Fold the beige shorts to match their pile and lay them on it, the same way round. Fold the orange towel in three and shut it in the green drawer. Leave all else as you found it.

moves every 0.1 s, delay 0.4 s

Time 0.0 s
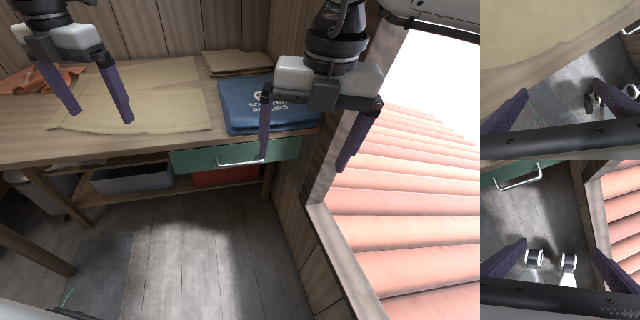C545 R528572316500600500597500476128e590515275 L423567346500600500597500476128e387503280 E514545

hold
E510499
E535496
E568492
E598488
E614486
E613486
E593489
E560493
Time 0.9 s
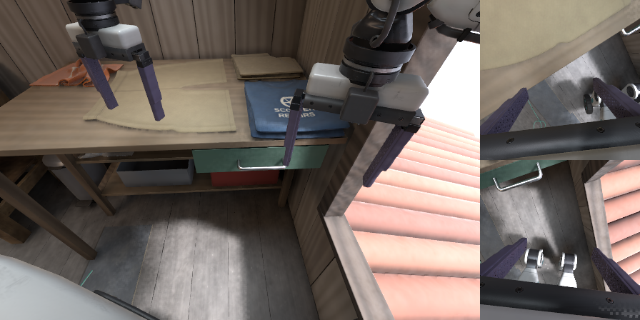C544 R548572307500600500589500454128e599516253 L452568361500600500589500454128e403504305 E528543

hold
hold
hold
hold
hold
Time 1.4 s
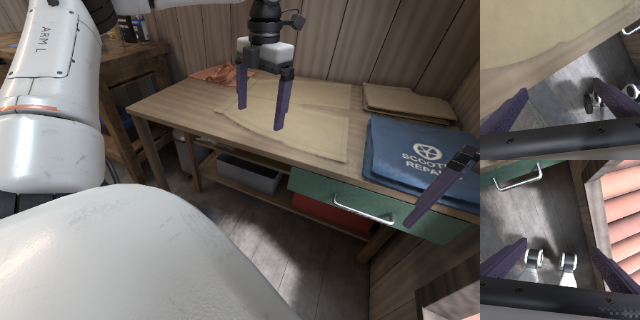C541 R578574279500600500560500420128e600517208 L514569368500600500561500420128e445505339 E553540

hold
E499500
E485508
E458522
E424540
E393556
E372567
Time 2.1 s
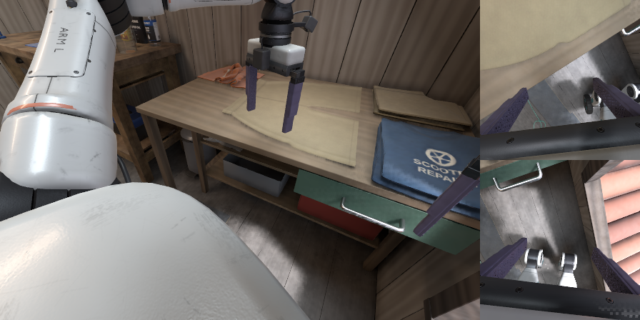C540 R579574277500600500559500419128e600517206 L517569368500600500559500419128e447505340 E554540

E365571
E374567
E396555
E430537
hold
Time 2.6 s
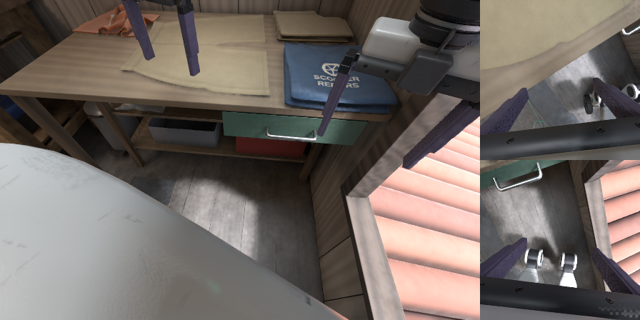C557 R540567314500600500593500463128e596511265 L440563358500600500593500463128e396499297 E522557

hold
hold
hold
hold
hold
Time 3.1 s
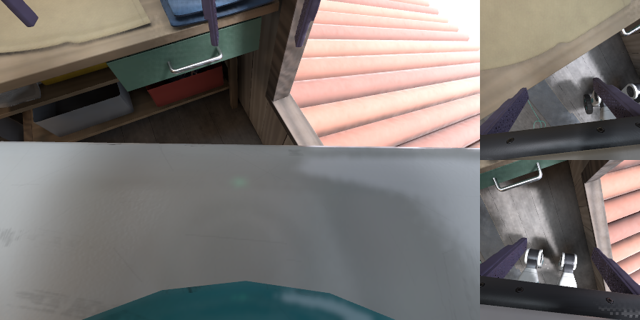C569 R506564326500600500600500500128e576507300 L396559329500600500600500500128e378495256 E500569

hold
B500500504
B500500514
B500500529
R499500500 L499500499 B500500543
B500500554
R499500500 L499500499 B500500562
B500500568
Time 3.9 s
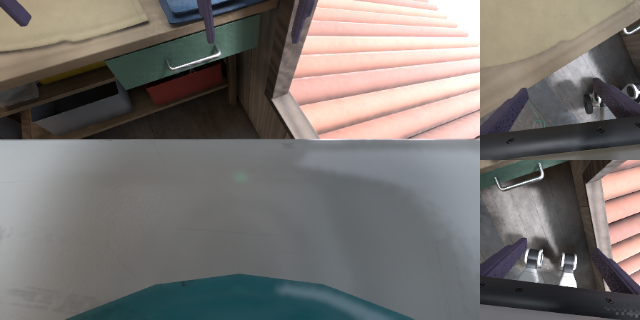C569 R506564326500600500600500501128e576507301 L396559329500600500600500501128e378495256 E500569

B500500572
L499500500 B500500572
B500500569
L500500500 B500500562
B500500554
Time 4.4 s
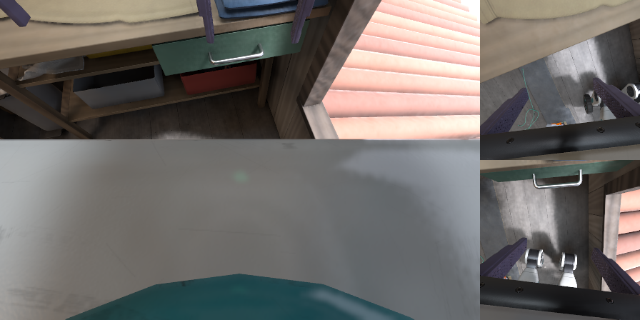C569 R505564326500600500600500501128e573507303 L396559328500600500600500501128e377495252 E500569

B500500543
L501500500 B500500530
B500500516
R501500500 L502500501 B501500508
B505500513
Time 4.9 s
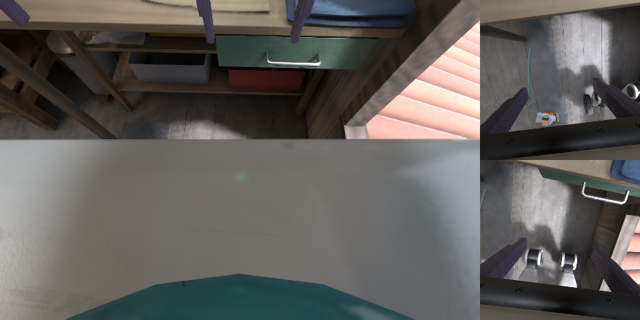C569 R505564326500600500600500501128e574507302 L396559328500600500600500501128e377495254 E500569

L500500501 B511500527
B517501542
L498501500 B521501553
R499500500 B524501562
L499500499 B527502569
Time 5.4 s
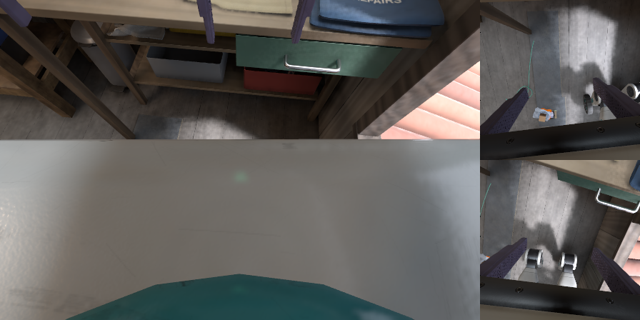C569 R505564326500600500600500501128e575507301 L396559329500600500600500501128e378495256 E500569

R499500500 B528502572
B528502571
B526501567
B523501560
B519501551
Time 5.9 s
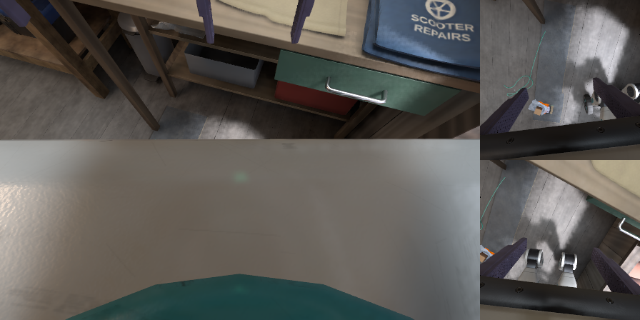C569 R505563326500600500600500501128e573507305 L395559328500600500600500501128e376495254 E500569

B515501539
R501500500 L501500500 B510501525
B505500510
L502499501 B508500501
R501500499 B519500499
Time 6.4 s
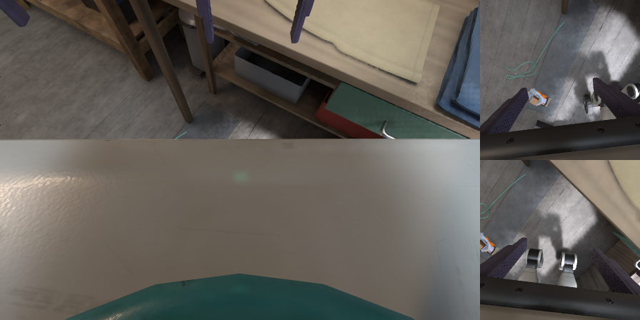C569 R505564326500600500600500501128e575507301 L396559328500600500600500501128e378495255 E500569

B535500500
R500501502 B548500500
B555500500
B557500500
B554500500
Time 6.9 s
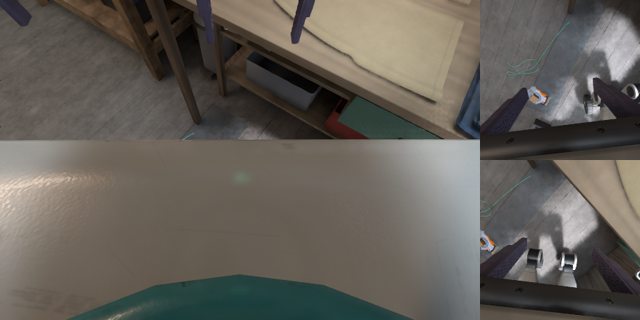C569 R505563326500600500600500501128e576507302 L396559329500600500600500501128e378495256 E500569

B546500500
B535500500
B520500500
B507500498
L500499498 B501500490
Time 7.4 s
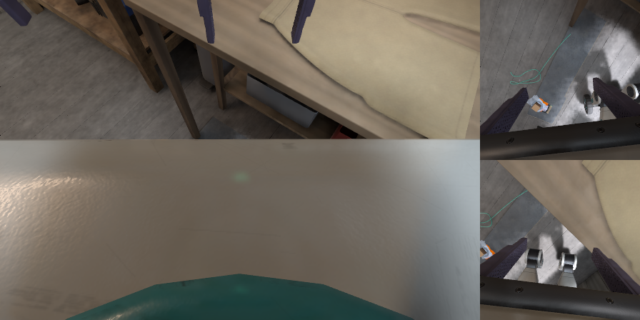C569 R506564326500600500600500501128e576507303 L396559329500600500600500501128e378495258 E500569

B504500478
R501501501 B509499465
L501501502 B514499453
B517499442
R501500500 L501500501 B519499435
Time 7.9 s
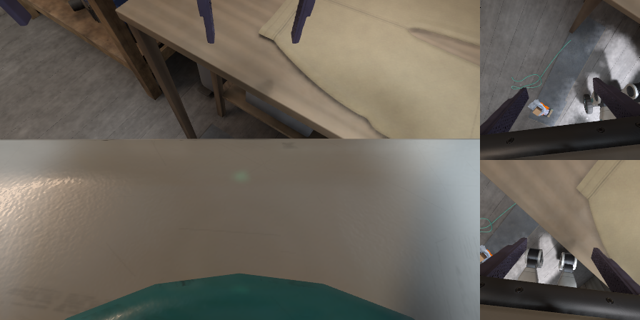C569 R506563326500600500600500501128e576507301 L396559329500600500600500501128e378495256 E500569

B520499430
B520499426
B520499425
B520499428
B519499432
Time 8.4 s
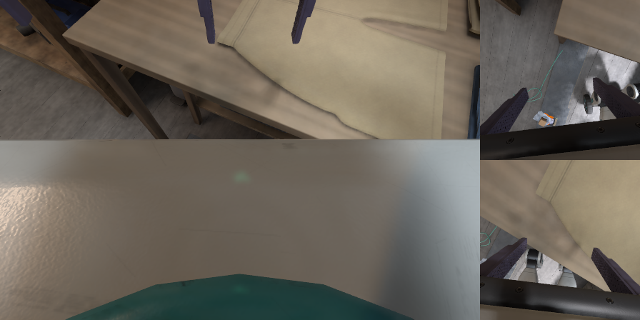C569 R506564326500600500600500501128e579507300 L396559329500600500600500501128e380495261 E500569

B517499438
B514499447
B511499458
B508499470
L499500499 B505500483
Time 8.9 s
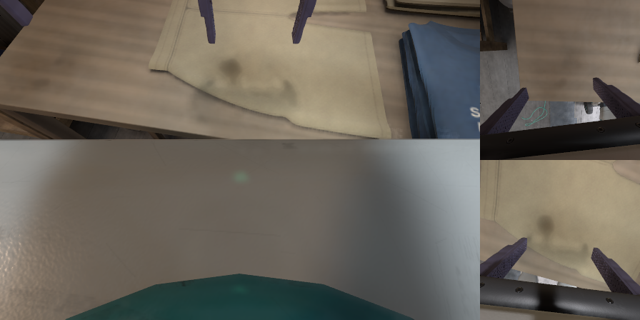C569 R506564326500600500600500501128e576507301 L396559329500600499600500501128e378495256 E500569

R499500500 L498500498
hold
hold
R500500500 L501499501
hold
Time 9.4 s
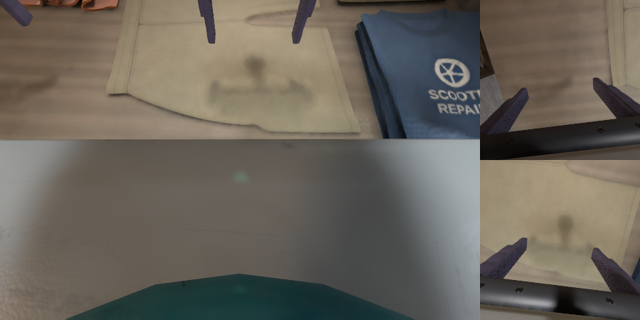C569 R506564326500600500600500501128e576507301 L396559329500600500600500501128e378495256 E500569

L500500500
hold
hold
hold
R500498500 L500498500
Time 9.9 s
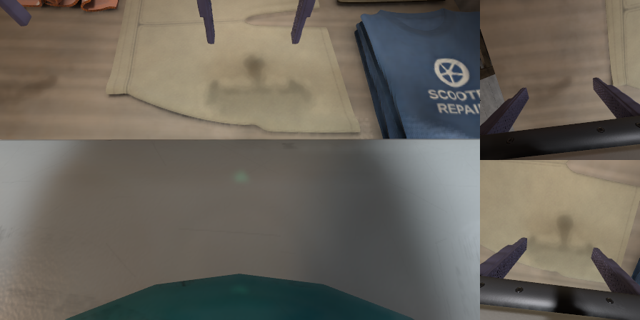C569 R506564326500600500600500501128e576507301 L396559329500600500600500501128e378495256 E500569

R500493500e500493500 L500493500e500493500
R500488500e500487500 L500487500e500487500
R500483500e500483500 L500483500e500482500
R500479500e500480500 L500479500e500480500
R500474500e499477499 L500474500e501477500
R500476500e499478500 L500477500e501479500
R500480500e500480500 L500480500e500480500
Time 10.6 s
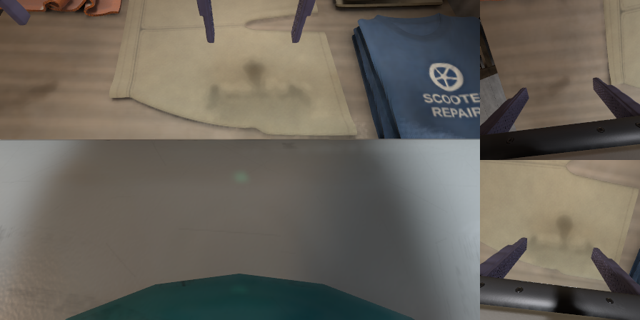C569 R506563326500600500600500501128e576507301 L396559329500600500600500501128e378495256 E500569

R500480500e500480500 L500480500e500480500
R500480500e500480500 L500480500e500480500
R500480500e500480500 L500480500e500480500
R500481500e500480500 L500481500e500480500
R500481500e500480500 L500480500e500480500
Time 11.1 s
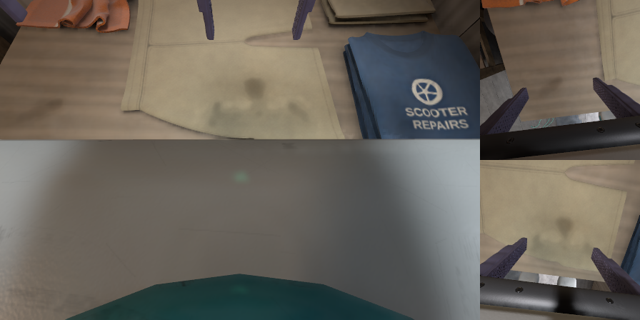C569 R506562326500600500600500501128e576506301 L396557329500600500600500501128e378494256 E500569

R500479500e500480500 L500479500e500480500
R500480500e500480500 L500481500e500480500
R500481500e500481500 L500481500e500480500
R500481500e500481500 L500480500e500481500
R500481500e500481500 L500480500e500481501
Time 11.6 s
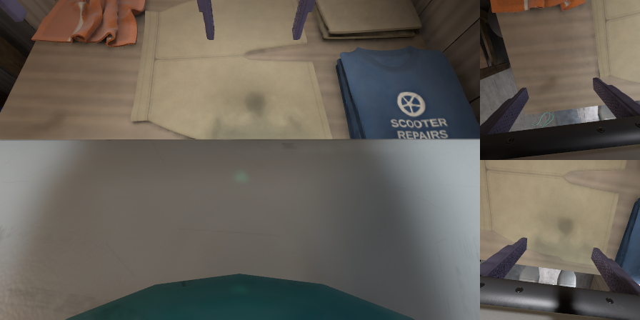C569 R506562326500600500600500501128e576506301 L396557329500600500600500501128e378494256 E500569

R500481500e500481500 L500482500e500481501
R500482500e500481500 L500482500e500481500
R500481500e500481500 L500482500e500481500
R500481500e500481500 L500481500e500481500
R500482500e500482500 L500482500e500482500
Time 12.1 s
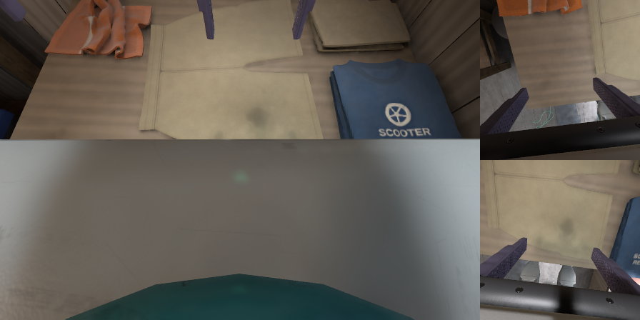C569 R506562326500600500600500501128e576506301 L396557329500600500600500501128e378494256 E500569

R500486500e500484501 L500486500e499483500
R500492500e501488501 L500492500e499487501
R500497500 L500497500
hold
hold
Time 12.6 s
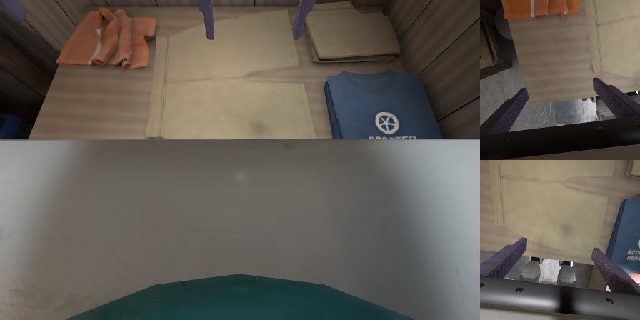C569 R506562326500600500600500501128e576507301 L396557329500600500600500501128e378495256 E500569

R500499500
hold
E500496
E500478
E500449
E500421
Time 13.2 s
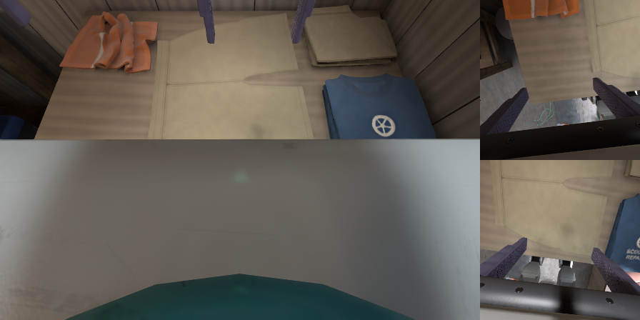C569 R506564326500600500600500501128e576507301 L396559329500600500600500501128e378495256 E500569

E500407
E500415
E500443
hold
hold
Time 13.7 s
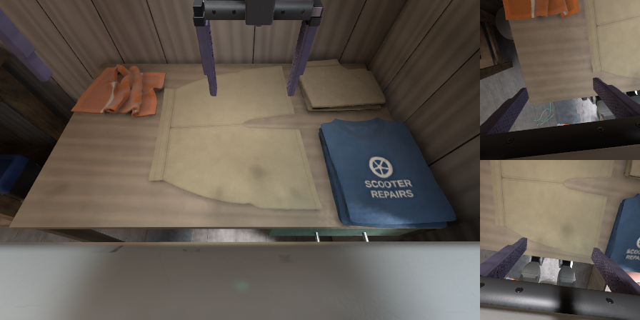C553 R506569322500600500600500501128e576512297 L396564325500600500600500501128e378500252 E500553

hold
hold
hold
hold
R506508497500506500494 L507508499500506500494
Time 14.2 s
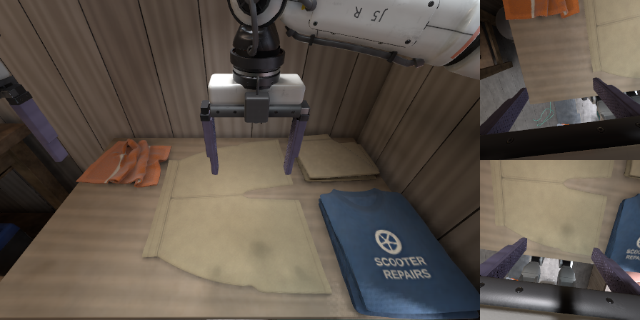C542 R506573320500600500600500501128e576517295 L396569323500600500600500501128e378504250 E500541

R511515493500513500489 L513517498500513500489
R514518492500516500500 L515520498500516500500
R514518493500515500483 L515519498500515500483
R514518492500515500500 L516519498500515500500
R514518492500515500495 L516520498500515500495
R514518492499515500500 L515519498500515500500
R513518492499515500494 L515519498500515499494
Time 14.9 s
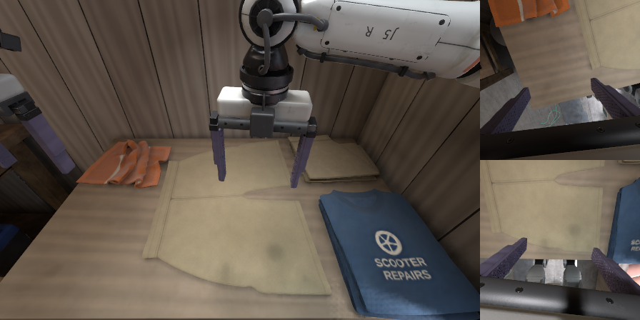C542 R510580317500600500598500482111e582520294 L401576322500600500598500482111e378506251 E500541

R513518492500515500500 L515519498500516499500
R513517493500515500495 L515520498500515500495
R514517493500515500500 L515519498501515500500
R514518492500515500494 L516519498500515500494
R514518492500515500500e513504494 L515519498500515500500
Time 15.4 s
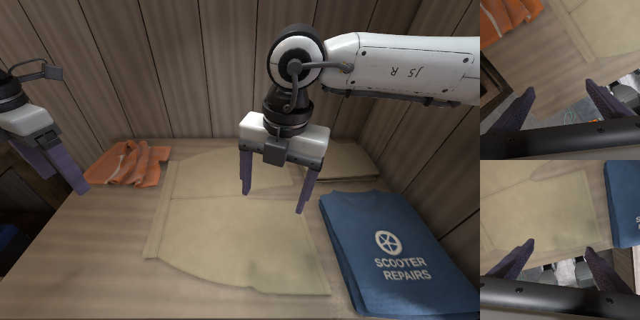C542 R517589313500600500590500457100e589523293 L409585321500600500591500458100e378508253 E500541

R513518492500515500495 L515519498500515499495
R513517493500515500500 L515520498500515499500
R513518493499515500494 L515520498500515500494
R514518492499515500500 L516519498501515500500
R514517492500515500495 L516519498501515500495
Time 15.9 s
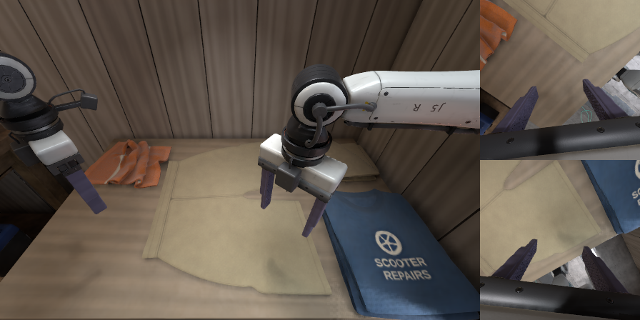C542 R525599309500600500574500433089e597526290 L417596320499600500574500433089e379510258 E500541

R514517492500515500500 L515519498500515500500
R513518492500515500494 L515519498500515500494
R514518493500515500500 L515519498500515499500
R514518493500515500495 L515519498500515499495
R513518492500515500500 L515520498500515500500
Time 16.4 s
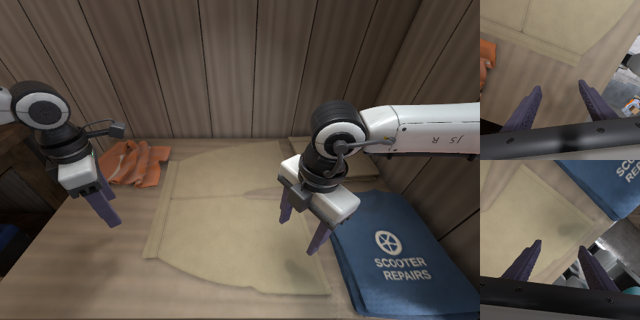C542 R533609304500600500549500413073e606531286 L427608319499600500550500413073e383513266 E500541

R513518492500515500494 L515520498500515500494
R514518492500515500500e509505492 L515519498500515500500e507510512
R513516493500514499500 L514517498501514500500
R507509496500508500500 L509511499500509499500
R502503499 L503503500500503499500
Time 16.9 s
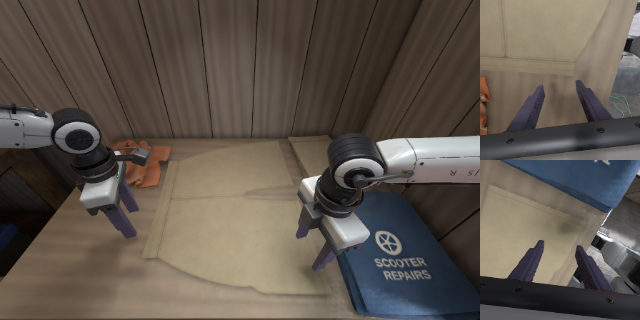C542 R540619300500600500522500403056e612537281 L435619318500600500523500403056e388516273 E500541

L500500500
R500500500
R501502500 L499502500
R503512500 L499512501
R504522500 L499522501e508505509
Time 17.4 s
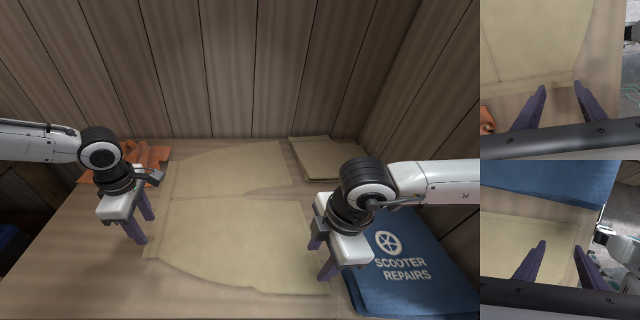C542 R545625298500600500506500400056e615538279 L440625317500600500506500400056e390519276 E500541

R505526500500501500500 L499526501e514500512
R505524500 L500524501e516497512
R504522500500500500500 L500521500e518496512
R503519500 L499518500e516496510
R502514500 L499511501e512497507
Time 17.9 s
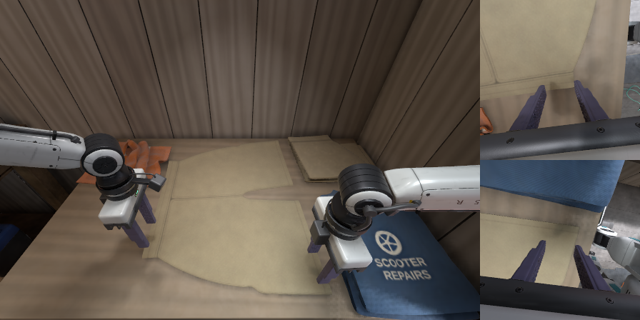C542 R546630298500600500507500400056e615540279 L439630317500600500506500400056e391520278 E500541

R502510500 L499504500e504499502
R501506500
hold
hold
hold
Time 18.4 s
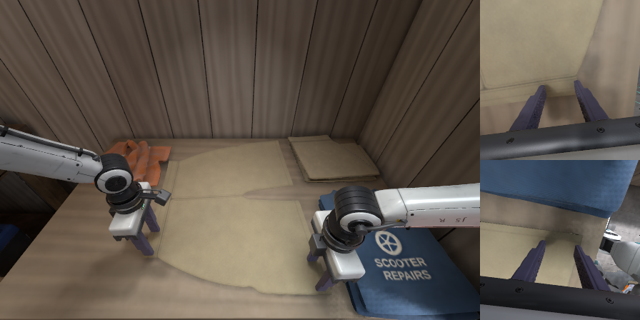C542 R548642298500600500506500400056e615546279 L439641317500600500506500400056e400519284 E500541

L500487499e491499494
L500474499e486494488
L500469500e489488487
L500469500e493486488
L501469501e495486489
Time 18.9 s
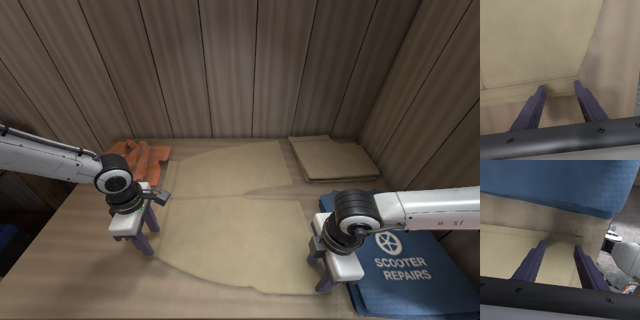C542 R548643298500600500506500400056e615546279 L439639317500600500506500400056e398518282 E500541

L501470500e495487489
L500470500500500501500
L500472500
L500483500
L500495500
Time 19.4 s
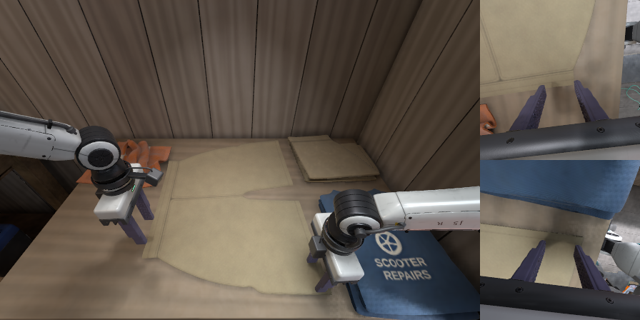C542 R548643298500600500506500400056e615546279 L439621317501600500506500400056e393511275 E500541

L500500500
hold
hold
L499500500
L495499501
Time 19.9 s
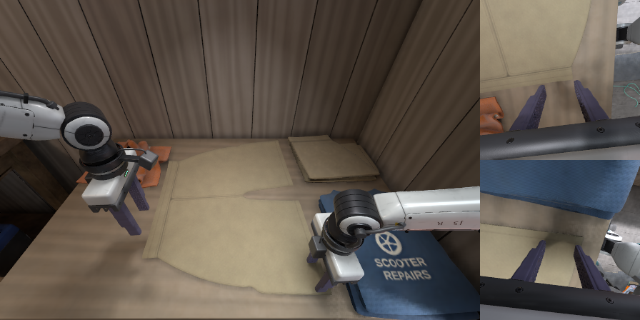C542 R548643298500600500506500400056e615546279 L439614317500600500506500400056e393508273 E500541

L491498502501499500500
L487497502501498500500e494497492
L482496502502497500500e494495490
L478494503502497500500e491495487
L475493503502497500500e490495485
L472492502502496501500e489495483
L470491501503495501500e488496480
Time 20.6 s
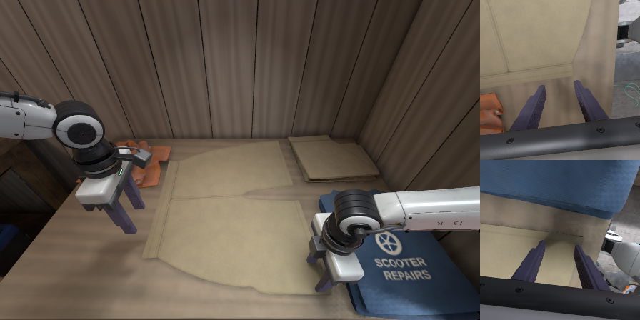C542 R548643298500600500506500400056e615546279 L435613318500600501508502400056e390506269 E500541

L469490499503494500500e487496478
L468490497503494500500e486497476
L468491496503493500500e486499475
L468492494502493499500e486501473
L470493492502493498500e486503472
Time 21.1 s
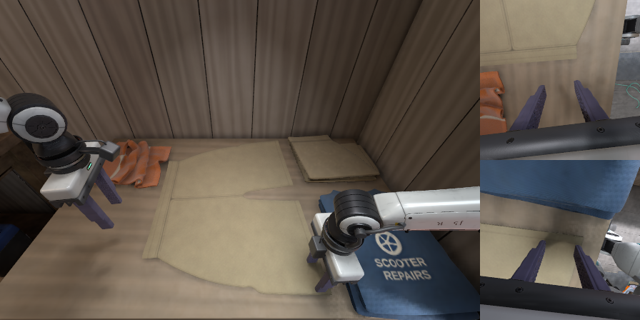C542 R548643298500600500506500400056e615546279 L421609319499600506515506401056e385505261 E500541

L473496491503493497500e485506471
L476499489503494496500e485510471
L480501488502495494500e486513472
L486504488502496493500
L493507489502496492500
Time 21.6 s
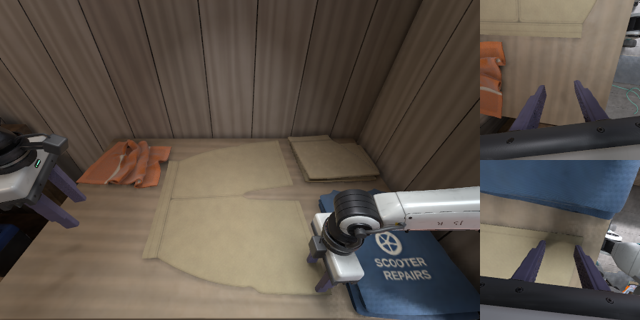C542 R548643298500600500506500400056e615546279 L403604315501599512529511405056e375506243 E500541

L500511490502497492500
L505513491502498491500e490526482
L509514492501498490500e491531486
L512516494499497491500e492532490
L515518495498496491500e494532495
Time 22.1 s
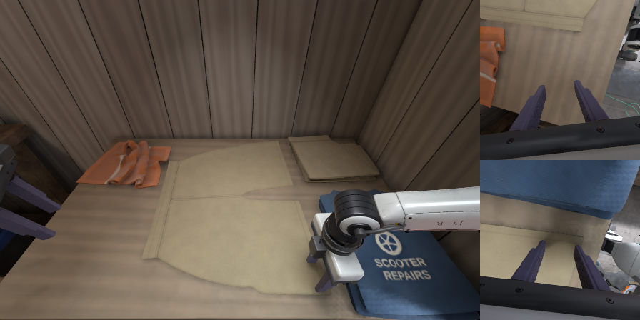C542 R548643298500600500506500400056e615546279 L395606310512598517538511408056e368514230 E500541

L520518497498496491500e496531499
L524518499498498492500e497531504
L528517500497500492500
L532515502497501493500
L535514503496502494500e502529517
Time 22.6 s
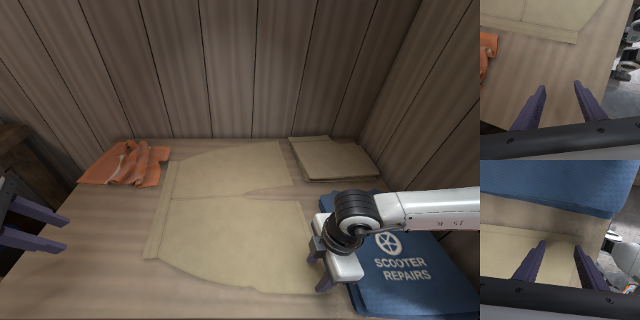C542 R548643298500600500506500400056e615546279 L401614306529594519544504411056e364530223 E500541

L537511504497504495500e503521521
L537508505498506496500e505515525
R500500500 L537506504497507498500e506513527
L534505503497508500500e507509528
L531504503498508501500e508506528
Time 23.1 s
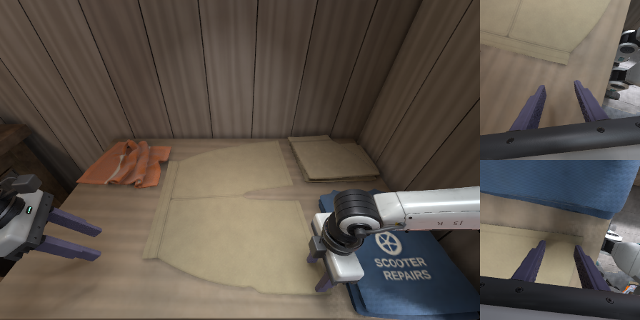C542 R548643298500600500506500400056e615546279 L417623306542590513544493411056e363547228 E500541

L528503503499508502500e509502528
L525502503499508504500e510498529
L520501502499508506500e511494529
L515500502500508507500e511490527
L511499503501507507500e511488524
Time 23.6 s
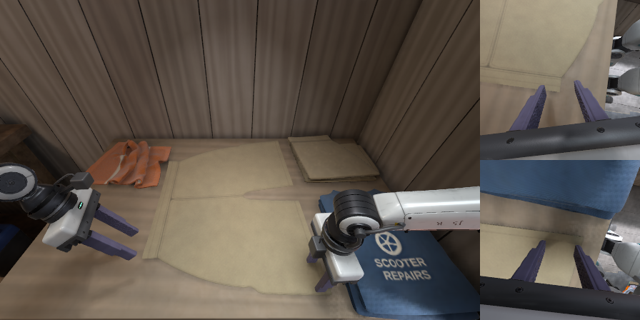C542 R548643298500600500506500400056e615546279 L438626309545589502530487406056e368553247 E500541

L507499504501507508500e511485523
L503499505501506509500e511484521
L499498506501505509500e510482518
L496497506501505509500e510481517
L494497506502504509500e510482513
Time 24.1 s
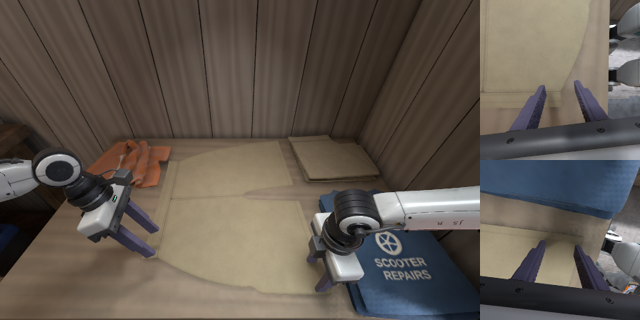C542 R548643298500600500506500400056e615546279 L447627311534594496517490402056e374548261 E500541

L493496506502503509500e510484512
L493496506502503508500e510485511
L492496506502502507500e508485508
L491496505502501507500e507485506
L492496505502501506500e506489505
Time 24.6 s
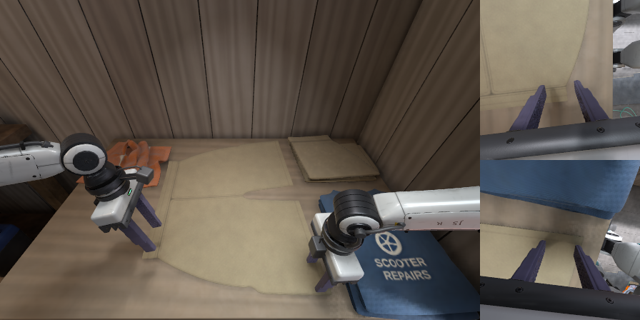C542 R548643298500600500506500400056e615546279 L445625314516599496510495401056e380538270 E500541

L493496504501501505500e505491504
L494498503501501504500e504493503
L496499502501501503500e504495503
L498499501
hold
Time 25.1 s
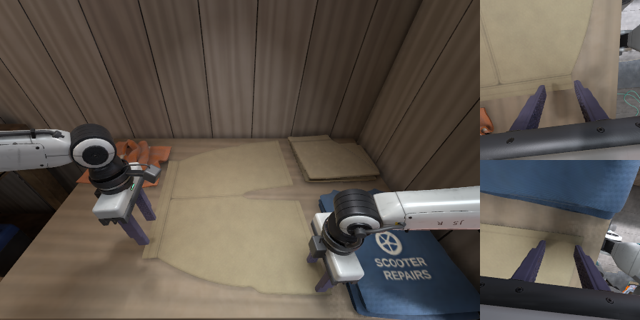C542 R548643298500600500506500400056e615546279 L441623316505600499507499400056e382532272 E500541

hold
hold
L500513500
L500527500
L500531500
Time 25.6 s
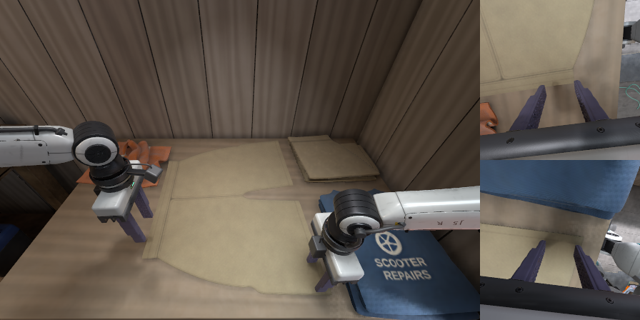C542 R548643298500600500506500400056e615546279 L439623317500600500506500400056e384530273 E500541

L500528500
L500525500
L500521500e506507506
R500501501 L500516500
L500512500
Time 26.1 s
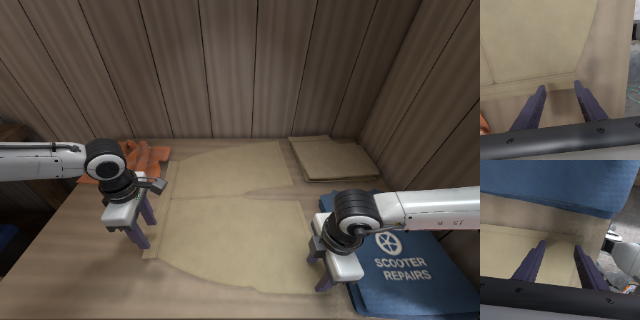C542 R548643298500600500506500400056e615546279 L439634317500600500506500400056e385535276 E500541

R500501500 L500509500
L500506500
R500502500 L500504500
R500502500 L500504500
R500503500 L500503500
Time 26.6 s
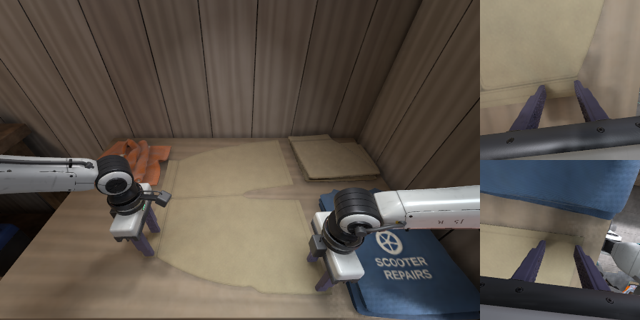C542 R548642298500600500506500400056e615546279 L439642317500600500506500400056e387538278 E500541

R500503500 L500503500
R500503500
R500503500 L500501500
R500502500
R500501500
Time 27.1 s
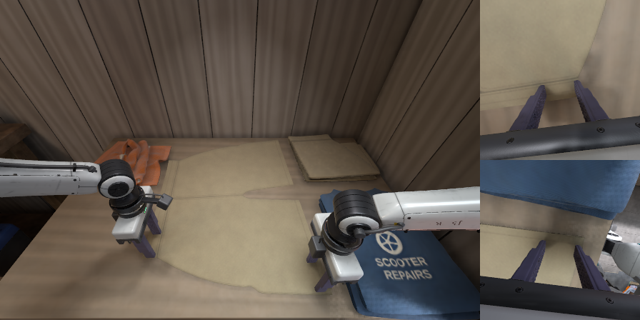C542 R548643298500600500506500400056e615547279 L439644317500600500506500400056e387539278 E500541

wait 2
R500501500 L500502500
R500502500 L500503500
R500503500 L500503500
R500503500 L500504500
hold
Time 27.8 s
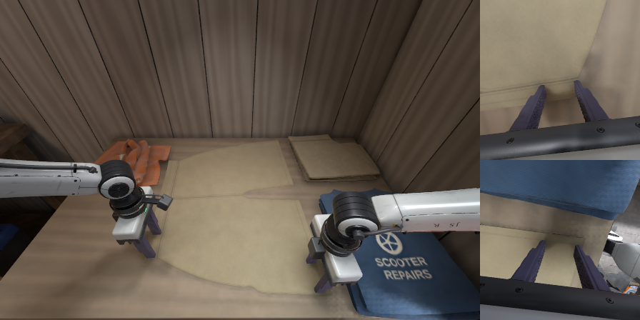C542 R548644298500600500506500400056e614547279 L439644318500600500506500400056e387539278 E500541

hold
R500503500500500500490 L500504500500500500490
R500503500500500500490 L500504500500500500490
R500503500499500500490 L500504500499500500490
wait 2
L500504499500500500500
R501503500500500500492 L500504499500500500493
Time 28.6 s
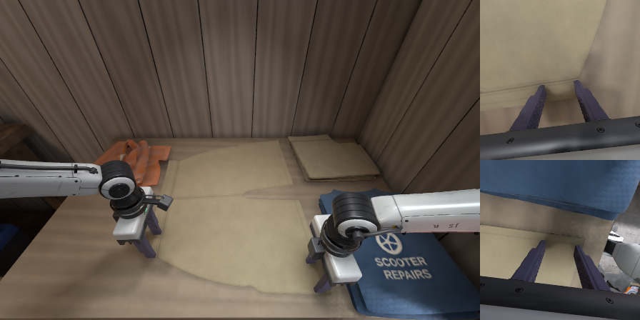C541 R548645299500600501506501400056e614547279 L439645318500600501506501400050e387539279 E500541

hold
L499503500499500500492
R500502499499500499503
R500502499499500499493 L499504499500500500493
R501502500500500500500
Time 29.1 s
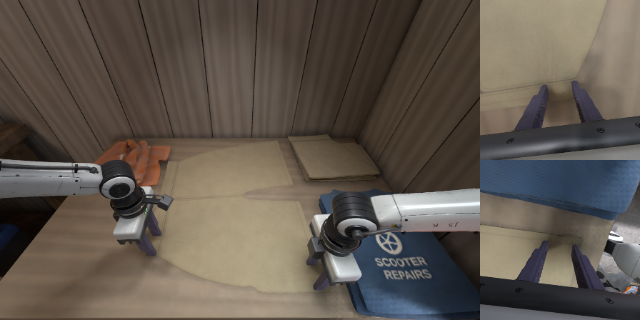C541 R548645299500600501506501400044e614547279 L439645318500600500506500400043e388539279 E500541

L499503499
R501502500500500500490
R500502499499500500490
R500502499
R501502499500500500492 L499503499499500501492
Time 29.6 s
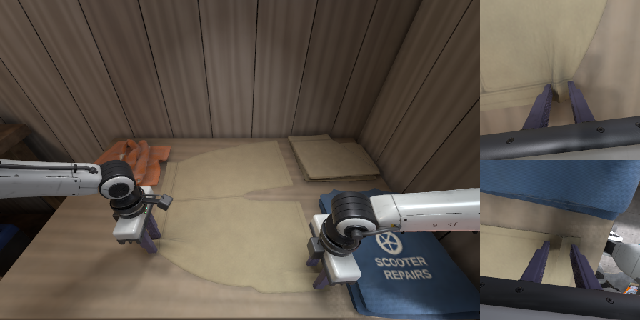C541 R548645299500600501506501400042e614547279 L439645318500600501506501400032e387539278 E500541

hold
hold
R500502499499500499500
hold
hold
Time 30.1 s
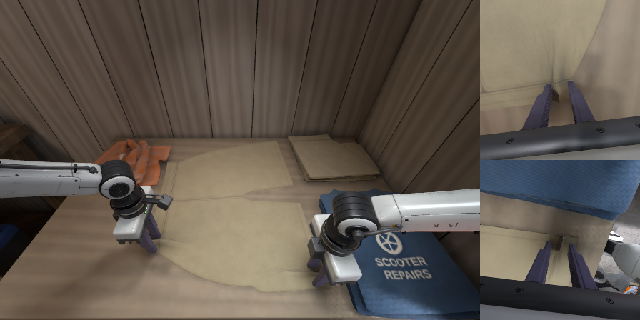C542 R548645299499600501507501400032e614547279 L439645318500600500506500400032e388539279 E500541

R501502500500500500493 L499503499500500500492
hold
L499503499499500500503
R500502500499500500492 L499503499499500500493
R500502500499500500491
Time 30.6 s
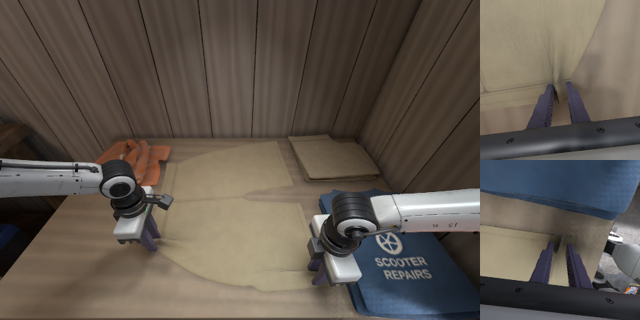C542 R548645298500600500507500400024e614547279 L439645318500600500506500400024e388539279 E500541

L499503499500500500490
R501502499500500500503 L499503499500500501490
hold
hold
L499503499499500500500
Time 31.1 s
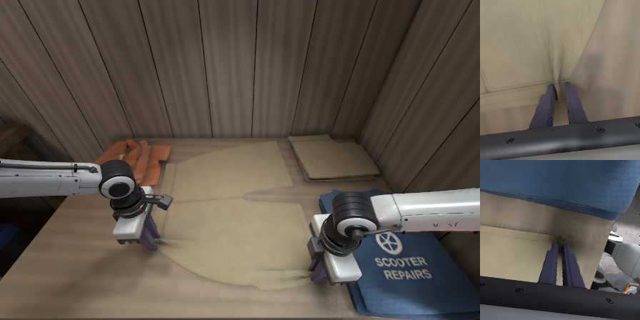C542 R548645299500600500507500400009e614547279 L439645318500600500506500400019e387539278 E500541

R501502500499501499494 L499503499499500500495
R501502500499501499494 L499503499499500500495
R501502500500500500494 L499503499500500500495
hold
hold
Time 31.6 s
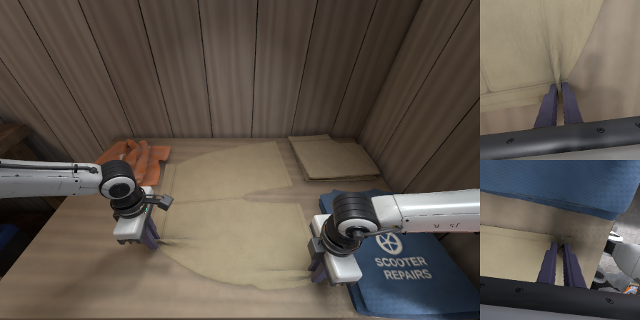C542 R548645298500600500507500400012e614547279 L439645318500600500506500400011e387539279 E500541

hold
hold
R501502499500500499490
hold
hold
R501502500499500500500
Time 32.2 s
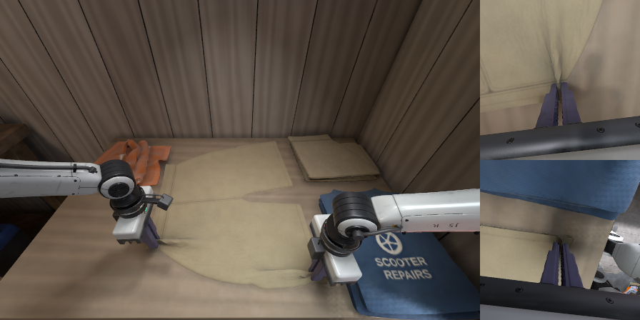C542 R548645299500600500506500400005e614547279 L439644318501600501506501400007e387539278 E500541

hold
hold
hold
R501497498 L498500498
R501492497 L498494497
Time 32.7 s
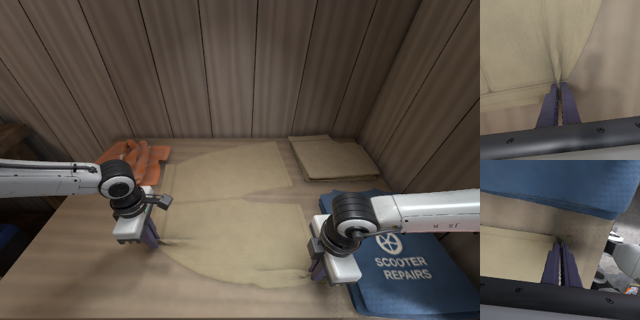C542 R548645299500600501507501400004e614547279 L439644318501600501506501400007e387539278 E500541

R501488498 L499490497
R501487498 L500488497
R501488498e501491499 L500488497
R500488497 L500488498
R500488497 L500488498
R501488497 L499488497
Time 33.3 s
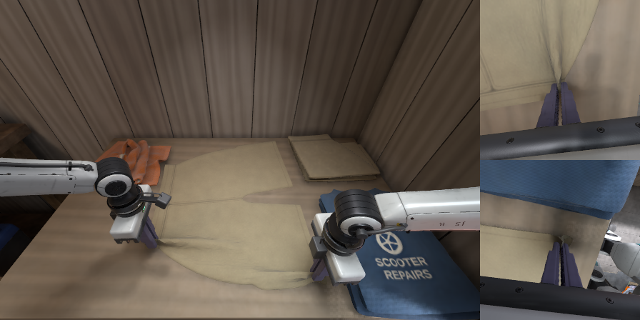C542 R548641298500600500507500400004e615546278 L439642317500600501506500400006e386538277 E500541

R501487498 L500487498
R500488498 L500488498
L500493498
R500498499
hold
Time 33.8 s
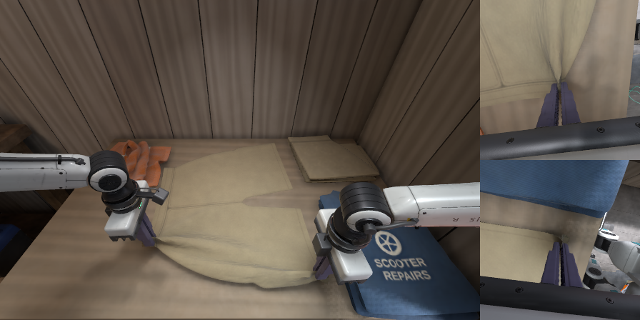C542 R548635296500600500507500400004e617543277 L439635315500600500506500400006e384535275 E500541

hold
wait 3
R500499494498500500500 L500499494498500500500
R500498487496500500500 L500497488496500500500
R501497484496500500500 L500496485495500500500
R501497483495500500500 L500497485495500500500
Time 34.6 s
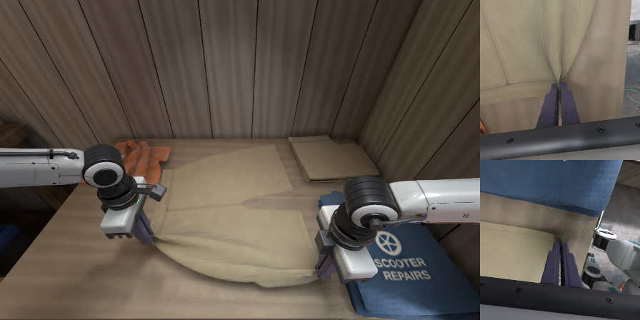C542 R548633296500600500507500400004e617542277 L439633315500600500506500400006e384534274 E500541

R500497484495500500500 L500498485495500500500
R500498484495500499500 L500498486495500501500
R500498484495501499500 L500497486495500500500
R500497484495501500500 L500497485495500500500e500496499
R500497484495500500500e502497499 L500497485495500500500
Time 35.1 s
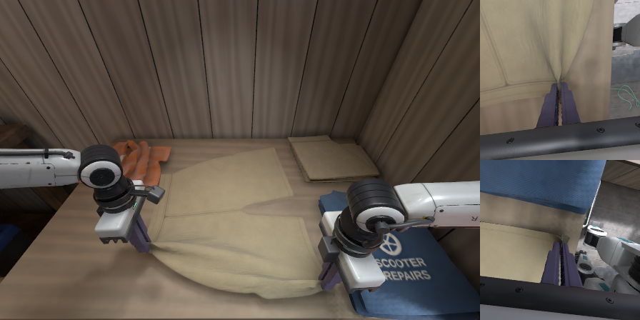C542 R548631288500600493507493400004e618542276 L440632308501600493506493400006e383534273 E500541

R500497484495500500500 L500497485495500500500
R500497485495500500500 L500497485495500500500
R501498484495500500500 L500498485495500500500
R501497484495500500500 L500497486495500500500
R500497484495500500500 L500497486496500500500
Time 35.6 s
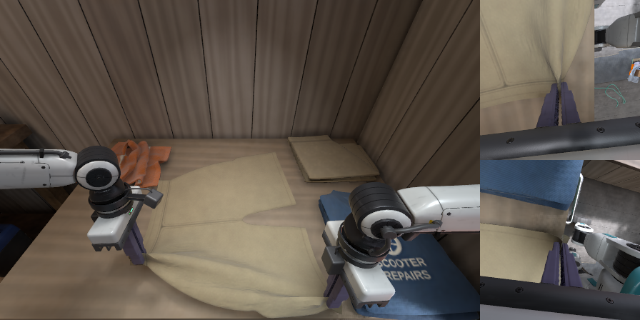C542 R548630280500599484506484401004e618542275 L440630300500599484506484401006e383533273 E500541

R500497485495500500500 L500497485496500500500
R500497484495500500500 L500497485495500501500
R500497484495500500500 L500497486495500501500
R500497484495500499500 L501497486495500500500
R500497484495500499500 L500497485495500500500
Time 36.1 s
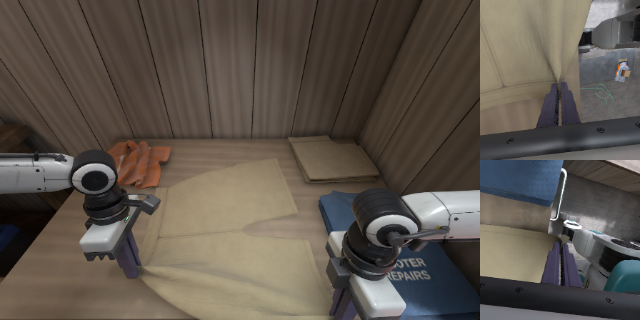C542 R548629271500597476506476403004e619542274 L440629292501597476506476403006e382533272 E500541

R500497485496500500500 L500497486495500500500
R500498491 L500498491
L500499497
R500500500
hold
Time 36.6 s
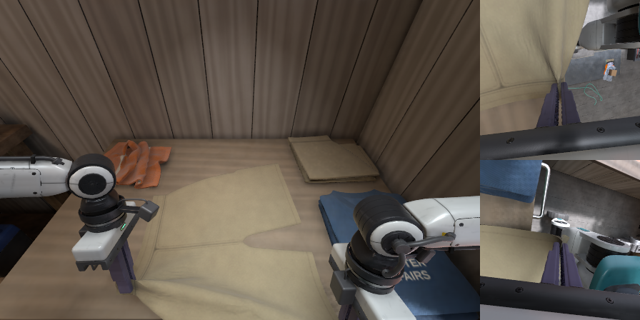C542 R548627263501595467506467406004e619543274 L440627284500595468506468406006e381534271 E500541

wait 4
R499485508502500500500 L499497503502500500500
R498471516504499500500e500480500 L498495506505500500500
R497466519505499500500 L498494507506500500500
R496468520505500500500 L498493507505500500500
R497470522505500499500 L498493508505500500500
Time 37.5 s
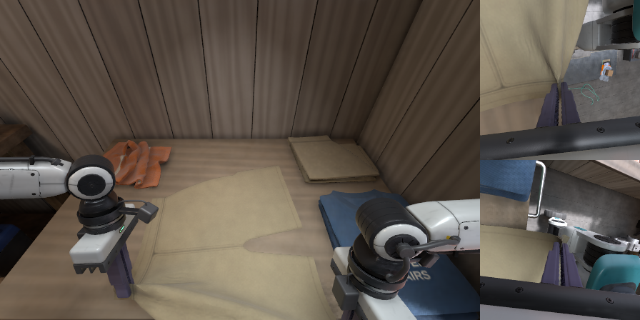C542 R548626261500594467506467406004e620542273 L440627283500594466506466406006e380534270 E500541

R497472524505500499500 L498494508506500500500e498492495
R496474525505500500500 L498494508506500500500e498492495
R496476525506500500500 L497494509505500500500e497497495
R497479527506500500500 L497494510505500500500
R496481528506499500500 L497494510506499500500
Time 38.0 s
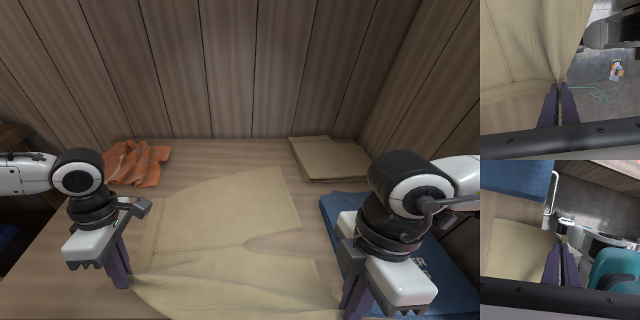C542 R547609272500597476507476403004e619533274 L439623287500597475506475403006e378532267 E500541

R496481530506499500500 L498494511506499500500
R496482532506499500500 L498495511506499500500
R496484534506499500500 L497495512506499501500
R496485534506499500500e490490506 L497494513506499501500
R495486536506499500500e490490506 L497494513505499500500
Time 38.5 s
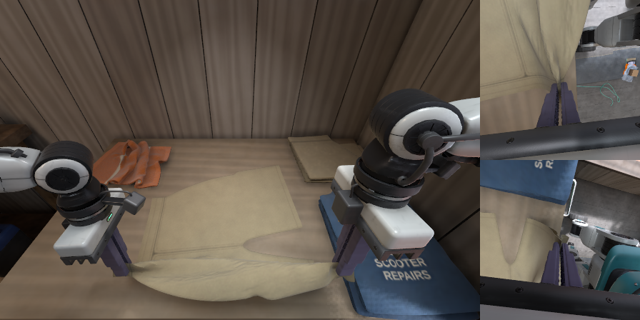C542 R544596288500599487507487401004e616525276 L438620292501599487507487401006e376529264 E500541

R495489534506500500500 L497495512505500500500
R497494521504500500500 L497497508503500500490
R499498508
hold
hold
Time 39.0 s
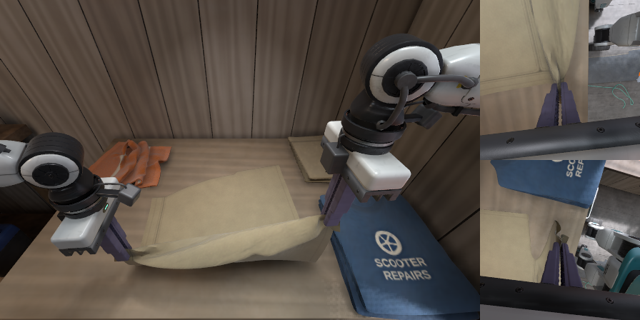C542 R542587307500600497509497400004e610521280 L436616299500600498509498400006e375529262 E500541

L500500500
hold
hold
hold
hold
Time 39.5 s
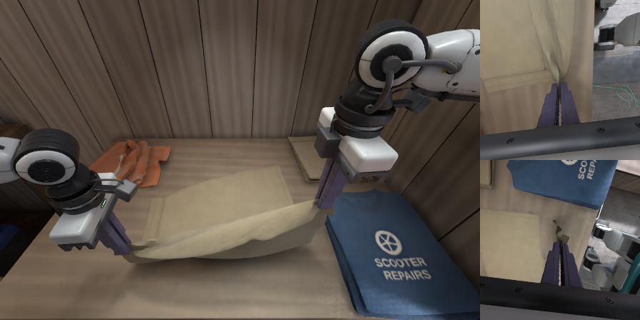C542 R541586310500600500509500400004e609521280 L436616301500600500509499400005e375529261 E500541

hold
hold
hold
hold
hold
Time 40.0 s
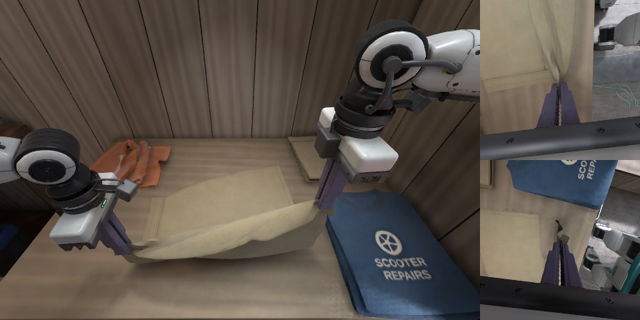C542 R541586310500600500509500400004e609521280 L436616301500600499509499400005e375529261 E500541

hold
hold
hold
hold
hold
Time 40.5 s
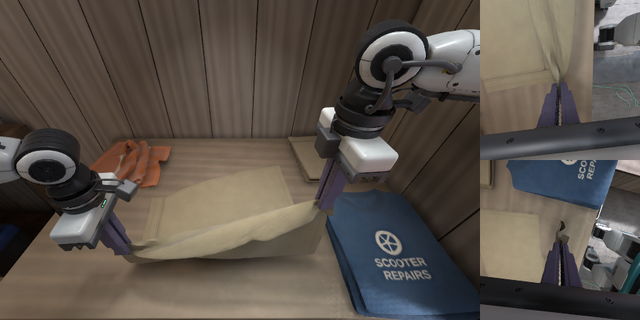C542 R541586310500600500509500400004e609521280 L436616301500600499509499400005e375529261 E500541

hold
hold
hold
hold
hold
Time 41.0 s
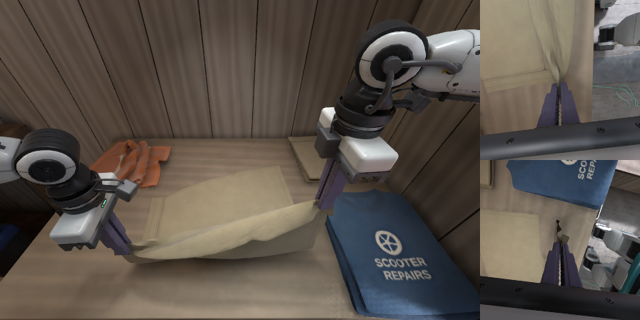C542 R541586310500600500509500400004e609521280 L436616301500600499509499400005e375529261 E500541

hold
hold
hold
hold
hold
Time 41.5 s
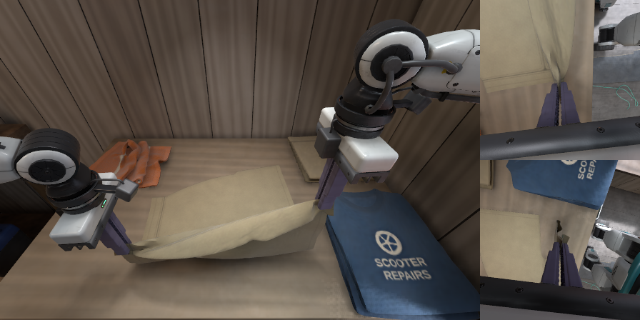C542 R541586310500600500509500400004e609521280 L436616301500600499509499400005e375529261 E500541

hold
hold
hold
hold
hold
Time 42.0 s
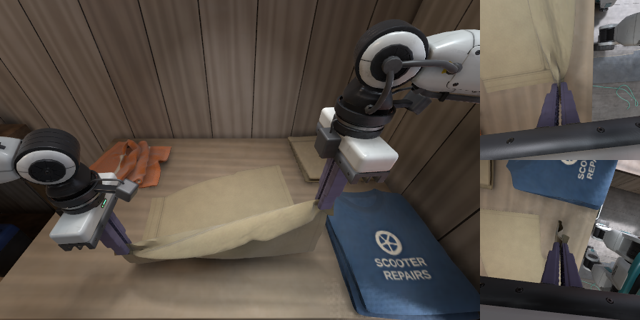C542 R541586310500600500509500400004e609521280 L436616301500600499509499400005e375529261 E500541

hold
hold
hold
hold
B502500500
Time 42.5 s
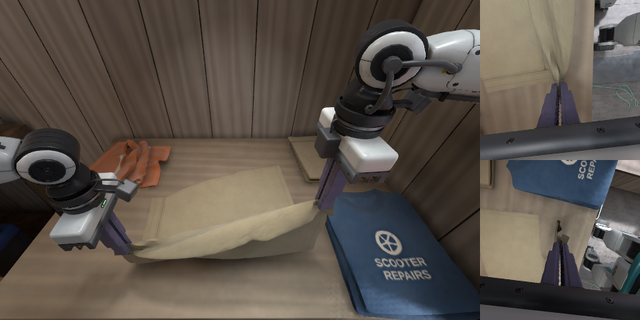C542 R541586310500600500509500400004e609521280 L436616301500600499509499400005e375529261 E500541

B512500500
B527500500
B540500500
B545500500
B539500500
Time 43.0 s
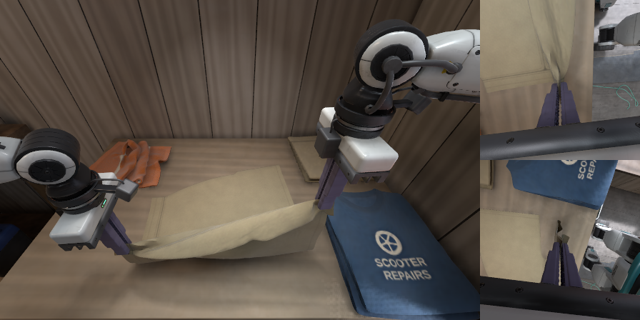C542 R541586310500600500509500400004e609521280 L436616301500600499509499400005e375529262 E500541

B524500500
hold
hold
hold
hold
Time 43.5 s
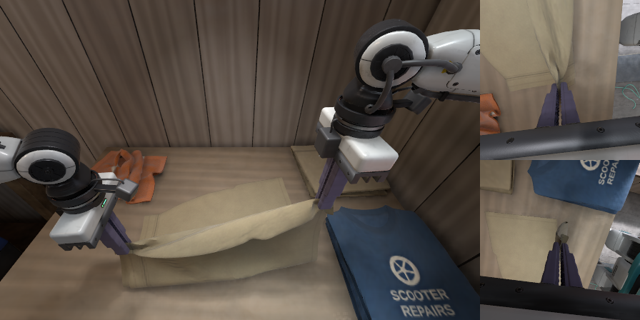C542 R541586310500600499509499400004e609521280 L436616300500600499509499400005e375528261 E500541

hold
hold
hold
hold
R497507519 L498504507
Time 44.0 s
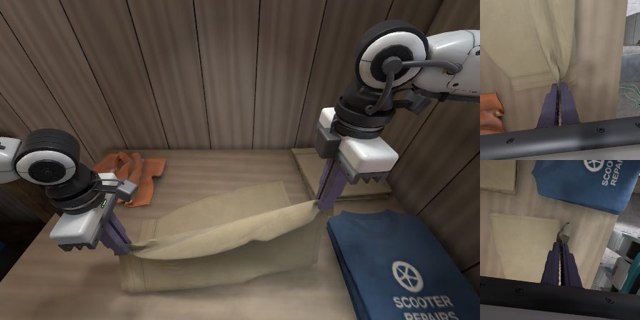C542 R541586310500600500509500400004e609521280 L436616301500600499509499400005e375529261 E500541

R494513538 L495507513
R493517544 L494510516
R493518542 L494510515
R494519538 L495509513
R495520536 L496509513
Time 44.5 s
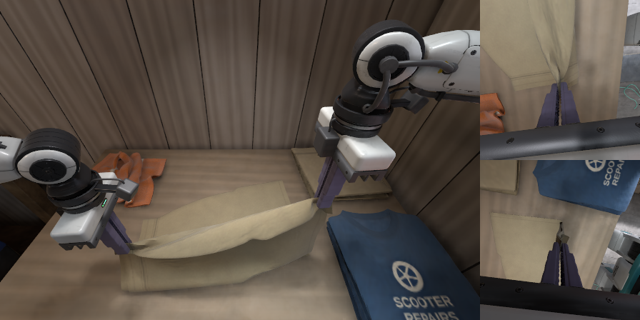C541 R540587313500600500509500400004e608522282 L436616302500600499509499400005e375529262 E500541

R496521533 L496510512
R497522530 L497510511
R497523527 L498510511501500501500
R497524525 L498511510
R498526523 L498511510
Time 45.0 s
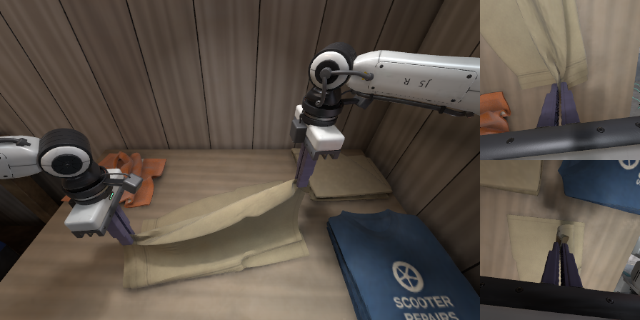C542 R537597335500600499509499400004e596528291 L433622310500600499509499400005e377531265 E500541

R498527522 L498511509
R499529520 L498512508
R499530519 L499512508e505501506
R499531517e482514504 L499512508
R499532515 L499512508
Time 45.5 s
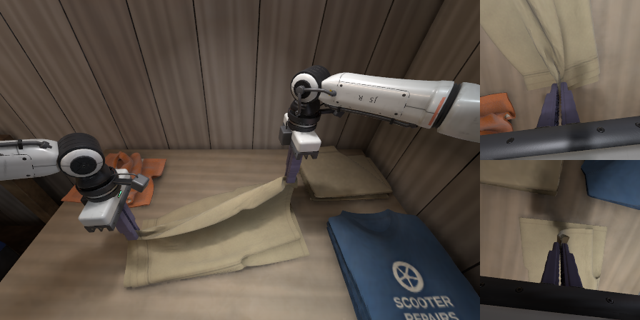C542 R535612350500600499509499400004e584537297 L432628316500600499509500400005e380534270 E500541

R499533512 L499513506
R500533509501500500500 L499513505
R500519506 L499508503
hold
hold
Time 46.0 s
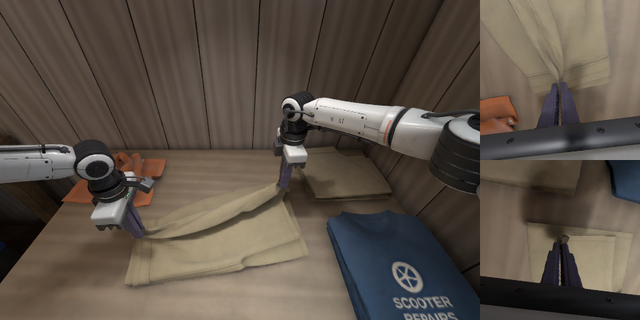C542 R534630360500600499509499400004e573548299 L431636320500600500509500400005e383536274 E500541

hold
R501500501
hold
hold
hold
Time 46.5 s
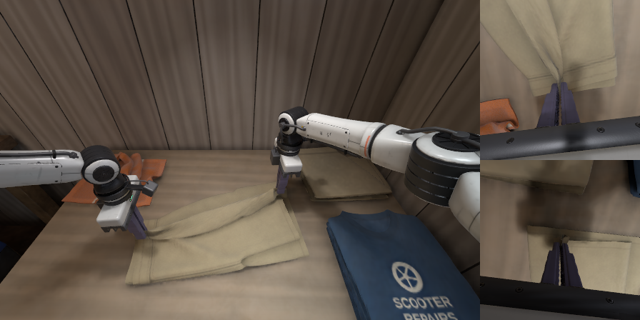C542 R534637361500600500509500400004e571551299 L431638321500600500509500400005e384537274 E500541

R501486488 L500492493
R503472476 L501484485
R504466471 L502480482
R503468471 L502482482
R502470471 L502485484
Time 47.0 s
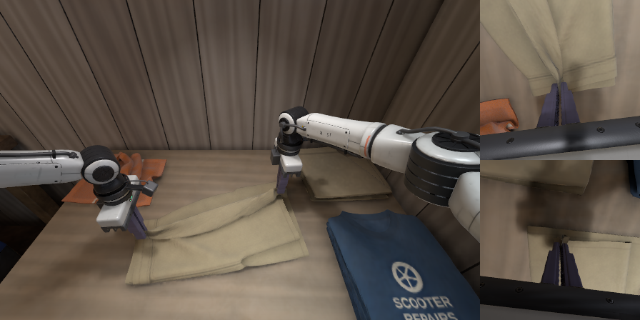C542 R534635359500600500509500400004e574549299 L431637320500600500509500400005e383536273 E500541

R503470471 L502486484
R503471470 L502486484
R503472469 L502487485
R503472467 L502489485
R503471465 L502490484
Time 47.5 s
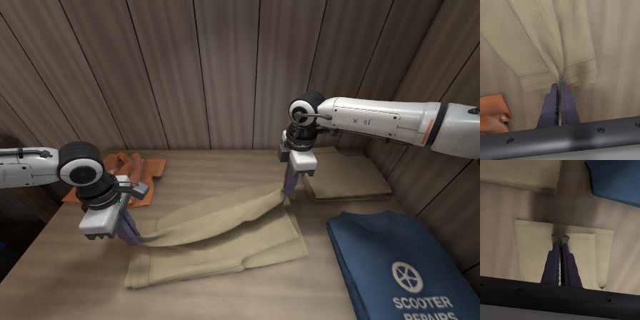C542 R536618344500600501509501400004e591538294 L432628311500600500509500400005e378533267 E500541

R504471462 L502489484
R504471460e518482484 L502490484
R503473462 L502492485
R503477466 L501492487
R502482475 L501494491e496497494
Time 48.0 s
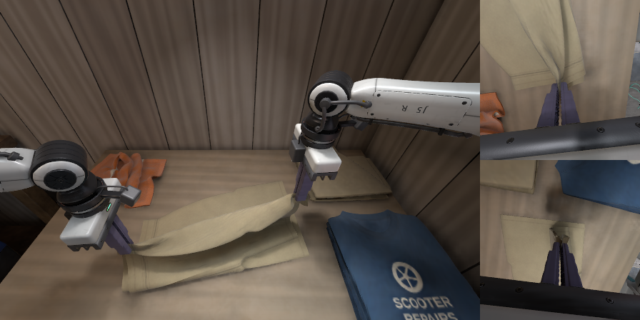C542 R538604328500600501509501400004e600531289 L433622303500600500509500400005e375532263 E500541

R502489484 L501497494e498497497
R501497493 Le499498499
R500503500 L499501501500500500500
R499508504 L499502504
R499511506 L499503505
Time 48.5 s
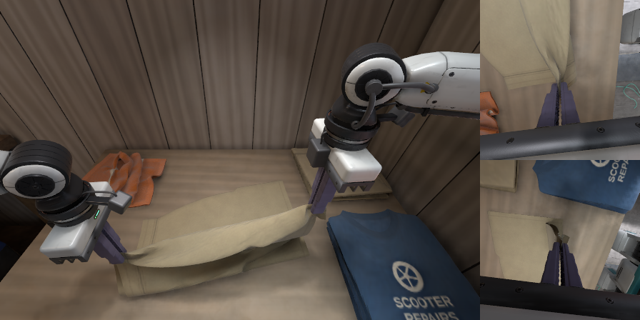C542 R539592311500600500509500400004e608523282 L434617296500600500509500400005e373531258 E500541

R500513508 L500504506
R499514510 L500505508
R499517513501500500500 L499506509
R499519517 L498508510
R498523522 L498511512
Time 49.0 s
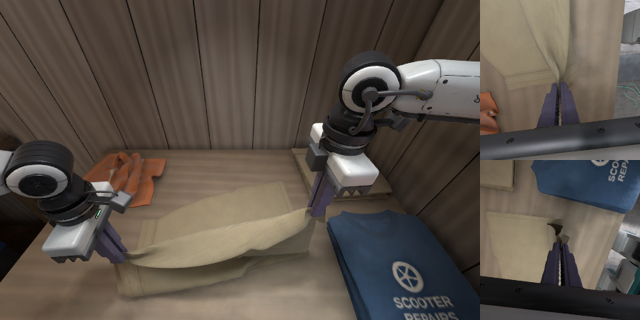C542 R539596312500600499509499400004e608525283 L434619298500600500509500400005e373531259 E500541

R497525527 L499513514
R497527529 L499514514
R497526529 L498513514
R497526529 L498513513e505501508
R497526529 L498512513
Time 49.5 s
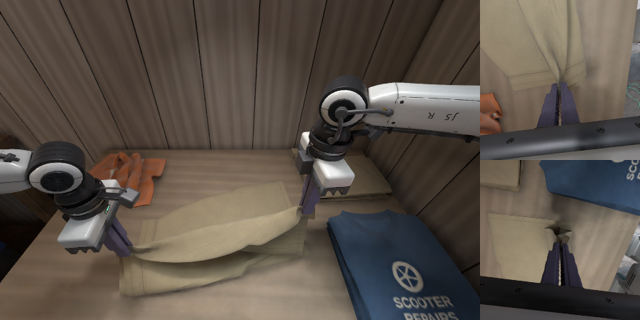C542 R538607323500600500509499400004e603531287 L433624304500600500509500400005e375532263 E500541

R498527529 L499512513
R498527528 L499512513
R498524526 L499511512
R498522523 L498511511
R498519520 L498510509
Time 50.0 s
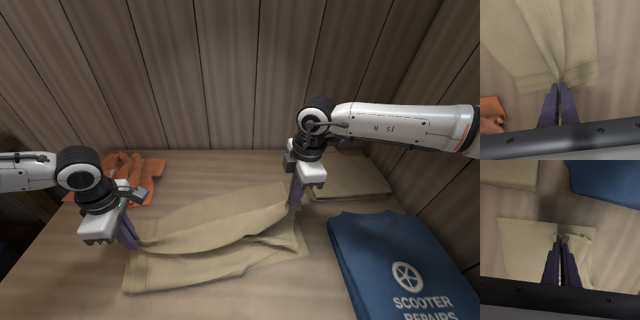C542 R537621337500600499509499400004e596538292 L432631311500600500509500400005e378533267 E500541

R499517517 L499509508
R499515515 L500508507
R499514513 L500507506
R499511511 L499507505
R499510509 L499506505
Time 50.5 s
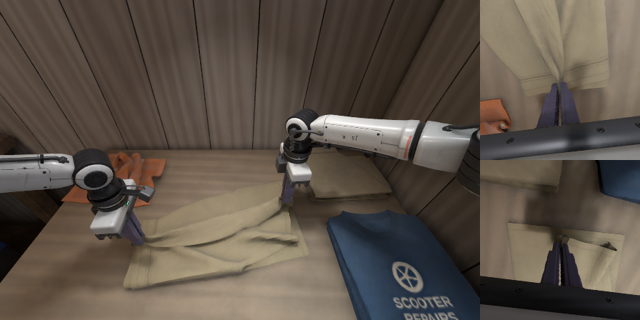C542 R536634351500600500509500400004e584547297 L432637317500600500509500400005e382537272 E500541

hold
hold
R501500500
hold
hold
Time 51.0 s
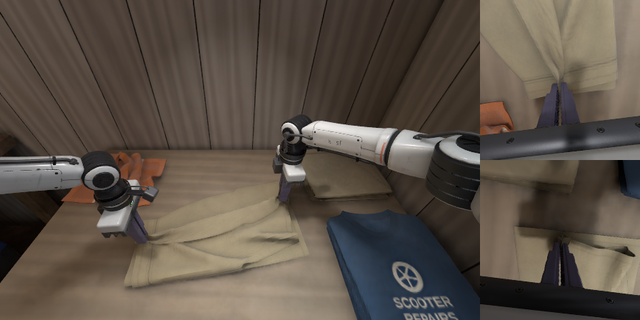C542 R535640356500600500509500400004e578551298 L432641319500600500509500400005e383539274 E500541

hold
R501482489 L500491494
R502464479 L501481487
R502457475e527471493 L501477484e492488489
R502459474 L501479485
R502462474 L501481486
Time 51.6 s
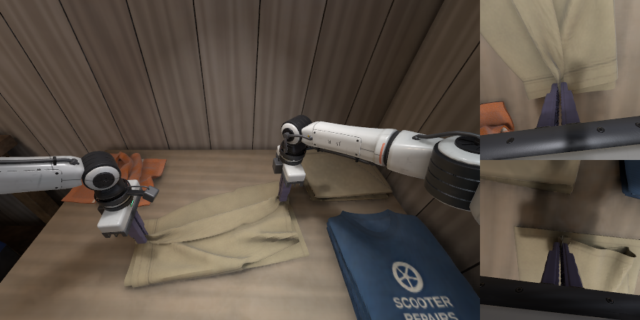C542 R535639355500600500509500400004e578551298 L432640319500600500509500400005e383538274 E500541

R502464474 L501483486
R502467475 L501484486
R502469475 L501486487
R502471475 L501488488
R502473476 L502489488
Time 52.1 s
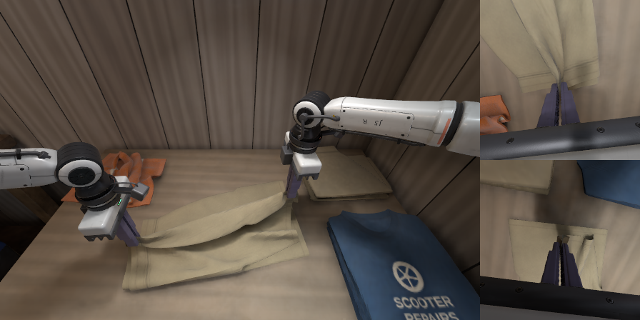C542 R536616340500600501509501400004e594536293 L432628310500600500509500400005e378533267 E500541

R502475476 L501489488
R503476477 L501490488
R503478477e510486490 L501491489
R502479477 L502492489
R502480477 L502493490
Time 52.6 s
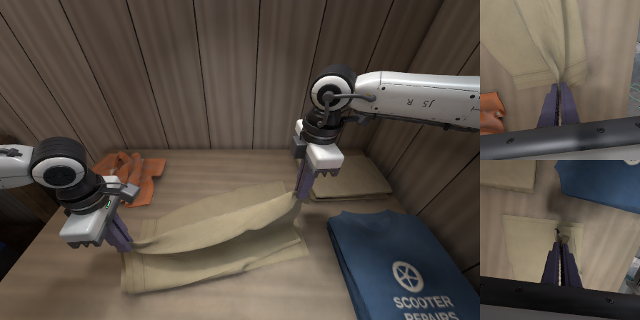C542 R537601328500600501509501400004e600529289 L433621304500600500509500400005e375531263 E500541

R502482477 L501493490
R502484478 L501494490
R502487479 L502496491
R502492488 L501498494e500495498
R501497496 Le500496499
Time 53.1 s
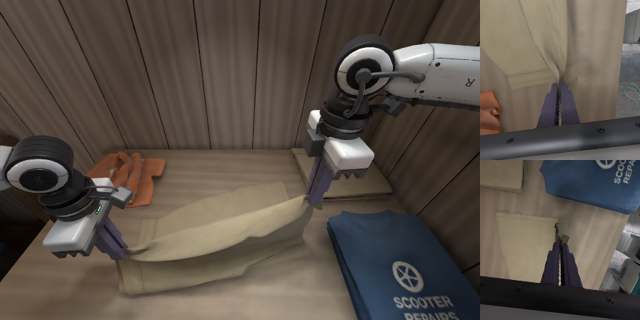C542 R539590316500600501509501400004e606523283 L434617298500600500509500400005e373530259 E500541

hold
hold
hold
hold
hold
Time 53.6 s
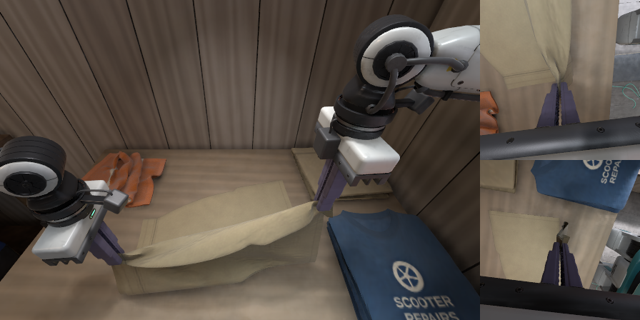C542 R540585308500600500509500400004e609520280 L435615295500600500509500400005e372529257 E500541

hold
hold
hold
hold
hold
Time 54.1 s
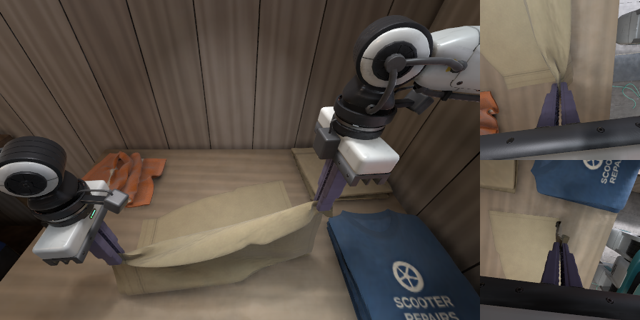C542 R540585309500600500509500400004e609520280 L435615295500600500509500400005e372529257 E500541

hold
hold
hold
hold
hold
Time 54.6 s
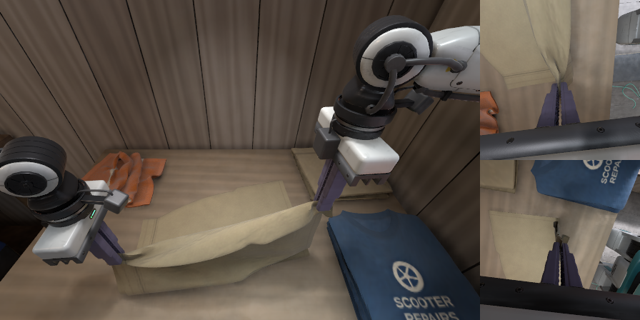C542 R540585309500600500509500400004e609520280 L435615295500600500509500400005e372529257 E500541

hold
hold
hold
hold
hold
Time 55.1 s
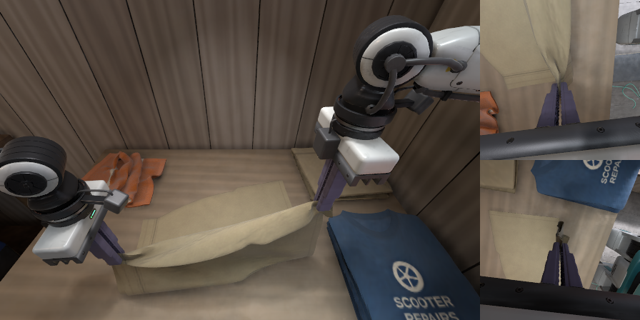C542 R540585309500600500509500400004e609520280 L435615295500600500509500400005e372529257 E500541

hold
hold
hold
hold
hold
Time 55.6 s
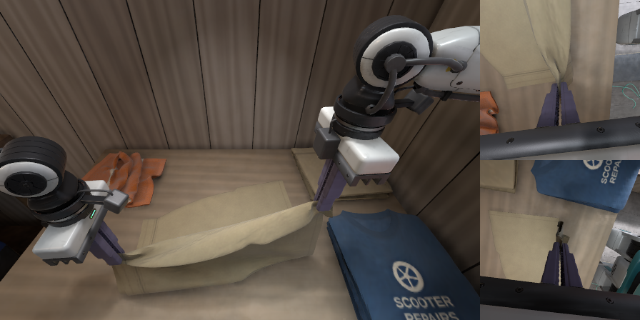C542 R540585309500600500509500400004e609520280 L435615295500600500509500400005e372529257 E500541

hold
hold
hold
hold
hold
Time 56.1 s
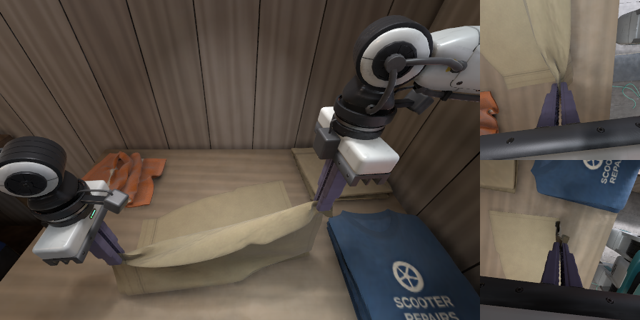C542 R540585309500600500509500400004e609520280 L435615295500600500509500400005e372529257 E500541

hold
hold
hold
hold
hold
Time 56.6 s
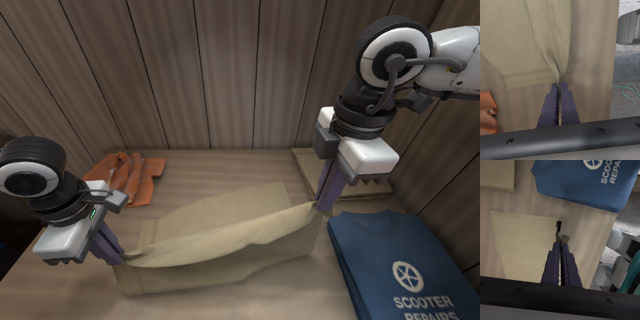C542 R540585309500600500509500400004e609520280 L435615295500600500509500400005e372529257 E500541

hold
hold
R500504501 L500501500
R500508501 L500503500
R500510501 L500503501
R500510501 L500503501
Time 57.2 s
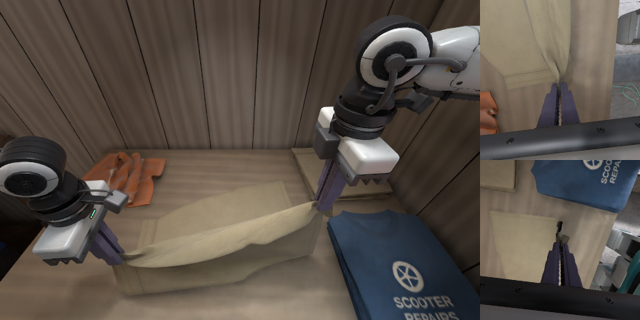C542 R540585309500600500509500400004e609520280 L435615295500600500509500400005e372529257 E500541

R500510502 L500503501
R500511503 L499503501
R499512508 L499504504
R499512513 L499504508
R498512518 L499504511
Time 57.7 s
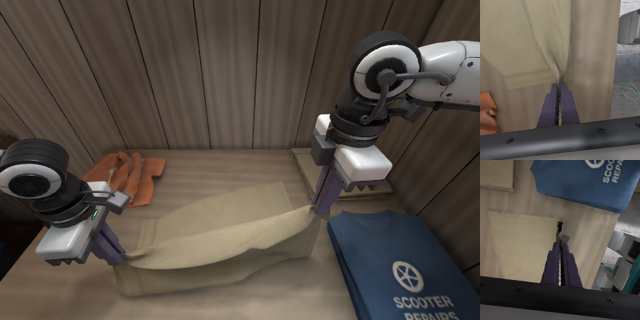C542 R540590309500600500509500400004e609523281 L435616295500600500509500400005e373530258 E500541

R498513521e492503507 L499504511
R498513522 L499505510
R498514521 L499506510
R498515521 L499507509
R498516521 L498507509
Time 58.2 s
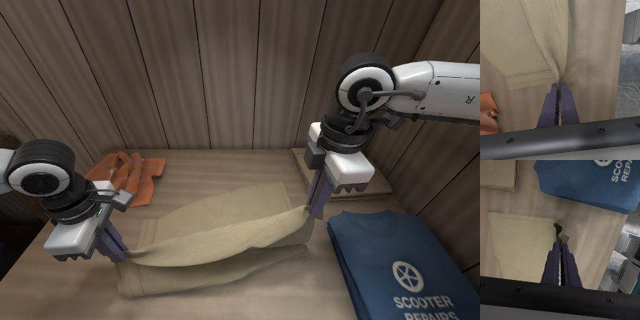C542 R539596315500600500509500400004e607526283 L434618298500600500509500400005e374530260 E500541

R498517521 L498508510
R498518521 L499508510
R498519521 L499509510
R498519520 L498510510
R498519520 L498510511
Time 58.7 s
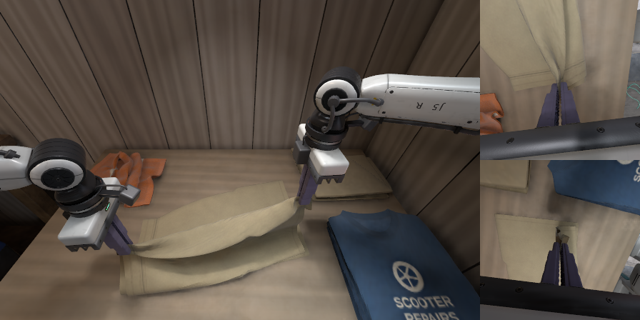C542 R538605327500600500509500400004e600530289 L433622304500600500509500400005e376531263 E500541

R499521519 L499510510
R499522519 L499510510
R499522518 L499510509
R498522518 L499510509e505501507
R498522517 L498511509e505501507
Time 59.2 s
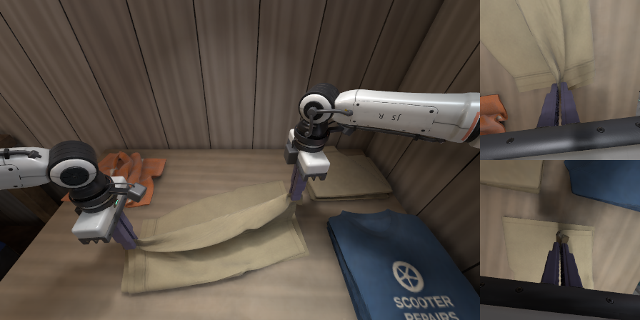C542 R536616339500600500509500400004e594537293 L433628310500600500509500400005e378533267 E500541

R499521516 L499511508
R499520514 L499510508
R499518512 L499509507
R499516510 L499508507
R500514509 L499508506
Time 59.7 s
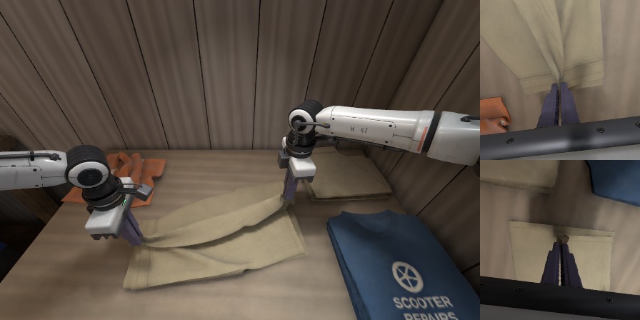C542 R536629348500600500509500400004e586544296 L432635315500600500509500400005e381536271 E500541

R499512508 L499508505
R499511507 L499508505
R500510505 L499507504
R500506503 L499504503
hold
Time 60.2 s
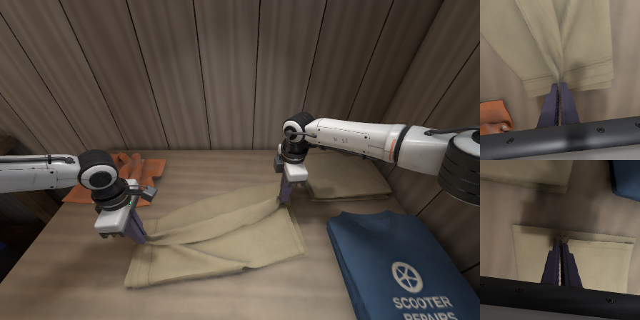C542 R535638354500600500509500400004e580550298 L432640318500600500509500400005e383538273 E500541

L500500500
hold
R501500500500500500515 L499500500501500500513
R500501501 L499501501500500500500
R500503502500500500533 L500502502500500500532
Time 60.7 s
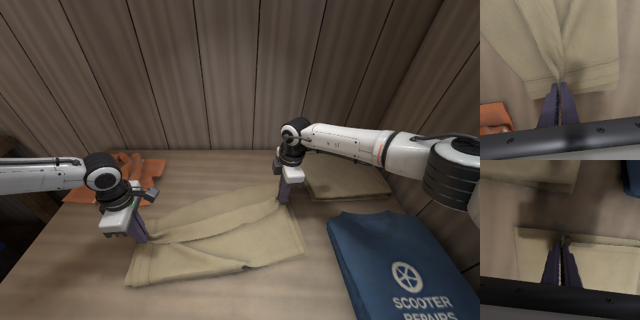C542 R535641356500600500509500400004e577552298 L431642320500600500509500400006e383539274 E500541

R500504502 L500502502
R500503502500500500540 L500501502500500500535
R499501502500500500532
R499501501 L500501501
hold
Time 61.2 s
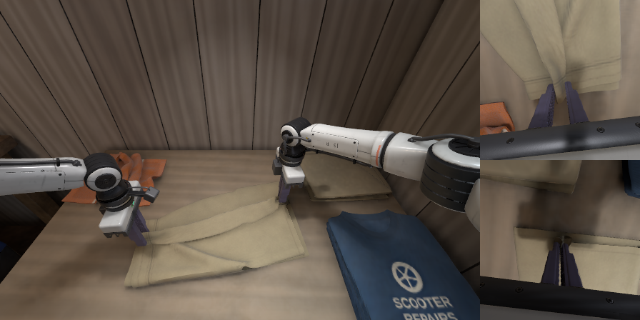C542 R535642356500600500509500400024e577553298 L431642320500600500509500400037e384539274 E500541

hold
hold
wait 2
R500502500 L500502500
R500504500 L500503500
R500504500 L500504500
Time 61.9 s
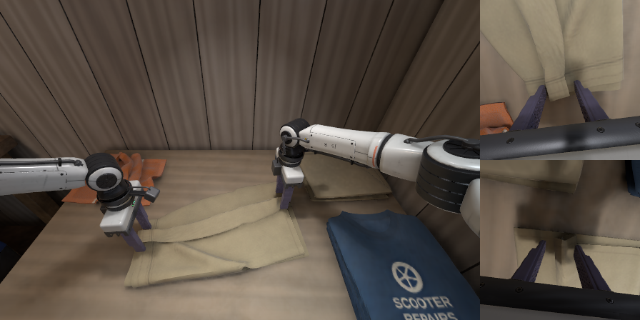C542 R535643357500600500509500400056e576553298 L431643321500600500509500400056e384540275 E500541

R500503501 L500503501
R500501503502500500500 L500501502501500500500
R499500505504500500500 L500500504502500500500
R500499508504500500500 L500499507503500500500
R500499511504500501500 L499499509503500500500
R499499514504500501500 L499499511503500501500
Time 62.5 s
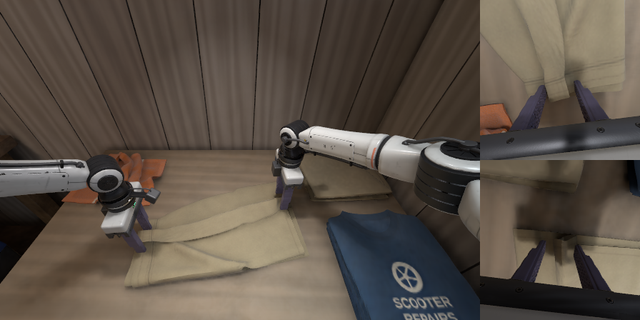C542 R535644357500600500509500400056e575554298 L431644321500600500509500400056e384540275 E500541

R499499515504500500500 L499499513503500501500
R498498516505500500500 L499499514503500500500
R498498516505500500500 L499499513503500500500e503498503
R499498516504500500500 L499499513503500500500e504498504
R499499514504500501500 L499498513503500500500e503499503
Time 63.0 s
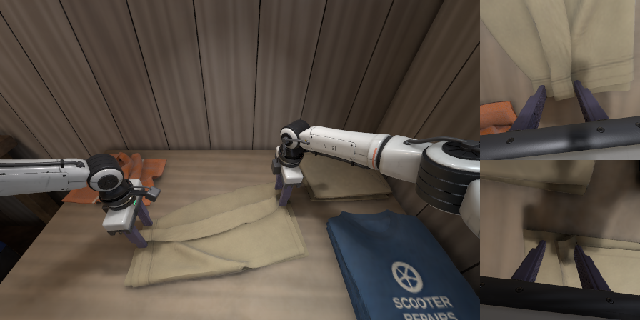C542 R534644363499600508509508401056e574554298 L431644326499600505509505401056e385540276 E500541

R499499514504500501500 L499499512503500500500e502501502
R499499514505500500500 L499499511503500500500e503501503
R498499513505500500500 L499500511503500501500e503500503
R499499513504500500500 L499499511503500501500e503500503
R499499513504500500500 L499499511503500500500e502501502
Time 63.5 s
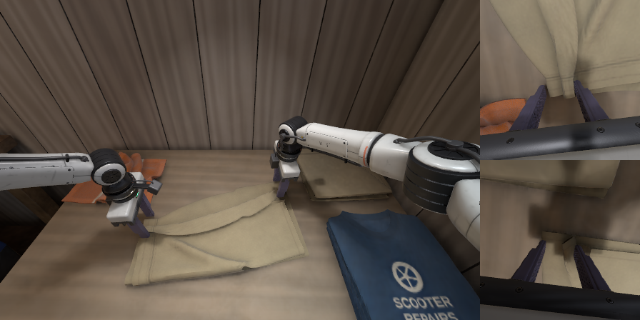C542 R534643371498599515509515402056e571554299 L430643333499599511509511401056e386540277 E500541

R499500513504500500500 L499500511503500500500e502501502
R499499514505500501500 L499500512503500500500e502501502
R498499514505500501500 L499499512503500500500e503501503
R499499514504500500500 L499500511503500500500
R499500513504500500500 L499500511
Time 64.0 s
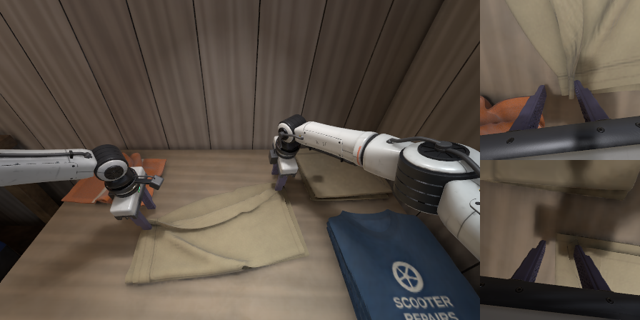C542 R533642378498597523509523403056e568555299 L430642339499599516509516402056e388540279 E500541

R499500508 L499500507502500500500
hold
hold
L500500500
hold
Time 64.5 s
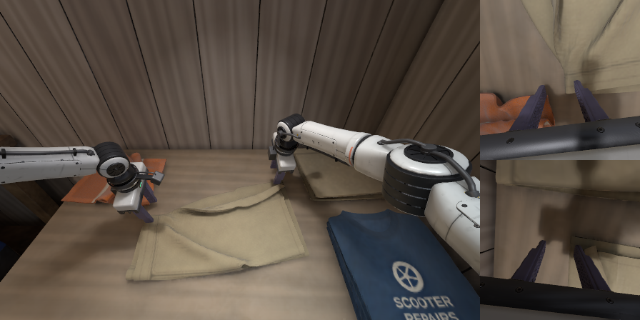C542 R532641385497595530509531405056e564556299 L429642345498598520509520402056e389540280 E500541

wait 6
R500500501 L500499500
R500498505501500500500 L500495502499500500500
R499497508502500500500 L500490504498500500500
R499494507502500500500 L500488504
R499491505502500500500 L499489502499500500500
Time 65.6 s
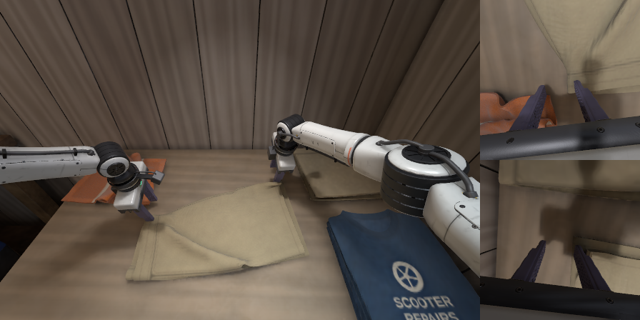C542 R532641385497595531509531405056e564556299 L429642345498598521509521403056e389540279 E500541

R499483502501500500500 L500491501498500500500
R498477499499500500500 L500492501498499500500
R498475497498500500500 L502494499499494499500
R498478496498499500500 L504496496500488498503
R497487495498493499500 L509497492500486498500
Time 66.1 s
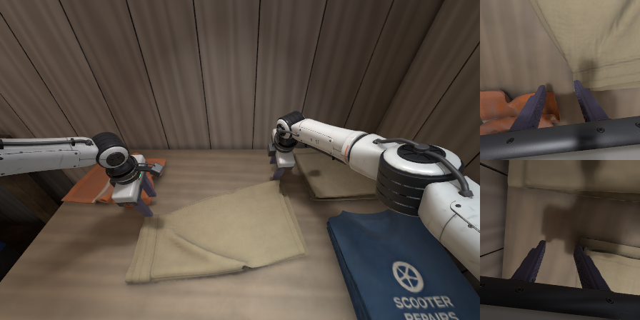C542 R532638388497594533508534406056e563554299 L429637346498598518509519402056e389538280 E500541

R495496495498487497503 L513497490499485497500e503494502
R495501495498485497500 L517497488499485497500
R494501494498485497500 L520497485500486498500
R493501493499485496500 L523497483500486498500
R492501492499484496505 L524497482499485498500
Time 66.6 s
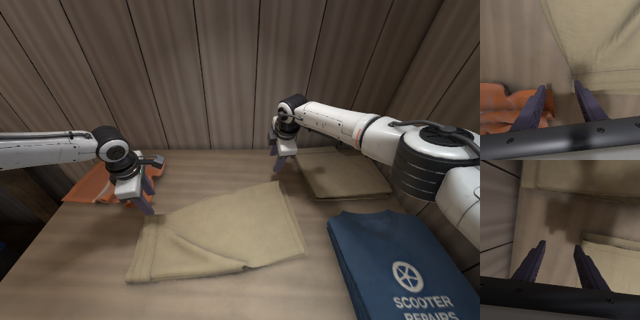C542 R531627387496595530516531406056e566549300 L432634344498599517526517405056e390536280 E500541

R492500493498484497500 L525498481499485497500
R491500492498485497500 L527498481499486497503
R489501491499485497500 L527499481499486497500
R488501491499485497500 L526499482499485498504
R488501490498485496500 L525499484499485498500e511497508
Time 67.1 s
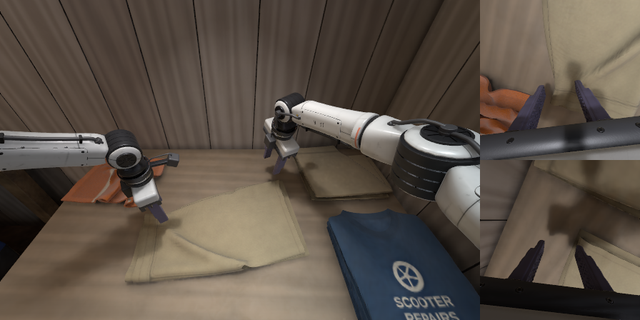C542 R527627383495596527542527413061e565549300 L442632336498599516550515415059e392534282 E500541

R487501489498484496503 L523500485499486497500e512498508
R487501489499485497500 L522500486500486497500
R485502489499485497504 L522500487500485498500
R485502488498485497500 L521500488499485498500
R484502487498485497503 L521501488499486498503
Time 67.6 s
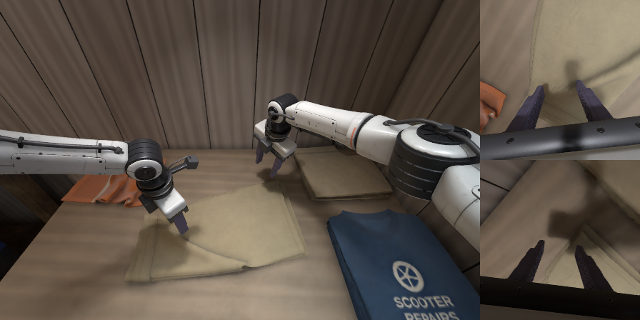C542 R521628378494597522569520430061e563549300 L458631326498599514574511434063e398534286 E500541

R483502487499484496500 L521501488499486498500
R482502487499484496500 L522500489499486498504
R481502486498485497500 L521500489499486498500e515499507
R481503485498485497503 L521501489500486498500
R480503484499485497500 L522501489500485498500
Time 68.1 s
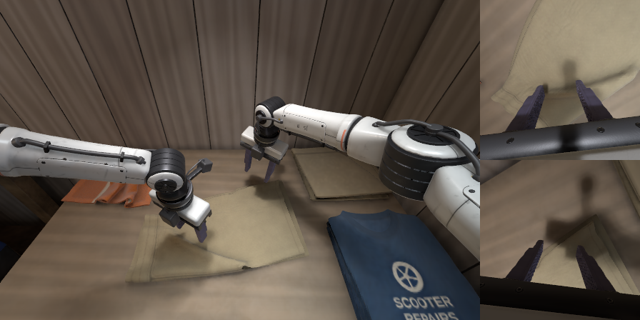C542 R513629371494598518587514453065e560549300 L470632319498599513590507456063e406536291 E500541

R479503484499485496500 L522501490499485498500
R478503484498485496500 L522501490499486498500
R477504483498485497500 L522501490500486498503
R476505482499485497500 L523502490500486498500
R478504483499485497500 L521502491499487498500
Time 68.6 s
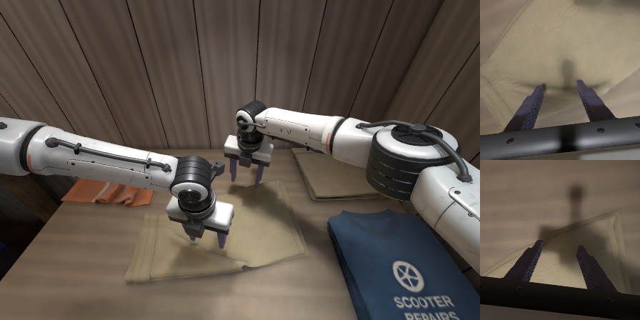C542 R502630363496599514598506481068e554549300 L482631313498599512598504483067e415537295 E500541

R486502490499491498500 L512501495500492498500
R496501497 L504500499
hold
L500500500
hold
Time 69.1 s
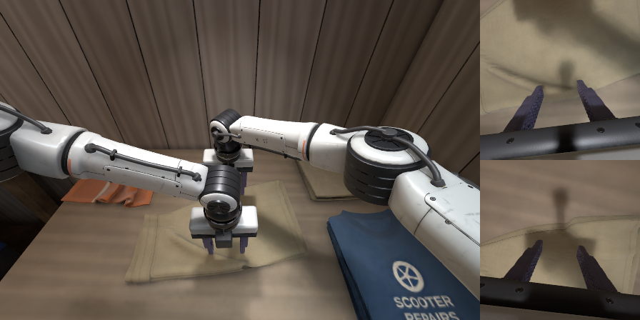C542 R490632354499599511600500509068e545550298 L493632308499599510600501508070e424539297 E500541

hold
R500508500 L500508500
R500515500 L500515501
R500517500 L500517501e506506501
R500515500e496506498 L500515501e504505501
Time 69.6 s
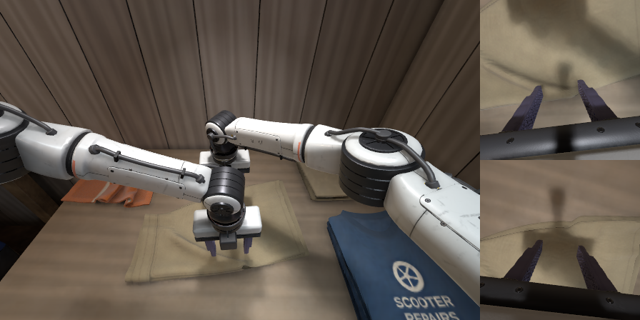C542 R490632354499599511600500509068e546550298 L494632308499599511600500509070e424539297 E500541

R500513500 L500513500
R500510500 L500511499
R499509499 L500509500
R500508500 L500507501
R500506500 L500507500
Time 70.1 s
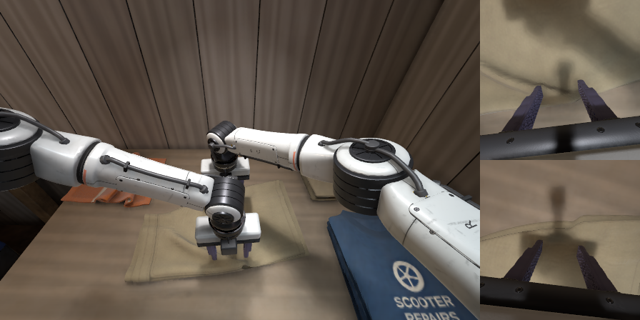C542 R490640354499599510600500509068e544553298 L494640308499599511600500509070e425543298 E500541

R500505500 L500506500
R500504500 L500504500
R500504500 L500503500
hold
hold
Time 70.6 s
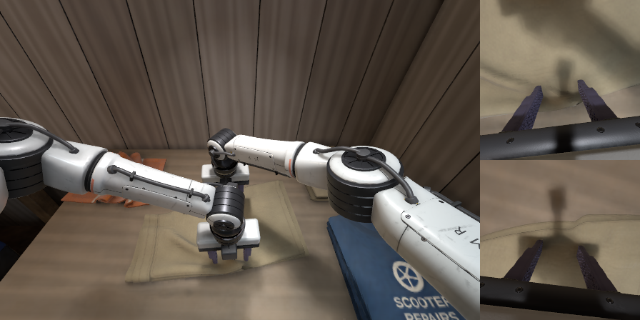C542 R490644354499599511600500509068e542556297 L494645308499599511600500509070e426546298 E500541

R500503500500500500490 L500503500499500500490
R500503500500500500490 L500503500499500500490
R500503500500500500490 L500503500500500500490
hold
R501503500500500500504
hold
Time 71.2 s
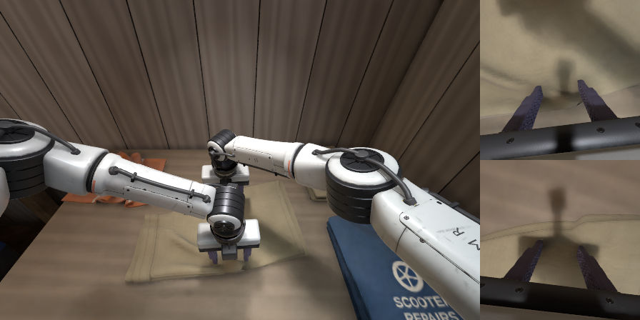C541 R489645354499599511600500509068e542556297 L494645308499599510600500509070e426547298 E500541

hold
hold
hold
L499503500500500500503
R500503500499500500490 L499503500500500500492
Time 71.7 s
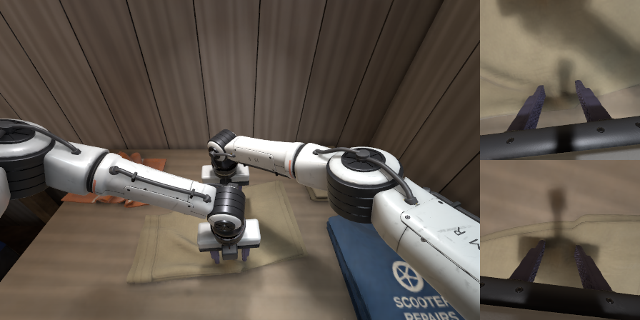C541 R489644354499599511600500509058e542556297 L494645308499599511600500509060e426546298 E500541

R500503500499500500490
R500503500500500500490
hold
L499503500500500500490
hold
R501503500500500500492 L500503500500500500492
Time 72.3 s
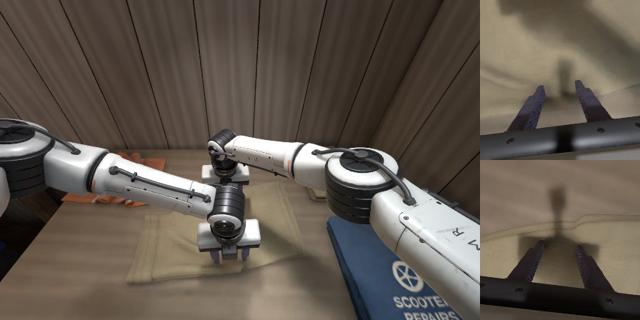C541 R489644354499599510600500509053e542556297 L494645308499599511600500509063e426546298 E500541

hold
hold
hold
hold
R500503500499500500503 L499503500499500500503
R500503500499500500493 L499503500499500500493
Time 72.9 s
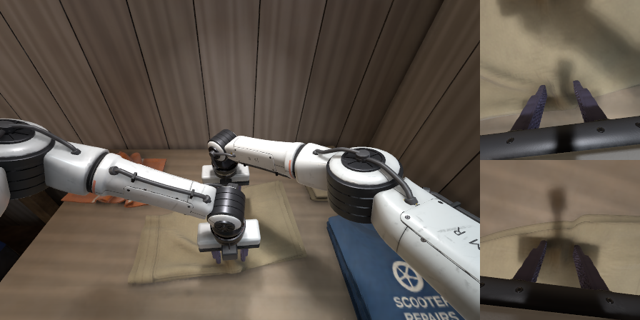C541 R489644354499599511600500509047e542556297 L494645308499599511600500509053e426546298 E500541

R500503500500500500500
R500503500500500500490 L500502500500499500490
L500502500500499500490
L499503500500500500490
L499503500500500500504
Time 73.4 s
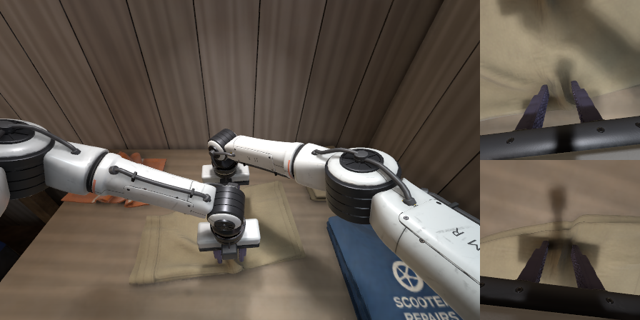C541 R489644354499599510600500509044e542556297 L494645308499599510600500509048e426547298 E500541

R501503500500500500492 L500502500500500500494
hold
L499503500500500500490
hold
R500503500500500500492 L499502500500500500490
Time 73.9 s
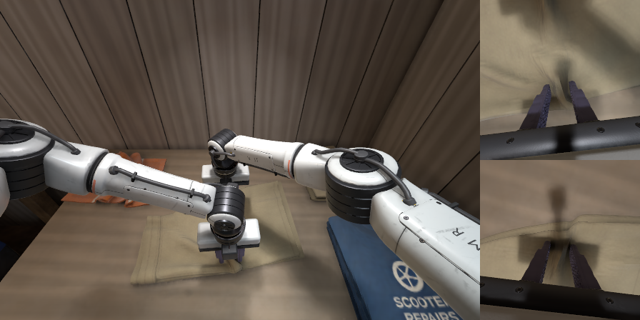C541 R489644354499599510600500509038e542556297 L494645309499599510600500509037e426547298 E500541

L500502500500500500490
L499502500500500500504
hold
hold
R501503500500500500492 L499502500499500500494
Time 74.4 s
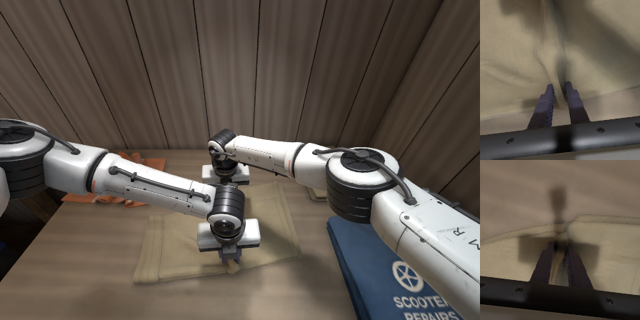C541 R489644354499599511600500509023e542556297 L494645309499599511600500509022e426547298 E500541

L499502500499500500490
L500502500500500500490
L500502500500500501490
hold
L499502499500500500500
R501503500500500499492 L499502499500500500492
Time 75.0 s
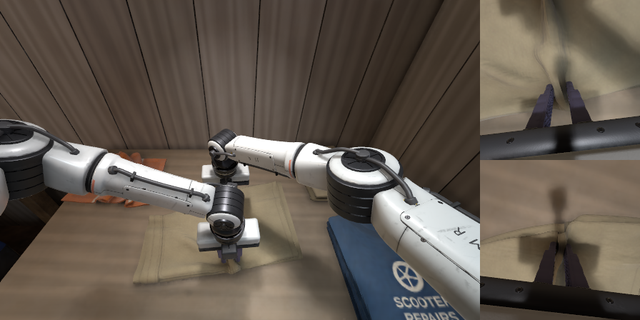C542 R489644354498599511600501509016e542556297 L494645309499599510600500509025e426547298 E500541

L499502500
hold
hold
R500503500500501500495 L499502500500500500494
R501502499500501500495
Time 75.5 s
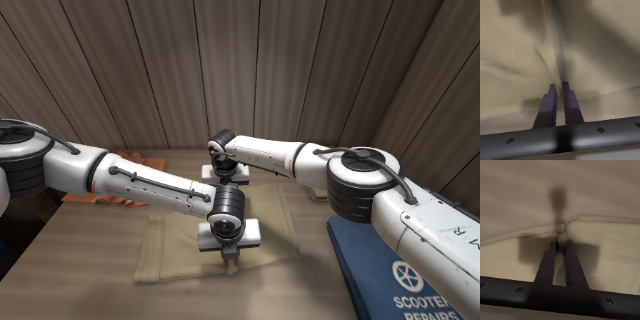C542 R489644354499599511600500510016e542556297 L494645308499599511600500509013e426547298 E500541

L499501499500500500495
L499501499500500500495
hold
hold
hold
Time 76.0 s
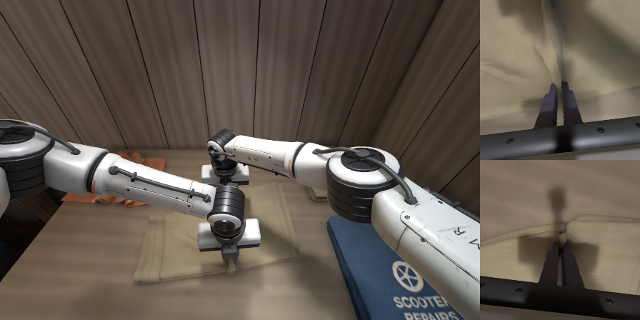C542 R489644354499599511600500509007e543556297 L494644309499599511600500509009e426547298 E500541

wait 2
R500497500 L499496499
R500491500 L499490499
R501488500 L499487500
R501487501 L500487500
R500487500 L500487500
R500486500 L500487500e499488501
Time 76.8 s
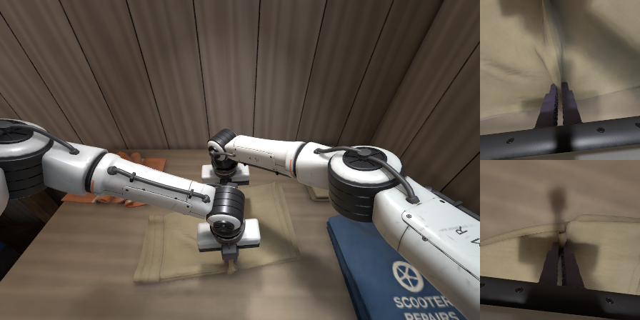C542 R489643353499599511600500509007e543555297 L494643308499599511600500509008e425545298 E500541

R500486500 L500487500
R500487500 L500487499
R500488501 L500487500
R500487500 L500487500
R500487500 L500487500
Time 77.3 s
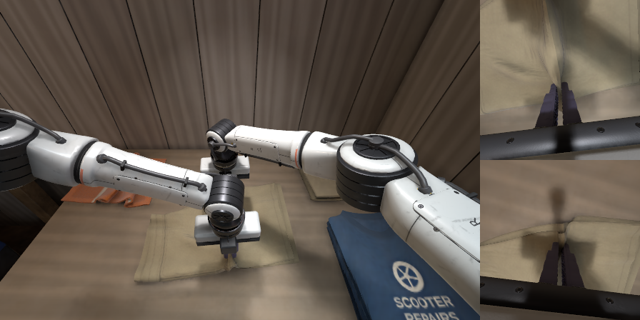C542 R489636353499599511600500509007e545551298 L494636308499599511600500509008e424541298 E500541

R500488500 L500487500
R500493500
R500498500 L500498500
hold
hold
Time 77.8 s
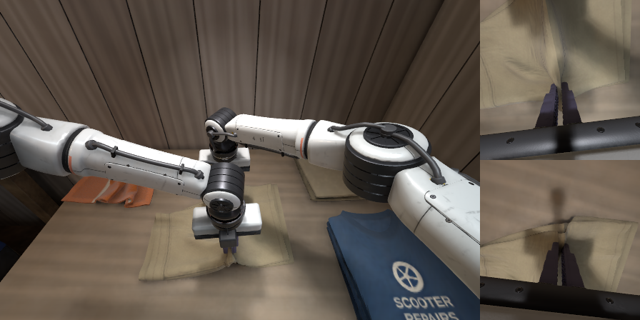C542 R490629354499599511600500509007e547547299 L494629308499599511600500509008e423537297 E500541

hold
R500490500 L501490500
R500480500 L501480500
R500476500 L500476499
R500478500 L499478499
R500478501 L500478500
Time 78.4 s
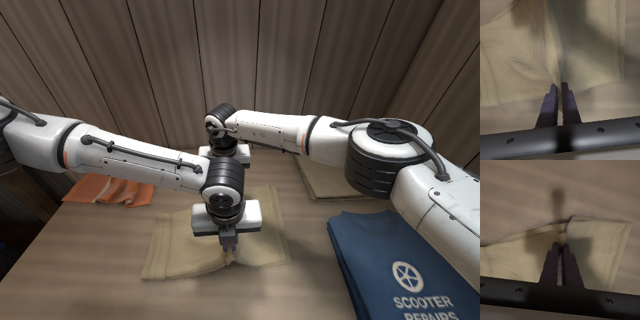C542 R490628354499599511600500509007e547546299 L494628308499599511600500509008e423537297 E500541

R500478500 L500479500e500487498
R500478500 L500479500e498485497
R500479500 L500479500
R500480500 L500479500
R500481500 L500480500
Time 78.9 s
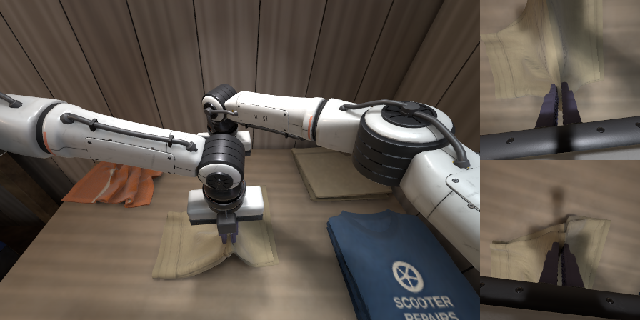C542 R490616354499599511600500509007e548540299 L494616308499599511600500509008e421531296 E500541

R500481500 L500481500
R500481500 L500481500
R500481500 L500481500
R500482500 L500482500
R500482501500503501500 L500482500500503501500
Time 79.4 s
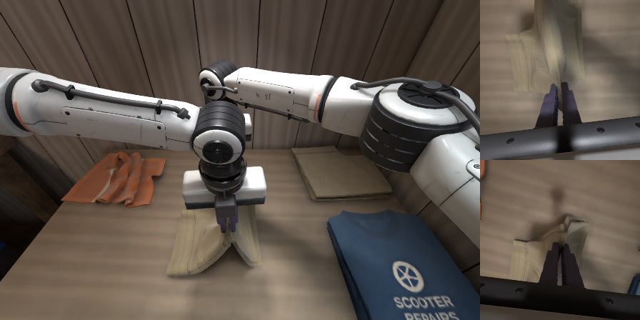C542 R490605354499599511600500509007e549534299 L494605308499599511600500509008e420524295 E500541

R501482501501506502500 L499483500500506502500
R502483501501507502500 L499483501501507503500
R503484501501507502500 L498483502501507503500
R505484502501507502500 L497483502501507502500
R505484502501507502500 L497484503501507502500e500491497
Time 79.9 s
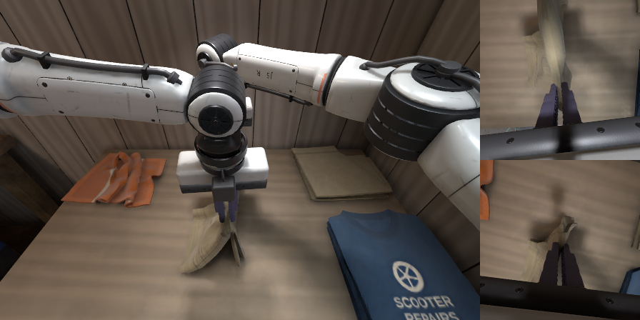C542 R490594354499599511600501507007e548529298 L494594308499599511600500507008e420520293 E500541

R506484502501507502500 L497484504501507503500e501490497
R507484502501507502500 L497484504501507503500e500491497
R508485503500507503500 L496485504501507502500e500493497
R508485503500507503500 L495485504501507502500e498492496
R509486503501507502500 L495485505501507502500e498494497
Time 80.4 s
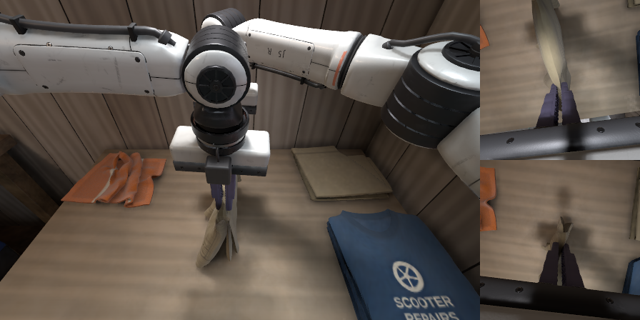C542 R492585354496599513600505493007e553524298 L492585310496599513600505493007e421514292 E500541

R509486503501508502500 L495485505501507503500e498494497
R510486504501508502500 L495487505501507503500
R510486504501507502500 L495487506501507502500
R511487503501507502500 L494487506501507502500
R510488503501507502500 L494488505501506502500
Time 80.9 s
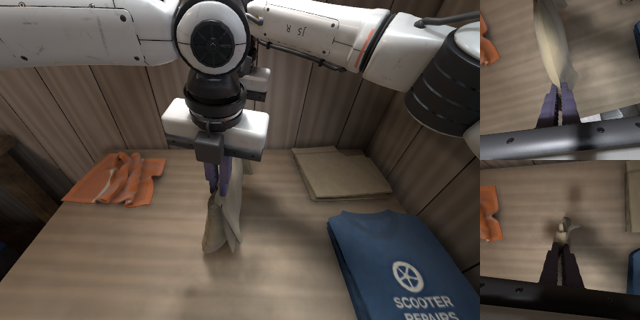C542 R496577356493599515597510480007e558520297 L490577312494599515597509479007e420511290 E500541

R506493502 L497492503501504502500
hold
R501500500
hold
hold
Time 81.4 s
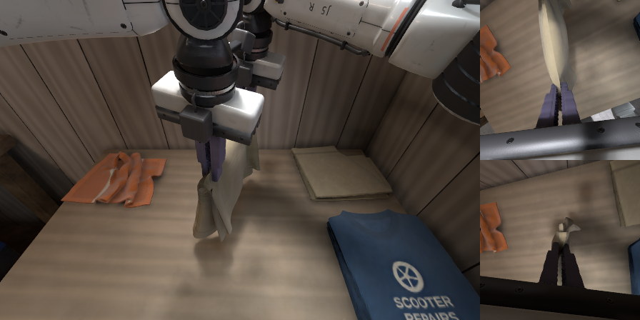C542 R502570358492598518594514468007e562517297 L487570315492598518594514468007e419509289 E500541

B500500495
B501500482
R501500500500501500500 B503500466
R502500501 B504500451
R502500501 L502500501 B505500440
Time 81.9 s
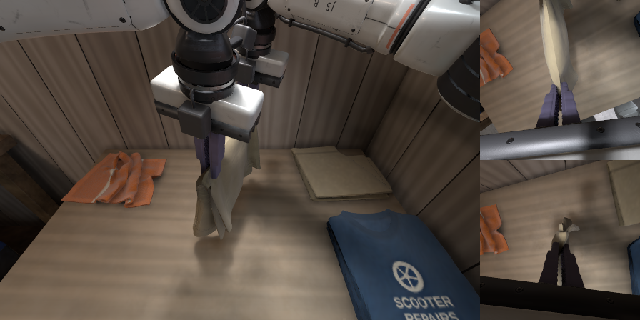C542 R502570358492598518594514468007e563517296 L487570315491598518593514467007e419509289 E500541

B506500435
B506499435
B505499440
L500499499 B504500450
B503500464
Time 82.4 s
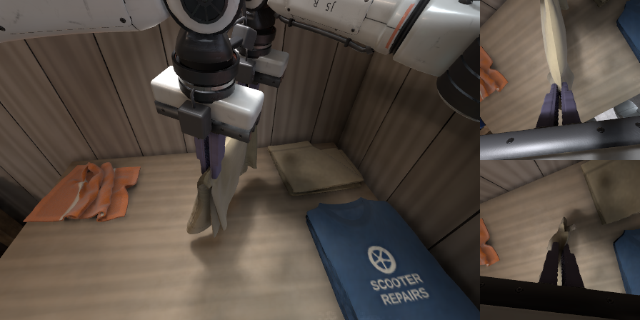C542 R502570358492598517593514467007e562517297 L487570315491598518593514467007e419509289 E500541

B502500480
hold
R498499500 L498499500
hold
hold
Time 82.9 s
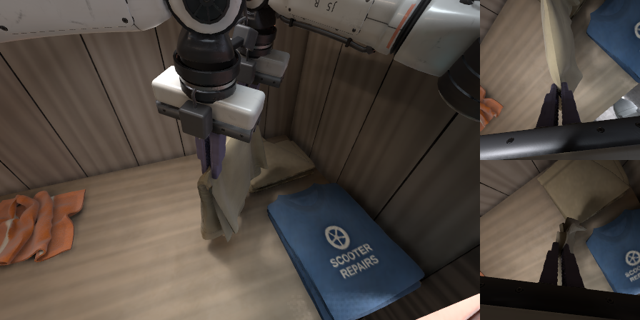C542 R502570358492598517593514467007e563517296 L487570315491598518593514467007e420509289 E500541

hold
R500500500
hold
hold
hold
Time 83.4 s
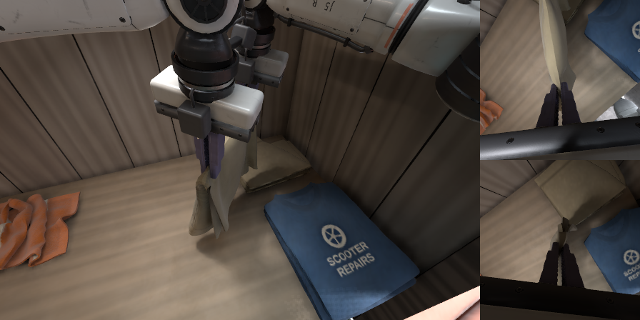C542 R502570358492598517593514467007e562517297 L487570315491598518593514467007e419509289 E500541

hold
hold
hold
hold
hold
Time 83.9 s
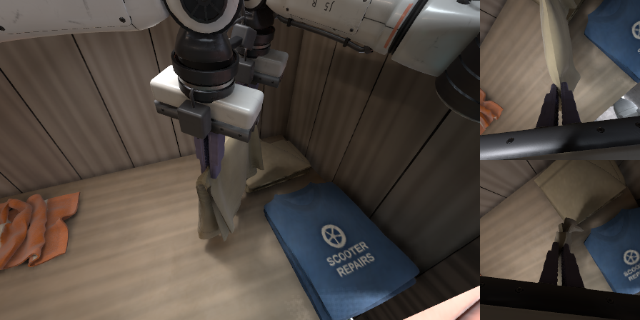C542 R502570358492598517593514467007e562517297 L487570315491598518593514467007e419509289 E500541

hold
hold
hold
hold
hold
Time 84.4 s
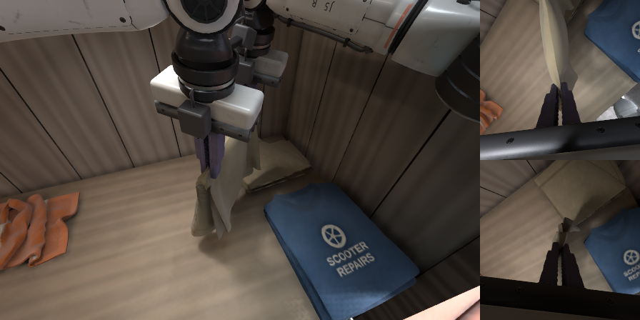C542 R502570358492598517593514467007e562517297 L487570315491598518593514467007e419509289 E500541

hold
hold
hold
hold
hold
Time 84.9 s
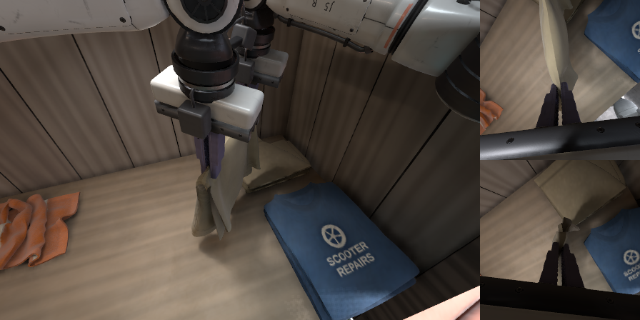C542 R502570358492598517593514467007e562517297 L487570315491598518593514467007e419509289 E500541

hold
R501500501 L500500502
R505499509502503503500 L500500511502503503500
R510499518504506506500 L500499521504506506500
R512499522504507507500 L501499526505507507500
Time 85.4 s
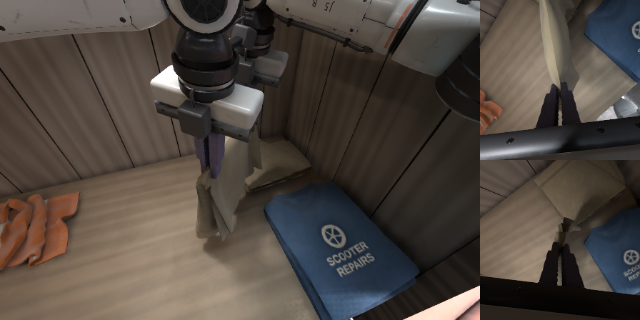C542 R502570358492598517593514467007e562517297 L487570315491598518593514467007e419509289 E500541

R512500522504507507500 L501499527505507507500
R510499521505506507500 L501499526505507506500
R510499521505506507500 L501499525506507506500
R510499521505507507500 L501499525506507506500
R510499521505507507500 L501499526506507506500
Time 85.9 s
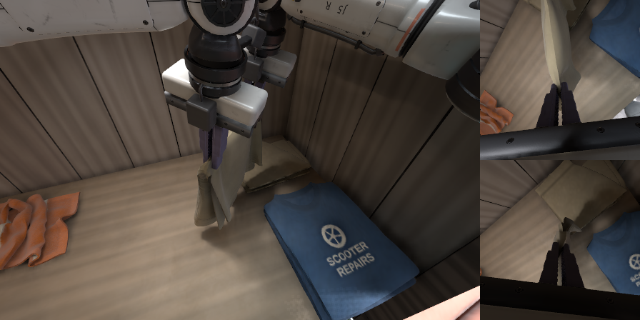C542 R506570366486596523589523460007e567519297 L487570324485596524589524461007e425509290 E500541

R510499520505507507500 L500499526505507507500e512497500
R510500520504507507500 L501499525505507507500
R510499520505507507500 L501498525506507506500
R509499520505506507500 L501499525506507506500
R508499519505506507500 L500499525505507507500
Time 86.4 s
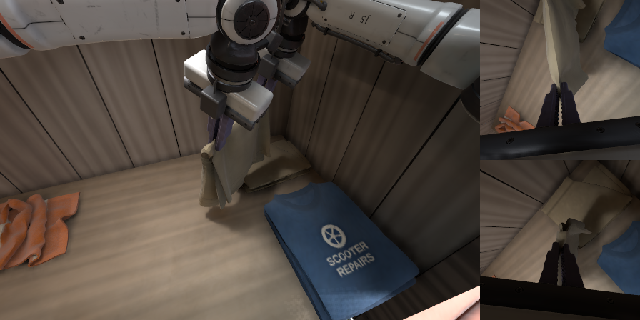C542 R511569377476591533580538453007e574522297 L487570339478591535580538452007e432509292 E500541

R508499519505507507500 L501499524505507507500
R508499519505507507500 L501499524506507506500
R508499519505507507500 L501498523506507506500
R508499519505506506500 L501499524506506506500
R508499518506505505500 L502500524507506505500e507501500
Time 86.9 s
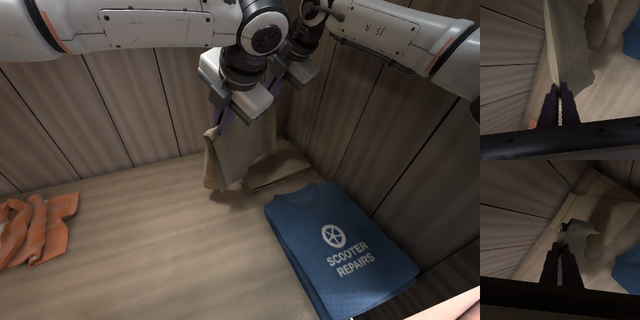C542 R516569387470585543569550448007e578525297 L487569352473585545568550447007e437510292 E500541

R508500518507505505500 L502499524507506504500e505500500
R508500518507505505500 L501498524508506504500
R507500518507505505500 L501500523508506505500
R507500518507505505500 L502501523507506505500
R507501517507506505500 L502500523507505504500
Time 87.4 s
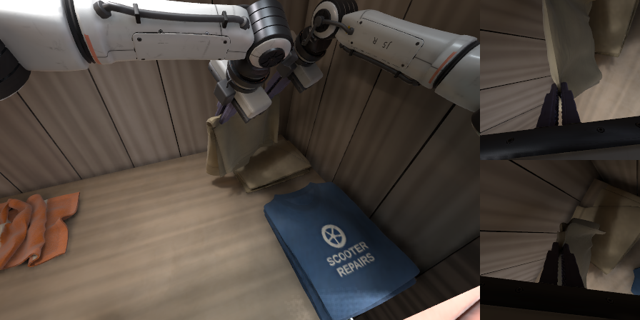C542 R520569398466576555555564446007e581530297 L488569366470575558554564446006e442511293 E500541

R507501517507506505500 L501501523508506504500
R507501517507505505500 L501501523508506505500
R507501517507505505500 L502501522507506505500
R507501517507505505500 L502502522507506504500e506505502
R507502516507505505500 L501502522508505504500
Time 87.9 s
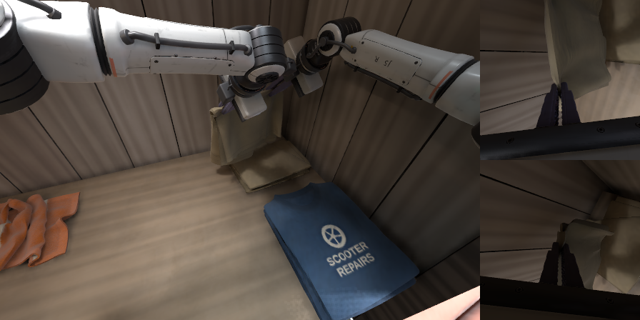C542 R524570408465565567543575450007e584534297 L489570379471565571543575449006e444515295 E500541

R506502516507505505500 L501501522508505504500
R506501516507505505500 L502502521507506504500
R505502515507505505500 L501502521507506505500
R505502515507506505500 L501502522508506505500
R505502515507506505500 L502502521508506504500
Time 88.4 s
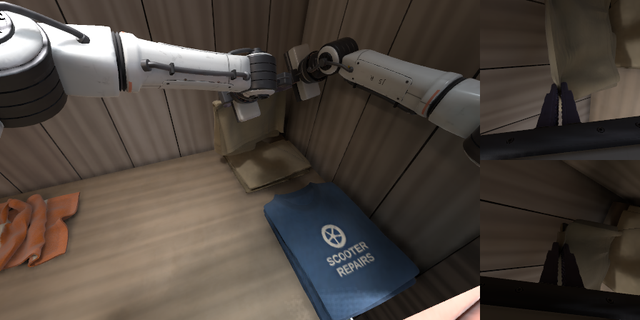C542 R528571417466553578531584456007e584539297 L490571392474552581531584456006e447519296 E500541

R505503514507505504500 L502502519507505504500
R503501508 L501501512
R501500503502501501500 L500500504502501501500
hold
R500499500
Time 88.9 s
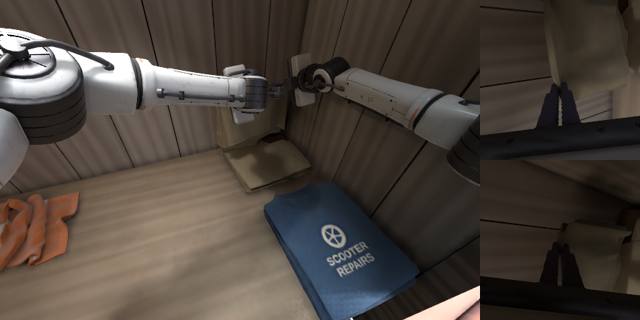C542 R530572424469541586520591464007e581542298 L490572403479540589520591464006e449524297 E500541

hold
hold
hold
R501498500 L499498499
hold
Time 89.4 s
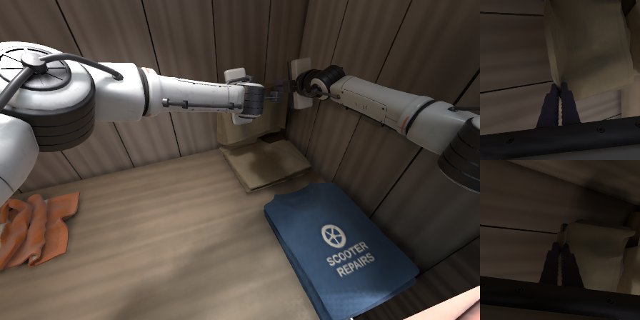C542 R531572427470537588517593467007e580544298 L491573406480536591517593466006e450526297 E500541

hold
hold
hold
hold
hold
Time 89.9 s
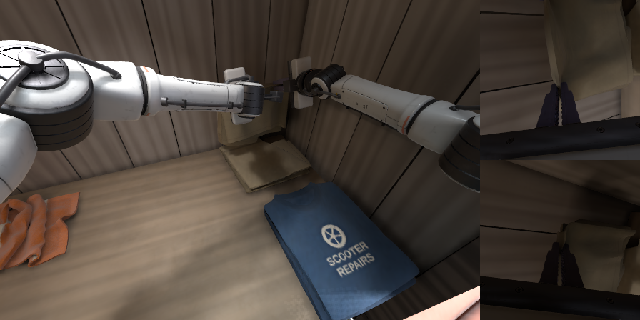C542 R531572427470537588517593467007e580544298 L490572406480536591517593467006e449526297 E500541

hold
hold
hold
hold
hold
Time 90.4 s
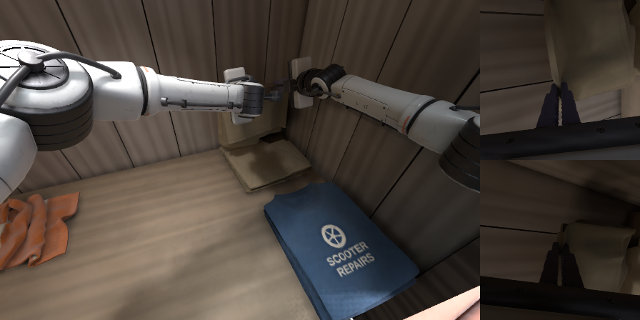C542 R531572427470537588517593467007e580544298 L490572406480536591517593467006e449526297 E500541

hold
hold
hold
hold
hold
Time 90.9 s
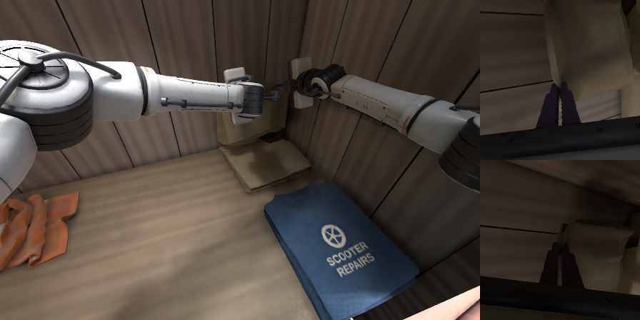C542 R531572427470537588517593467007e580544298 L490572406480536591517593467006e449526297 E500541

hold
hold
hold
hold
hold
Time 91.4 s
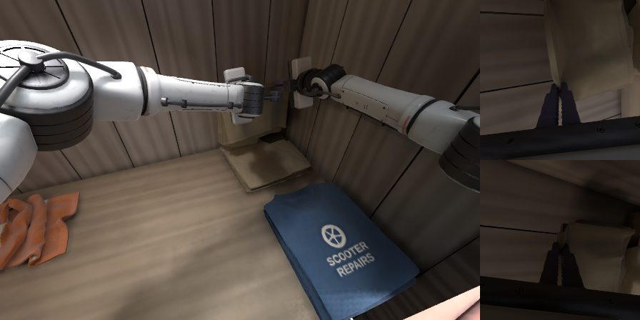C542 R531572427470537588517593467007e580544298 L490572406480536591517593467006e449526297 E500541

hold
hold
hold
R499499504501500501500 L498499504501501500500
R497498507502501501500 L496498508503501501500
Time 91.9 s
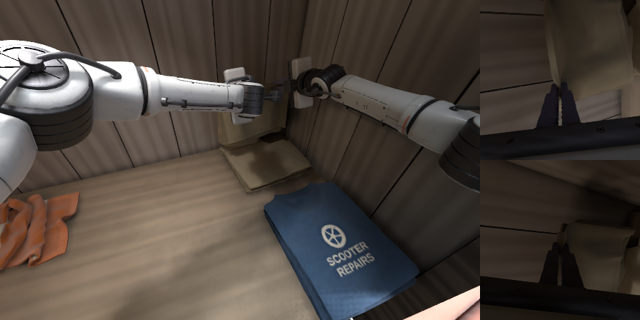C542 R531572427470537588517593467007e580544298 L490572406480536591517593467006e449526297 E500541

R496498507503501501500 L495498509503500502500
R498499506503501502500 L497499507503501502500
R499498505503501502500 L498498504503501501500
R498499503503501501500 L498499503503501501500
R499501502 L499501501
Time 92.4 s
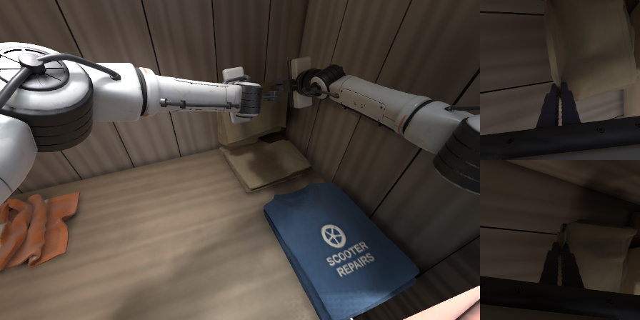C542 R530572428470535589516593468007e578544298 L489572408480535592516593468006e449527297 E500541

R501505501 L500504500
R502508500 L501508499
R502511499 L501511499e500511502
R501512499 L501512498
R501513499 L500512498
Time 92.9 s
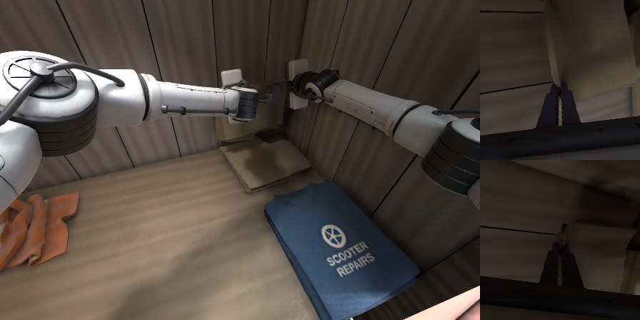C542 R529572430471531590514595472006e576546299 L488572410481531593514595472006e449529298 E500541

R502512498 L501512498500500500500
R502511498499500500500 L502511498499500499500
R502511498498500499500 L502511497499500499500
R502511497498500499500 L501512496498500499500
R502512496498500499500 L502512495
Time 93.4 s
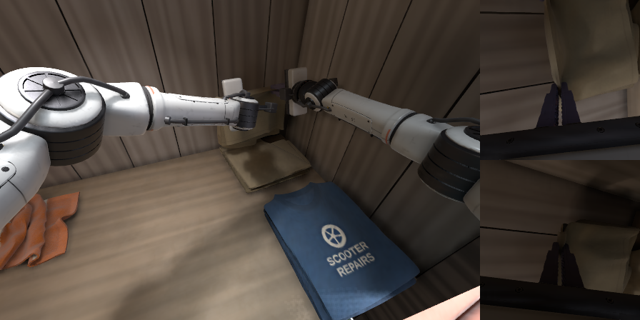C542 R530579429471531590514595472006e576550298 L489579409481531593514595471006e450533298 E500541

R503512496498501499500 L502511495498500499500
R503512496498501499500 L502511495498500499500
R502510496 L502510496
R502506497499500500500 L501507497499500500500
hold
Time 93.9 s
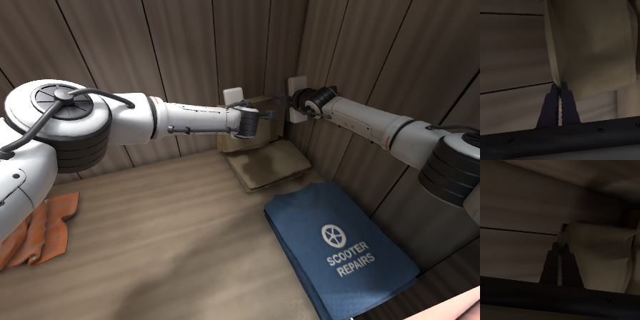C542 R531584428471534589515594469006e577551298 L490584408482534592515594469006e450536299 E500541

hold
hold
hold
hold
hold
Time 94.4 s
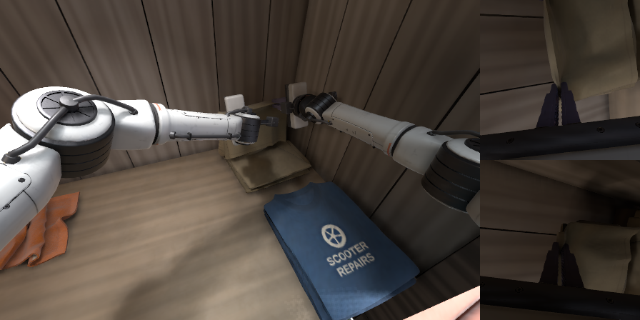C542 R532589426472537589516593466006e579553298 L491589406482537591516593466006e450537299 E500541

hold
hold
hold
hold
hold
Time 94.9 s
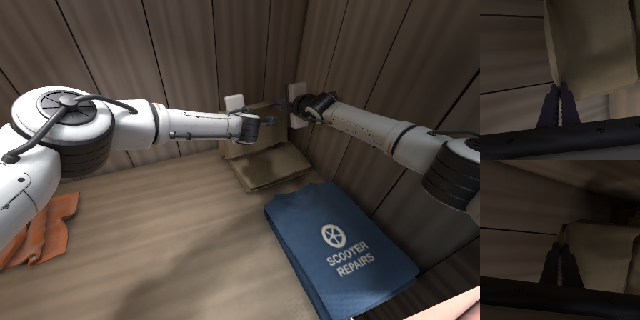C542 R532588426472537589516593466006e579553298 L491589406482537591516593466006e450537299 E500541

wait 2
R501503500500500499500 L501503499
R502506499 L502506498499500499500
R502507498499500500500 L502507497
R503506496499500500500 L502506496499500500500
R504506494497500498500 L504506493497500499500
R506506492495500498500 L506506491496500498500
R507504489495500498500 L506505488495500497500e499492500
R507506486495500497500 L507505486494500497500e499491500
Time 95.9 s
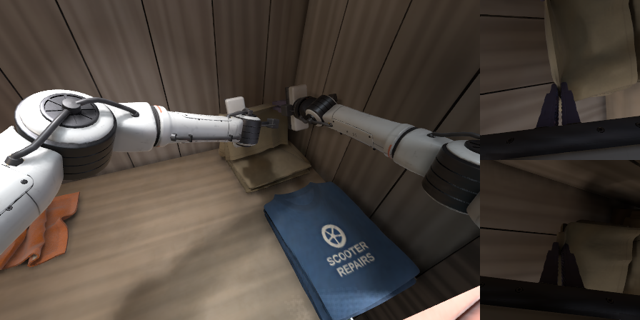C542 R533591425472538588517592465006e580553297 L492591405482538591517592465006e450538299 E500541

R508506485495501497500 L507505486495500498500e499494500
R508507486494501497500 L507507485495500498500e498497500
R508508487494500497500 L507508486494500497500e498500501
R508510487494500497500 L507510487494500497500
R507512487494500497500 L507513487494500497500
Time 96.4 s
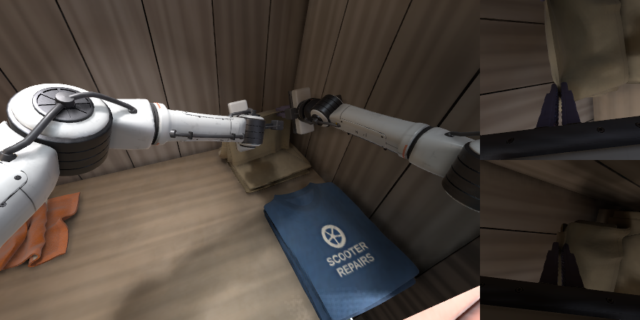C542 R536595419474548584521588457006e586551295 L495595399484547587521587456006e449536299 E500541

R507514487493500497500 L507515487493500497500
R507516488493500497500e504495498 L507516487493500497500
R507516489494500497500 L506515488494500497500
R504509493 L504510492
R502503497 L501504497
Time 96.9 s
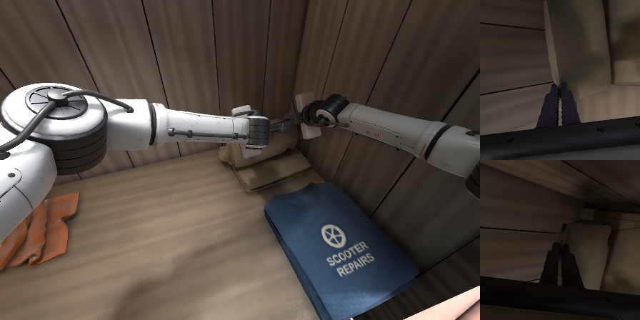C542 R540600412477557579526582448006e591550294 L499600392487556582526581448006e448536299 E500541

hold
hold
hold
hold
hold
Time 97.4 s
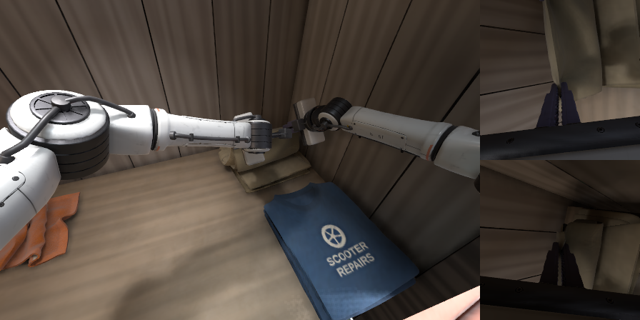C542 R542605408478563575528577443006e593549293 L501606388489562578528577443006e448538299 E500541

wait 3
R503507495496500498500 L503507494498499500500
R506515489492500497500 L506515488497499499500
R507517487491499496500 L507518486496499499500
R507517486491499496500 L507516487496499499500
R507516487490500496500 L506516487497499499500
R507516488490500496500 L506516487497500499500
R506515488491499497500 L506515488496500499500e506503500
R506516488491499497500 L506515488496499499500
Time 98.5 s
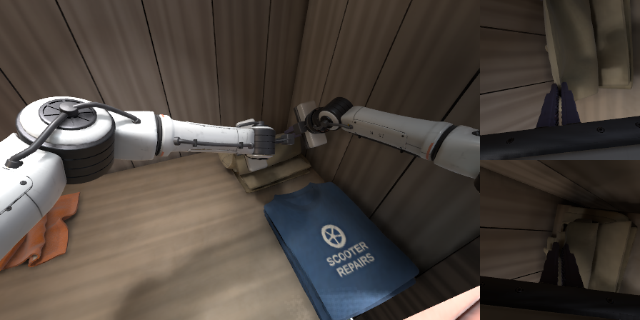C542 R544611404481572567532569435006e592549293 L503611383488566574530574439006e450541299 E500541

R506515489492500496500 L506514488497499499500
R505513490494500496500 L505514489497500499500
R505514489494500497500 L505514489497500499500
R506514489494500497500 L506514489498500499500
R505514490494500497500 L505514490498500499500
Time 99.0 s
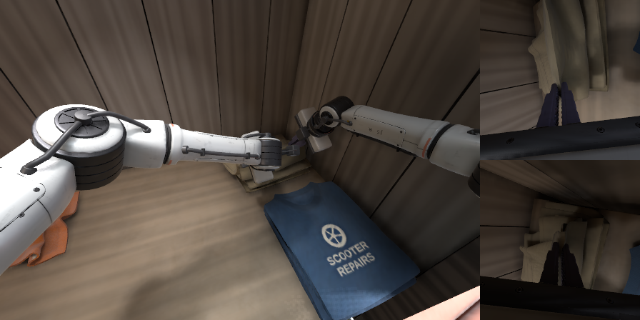C542 R548619397485583553537555425006e589549295 L507619377489570570532570436006e452543298 E500541

R505513491494500497500 L504513491498500499500
R505512491494500497500 L504511491498500499500
R504511492495500497500 L504511491498500499500
R504510493496500498500 L504510493498500499500
R503509494497500499500 L503509494
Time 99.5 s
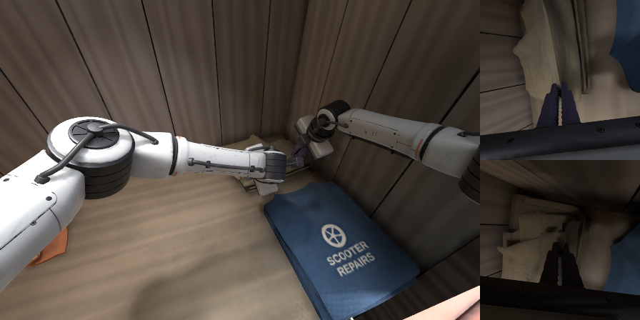C542 R550626392489589545540545420006e588550295 L509626371490573568533567433006e453547298 E500541

R503508495498501499500 L503508495
R503507496498501499500 L502508495
R502505498
L499503500
L499501501
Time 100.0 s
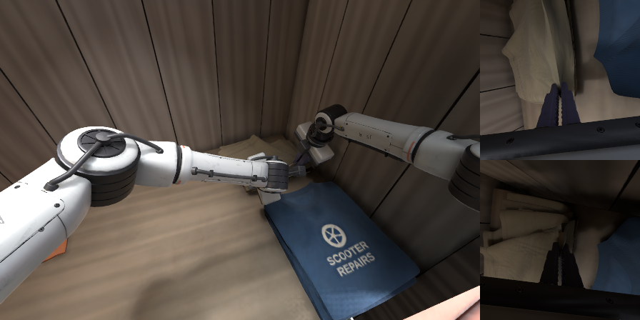C542 R552632388493593537541537417006e586552295 L512632367491575566534564431006e454550298 E500541

R500500500500500499500
hold
hold
R499494505502500500500 L498494505501500500500
R497487510504501500500 L496487510502501501500
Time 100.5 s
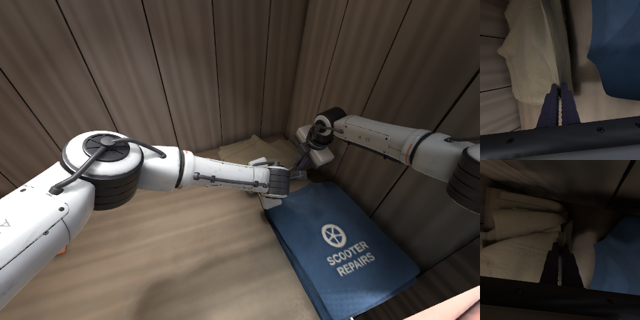C542 R553634387494593536541535416006e586553296 L512634366491575566534564431006e455551297 E500541

R495483512505501501500 L494484512502501501500e497489502
R495483512505501501500 L495484512502501500500e497489502
R495483513505501500500 L495482513503501500500e496490502
R494482514505500500500 L495482513
R495481514505500500500 L494481514502500500500
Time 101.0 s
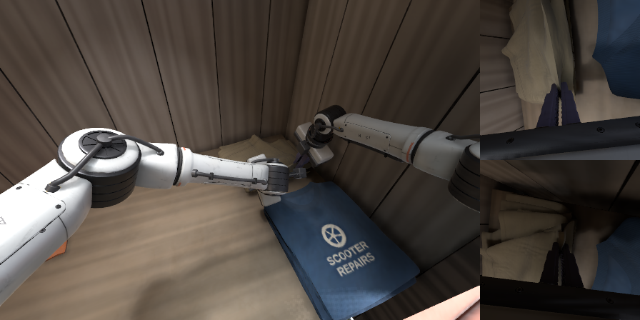C542 R552630389494592539541538417006e586551296 L511630369491574567533566432006e454548298 E500541

R495480515505501501500 L494480515503501500500
R494480516506501502500 L494480515504501501500
R493479517508500504500 L493478516504500502500
R494478518509500504500 L493477518504500502500
R494477519510500504500 L493477518504500502500
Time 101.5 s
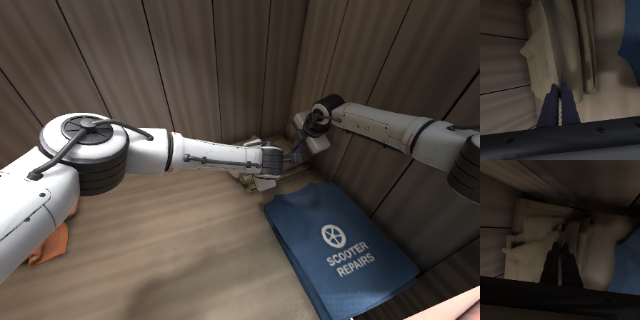C542 R549620396493588548540546421006e584548297 L508621376492571570532569435006e451544299 E500541

R492476519510500504500 L492477519504500502500e502489500
R493476519509500504500 L492477519505500502500
R493476520510500505500 L492476519507500503500
R493477520511500505500 L492476519508500504500
R493476521512501505500 L492475520508500504500
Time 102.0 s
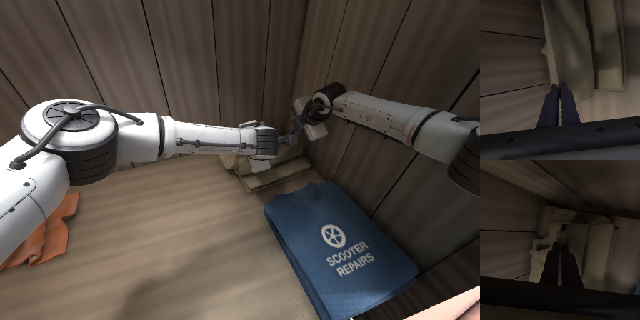C542 R546610405488580559536559428006e584546297 L505610384490566575530574439006e450540299 E500541

R492475521512501506500 L492475520508500504500
R493476519511500505500 L492476519509500504500
R494478517511500505500 L494478516509500504500
R494479515511500505500 L495479514507500503500
R495481513509500504500 L494480513505500502500
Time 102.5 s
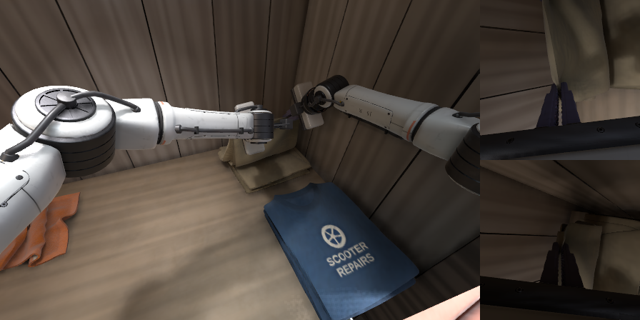C542 R541596416481564574529576442006e582545297 L500596396486554583524583450006e451536298 E500541

R495482512508500504500 L494481512505500502500
R495482512508500504500 L495482511505500502500e504494499
R496483512509500503500 L496483510505500502500
R496483510509500504500 L496483510505500502500
R497484509508501504500 L496484509504500502500
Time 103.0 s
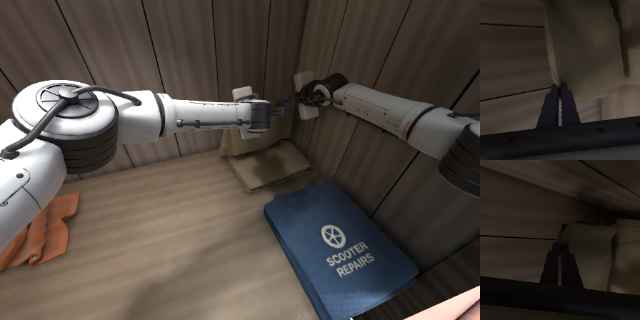C542 R537584425476548584521587456006e580546298 L496584405483543589519590460006e452535298 E500541

R498485509508501504500 L497484508504500502500
R498486508508500504500 L498485506505500502500
R498487506508500503500 L498487505505500502500
R499492503505500502500 L498492503
L499497501501500501500
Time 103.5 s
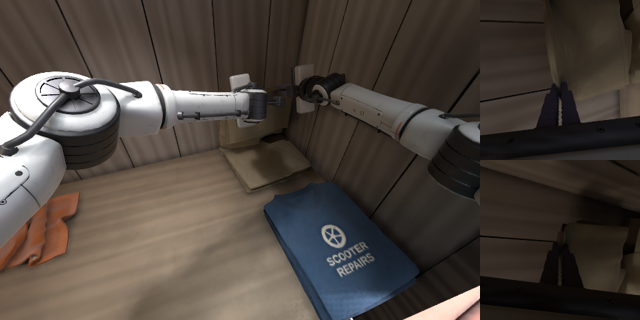C542 R535575430473533590514594470006e577547298 L494575410482535592516593467006e454533298 E500541

hold
hold
hold
L500499499
hold
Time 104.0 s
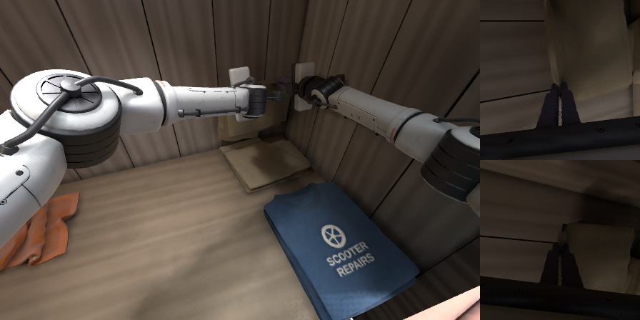C542 R534571432471524593511597478006e577549298 L493571412481531593514595472006e455532297 E500541

R500500500
hold
hold
R500499501
hold
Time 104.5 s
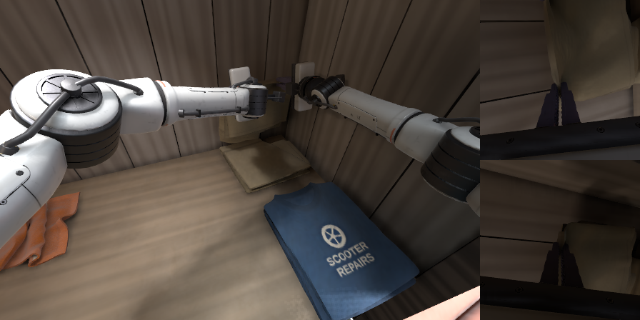C542 R534571432471524593511597478006e577549298 L493571412481531593514595472006e455532297 E500541

hold
hold
hold
hold
hold
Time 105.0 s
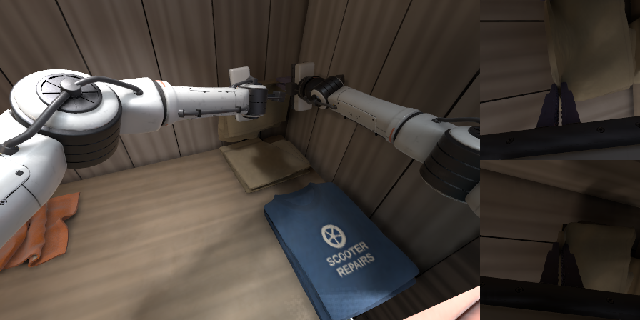C542 R534571432471524593511597478006e577549298 L493571412481531593514595472006e455532297 E500541

hold
hold
hold
R501503499 L500503499
R501507499500500499500 L500507498
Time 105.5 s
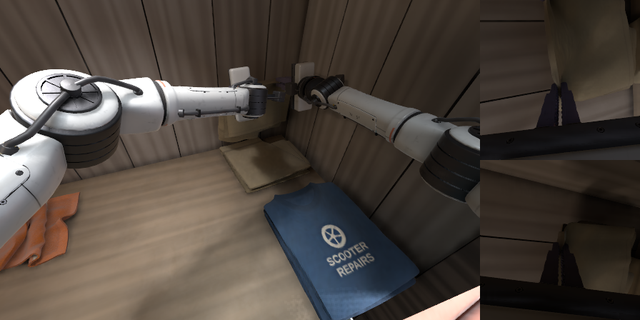C542 R534571432471524593511597478006e577549298 L493571412481531593514595472006e455532297 E500541

R501510499499500499500 L501510498
R501510498 L500510498
R501511497499501500500 L501511497
R501512497498500499500 L501512497
R501513498498500499500 L501513497499500499500
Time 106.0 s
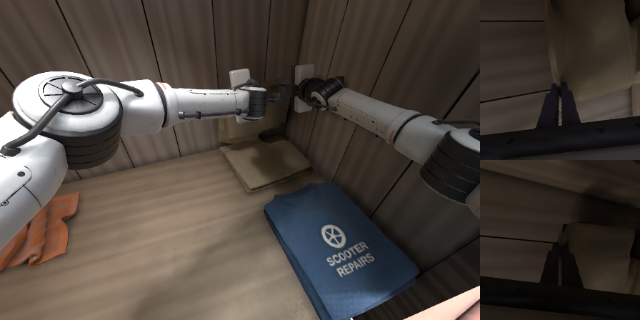C542 R534573432472524593511597478006e577549298 L493573412481531593514595472006e455533298 E500541

R502514497497500498500 L501514496498500499500
R502516496496500498500 L502516496498500499500e504504500
R503516496496500498500 L502517496498500499500
R503517496496500498500 L503516496498500499500
R503516496496500498500 L503516495497500499500
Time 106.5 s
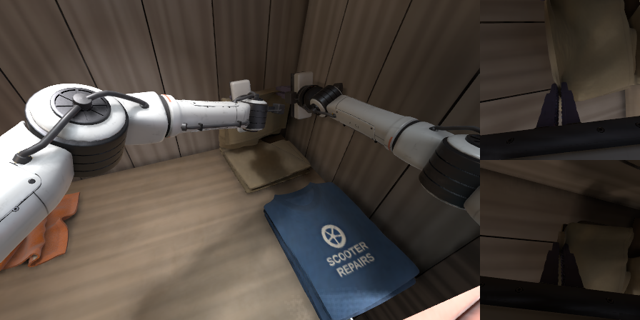C542 R535580430472529592513596474006e578552298 L494580410481532593514594470006e455537298 E500541

R504515496495501498500 L504515495498500499500
R505513495494501497500 L504513494498500499500
R505510494493500496500e500491501 L505510493497500498500
R505507492492500496500 L505507491495500497500
R506505489492500496500 L505506489494500497500
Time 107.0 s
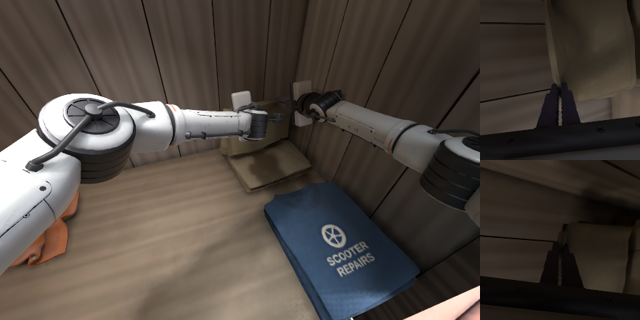C542 R536588428473536589516593467006e578552298 L495588408482536591516593466006e456539298 E500541

R507506487492500496500 L506505488495500498500
R507505487492500496500 L507505487495500498500
R507506487491500496500 L506506487495500497500
R506508487492500496500 L505508487494500497500
R506510487492500496500 L506510487494500497500
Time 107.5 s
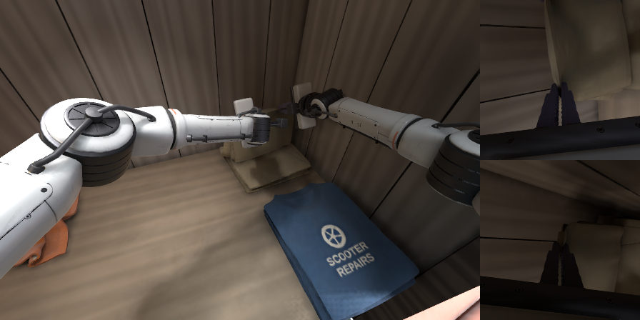C542 R539594424477551583523586454006e581548298 L498594403484545588520589459006e455540298 E500541

R507513488492500496500 L507512488494500497500
R507515488492500496500 L506515487494500497500
R507516487492500496500 L506516487494500497500
R506516487493500496500 L506516487494500497500
R507516487493500496500e500500501 L506516487495500498500e502502500
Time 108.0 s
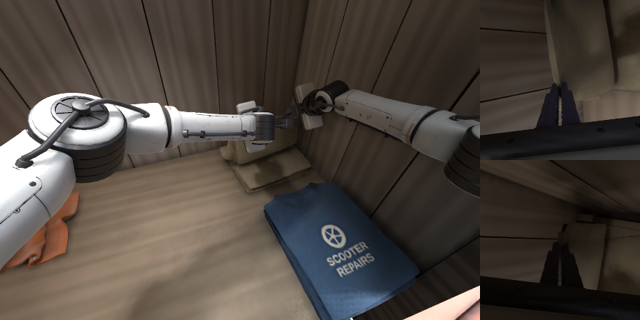C542 R543599417481564574529576442006e583546297 L502599396487554583525583450006e453539298 E500541

R507517487493501497500 L506516487496500498500
R507516488493501497500 L507515487496500498500
R507516488493500496500 L506516487496500499500
R507517487493500496500 L507517487497500499500
R507517487493500497500 L507517487497500498500
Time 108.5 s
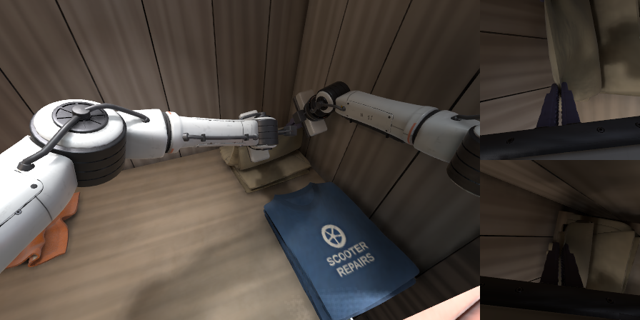C542 R546606410485574565534566433005e583545297 L505606390489563577528576442006e453540298 E500541

R506516488493500497500 L506516488497500498500
R505515488494500497500 L505515488497500499500
R506515489494500497500 L505515488497500499500
R506515489495500497500 L506515489497500499500
R505514490495500497500 L505514490498500499500
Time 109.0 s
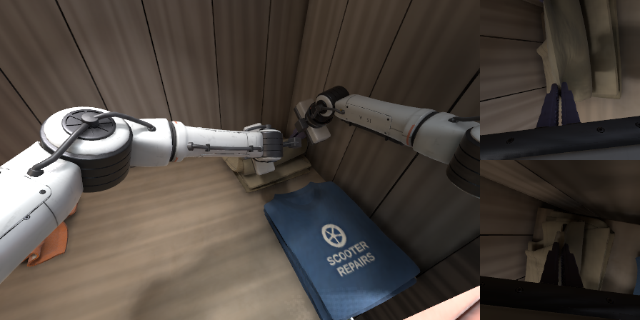C542 R550616403490584554537553424005e583547297 L509616382491568573531571437006e454544298 E500541

R505513490495500497500 L504513490498500499500e502503499
R504513490495500498500 L504514490498500499500e504503499
R504513491496500498500 L504513490498499499500
R504513491495500497500 L504512491497500499500
R504511492495501497500 L503510492497500499500
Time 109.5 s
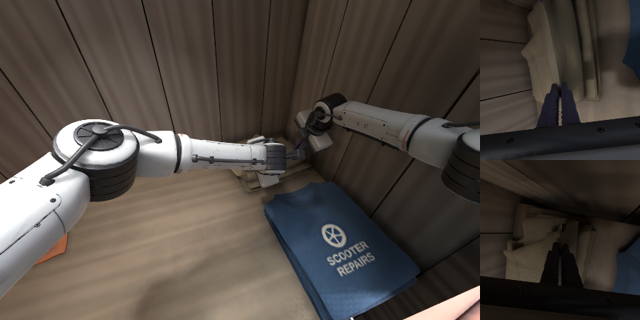C542 R553624397495589545540543419005e582549297 L512624377493571570532568434006e455548298 E500541

R503509494497501498500 L502510494
R503509495498500499500 L503509494
R503508495498500499500 L503508495
R503507496498500499500 L502507496
R502504498498500499500 L500505498
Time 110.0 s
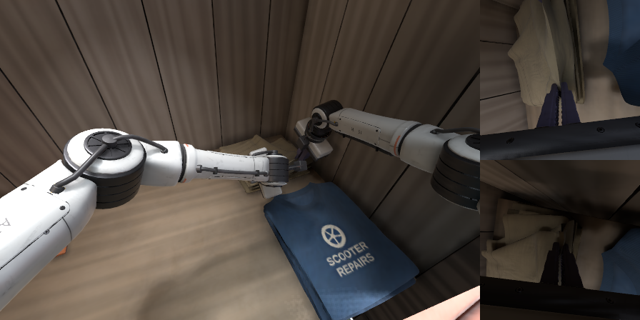C542 R555631392499592538541535416005e580551298 L514630372494574567533565431006e456550297 E500541

hold
hold
hold
hold
R502501498 L501501498
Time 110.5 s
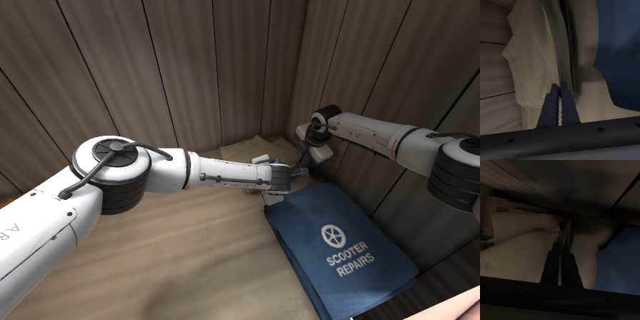C542 R556634390500594535542531415005e579552298 L516634370494574567534565432006e457553297 E500541

R503500496 L502500496
R503499496 L502498495
R502499498499500500510 L502498497500500499510
R502499499499500500506 L501497499500500499505
R501499499500500500517 L500496500499500500517
R500497500 L500495500
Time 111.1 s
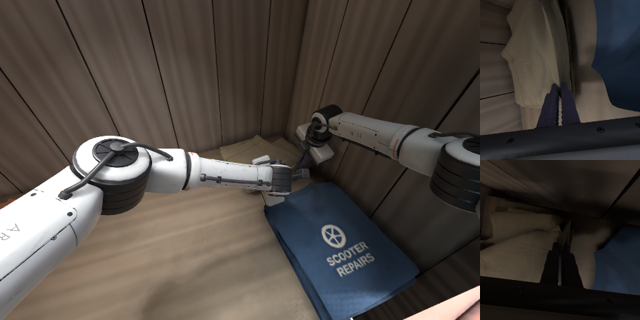C542 R557634389500594535542532415005e581552297 L516634369494574567534565432006e458552297 E500541

R499497500500500500519 L500495500500500500523
R499498500 L500496500
R499499500 L500497500
hold
R499499500
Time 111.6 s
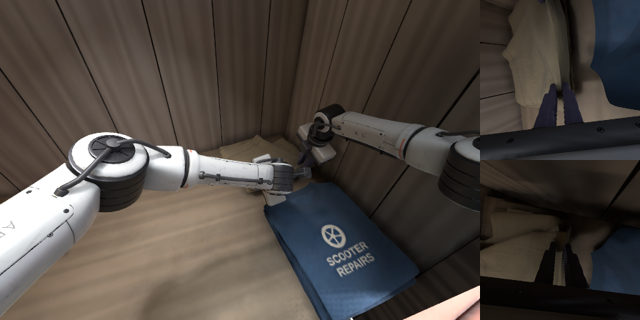C542 R557633389500594535542531415026e582551297 L516632368494575566534564431030e457551297 E500541

R500497499499500499500 L501498498
R501495497 L502496496499500500500
R502491495499500499500 L502493494498500499500
R503488494 L503491493
R503486494498500500500 L503489492499500499500
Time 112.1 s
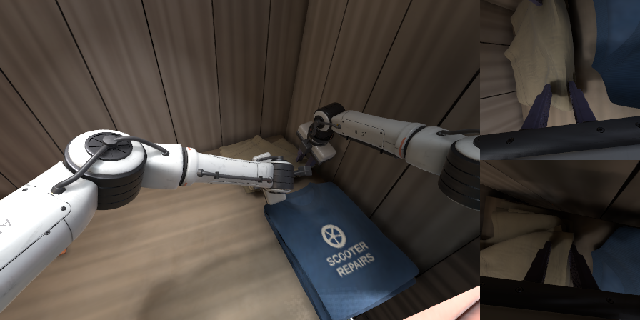C542 R557632388500594534542531415034e582551297 L516631368494574567534564431034e456550297 E500541

R502485495498500500503 L503488492498500499503
R499484496498500499500 L501486491496500499500e496488502
R496484497497500498506 L500485491495500498507e492486502
R493481497497500498500 L497482491495500497500e487485503
R491479496497500499510 L494479490495500497503
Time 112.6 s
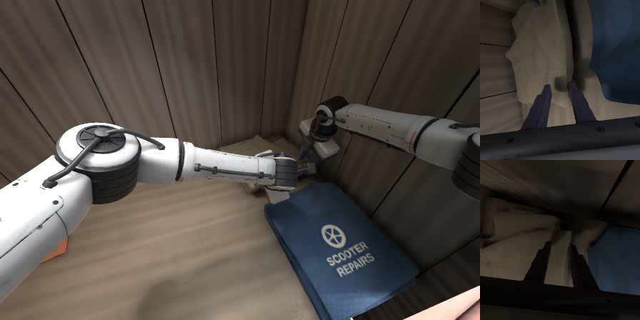C542 R558626386501595532542528414034e586546296 L518626364495576565535562430034e454547298 E500541

R488478495497500499500 L493477489494500498500
R488479494497500499500 L493478490494500498500
R492486496 L495486495
hold
L500500500
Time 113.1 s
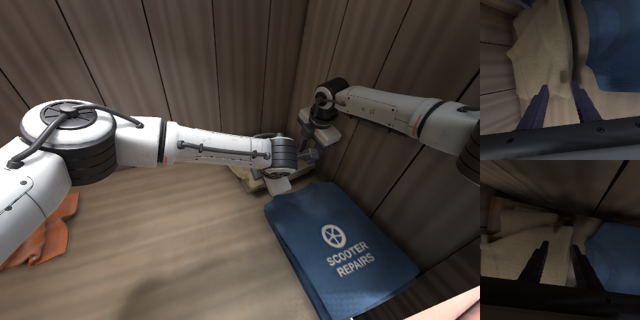C542 R556617384504596528543524413044e584542297 L517617359499581559537555425044e449540299 E500541

hold
L500500500
hold
hold
R499500500 L501501500
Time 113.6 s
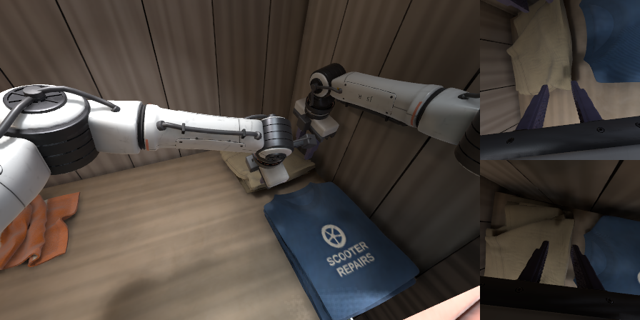C542 R552611382505597525543521412044e582538298 L515611357500584554538550422044e445536299 E500541

R499500500
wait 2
B499500504
B496500516
B492500533
R498499500 L498500500 B489500549
R497499500 L497500500 B487499560
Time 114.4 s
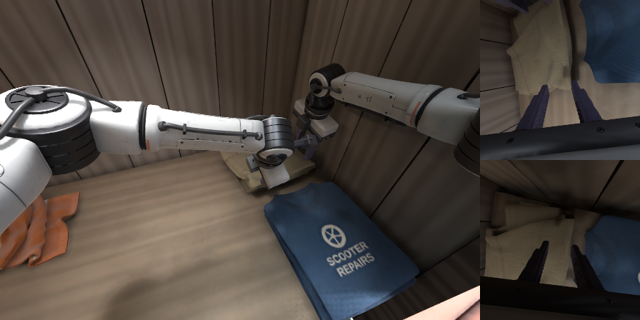C542 R552611382505597525543521412044e581538298 L515611357500584554538550422044e445536299 E500541

L498500500 B485499565
B485499565
R501500500 B486499561
B488499552
B491500538
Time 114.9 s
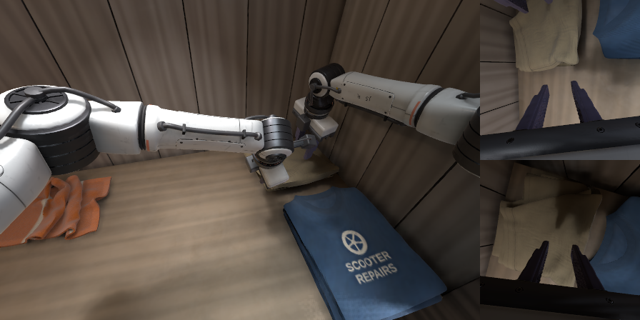C542 R552611382504597525543521412044e579539299 L514611357500584554538550422044e442536297 E500541

B495500521
R502500500 L502500500
R503500500500500500500
hold
L500500500
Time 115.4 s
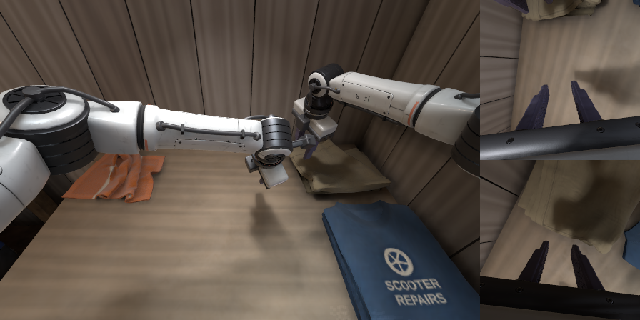C541 R552611382505597525543521412044e580539298 L515611357500584554538550422044e444536299 E500541

R499500500
hold
hold
hold
R498499495499499500500 L483500498498495497500
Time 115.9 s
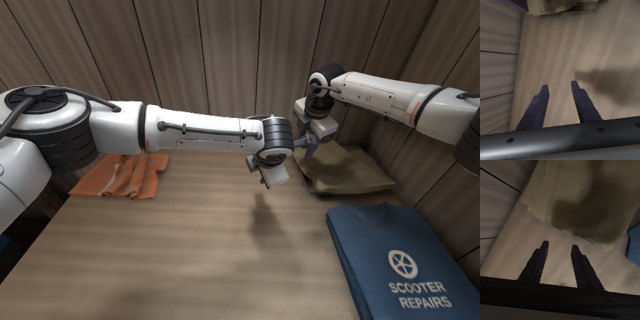C542 R552611382505597525543521412044e581538298 L515611357500584554538550422044e445536299 E500541

R496499491498499500500 L466501496496491493500
R494498489498499500500 L460502496495489491500
R493498489498499500500 L461502496495489492500
R495499489498498500500 L463502496495489492500e462500494
R495499489498498501500 L463502497495489492500e463499492
R494499489497499501500 L463503498495489492500
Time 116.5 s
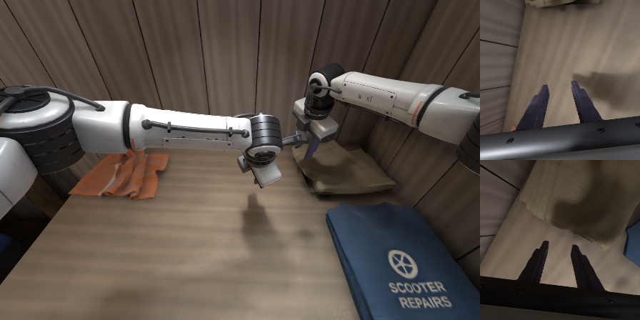C542 R551611380505597524544519412044e583538297 L506611356501586551548544424044e433537299 E500541

R494499489497499500500 L464503498495490493500
R494499489498498500500 L466503498495490493500
R495498490498498500500 L467503498496489492500
R495498490497499501500 L467503498495489492500
R494498489497499501500 L467503499495489492500e474501485
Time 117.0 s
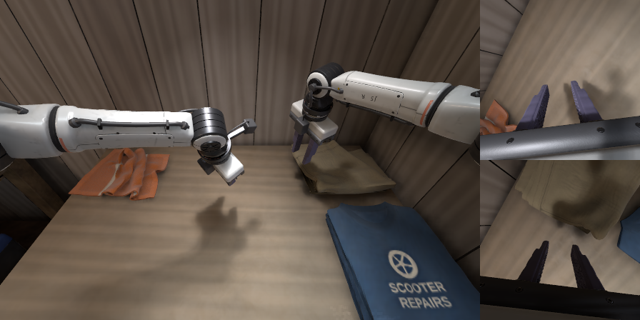C542 R548610374503598520546516413044e585537297 L485613354505590544569529434044e412538294 E500541

R495499489498499500500 L468503500495489492500
R495499489498499500500 L469503499496489493500
R495499489498498500500 L468504500497490495500
R494499489498498500500 L467505501498491498500
R495499489497499500500 L466506503499491499500
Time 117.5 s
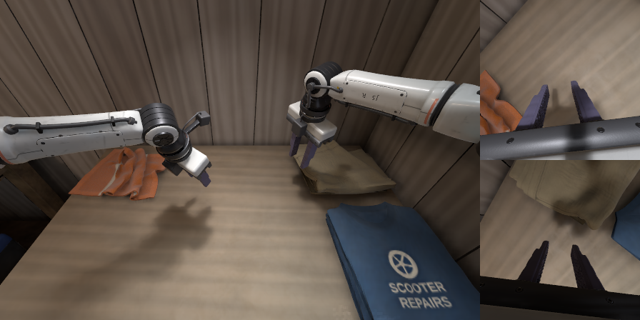C542 R545609368502599516549513414044e587536296 L467614353511592538584512448044e396540286 E500541

R495498490497499501500 L466506504499491499500
R494498490498498501500 L466506505499491500500
R495499489498498500500 L467507505499491500500e490499490
R495499489498499500500 L468508505499491499500
R494499489498499500500 L470509506499491499500
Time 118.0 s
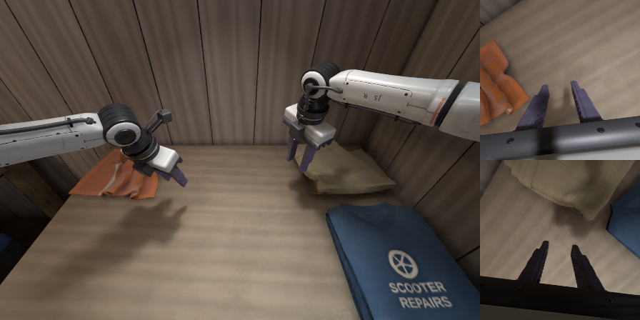C542 R542609363502599512551510414044e587535296 L451616353511593536593504462044e388542279 E500541

R494499489497499500500 L472510506499491500500
R494498490497498500500 L476508506499491500500
R494498490498498501500 L480509506499490499500
R495498489498499501500 L484510506499491499500
R495498489498499500500 L488510506500494500500
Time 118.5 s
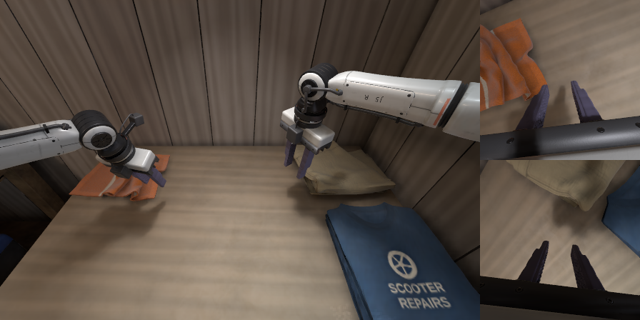C542 R539608356501600508554506416044e589534295 L431622356506593535598501480044e383545273 E500541

R495499489498498500500 L490510506500496500500
R494499489497498500500 L491512505500497500500
R495498490 L493513505500497500500
R494498490498499500500 L495514506500497500500
R495499490498499501500 L497514506500497500500
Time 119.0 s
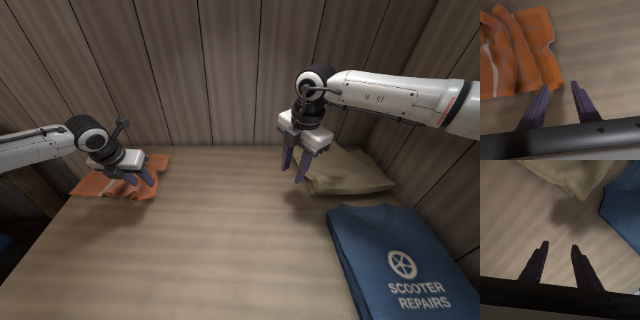C542 R536607351501600505556504417044e589534295 L422626359502594534600500494044e383547273 E500541

R497500494498499501500 L498508504
hold
hold
hold
hold
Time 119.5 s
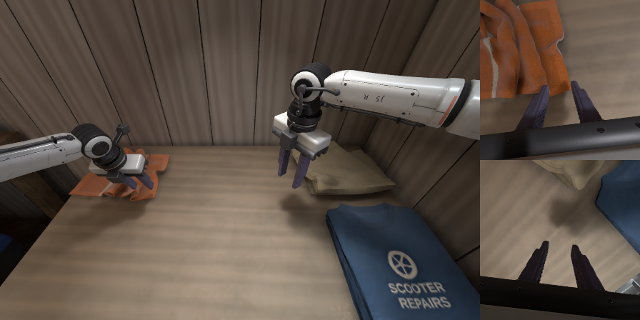C542 R533607345500600501558501418044e589534295 L419634362500594534600500500044e385550275 E500541

L501507502498499500500e505499505
L502513504495499500500
R500499500 L501514504494499500500
L501513503494499500500
L500511502494500500500
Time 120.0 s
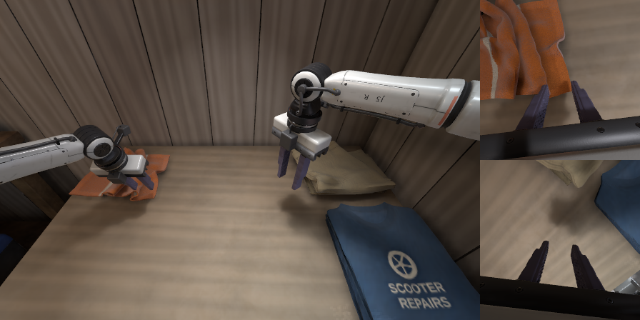C542 R533607345500600500558500419044e589534295 L419634362500594534600500501044e385550275 E500541

L500509502494500500500
L498507503496499500500
L496505502497500500500
L494505501498500500500
L494505501498500501500
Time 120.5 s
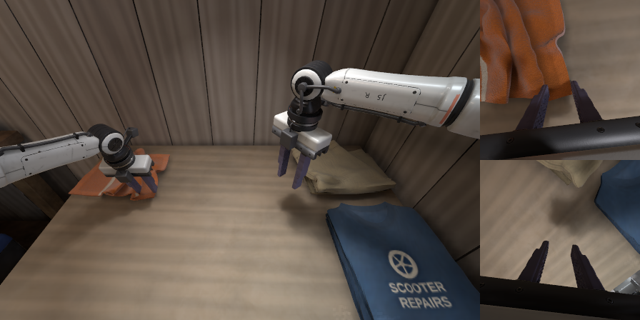C542 R533606344500600500558500419044e589533295 L419641364500597523600500502044e392552282 E500541

L496505501
L498505501
L498506500
L498507500
hold
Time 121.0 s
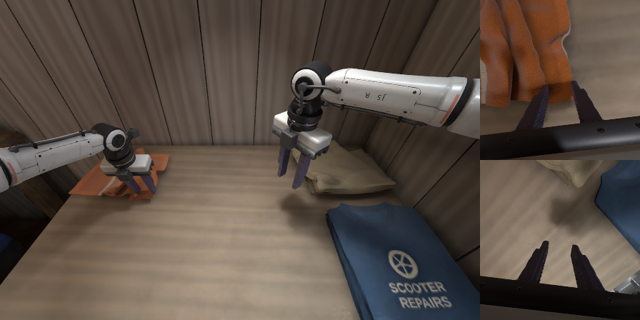C542 R533606344500600500558500419044e589533295 L417643365499598518600500502044e397554285 E500541

hold
L498506500500500499493
hold
hold
hold
L501506499499500499494
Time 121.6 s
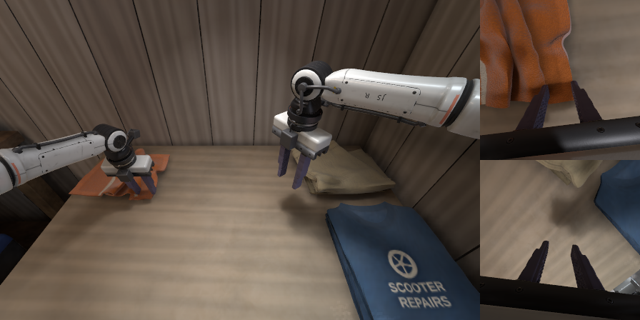C541 R533606345500600500558500419044e589533295 L417644366499598518600501502044e397555285 E500541

hold
L502506499500500499500
hold
L502506499500500499492
hold
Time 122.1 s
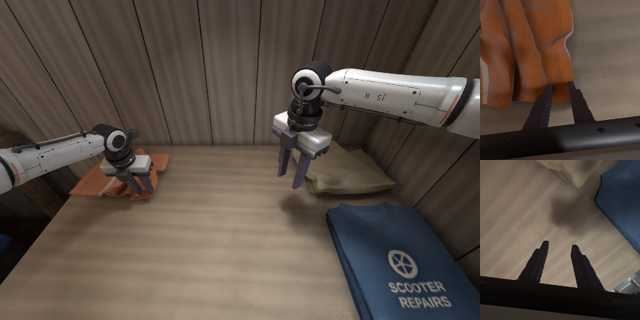C541 R533606345500600500558500419044e589533295 L416644366499598517600501503031e398555285 E500541

L502506499499500498494
hold
L502506499500501499492
hold
L502506499500500499497
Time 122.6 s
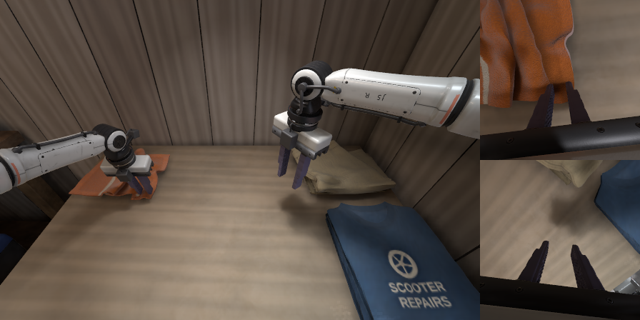C541 R533606345500600500558500419044e589533295 L416644366498598518600501503024e397555285 E500541

hold
hold
hold
hold
hold
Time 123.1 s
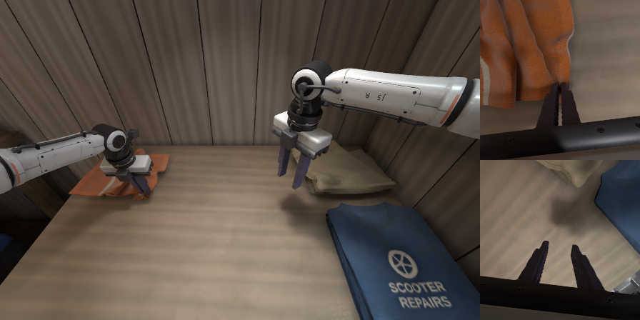C541 R533606345500600500558500419044e589533295 L416644366498598518600501503006e397555285 E500541

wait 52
L504502498
L506498497499501499500
L506495497499501499495
L507492497500501499500
L507493496
L508495495500501500500
L509497494500502500500
L511499493500504499500
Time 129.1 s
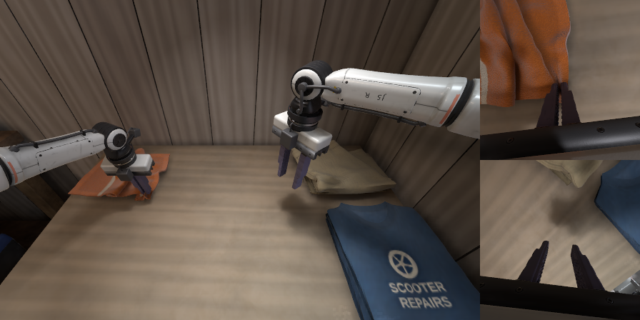C542 R533606344500600500558500419044e589533295 L419642364499599517600500501005e396553284 E500541

L513500492500505499500e498495500
L515500490500504500500e498495500
L517499488500504500500
L517500486500505500500
R500500500 L518499486500505500500
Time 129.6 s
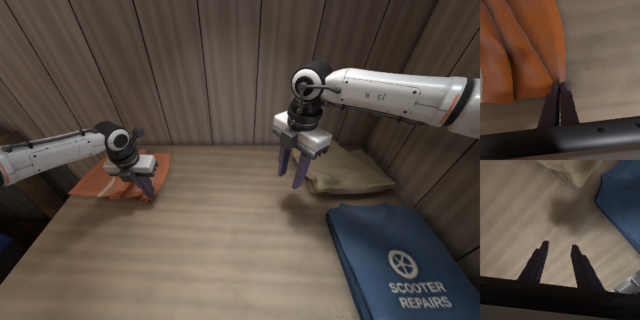C542 R533606344500600500558500419044e589533295 L423641361501598517600500497004e395553283 E500541

L519500485499505500500
L520500485499505500500
L520500484500505500500
L520500484500505500500
L519500484500505500500
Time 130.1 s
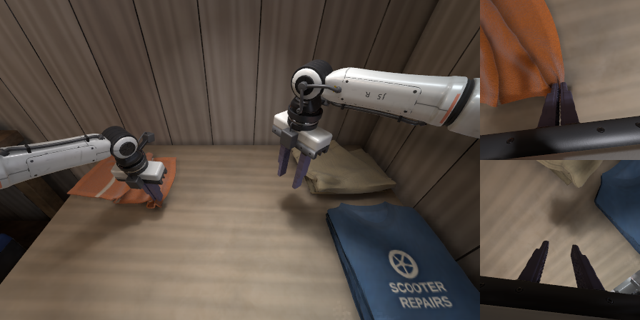C542 R533606344500600500558500419044e589533295 L434640353502598517599500488004e393551282 E500541

L518500484499505500500
L517500484499505500500
L517500484500506499500e501498501
L516500485500506499500e500498500
L515500485500505500500e501498501
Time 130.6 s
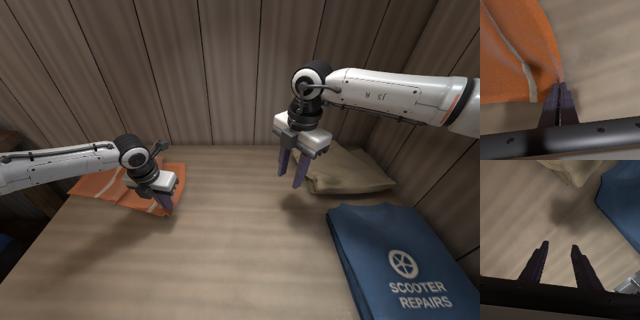C542 R533606344500600500558500419044e589533295 L443640346503598517598500480004e392550282 E500541

L515501484500505500500
L515500484500506500500
L514500484499506500500
L515500484499506500500
L515500483500506500500
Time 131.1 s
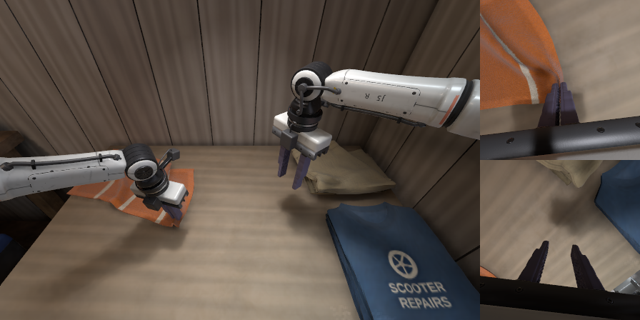C542 R533606344500600500558500419044e589534295 L452640337505598517596500471004e393550282 E500541

L514501483500505500500
L514501483500505500500
L514500483500506500500
L513500482500506500500
L513501482499506499500
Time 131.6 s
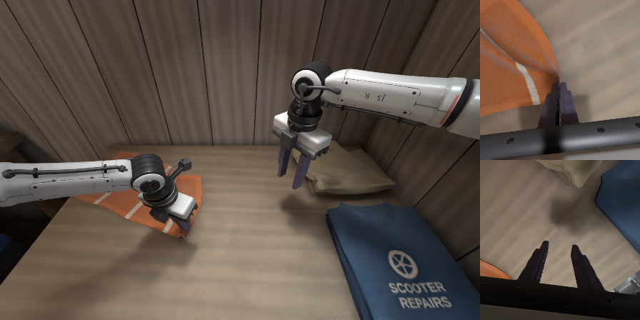C542 R533606344500600500558500419044e589533295 L460640328507598516592500461004e393551283 E500541

L513501482499506499500e504499503
L514501482500506500500
L513500482500506500500
L512500481500505500500
L512500483500505500500
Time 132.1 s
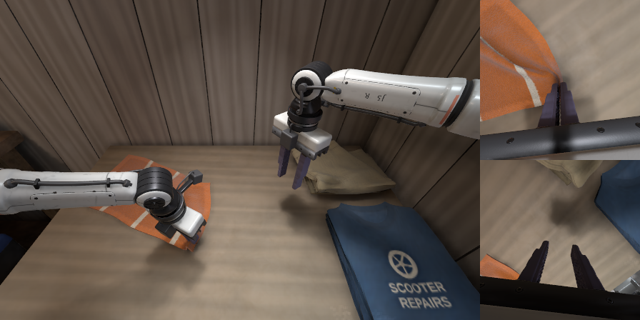C542 R533606344500600500558500419044e589533295 L469640318509599515587499451004e395551284 E500541

L508501489
hold
hold
L499500500500501500500
hold
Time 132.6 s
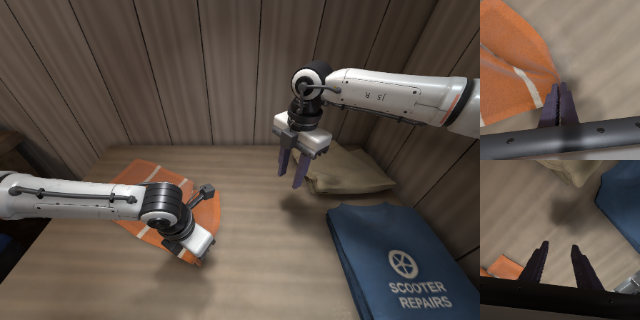C542 R533606344500600500558500419044e589533295 L475640309510598515583500444004e398552286 E500541

R498501500500499500500 L501500499
R489504500501495499500 L507500492501501500500
R479508500501490499500 L513500484502502500500
R475510500501488499500 L515500480503502500500
R476510500501488499500 L514500481503502499500
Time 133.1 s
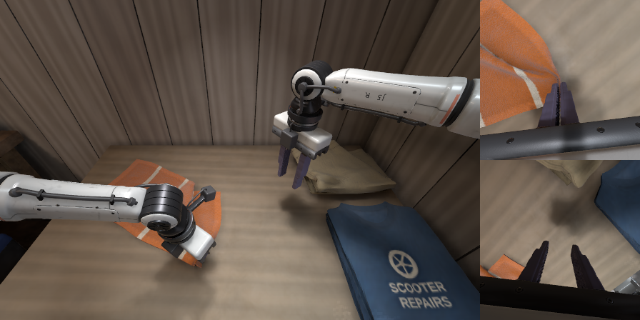C542 R533606344500600500558500419044e589533295 L475640309510598514582500443004e398552285 E500541

R477510500501488499500 L513500482503502499500
R477510500501487499500 L513500484503502499500e510503505
R478510500502487499500 L512500485503502500500
R479510500502488500497 L510500486503503500500
R479511500501488500500 L509500488503503500500
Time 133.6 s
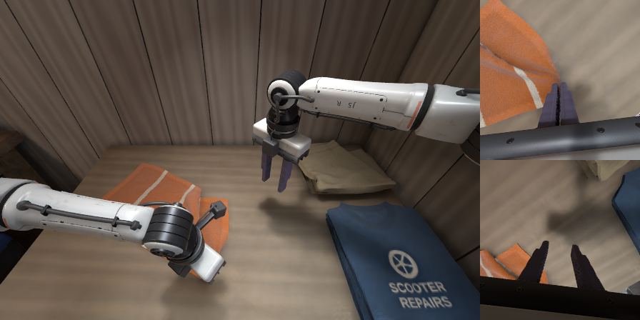C542 R521611344502600502574500433044e579536298 L482640299511597519581503441004e402555288 E500541

R480511500501488499500 L508500490503502500500
R481511499501489499500 L507500492503502499500
R481511499502491500500 L505500494503502499500
R481511498502491500500 L504500496503502500500
R483511498501491500500 L502500497503502500500
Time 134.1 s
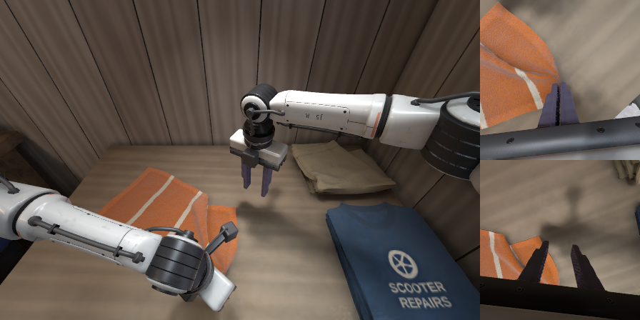C542 R509617344503600504588500453041e569539300 L488641292512596525579506438004e408558290 E500541

R483512497501491500500 L501500499
R483512496502491500500
R484512496502491500500
R485512496501491500500
R486512495501491499500
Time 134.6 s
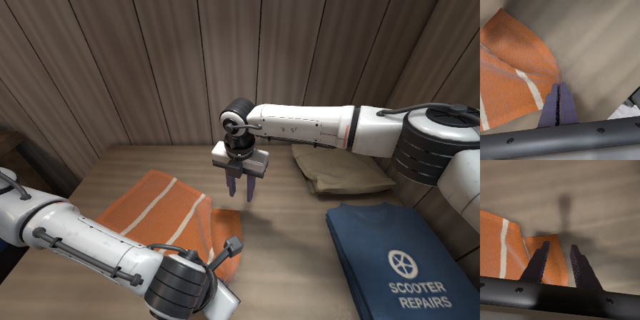C542 R500623343502600507594500467041e563542300 L489641290514595529577508437004e410560291 E500541

R487512495502492499500
R492507498501495500500
R497502499
hold
hold
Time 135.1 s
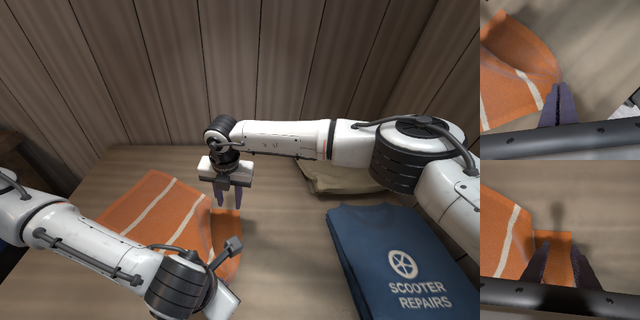C542 R491630340502599510599500485041e555546300 L490641290514595529577508437004e410560291 E500541

hold
hold
R501500500
R502500500
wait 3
R501510500500498500500
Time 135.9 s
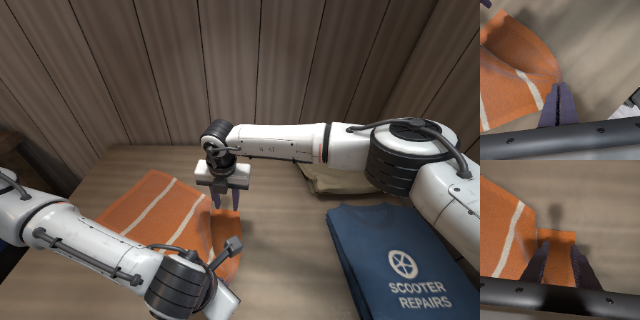C542 R490630340501599510599500487041e555547300 L490641290514595529577508437004e410560291 E500541

R502519500500497500500
R502522499500497500500
R502519499501497500500
R502516499501497500500
R501513500500497500500
R500511501
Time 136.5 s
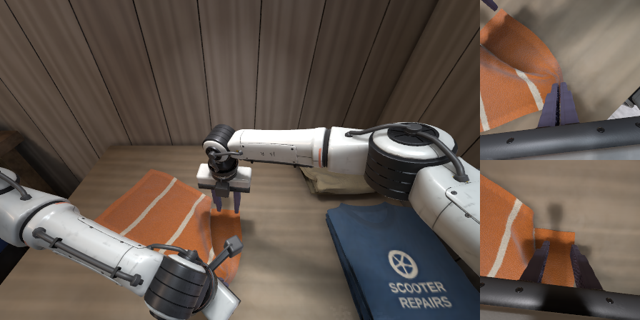C542 R491635340501600510599500489041e555549300 L489641290514595529577508437004e410560291 E500541

R499509501
R500506500
R500505500
hold
hold
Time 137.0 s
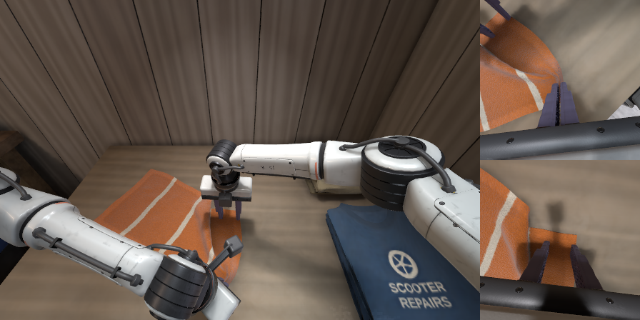C542 R492644340501599510600500494041e554554299 L489641290514595529577508437004e410560290 E500541

R501502500500500500490
R501502499500500500490
R501502500500500500490
hold
hold
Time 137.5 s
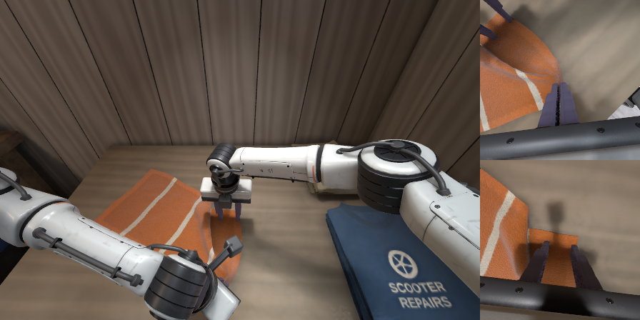C542 R492645340501599511600500494041e554555299 L490641290514595529577508437004e410560291 E500541

hold
R500502500500500500490
R500502500500500500490
R500502499500500500503
hold
R501502500
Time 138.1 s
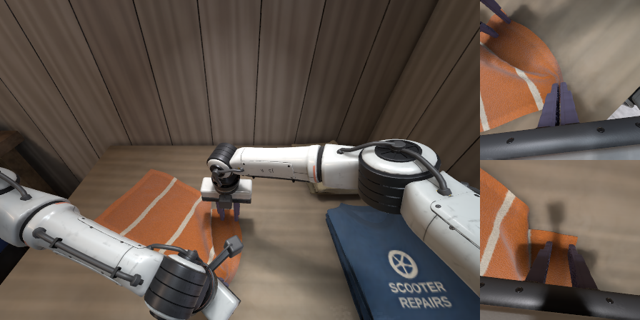C542 R492645340501599511600500494022e554555299 L490641290514595529577508437004e410560291 E500541

R501502500500500500490
R501502500500500500490
R501502500500501500490
hold
hold
R500502499499500500493
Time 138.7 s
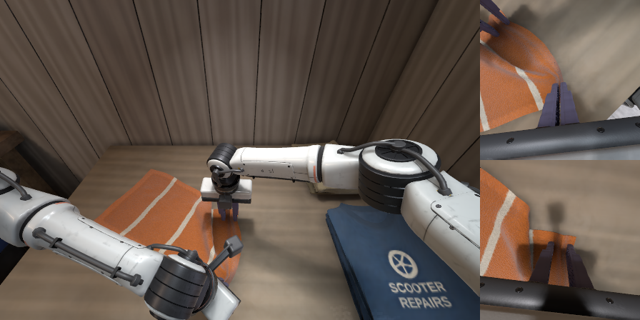C542 R492645340500599511600500494016e554554299 L490641290514595529577508437004e410560291 E500541

hold
hold
hold
R500502500500500500495
hold
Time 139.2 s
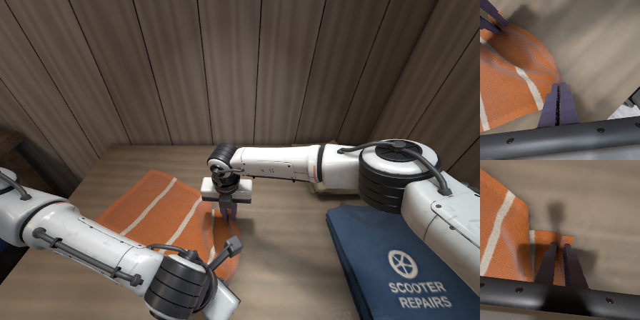C542 R492645340500599510600500494007e554555299 L489641290514595529577508437004e410560291 E500541

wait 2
E500492
E500470
E500445
E500433
E500443
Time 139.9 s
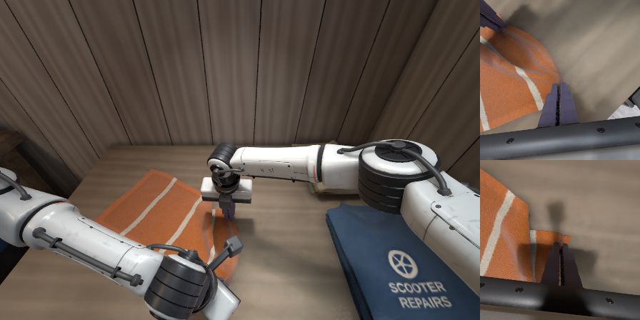C541 R492645340500599510600500494004e554555299 L489641290514595529577508437004e410560291 E500541

hold
hold
hold
hold
hold
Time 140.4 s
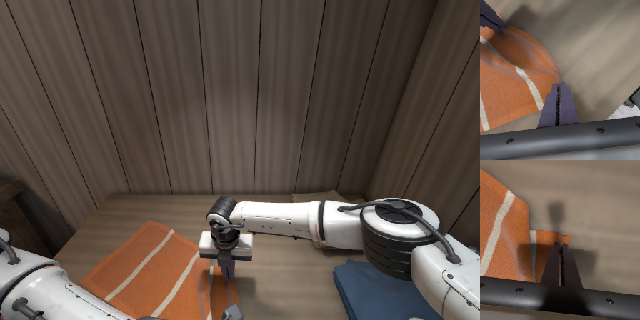C527 R492651339500599510600500494004e554560298 L490646289514595529577508437004e410566290 E500527

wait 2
R502493501500501504500 L498501501499499500500
R503485503499502507500 L497501502498497501500
R504484504498503507500 L497497503498497502500
R504488503498504505500 L497492503499498503500
R505489503498504503500 L496489504500498504500
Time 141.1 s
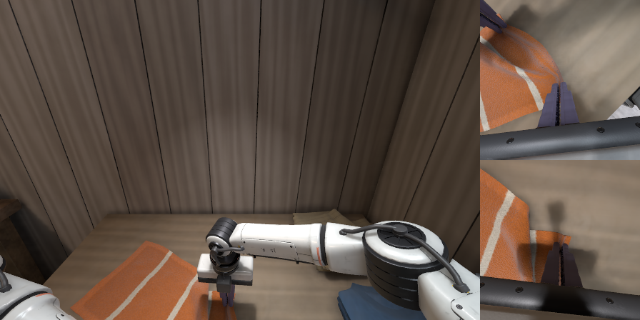C524 R492652339500599510600501494004e556561298 L489648289514595529577508437004e409567289 E500524

R506489504498505503500 L495489505500499504500
R506488504498506504500 L495489505500499504500
R506488504498506504500 L495488506501499504500e505486505
R507487504498507504500 L496487507501500505500e505485506
R508486504499508504500e513492500 L495486508501502505500
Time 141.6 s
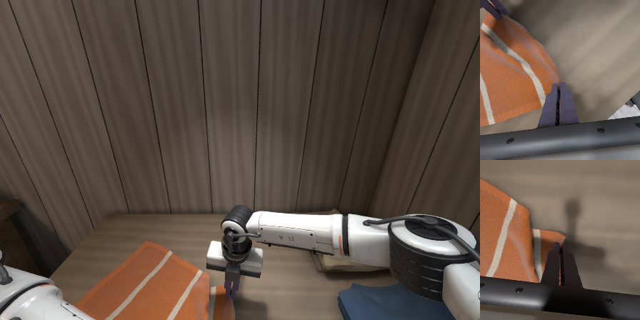C524 R494645341491599508599510488004e563559299 L488645291509596527580510440004e411565290 E500524

R509485505499508504500e515490499 L494485509501502504500
R509484505499509505500 L493484510502503504500
R510483506499510505500 L493483512502504505500
R511482506499511505500 L494482512502504505500
R512482505500511505500 L494482513502505505500
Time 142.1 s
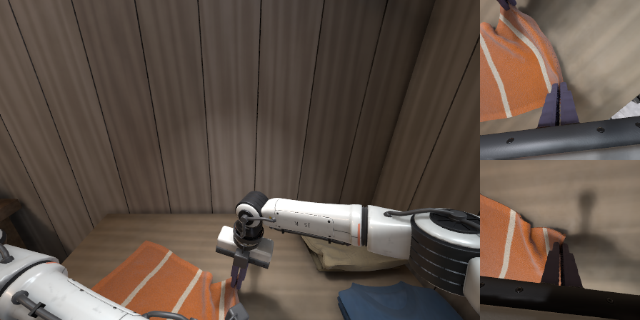C524 R498638343485599506596516475004e569556298 L485638294501596528579516440004e412558292 E500524

R512481505500511505500 L493481515502506505500
R512481506500512505500 L494480516503506505500
R512480506501512505500 L494480516503506504500
R512479505502511505500 L494480516503506504500
R511479504502511505500 L494479516503507505500
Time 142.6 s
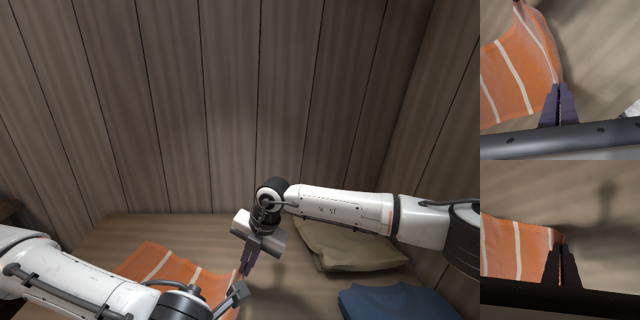C524 R504627346477597510586525456004e582551296 L481627301496595531571525435004e411548292 E500524

R511480504501511505500 L495479517504507505500
R510479504502511505500 L496479517504507504500
R509478503503511505500 L496478517504507504500e498484497
R509478503503510505500 L496477517504507505500e498483497
R509477504503510506500 L496477518505507505500e497484496
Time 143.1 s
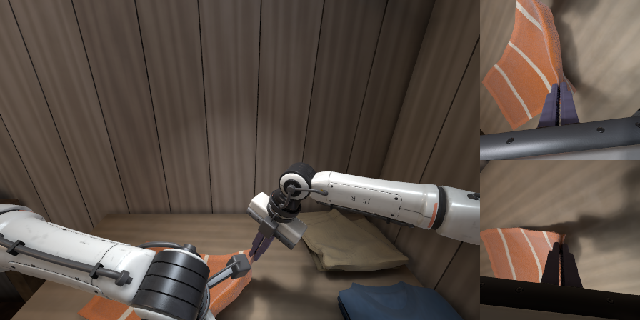C524 R511616349470594518572534440004e592547293 L478616310492593537561534428004e409541291 E500524

R509476503503511506500 L497476519506507504500
R509474503504511505500 L497475520506507504500
R509473504505510505500 L497474520506507504500
R508474503505510505500 L498474520506508504500
R508474503506511505500 L499473520506508504500
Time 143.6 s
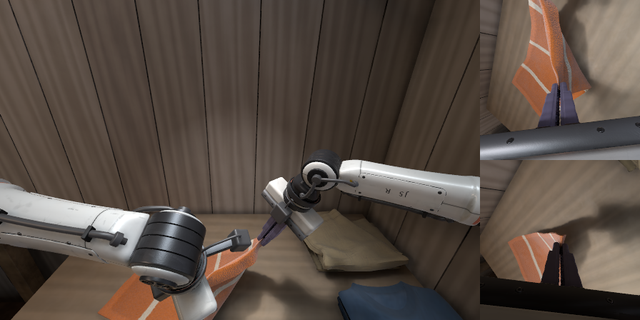C524 R515605351466590528557543430004e600543289 L476605319490589544549543424004e408534290 E500524

R507474503506510504500 L499473519507507504500
R506474503506509504500 L499474519507507503500
R505474503506509503500e506488493 L500475518507508503500
R505474503506509503500 L500474518507508503500
R505476502506508503500 L500475516506507502500e495489493
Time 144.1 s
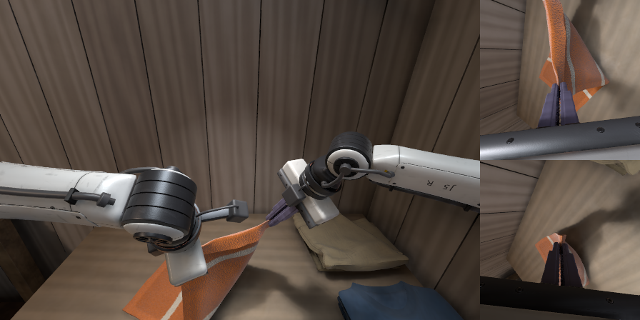C524 R520589353465582544536556425004e608538283 L474589331491582556534555424004e405526286 E500524

R504477502506508502500 L500476515506506502500
R503476503506507501500 L500477514506506502500
R502477503506506501500 L500477513506506502500
R503477503506506502500 L501477512506507501500
R503477502506506502500 L501476512507506501500
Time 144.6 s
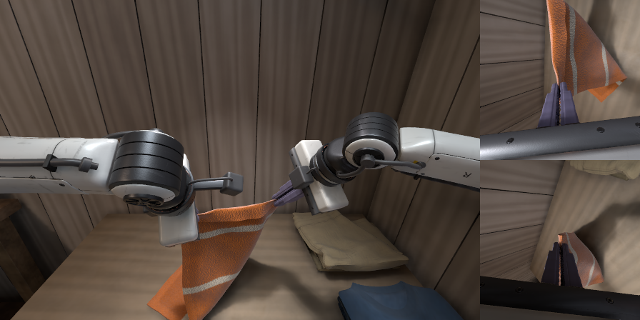C524 R523576354468576557522565427004e610534280 L474576340496576565522565427004e403522283 E500524

R502477502506506501500 L500476512506506501500
R501477502506506500500 L500478512506505501500
R502478502505505500500 L500479511506505501500
R502479502505505501500 L501479510506505501500
R502480503505504501500 L501479509505504500500
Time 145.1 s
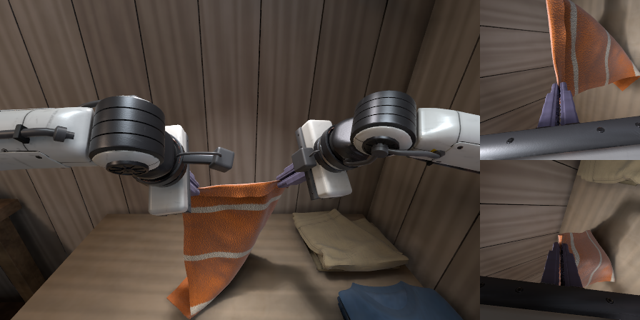C524 R525562355474567570510574433004e610529279 L474562347502567574511574433004e399520280 E500524

R501481502505504500500e498490498 L501480508505503500500
R501482502504503500500 L500482507504503500500
R500483502504502501500 L500484506504503500500e498494495
R501484502504502501500 L501485505504502500500e499494496
R501485502504502500500 L501485504503501501500
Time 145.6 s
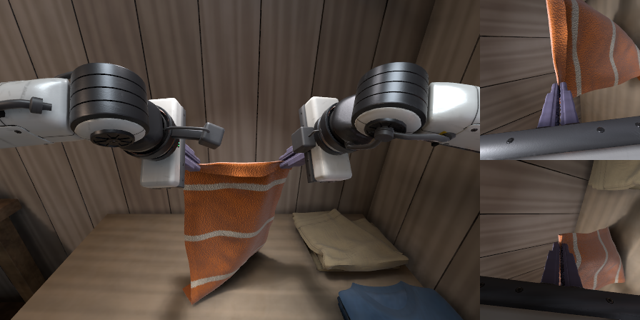C524 R525552356480561577505579439004e608525279 L475552353508560579505579439004e398519278 E500524

R501486502503501500500 L501486503503501501500
R501487502503501500500 L500487503503501500500
R501488502 L500487504503501500500
R500488501502501500500 L500487503503501500500
R500488501503501500500 L501489503503501500500
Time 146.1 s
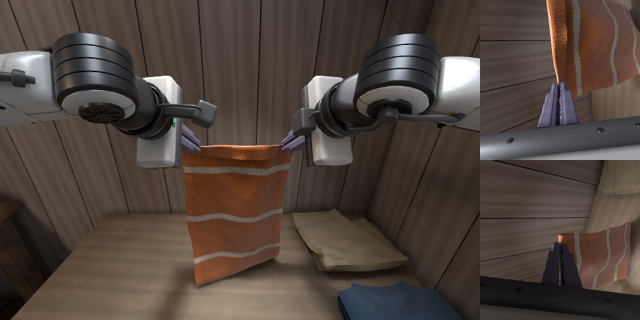C524 R526543357483555582502583444004e607521278 L475543356511555583502583444004e397516276 E500524

R500489501503501500500 L500489503
R500490501502501500500 L500490502502501500500
R501491501 L500491501
R501491501502500501500 L500492501502500500500
R500492501 L501493501
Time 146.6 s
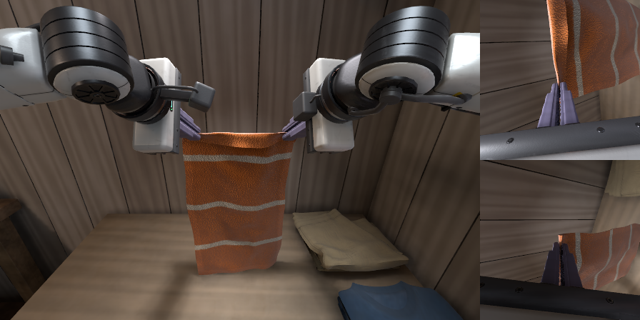C524 R526535358485551584501586448004e605519278 L475536358513551585501586448004e397515276 E500524

L501495501
R500499500 L500498500
hold
hold
hold
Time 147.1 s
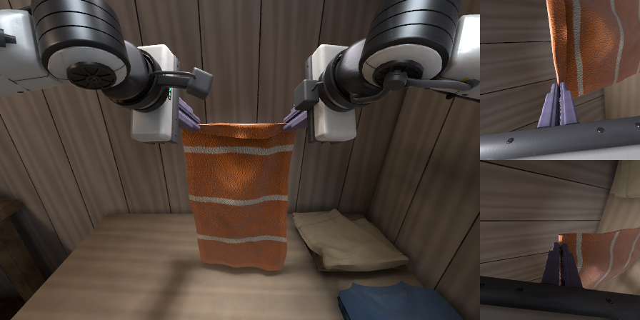C524 R526531359485549586500587450004e605518278 L475531358513549586501587450004e397514275 E500524

hold
hold
hold
hold
hold
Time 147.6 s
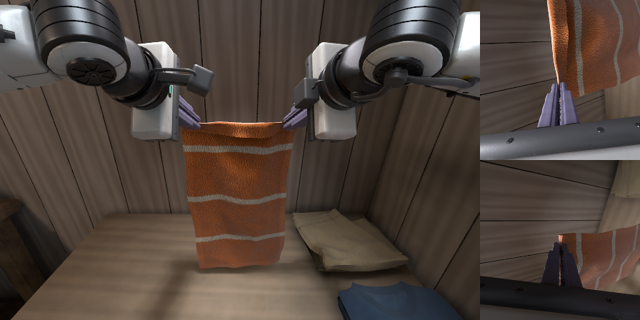C524 R526531359485549586500587450004e605518278 L475531358513549586501587450004e398514275 E500524

R500504499499500500500 L500504499499500500500
R500508497498500500500 L500508497498500500500
R500509495497501500500 L500509495497500500500
R500509493496501500500 L499510494496500501500
R500509492496500500500 L499510492496500501500
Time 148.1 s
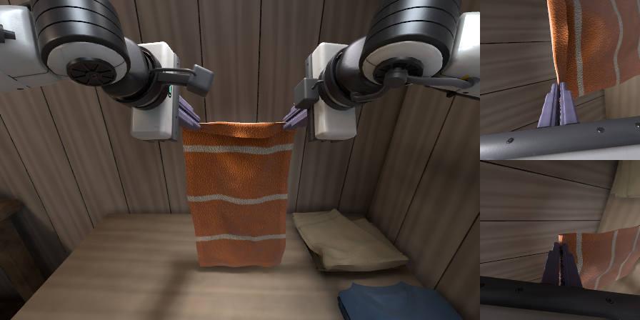C524 R526531359485549586500587450004e605518278 L475531358513549586501587450004e398514275 E500524

R500510491496500500500 L500510490496500500500
R501511488495500500500 L501511488495500500500
R500511485494500500500 L500512486494500500500
R500511482494500500500 L500511482494501500500e497497496
R500511479493500500500 L500511478493501500500
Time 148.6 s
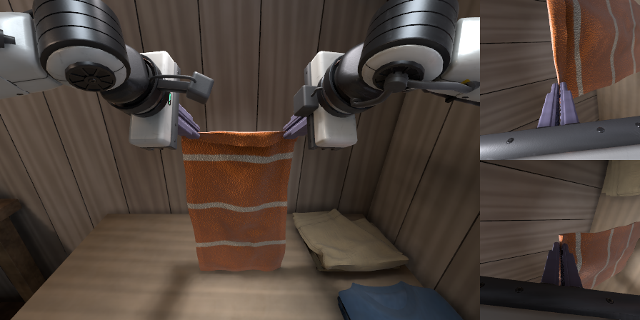C524 R526536356485555582500583445004e605518278 L475536355513555583500583445004e397515276 E500524

R500512475493500500500 L500512475493500500500
R500512474492500500500e503496495 L500512474492500501500
R501512474492501500500 L500512474492500501500
R500513473491500500500 L500512474492500500500
R500514473491500500500 L500513473491500500500
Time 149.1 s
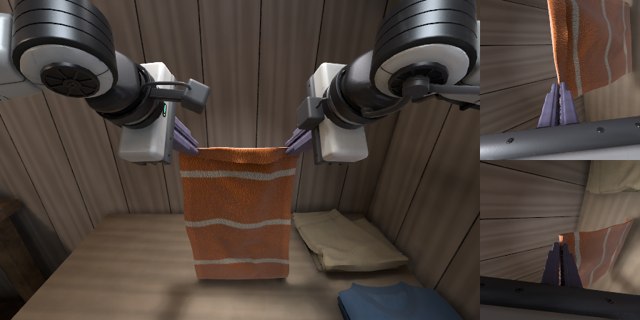C524 R526542347485563576501577436004e607519277 L475542346514563576501577436004e396515274 E500524

R500513473490500500500 L500514472490500500500
R500513471489500500500 L500514471489500500500e498497497
R500514470489500500500 L500514470489500499500e498498496
R500515470489500501500 L500515470488500499500e498500498
R500515470488499501500 L500515471488501500500
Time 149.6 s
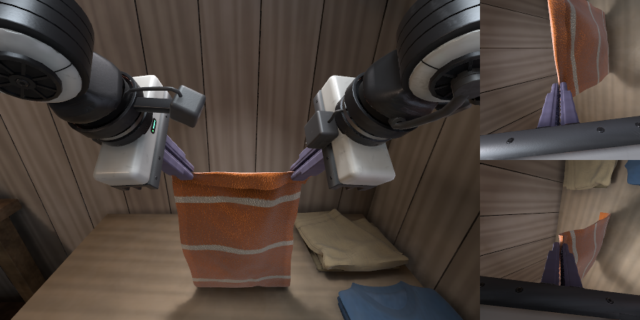C524 R526550331485575565501566425004e608517275 L476550330513574565500566425004e394514273 E500524

R500515472488499501500 L500516472489501500500
R500517474489500500500 L500517474489500500500
R500519477490500500500 L500519477489500499500
R500521479490500501500 L500521479489501499500
R500523480489500501500e503506500 L500523480490500500500
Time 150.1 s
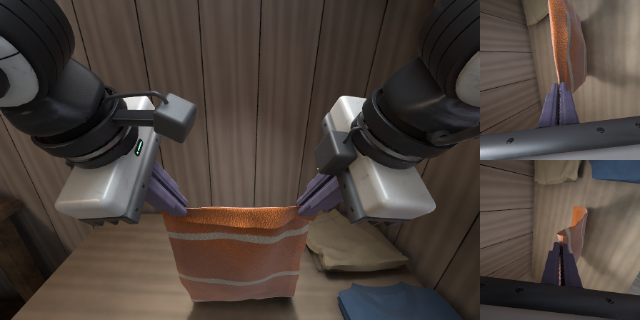C524 R527558315484586548501549413004e610518274 L476558314515586549501549413004e392515271 E500524

R500524481489500500500 L500524481490500500500
R500525482490499500500 L500526482490500499500
R500526483490499501500 L500527484490500499500e496510502
R500527484491500501500 L500526484491500500500
R501526484491500500500 L500526483491501500500
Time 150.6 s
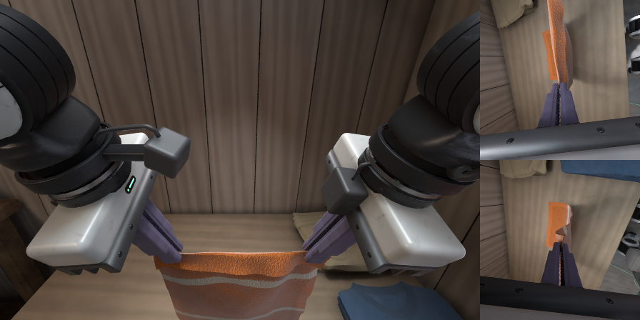C524 R527569303483594531500532405004e611522275 L476569302516594532501532405004e391519273 E500524

R500525484491500500500 L500525484491501500500
R500523485491500500500 L500524485491500500500
R500522485492500500500 L501522485492500500500
R500521485492500501500 L500520485492500500500
R500520485492500500500 L499520486492500500500
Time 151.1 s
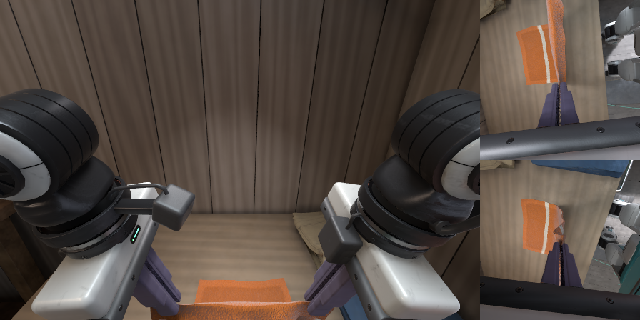C524 R527583293483597515501515401004e612529277 L476583293517597515501515401004e390525275 E500524

R500519486492500500500 L500520487492500500500
R500519487492500500500e500507501 L500519487492500500500e499508502
R500519487493500500500 L500518486493500500500
R500517487493500500500 L500517487493500500500
R500517487493500500500 L500518488493500500500
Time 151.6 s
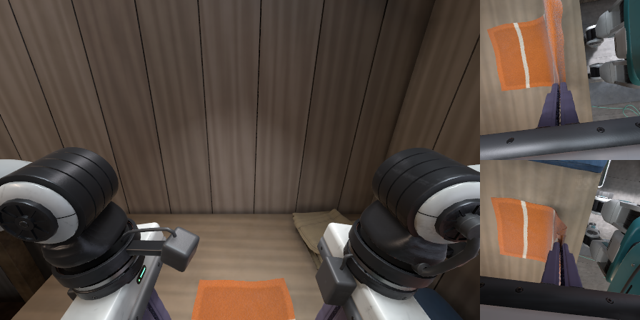C524 R527594286483598501501501400004e613534278 L476594286517599501501501400004e390530277 E500524

R500517488493500500500 L500517488493500500500
R500515489494500500500 L500515489494500500500
R500509493 L500509493
hold
hold
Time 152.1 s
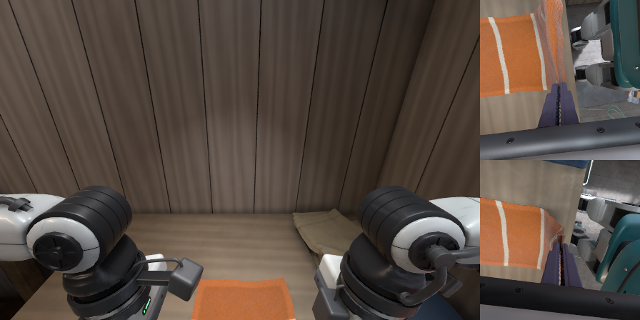C524 R527605278483598487501487401004e613540279 L476605278517598487501487401004e390537278 E500524

hold
R500500500499500500500 E500503
E500521
R500500500 E500551
E500583
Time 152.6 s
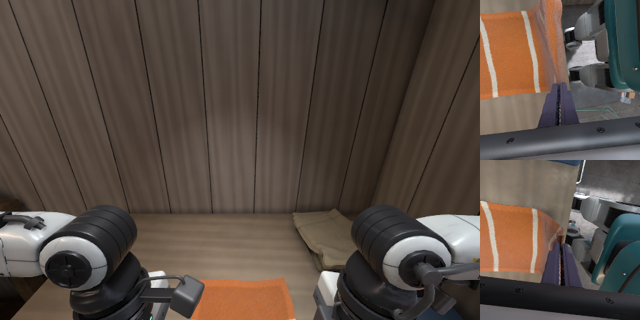C524 R527608276483597483501483401004e613542279 L476608275517597483501483401004e390538279 E500524

E500602
E500602
E500581
E500549
hold
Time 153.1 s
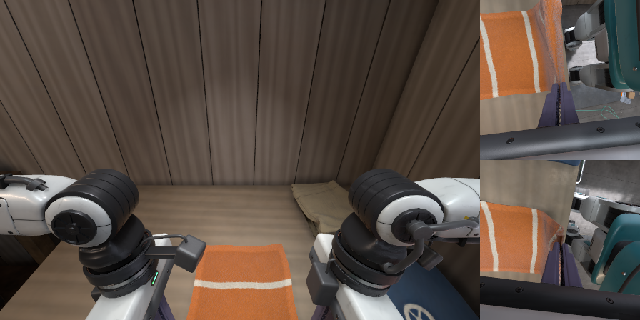C538 R527603276483597483501482402004e613536280 L476603276517597483501483401004e390533279 E500537

hold
hold
hold
hold
hold
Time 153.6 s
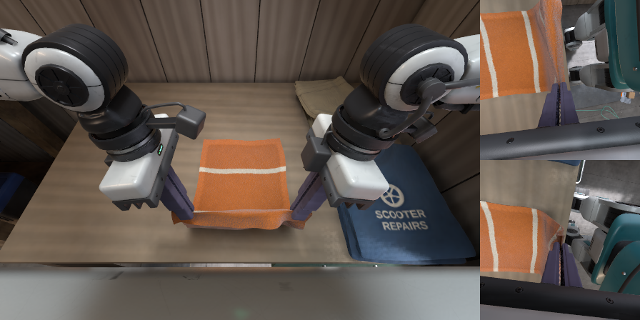C557 R527595280483597483501482402004e613529283 L476595279517597483501483401004e390525282 E500557

R500510495498500500500 L500510495497500500500
R500520490496500500500 L500520490495500500500
R500523491495500500500 L500523491495500499500
R500521493495500500500 L500521493496500499500
R500519495496500500500 L500520495497500500500
R501519497497500500500 L500519497497500500500e502507502
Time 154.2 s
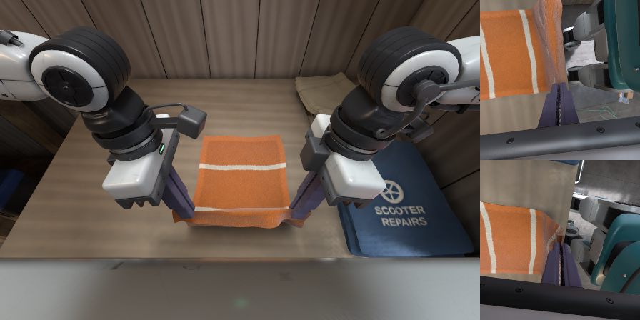C557 R527598278483597481501481402004e613530283 L476598278517597481501480402004e390526283 E500557

R500518499498500500500 L500518499497500500500
R500516500498501500500e498506501 L500516501498500500500
R500514504498500500500 L500514504498500500500
R500513509 L500514508
R500513515499500499500 L500513515499500501500
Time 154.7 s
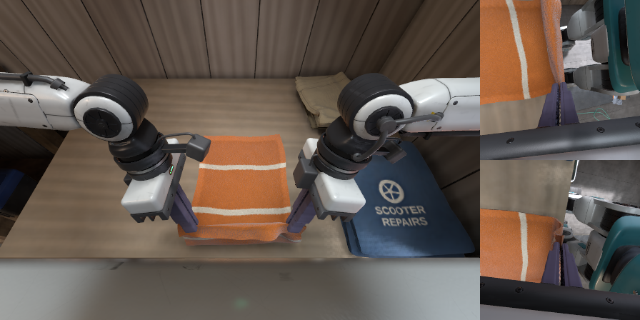C558 R527610275483595474501473404004e612538284 L476610275518595474501473404004e390533284 E500557

R500512520 L500511519
R500511521499500499500 L500511521499501501500
R500511520 L500511521
R500511519 L500511519500500501500
R500511518501500499500 L500511517
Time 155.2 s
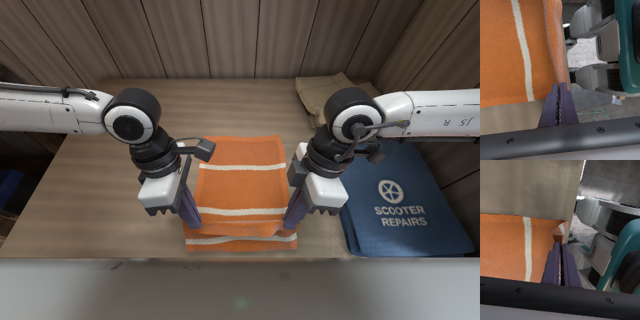C557 R527617280484594471501471404004e611541285 L476617280517594472501471404004e392537285 E500557

R500512516 L499512516501500501500
R500512515 L499512516
R500511514501500499500 L500511515501500501500
R500510513 L500511513501500501500
R500510512501500499500 L500510511501501501500
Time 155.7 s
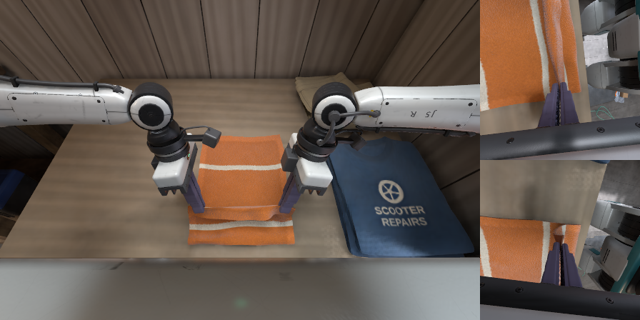C558 R527624291485595471501471404004e607543288 L476624290515595471501471404004e396540288 E500557

R500510510 L500510510
R500510508502499500500 L500510509502500501500
R500510508502500499500 L500509508
R500509507502500499500 L500508506502500501500
R500508506 L500508506
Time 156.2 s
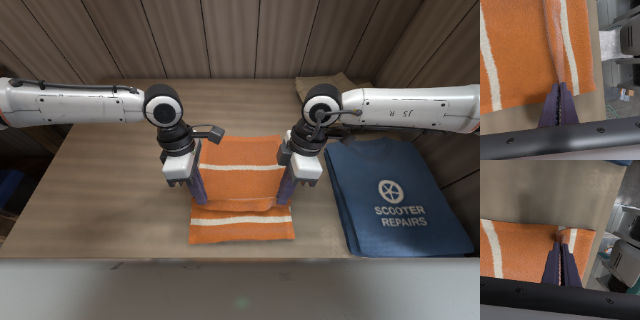C558 R527630299487595473501473404004e603547290 L476630298514595473500472404004e400544290 E500557

R500504503501500500500 L500505503501500500500
R500501501 L500502501
hold
hold
R500501501504500500538e501495500 L500501501504500500538e499495500
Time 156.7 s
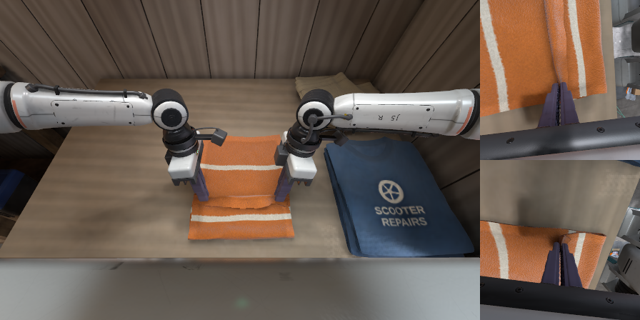C558 R527634302488596475501475403004e601548291 L476635301512596476501475403004e401546291 E500557

R500502502508500500500 L500501502508500500500
R500501502507500500500 L500501502507500500500
R500501503505500500500 L500501503505500500500
R500501505505500500500 L500501505505500500500
R500500505505500500500 L500501506505500500500
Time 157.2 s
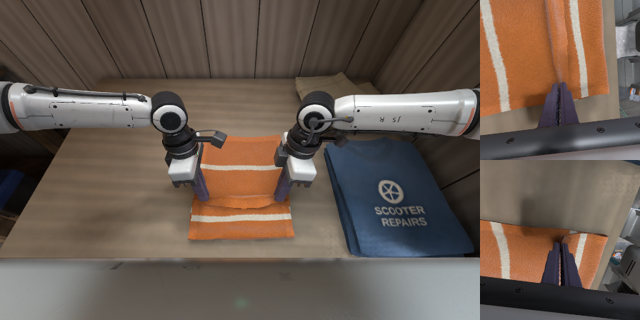C558 R527635302488597480501480402004e602548290 L476635302512597480501480402004e401545291 E500557

R500500506504500500500 L500500506505500500500
R500501507504500500500 L500500507504500500500
R500501508504500500500 L500501508503500500500
R500501509 L500501509502500500500
R500500512502500500500 L500500511502500500500
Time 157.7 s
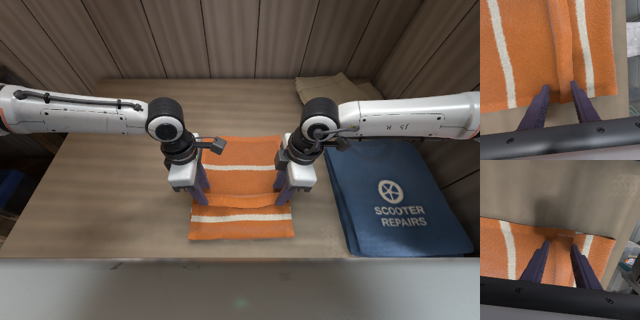C557 R527635305488599490501491400042e603546290 L476635304512599491501491400042e400544290 E500557

R500500513502500500500 L500500513502500500500
R500500515502500500500 L500500515502500500500
R500501517502500500500 L501501516502500500500
R500501518502500500500 L501501517502500500500
R499500519502500500500 L500500518502500500500
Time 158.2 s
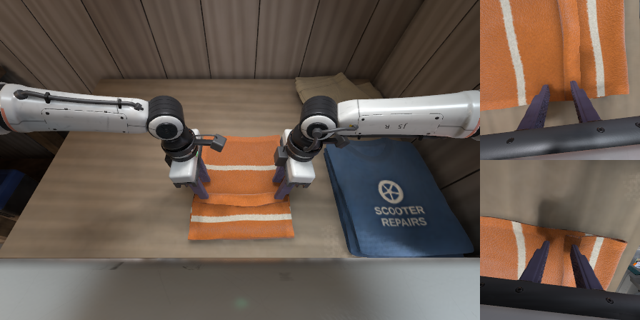C558 R527636310488599495501495400042e603546290 L476636309512599495501495400042e400544290 E500557

R499500519502500500500 L499500519502500500500
R500500520502500500500 L500500519502500500500e506496504
R500498521 L500497521
R500495523 L500494523
R500492525500500501500 L500492524500500499500
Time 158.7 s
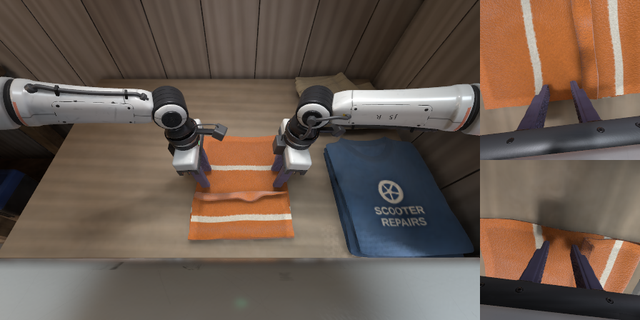C558 R526636320488599499501499400042e600546292 L476636320512599499501499400042e402544292 E500557

R500490525 L500490524
R500490525 L499491524
R500492524501500501500 L500492523501500499500
R500494522 L500495521
R501497520 L500497519
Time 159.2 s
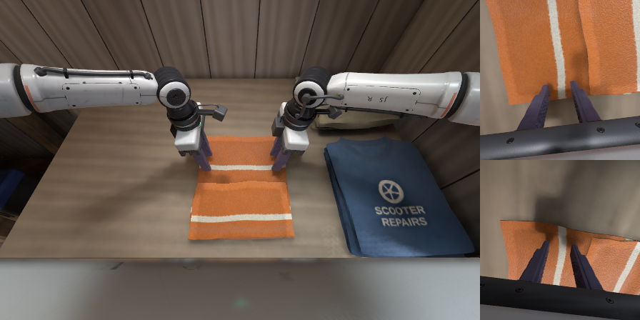C558 R526633332487599499501500400042e597546294 L476633331513599500501500400042e406543294 E500557

R501498518 L500498518
R501499517 L500499517
R500499516 L500499515
R501499514 L500499513
R501499508 L500499508
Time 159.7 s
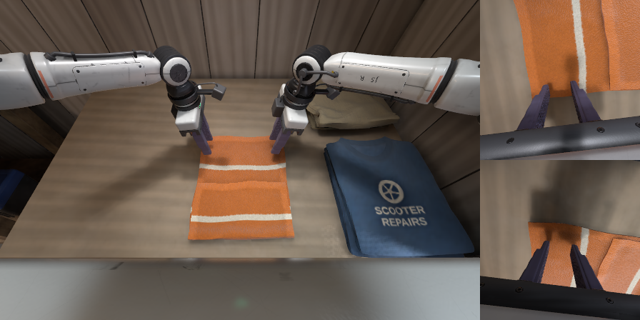C558 R527630345486599500501500400042e591545297 L475630343514599500501500400042e411543296 E500557

hold
R500500500
hold
R500502501 L499502501
R500508503 L500508503e505501502
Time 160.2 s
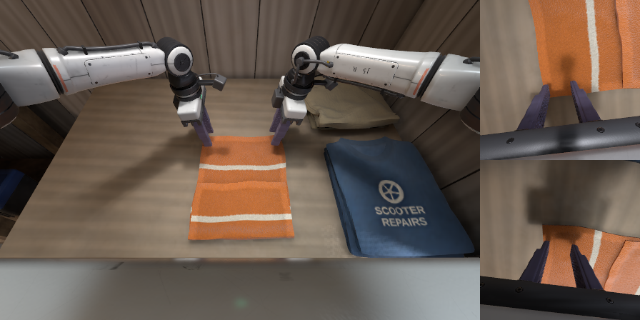C558 R527629350486599500501500400042e587546298 L476629349514599500501500400042e414544297 E500557

R500515504 L500515505
R500517504 L500516505
R500514503 L500515503
R500511501 L500511502
R500509500e497500501 L500509501
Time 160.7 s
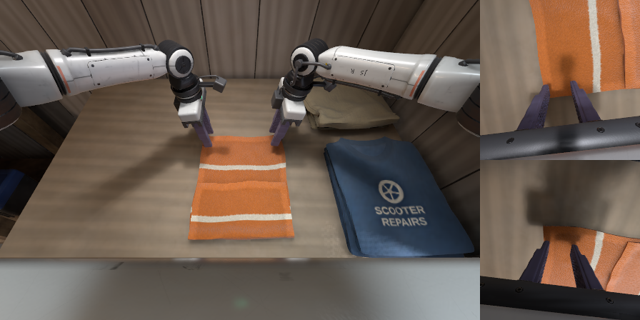C557 R527631351486599500501500400042e587547298 L475632350514599500501500400042e415544298 E500557

R500507500e497501501 L500507500
R500505501e498503500 L500505500
Re499502500 L500503500
hold
hold
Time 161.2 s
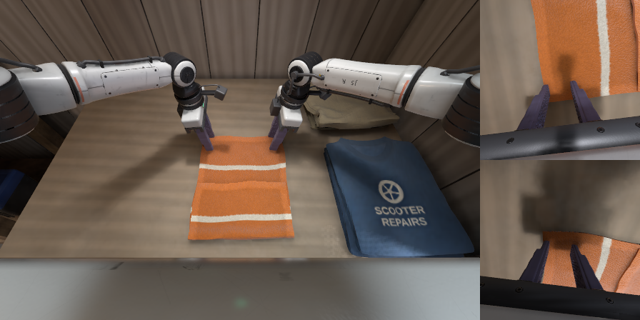C558 R527638352486599500501500400042e584550298 L475639351514599500501500400042e418548298 E500557

R500503500500500500490 L500502500500500500490
R500503500500500500490 L500503500500500500490
R500503500500500500490 L500503500500500500490
hold
hold
hold
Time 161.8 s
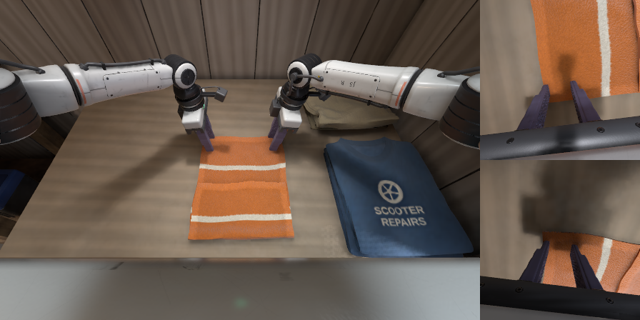C557 R527639353486599500501500400040e584551299 L475639351514599501501501400042e418549298 E500557

R500503500500500500490 L500502500499500500490
R500503500500500500490 L500502500499500500490
R500503500500500500490 L500503500500500500490
hold
R501503500500500500503 L500502500500500500496
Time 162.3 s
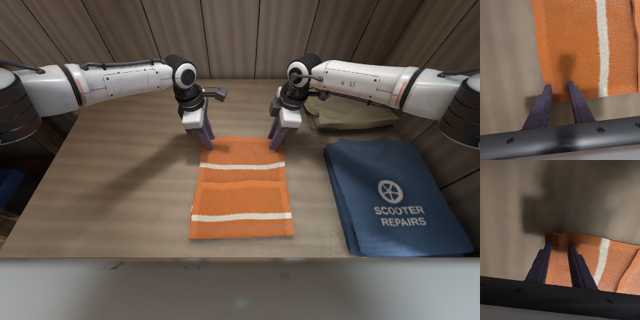C557 R527639353486599500501500400032e584551299 L475639351514599501501501400032e418549298 E500557

L499502500500500500503
R501503500500500500491 L500503500500500500492
L500503500500500500490
L499502499500500500490
L499502499499500500490
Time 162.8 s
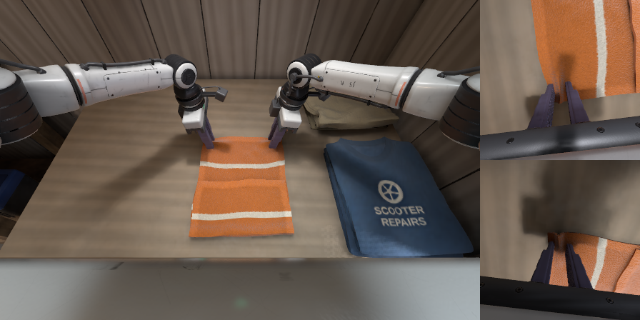C557 R527639352486599500501500400022e584550299 L476639351514599500501500400024e418549298 E500557

hold
L500503500
R501503500499501500503
hold
hold
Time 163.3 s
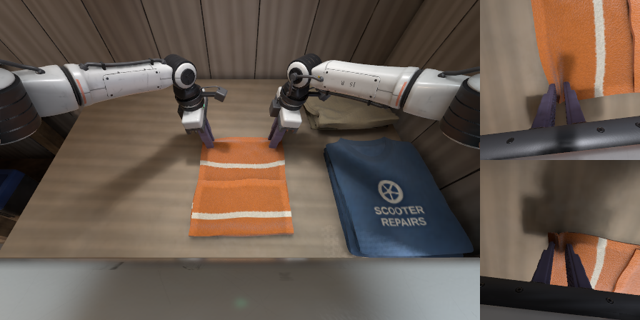C557 R527639352486599500501500400014e584550299 L475639351514599500501500400015e418549298 E500557

hold
R500503500500500499492 L500502500500500500492
L500502500500500500492
R501503500500500500500 L500503500500500500503
hold
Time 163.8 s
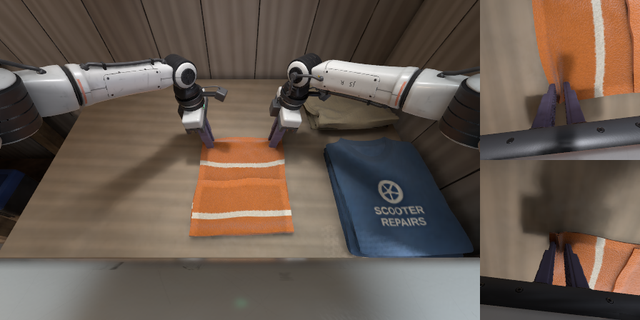C557 R527639353486599500501500400016e584551299 L475639351514599500501500400015e418549298 E500557

hold
hold
R501503500500500500495 L500502500500500500495
hold
hold
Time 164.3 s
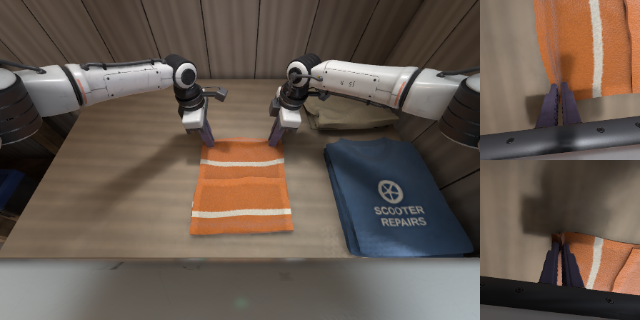C557 R526639353486599500501500400008e583550299 L476639351514599500501500400008e418549298 E500557

hold
hold
hold
hold
hold
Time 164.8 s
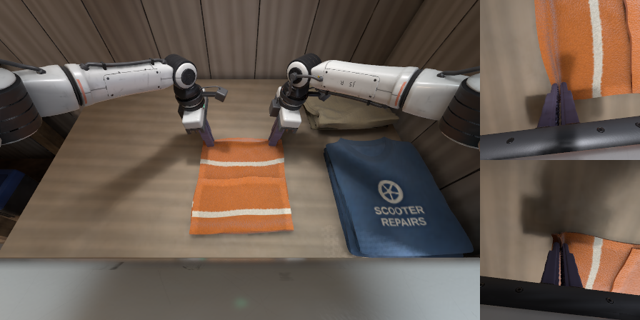C557 R526639353486599500501500400004e584551299 L476639351514599500501500400004e418549298 E500557

R501496499 L500496499
R501490498 L500490498
R501486498 L500485498
R500484497 L500484497
R500483496 L500484496
R500484495 L500484496
R500483493501500500500 L500483493501500500500
R500482490502500500500 L499482489502500500500e486485496
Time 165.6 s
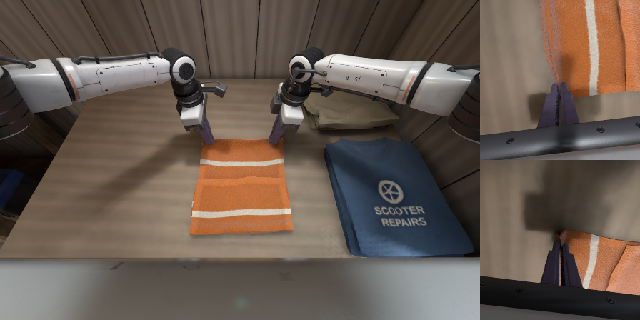C557 R527634351486599500501500400004e586547298 L476634350514599500501500400004e416546298 E500557

R500482485503499500500 L499481485503500500500
R499482482503499500500 L500482482503500500500
R499484480502500500500 L500484480503500500500
R500485479502500500500 L500486480503500500500
R500487478503500500500 L500487479503501500500
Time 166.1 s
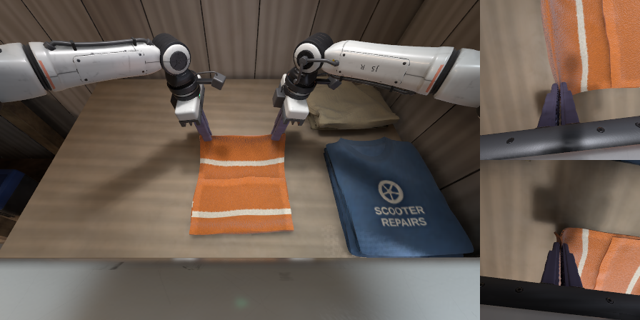C558 R527624346486599503501504400004e592542296 L475624345514599503501503400004e410539296 E500557

R500488477504500500500 L500488478503500500500
R500490476503500500500 L500490477503500500500
R500491476503500500500 L500491476503500500500e489491493
R500493476503500500500 L500493475504500500500e490490493
R500496476503500500500e511495493 L500496476504500500500
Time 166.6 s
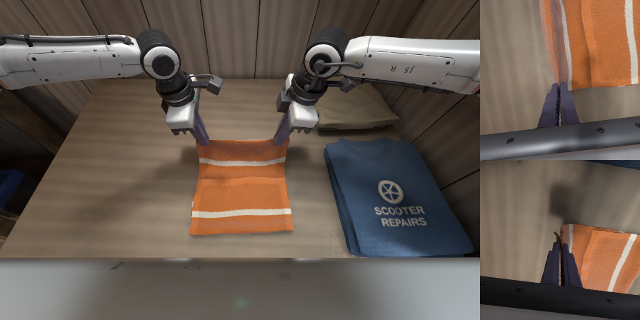C558 R527616336486599509501509400004e599538293 L475617335514599509501509400004e403535292 E500557

R500499476503500500500e508495494 L500499476503500500500
R500502477503499500500 L500502477503500500500
R500504477503500500500 L499504476503501500500
R499505477503500500500 L499505477503500500500
R499507477503500500500 L500507478502500500500
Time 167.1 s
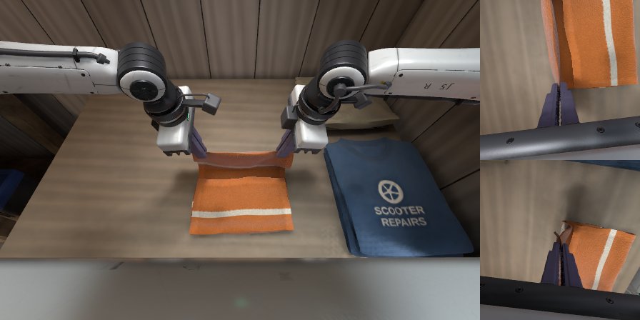C557 R527613321486598516501516401004e607534288 L475613320514598517501517401004e396530288 E500557

R500508479503500500500 L500508479502500501500
R500509479503500500500 L500509479502500501500
R500511479 L500511479502500500500
R500513480501500500500 L500513480502500500500
R500515482502500500500 L500515481502500500500
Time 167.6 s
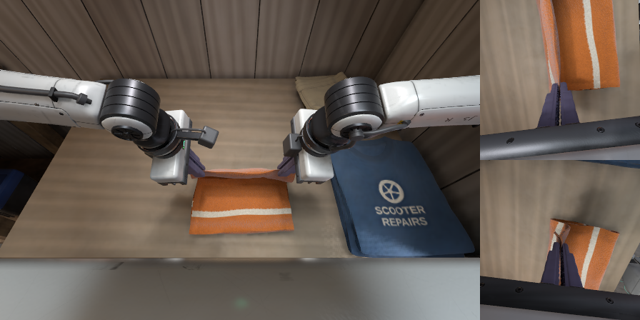C558 R527615309486597522501522402004e610536286 L475615308514597522501522402004e393532286 E500557

R500515483 L500515483
R500514484501499500500e496508501 L500514485501501500500
R500513487501499499500 L500513487
R500513488500500499500 L500513488
R500512489 L500513489500499501500
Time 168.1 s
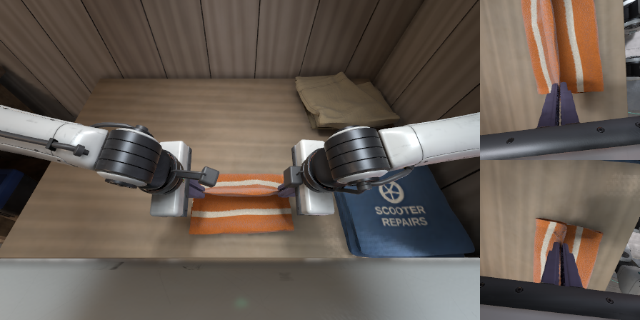C558 R527622298486596525500525403004e610542286 L475622297514596525501525403004e394538287 E500557

R500512491 L500512490
R500511493500500499500 L500511492499500501500e505505503
R500510493499500499500 L500510494
R500506496 L500506497
L500502499
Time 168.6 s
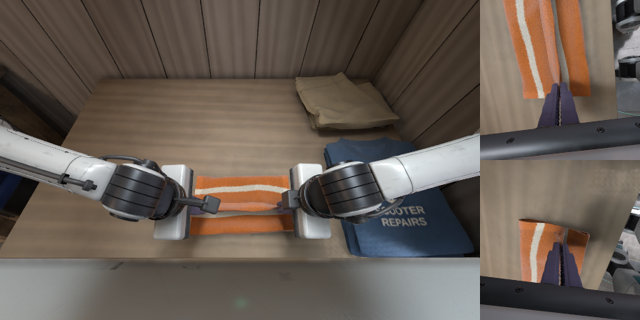C558 R527630292486596525501525403004e608547286 L475630290513596525501525403004e396545287 E500557

hold
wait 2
R500495506499500500500 L500495504499500500500
R500491510 L500491507
R501492510498500500500 L500492507498500500500
R501496508498500500500 L500495506498500500500
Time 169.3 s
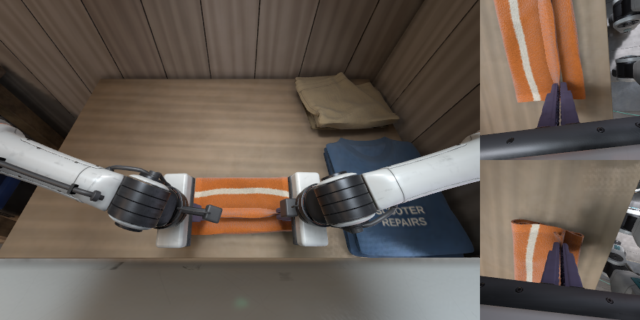C558 R527633290487596524501524403004e607549287 L476633289512596524501524403004e397546288 E500557

R500500506 L500499504
R500503505499500500500 L500503503499500500500
R500506502 L500507502
R500509501499500500500 L500509501499500500500
R500507500 L500507500
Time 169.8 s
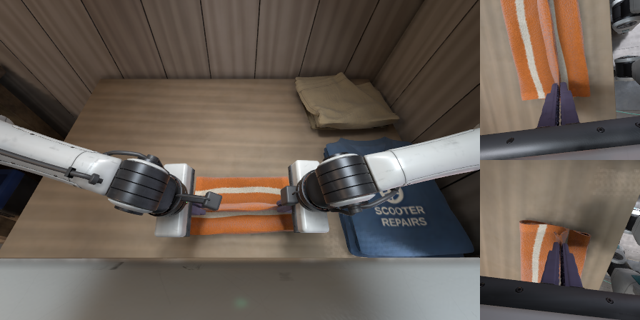C558 R527630294487597521501521402004e608546287 L475630292512597521501521402004e396542288 E500557

hold
R500500500
hold
hold
hold
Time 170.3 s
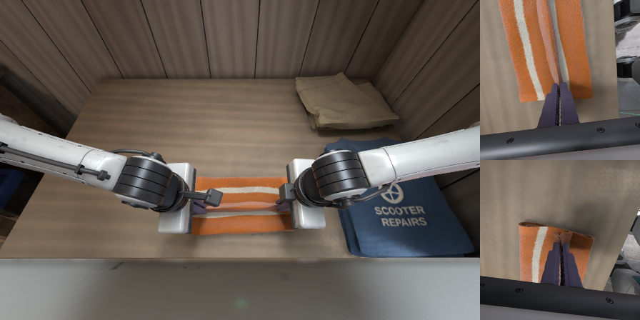C558 R527633295487597519501519402004e608547287 L475633292512597519501519402004e396544288 E500557

hold
R499500501
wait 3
R500500500500500500532 L500500500499500500532
R500500499497500499500 L500500499497500500500
R500500498494500500500 L500500499495500500500
R500500498494500500500 L500500498494500500500
R500500497495500500500 L500500498495500500500
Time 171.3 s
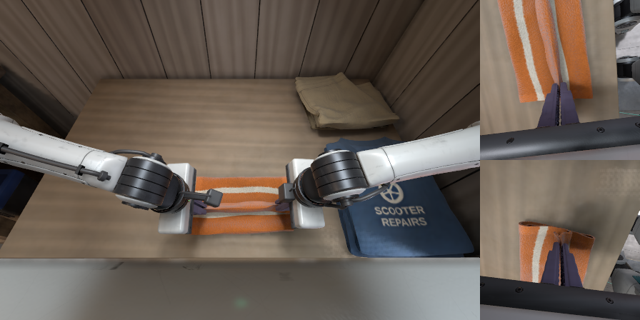C558 R526633295487597519501519402004e607547287 L475633292512597519501519402004e396544288 E500557

R500500496496500500500 L500500496496500500500
R500500496496500500500 L500501496495500500500
R500501495495500500500 L500501495495500500500
R500501495495500500500 L500501494496500500500
R500501493495500500500e500497501 L500501493495500500500
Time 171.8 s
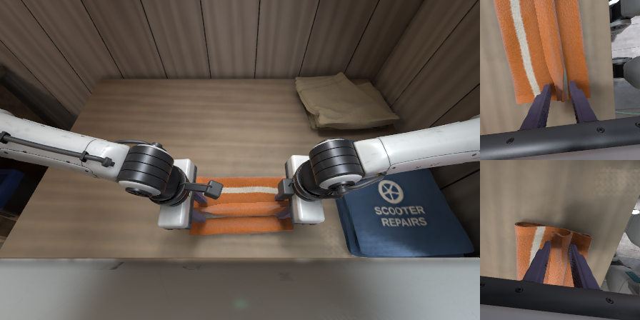C558 R526633294488599510501510401036e607546287 L475633291512599510501510401036e396543288 E500557

R500501490495500500500 L500501491495500500500
R500501487495500500500 L500501489495500500500
R500501484495500500500 L500501486495500500500
R500500482495500500500 L500501485495500500500
R500500482495500500500 L500500484495500500500
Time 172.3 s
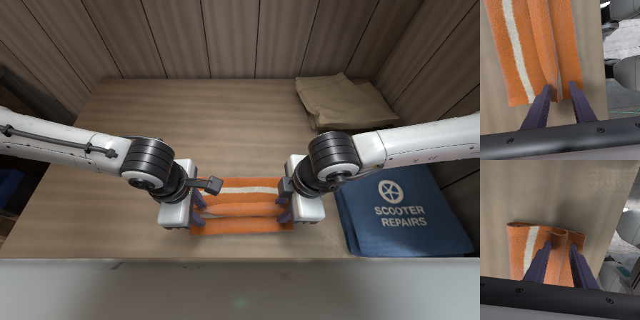C558 R527633291488599502501502400036e607545287 L476633289512599502501502400036e396543288 E500557

R500501483495500500500 L500500485495500500500e502499501
R500501485495500500500 L500500486495500500500
R500500489495500500500 L500500489495500500500
R500499492495500500500 L500500491495500500500
R500495497497499499500 L499495494497498500500
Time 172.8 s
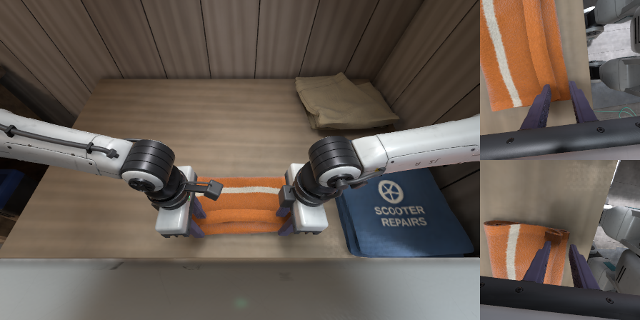C558 R527633283488599493501493400036e607546287 L476634281513599493501493400036e396544287 E500557

R501489501499497499503 L497490496499495500503
R500482503500497499500 L495484497500494500500
R500478503500497499504 L493480498500494500504
R500478504500497500500e499484502 L492480498500494500500
R500481505500496499500 L491483499500494500500
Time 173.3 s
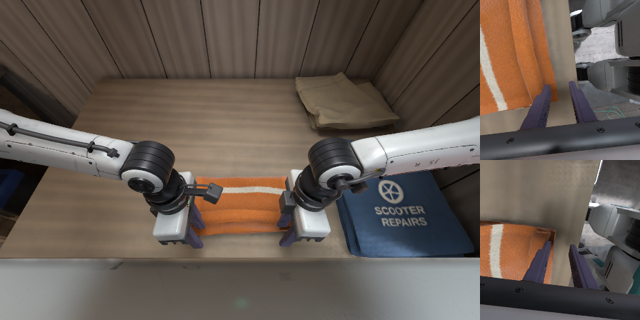C558 R527633277488598484502485401036e607547287 L475633275513598485502485401036e395543287 E500557

R499485507501495499500 L490488501500493501500
R499489510502493499500 L490492501501491502503
R499491513502492499500 L489494502502491502500
R498491514502492500500 L487494503502491502500
R497492517503492500500 L486494504501491502500
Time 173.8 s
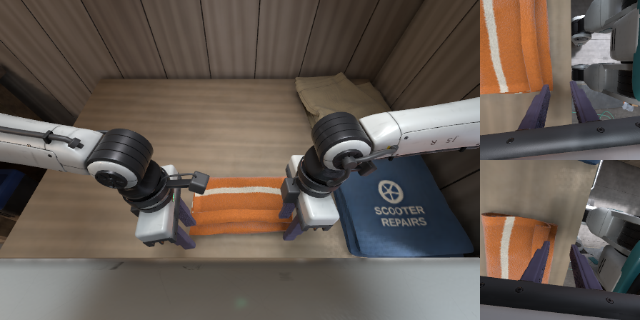C557 R527621280491598484509485402040e606539289 L471623274515598487515485402040e388538282 E500557

R497492520503491499500 L486494504501491502504
R496493523503491499500 L484495505502491502500
R496493525503492499500 L483496505502491502500
R495493527503492499500 L482496506501491502500
R495494529503492500500 L481496507501492502504
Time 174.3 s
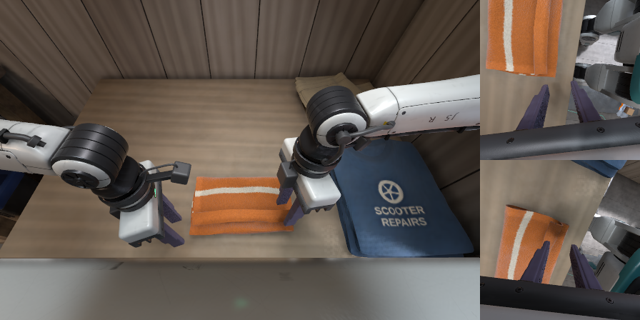C557 R526616288494599488523489403040e603535291 L464619276513599492532488406047e382536275 E500557

R494495532503492500500 L479497508502491502500
R494495534503492499500 L478497508502491502500
R493496536503492499500 L477497509502491502500e487495478
R493496538503492499500 L477497510502491502503
R492497540503492500500 L476498510502491502500
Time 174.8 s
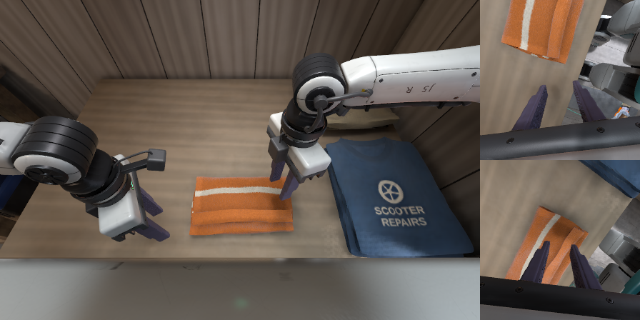C558 R523613301497600491537493407040e598534294 L456617279511599497546492412051e376534268 E500557

R492498541504492500500 L474499510502491502500
R491499543504492499500 L473499512502491502500
R492499542503493499500 L475499512501492502500
R495499527502496500500 L484500507501495501500
L495500502500498500503
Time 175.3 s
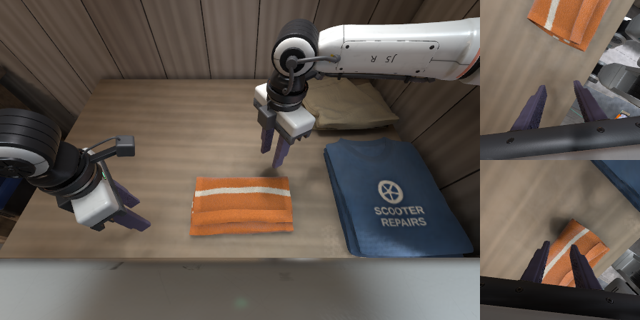C558 R519611321499600496551497414040e590533298 L443616283508600502561497421054e369534255 E500557

L500500499500500500500
R501500500501500500500
hold
hold
hold
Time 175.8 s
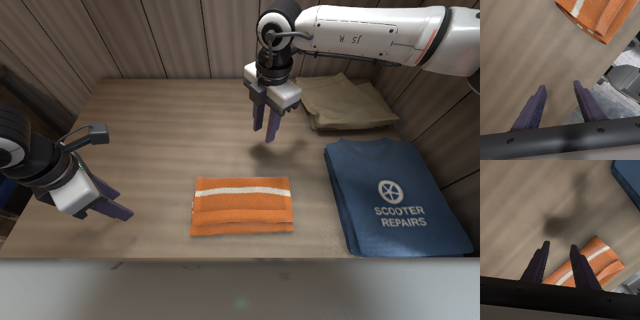C557 R516610337500600499559500419040e581534301 L433615288505600505570499429054e366534246 E500557

B500500497
B499500490
B498500479
L501500501 B497500468
B497500458
R501501500 B496500448
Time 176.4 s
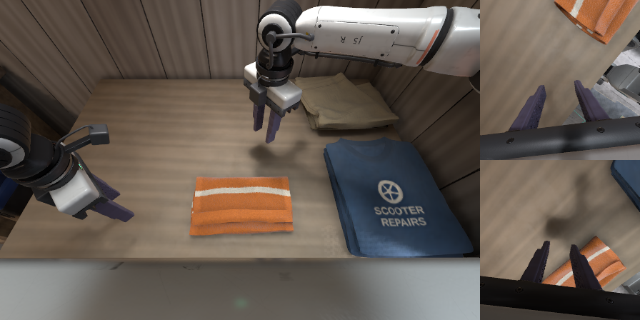C558 R516610337500600500559500419040e581534301 L433615288505600505570500429057e366534246 E500557

B495500440
R501500499 B494501434
L501499500 B494501429
B494500425
B494500423
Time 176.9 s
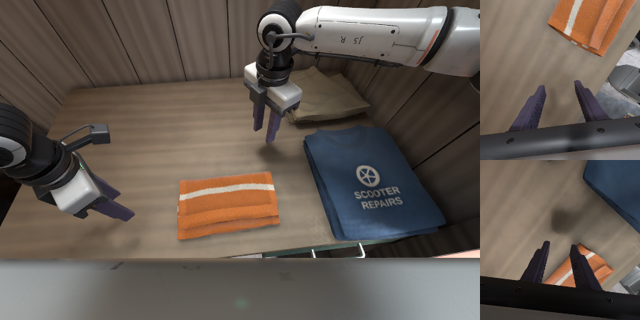C558 R516610337500600500559500419040e581534300 L433615288505600505570500428057e366534247 E500557

R501500500 B493500423
B493501424
B494501426
B495501431
B495500437
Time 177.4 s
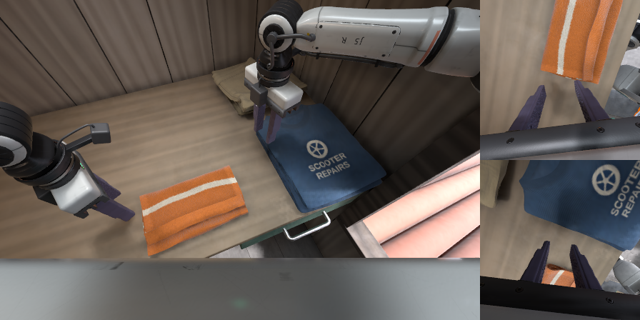C558 R516610337500600500559500419040e581534300 L433615288505600505570500429057e366534247 E500557

B495500444
B496500452
R499500500 B497500462
L499501500 B498500473
R499500500 B499500484
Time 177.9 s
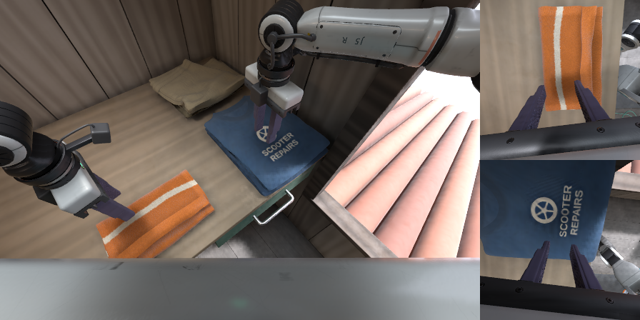C558 R516610337500600500559500419040e583534298 L433615288505600505570500428057e367534249 E500557

R498500500 L499500499 B498500494
B490500505
B475500515
B460499523
B450499528
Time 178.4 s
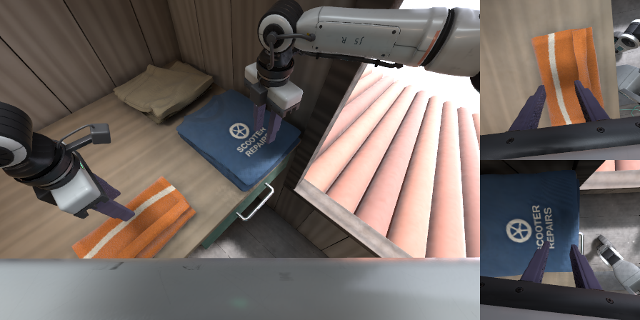C558 R516610337500600500559500419040e581534300 L433615288505600505570500428057e366534247 E500557

L500499498 B447499530
B450499528
R500500501 B459499523
B473499515
R501501502e500497500 B489499506
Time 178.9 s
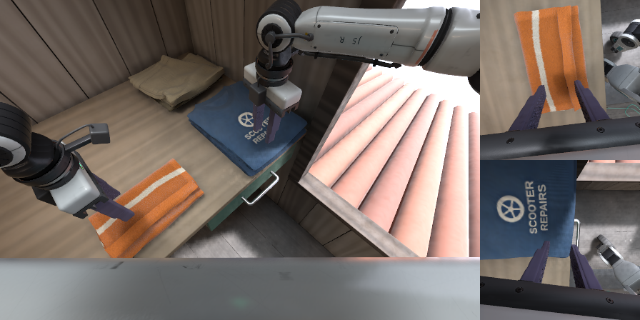C557 R516610337500600500559500419040e580534299 L433615288505600505570500428057e366534242 E500557

Re500497500
hold
hold
hold
L500500500
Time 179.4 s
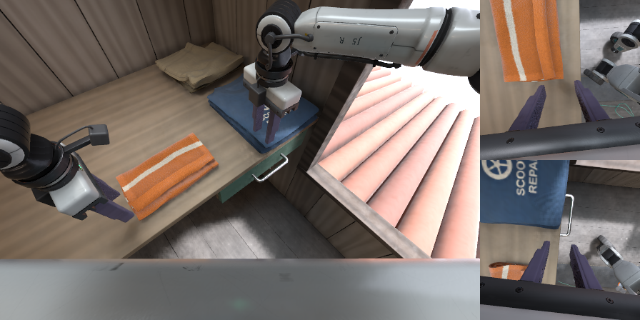C557 R516610337500600500559500419040e581533301 L433615288505600505570500428057e366535247 E500557

hold
hold
hold
R507507496503500502500
R513513491505499504500
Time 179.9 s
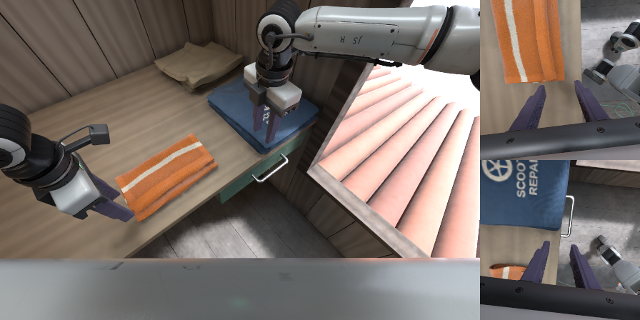C558 R516610337500600500559500419040e581533301 L433615288505600505570500429057e366534246 E500557

R515516489505499504500
R515515490506499504497
R513515491506499505500
R512516492505499505500
R512517494505499504500
R511517495506498504500
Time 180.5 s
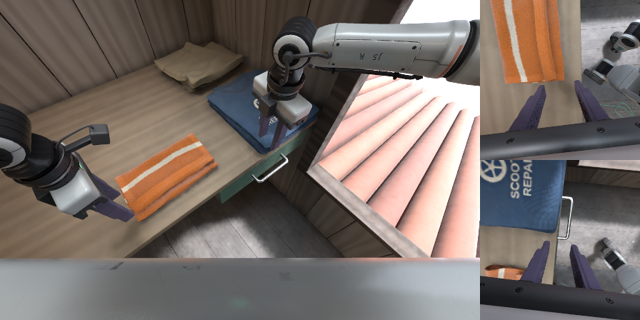C557 R521616334495600507560509420040e593536296 L433615288505600505570500428057e366534246 E500557

R509517496506498504500
R508517497505499504500
R508517498505500505500
R508517499505499505497
R507519499505499504500
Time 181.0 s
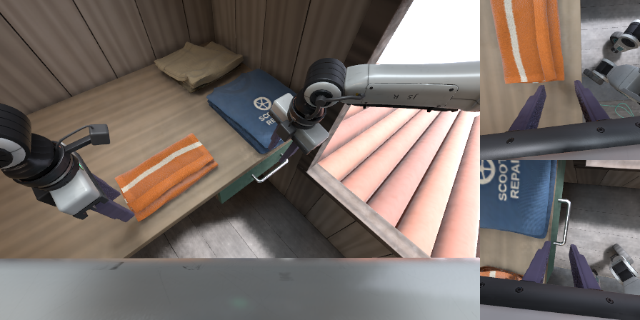C558 R528625330486597518561523424037e605541289 L433615288505600505570500429057e366534246 E500557

R507520501506500504500
R506519501506500504500
R505518501505499504500
R504518502505499504500
R503517502505500504500
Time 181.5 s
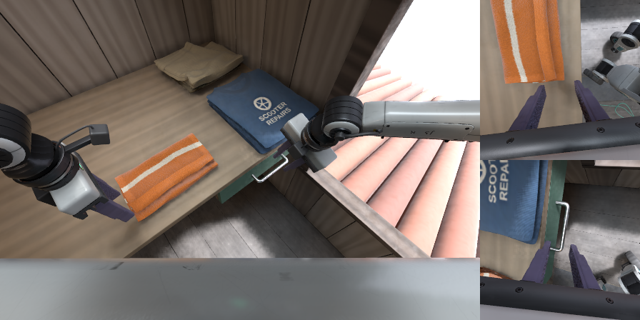C558 R532635329478594527559535427034e613547282 L433615288505600505570500429057e366534246 E500557

R502516502504500503500
R501515504502500502500
R499515505501500501500e496506502
R497514505501500501500e495506503
R496513506501500501500e494508503
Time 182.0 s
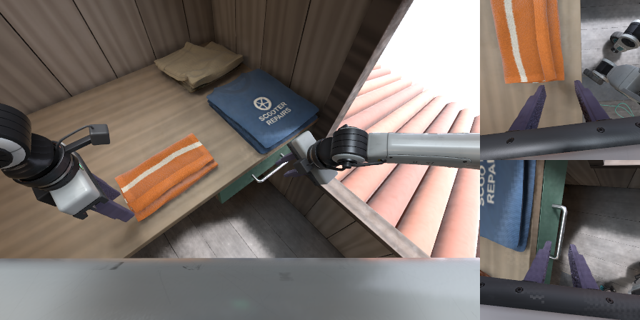C558 R534644330471589535557546431034e616553278 L433615288505600505570500429057e366534246 E500557

R496512507502500501500e494508503
R497507504
hold
hold
hold
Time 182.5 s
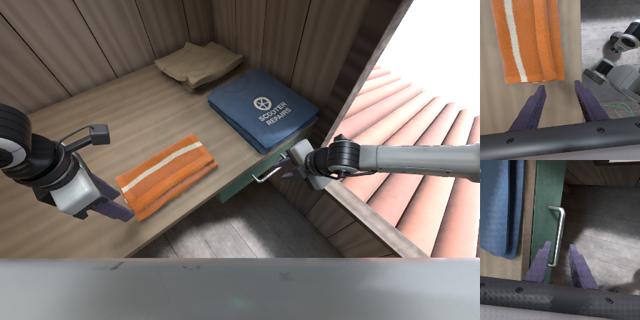C558 R533652333469587538556549433034e614557278 L433616288505600505570500428057e366534246 E500557

hold
R497508504
R494515507500500500497
R493516508
R495514507
R496511505
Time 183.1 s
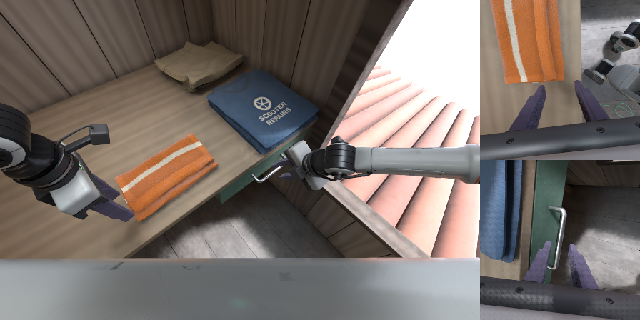C558 R532654334468586539555550434034e613558279 L433615288505600505570500428057e366534246 E500557

R496509504500500500497
R497506503
R499504502
hold
hold
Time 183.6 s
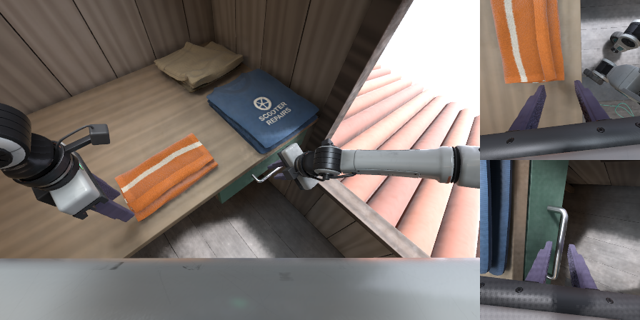C558 R529662338468587538555550434028e607563282 L433615288505600505570500429057e366534246 E500557

R499500500500500500472
hold
hold
hold
hold
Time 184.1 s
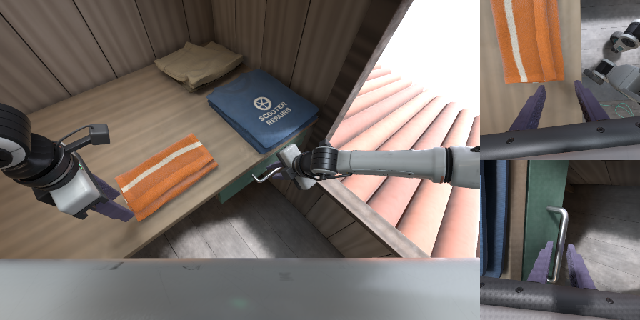C558 R529663339468586539555550434011e606564282 L433615288505600505570500429057e366534246 E500557

hold
R502500498
R503500496
R504500495
R505500493
R506500492
R506500493
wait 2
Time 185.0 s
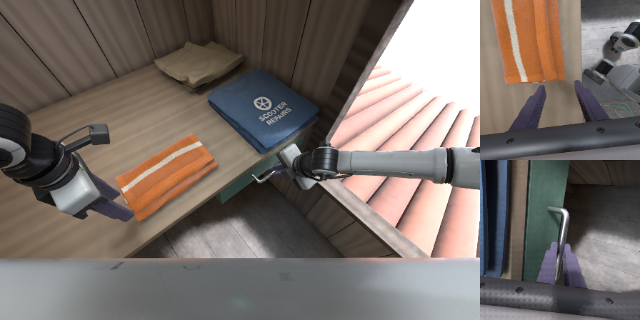C558 R529663338468586539556550434012e607564281 L433615288505600505570500428057e366534246 E500557

hold
R509500488
R515500481
R518500478
R518500478
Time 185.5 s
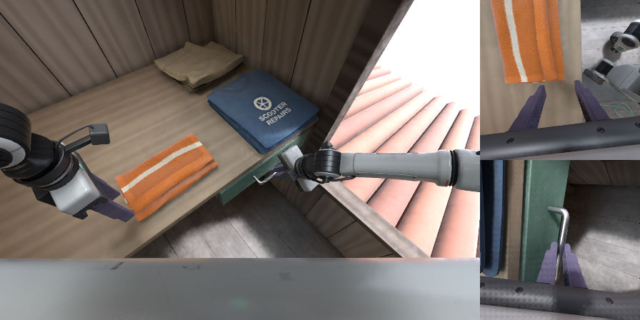C558 R530663337468586539556551434012e608564280 L433615288505600505570500429057e366534246 E500557

R517500479
R517500479
R517500479
R517500479
R517500479
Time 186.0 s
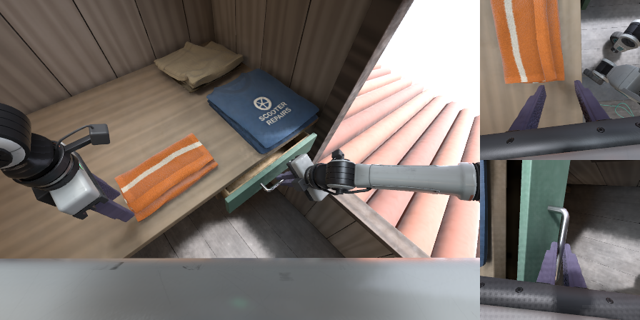C558 R536663329468586539555551434012e614564275 L433615288505600505570500428057e366534246 E500557

R517500480
R517500480
R517500480
R516500480
R516500480e510491488
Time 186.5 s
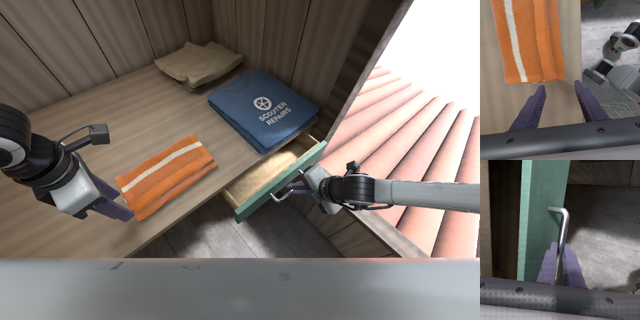C558 R544663320468586540555551434012e621563267 L433615288505600505570500429057e366534246 E500557

R516500480
R516500481
R516500481
R516500481
R516500481e509494481
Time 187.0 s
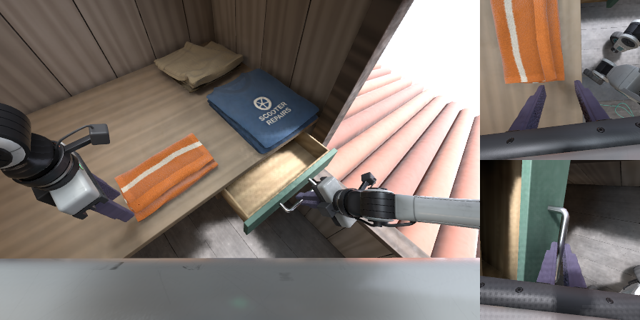C558 R551663312467586540555551434012e626560259 L433615288505600505570500429057e366534246 E500557

R515500482e508495481
R511500487
hold
hold
R508501491497500498500
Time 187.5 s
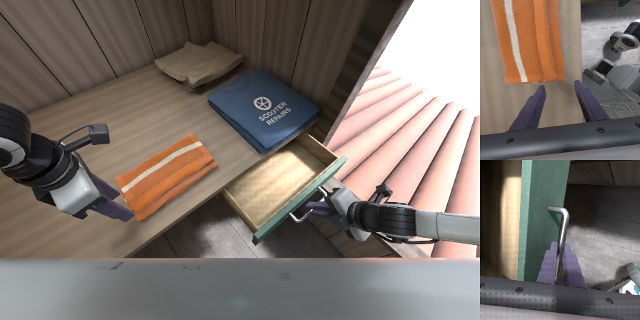C558 R557663304467586539555551434012e631558251 L433615288505600505570500428057e366534246 E500557

R512501485496500497500
R515501482495501497500
R515501482495501496500
R515501483495501496500
R515501483495500496500
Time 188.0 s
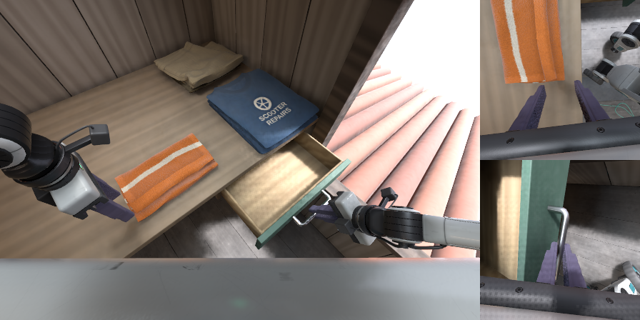C558 R560663301468587538556550434012e632557248 L433616288505600505570500429057e366534246 E500557

R515501482495500496500
R514501483495501496500
R510501488496501497500
hold
R505501495
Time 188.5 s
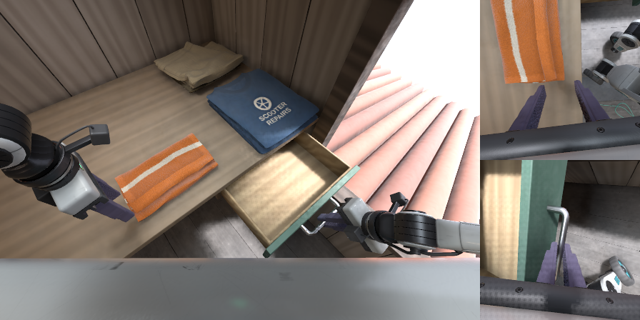C558 R566663293473591532559542431012e634553245 L433616288505600505570500428057e366534246 E500557

hold
R505501495498501499516
R503501497
R502501499
R502498498
R504494496
R505487495
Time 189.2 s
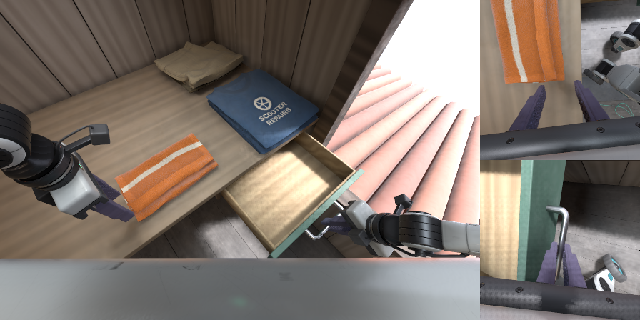C558 R567663292475592530559539429012e635552244 L433616288505600505570500428057e366534246 E500557

R505482494
R505479494
R503476496
R499470501500500499500
R495464505499500498496
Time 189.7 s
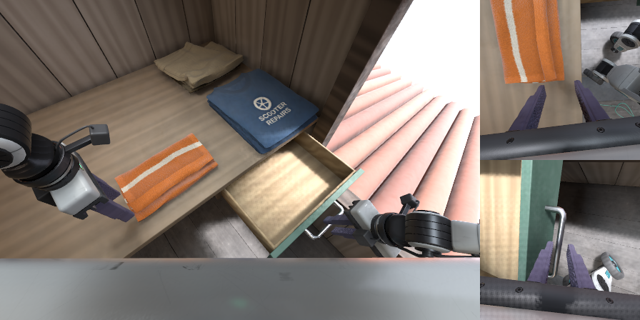C558 R569659290476593529559538428028e636550242 L433615288505600505570500429057e366534246 E500557

R490462509498500499500
R486463512498499499494
R482470515497499499500
R477478517497500499500
R472483520497500499500e490507541
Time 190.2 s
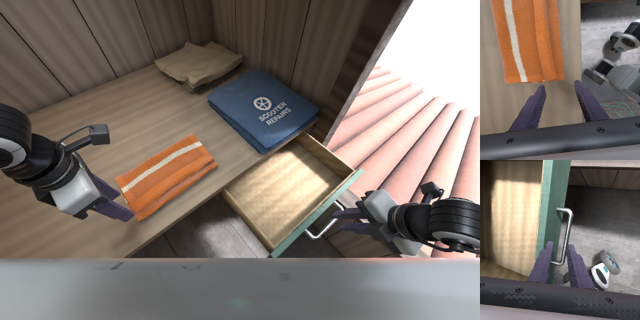C557 R568641291477593528560536428025e638542235 L433615288505600505570500429057e366534246 E500557

R468485523497499500496
R465487524497499500500
R462489524497500500500
R462491523497500499500
R463493522497499499500 L500500500500500500495
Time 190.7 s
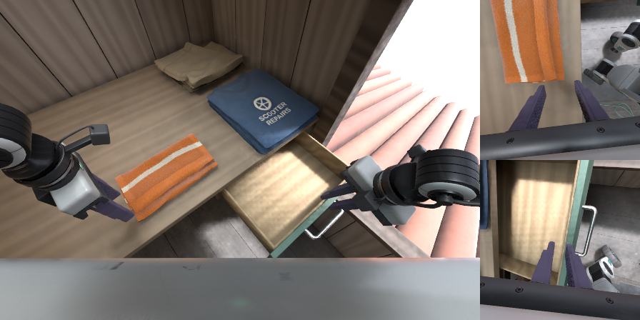C558 R556629299479595523561531427018e635544247 L433616288505600505570500428057e366535246 E500557

R464495519498499500500e471501537 L500500501
R465496517498500501497 L500501502501501500490
R465496515 L499502502
R465497514499500501500 L499503503501501501496
R464497512499499501500 L499504505502501501500
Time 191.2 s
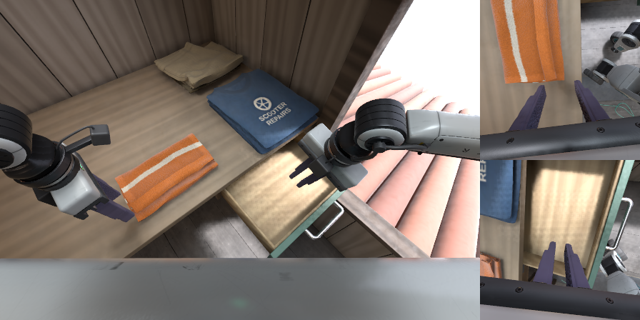C558 R536624311480597516562525426018e621548273 L433616288505600505570500429057e366534247 E500557

R463498512499499501500 L499504506502501500496
R463498511498500501500 L499505507501501500500
R463498511 L498506507501501501495
R464498511499500501500 L498507508501502501500
R464499510498499501500 L498507509501502500496
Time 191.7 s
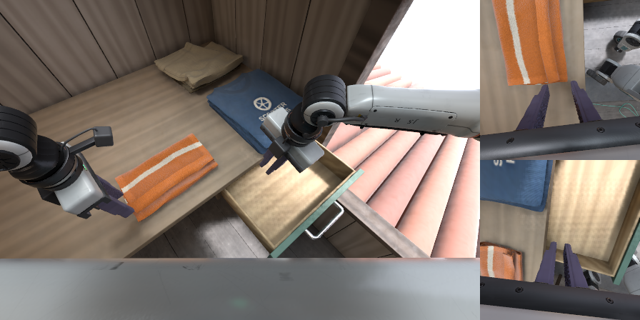C558 R514622320479597512562523425015e600550291 L432617290504600508568503427039e366535247 E500557

R465499511 L498507510501501500500
R466500511499500500500 L498508511502501500496
R468501511499500500500 L499508512
R469503512499500500500 L498509512501501501496
R469507512499500500500 L497510512501501501500
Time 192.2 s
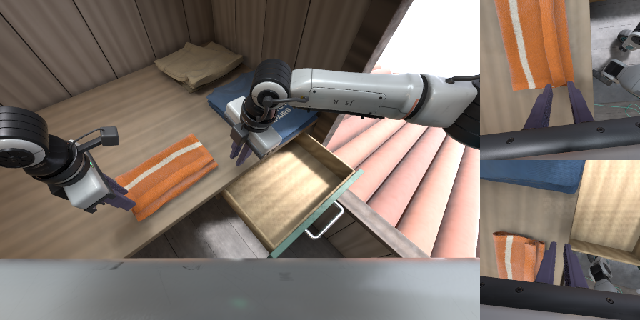C558 R496621325478597509563521425015e585551298 L431621294504600509567504426030e367535249 E500557

R470510512499500500500 L498510512502501500495
R471512512499500500500 L497510512
R471513511499500500500 L497510512501501501496
R471515511499500500500 L498510513501501501500
R474515511499500500500 L498509513501501500500
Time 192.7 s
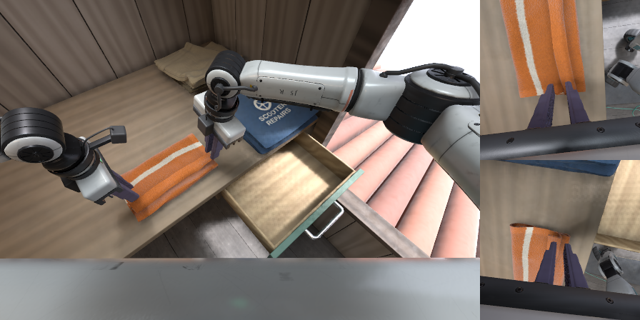C558 R477624332479598505563518424015e561552301 L430626301503599512565507424017e369537254 E500557

R484509507 L499506508501501500500
hold
R501500501501500500500
R501500501
hold
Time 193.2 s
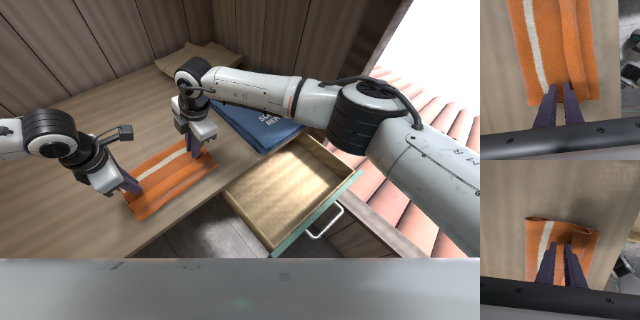C558 R463631337479598502563515424015e542555298 L429631307503599513564508423013e370538257 E500557

R500501501 L499501500
R499507501 L500507500
R498512501499500499500 L500513499499500499500
R499512501 L500513499
R500509500499500499500 L501509499
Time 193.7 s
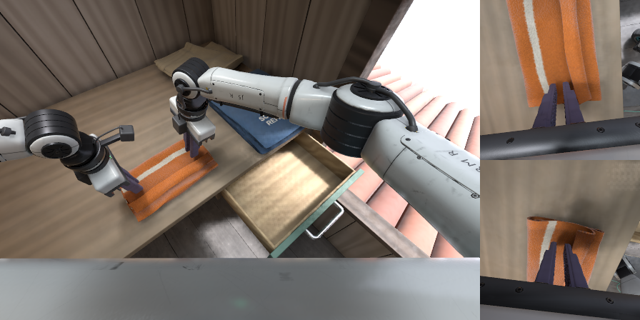C558 R463631337479598503563516424015e542555298 L429631308502599513564509423013e370538257 E500557

R503505498499500499500 L504504497499500499500
R505501494498500498500 L505501494498500498500
R508500491497500498497 L507500491
R508500489497500498500 L509500489498500499500
R508500490498500498500 L509499490498500499500
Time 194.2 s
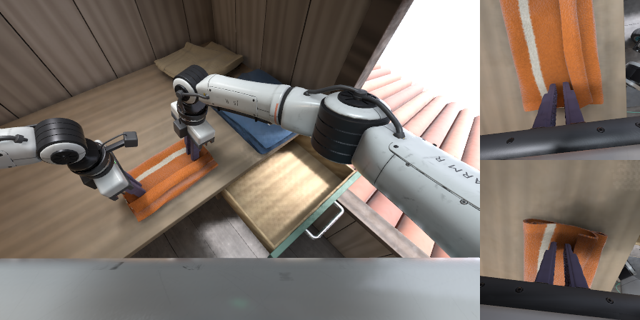C558 R463636337481598501564514424015e538557297 L429637307503599512564507423013e371540258 E500557

R508500491498500498500 L507499492499500499500
R507499492498500499500 L506499492499500499500e500497501
R506499492498500499500 L506499492499500499500
R507498492498500498500 L507499493499500499500
R507498492498500498500 L507499492498500499500
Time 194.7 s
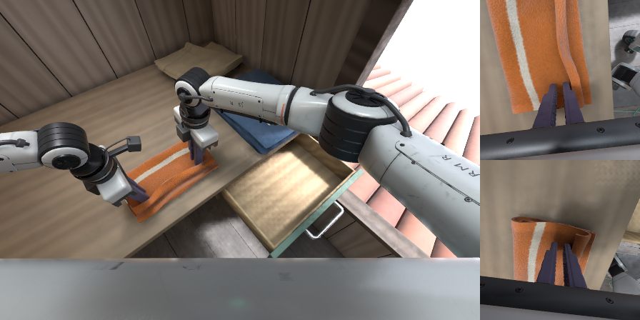C558 R467636332484599497564508424012e541557297 L433636302506599509564503423013e371541259 E500557

R507499491498500498500 L508499491498500499500
R508500490497500498500 L508499490499500499500
R509500489497500498500 L508499490499500499500
R509499489497500498500 L508499489499500499500
R507499491497500498500 L507499491499500499500
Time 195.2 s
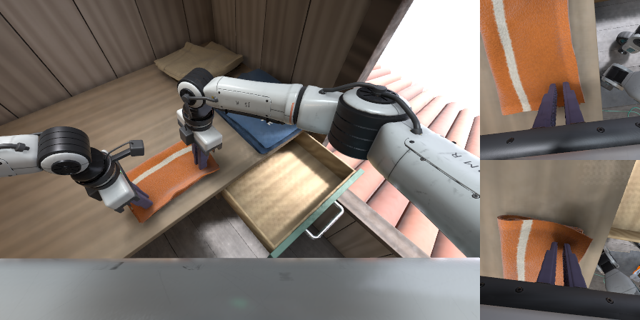C558 R471635328487599494564504423012e545557298 L437636298508599507564500423013e371540259 E500557

R505498494 L505499494499500499500
R503496497 L502496497
R502494500 L500493498
R502491501 L498490499
R502489502501500500500 L498489498501500501500
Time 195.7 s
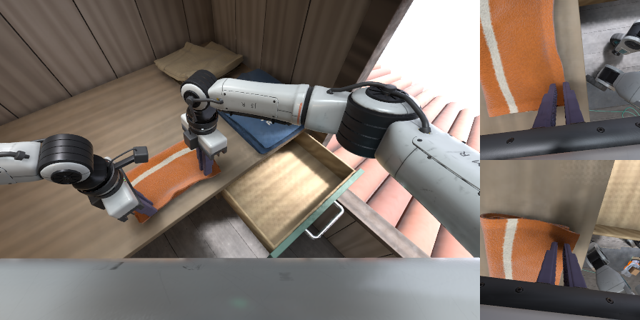C558 R475635323491599489564497423012e549557299 L441635293510599505564497423013e371541260 E500557

R501492501 L499493499
L499498500
R500500500
hold
R500500501500500501516 L499500501500500500514
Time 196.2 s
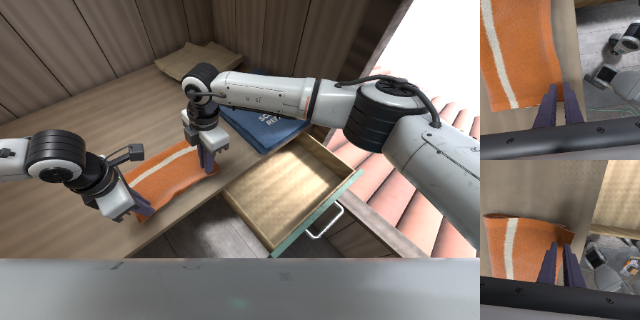C557 R476630323491599490564498423012e551555300 L441631292509599506564499423013e370539258 E500557

R497500506 L496500504
R495501512500500500530 L492500507500500500529
R493501513 L490501508
R494502512501500501514 L490502507501500501528
R495502510 L492502506
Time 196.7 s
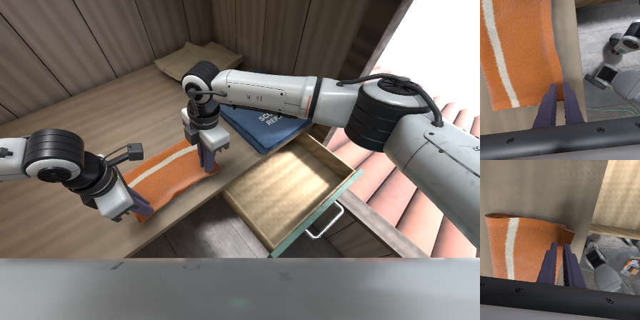C558 R476630323490599490564499423014e551555300 L440631292509599506564499423013e370539258 E500557

R496503509 L493503505
R495505507 L494505505
R496507506 L495507504
R497508505 L497508504
R498509504501500500500 L498509503
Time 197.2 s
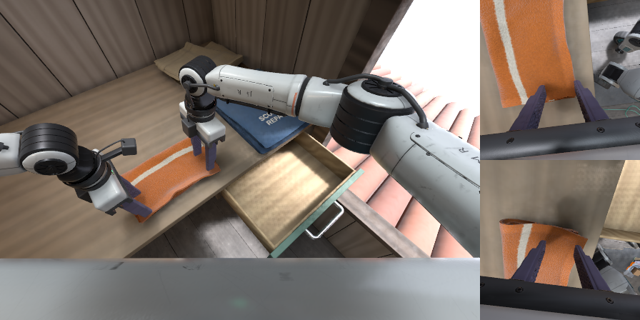C558 R473631330489599491564500423056e545554299 L436631296508599506564500423056e369539255 E500557

R499509502 L499509501
R500509500 L500508500
R500508500 L500507500
R500506500 L500507500
R500505500
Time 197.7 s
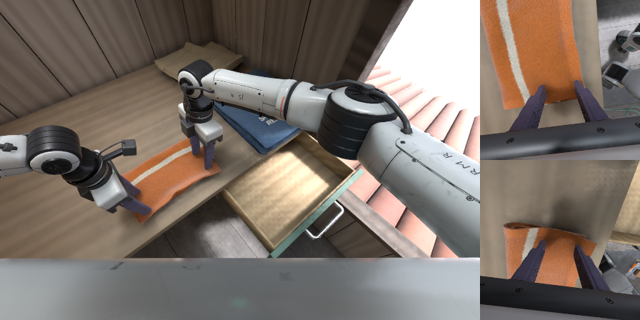C558 R471636332489599491564500423056e540556297 L434636298508599506564500423056e370540256 E500557

hold
hold
R500503500500500500490 L500503500500500500490
hold
hold
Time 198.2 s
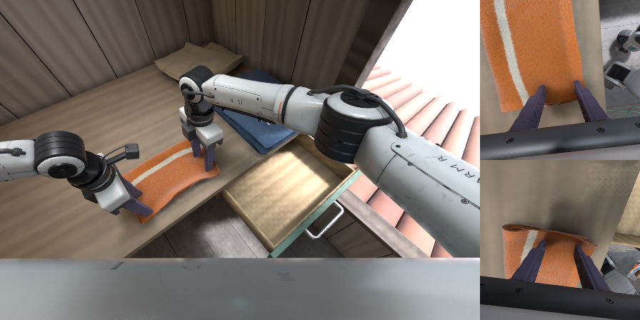C557 R471638333489599491564500423056e539557297 L433638298508599507564500423056e370541257 E500557

hold
R500503500499500500497 L500503499500500500497
hold
R500504500500500500500
hold
R501503500500500500490 L499503499499500499490
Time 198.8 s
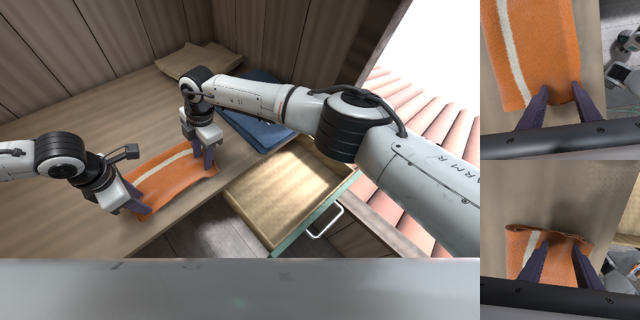C557 R471638333489599491564500423044e539557297 L434638298508599507564501423044e370541257 E500557

hold
R501504501500500500497
hold
R501503500500500499490 L499503499499500501490
L499503499499500501490
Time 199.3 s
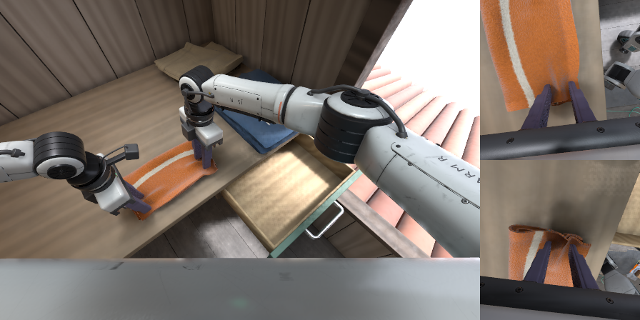C557 R471638333489599491564501423034e539557297 L434638298508599507564500423034e370541256 E500557

R501504500 L499503499499500500495
hold
hold
hold
R501504500499500500490 L500503499500499500490
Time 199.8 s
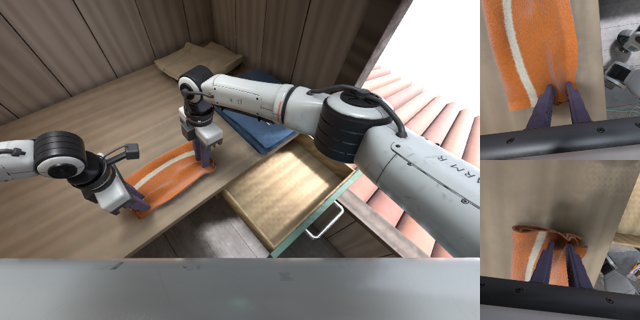C557 R471638333489599492564500423023e539557297 L434638298508599507564500423022e370541257 E500557

R501504500499500500490
R501503500500500500490 L499504499499500500493
R501504500500500500490
R501504500500500499494
hold
hold
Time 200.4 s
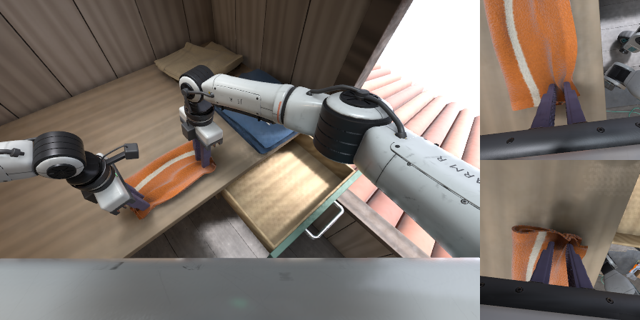C557 R471638333489599491564500423015e539557297 L434638298508599508564501423015e370541256 E500557

hold
R501504500499500500494
hold
R501504500500501500495
R501504500500501499495
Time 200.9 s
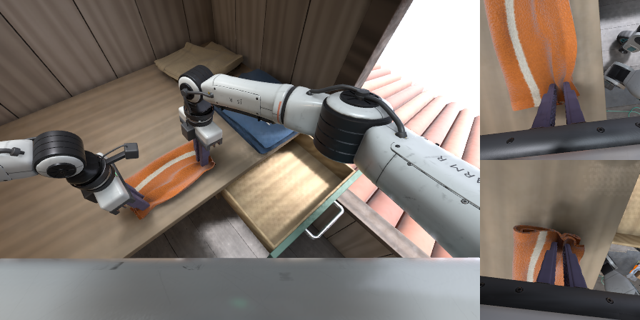C557 R471638333489599492564501423012e539557297 L434638298508599507564500423015e370541256 E500557

R502504500500500499495
hold
hold
hold
hold
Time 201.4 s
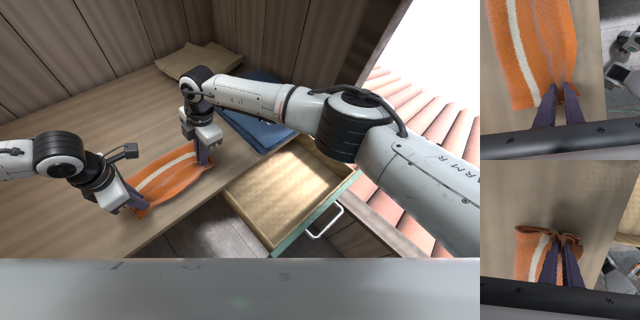C557 R470638333489599492564501423009e539557297 L433638298508599507564500423015e370541256 E500557

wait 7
R501498500500500500500 L499497500501500501500e500495501
R501491500501500500500 L499491500
R501487501502500500500 L499487501502500501490
R501485500502500501500 L498485501502500501500
R500484500502500501500 L499484501502500501500
R500484501502500501500 L499484501502500501500
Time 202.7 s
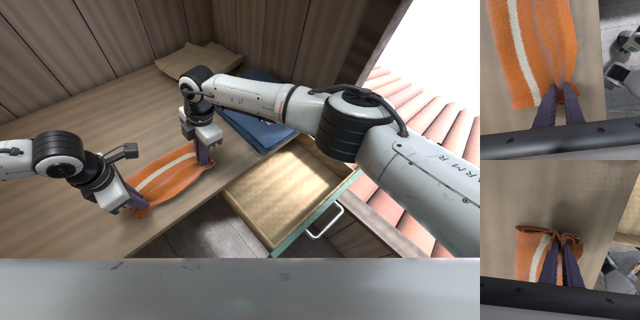C557 R471636332488599492564501423008e541556298 L434636298508599508564501423014e370539256 E500557

R500485500502500501500 L499485501502500501494
R500486500502500501500 L499486501502500502494
R500491500 L500491500501500501494
hold
R500500501
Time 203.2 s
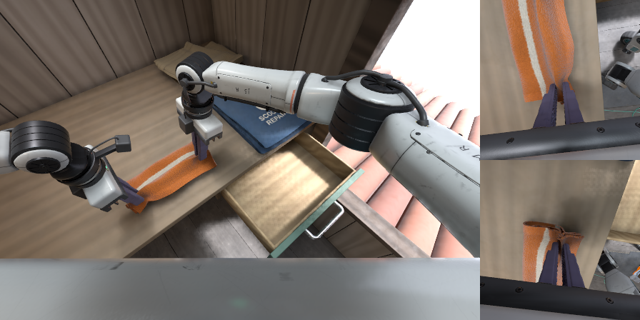C558 R471628332487599496564505423008e546552300 L433628298506599512564505423012e368537252 E500557

hold
R500500500
hold
hold
hold
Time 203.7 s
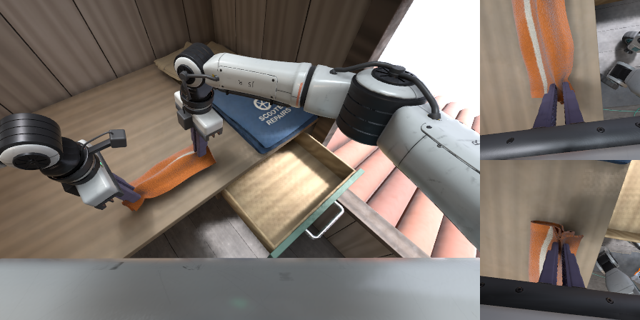C558 R471625333487599497564506423008e547551300 L433625298505599513564507423012e368537252 E500557

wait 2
R501491500 L501490501
R502481500499500499500 L502481501499500500500
R504478501 L503479501497500500500
R506481500498500499500 L505481501497500500500
R508483501 L507483502498500500500
R509485501499500499500 L508485502498500500500
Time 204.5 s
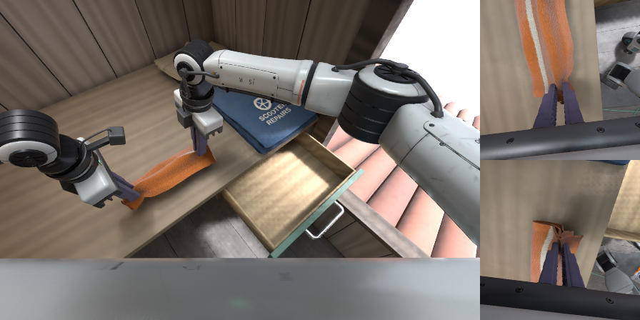C558 R471621333487599497564506423008e547549301 L433621299505599512564506423012e368535252 E500557

R509488501499500499500 L509488501498500500500
R511492501499500499500 L510492501
R514495500499500499500 L513495501499500500500
R518496498499499499500 L517496499498500500500
R523497497499500499500 L522497498e513493522
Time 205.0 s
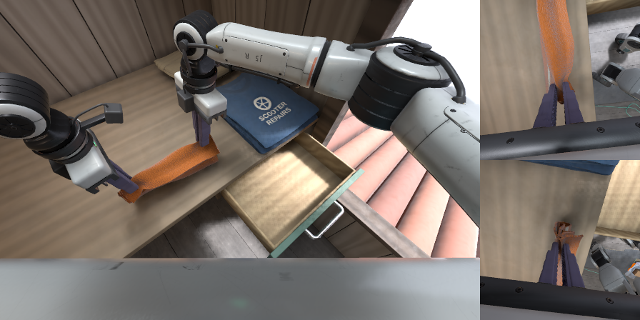C557 R475612333489599494564503423008e550544302 L437612300505600508564502423012e370533256 E500557

R527498496499500499500 L527498497499500500500
R531498495 L530498496
R532499495500500499500 L531498495499500499500
R532499496 L532499496499500499500
R532499497500500498500 L532500498
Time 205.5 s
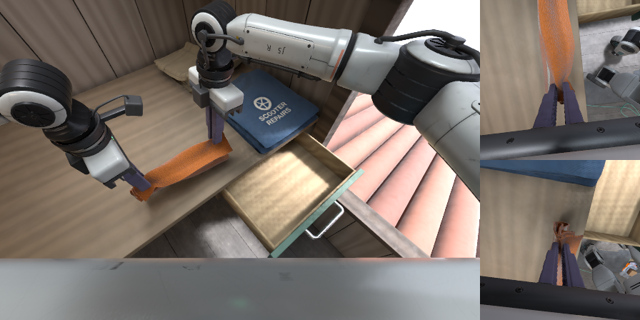C558 R485610332490599493564501423008e557544303 L446610299505600506564501423012e374531264 E500557

R532500499 L532500499500500500500
R532501500501500499500 L532501500501500500500e529496525
R533503501502500500500 L532502501502500500500
R534504502502500501500 L533503502503500500500
R534505503503500501500 L534504504503500501500
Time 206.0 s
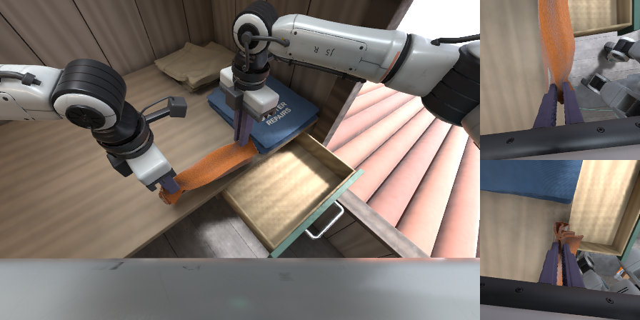C558 R504609330492599494564501423008e577543301 L465609298505600505564501423012e389530282 E500557

R532505505503500501500 L533505505504500501500
R530506507503500501500 L530506507504500501500
R527506509504500501500 L526506509504501501500
R524507512504500501500 L524507512504501501500
R523509514504500502500 L523509513504500501500e527501508
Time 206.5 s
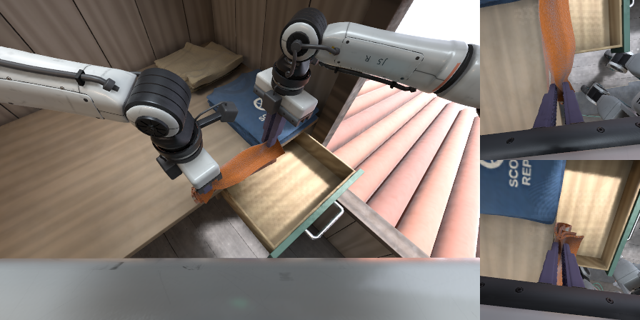C558 R521611332491600499564505423008e591544297 L481611299503600509564505423012e403530292 E500557

R523512515504500502500 L522512514504500501500
R523513515504500502500 L522512515505500501500
R521513515504500502500 L521513514505500501500
R519515513504500502500 L519515513504500501500
R515516511504500502500e508503492 L516516512503501501500
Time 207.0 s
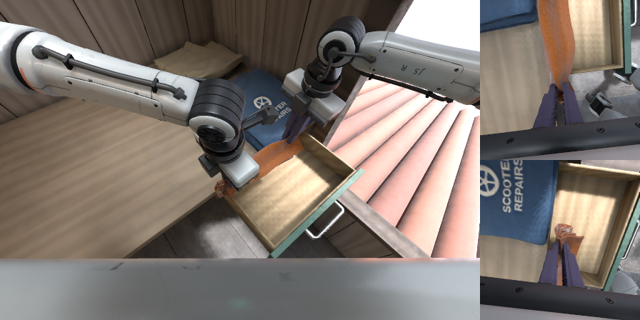C558 R536615338487599505563512424008e604546289 L497615306501599516563512424012e423530300 E500557

R512515509 L512515509503501501500
R509515507502500501500 L509515507
R507516506 L507516505502500500500
R506515505501500501500 L505515505502500500500
R504515504 L504515505
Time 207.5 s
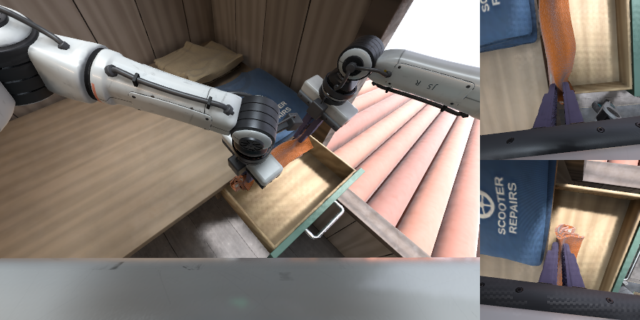C558 R545623345484598511563518425008e609549285 L506623312499598522563518424012e434535302 E500557

R504516504 L504515504501500500500
R503516504 L503516503
R502516503501500501500 L502517502501500500500
R500516502 L501515502
R500509502 L500509501501500500500
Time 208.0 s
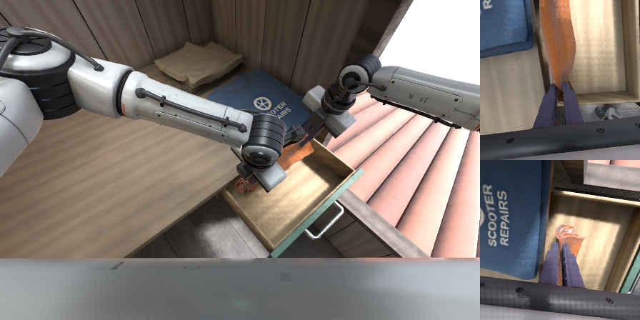C558 R548633348483598512563520425008e609553284 L509633315499597525563520425012e440542302 E500557

R500503500501500500500
R500500500
hold
hold
hold
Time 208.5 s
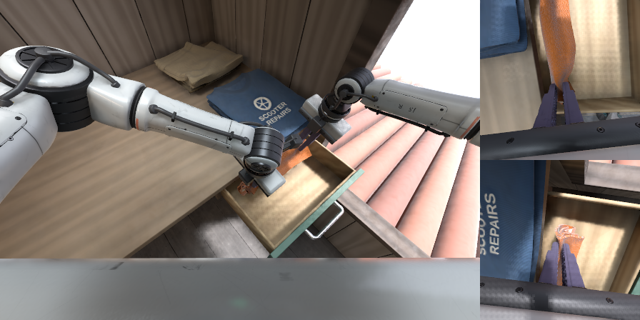C558 R549639349482598512563521425008e608556284 L510639316499597526563521425012e441546301 E500557

hold
hold
hold
hold
R500505500 L501506500
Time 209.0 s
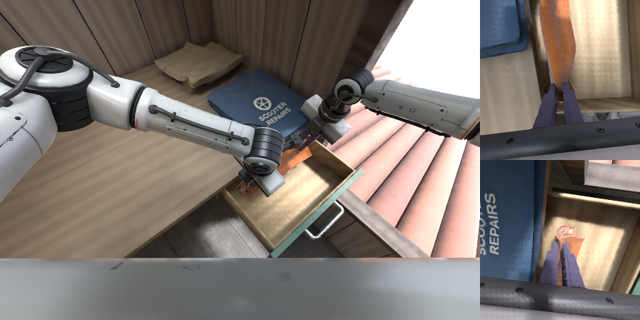C558 R549639349483598513563521425008e608556284 L510639316499597526563520425012e441546301 E500557

R501511500 L501512500
R503514499499500500500 L502514499500500501500
R504514498 L503513499
R503513497499500501500 L503513497499500500500
R503513497499500500500 L503513496
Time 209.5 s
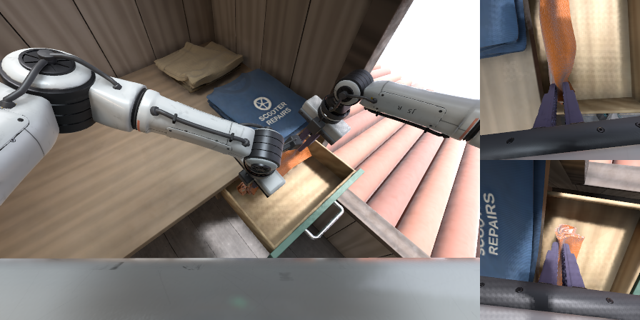C558 R549642349482598513563521425008e607557284 L510642316499597525563520425012e442547301 E500557

R504512496499500500500 L505512495498500499500
R506513493498500499500 L506512493e506506498
R508513490497500499500 L508512491498500499500e508506498
R509512488497500499500 L509512489497500499500
R510512488497500499500 L509512488497500499500
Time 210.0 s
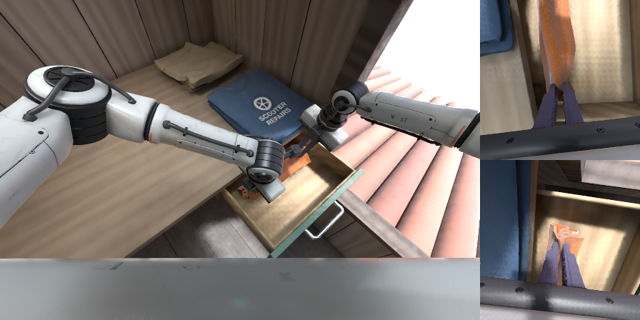C558 R551648348483598510563519425008e606559284 L512648315499597524563519425012e444551300 E500557

R510511488497499498500 L510511488497500498500
R510510488496500498500 L510511488496500498500
R510510488496500498500 L510510488496500498500
R510510488496500497500 L510509488496500497500
R509509489496500497500 L509508489496500497500
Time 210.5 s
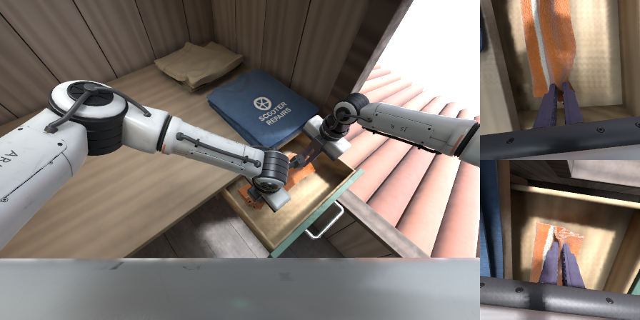C558 R556656341485599504564513424008e608562282 L517656309501598518563513424012e448557299 E500557

R508509490496500498500 L508508490496500498500
R507509491496500498500 L508508491497500498500
R507508492497500498500 L507508492497500498500
R505507494498500498500 L505508493498500498500
R505507495498500498500 L504507495498500498500
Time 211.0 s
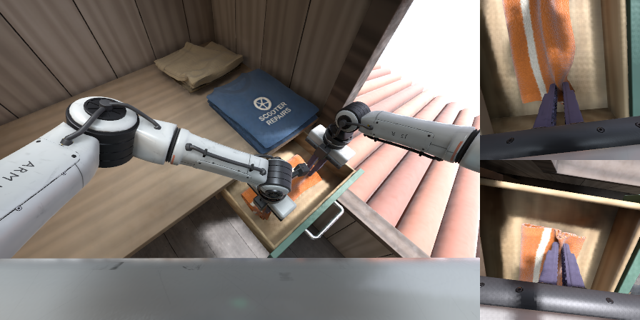C558 R561660336488599498564506423008e608563281 L521660303505599512564506423012e450561297 E500557

R504507495 L504507495
R503507496499500499500 L503508496498500499500
R503507497499500499500 L502509496
R503506498
L501508498
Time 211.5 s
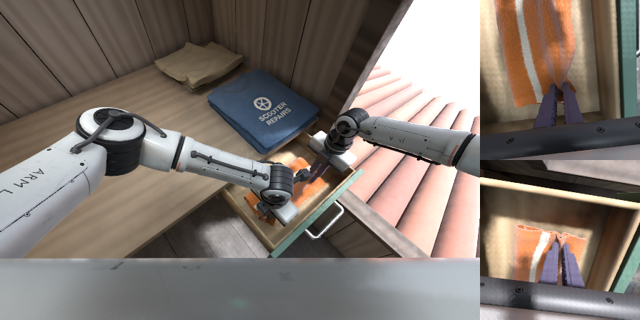C557 R564664332491599494564501423008e608565280 L525664300507599508564501423012e452565296 E500557

hold
hold
R502500498497500497500 L500502498497500498500
R502494499495500496500 L500497499495500496500
R501492500495500496500 L499495500495500496500e490494504
R499490501496500496500 L499492501496500497500e491493504
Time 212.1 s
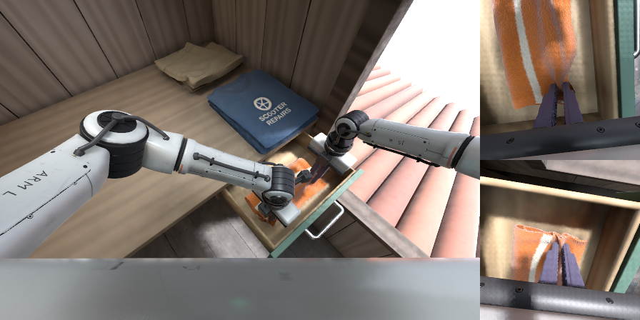C557 R564665332491599495564502423008e608565280 L525664300507599508564501423012e453566295 E500557

R499490501496500497500 L499490501496500497500
R499491501496500497500 L499491501496500497500
R499494501 L499494501
hold
L500500500
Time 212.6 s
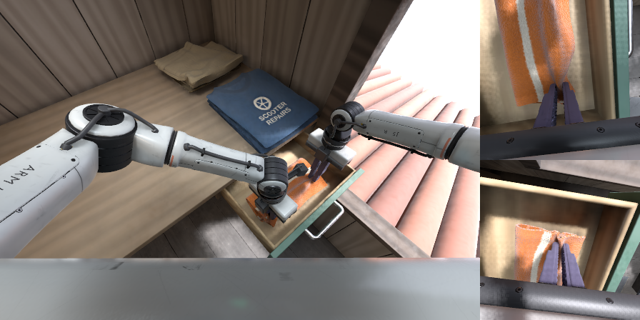C557 R564661332497599487564492423008e604563284 L525660299513599500564492423012e447563297 E500557

hold
hold
hold
R501501500
hold
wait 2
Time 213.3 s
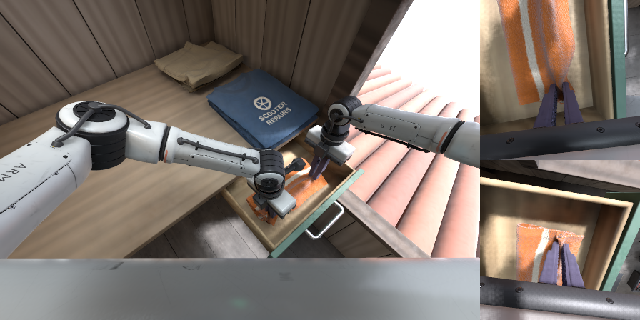C558 R564659332499599485564490424008e603562285 L525659299515599499563490423012e446563297 E500557

R498502502500500500500 L498502502500500500500
R496503505501500501500 L496503504501500501500
R496504506502500501500 L495504506502500501500
R496504505502500501500 L495504506502500501500
R496504505502500501500 L495504505502499502500
R496505505502500501500 L495504505
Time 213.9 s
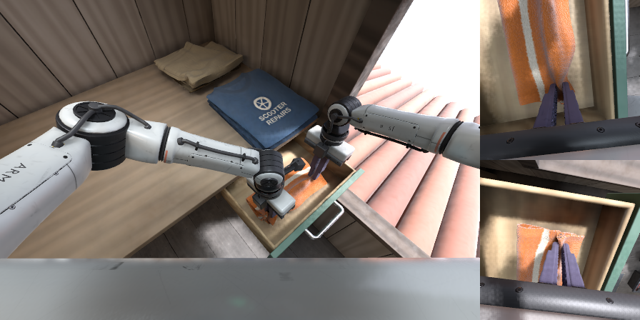C558 R563660333498599486564491424008e603563285 L524660300514599499563491423012e446563297 E500557

R496505505502500502500 L496505505502500502500
R497505505502500502500 L496505505
R497506505502500501500 L497505504502500502500
R497507505502500501500 L496506504502500502500
R497508505502500501500 L495508504502500502500
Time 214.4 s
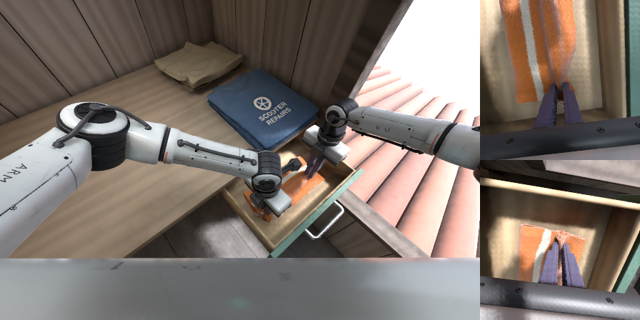C557 R561662336495599490564495423008e602564285 L521662303511599503564495423012e446563297 E500557

R497509504502500502500 L495509504502500502500
R498509503 L496509503
hold
hold
hold
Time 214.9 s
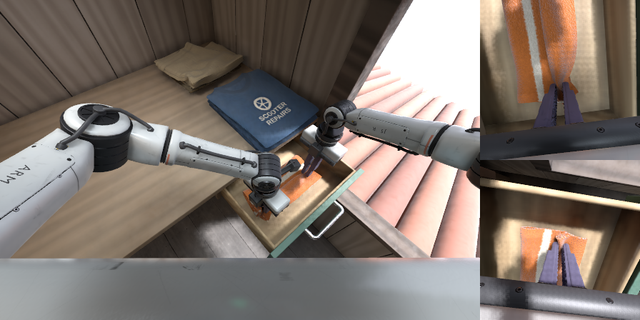C557 R559664338493599492564499423008e600566286 L520663306509599506564499423012e447564297 E500557

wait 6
R502505498 L499506497
R505504496 L502504495
R505504495 L502504494
R506505494500500500510 L502505495500500501510
R505506495500500500506 L501507496
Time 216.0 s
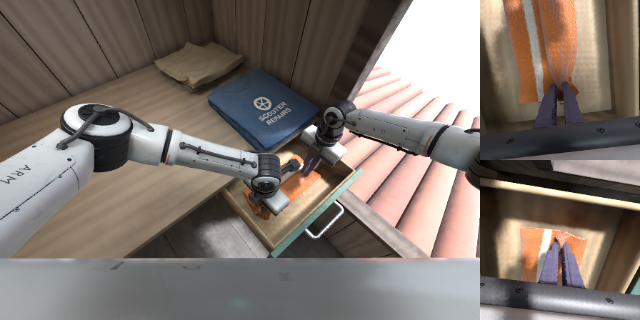C557 R559664338492599492564499423008e600566286 L520663306509599507564499423012e447564297 E500557

R505507497500500499513 L500507498500500501509
R504507497 L500507498
R503506497499500500513 L501505498499500500508
R505505496 L502502498
R505506495499500499520 L502502497500500500512
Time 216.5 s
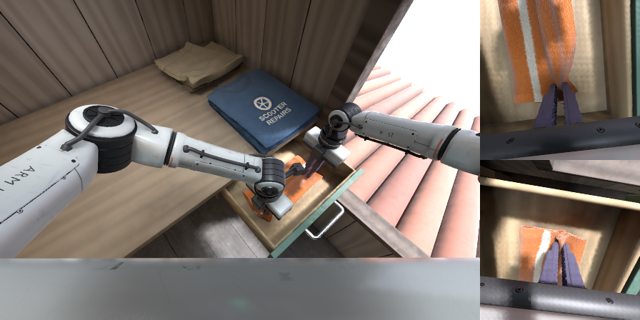C557 R561664336492599494564501423014e604565284 L522664303508599507564500423020e448564296 E500557

R504505496 L503503496
R504504496500501500507 L503503496500500500519
R504504496 L503502496
R504504496500500499506 L503502497499500500507
R504504495 L503502496
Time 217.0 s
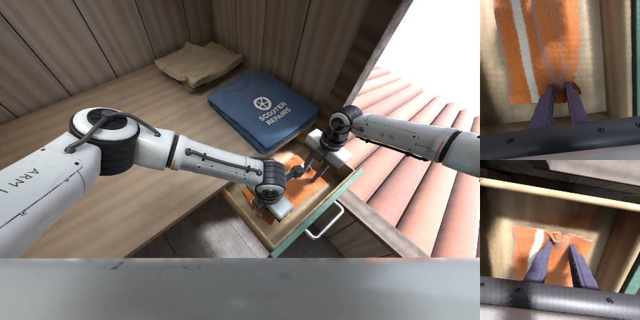C557 R561665335492599493564500423034e604566283 L522665302508599507564500423022e449565296 E500557

R504504496499500499507 L502502497500500500506
R504504496 L502502497
hold
hold
hold
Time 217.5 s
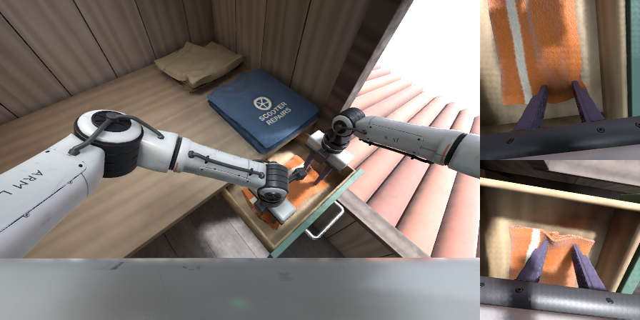C557 R563665334492599494564501423053e606565282 L524665301508599507564500423053e450566295 E500557

hold
R502504498499500500505
hold
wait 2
R501503499499500499505
hold
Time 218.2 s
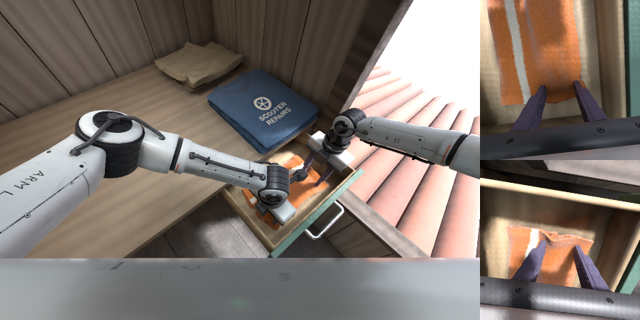C557 R563665334491599494564501423058e606565281 L524666300508599507564501423054e451566295 E500557

R500503500500500499504
hold
R500498499 L501497499
R500489499499500500500 L500488498
R500480499 L499479499e496485506
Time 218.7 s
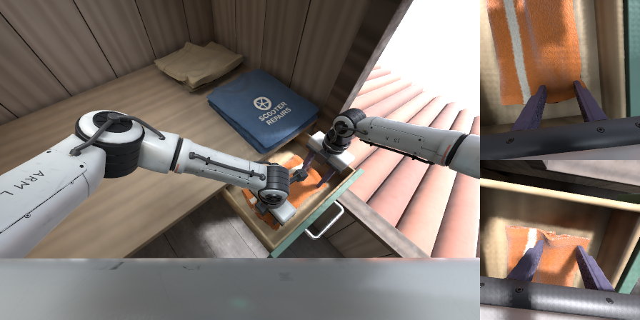C557 R563665333492599494564501423067e606565281 L524666300508599507564501423054e451566295 E500557

R500471500 L497471499e494480508
R500469500500500500497 L496468499
R500473499502500501500 L495470499
R500476497503500501494 L494472500
R501477495503500501500 L493472499
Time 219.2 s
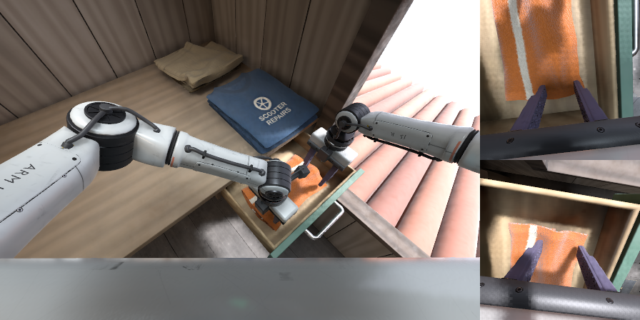C558 R563658333492599494564500423068e609562281 L523657300508599507564500423054e448560298 E500557

R501478493503500502497 L491473500
R501480492503500502500 L490474500
R501483492503500501496 L488476499e488483503
R501488491503500501500 L488478499e487482503
R500492491503500501500e510493490 L486481499
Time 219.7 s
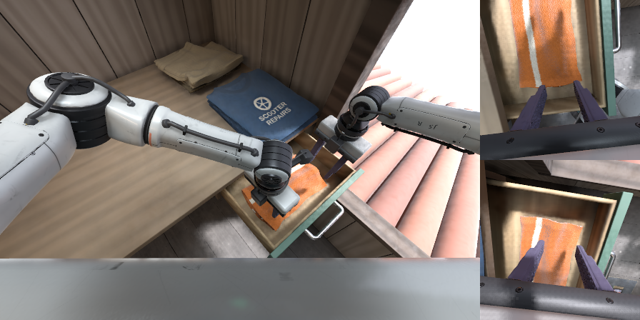C558 R563644331490599499564506423059e617555276 L519641299509599507564500423054e442552300 E500557

R501495490502500501500 L484484499499500501500
R501495490502500502495 L481485499
R501497490502500502500 L479486497
R502497490502500501497 L476486497499500501500
R502498489502500501500 L473487497
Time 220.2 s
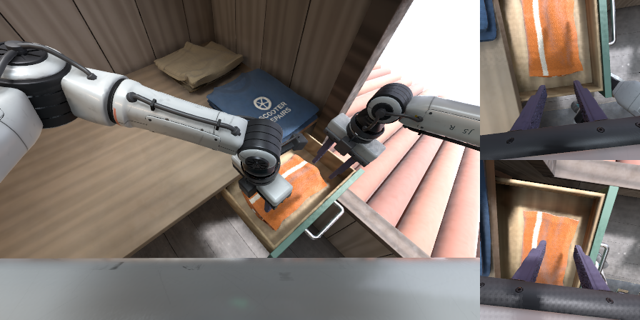C558 R564637326488599505564512424055e623551270 L512629299508599507564500423054e434543302 E500557

R502498488502500501500 L471488497
R502498487502500501500 L469488497
R502498486502500501495 L466489496499500501500
R502499486502500501500 L464490496
R502499486502501502497 L462492495e465491484
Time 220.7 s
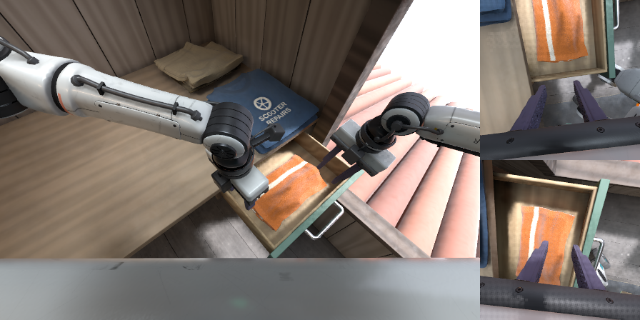C558 R565636321485599509563516424047e626550265 L500623297507600506564500423054e423539300 E500557

R503499485502500502500e503495491 L459493495e463490480
R503499484502500501497e508497483 L457495495499500502500
R503499484503500501500e508499480 L455497494
R503499488502500501500e506496485 L466497496
R501500494e502497495 L484499498
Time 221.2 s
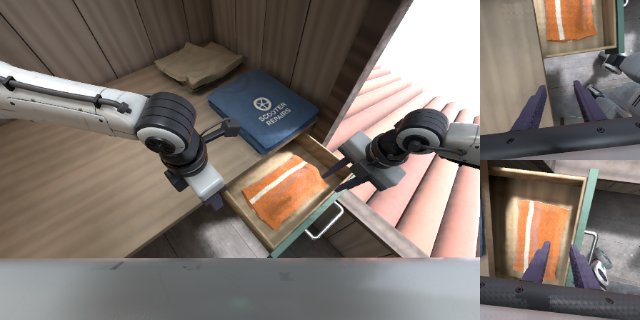C557 R566635312483598513563521425039e632547256 L478617295507600506564500423054e400533291 E500557

hold
hold
hold
R495501515498500498510
R490503530496500497520
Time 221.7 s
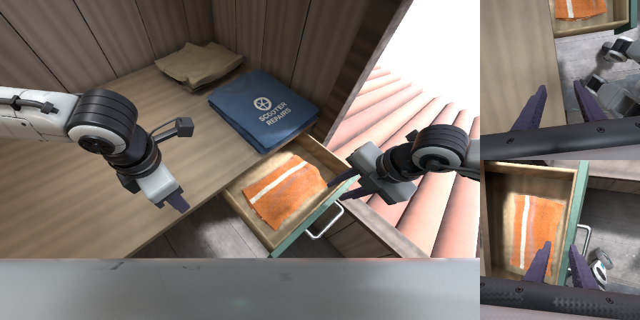C557 R567634307482597516562524426036e634546250 L464615293506600504564500423054e387532281 E500557

R488505534494500497500
R489506531494500497522
R490507528495500497500 L500500499
R492508524495500497510
R493509519495500497500
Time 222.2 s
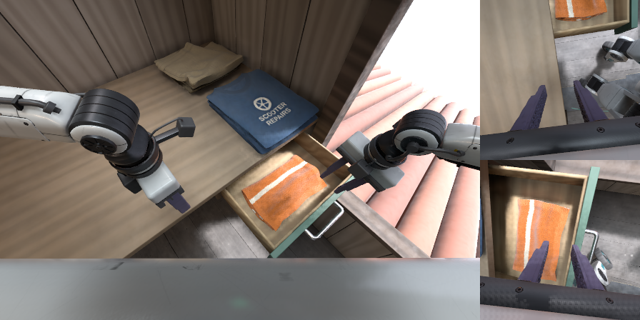C558 R564636317485598510563518424056e628550262 L464616293505600504564500423054e388532281 E500557

R495510515495500497500
R496513513497500497500
R497516511498500498500
R498519508499500498500
R498522507499500499500
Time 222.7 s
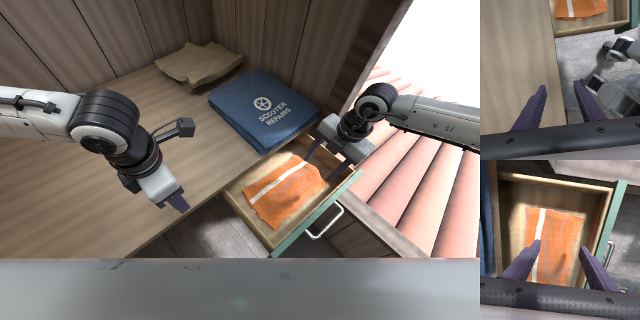C558 R559640329490599501564507423076e618554275 L464616293505600504564500423054e388532281 E500557

R498523505499500499500
R499523503499500498500
R500523502
R500523501
R500521500
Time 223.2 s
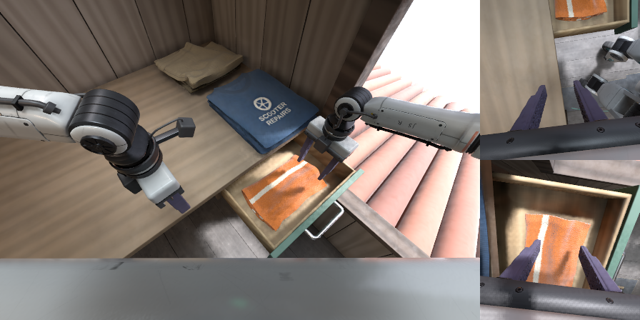C558 R558650334493600496564502423076e610558282 L464616293505600504564500423054e388532281 E500557

R500518500
R500514500
R500511500
R500507500
R500505500
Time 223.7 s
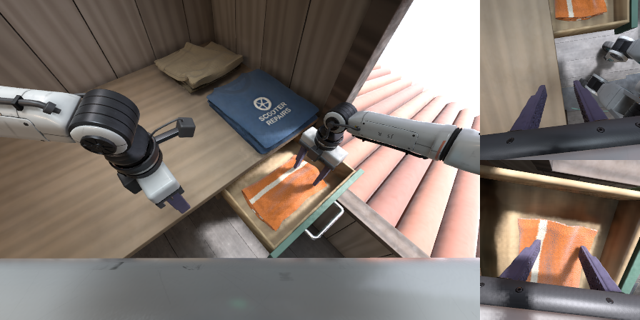C558 R558662334495600496564500423076e604564283 L464616293505600504564500423054e388532281 E500557

hold
hold
R500503500500500500506
R500503501500500500512
hold
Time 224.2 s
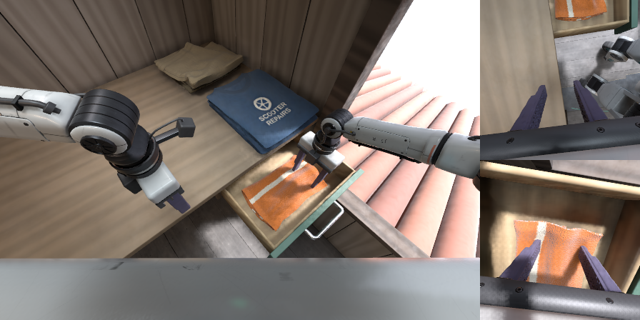C557 R558666335495600496564500423076e603567283 L464616293505600504564500423054e388532281 E500557

R499503501499500500517
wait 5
R499501500
R499493500
R500484500
R500474499
R501468498500500500493
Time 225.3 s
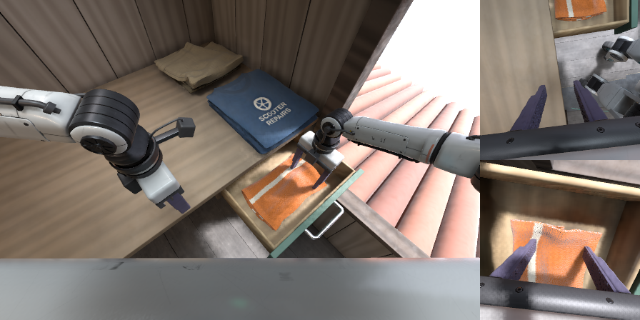C557 R558666335494600496564500423092e602567284 L464616293505600504564500423054e388532281 E500557

R502467496502500501500
R502468494503500502485
R503470490503500502500e521482488
R504471486503500502483
R504477483504500503500
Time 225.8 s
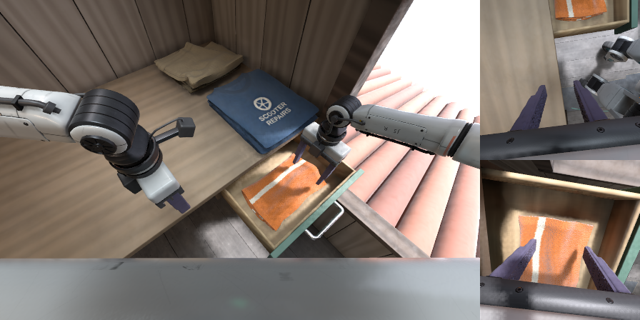C558 R558652334494600497564502423093e608560282 L464616293505600504564500423054e388532281 E500557

R504483482504500503494
R504490482503500502500
R505495482504500502494
R505498481504500502500
R506498479504500502493 L500500500
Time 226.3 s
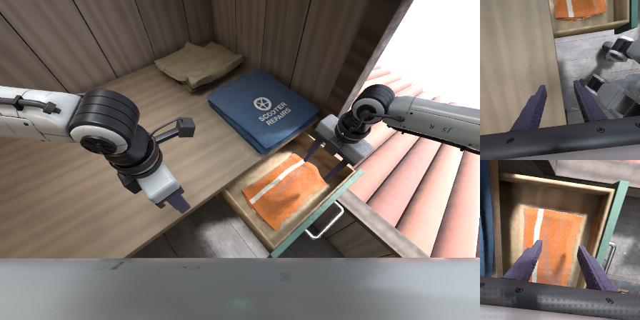C558 R560639327490599504563510423064e618554275 L464616293505600504564500423054e388532281 E500557

R506498478504500503500
R506498476504500503494
R506499474504500502500
R506499473504500502494
R506499472504500503500
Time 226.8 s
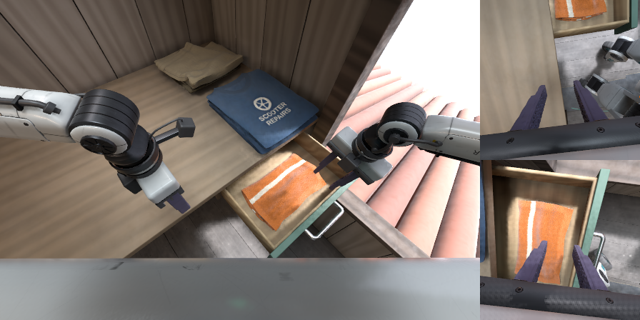C558 R563636315485598513563520425051e629550261 L464616293505600504564500423054e388532281 E500557

R507499471504501503493
R508499469504501502500
R507500470504500502500
R504500482
R501500494
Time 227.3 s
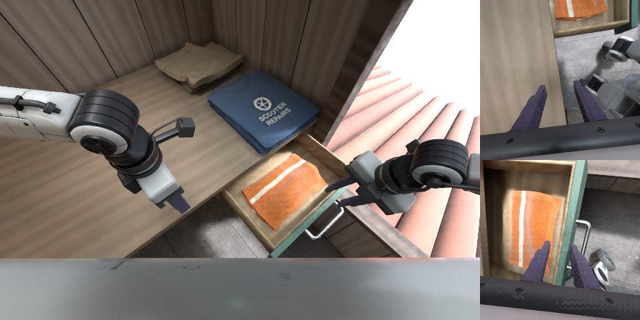C558 R566636302481596521561528426032e635546247 L464616293505600504564500423054e387532281 E500557

hold
hold
R503511496
R505522493501500500497
R504526492
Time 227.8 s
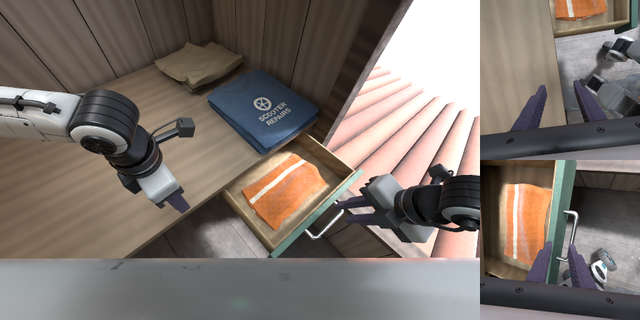C558 R569635292479595525561533427032e638541234 L464616293505600504564500423054e388532281 E500557

R503524493
R502523495500500501500
R501522498
R499523500
R497523503
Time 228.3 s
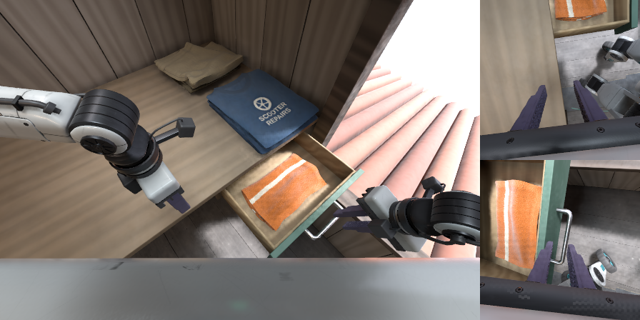C558 R570646289479594526561533428029e638543235 L464616293505600504564500423054e388532281 E500557

R496523506
R495521507501500500500e494514516
R495516506
R496511505
R498506502
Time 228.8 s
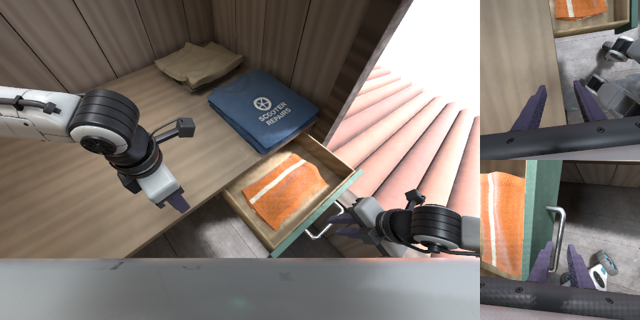C558 R570657289478594526560534428029e636548239 L464616293505600504564500423054e388532281 E500557

R500502501
hold
R500499500500500500471
hold
R500500500
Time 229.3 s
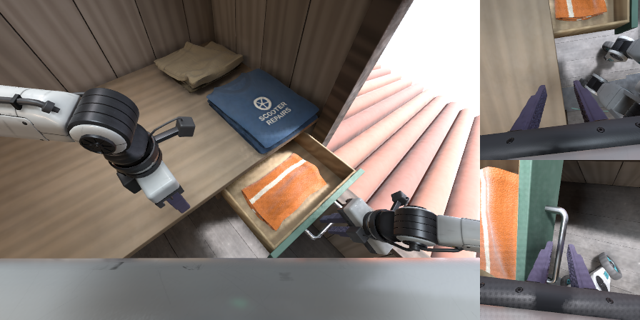C558 R568664292478594527560535428029e634554245 L464615293505600504564500423054e387532281 E500557

hold
hold
hold
hold
hold
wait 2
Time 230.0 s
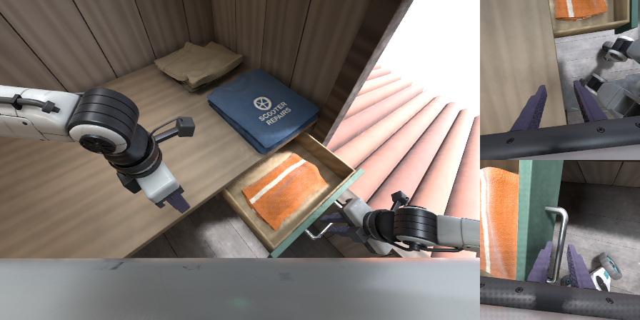C558 R568663292478594527560535428012e634554245 L464615293505600504564500423054e388532281 E500557

R503500496498500499500
R506501492497500498500
R509501489497500497500
R511501486496501497500
R511501486496501497500
R511501487496501497500
R508501490
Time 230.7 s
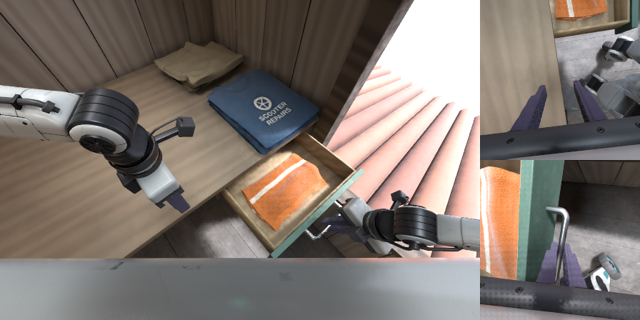C558 R568663291478594526561533428012e634553244 L464615293505600504564500423054e388532281 E500557

hold
hold
R507501492497501498500
R509501489
R510501487497500497500
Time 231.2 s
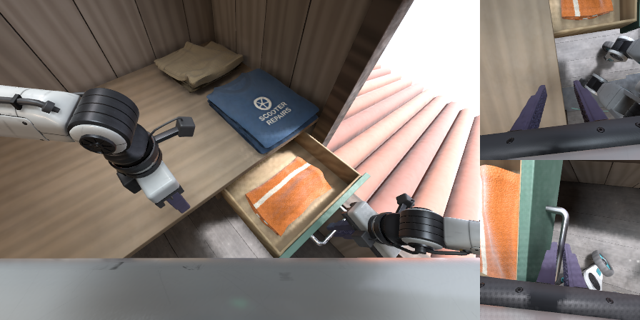C558 R571663288481596523561530427012e635552243 L464615293505600504564500423054e388532281 E500557

R510501487496500497500
R510501488496501497500
R510501488497501497500
hold
hold
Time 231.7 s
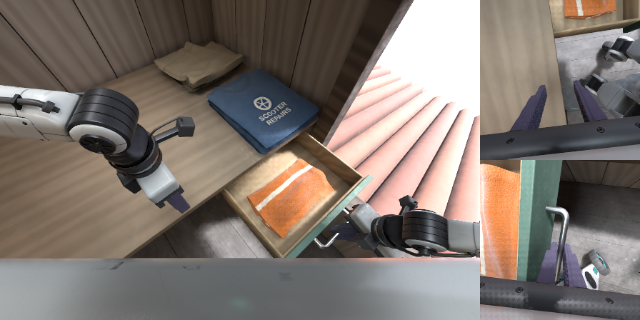C558 R573663285483596521562527426012e635551242 L464615293505600504564500423054e388532281 E500557

hold
R502501497498501498516
R501500499
R501497498
R502493497499500500500
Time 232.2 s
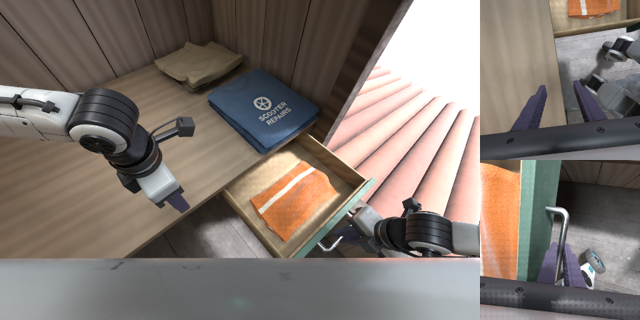C558 R575663283484597519562525426012e636550241 L464615293505600504564500423054e388532281 E500557

R503486497
R503481496 L501500500
R503478497 L505501501
R502475498 L512502502500500500497
R500469502 L521504504
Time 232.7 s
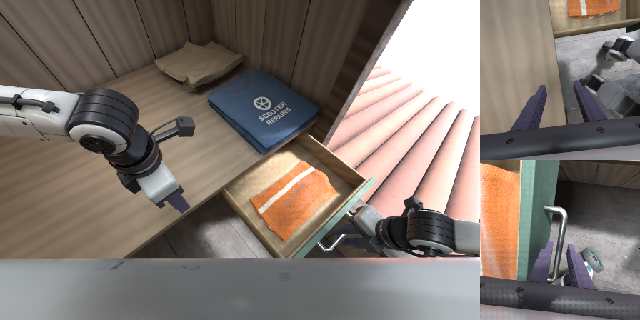C557 R576660282485597518562523425028e636548240 L464615293505600504564500423054e388532281 E500557

R498463506499500499504 L529506505501500499500
R495465509 L536508506
R493471513498500499508 L541508508
R492484519497500499500 L543509508
R491495525496500499512 L542510509500500499497
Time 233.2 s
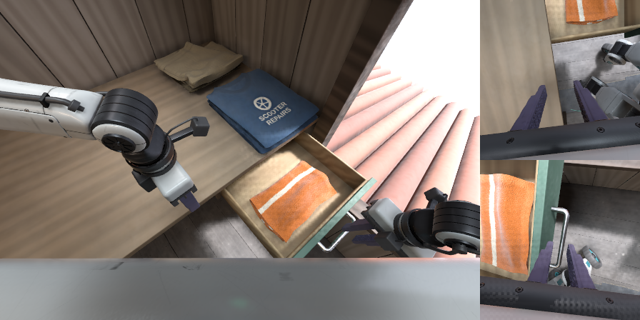C557 R576646282486597517562523425028e638542234 L471617294505600504564500423054e393532286 E500557

R490500534495500499500 L539511509e536508513
R490501540495500499513 L535511509501500499500e534505510
R489501544495500499500e484511545 L531513508
R489501544495499499503 L529514509501500499500
R489501541496499499500 L528515510
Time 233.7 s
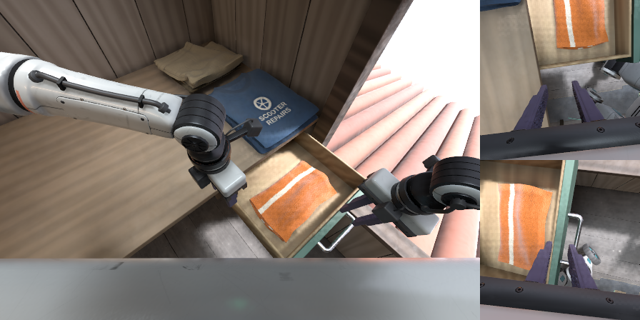C558 R571636294488599511563516424040e636545244 L495622299506600505564500423048e418538299 E500557

R489502536496500499500 L528518510501500499500
R489504532497500499500 L526519510
R489507529498500499500 L523520509
R489512527499500498500 L518520507501500498500
R489516526499500499500 L512520505
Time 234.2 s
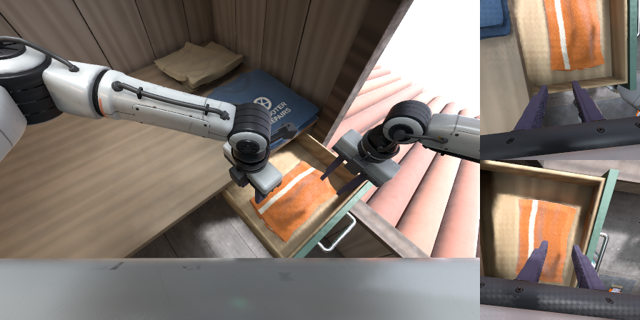C558 R565637317490599501564507423047e625551267 L511631304506600506564500423048e434544301 E500557

R490520523499500499500 L507520504
R492521520499500499500 L505520503
R494521515498500499500 L504520501
R496520510499500499500 L503520501
R498519506500500499500 L502521501e506509497
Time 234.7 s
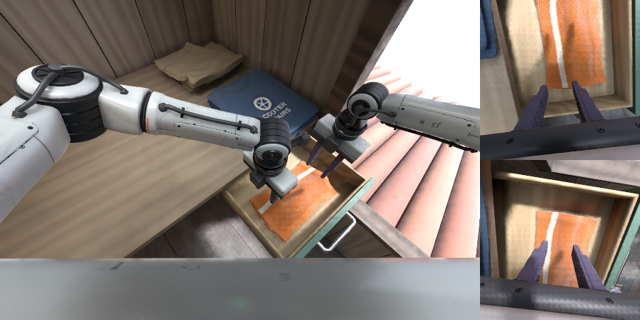C558 R559644331492600497564503423047e613556280 L520642308508599506564500423048e443552300 E500557

R499518503 L501522501
R500517501 L501521501
R500515501 L501520500
R500510500 L501512500
L500504500
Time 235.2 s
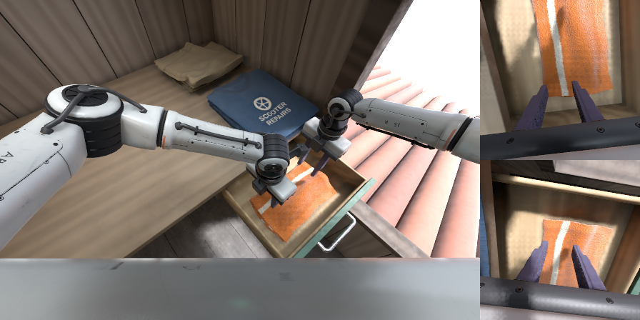C558 R557654336493600494564500423047e605561284 L521653309508599507564500423048e446557299 E500557

hold
hold
hold
hold
R500499501
hold
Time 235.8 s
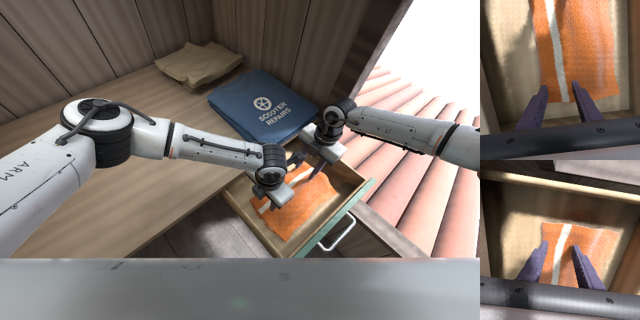C558 R557660337493600495564500423047e603564285 L522659309508599507564500423048e448562297 E500557

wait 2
R500509500 L500509500
R500517500 L500518500
R500516499 L500517500
R500511500 L500510500
R500507500 L500506499
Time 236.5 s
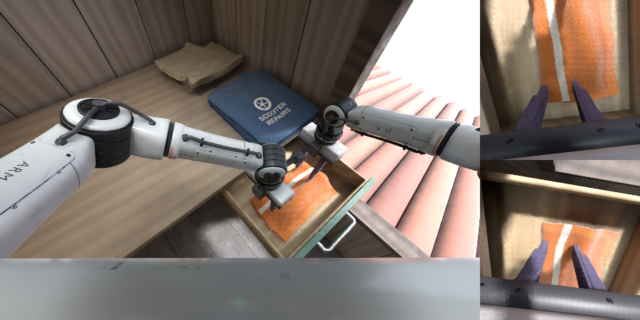C557 R557661337493600495564500423047e602564285 L522661309508599507564500423048e448563297 E500557

R500506500 L501505499
hold
hold
R500504499500500500491 L500503500500500500491
hold
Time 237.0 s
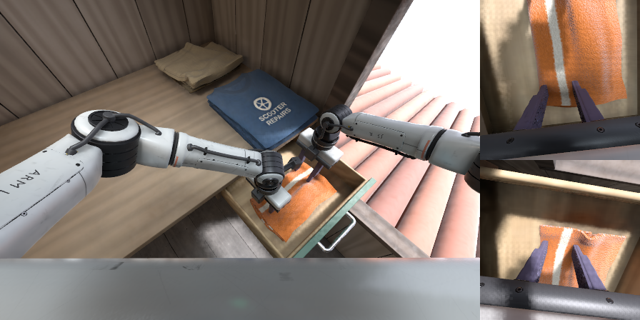C557 R557666337493600495564500423047e600567285 L522666309508599507564500423048e449566296 E500557

hold
hold
L500503500499500500497
hold
hold
hold
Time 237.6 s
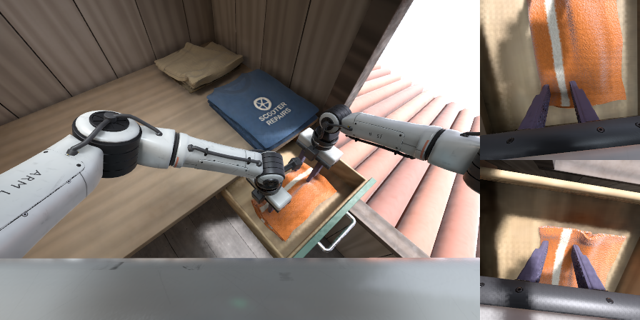C557 R557666337494600494564500423039e600567285 L522666309508599507564500423039e449566296 E500557

R500504500500500501490 L499502500500500500492
hold
hold
hold
hold
R500503499500500500490 L499503500500500501490
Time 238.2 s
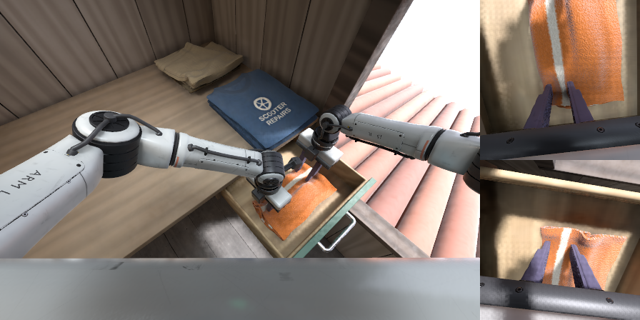C557 R557666337493600494564500423039e600567285 L522666309508599507564500423029e449566296 E500557

hold
R501503499500499500497 L500503499500500500497
hold
hold
R501503499499500500492 L499503500499500500491
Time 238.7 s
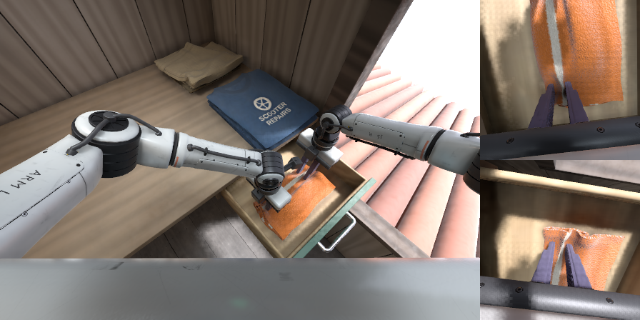C557 R557666337493600495564500423020e600567285 L522666309508599507564500423021e450566296 E500557

hold
R500503499500500499497 L499503500500500500495
hold
R501503499500500500503
R501503499499500500493 L499503500499500501494
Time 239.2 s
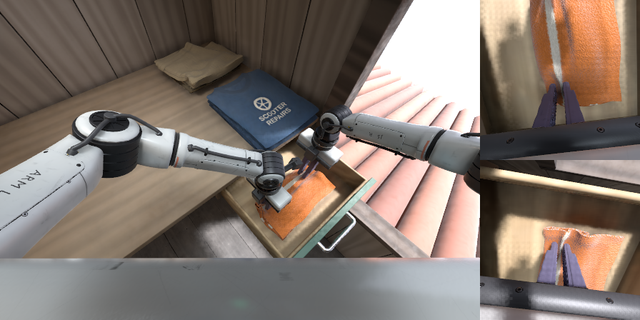C557 R557666338493600495564500423010e600567285 L522666309508599507564500423014e449566296 E500557

L499503500499500501494
R500503499500500500500 L499504499500500500495
L499504499500500500495
L499503499499500500495
hold
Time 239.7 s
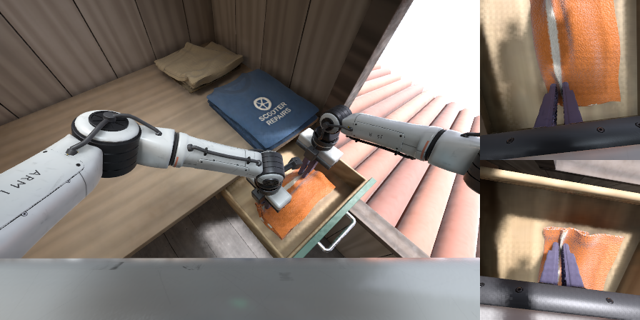C557 R557666338493600494564500423009e600567285 L522666309508599507564500423011e450566296 E500557

hold
hold
hold
hold
R501503498499500500510
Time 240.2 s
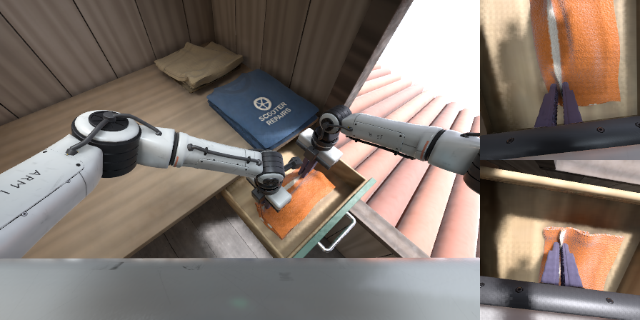C557 R557666338493600495564501423004e600567285 L522666309508599507564500423010e449566296 E500557

R501503498499500500518
R501503498
R501503498499500499529
R501503498
R501503498499500500511
R501503498499500500500
R501503498499500499512
R501503498
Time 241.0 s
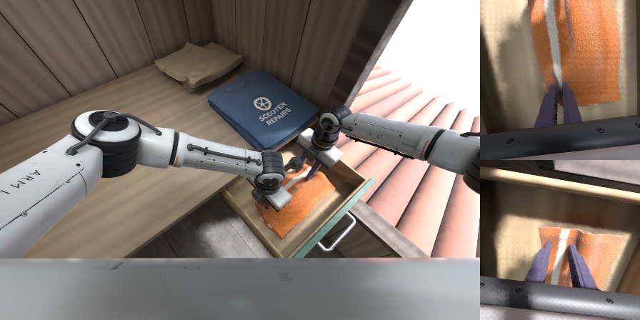C557 R557666337494600494564500423033e600567285 L522666309508599507564500423010e449566296 E500557

hold
R502503499499500499500
hold
R501503499500500498500
R501504499500500498500
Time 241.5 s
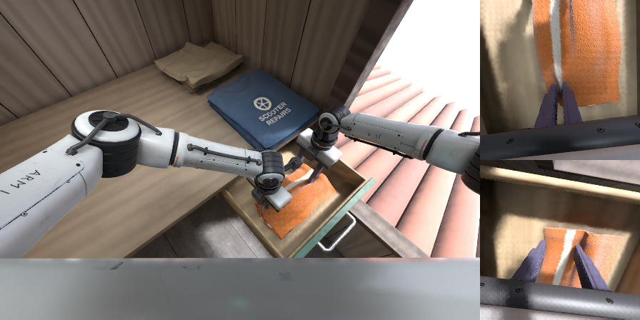C557 R557666337494600494564499423055e599567285 L522666309508599507564500423010e449566296 E500557

hold
hold
R501503499498500498496
R501503499496500497492
R501503499495500496500
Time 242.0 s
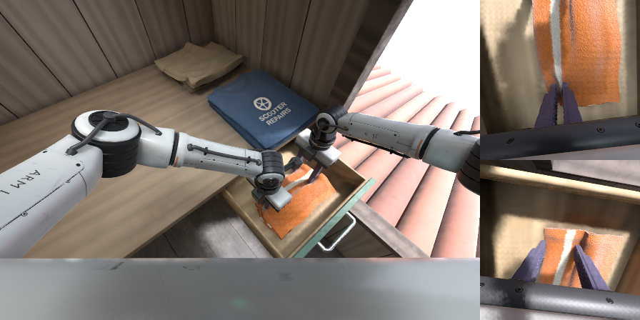C557 R557667337497600493564497423055e598567286 L522666309508599507564500423010e449566296 E500557

R501502499496500497490
hold
R501502499500500500490
R501502499501500500490
R500502500501500501490
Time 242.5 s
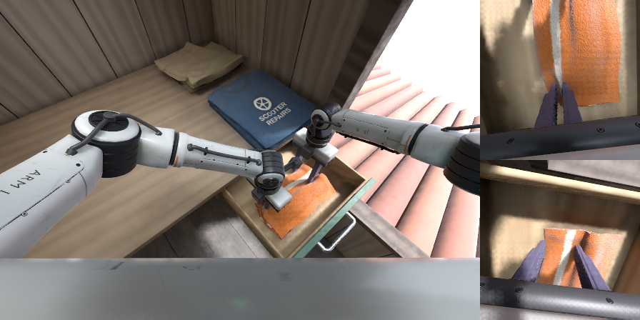C557 R557667337501599488564490424046e594567288 L522666309508599507564500423010e449566296 E500557

R500502500501500501490
R500503499501500501490
R501503499501500501490
R501503500501500501491
R501503500501500501491
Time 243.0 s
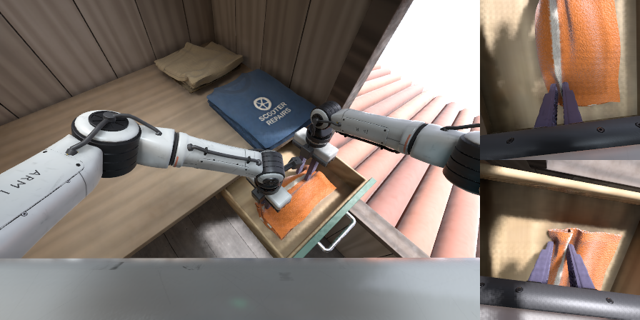C557 R557666337501599488563490423026e594567289 L522666309508599507564500423010e449566296 E500557

R500504500501500501493
R500504500501500501493
R500504500501500500494
R500504500501500500494
R500504500500500500494
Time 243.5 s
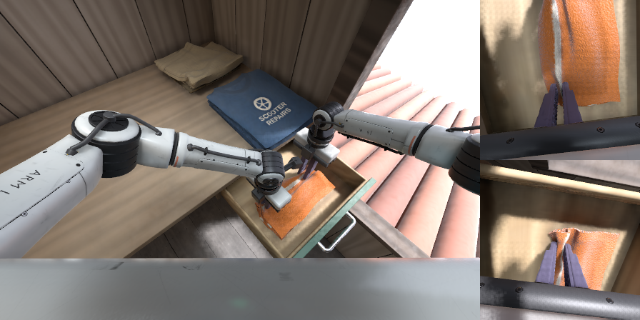C557 R557666337499599490564492423013e596567288 L522666309508599507564500423010e449566296 E500557

hold
hold
R501498500 L500499499
R501493500 L500493499e500493503
R501488499 L500488499
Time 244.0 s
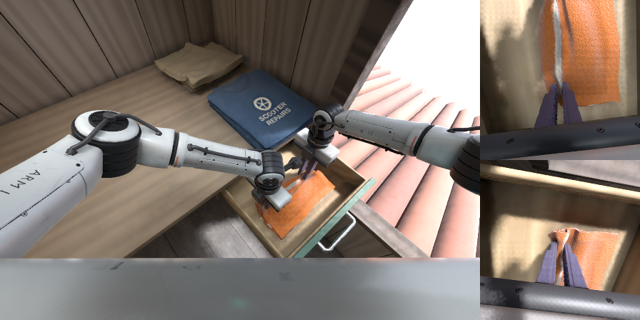C557 R557666337499599490564492423012e596567288 L522666309508599507564500423010e449566296 E500557

R501484499 L500485498
R503481497 L502482497500500499500
R505479495500500500500 L505479494499500498500
R506476492 L507476491498500497500
R509474490 L509475489498500497500
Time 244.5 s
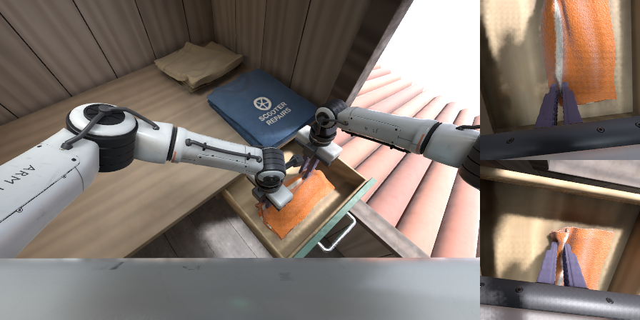C558 R557662336499600490564493423012e598565287 L522662308508599506564500423010e449563296 E500557

R510475489 L510476487499500497500
R510477488 L511477486499499497500e501487504
R510479487e515486492 L511479486498500498500e502489503
R512481486499500499500 L511481486498500498500e503492502
R512482486498500499500 L512482485498500497500
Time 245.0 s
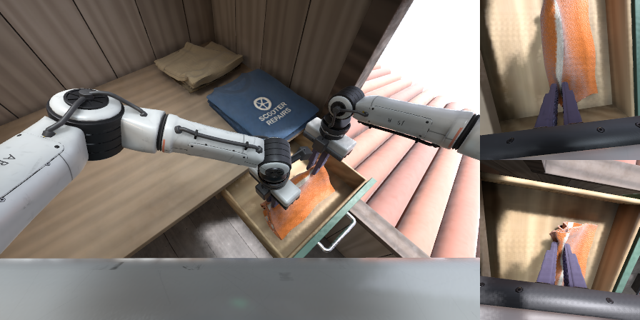C558 R561648332499600491564494423012e608558283 L526648303514599505564495423010e446557299 E500557

R513483485 L513483484
R514484484499500499500 L514484483499500498500
R515485483499500499500 L515485482498500497500
R515486482498500499500 L515486481498500497500
R514488482 L514487482
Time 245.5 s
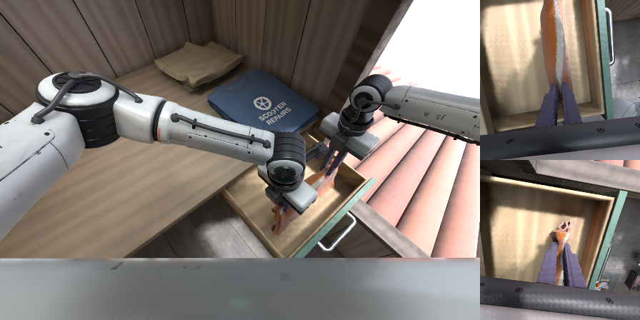C558 R568637324500599489564492423012e617551277 L533637295518598503564490423009e448552300 E500557

R509493489 L509492488499500499500
hold
R500500500
hold
hold
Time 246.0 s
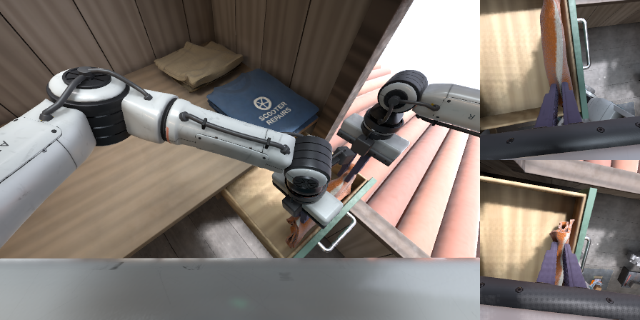C557 R575630316500599488564491423012e624547270 L540630287522598501563487424009e453551300 E500557

hold
hold
hold
hold
hold
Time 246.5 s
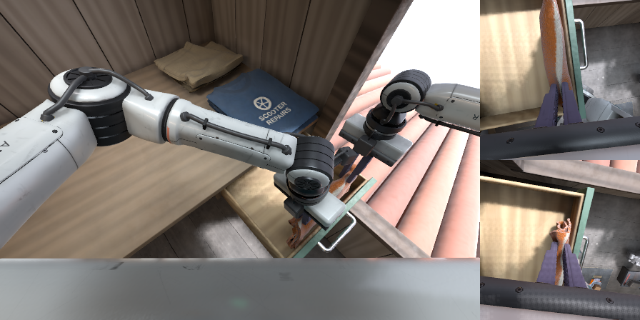C558 R575630315501599488564490424012e624547270 L540630287522598501563486424009e452551300 E500557

hold
hold
hold
hold
hold
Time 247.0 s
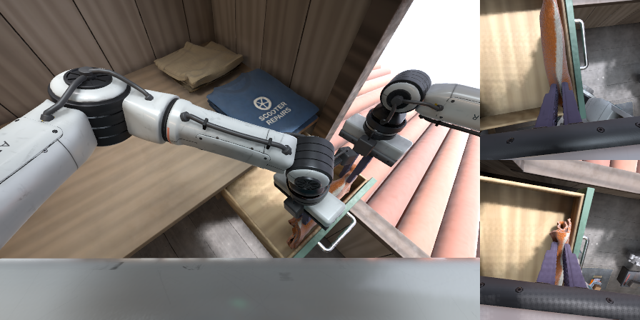C558 R575630315501599488564490424012e624547270 L540630287522598501563486424009e452551300 E500557

hold
hold
hold
hold
hold
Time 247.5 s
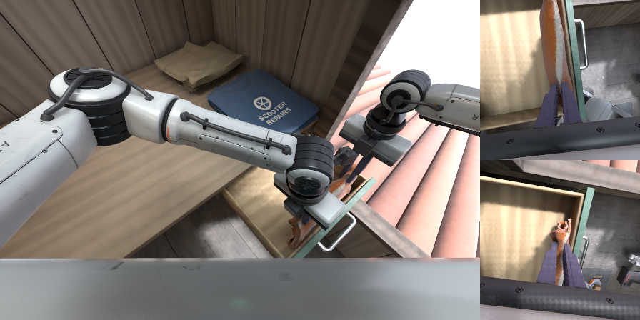C558 R575630315501599488564490424012e624547270 L540630287522598501563486424009e452551300 E500557

hold
hold
hold
hold
hold
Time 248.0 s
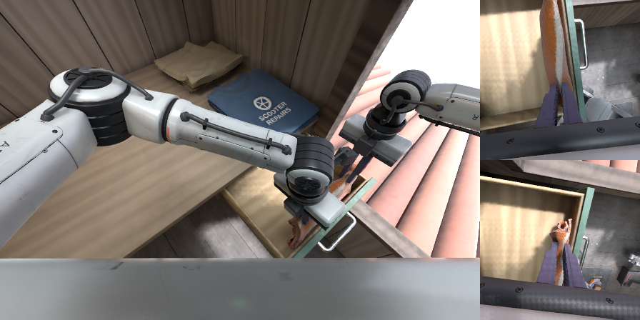C558 R575630315501599488564490424012e624547270 L540630287522598501563486424009e452551300 E500557

hold
hold
hold
hold
hold
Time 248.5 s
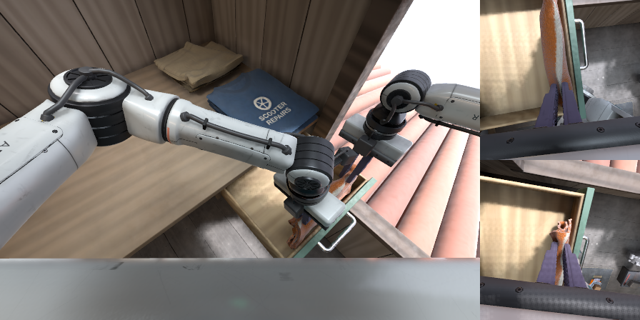C558 R575630315501599488564490424012e624547270 L540630287522598501563486424009e452551300 E500557

hold
hold
hold
hold
hold
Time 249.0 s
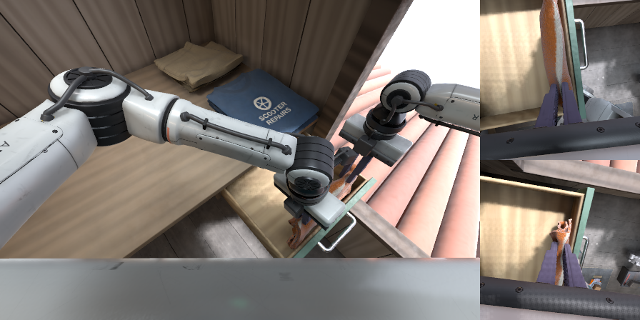C558 R575630315501599488564490424012e624547270 L540630287522598501563486424009e452551300 E500557

hold
hold
R500500500500500499500
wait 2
R500502500499500499500 L500502500
R500504500497500498500 L499504501
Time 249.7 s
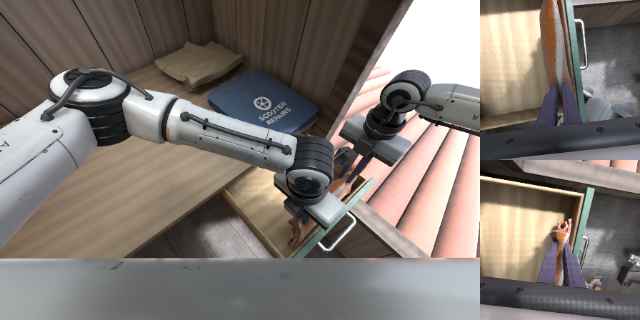C558 R575630315501599488564490423012e624547270 L540630287522598501563486424009e452551300 E500557

R500506501496500497500 L498506502
R499507502496500497500 L497507504
R497507504497500497500 L495508505
R495507506 L494508506
R493508509 L493508508
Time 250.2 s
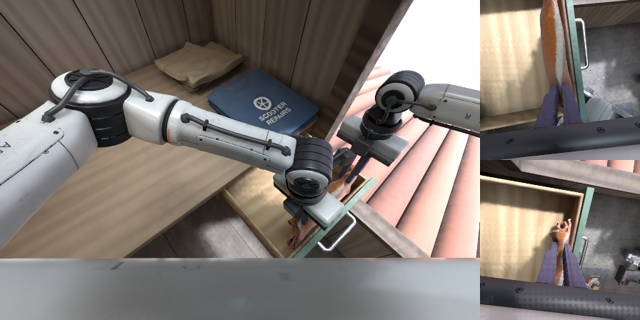C558 R575632315504599484563486424012e622548272 L540632287522598501563486424009e452552299 E500557

R492508511 L491508510
R491509512 L491508511
R490509512501500500500 L491509511500500501500
R490510512 L490511512
R490511512501500501500 L490511512500500501500
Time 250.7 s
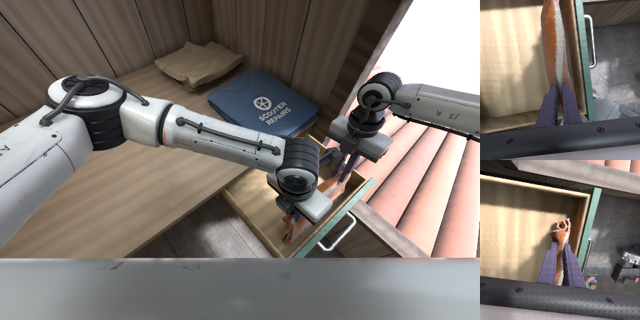C558 R571636319506598482563482424012e616551278 L536636291522598501563486424009e448554299 E500557

R490512513 L490512512
R490513513 L490512511500500501500e495501500
R490513512501500500500 L490513511500500502500
R491514512502500501500 L490514512501500502500
R491515512502500501500 L490516512501500502500
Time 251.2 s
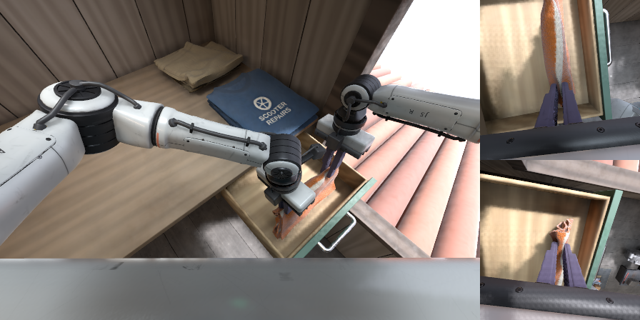C558 R566642326505598483563484424012e610554283 L531642298521598501563487424009e445556299 E500557

R490516512502500501500 L490516512501500503500
R491516511503499501500 L491516510500500503500
R492515510503500502500 L492515509501500503500
R494514508502500502500 L493514508
R495513508502500501500 L494513507501500502500
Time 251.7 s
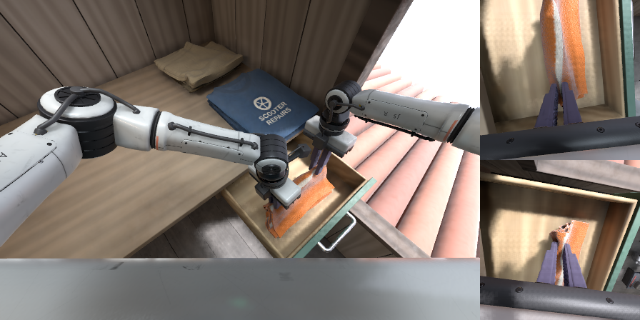C558 R560650333503599485563486424012e602559287 L526650304517599502564491424009e444558299 E500557

R495512507502500501500 L495512507501500503500
R496511506502500501500 L495511506502500503500
R496511505503500502500 L495511505502500502500
R497510504503500502500 L496510504501500502500
R498507503 L498507502501500502500
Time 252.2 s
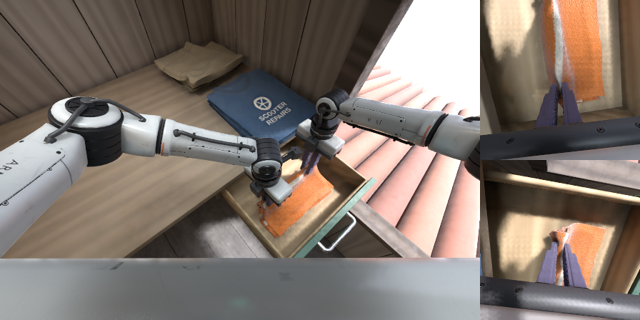C558 R557658337501599488564491423012e598563288 L522658309512599503564495423009e445562297 E500557

R499503501 L499503501
hold
hold
L500501500
R500503501502500501500 L500504500
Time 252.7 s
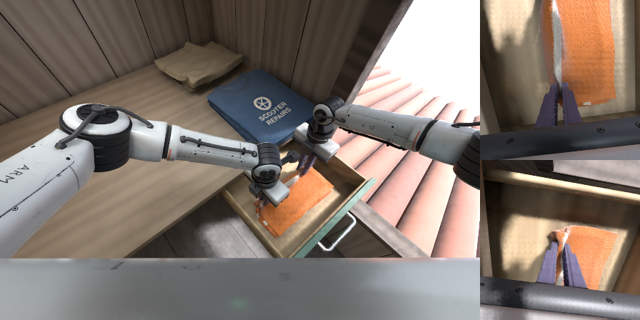C558 R555662339498600491564495423012e596565288 L520662310509599505564498423009e447564297 E500557

R500507501503500502500 L499506500501500501500
R500507501503500502500 L499507501
R500506501503500502506 L499507501501500501510e504500499
R499505501502500502500 L497506501
R499504502502500502510 L496505503500500501511
R499503502502500502507 L495505504
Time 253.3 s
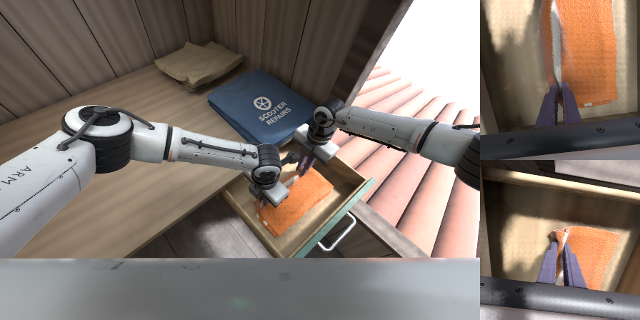C557 R555664339496600494564498423012e597566287 L520664311509599506564499423009e447565296 E500557

R498503503502500502513 L495504504500500500515
R498502503 L495503504
R497502504502500501515 L496503504499500500510
R497502504502500502500 L495503505
R498503502502500502510 L496502504499500500510
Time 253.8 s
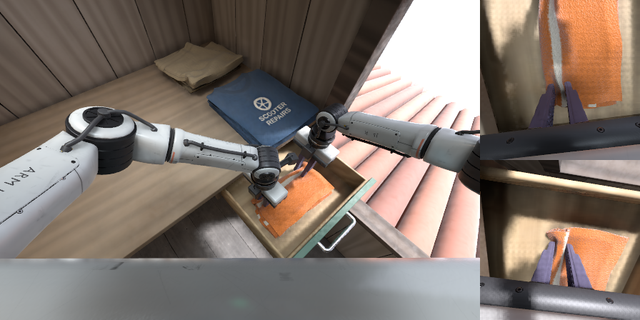C557 R554666340493600498564503423022e599567286 L519665312508599507564500423029e447565296 E500557

R498502502
R499503501501500501500 L498502502
hold
R499502501501500501500
hold
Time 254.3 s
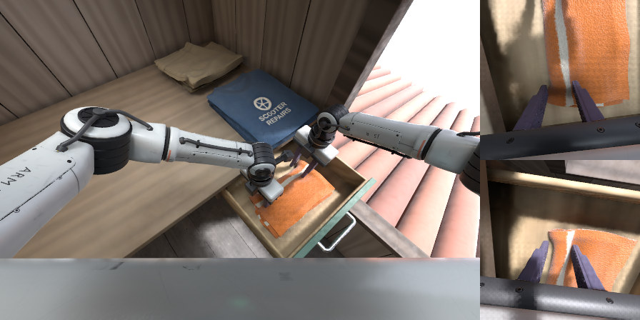C557 R553666342490600501564507423046e599567285 L518666314509599505564498423050e446565296 E500557

hold
R500503500
hold
R499502500 L499501501
R500497500 L499496501
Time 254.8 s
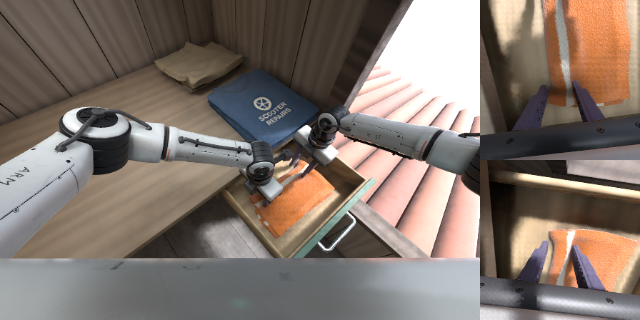C557 R553666342489599502564508423046e600567285 L518666314510599505564498423050e446565296 E500557

R500491499 L499490501
R501486498 L500485500
R501482498 L501482498
R503480496 L500481497
R504479493501500500500 L499480496
R505478490 L498478494501500501500e495484505
R507476487501500500500 L497476491e493483505
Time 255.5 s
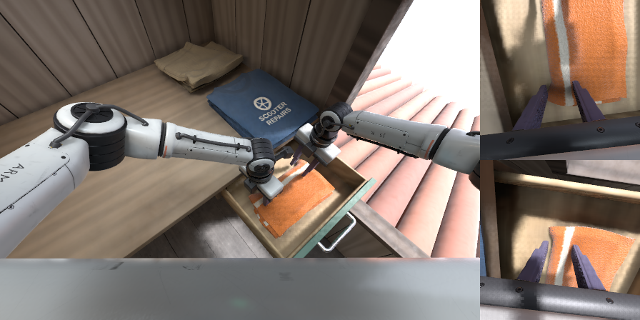C558 R553661341489599502564509423046e603564284 L517661314509599505564498423050e444562297 E500557

R508474484 L495474488e491483505
R508475484501500500500 L494475488
R505484489 L497484493
L499495498
hold
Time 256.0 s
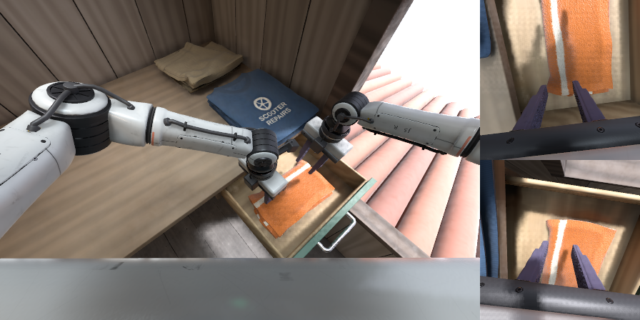C558 R556649336489599504564510424046e613558279 L516649310508599507564500423050e440554300 E500557

hold
hold
hold
R501508499499500502494 L515508501503500500493
R501516498498499503487 L529516503505500499485
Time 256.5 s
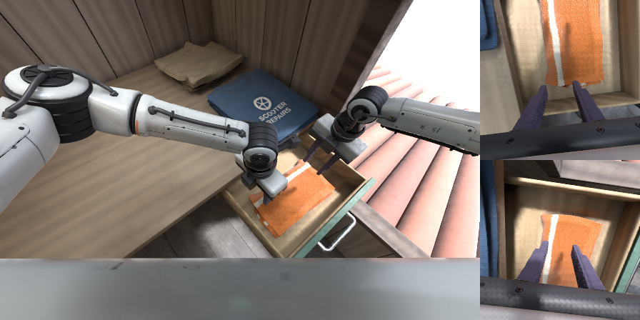C558 R558643332489599505564511424046e616556277 L515643308508599506564500423050e438551300 E500557

R502519497497499504500 L533519503506500499500
R501518497497500504489 L529518503507500499478
R500517497498500504500 L525516503507501499500
R500516497498499504493e497504500 L520515503506501499492e521508494
R500515498498499504500 L515515502506500498500e515507494
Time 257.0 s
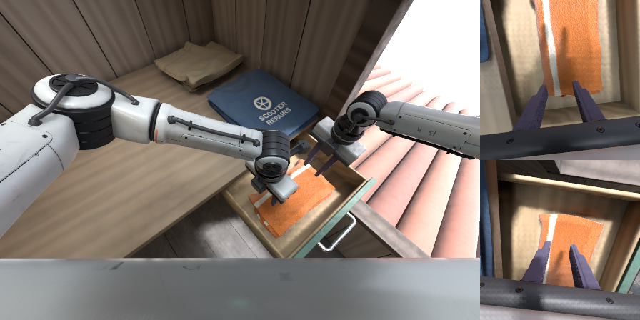C558 R558647332486599503564511424033e615557276 L523647309509599511564503423050e444554300 E500557

R499515500498500503500 L509515502506500498500e510508495
R500515499498500502500 L504514501
R500513500 L501513501
R500512500 L500513501
R500512500 L499512500
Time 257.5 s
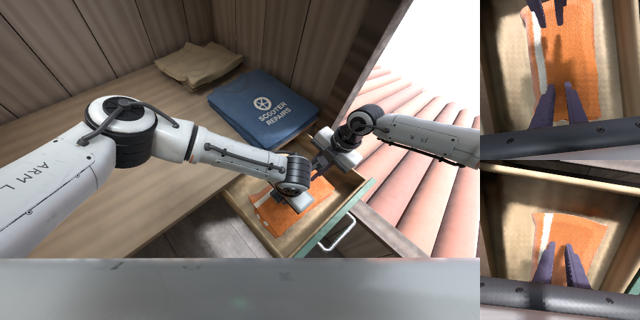C557 R558657330478598497564512424019e614562276 L534657310511597524564512424020e459561296 E500557

R499511501 L499511501
R499510501 L499510501
R500507501 L499506500
hold
R500502500
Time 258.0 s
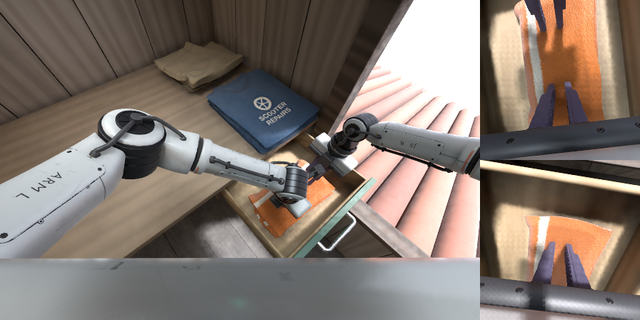C558 R558663330477597497564512424019e612565277 L534663311511596524564512424020e460564294 E500557

L499503501
hold
R500502500500500500509 L499502500500500501509
hold
hold
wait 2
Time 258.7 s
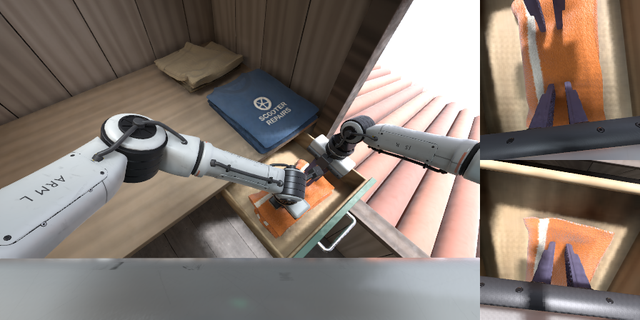C557 R558665331478597497564512424020e611566277 L534665311511596524563512424020e460566293 E500557

hold
R501502500500500500509 L499502500500500500509
R500502501 L498502502
R499503502499500499509 L497503503499500499510
R498502503 L496502505
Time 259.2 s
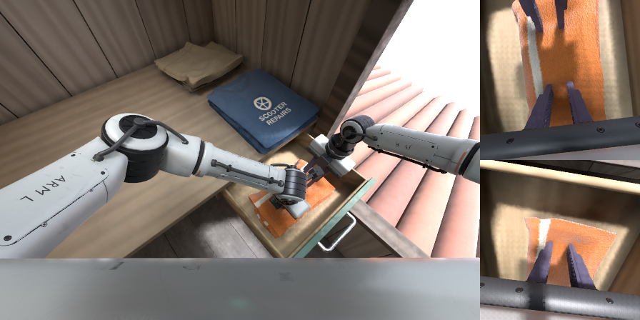C557 R558665331478597497564512424028e611566277 L534665311511596525563512424028e460566293 E500557

R498502503499500499509 L496502505499499500509
R497502504499500499500 L496502506499499500500
R497503504499500499509 L496502505499500499509
R497502504 L495502505
R498502503499500499509 L496503504499500500509
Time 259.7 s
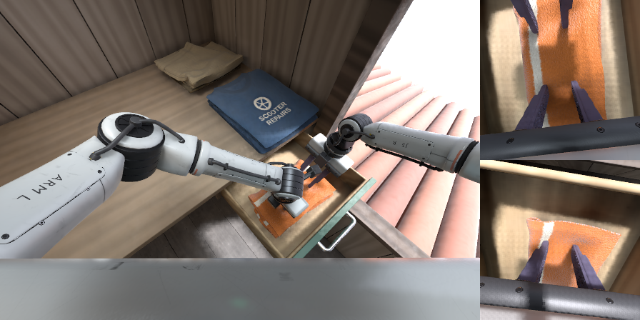C557 R557665332478598496564511424053e609566279 L533665312512596524563511423053e458565294 E500557

R497502504 L495502505499500500500
R497503504499500499508 L496502505499500500508
R496502505 L495502506
R497502504500500500509 L496502505499500500509
R497502504500500500500 L495502505
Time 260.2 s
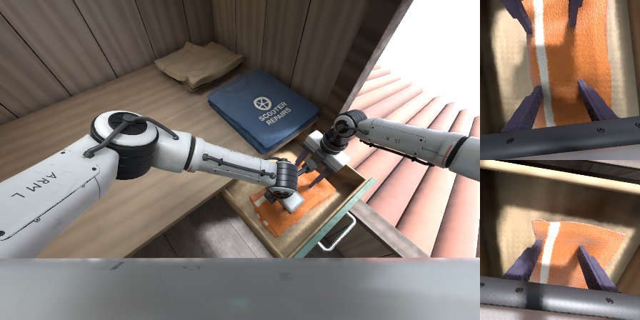C557 R555665334480598494564508424071e605566282 L532665314514597522564508423072e456565295 E500557

R497502504 L496502504500499499500
R496502505499500500500 L496502505500499499497
R496502504 L495502505500500500500
L496502504500500501490
R499501501501500500500
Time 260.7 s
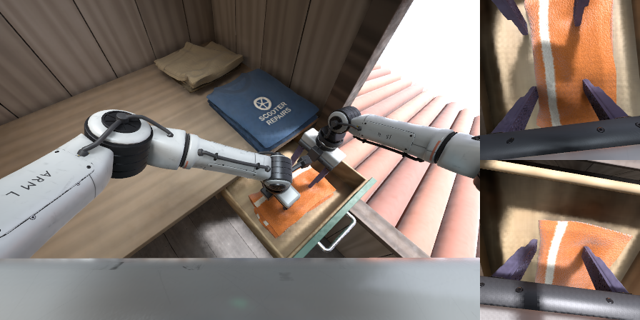C557 R554665336482598492564506423089e602567284 L530665316515597520564506423089e453565295 E500557

L499501501500500501509
R499502501
hold
hold
hold
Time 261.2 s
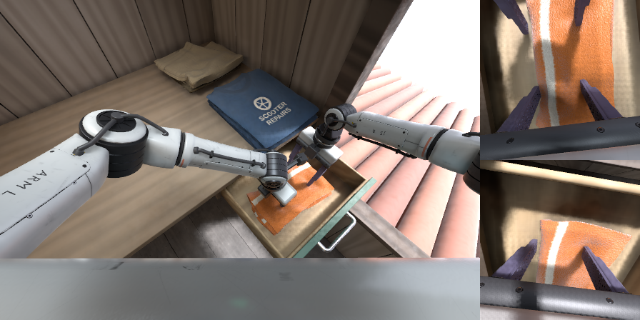C557 R553665337482598491564505423089e600567285 L529665317516597519564505423079e452565295 E500557

hold
hold
R500493500 L500494499e500494502
R501485499501500500500 L500486498499500500500e499488505
R502480498 L500481498
R502479497501500499494 L499478498499500501506
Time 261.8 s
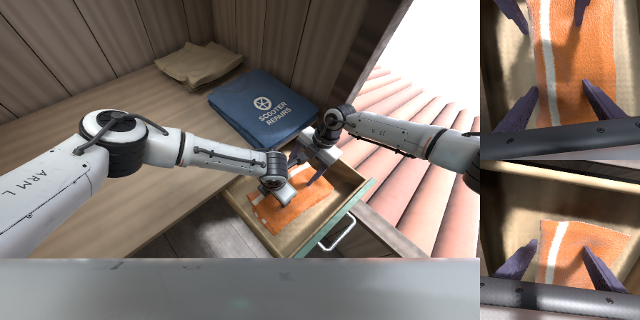C557 R553665337483598491564505423089e600567285 L529665318516597519564505423088e452565295 E500557

R503478495502500499500 L496475497498500501500
R504477492502500499489 L492472495497500501511
R505475489502501500500 L487469492497500502500
R506474486503501500489 L482468489497500502515
R508475484503500499500 L478467488497500502500e478477506
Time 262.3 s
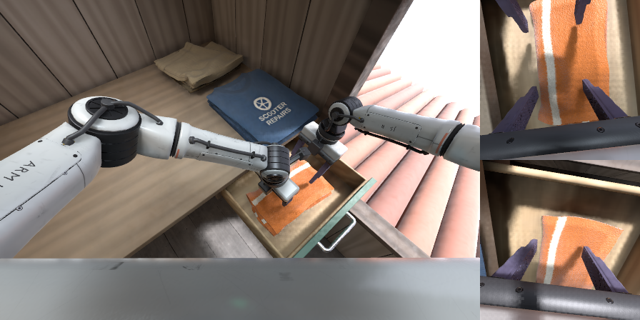C558 R553656336484598493564505423088e606562283 L529656316515597517564504423088e450559298 E500557

R507478482502500499495 L476468486497500502506e477475505
R507482482502500500500 L475472486497500502500
R506487483502500500494 L473476486497500502503
R506492484502500499500 L473479487497500501500
R505495485502500499495 L472483487497500501504
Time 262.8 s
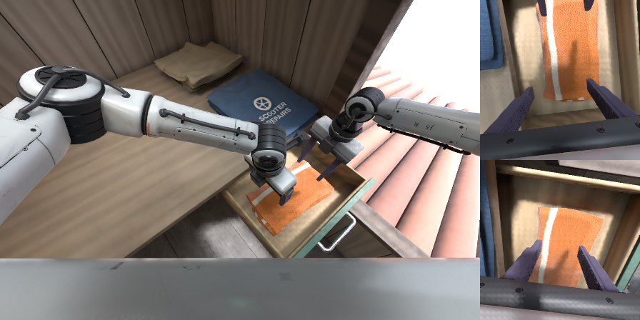C558 R557644330485599499564509423071e615556277 L521640312513598513564502423104e441550301 E500557

R505497485 L469485488498500502500
R506498485501500500495 L467485488499500502504
R505498485502500500500 L465485489499500502500
R505498485502500499495 L463487489498500502503e468487490
R505498485502500499500 L461489489498500502500
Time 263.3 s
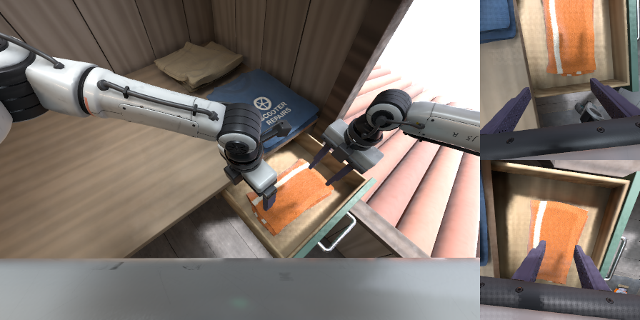C558 R560637321486599503564512424055e623552269 L506627304511599508564500423117e426540301 E500557

R505499485502500500495 L459491488498500502504
R504499484502501500500 L456493488
R504499486502501499500 L458495489499500502500
R502500491 L474498493499500502500
L492500498
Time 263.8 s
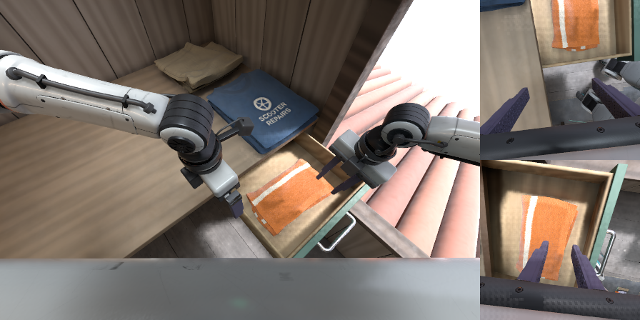C558 R563636312487599508564514424040e629550260 L484619297508600506564500423128e404534293 E500557

hold
hold
hold
hold
R505500489501500500497
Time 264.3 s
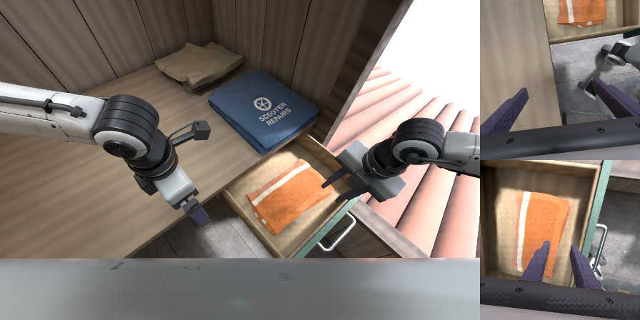C558 R565636307488599510563516424040e631549257 L470618293506600505564500423128e393533286 E500557

R510501478502500500494
R511501473502500501500
R510502475502500501491
R509502478502500500500
R509503479501500500497
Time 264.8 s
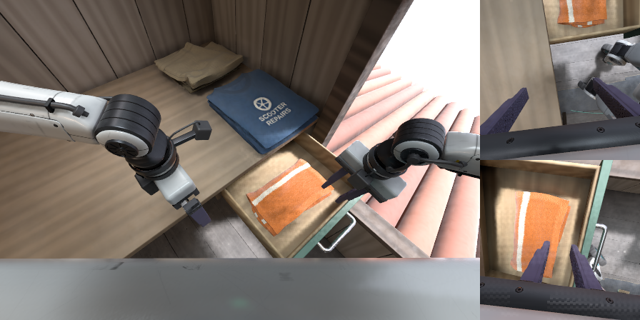C558 R566636303488599511563516424040e633547252 L470618293505600505564500423128e393533286 E500557

R508504482501500500500
R508505484502500500500
R508508485
R507511485501500501500
R507517487
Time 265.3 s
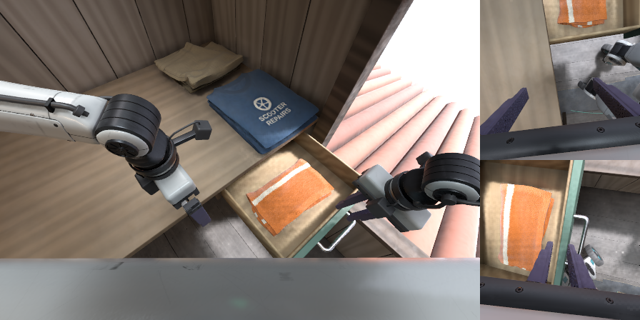C558 R571637291487598514563520425028e637543239 L470618293506600505564500423128e393533286 E500557

R507522488
R505524491
R502524495
R500524500
R498524503
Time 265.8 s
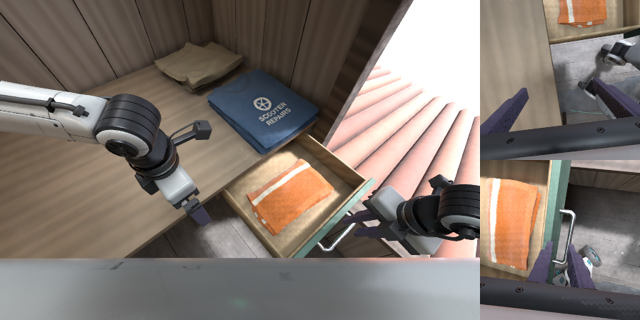C557 R576644283486598517563522425028e638541233 L470618293505600505564500423128e393533286 E500557

R497523504501500500500
R497521504
R497516503
R498511502
R499506501
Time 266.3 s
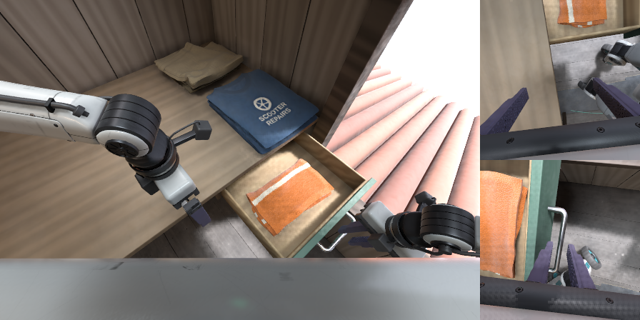C558 R576657282486598517563522425028e637548239 L470618293505600505564500423128e393533286 E500557

hold
hold
R501500500500500500472
hold
hold
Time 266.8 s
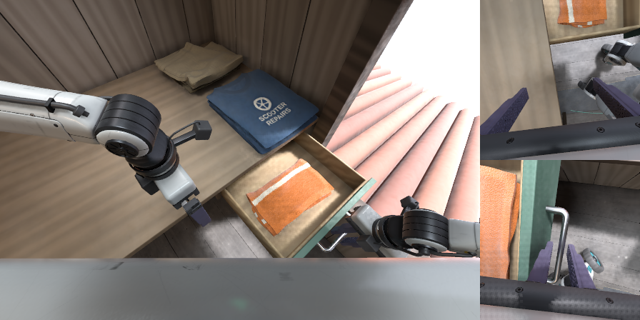C558 R575664283486597518563523425028e635551242 L470618293505600505564500423128e393533286 E500557

hold
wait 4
R496500505500500501500e499500506
R492500510501500502500e498502509 Le500496501
R487500516502500503500
R484500519503500503500
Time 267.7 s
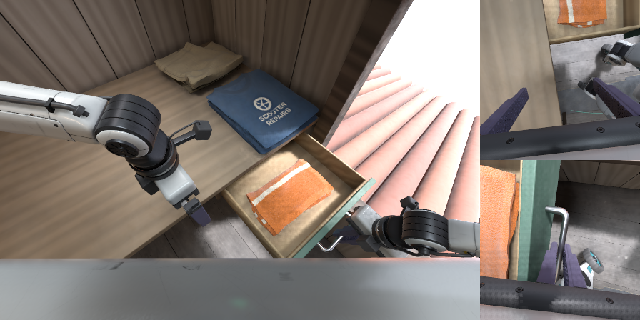C558 R575664283486597518563523425012e635551242 L470618293505600505564500423128e393533286 E500557

R482500521504500503500
R481499523505500504500
R480499524
R479499525504500503500
R479499526505500504500
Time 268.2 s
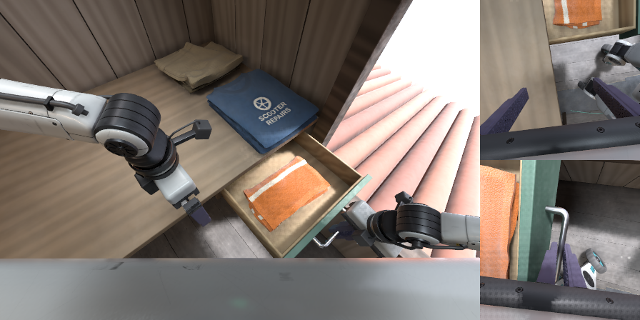C557 R571663288484597518562524426012e634553247 L470617293506600505564500423128e394531287 E500557

R479499526505500504500
R479499525504500504500
R479499525504500504500
R479499525504500504500
R479499525504500503500
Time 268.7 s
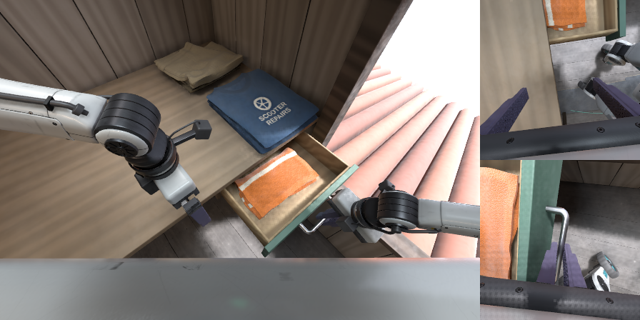C557 R563663297481596523561530427012e631557252 L470617293505600505564500423128e394531287 E500557

R479499525505500504500
R480499524505500505500e491507511
R480499523505500505500e491506511
R480499523505501504500e490508511
R480499523505501504500
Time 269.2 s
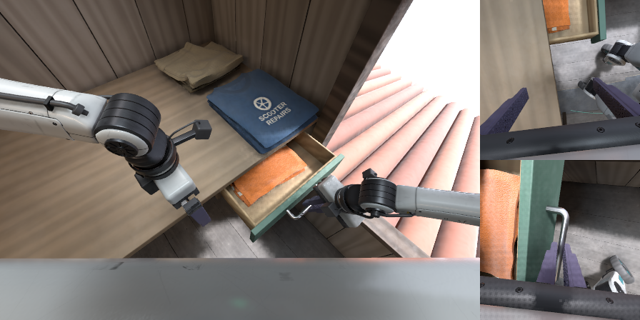C557 R554663308478594527560535428012e626562259 L470617293505600505564500423128e394532287 E500557

R480499523505500505500
R481499523505500505500
R481498522505500504500
R481498522
R481498522
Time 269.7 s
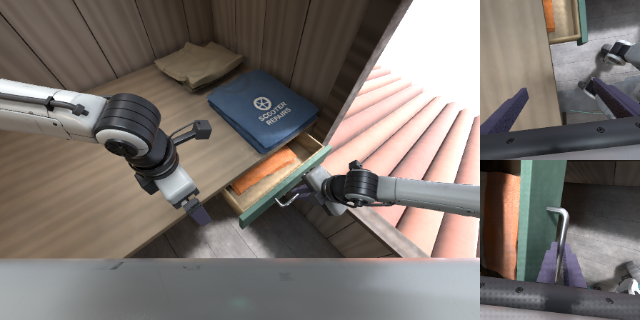C557 R546663318473590533558543431012e621565264 L470617293505600505564500423128e394532287 E500557

R481499522
R482499521
R483499519
R485499517
R487499515
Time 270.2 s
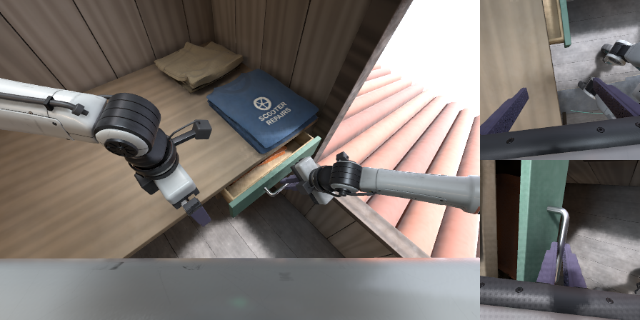C557 R537663329469588537556548433012e614569271 L470617293505600505564500423128e394531287 E500557

R488499514
R489499513
R490498511
R491499510
R492499509
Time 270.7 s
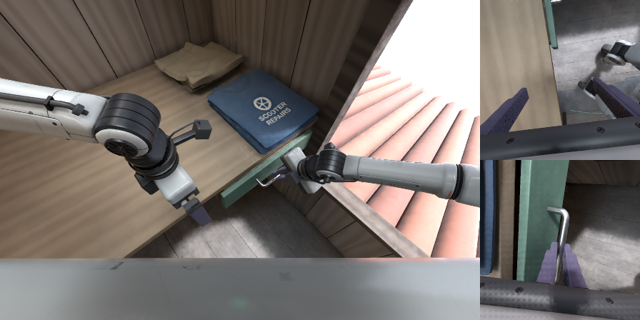C557 R531663336469588537556548433012e609570276 L470617293505600505564500423128e394531287 E500557

hold
R495499505
hold
hold
R497499502502501502510
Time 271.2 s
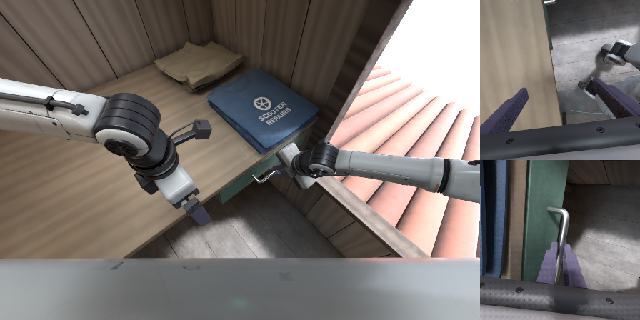C557 R529663339469588537556548433012e606571278 L470617293505600505564500423128e394531287 E500557

R498499501502501502514
R499499500501500501500
R499499499
hold
R501499499
R502497499
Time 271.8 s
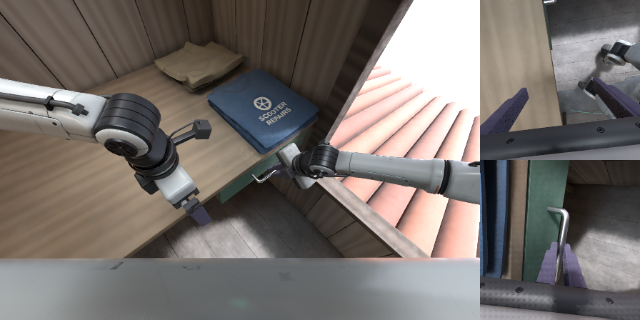C558 R529663339468587538556549433012e607571277 L470617293505600505564500423128e394531286 E500557

R503494498
R504489496
R505485494
R506483492
R507482491500500500518e512487496
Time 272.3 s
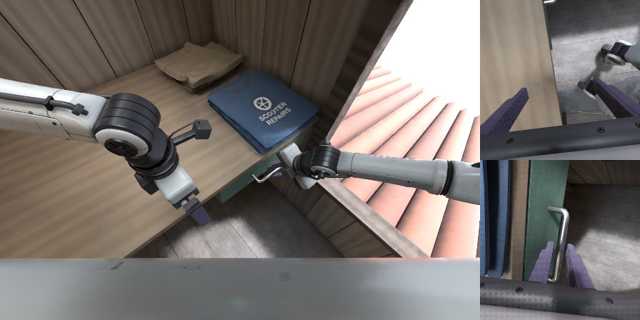C558 R529662338468587538556550434026e608570276 L470617293505600505564500423128e394531286 E500557

R510480489498500498500
R512478486496500497536
R515477483495500496500
R516476481495500496540
R517476481495500496500
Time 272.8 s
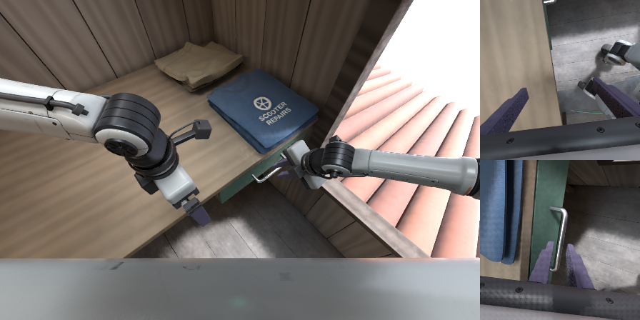C558 R533653334468587538556550433026e613566274 L470617293505600505564500423128e394531286 E500557

R517477481495500496516
R515480481495500496500
R514482481495500496516
R513484481495500496500
R512485481495500496516
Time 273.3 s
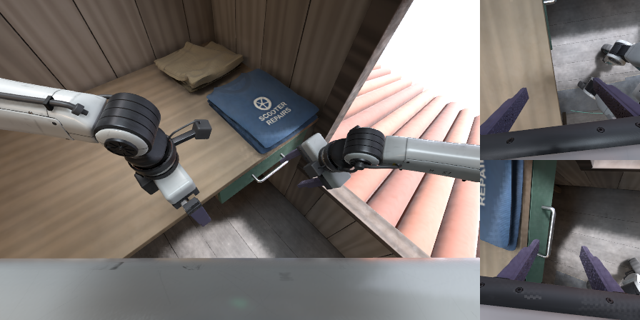C558 R541640325475592531559540430091e621556271 L470617293506600505564500423128e394531286 E500557

R511486481495500496500
R510488482495500496500
R506493488
hold
R500501500499500500500
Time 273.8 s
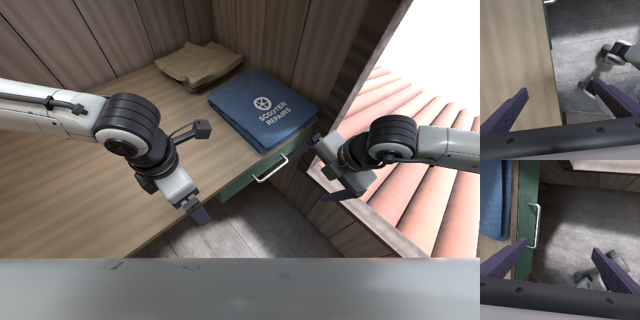C558 R549629313483596522562528426128e626549265 L470617293505600505564500423128e394531286 E500557

hold
hold
hold
hold
hold
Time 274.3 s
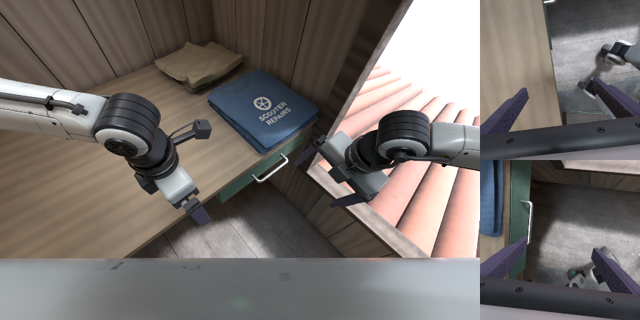C558 R551628310485597519562524425128e627548264 L470617293505600505564500423128e394531286 E500557

hold
hold
hold
hold
hold
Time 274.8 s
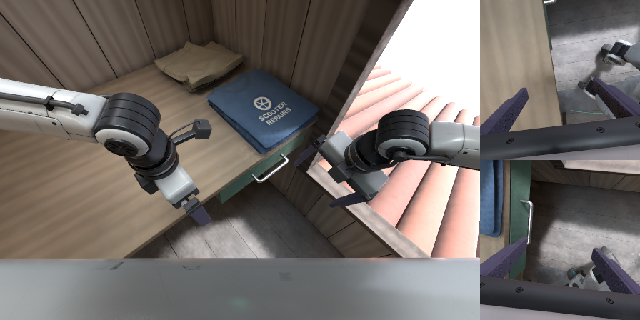C558 R551628310485597518562524425128e627548265 L470617293505600505564500423128e394531286 E500557

hold
hold
hold
hold
hold
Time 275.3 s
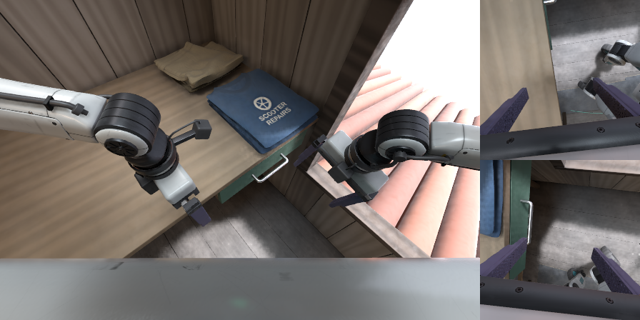C558 R551628310485597518562524425128e627548265 L470617293505600505564500423128e394531286 E500557

done
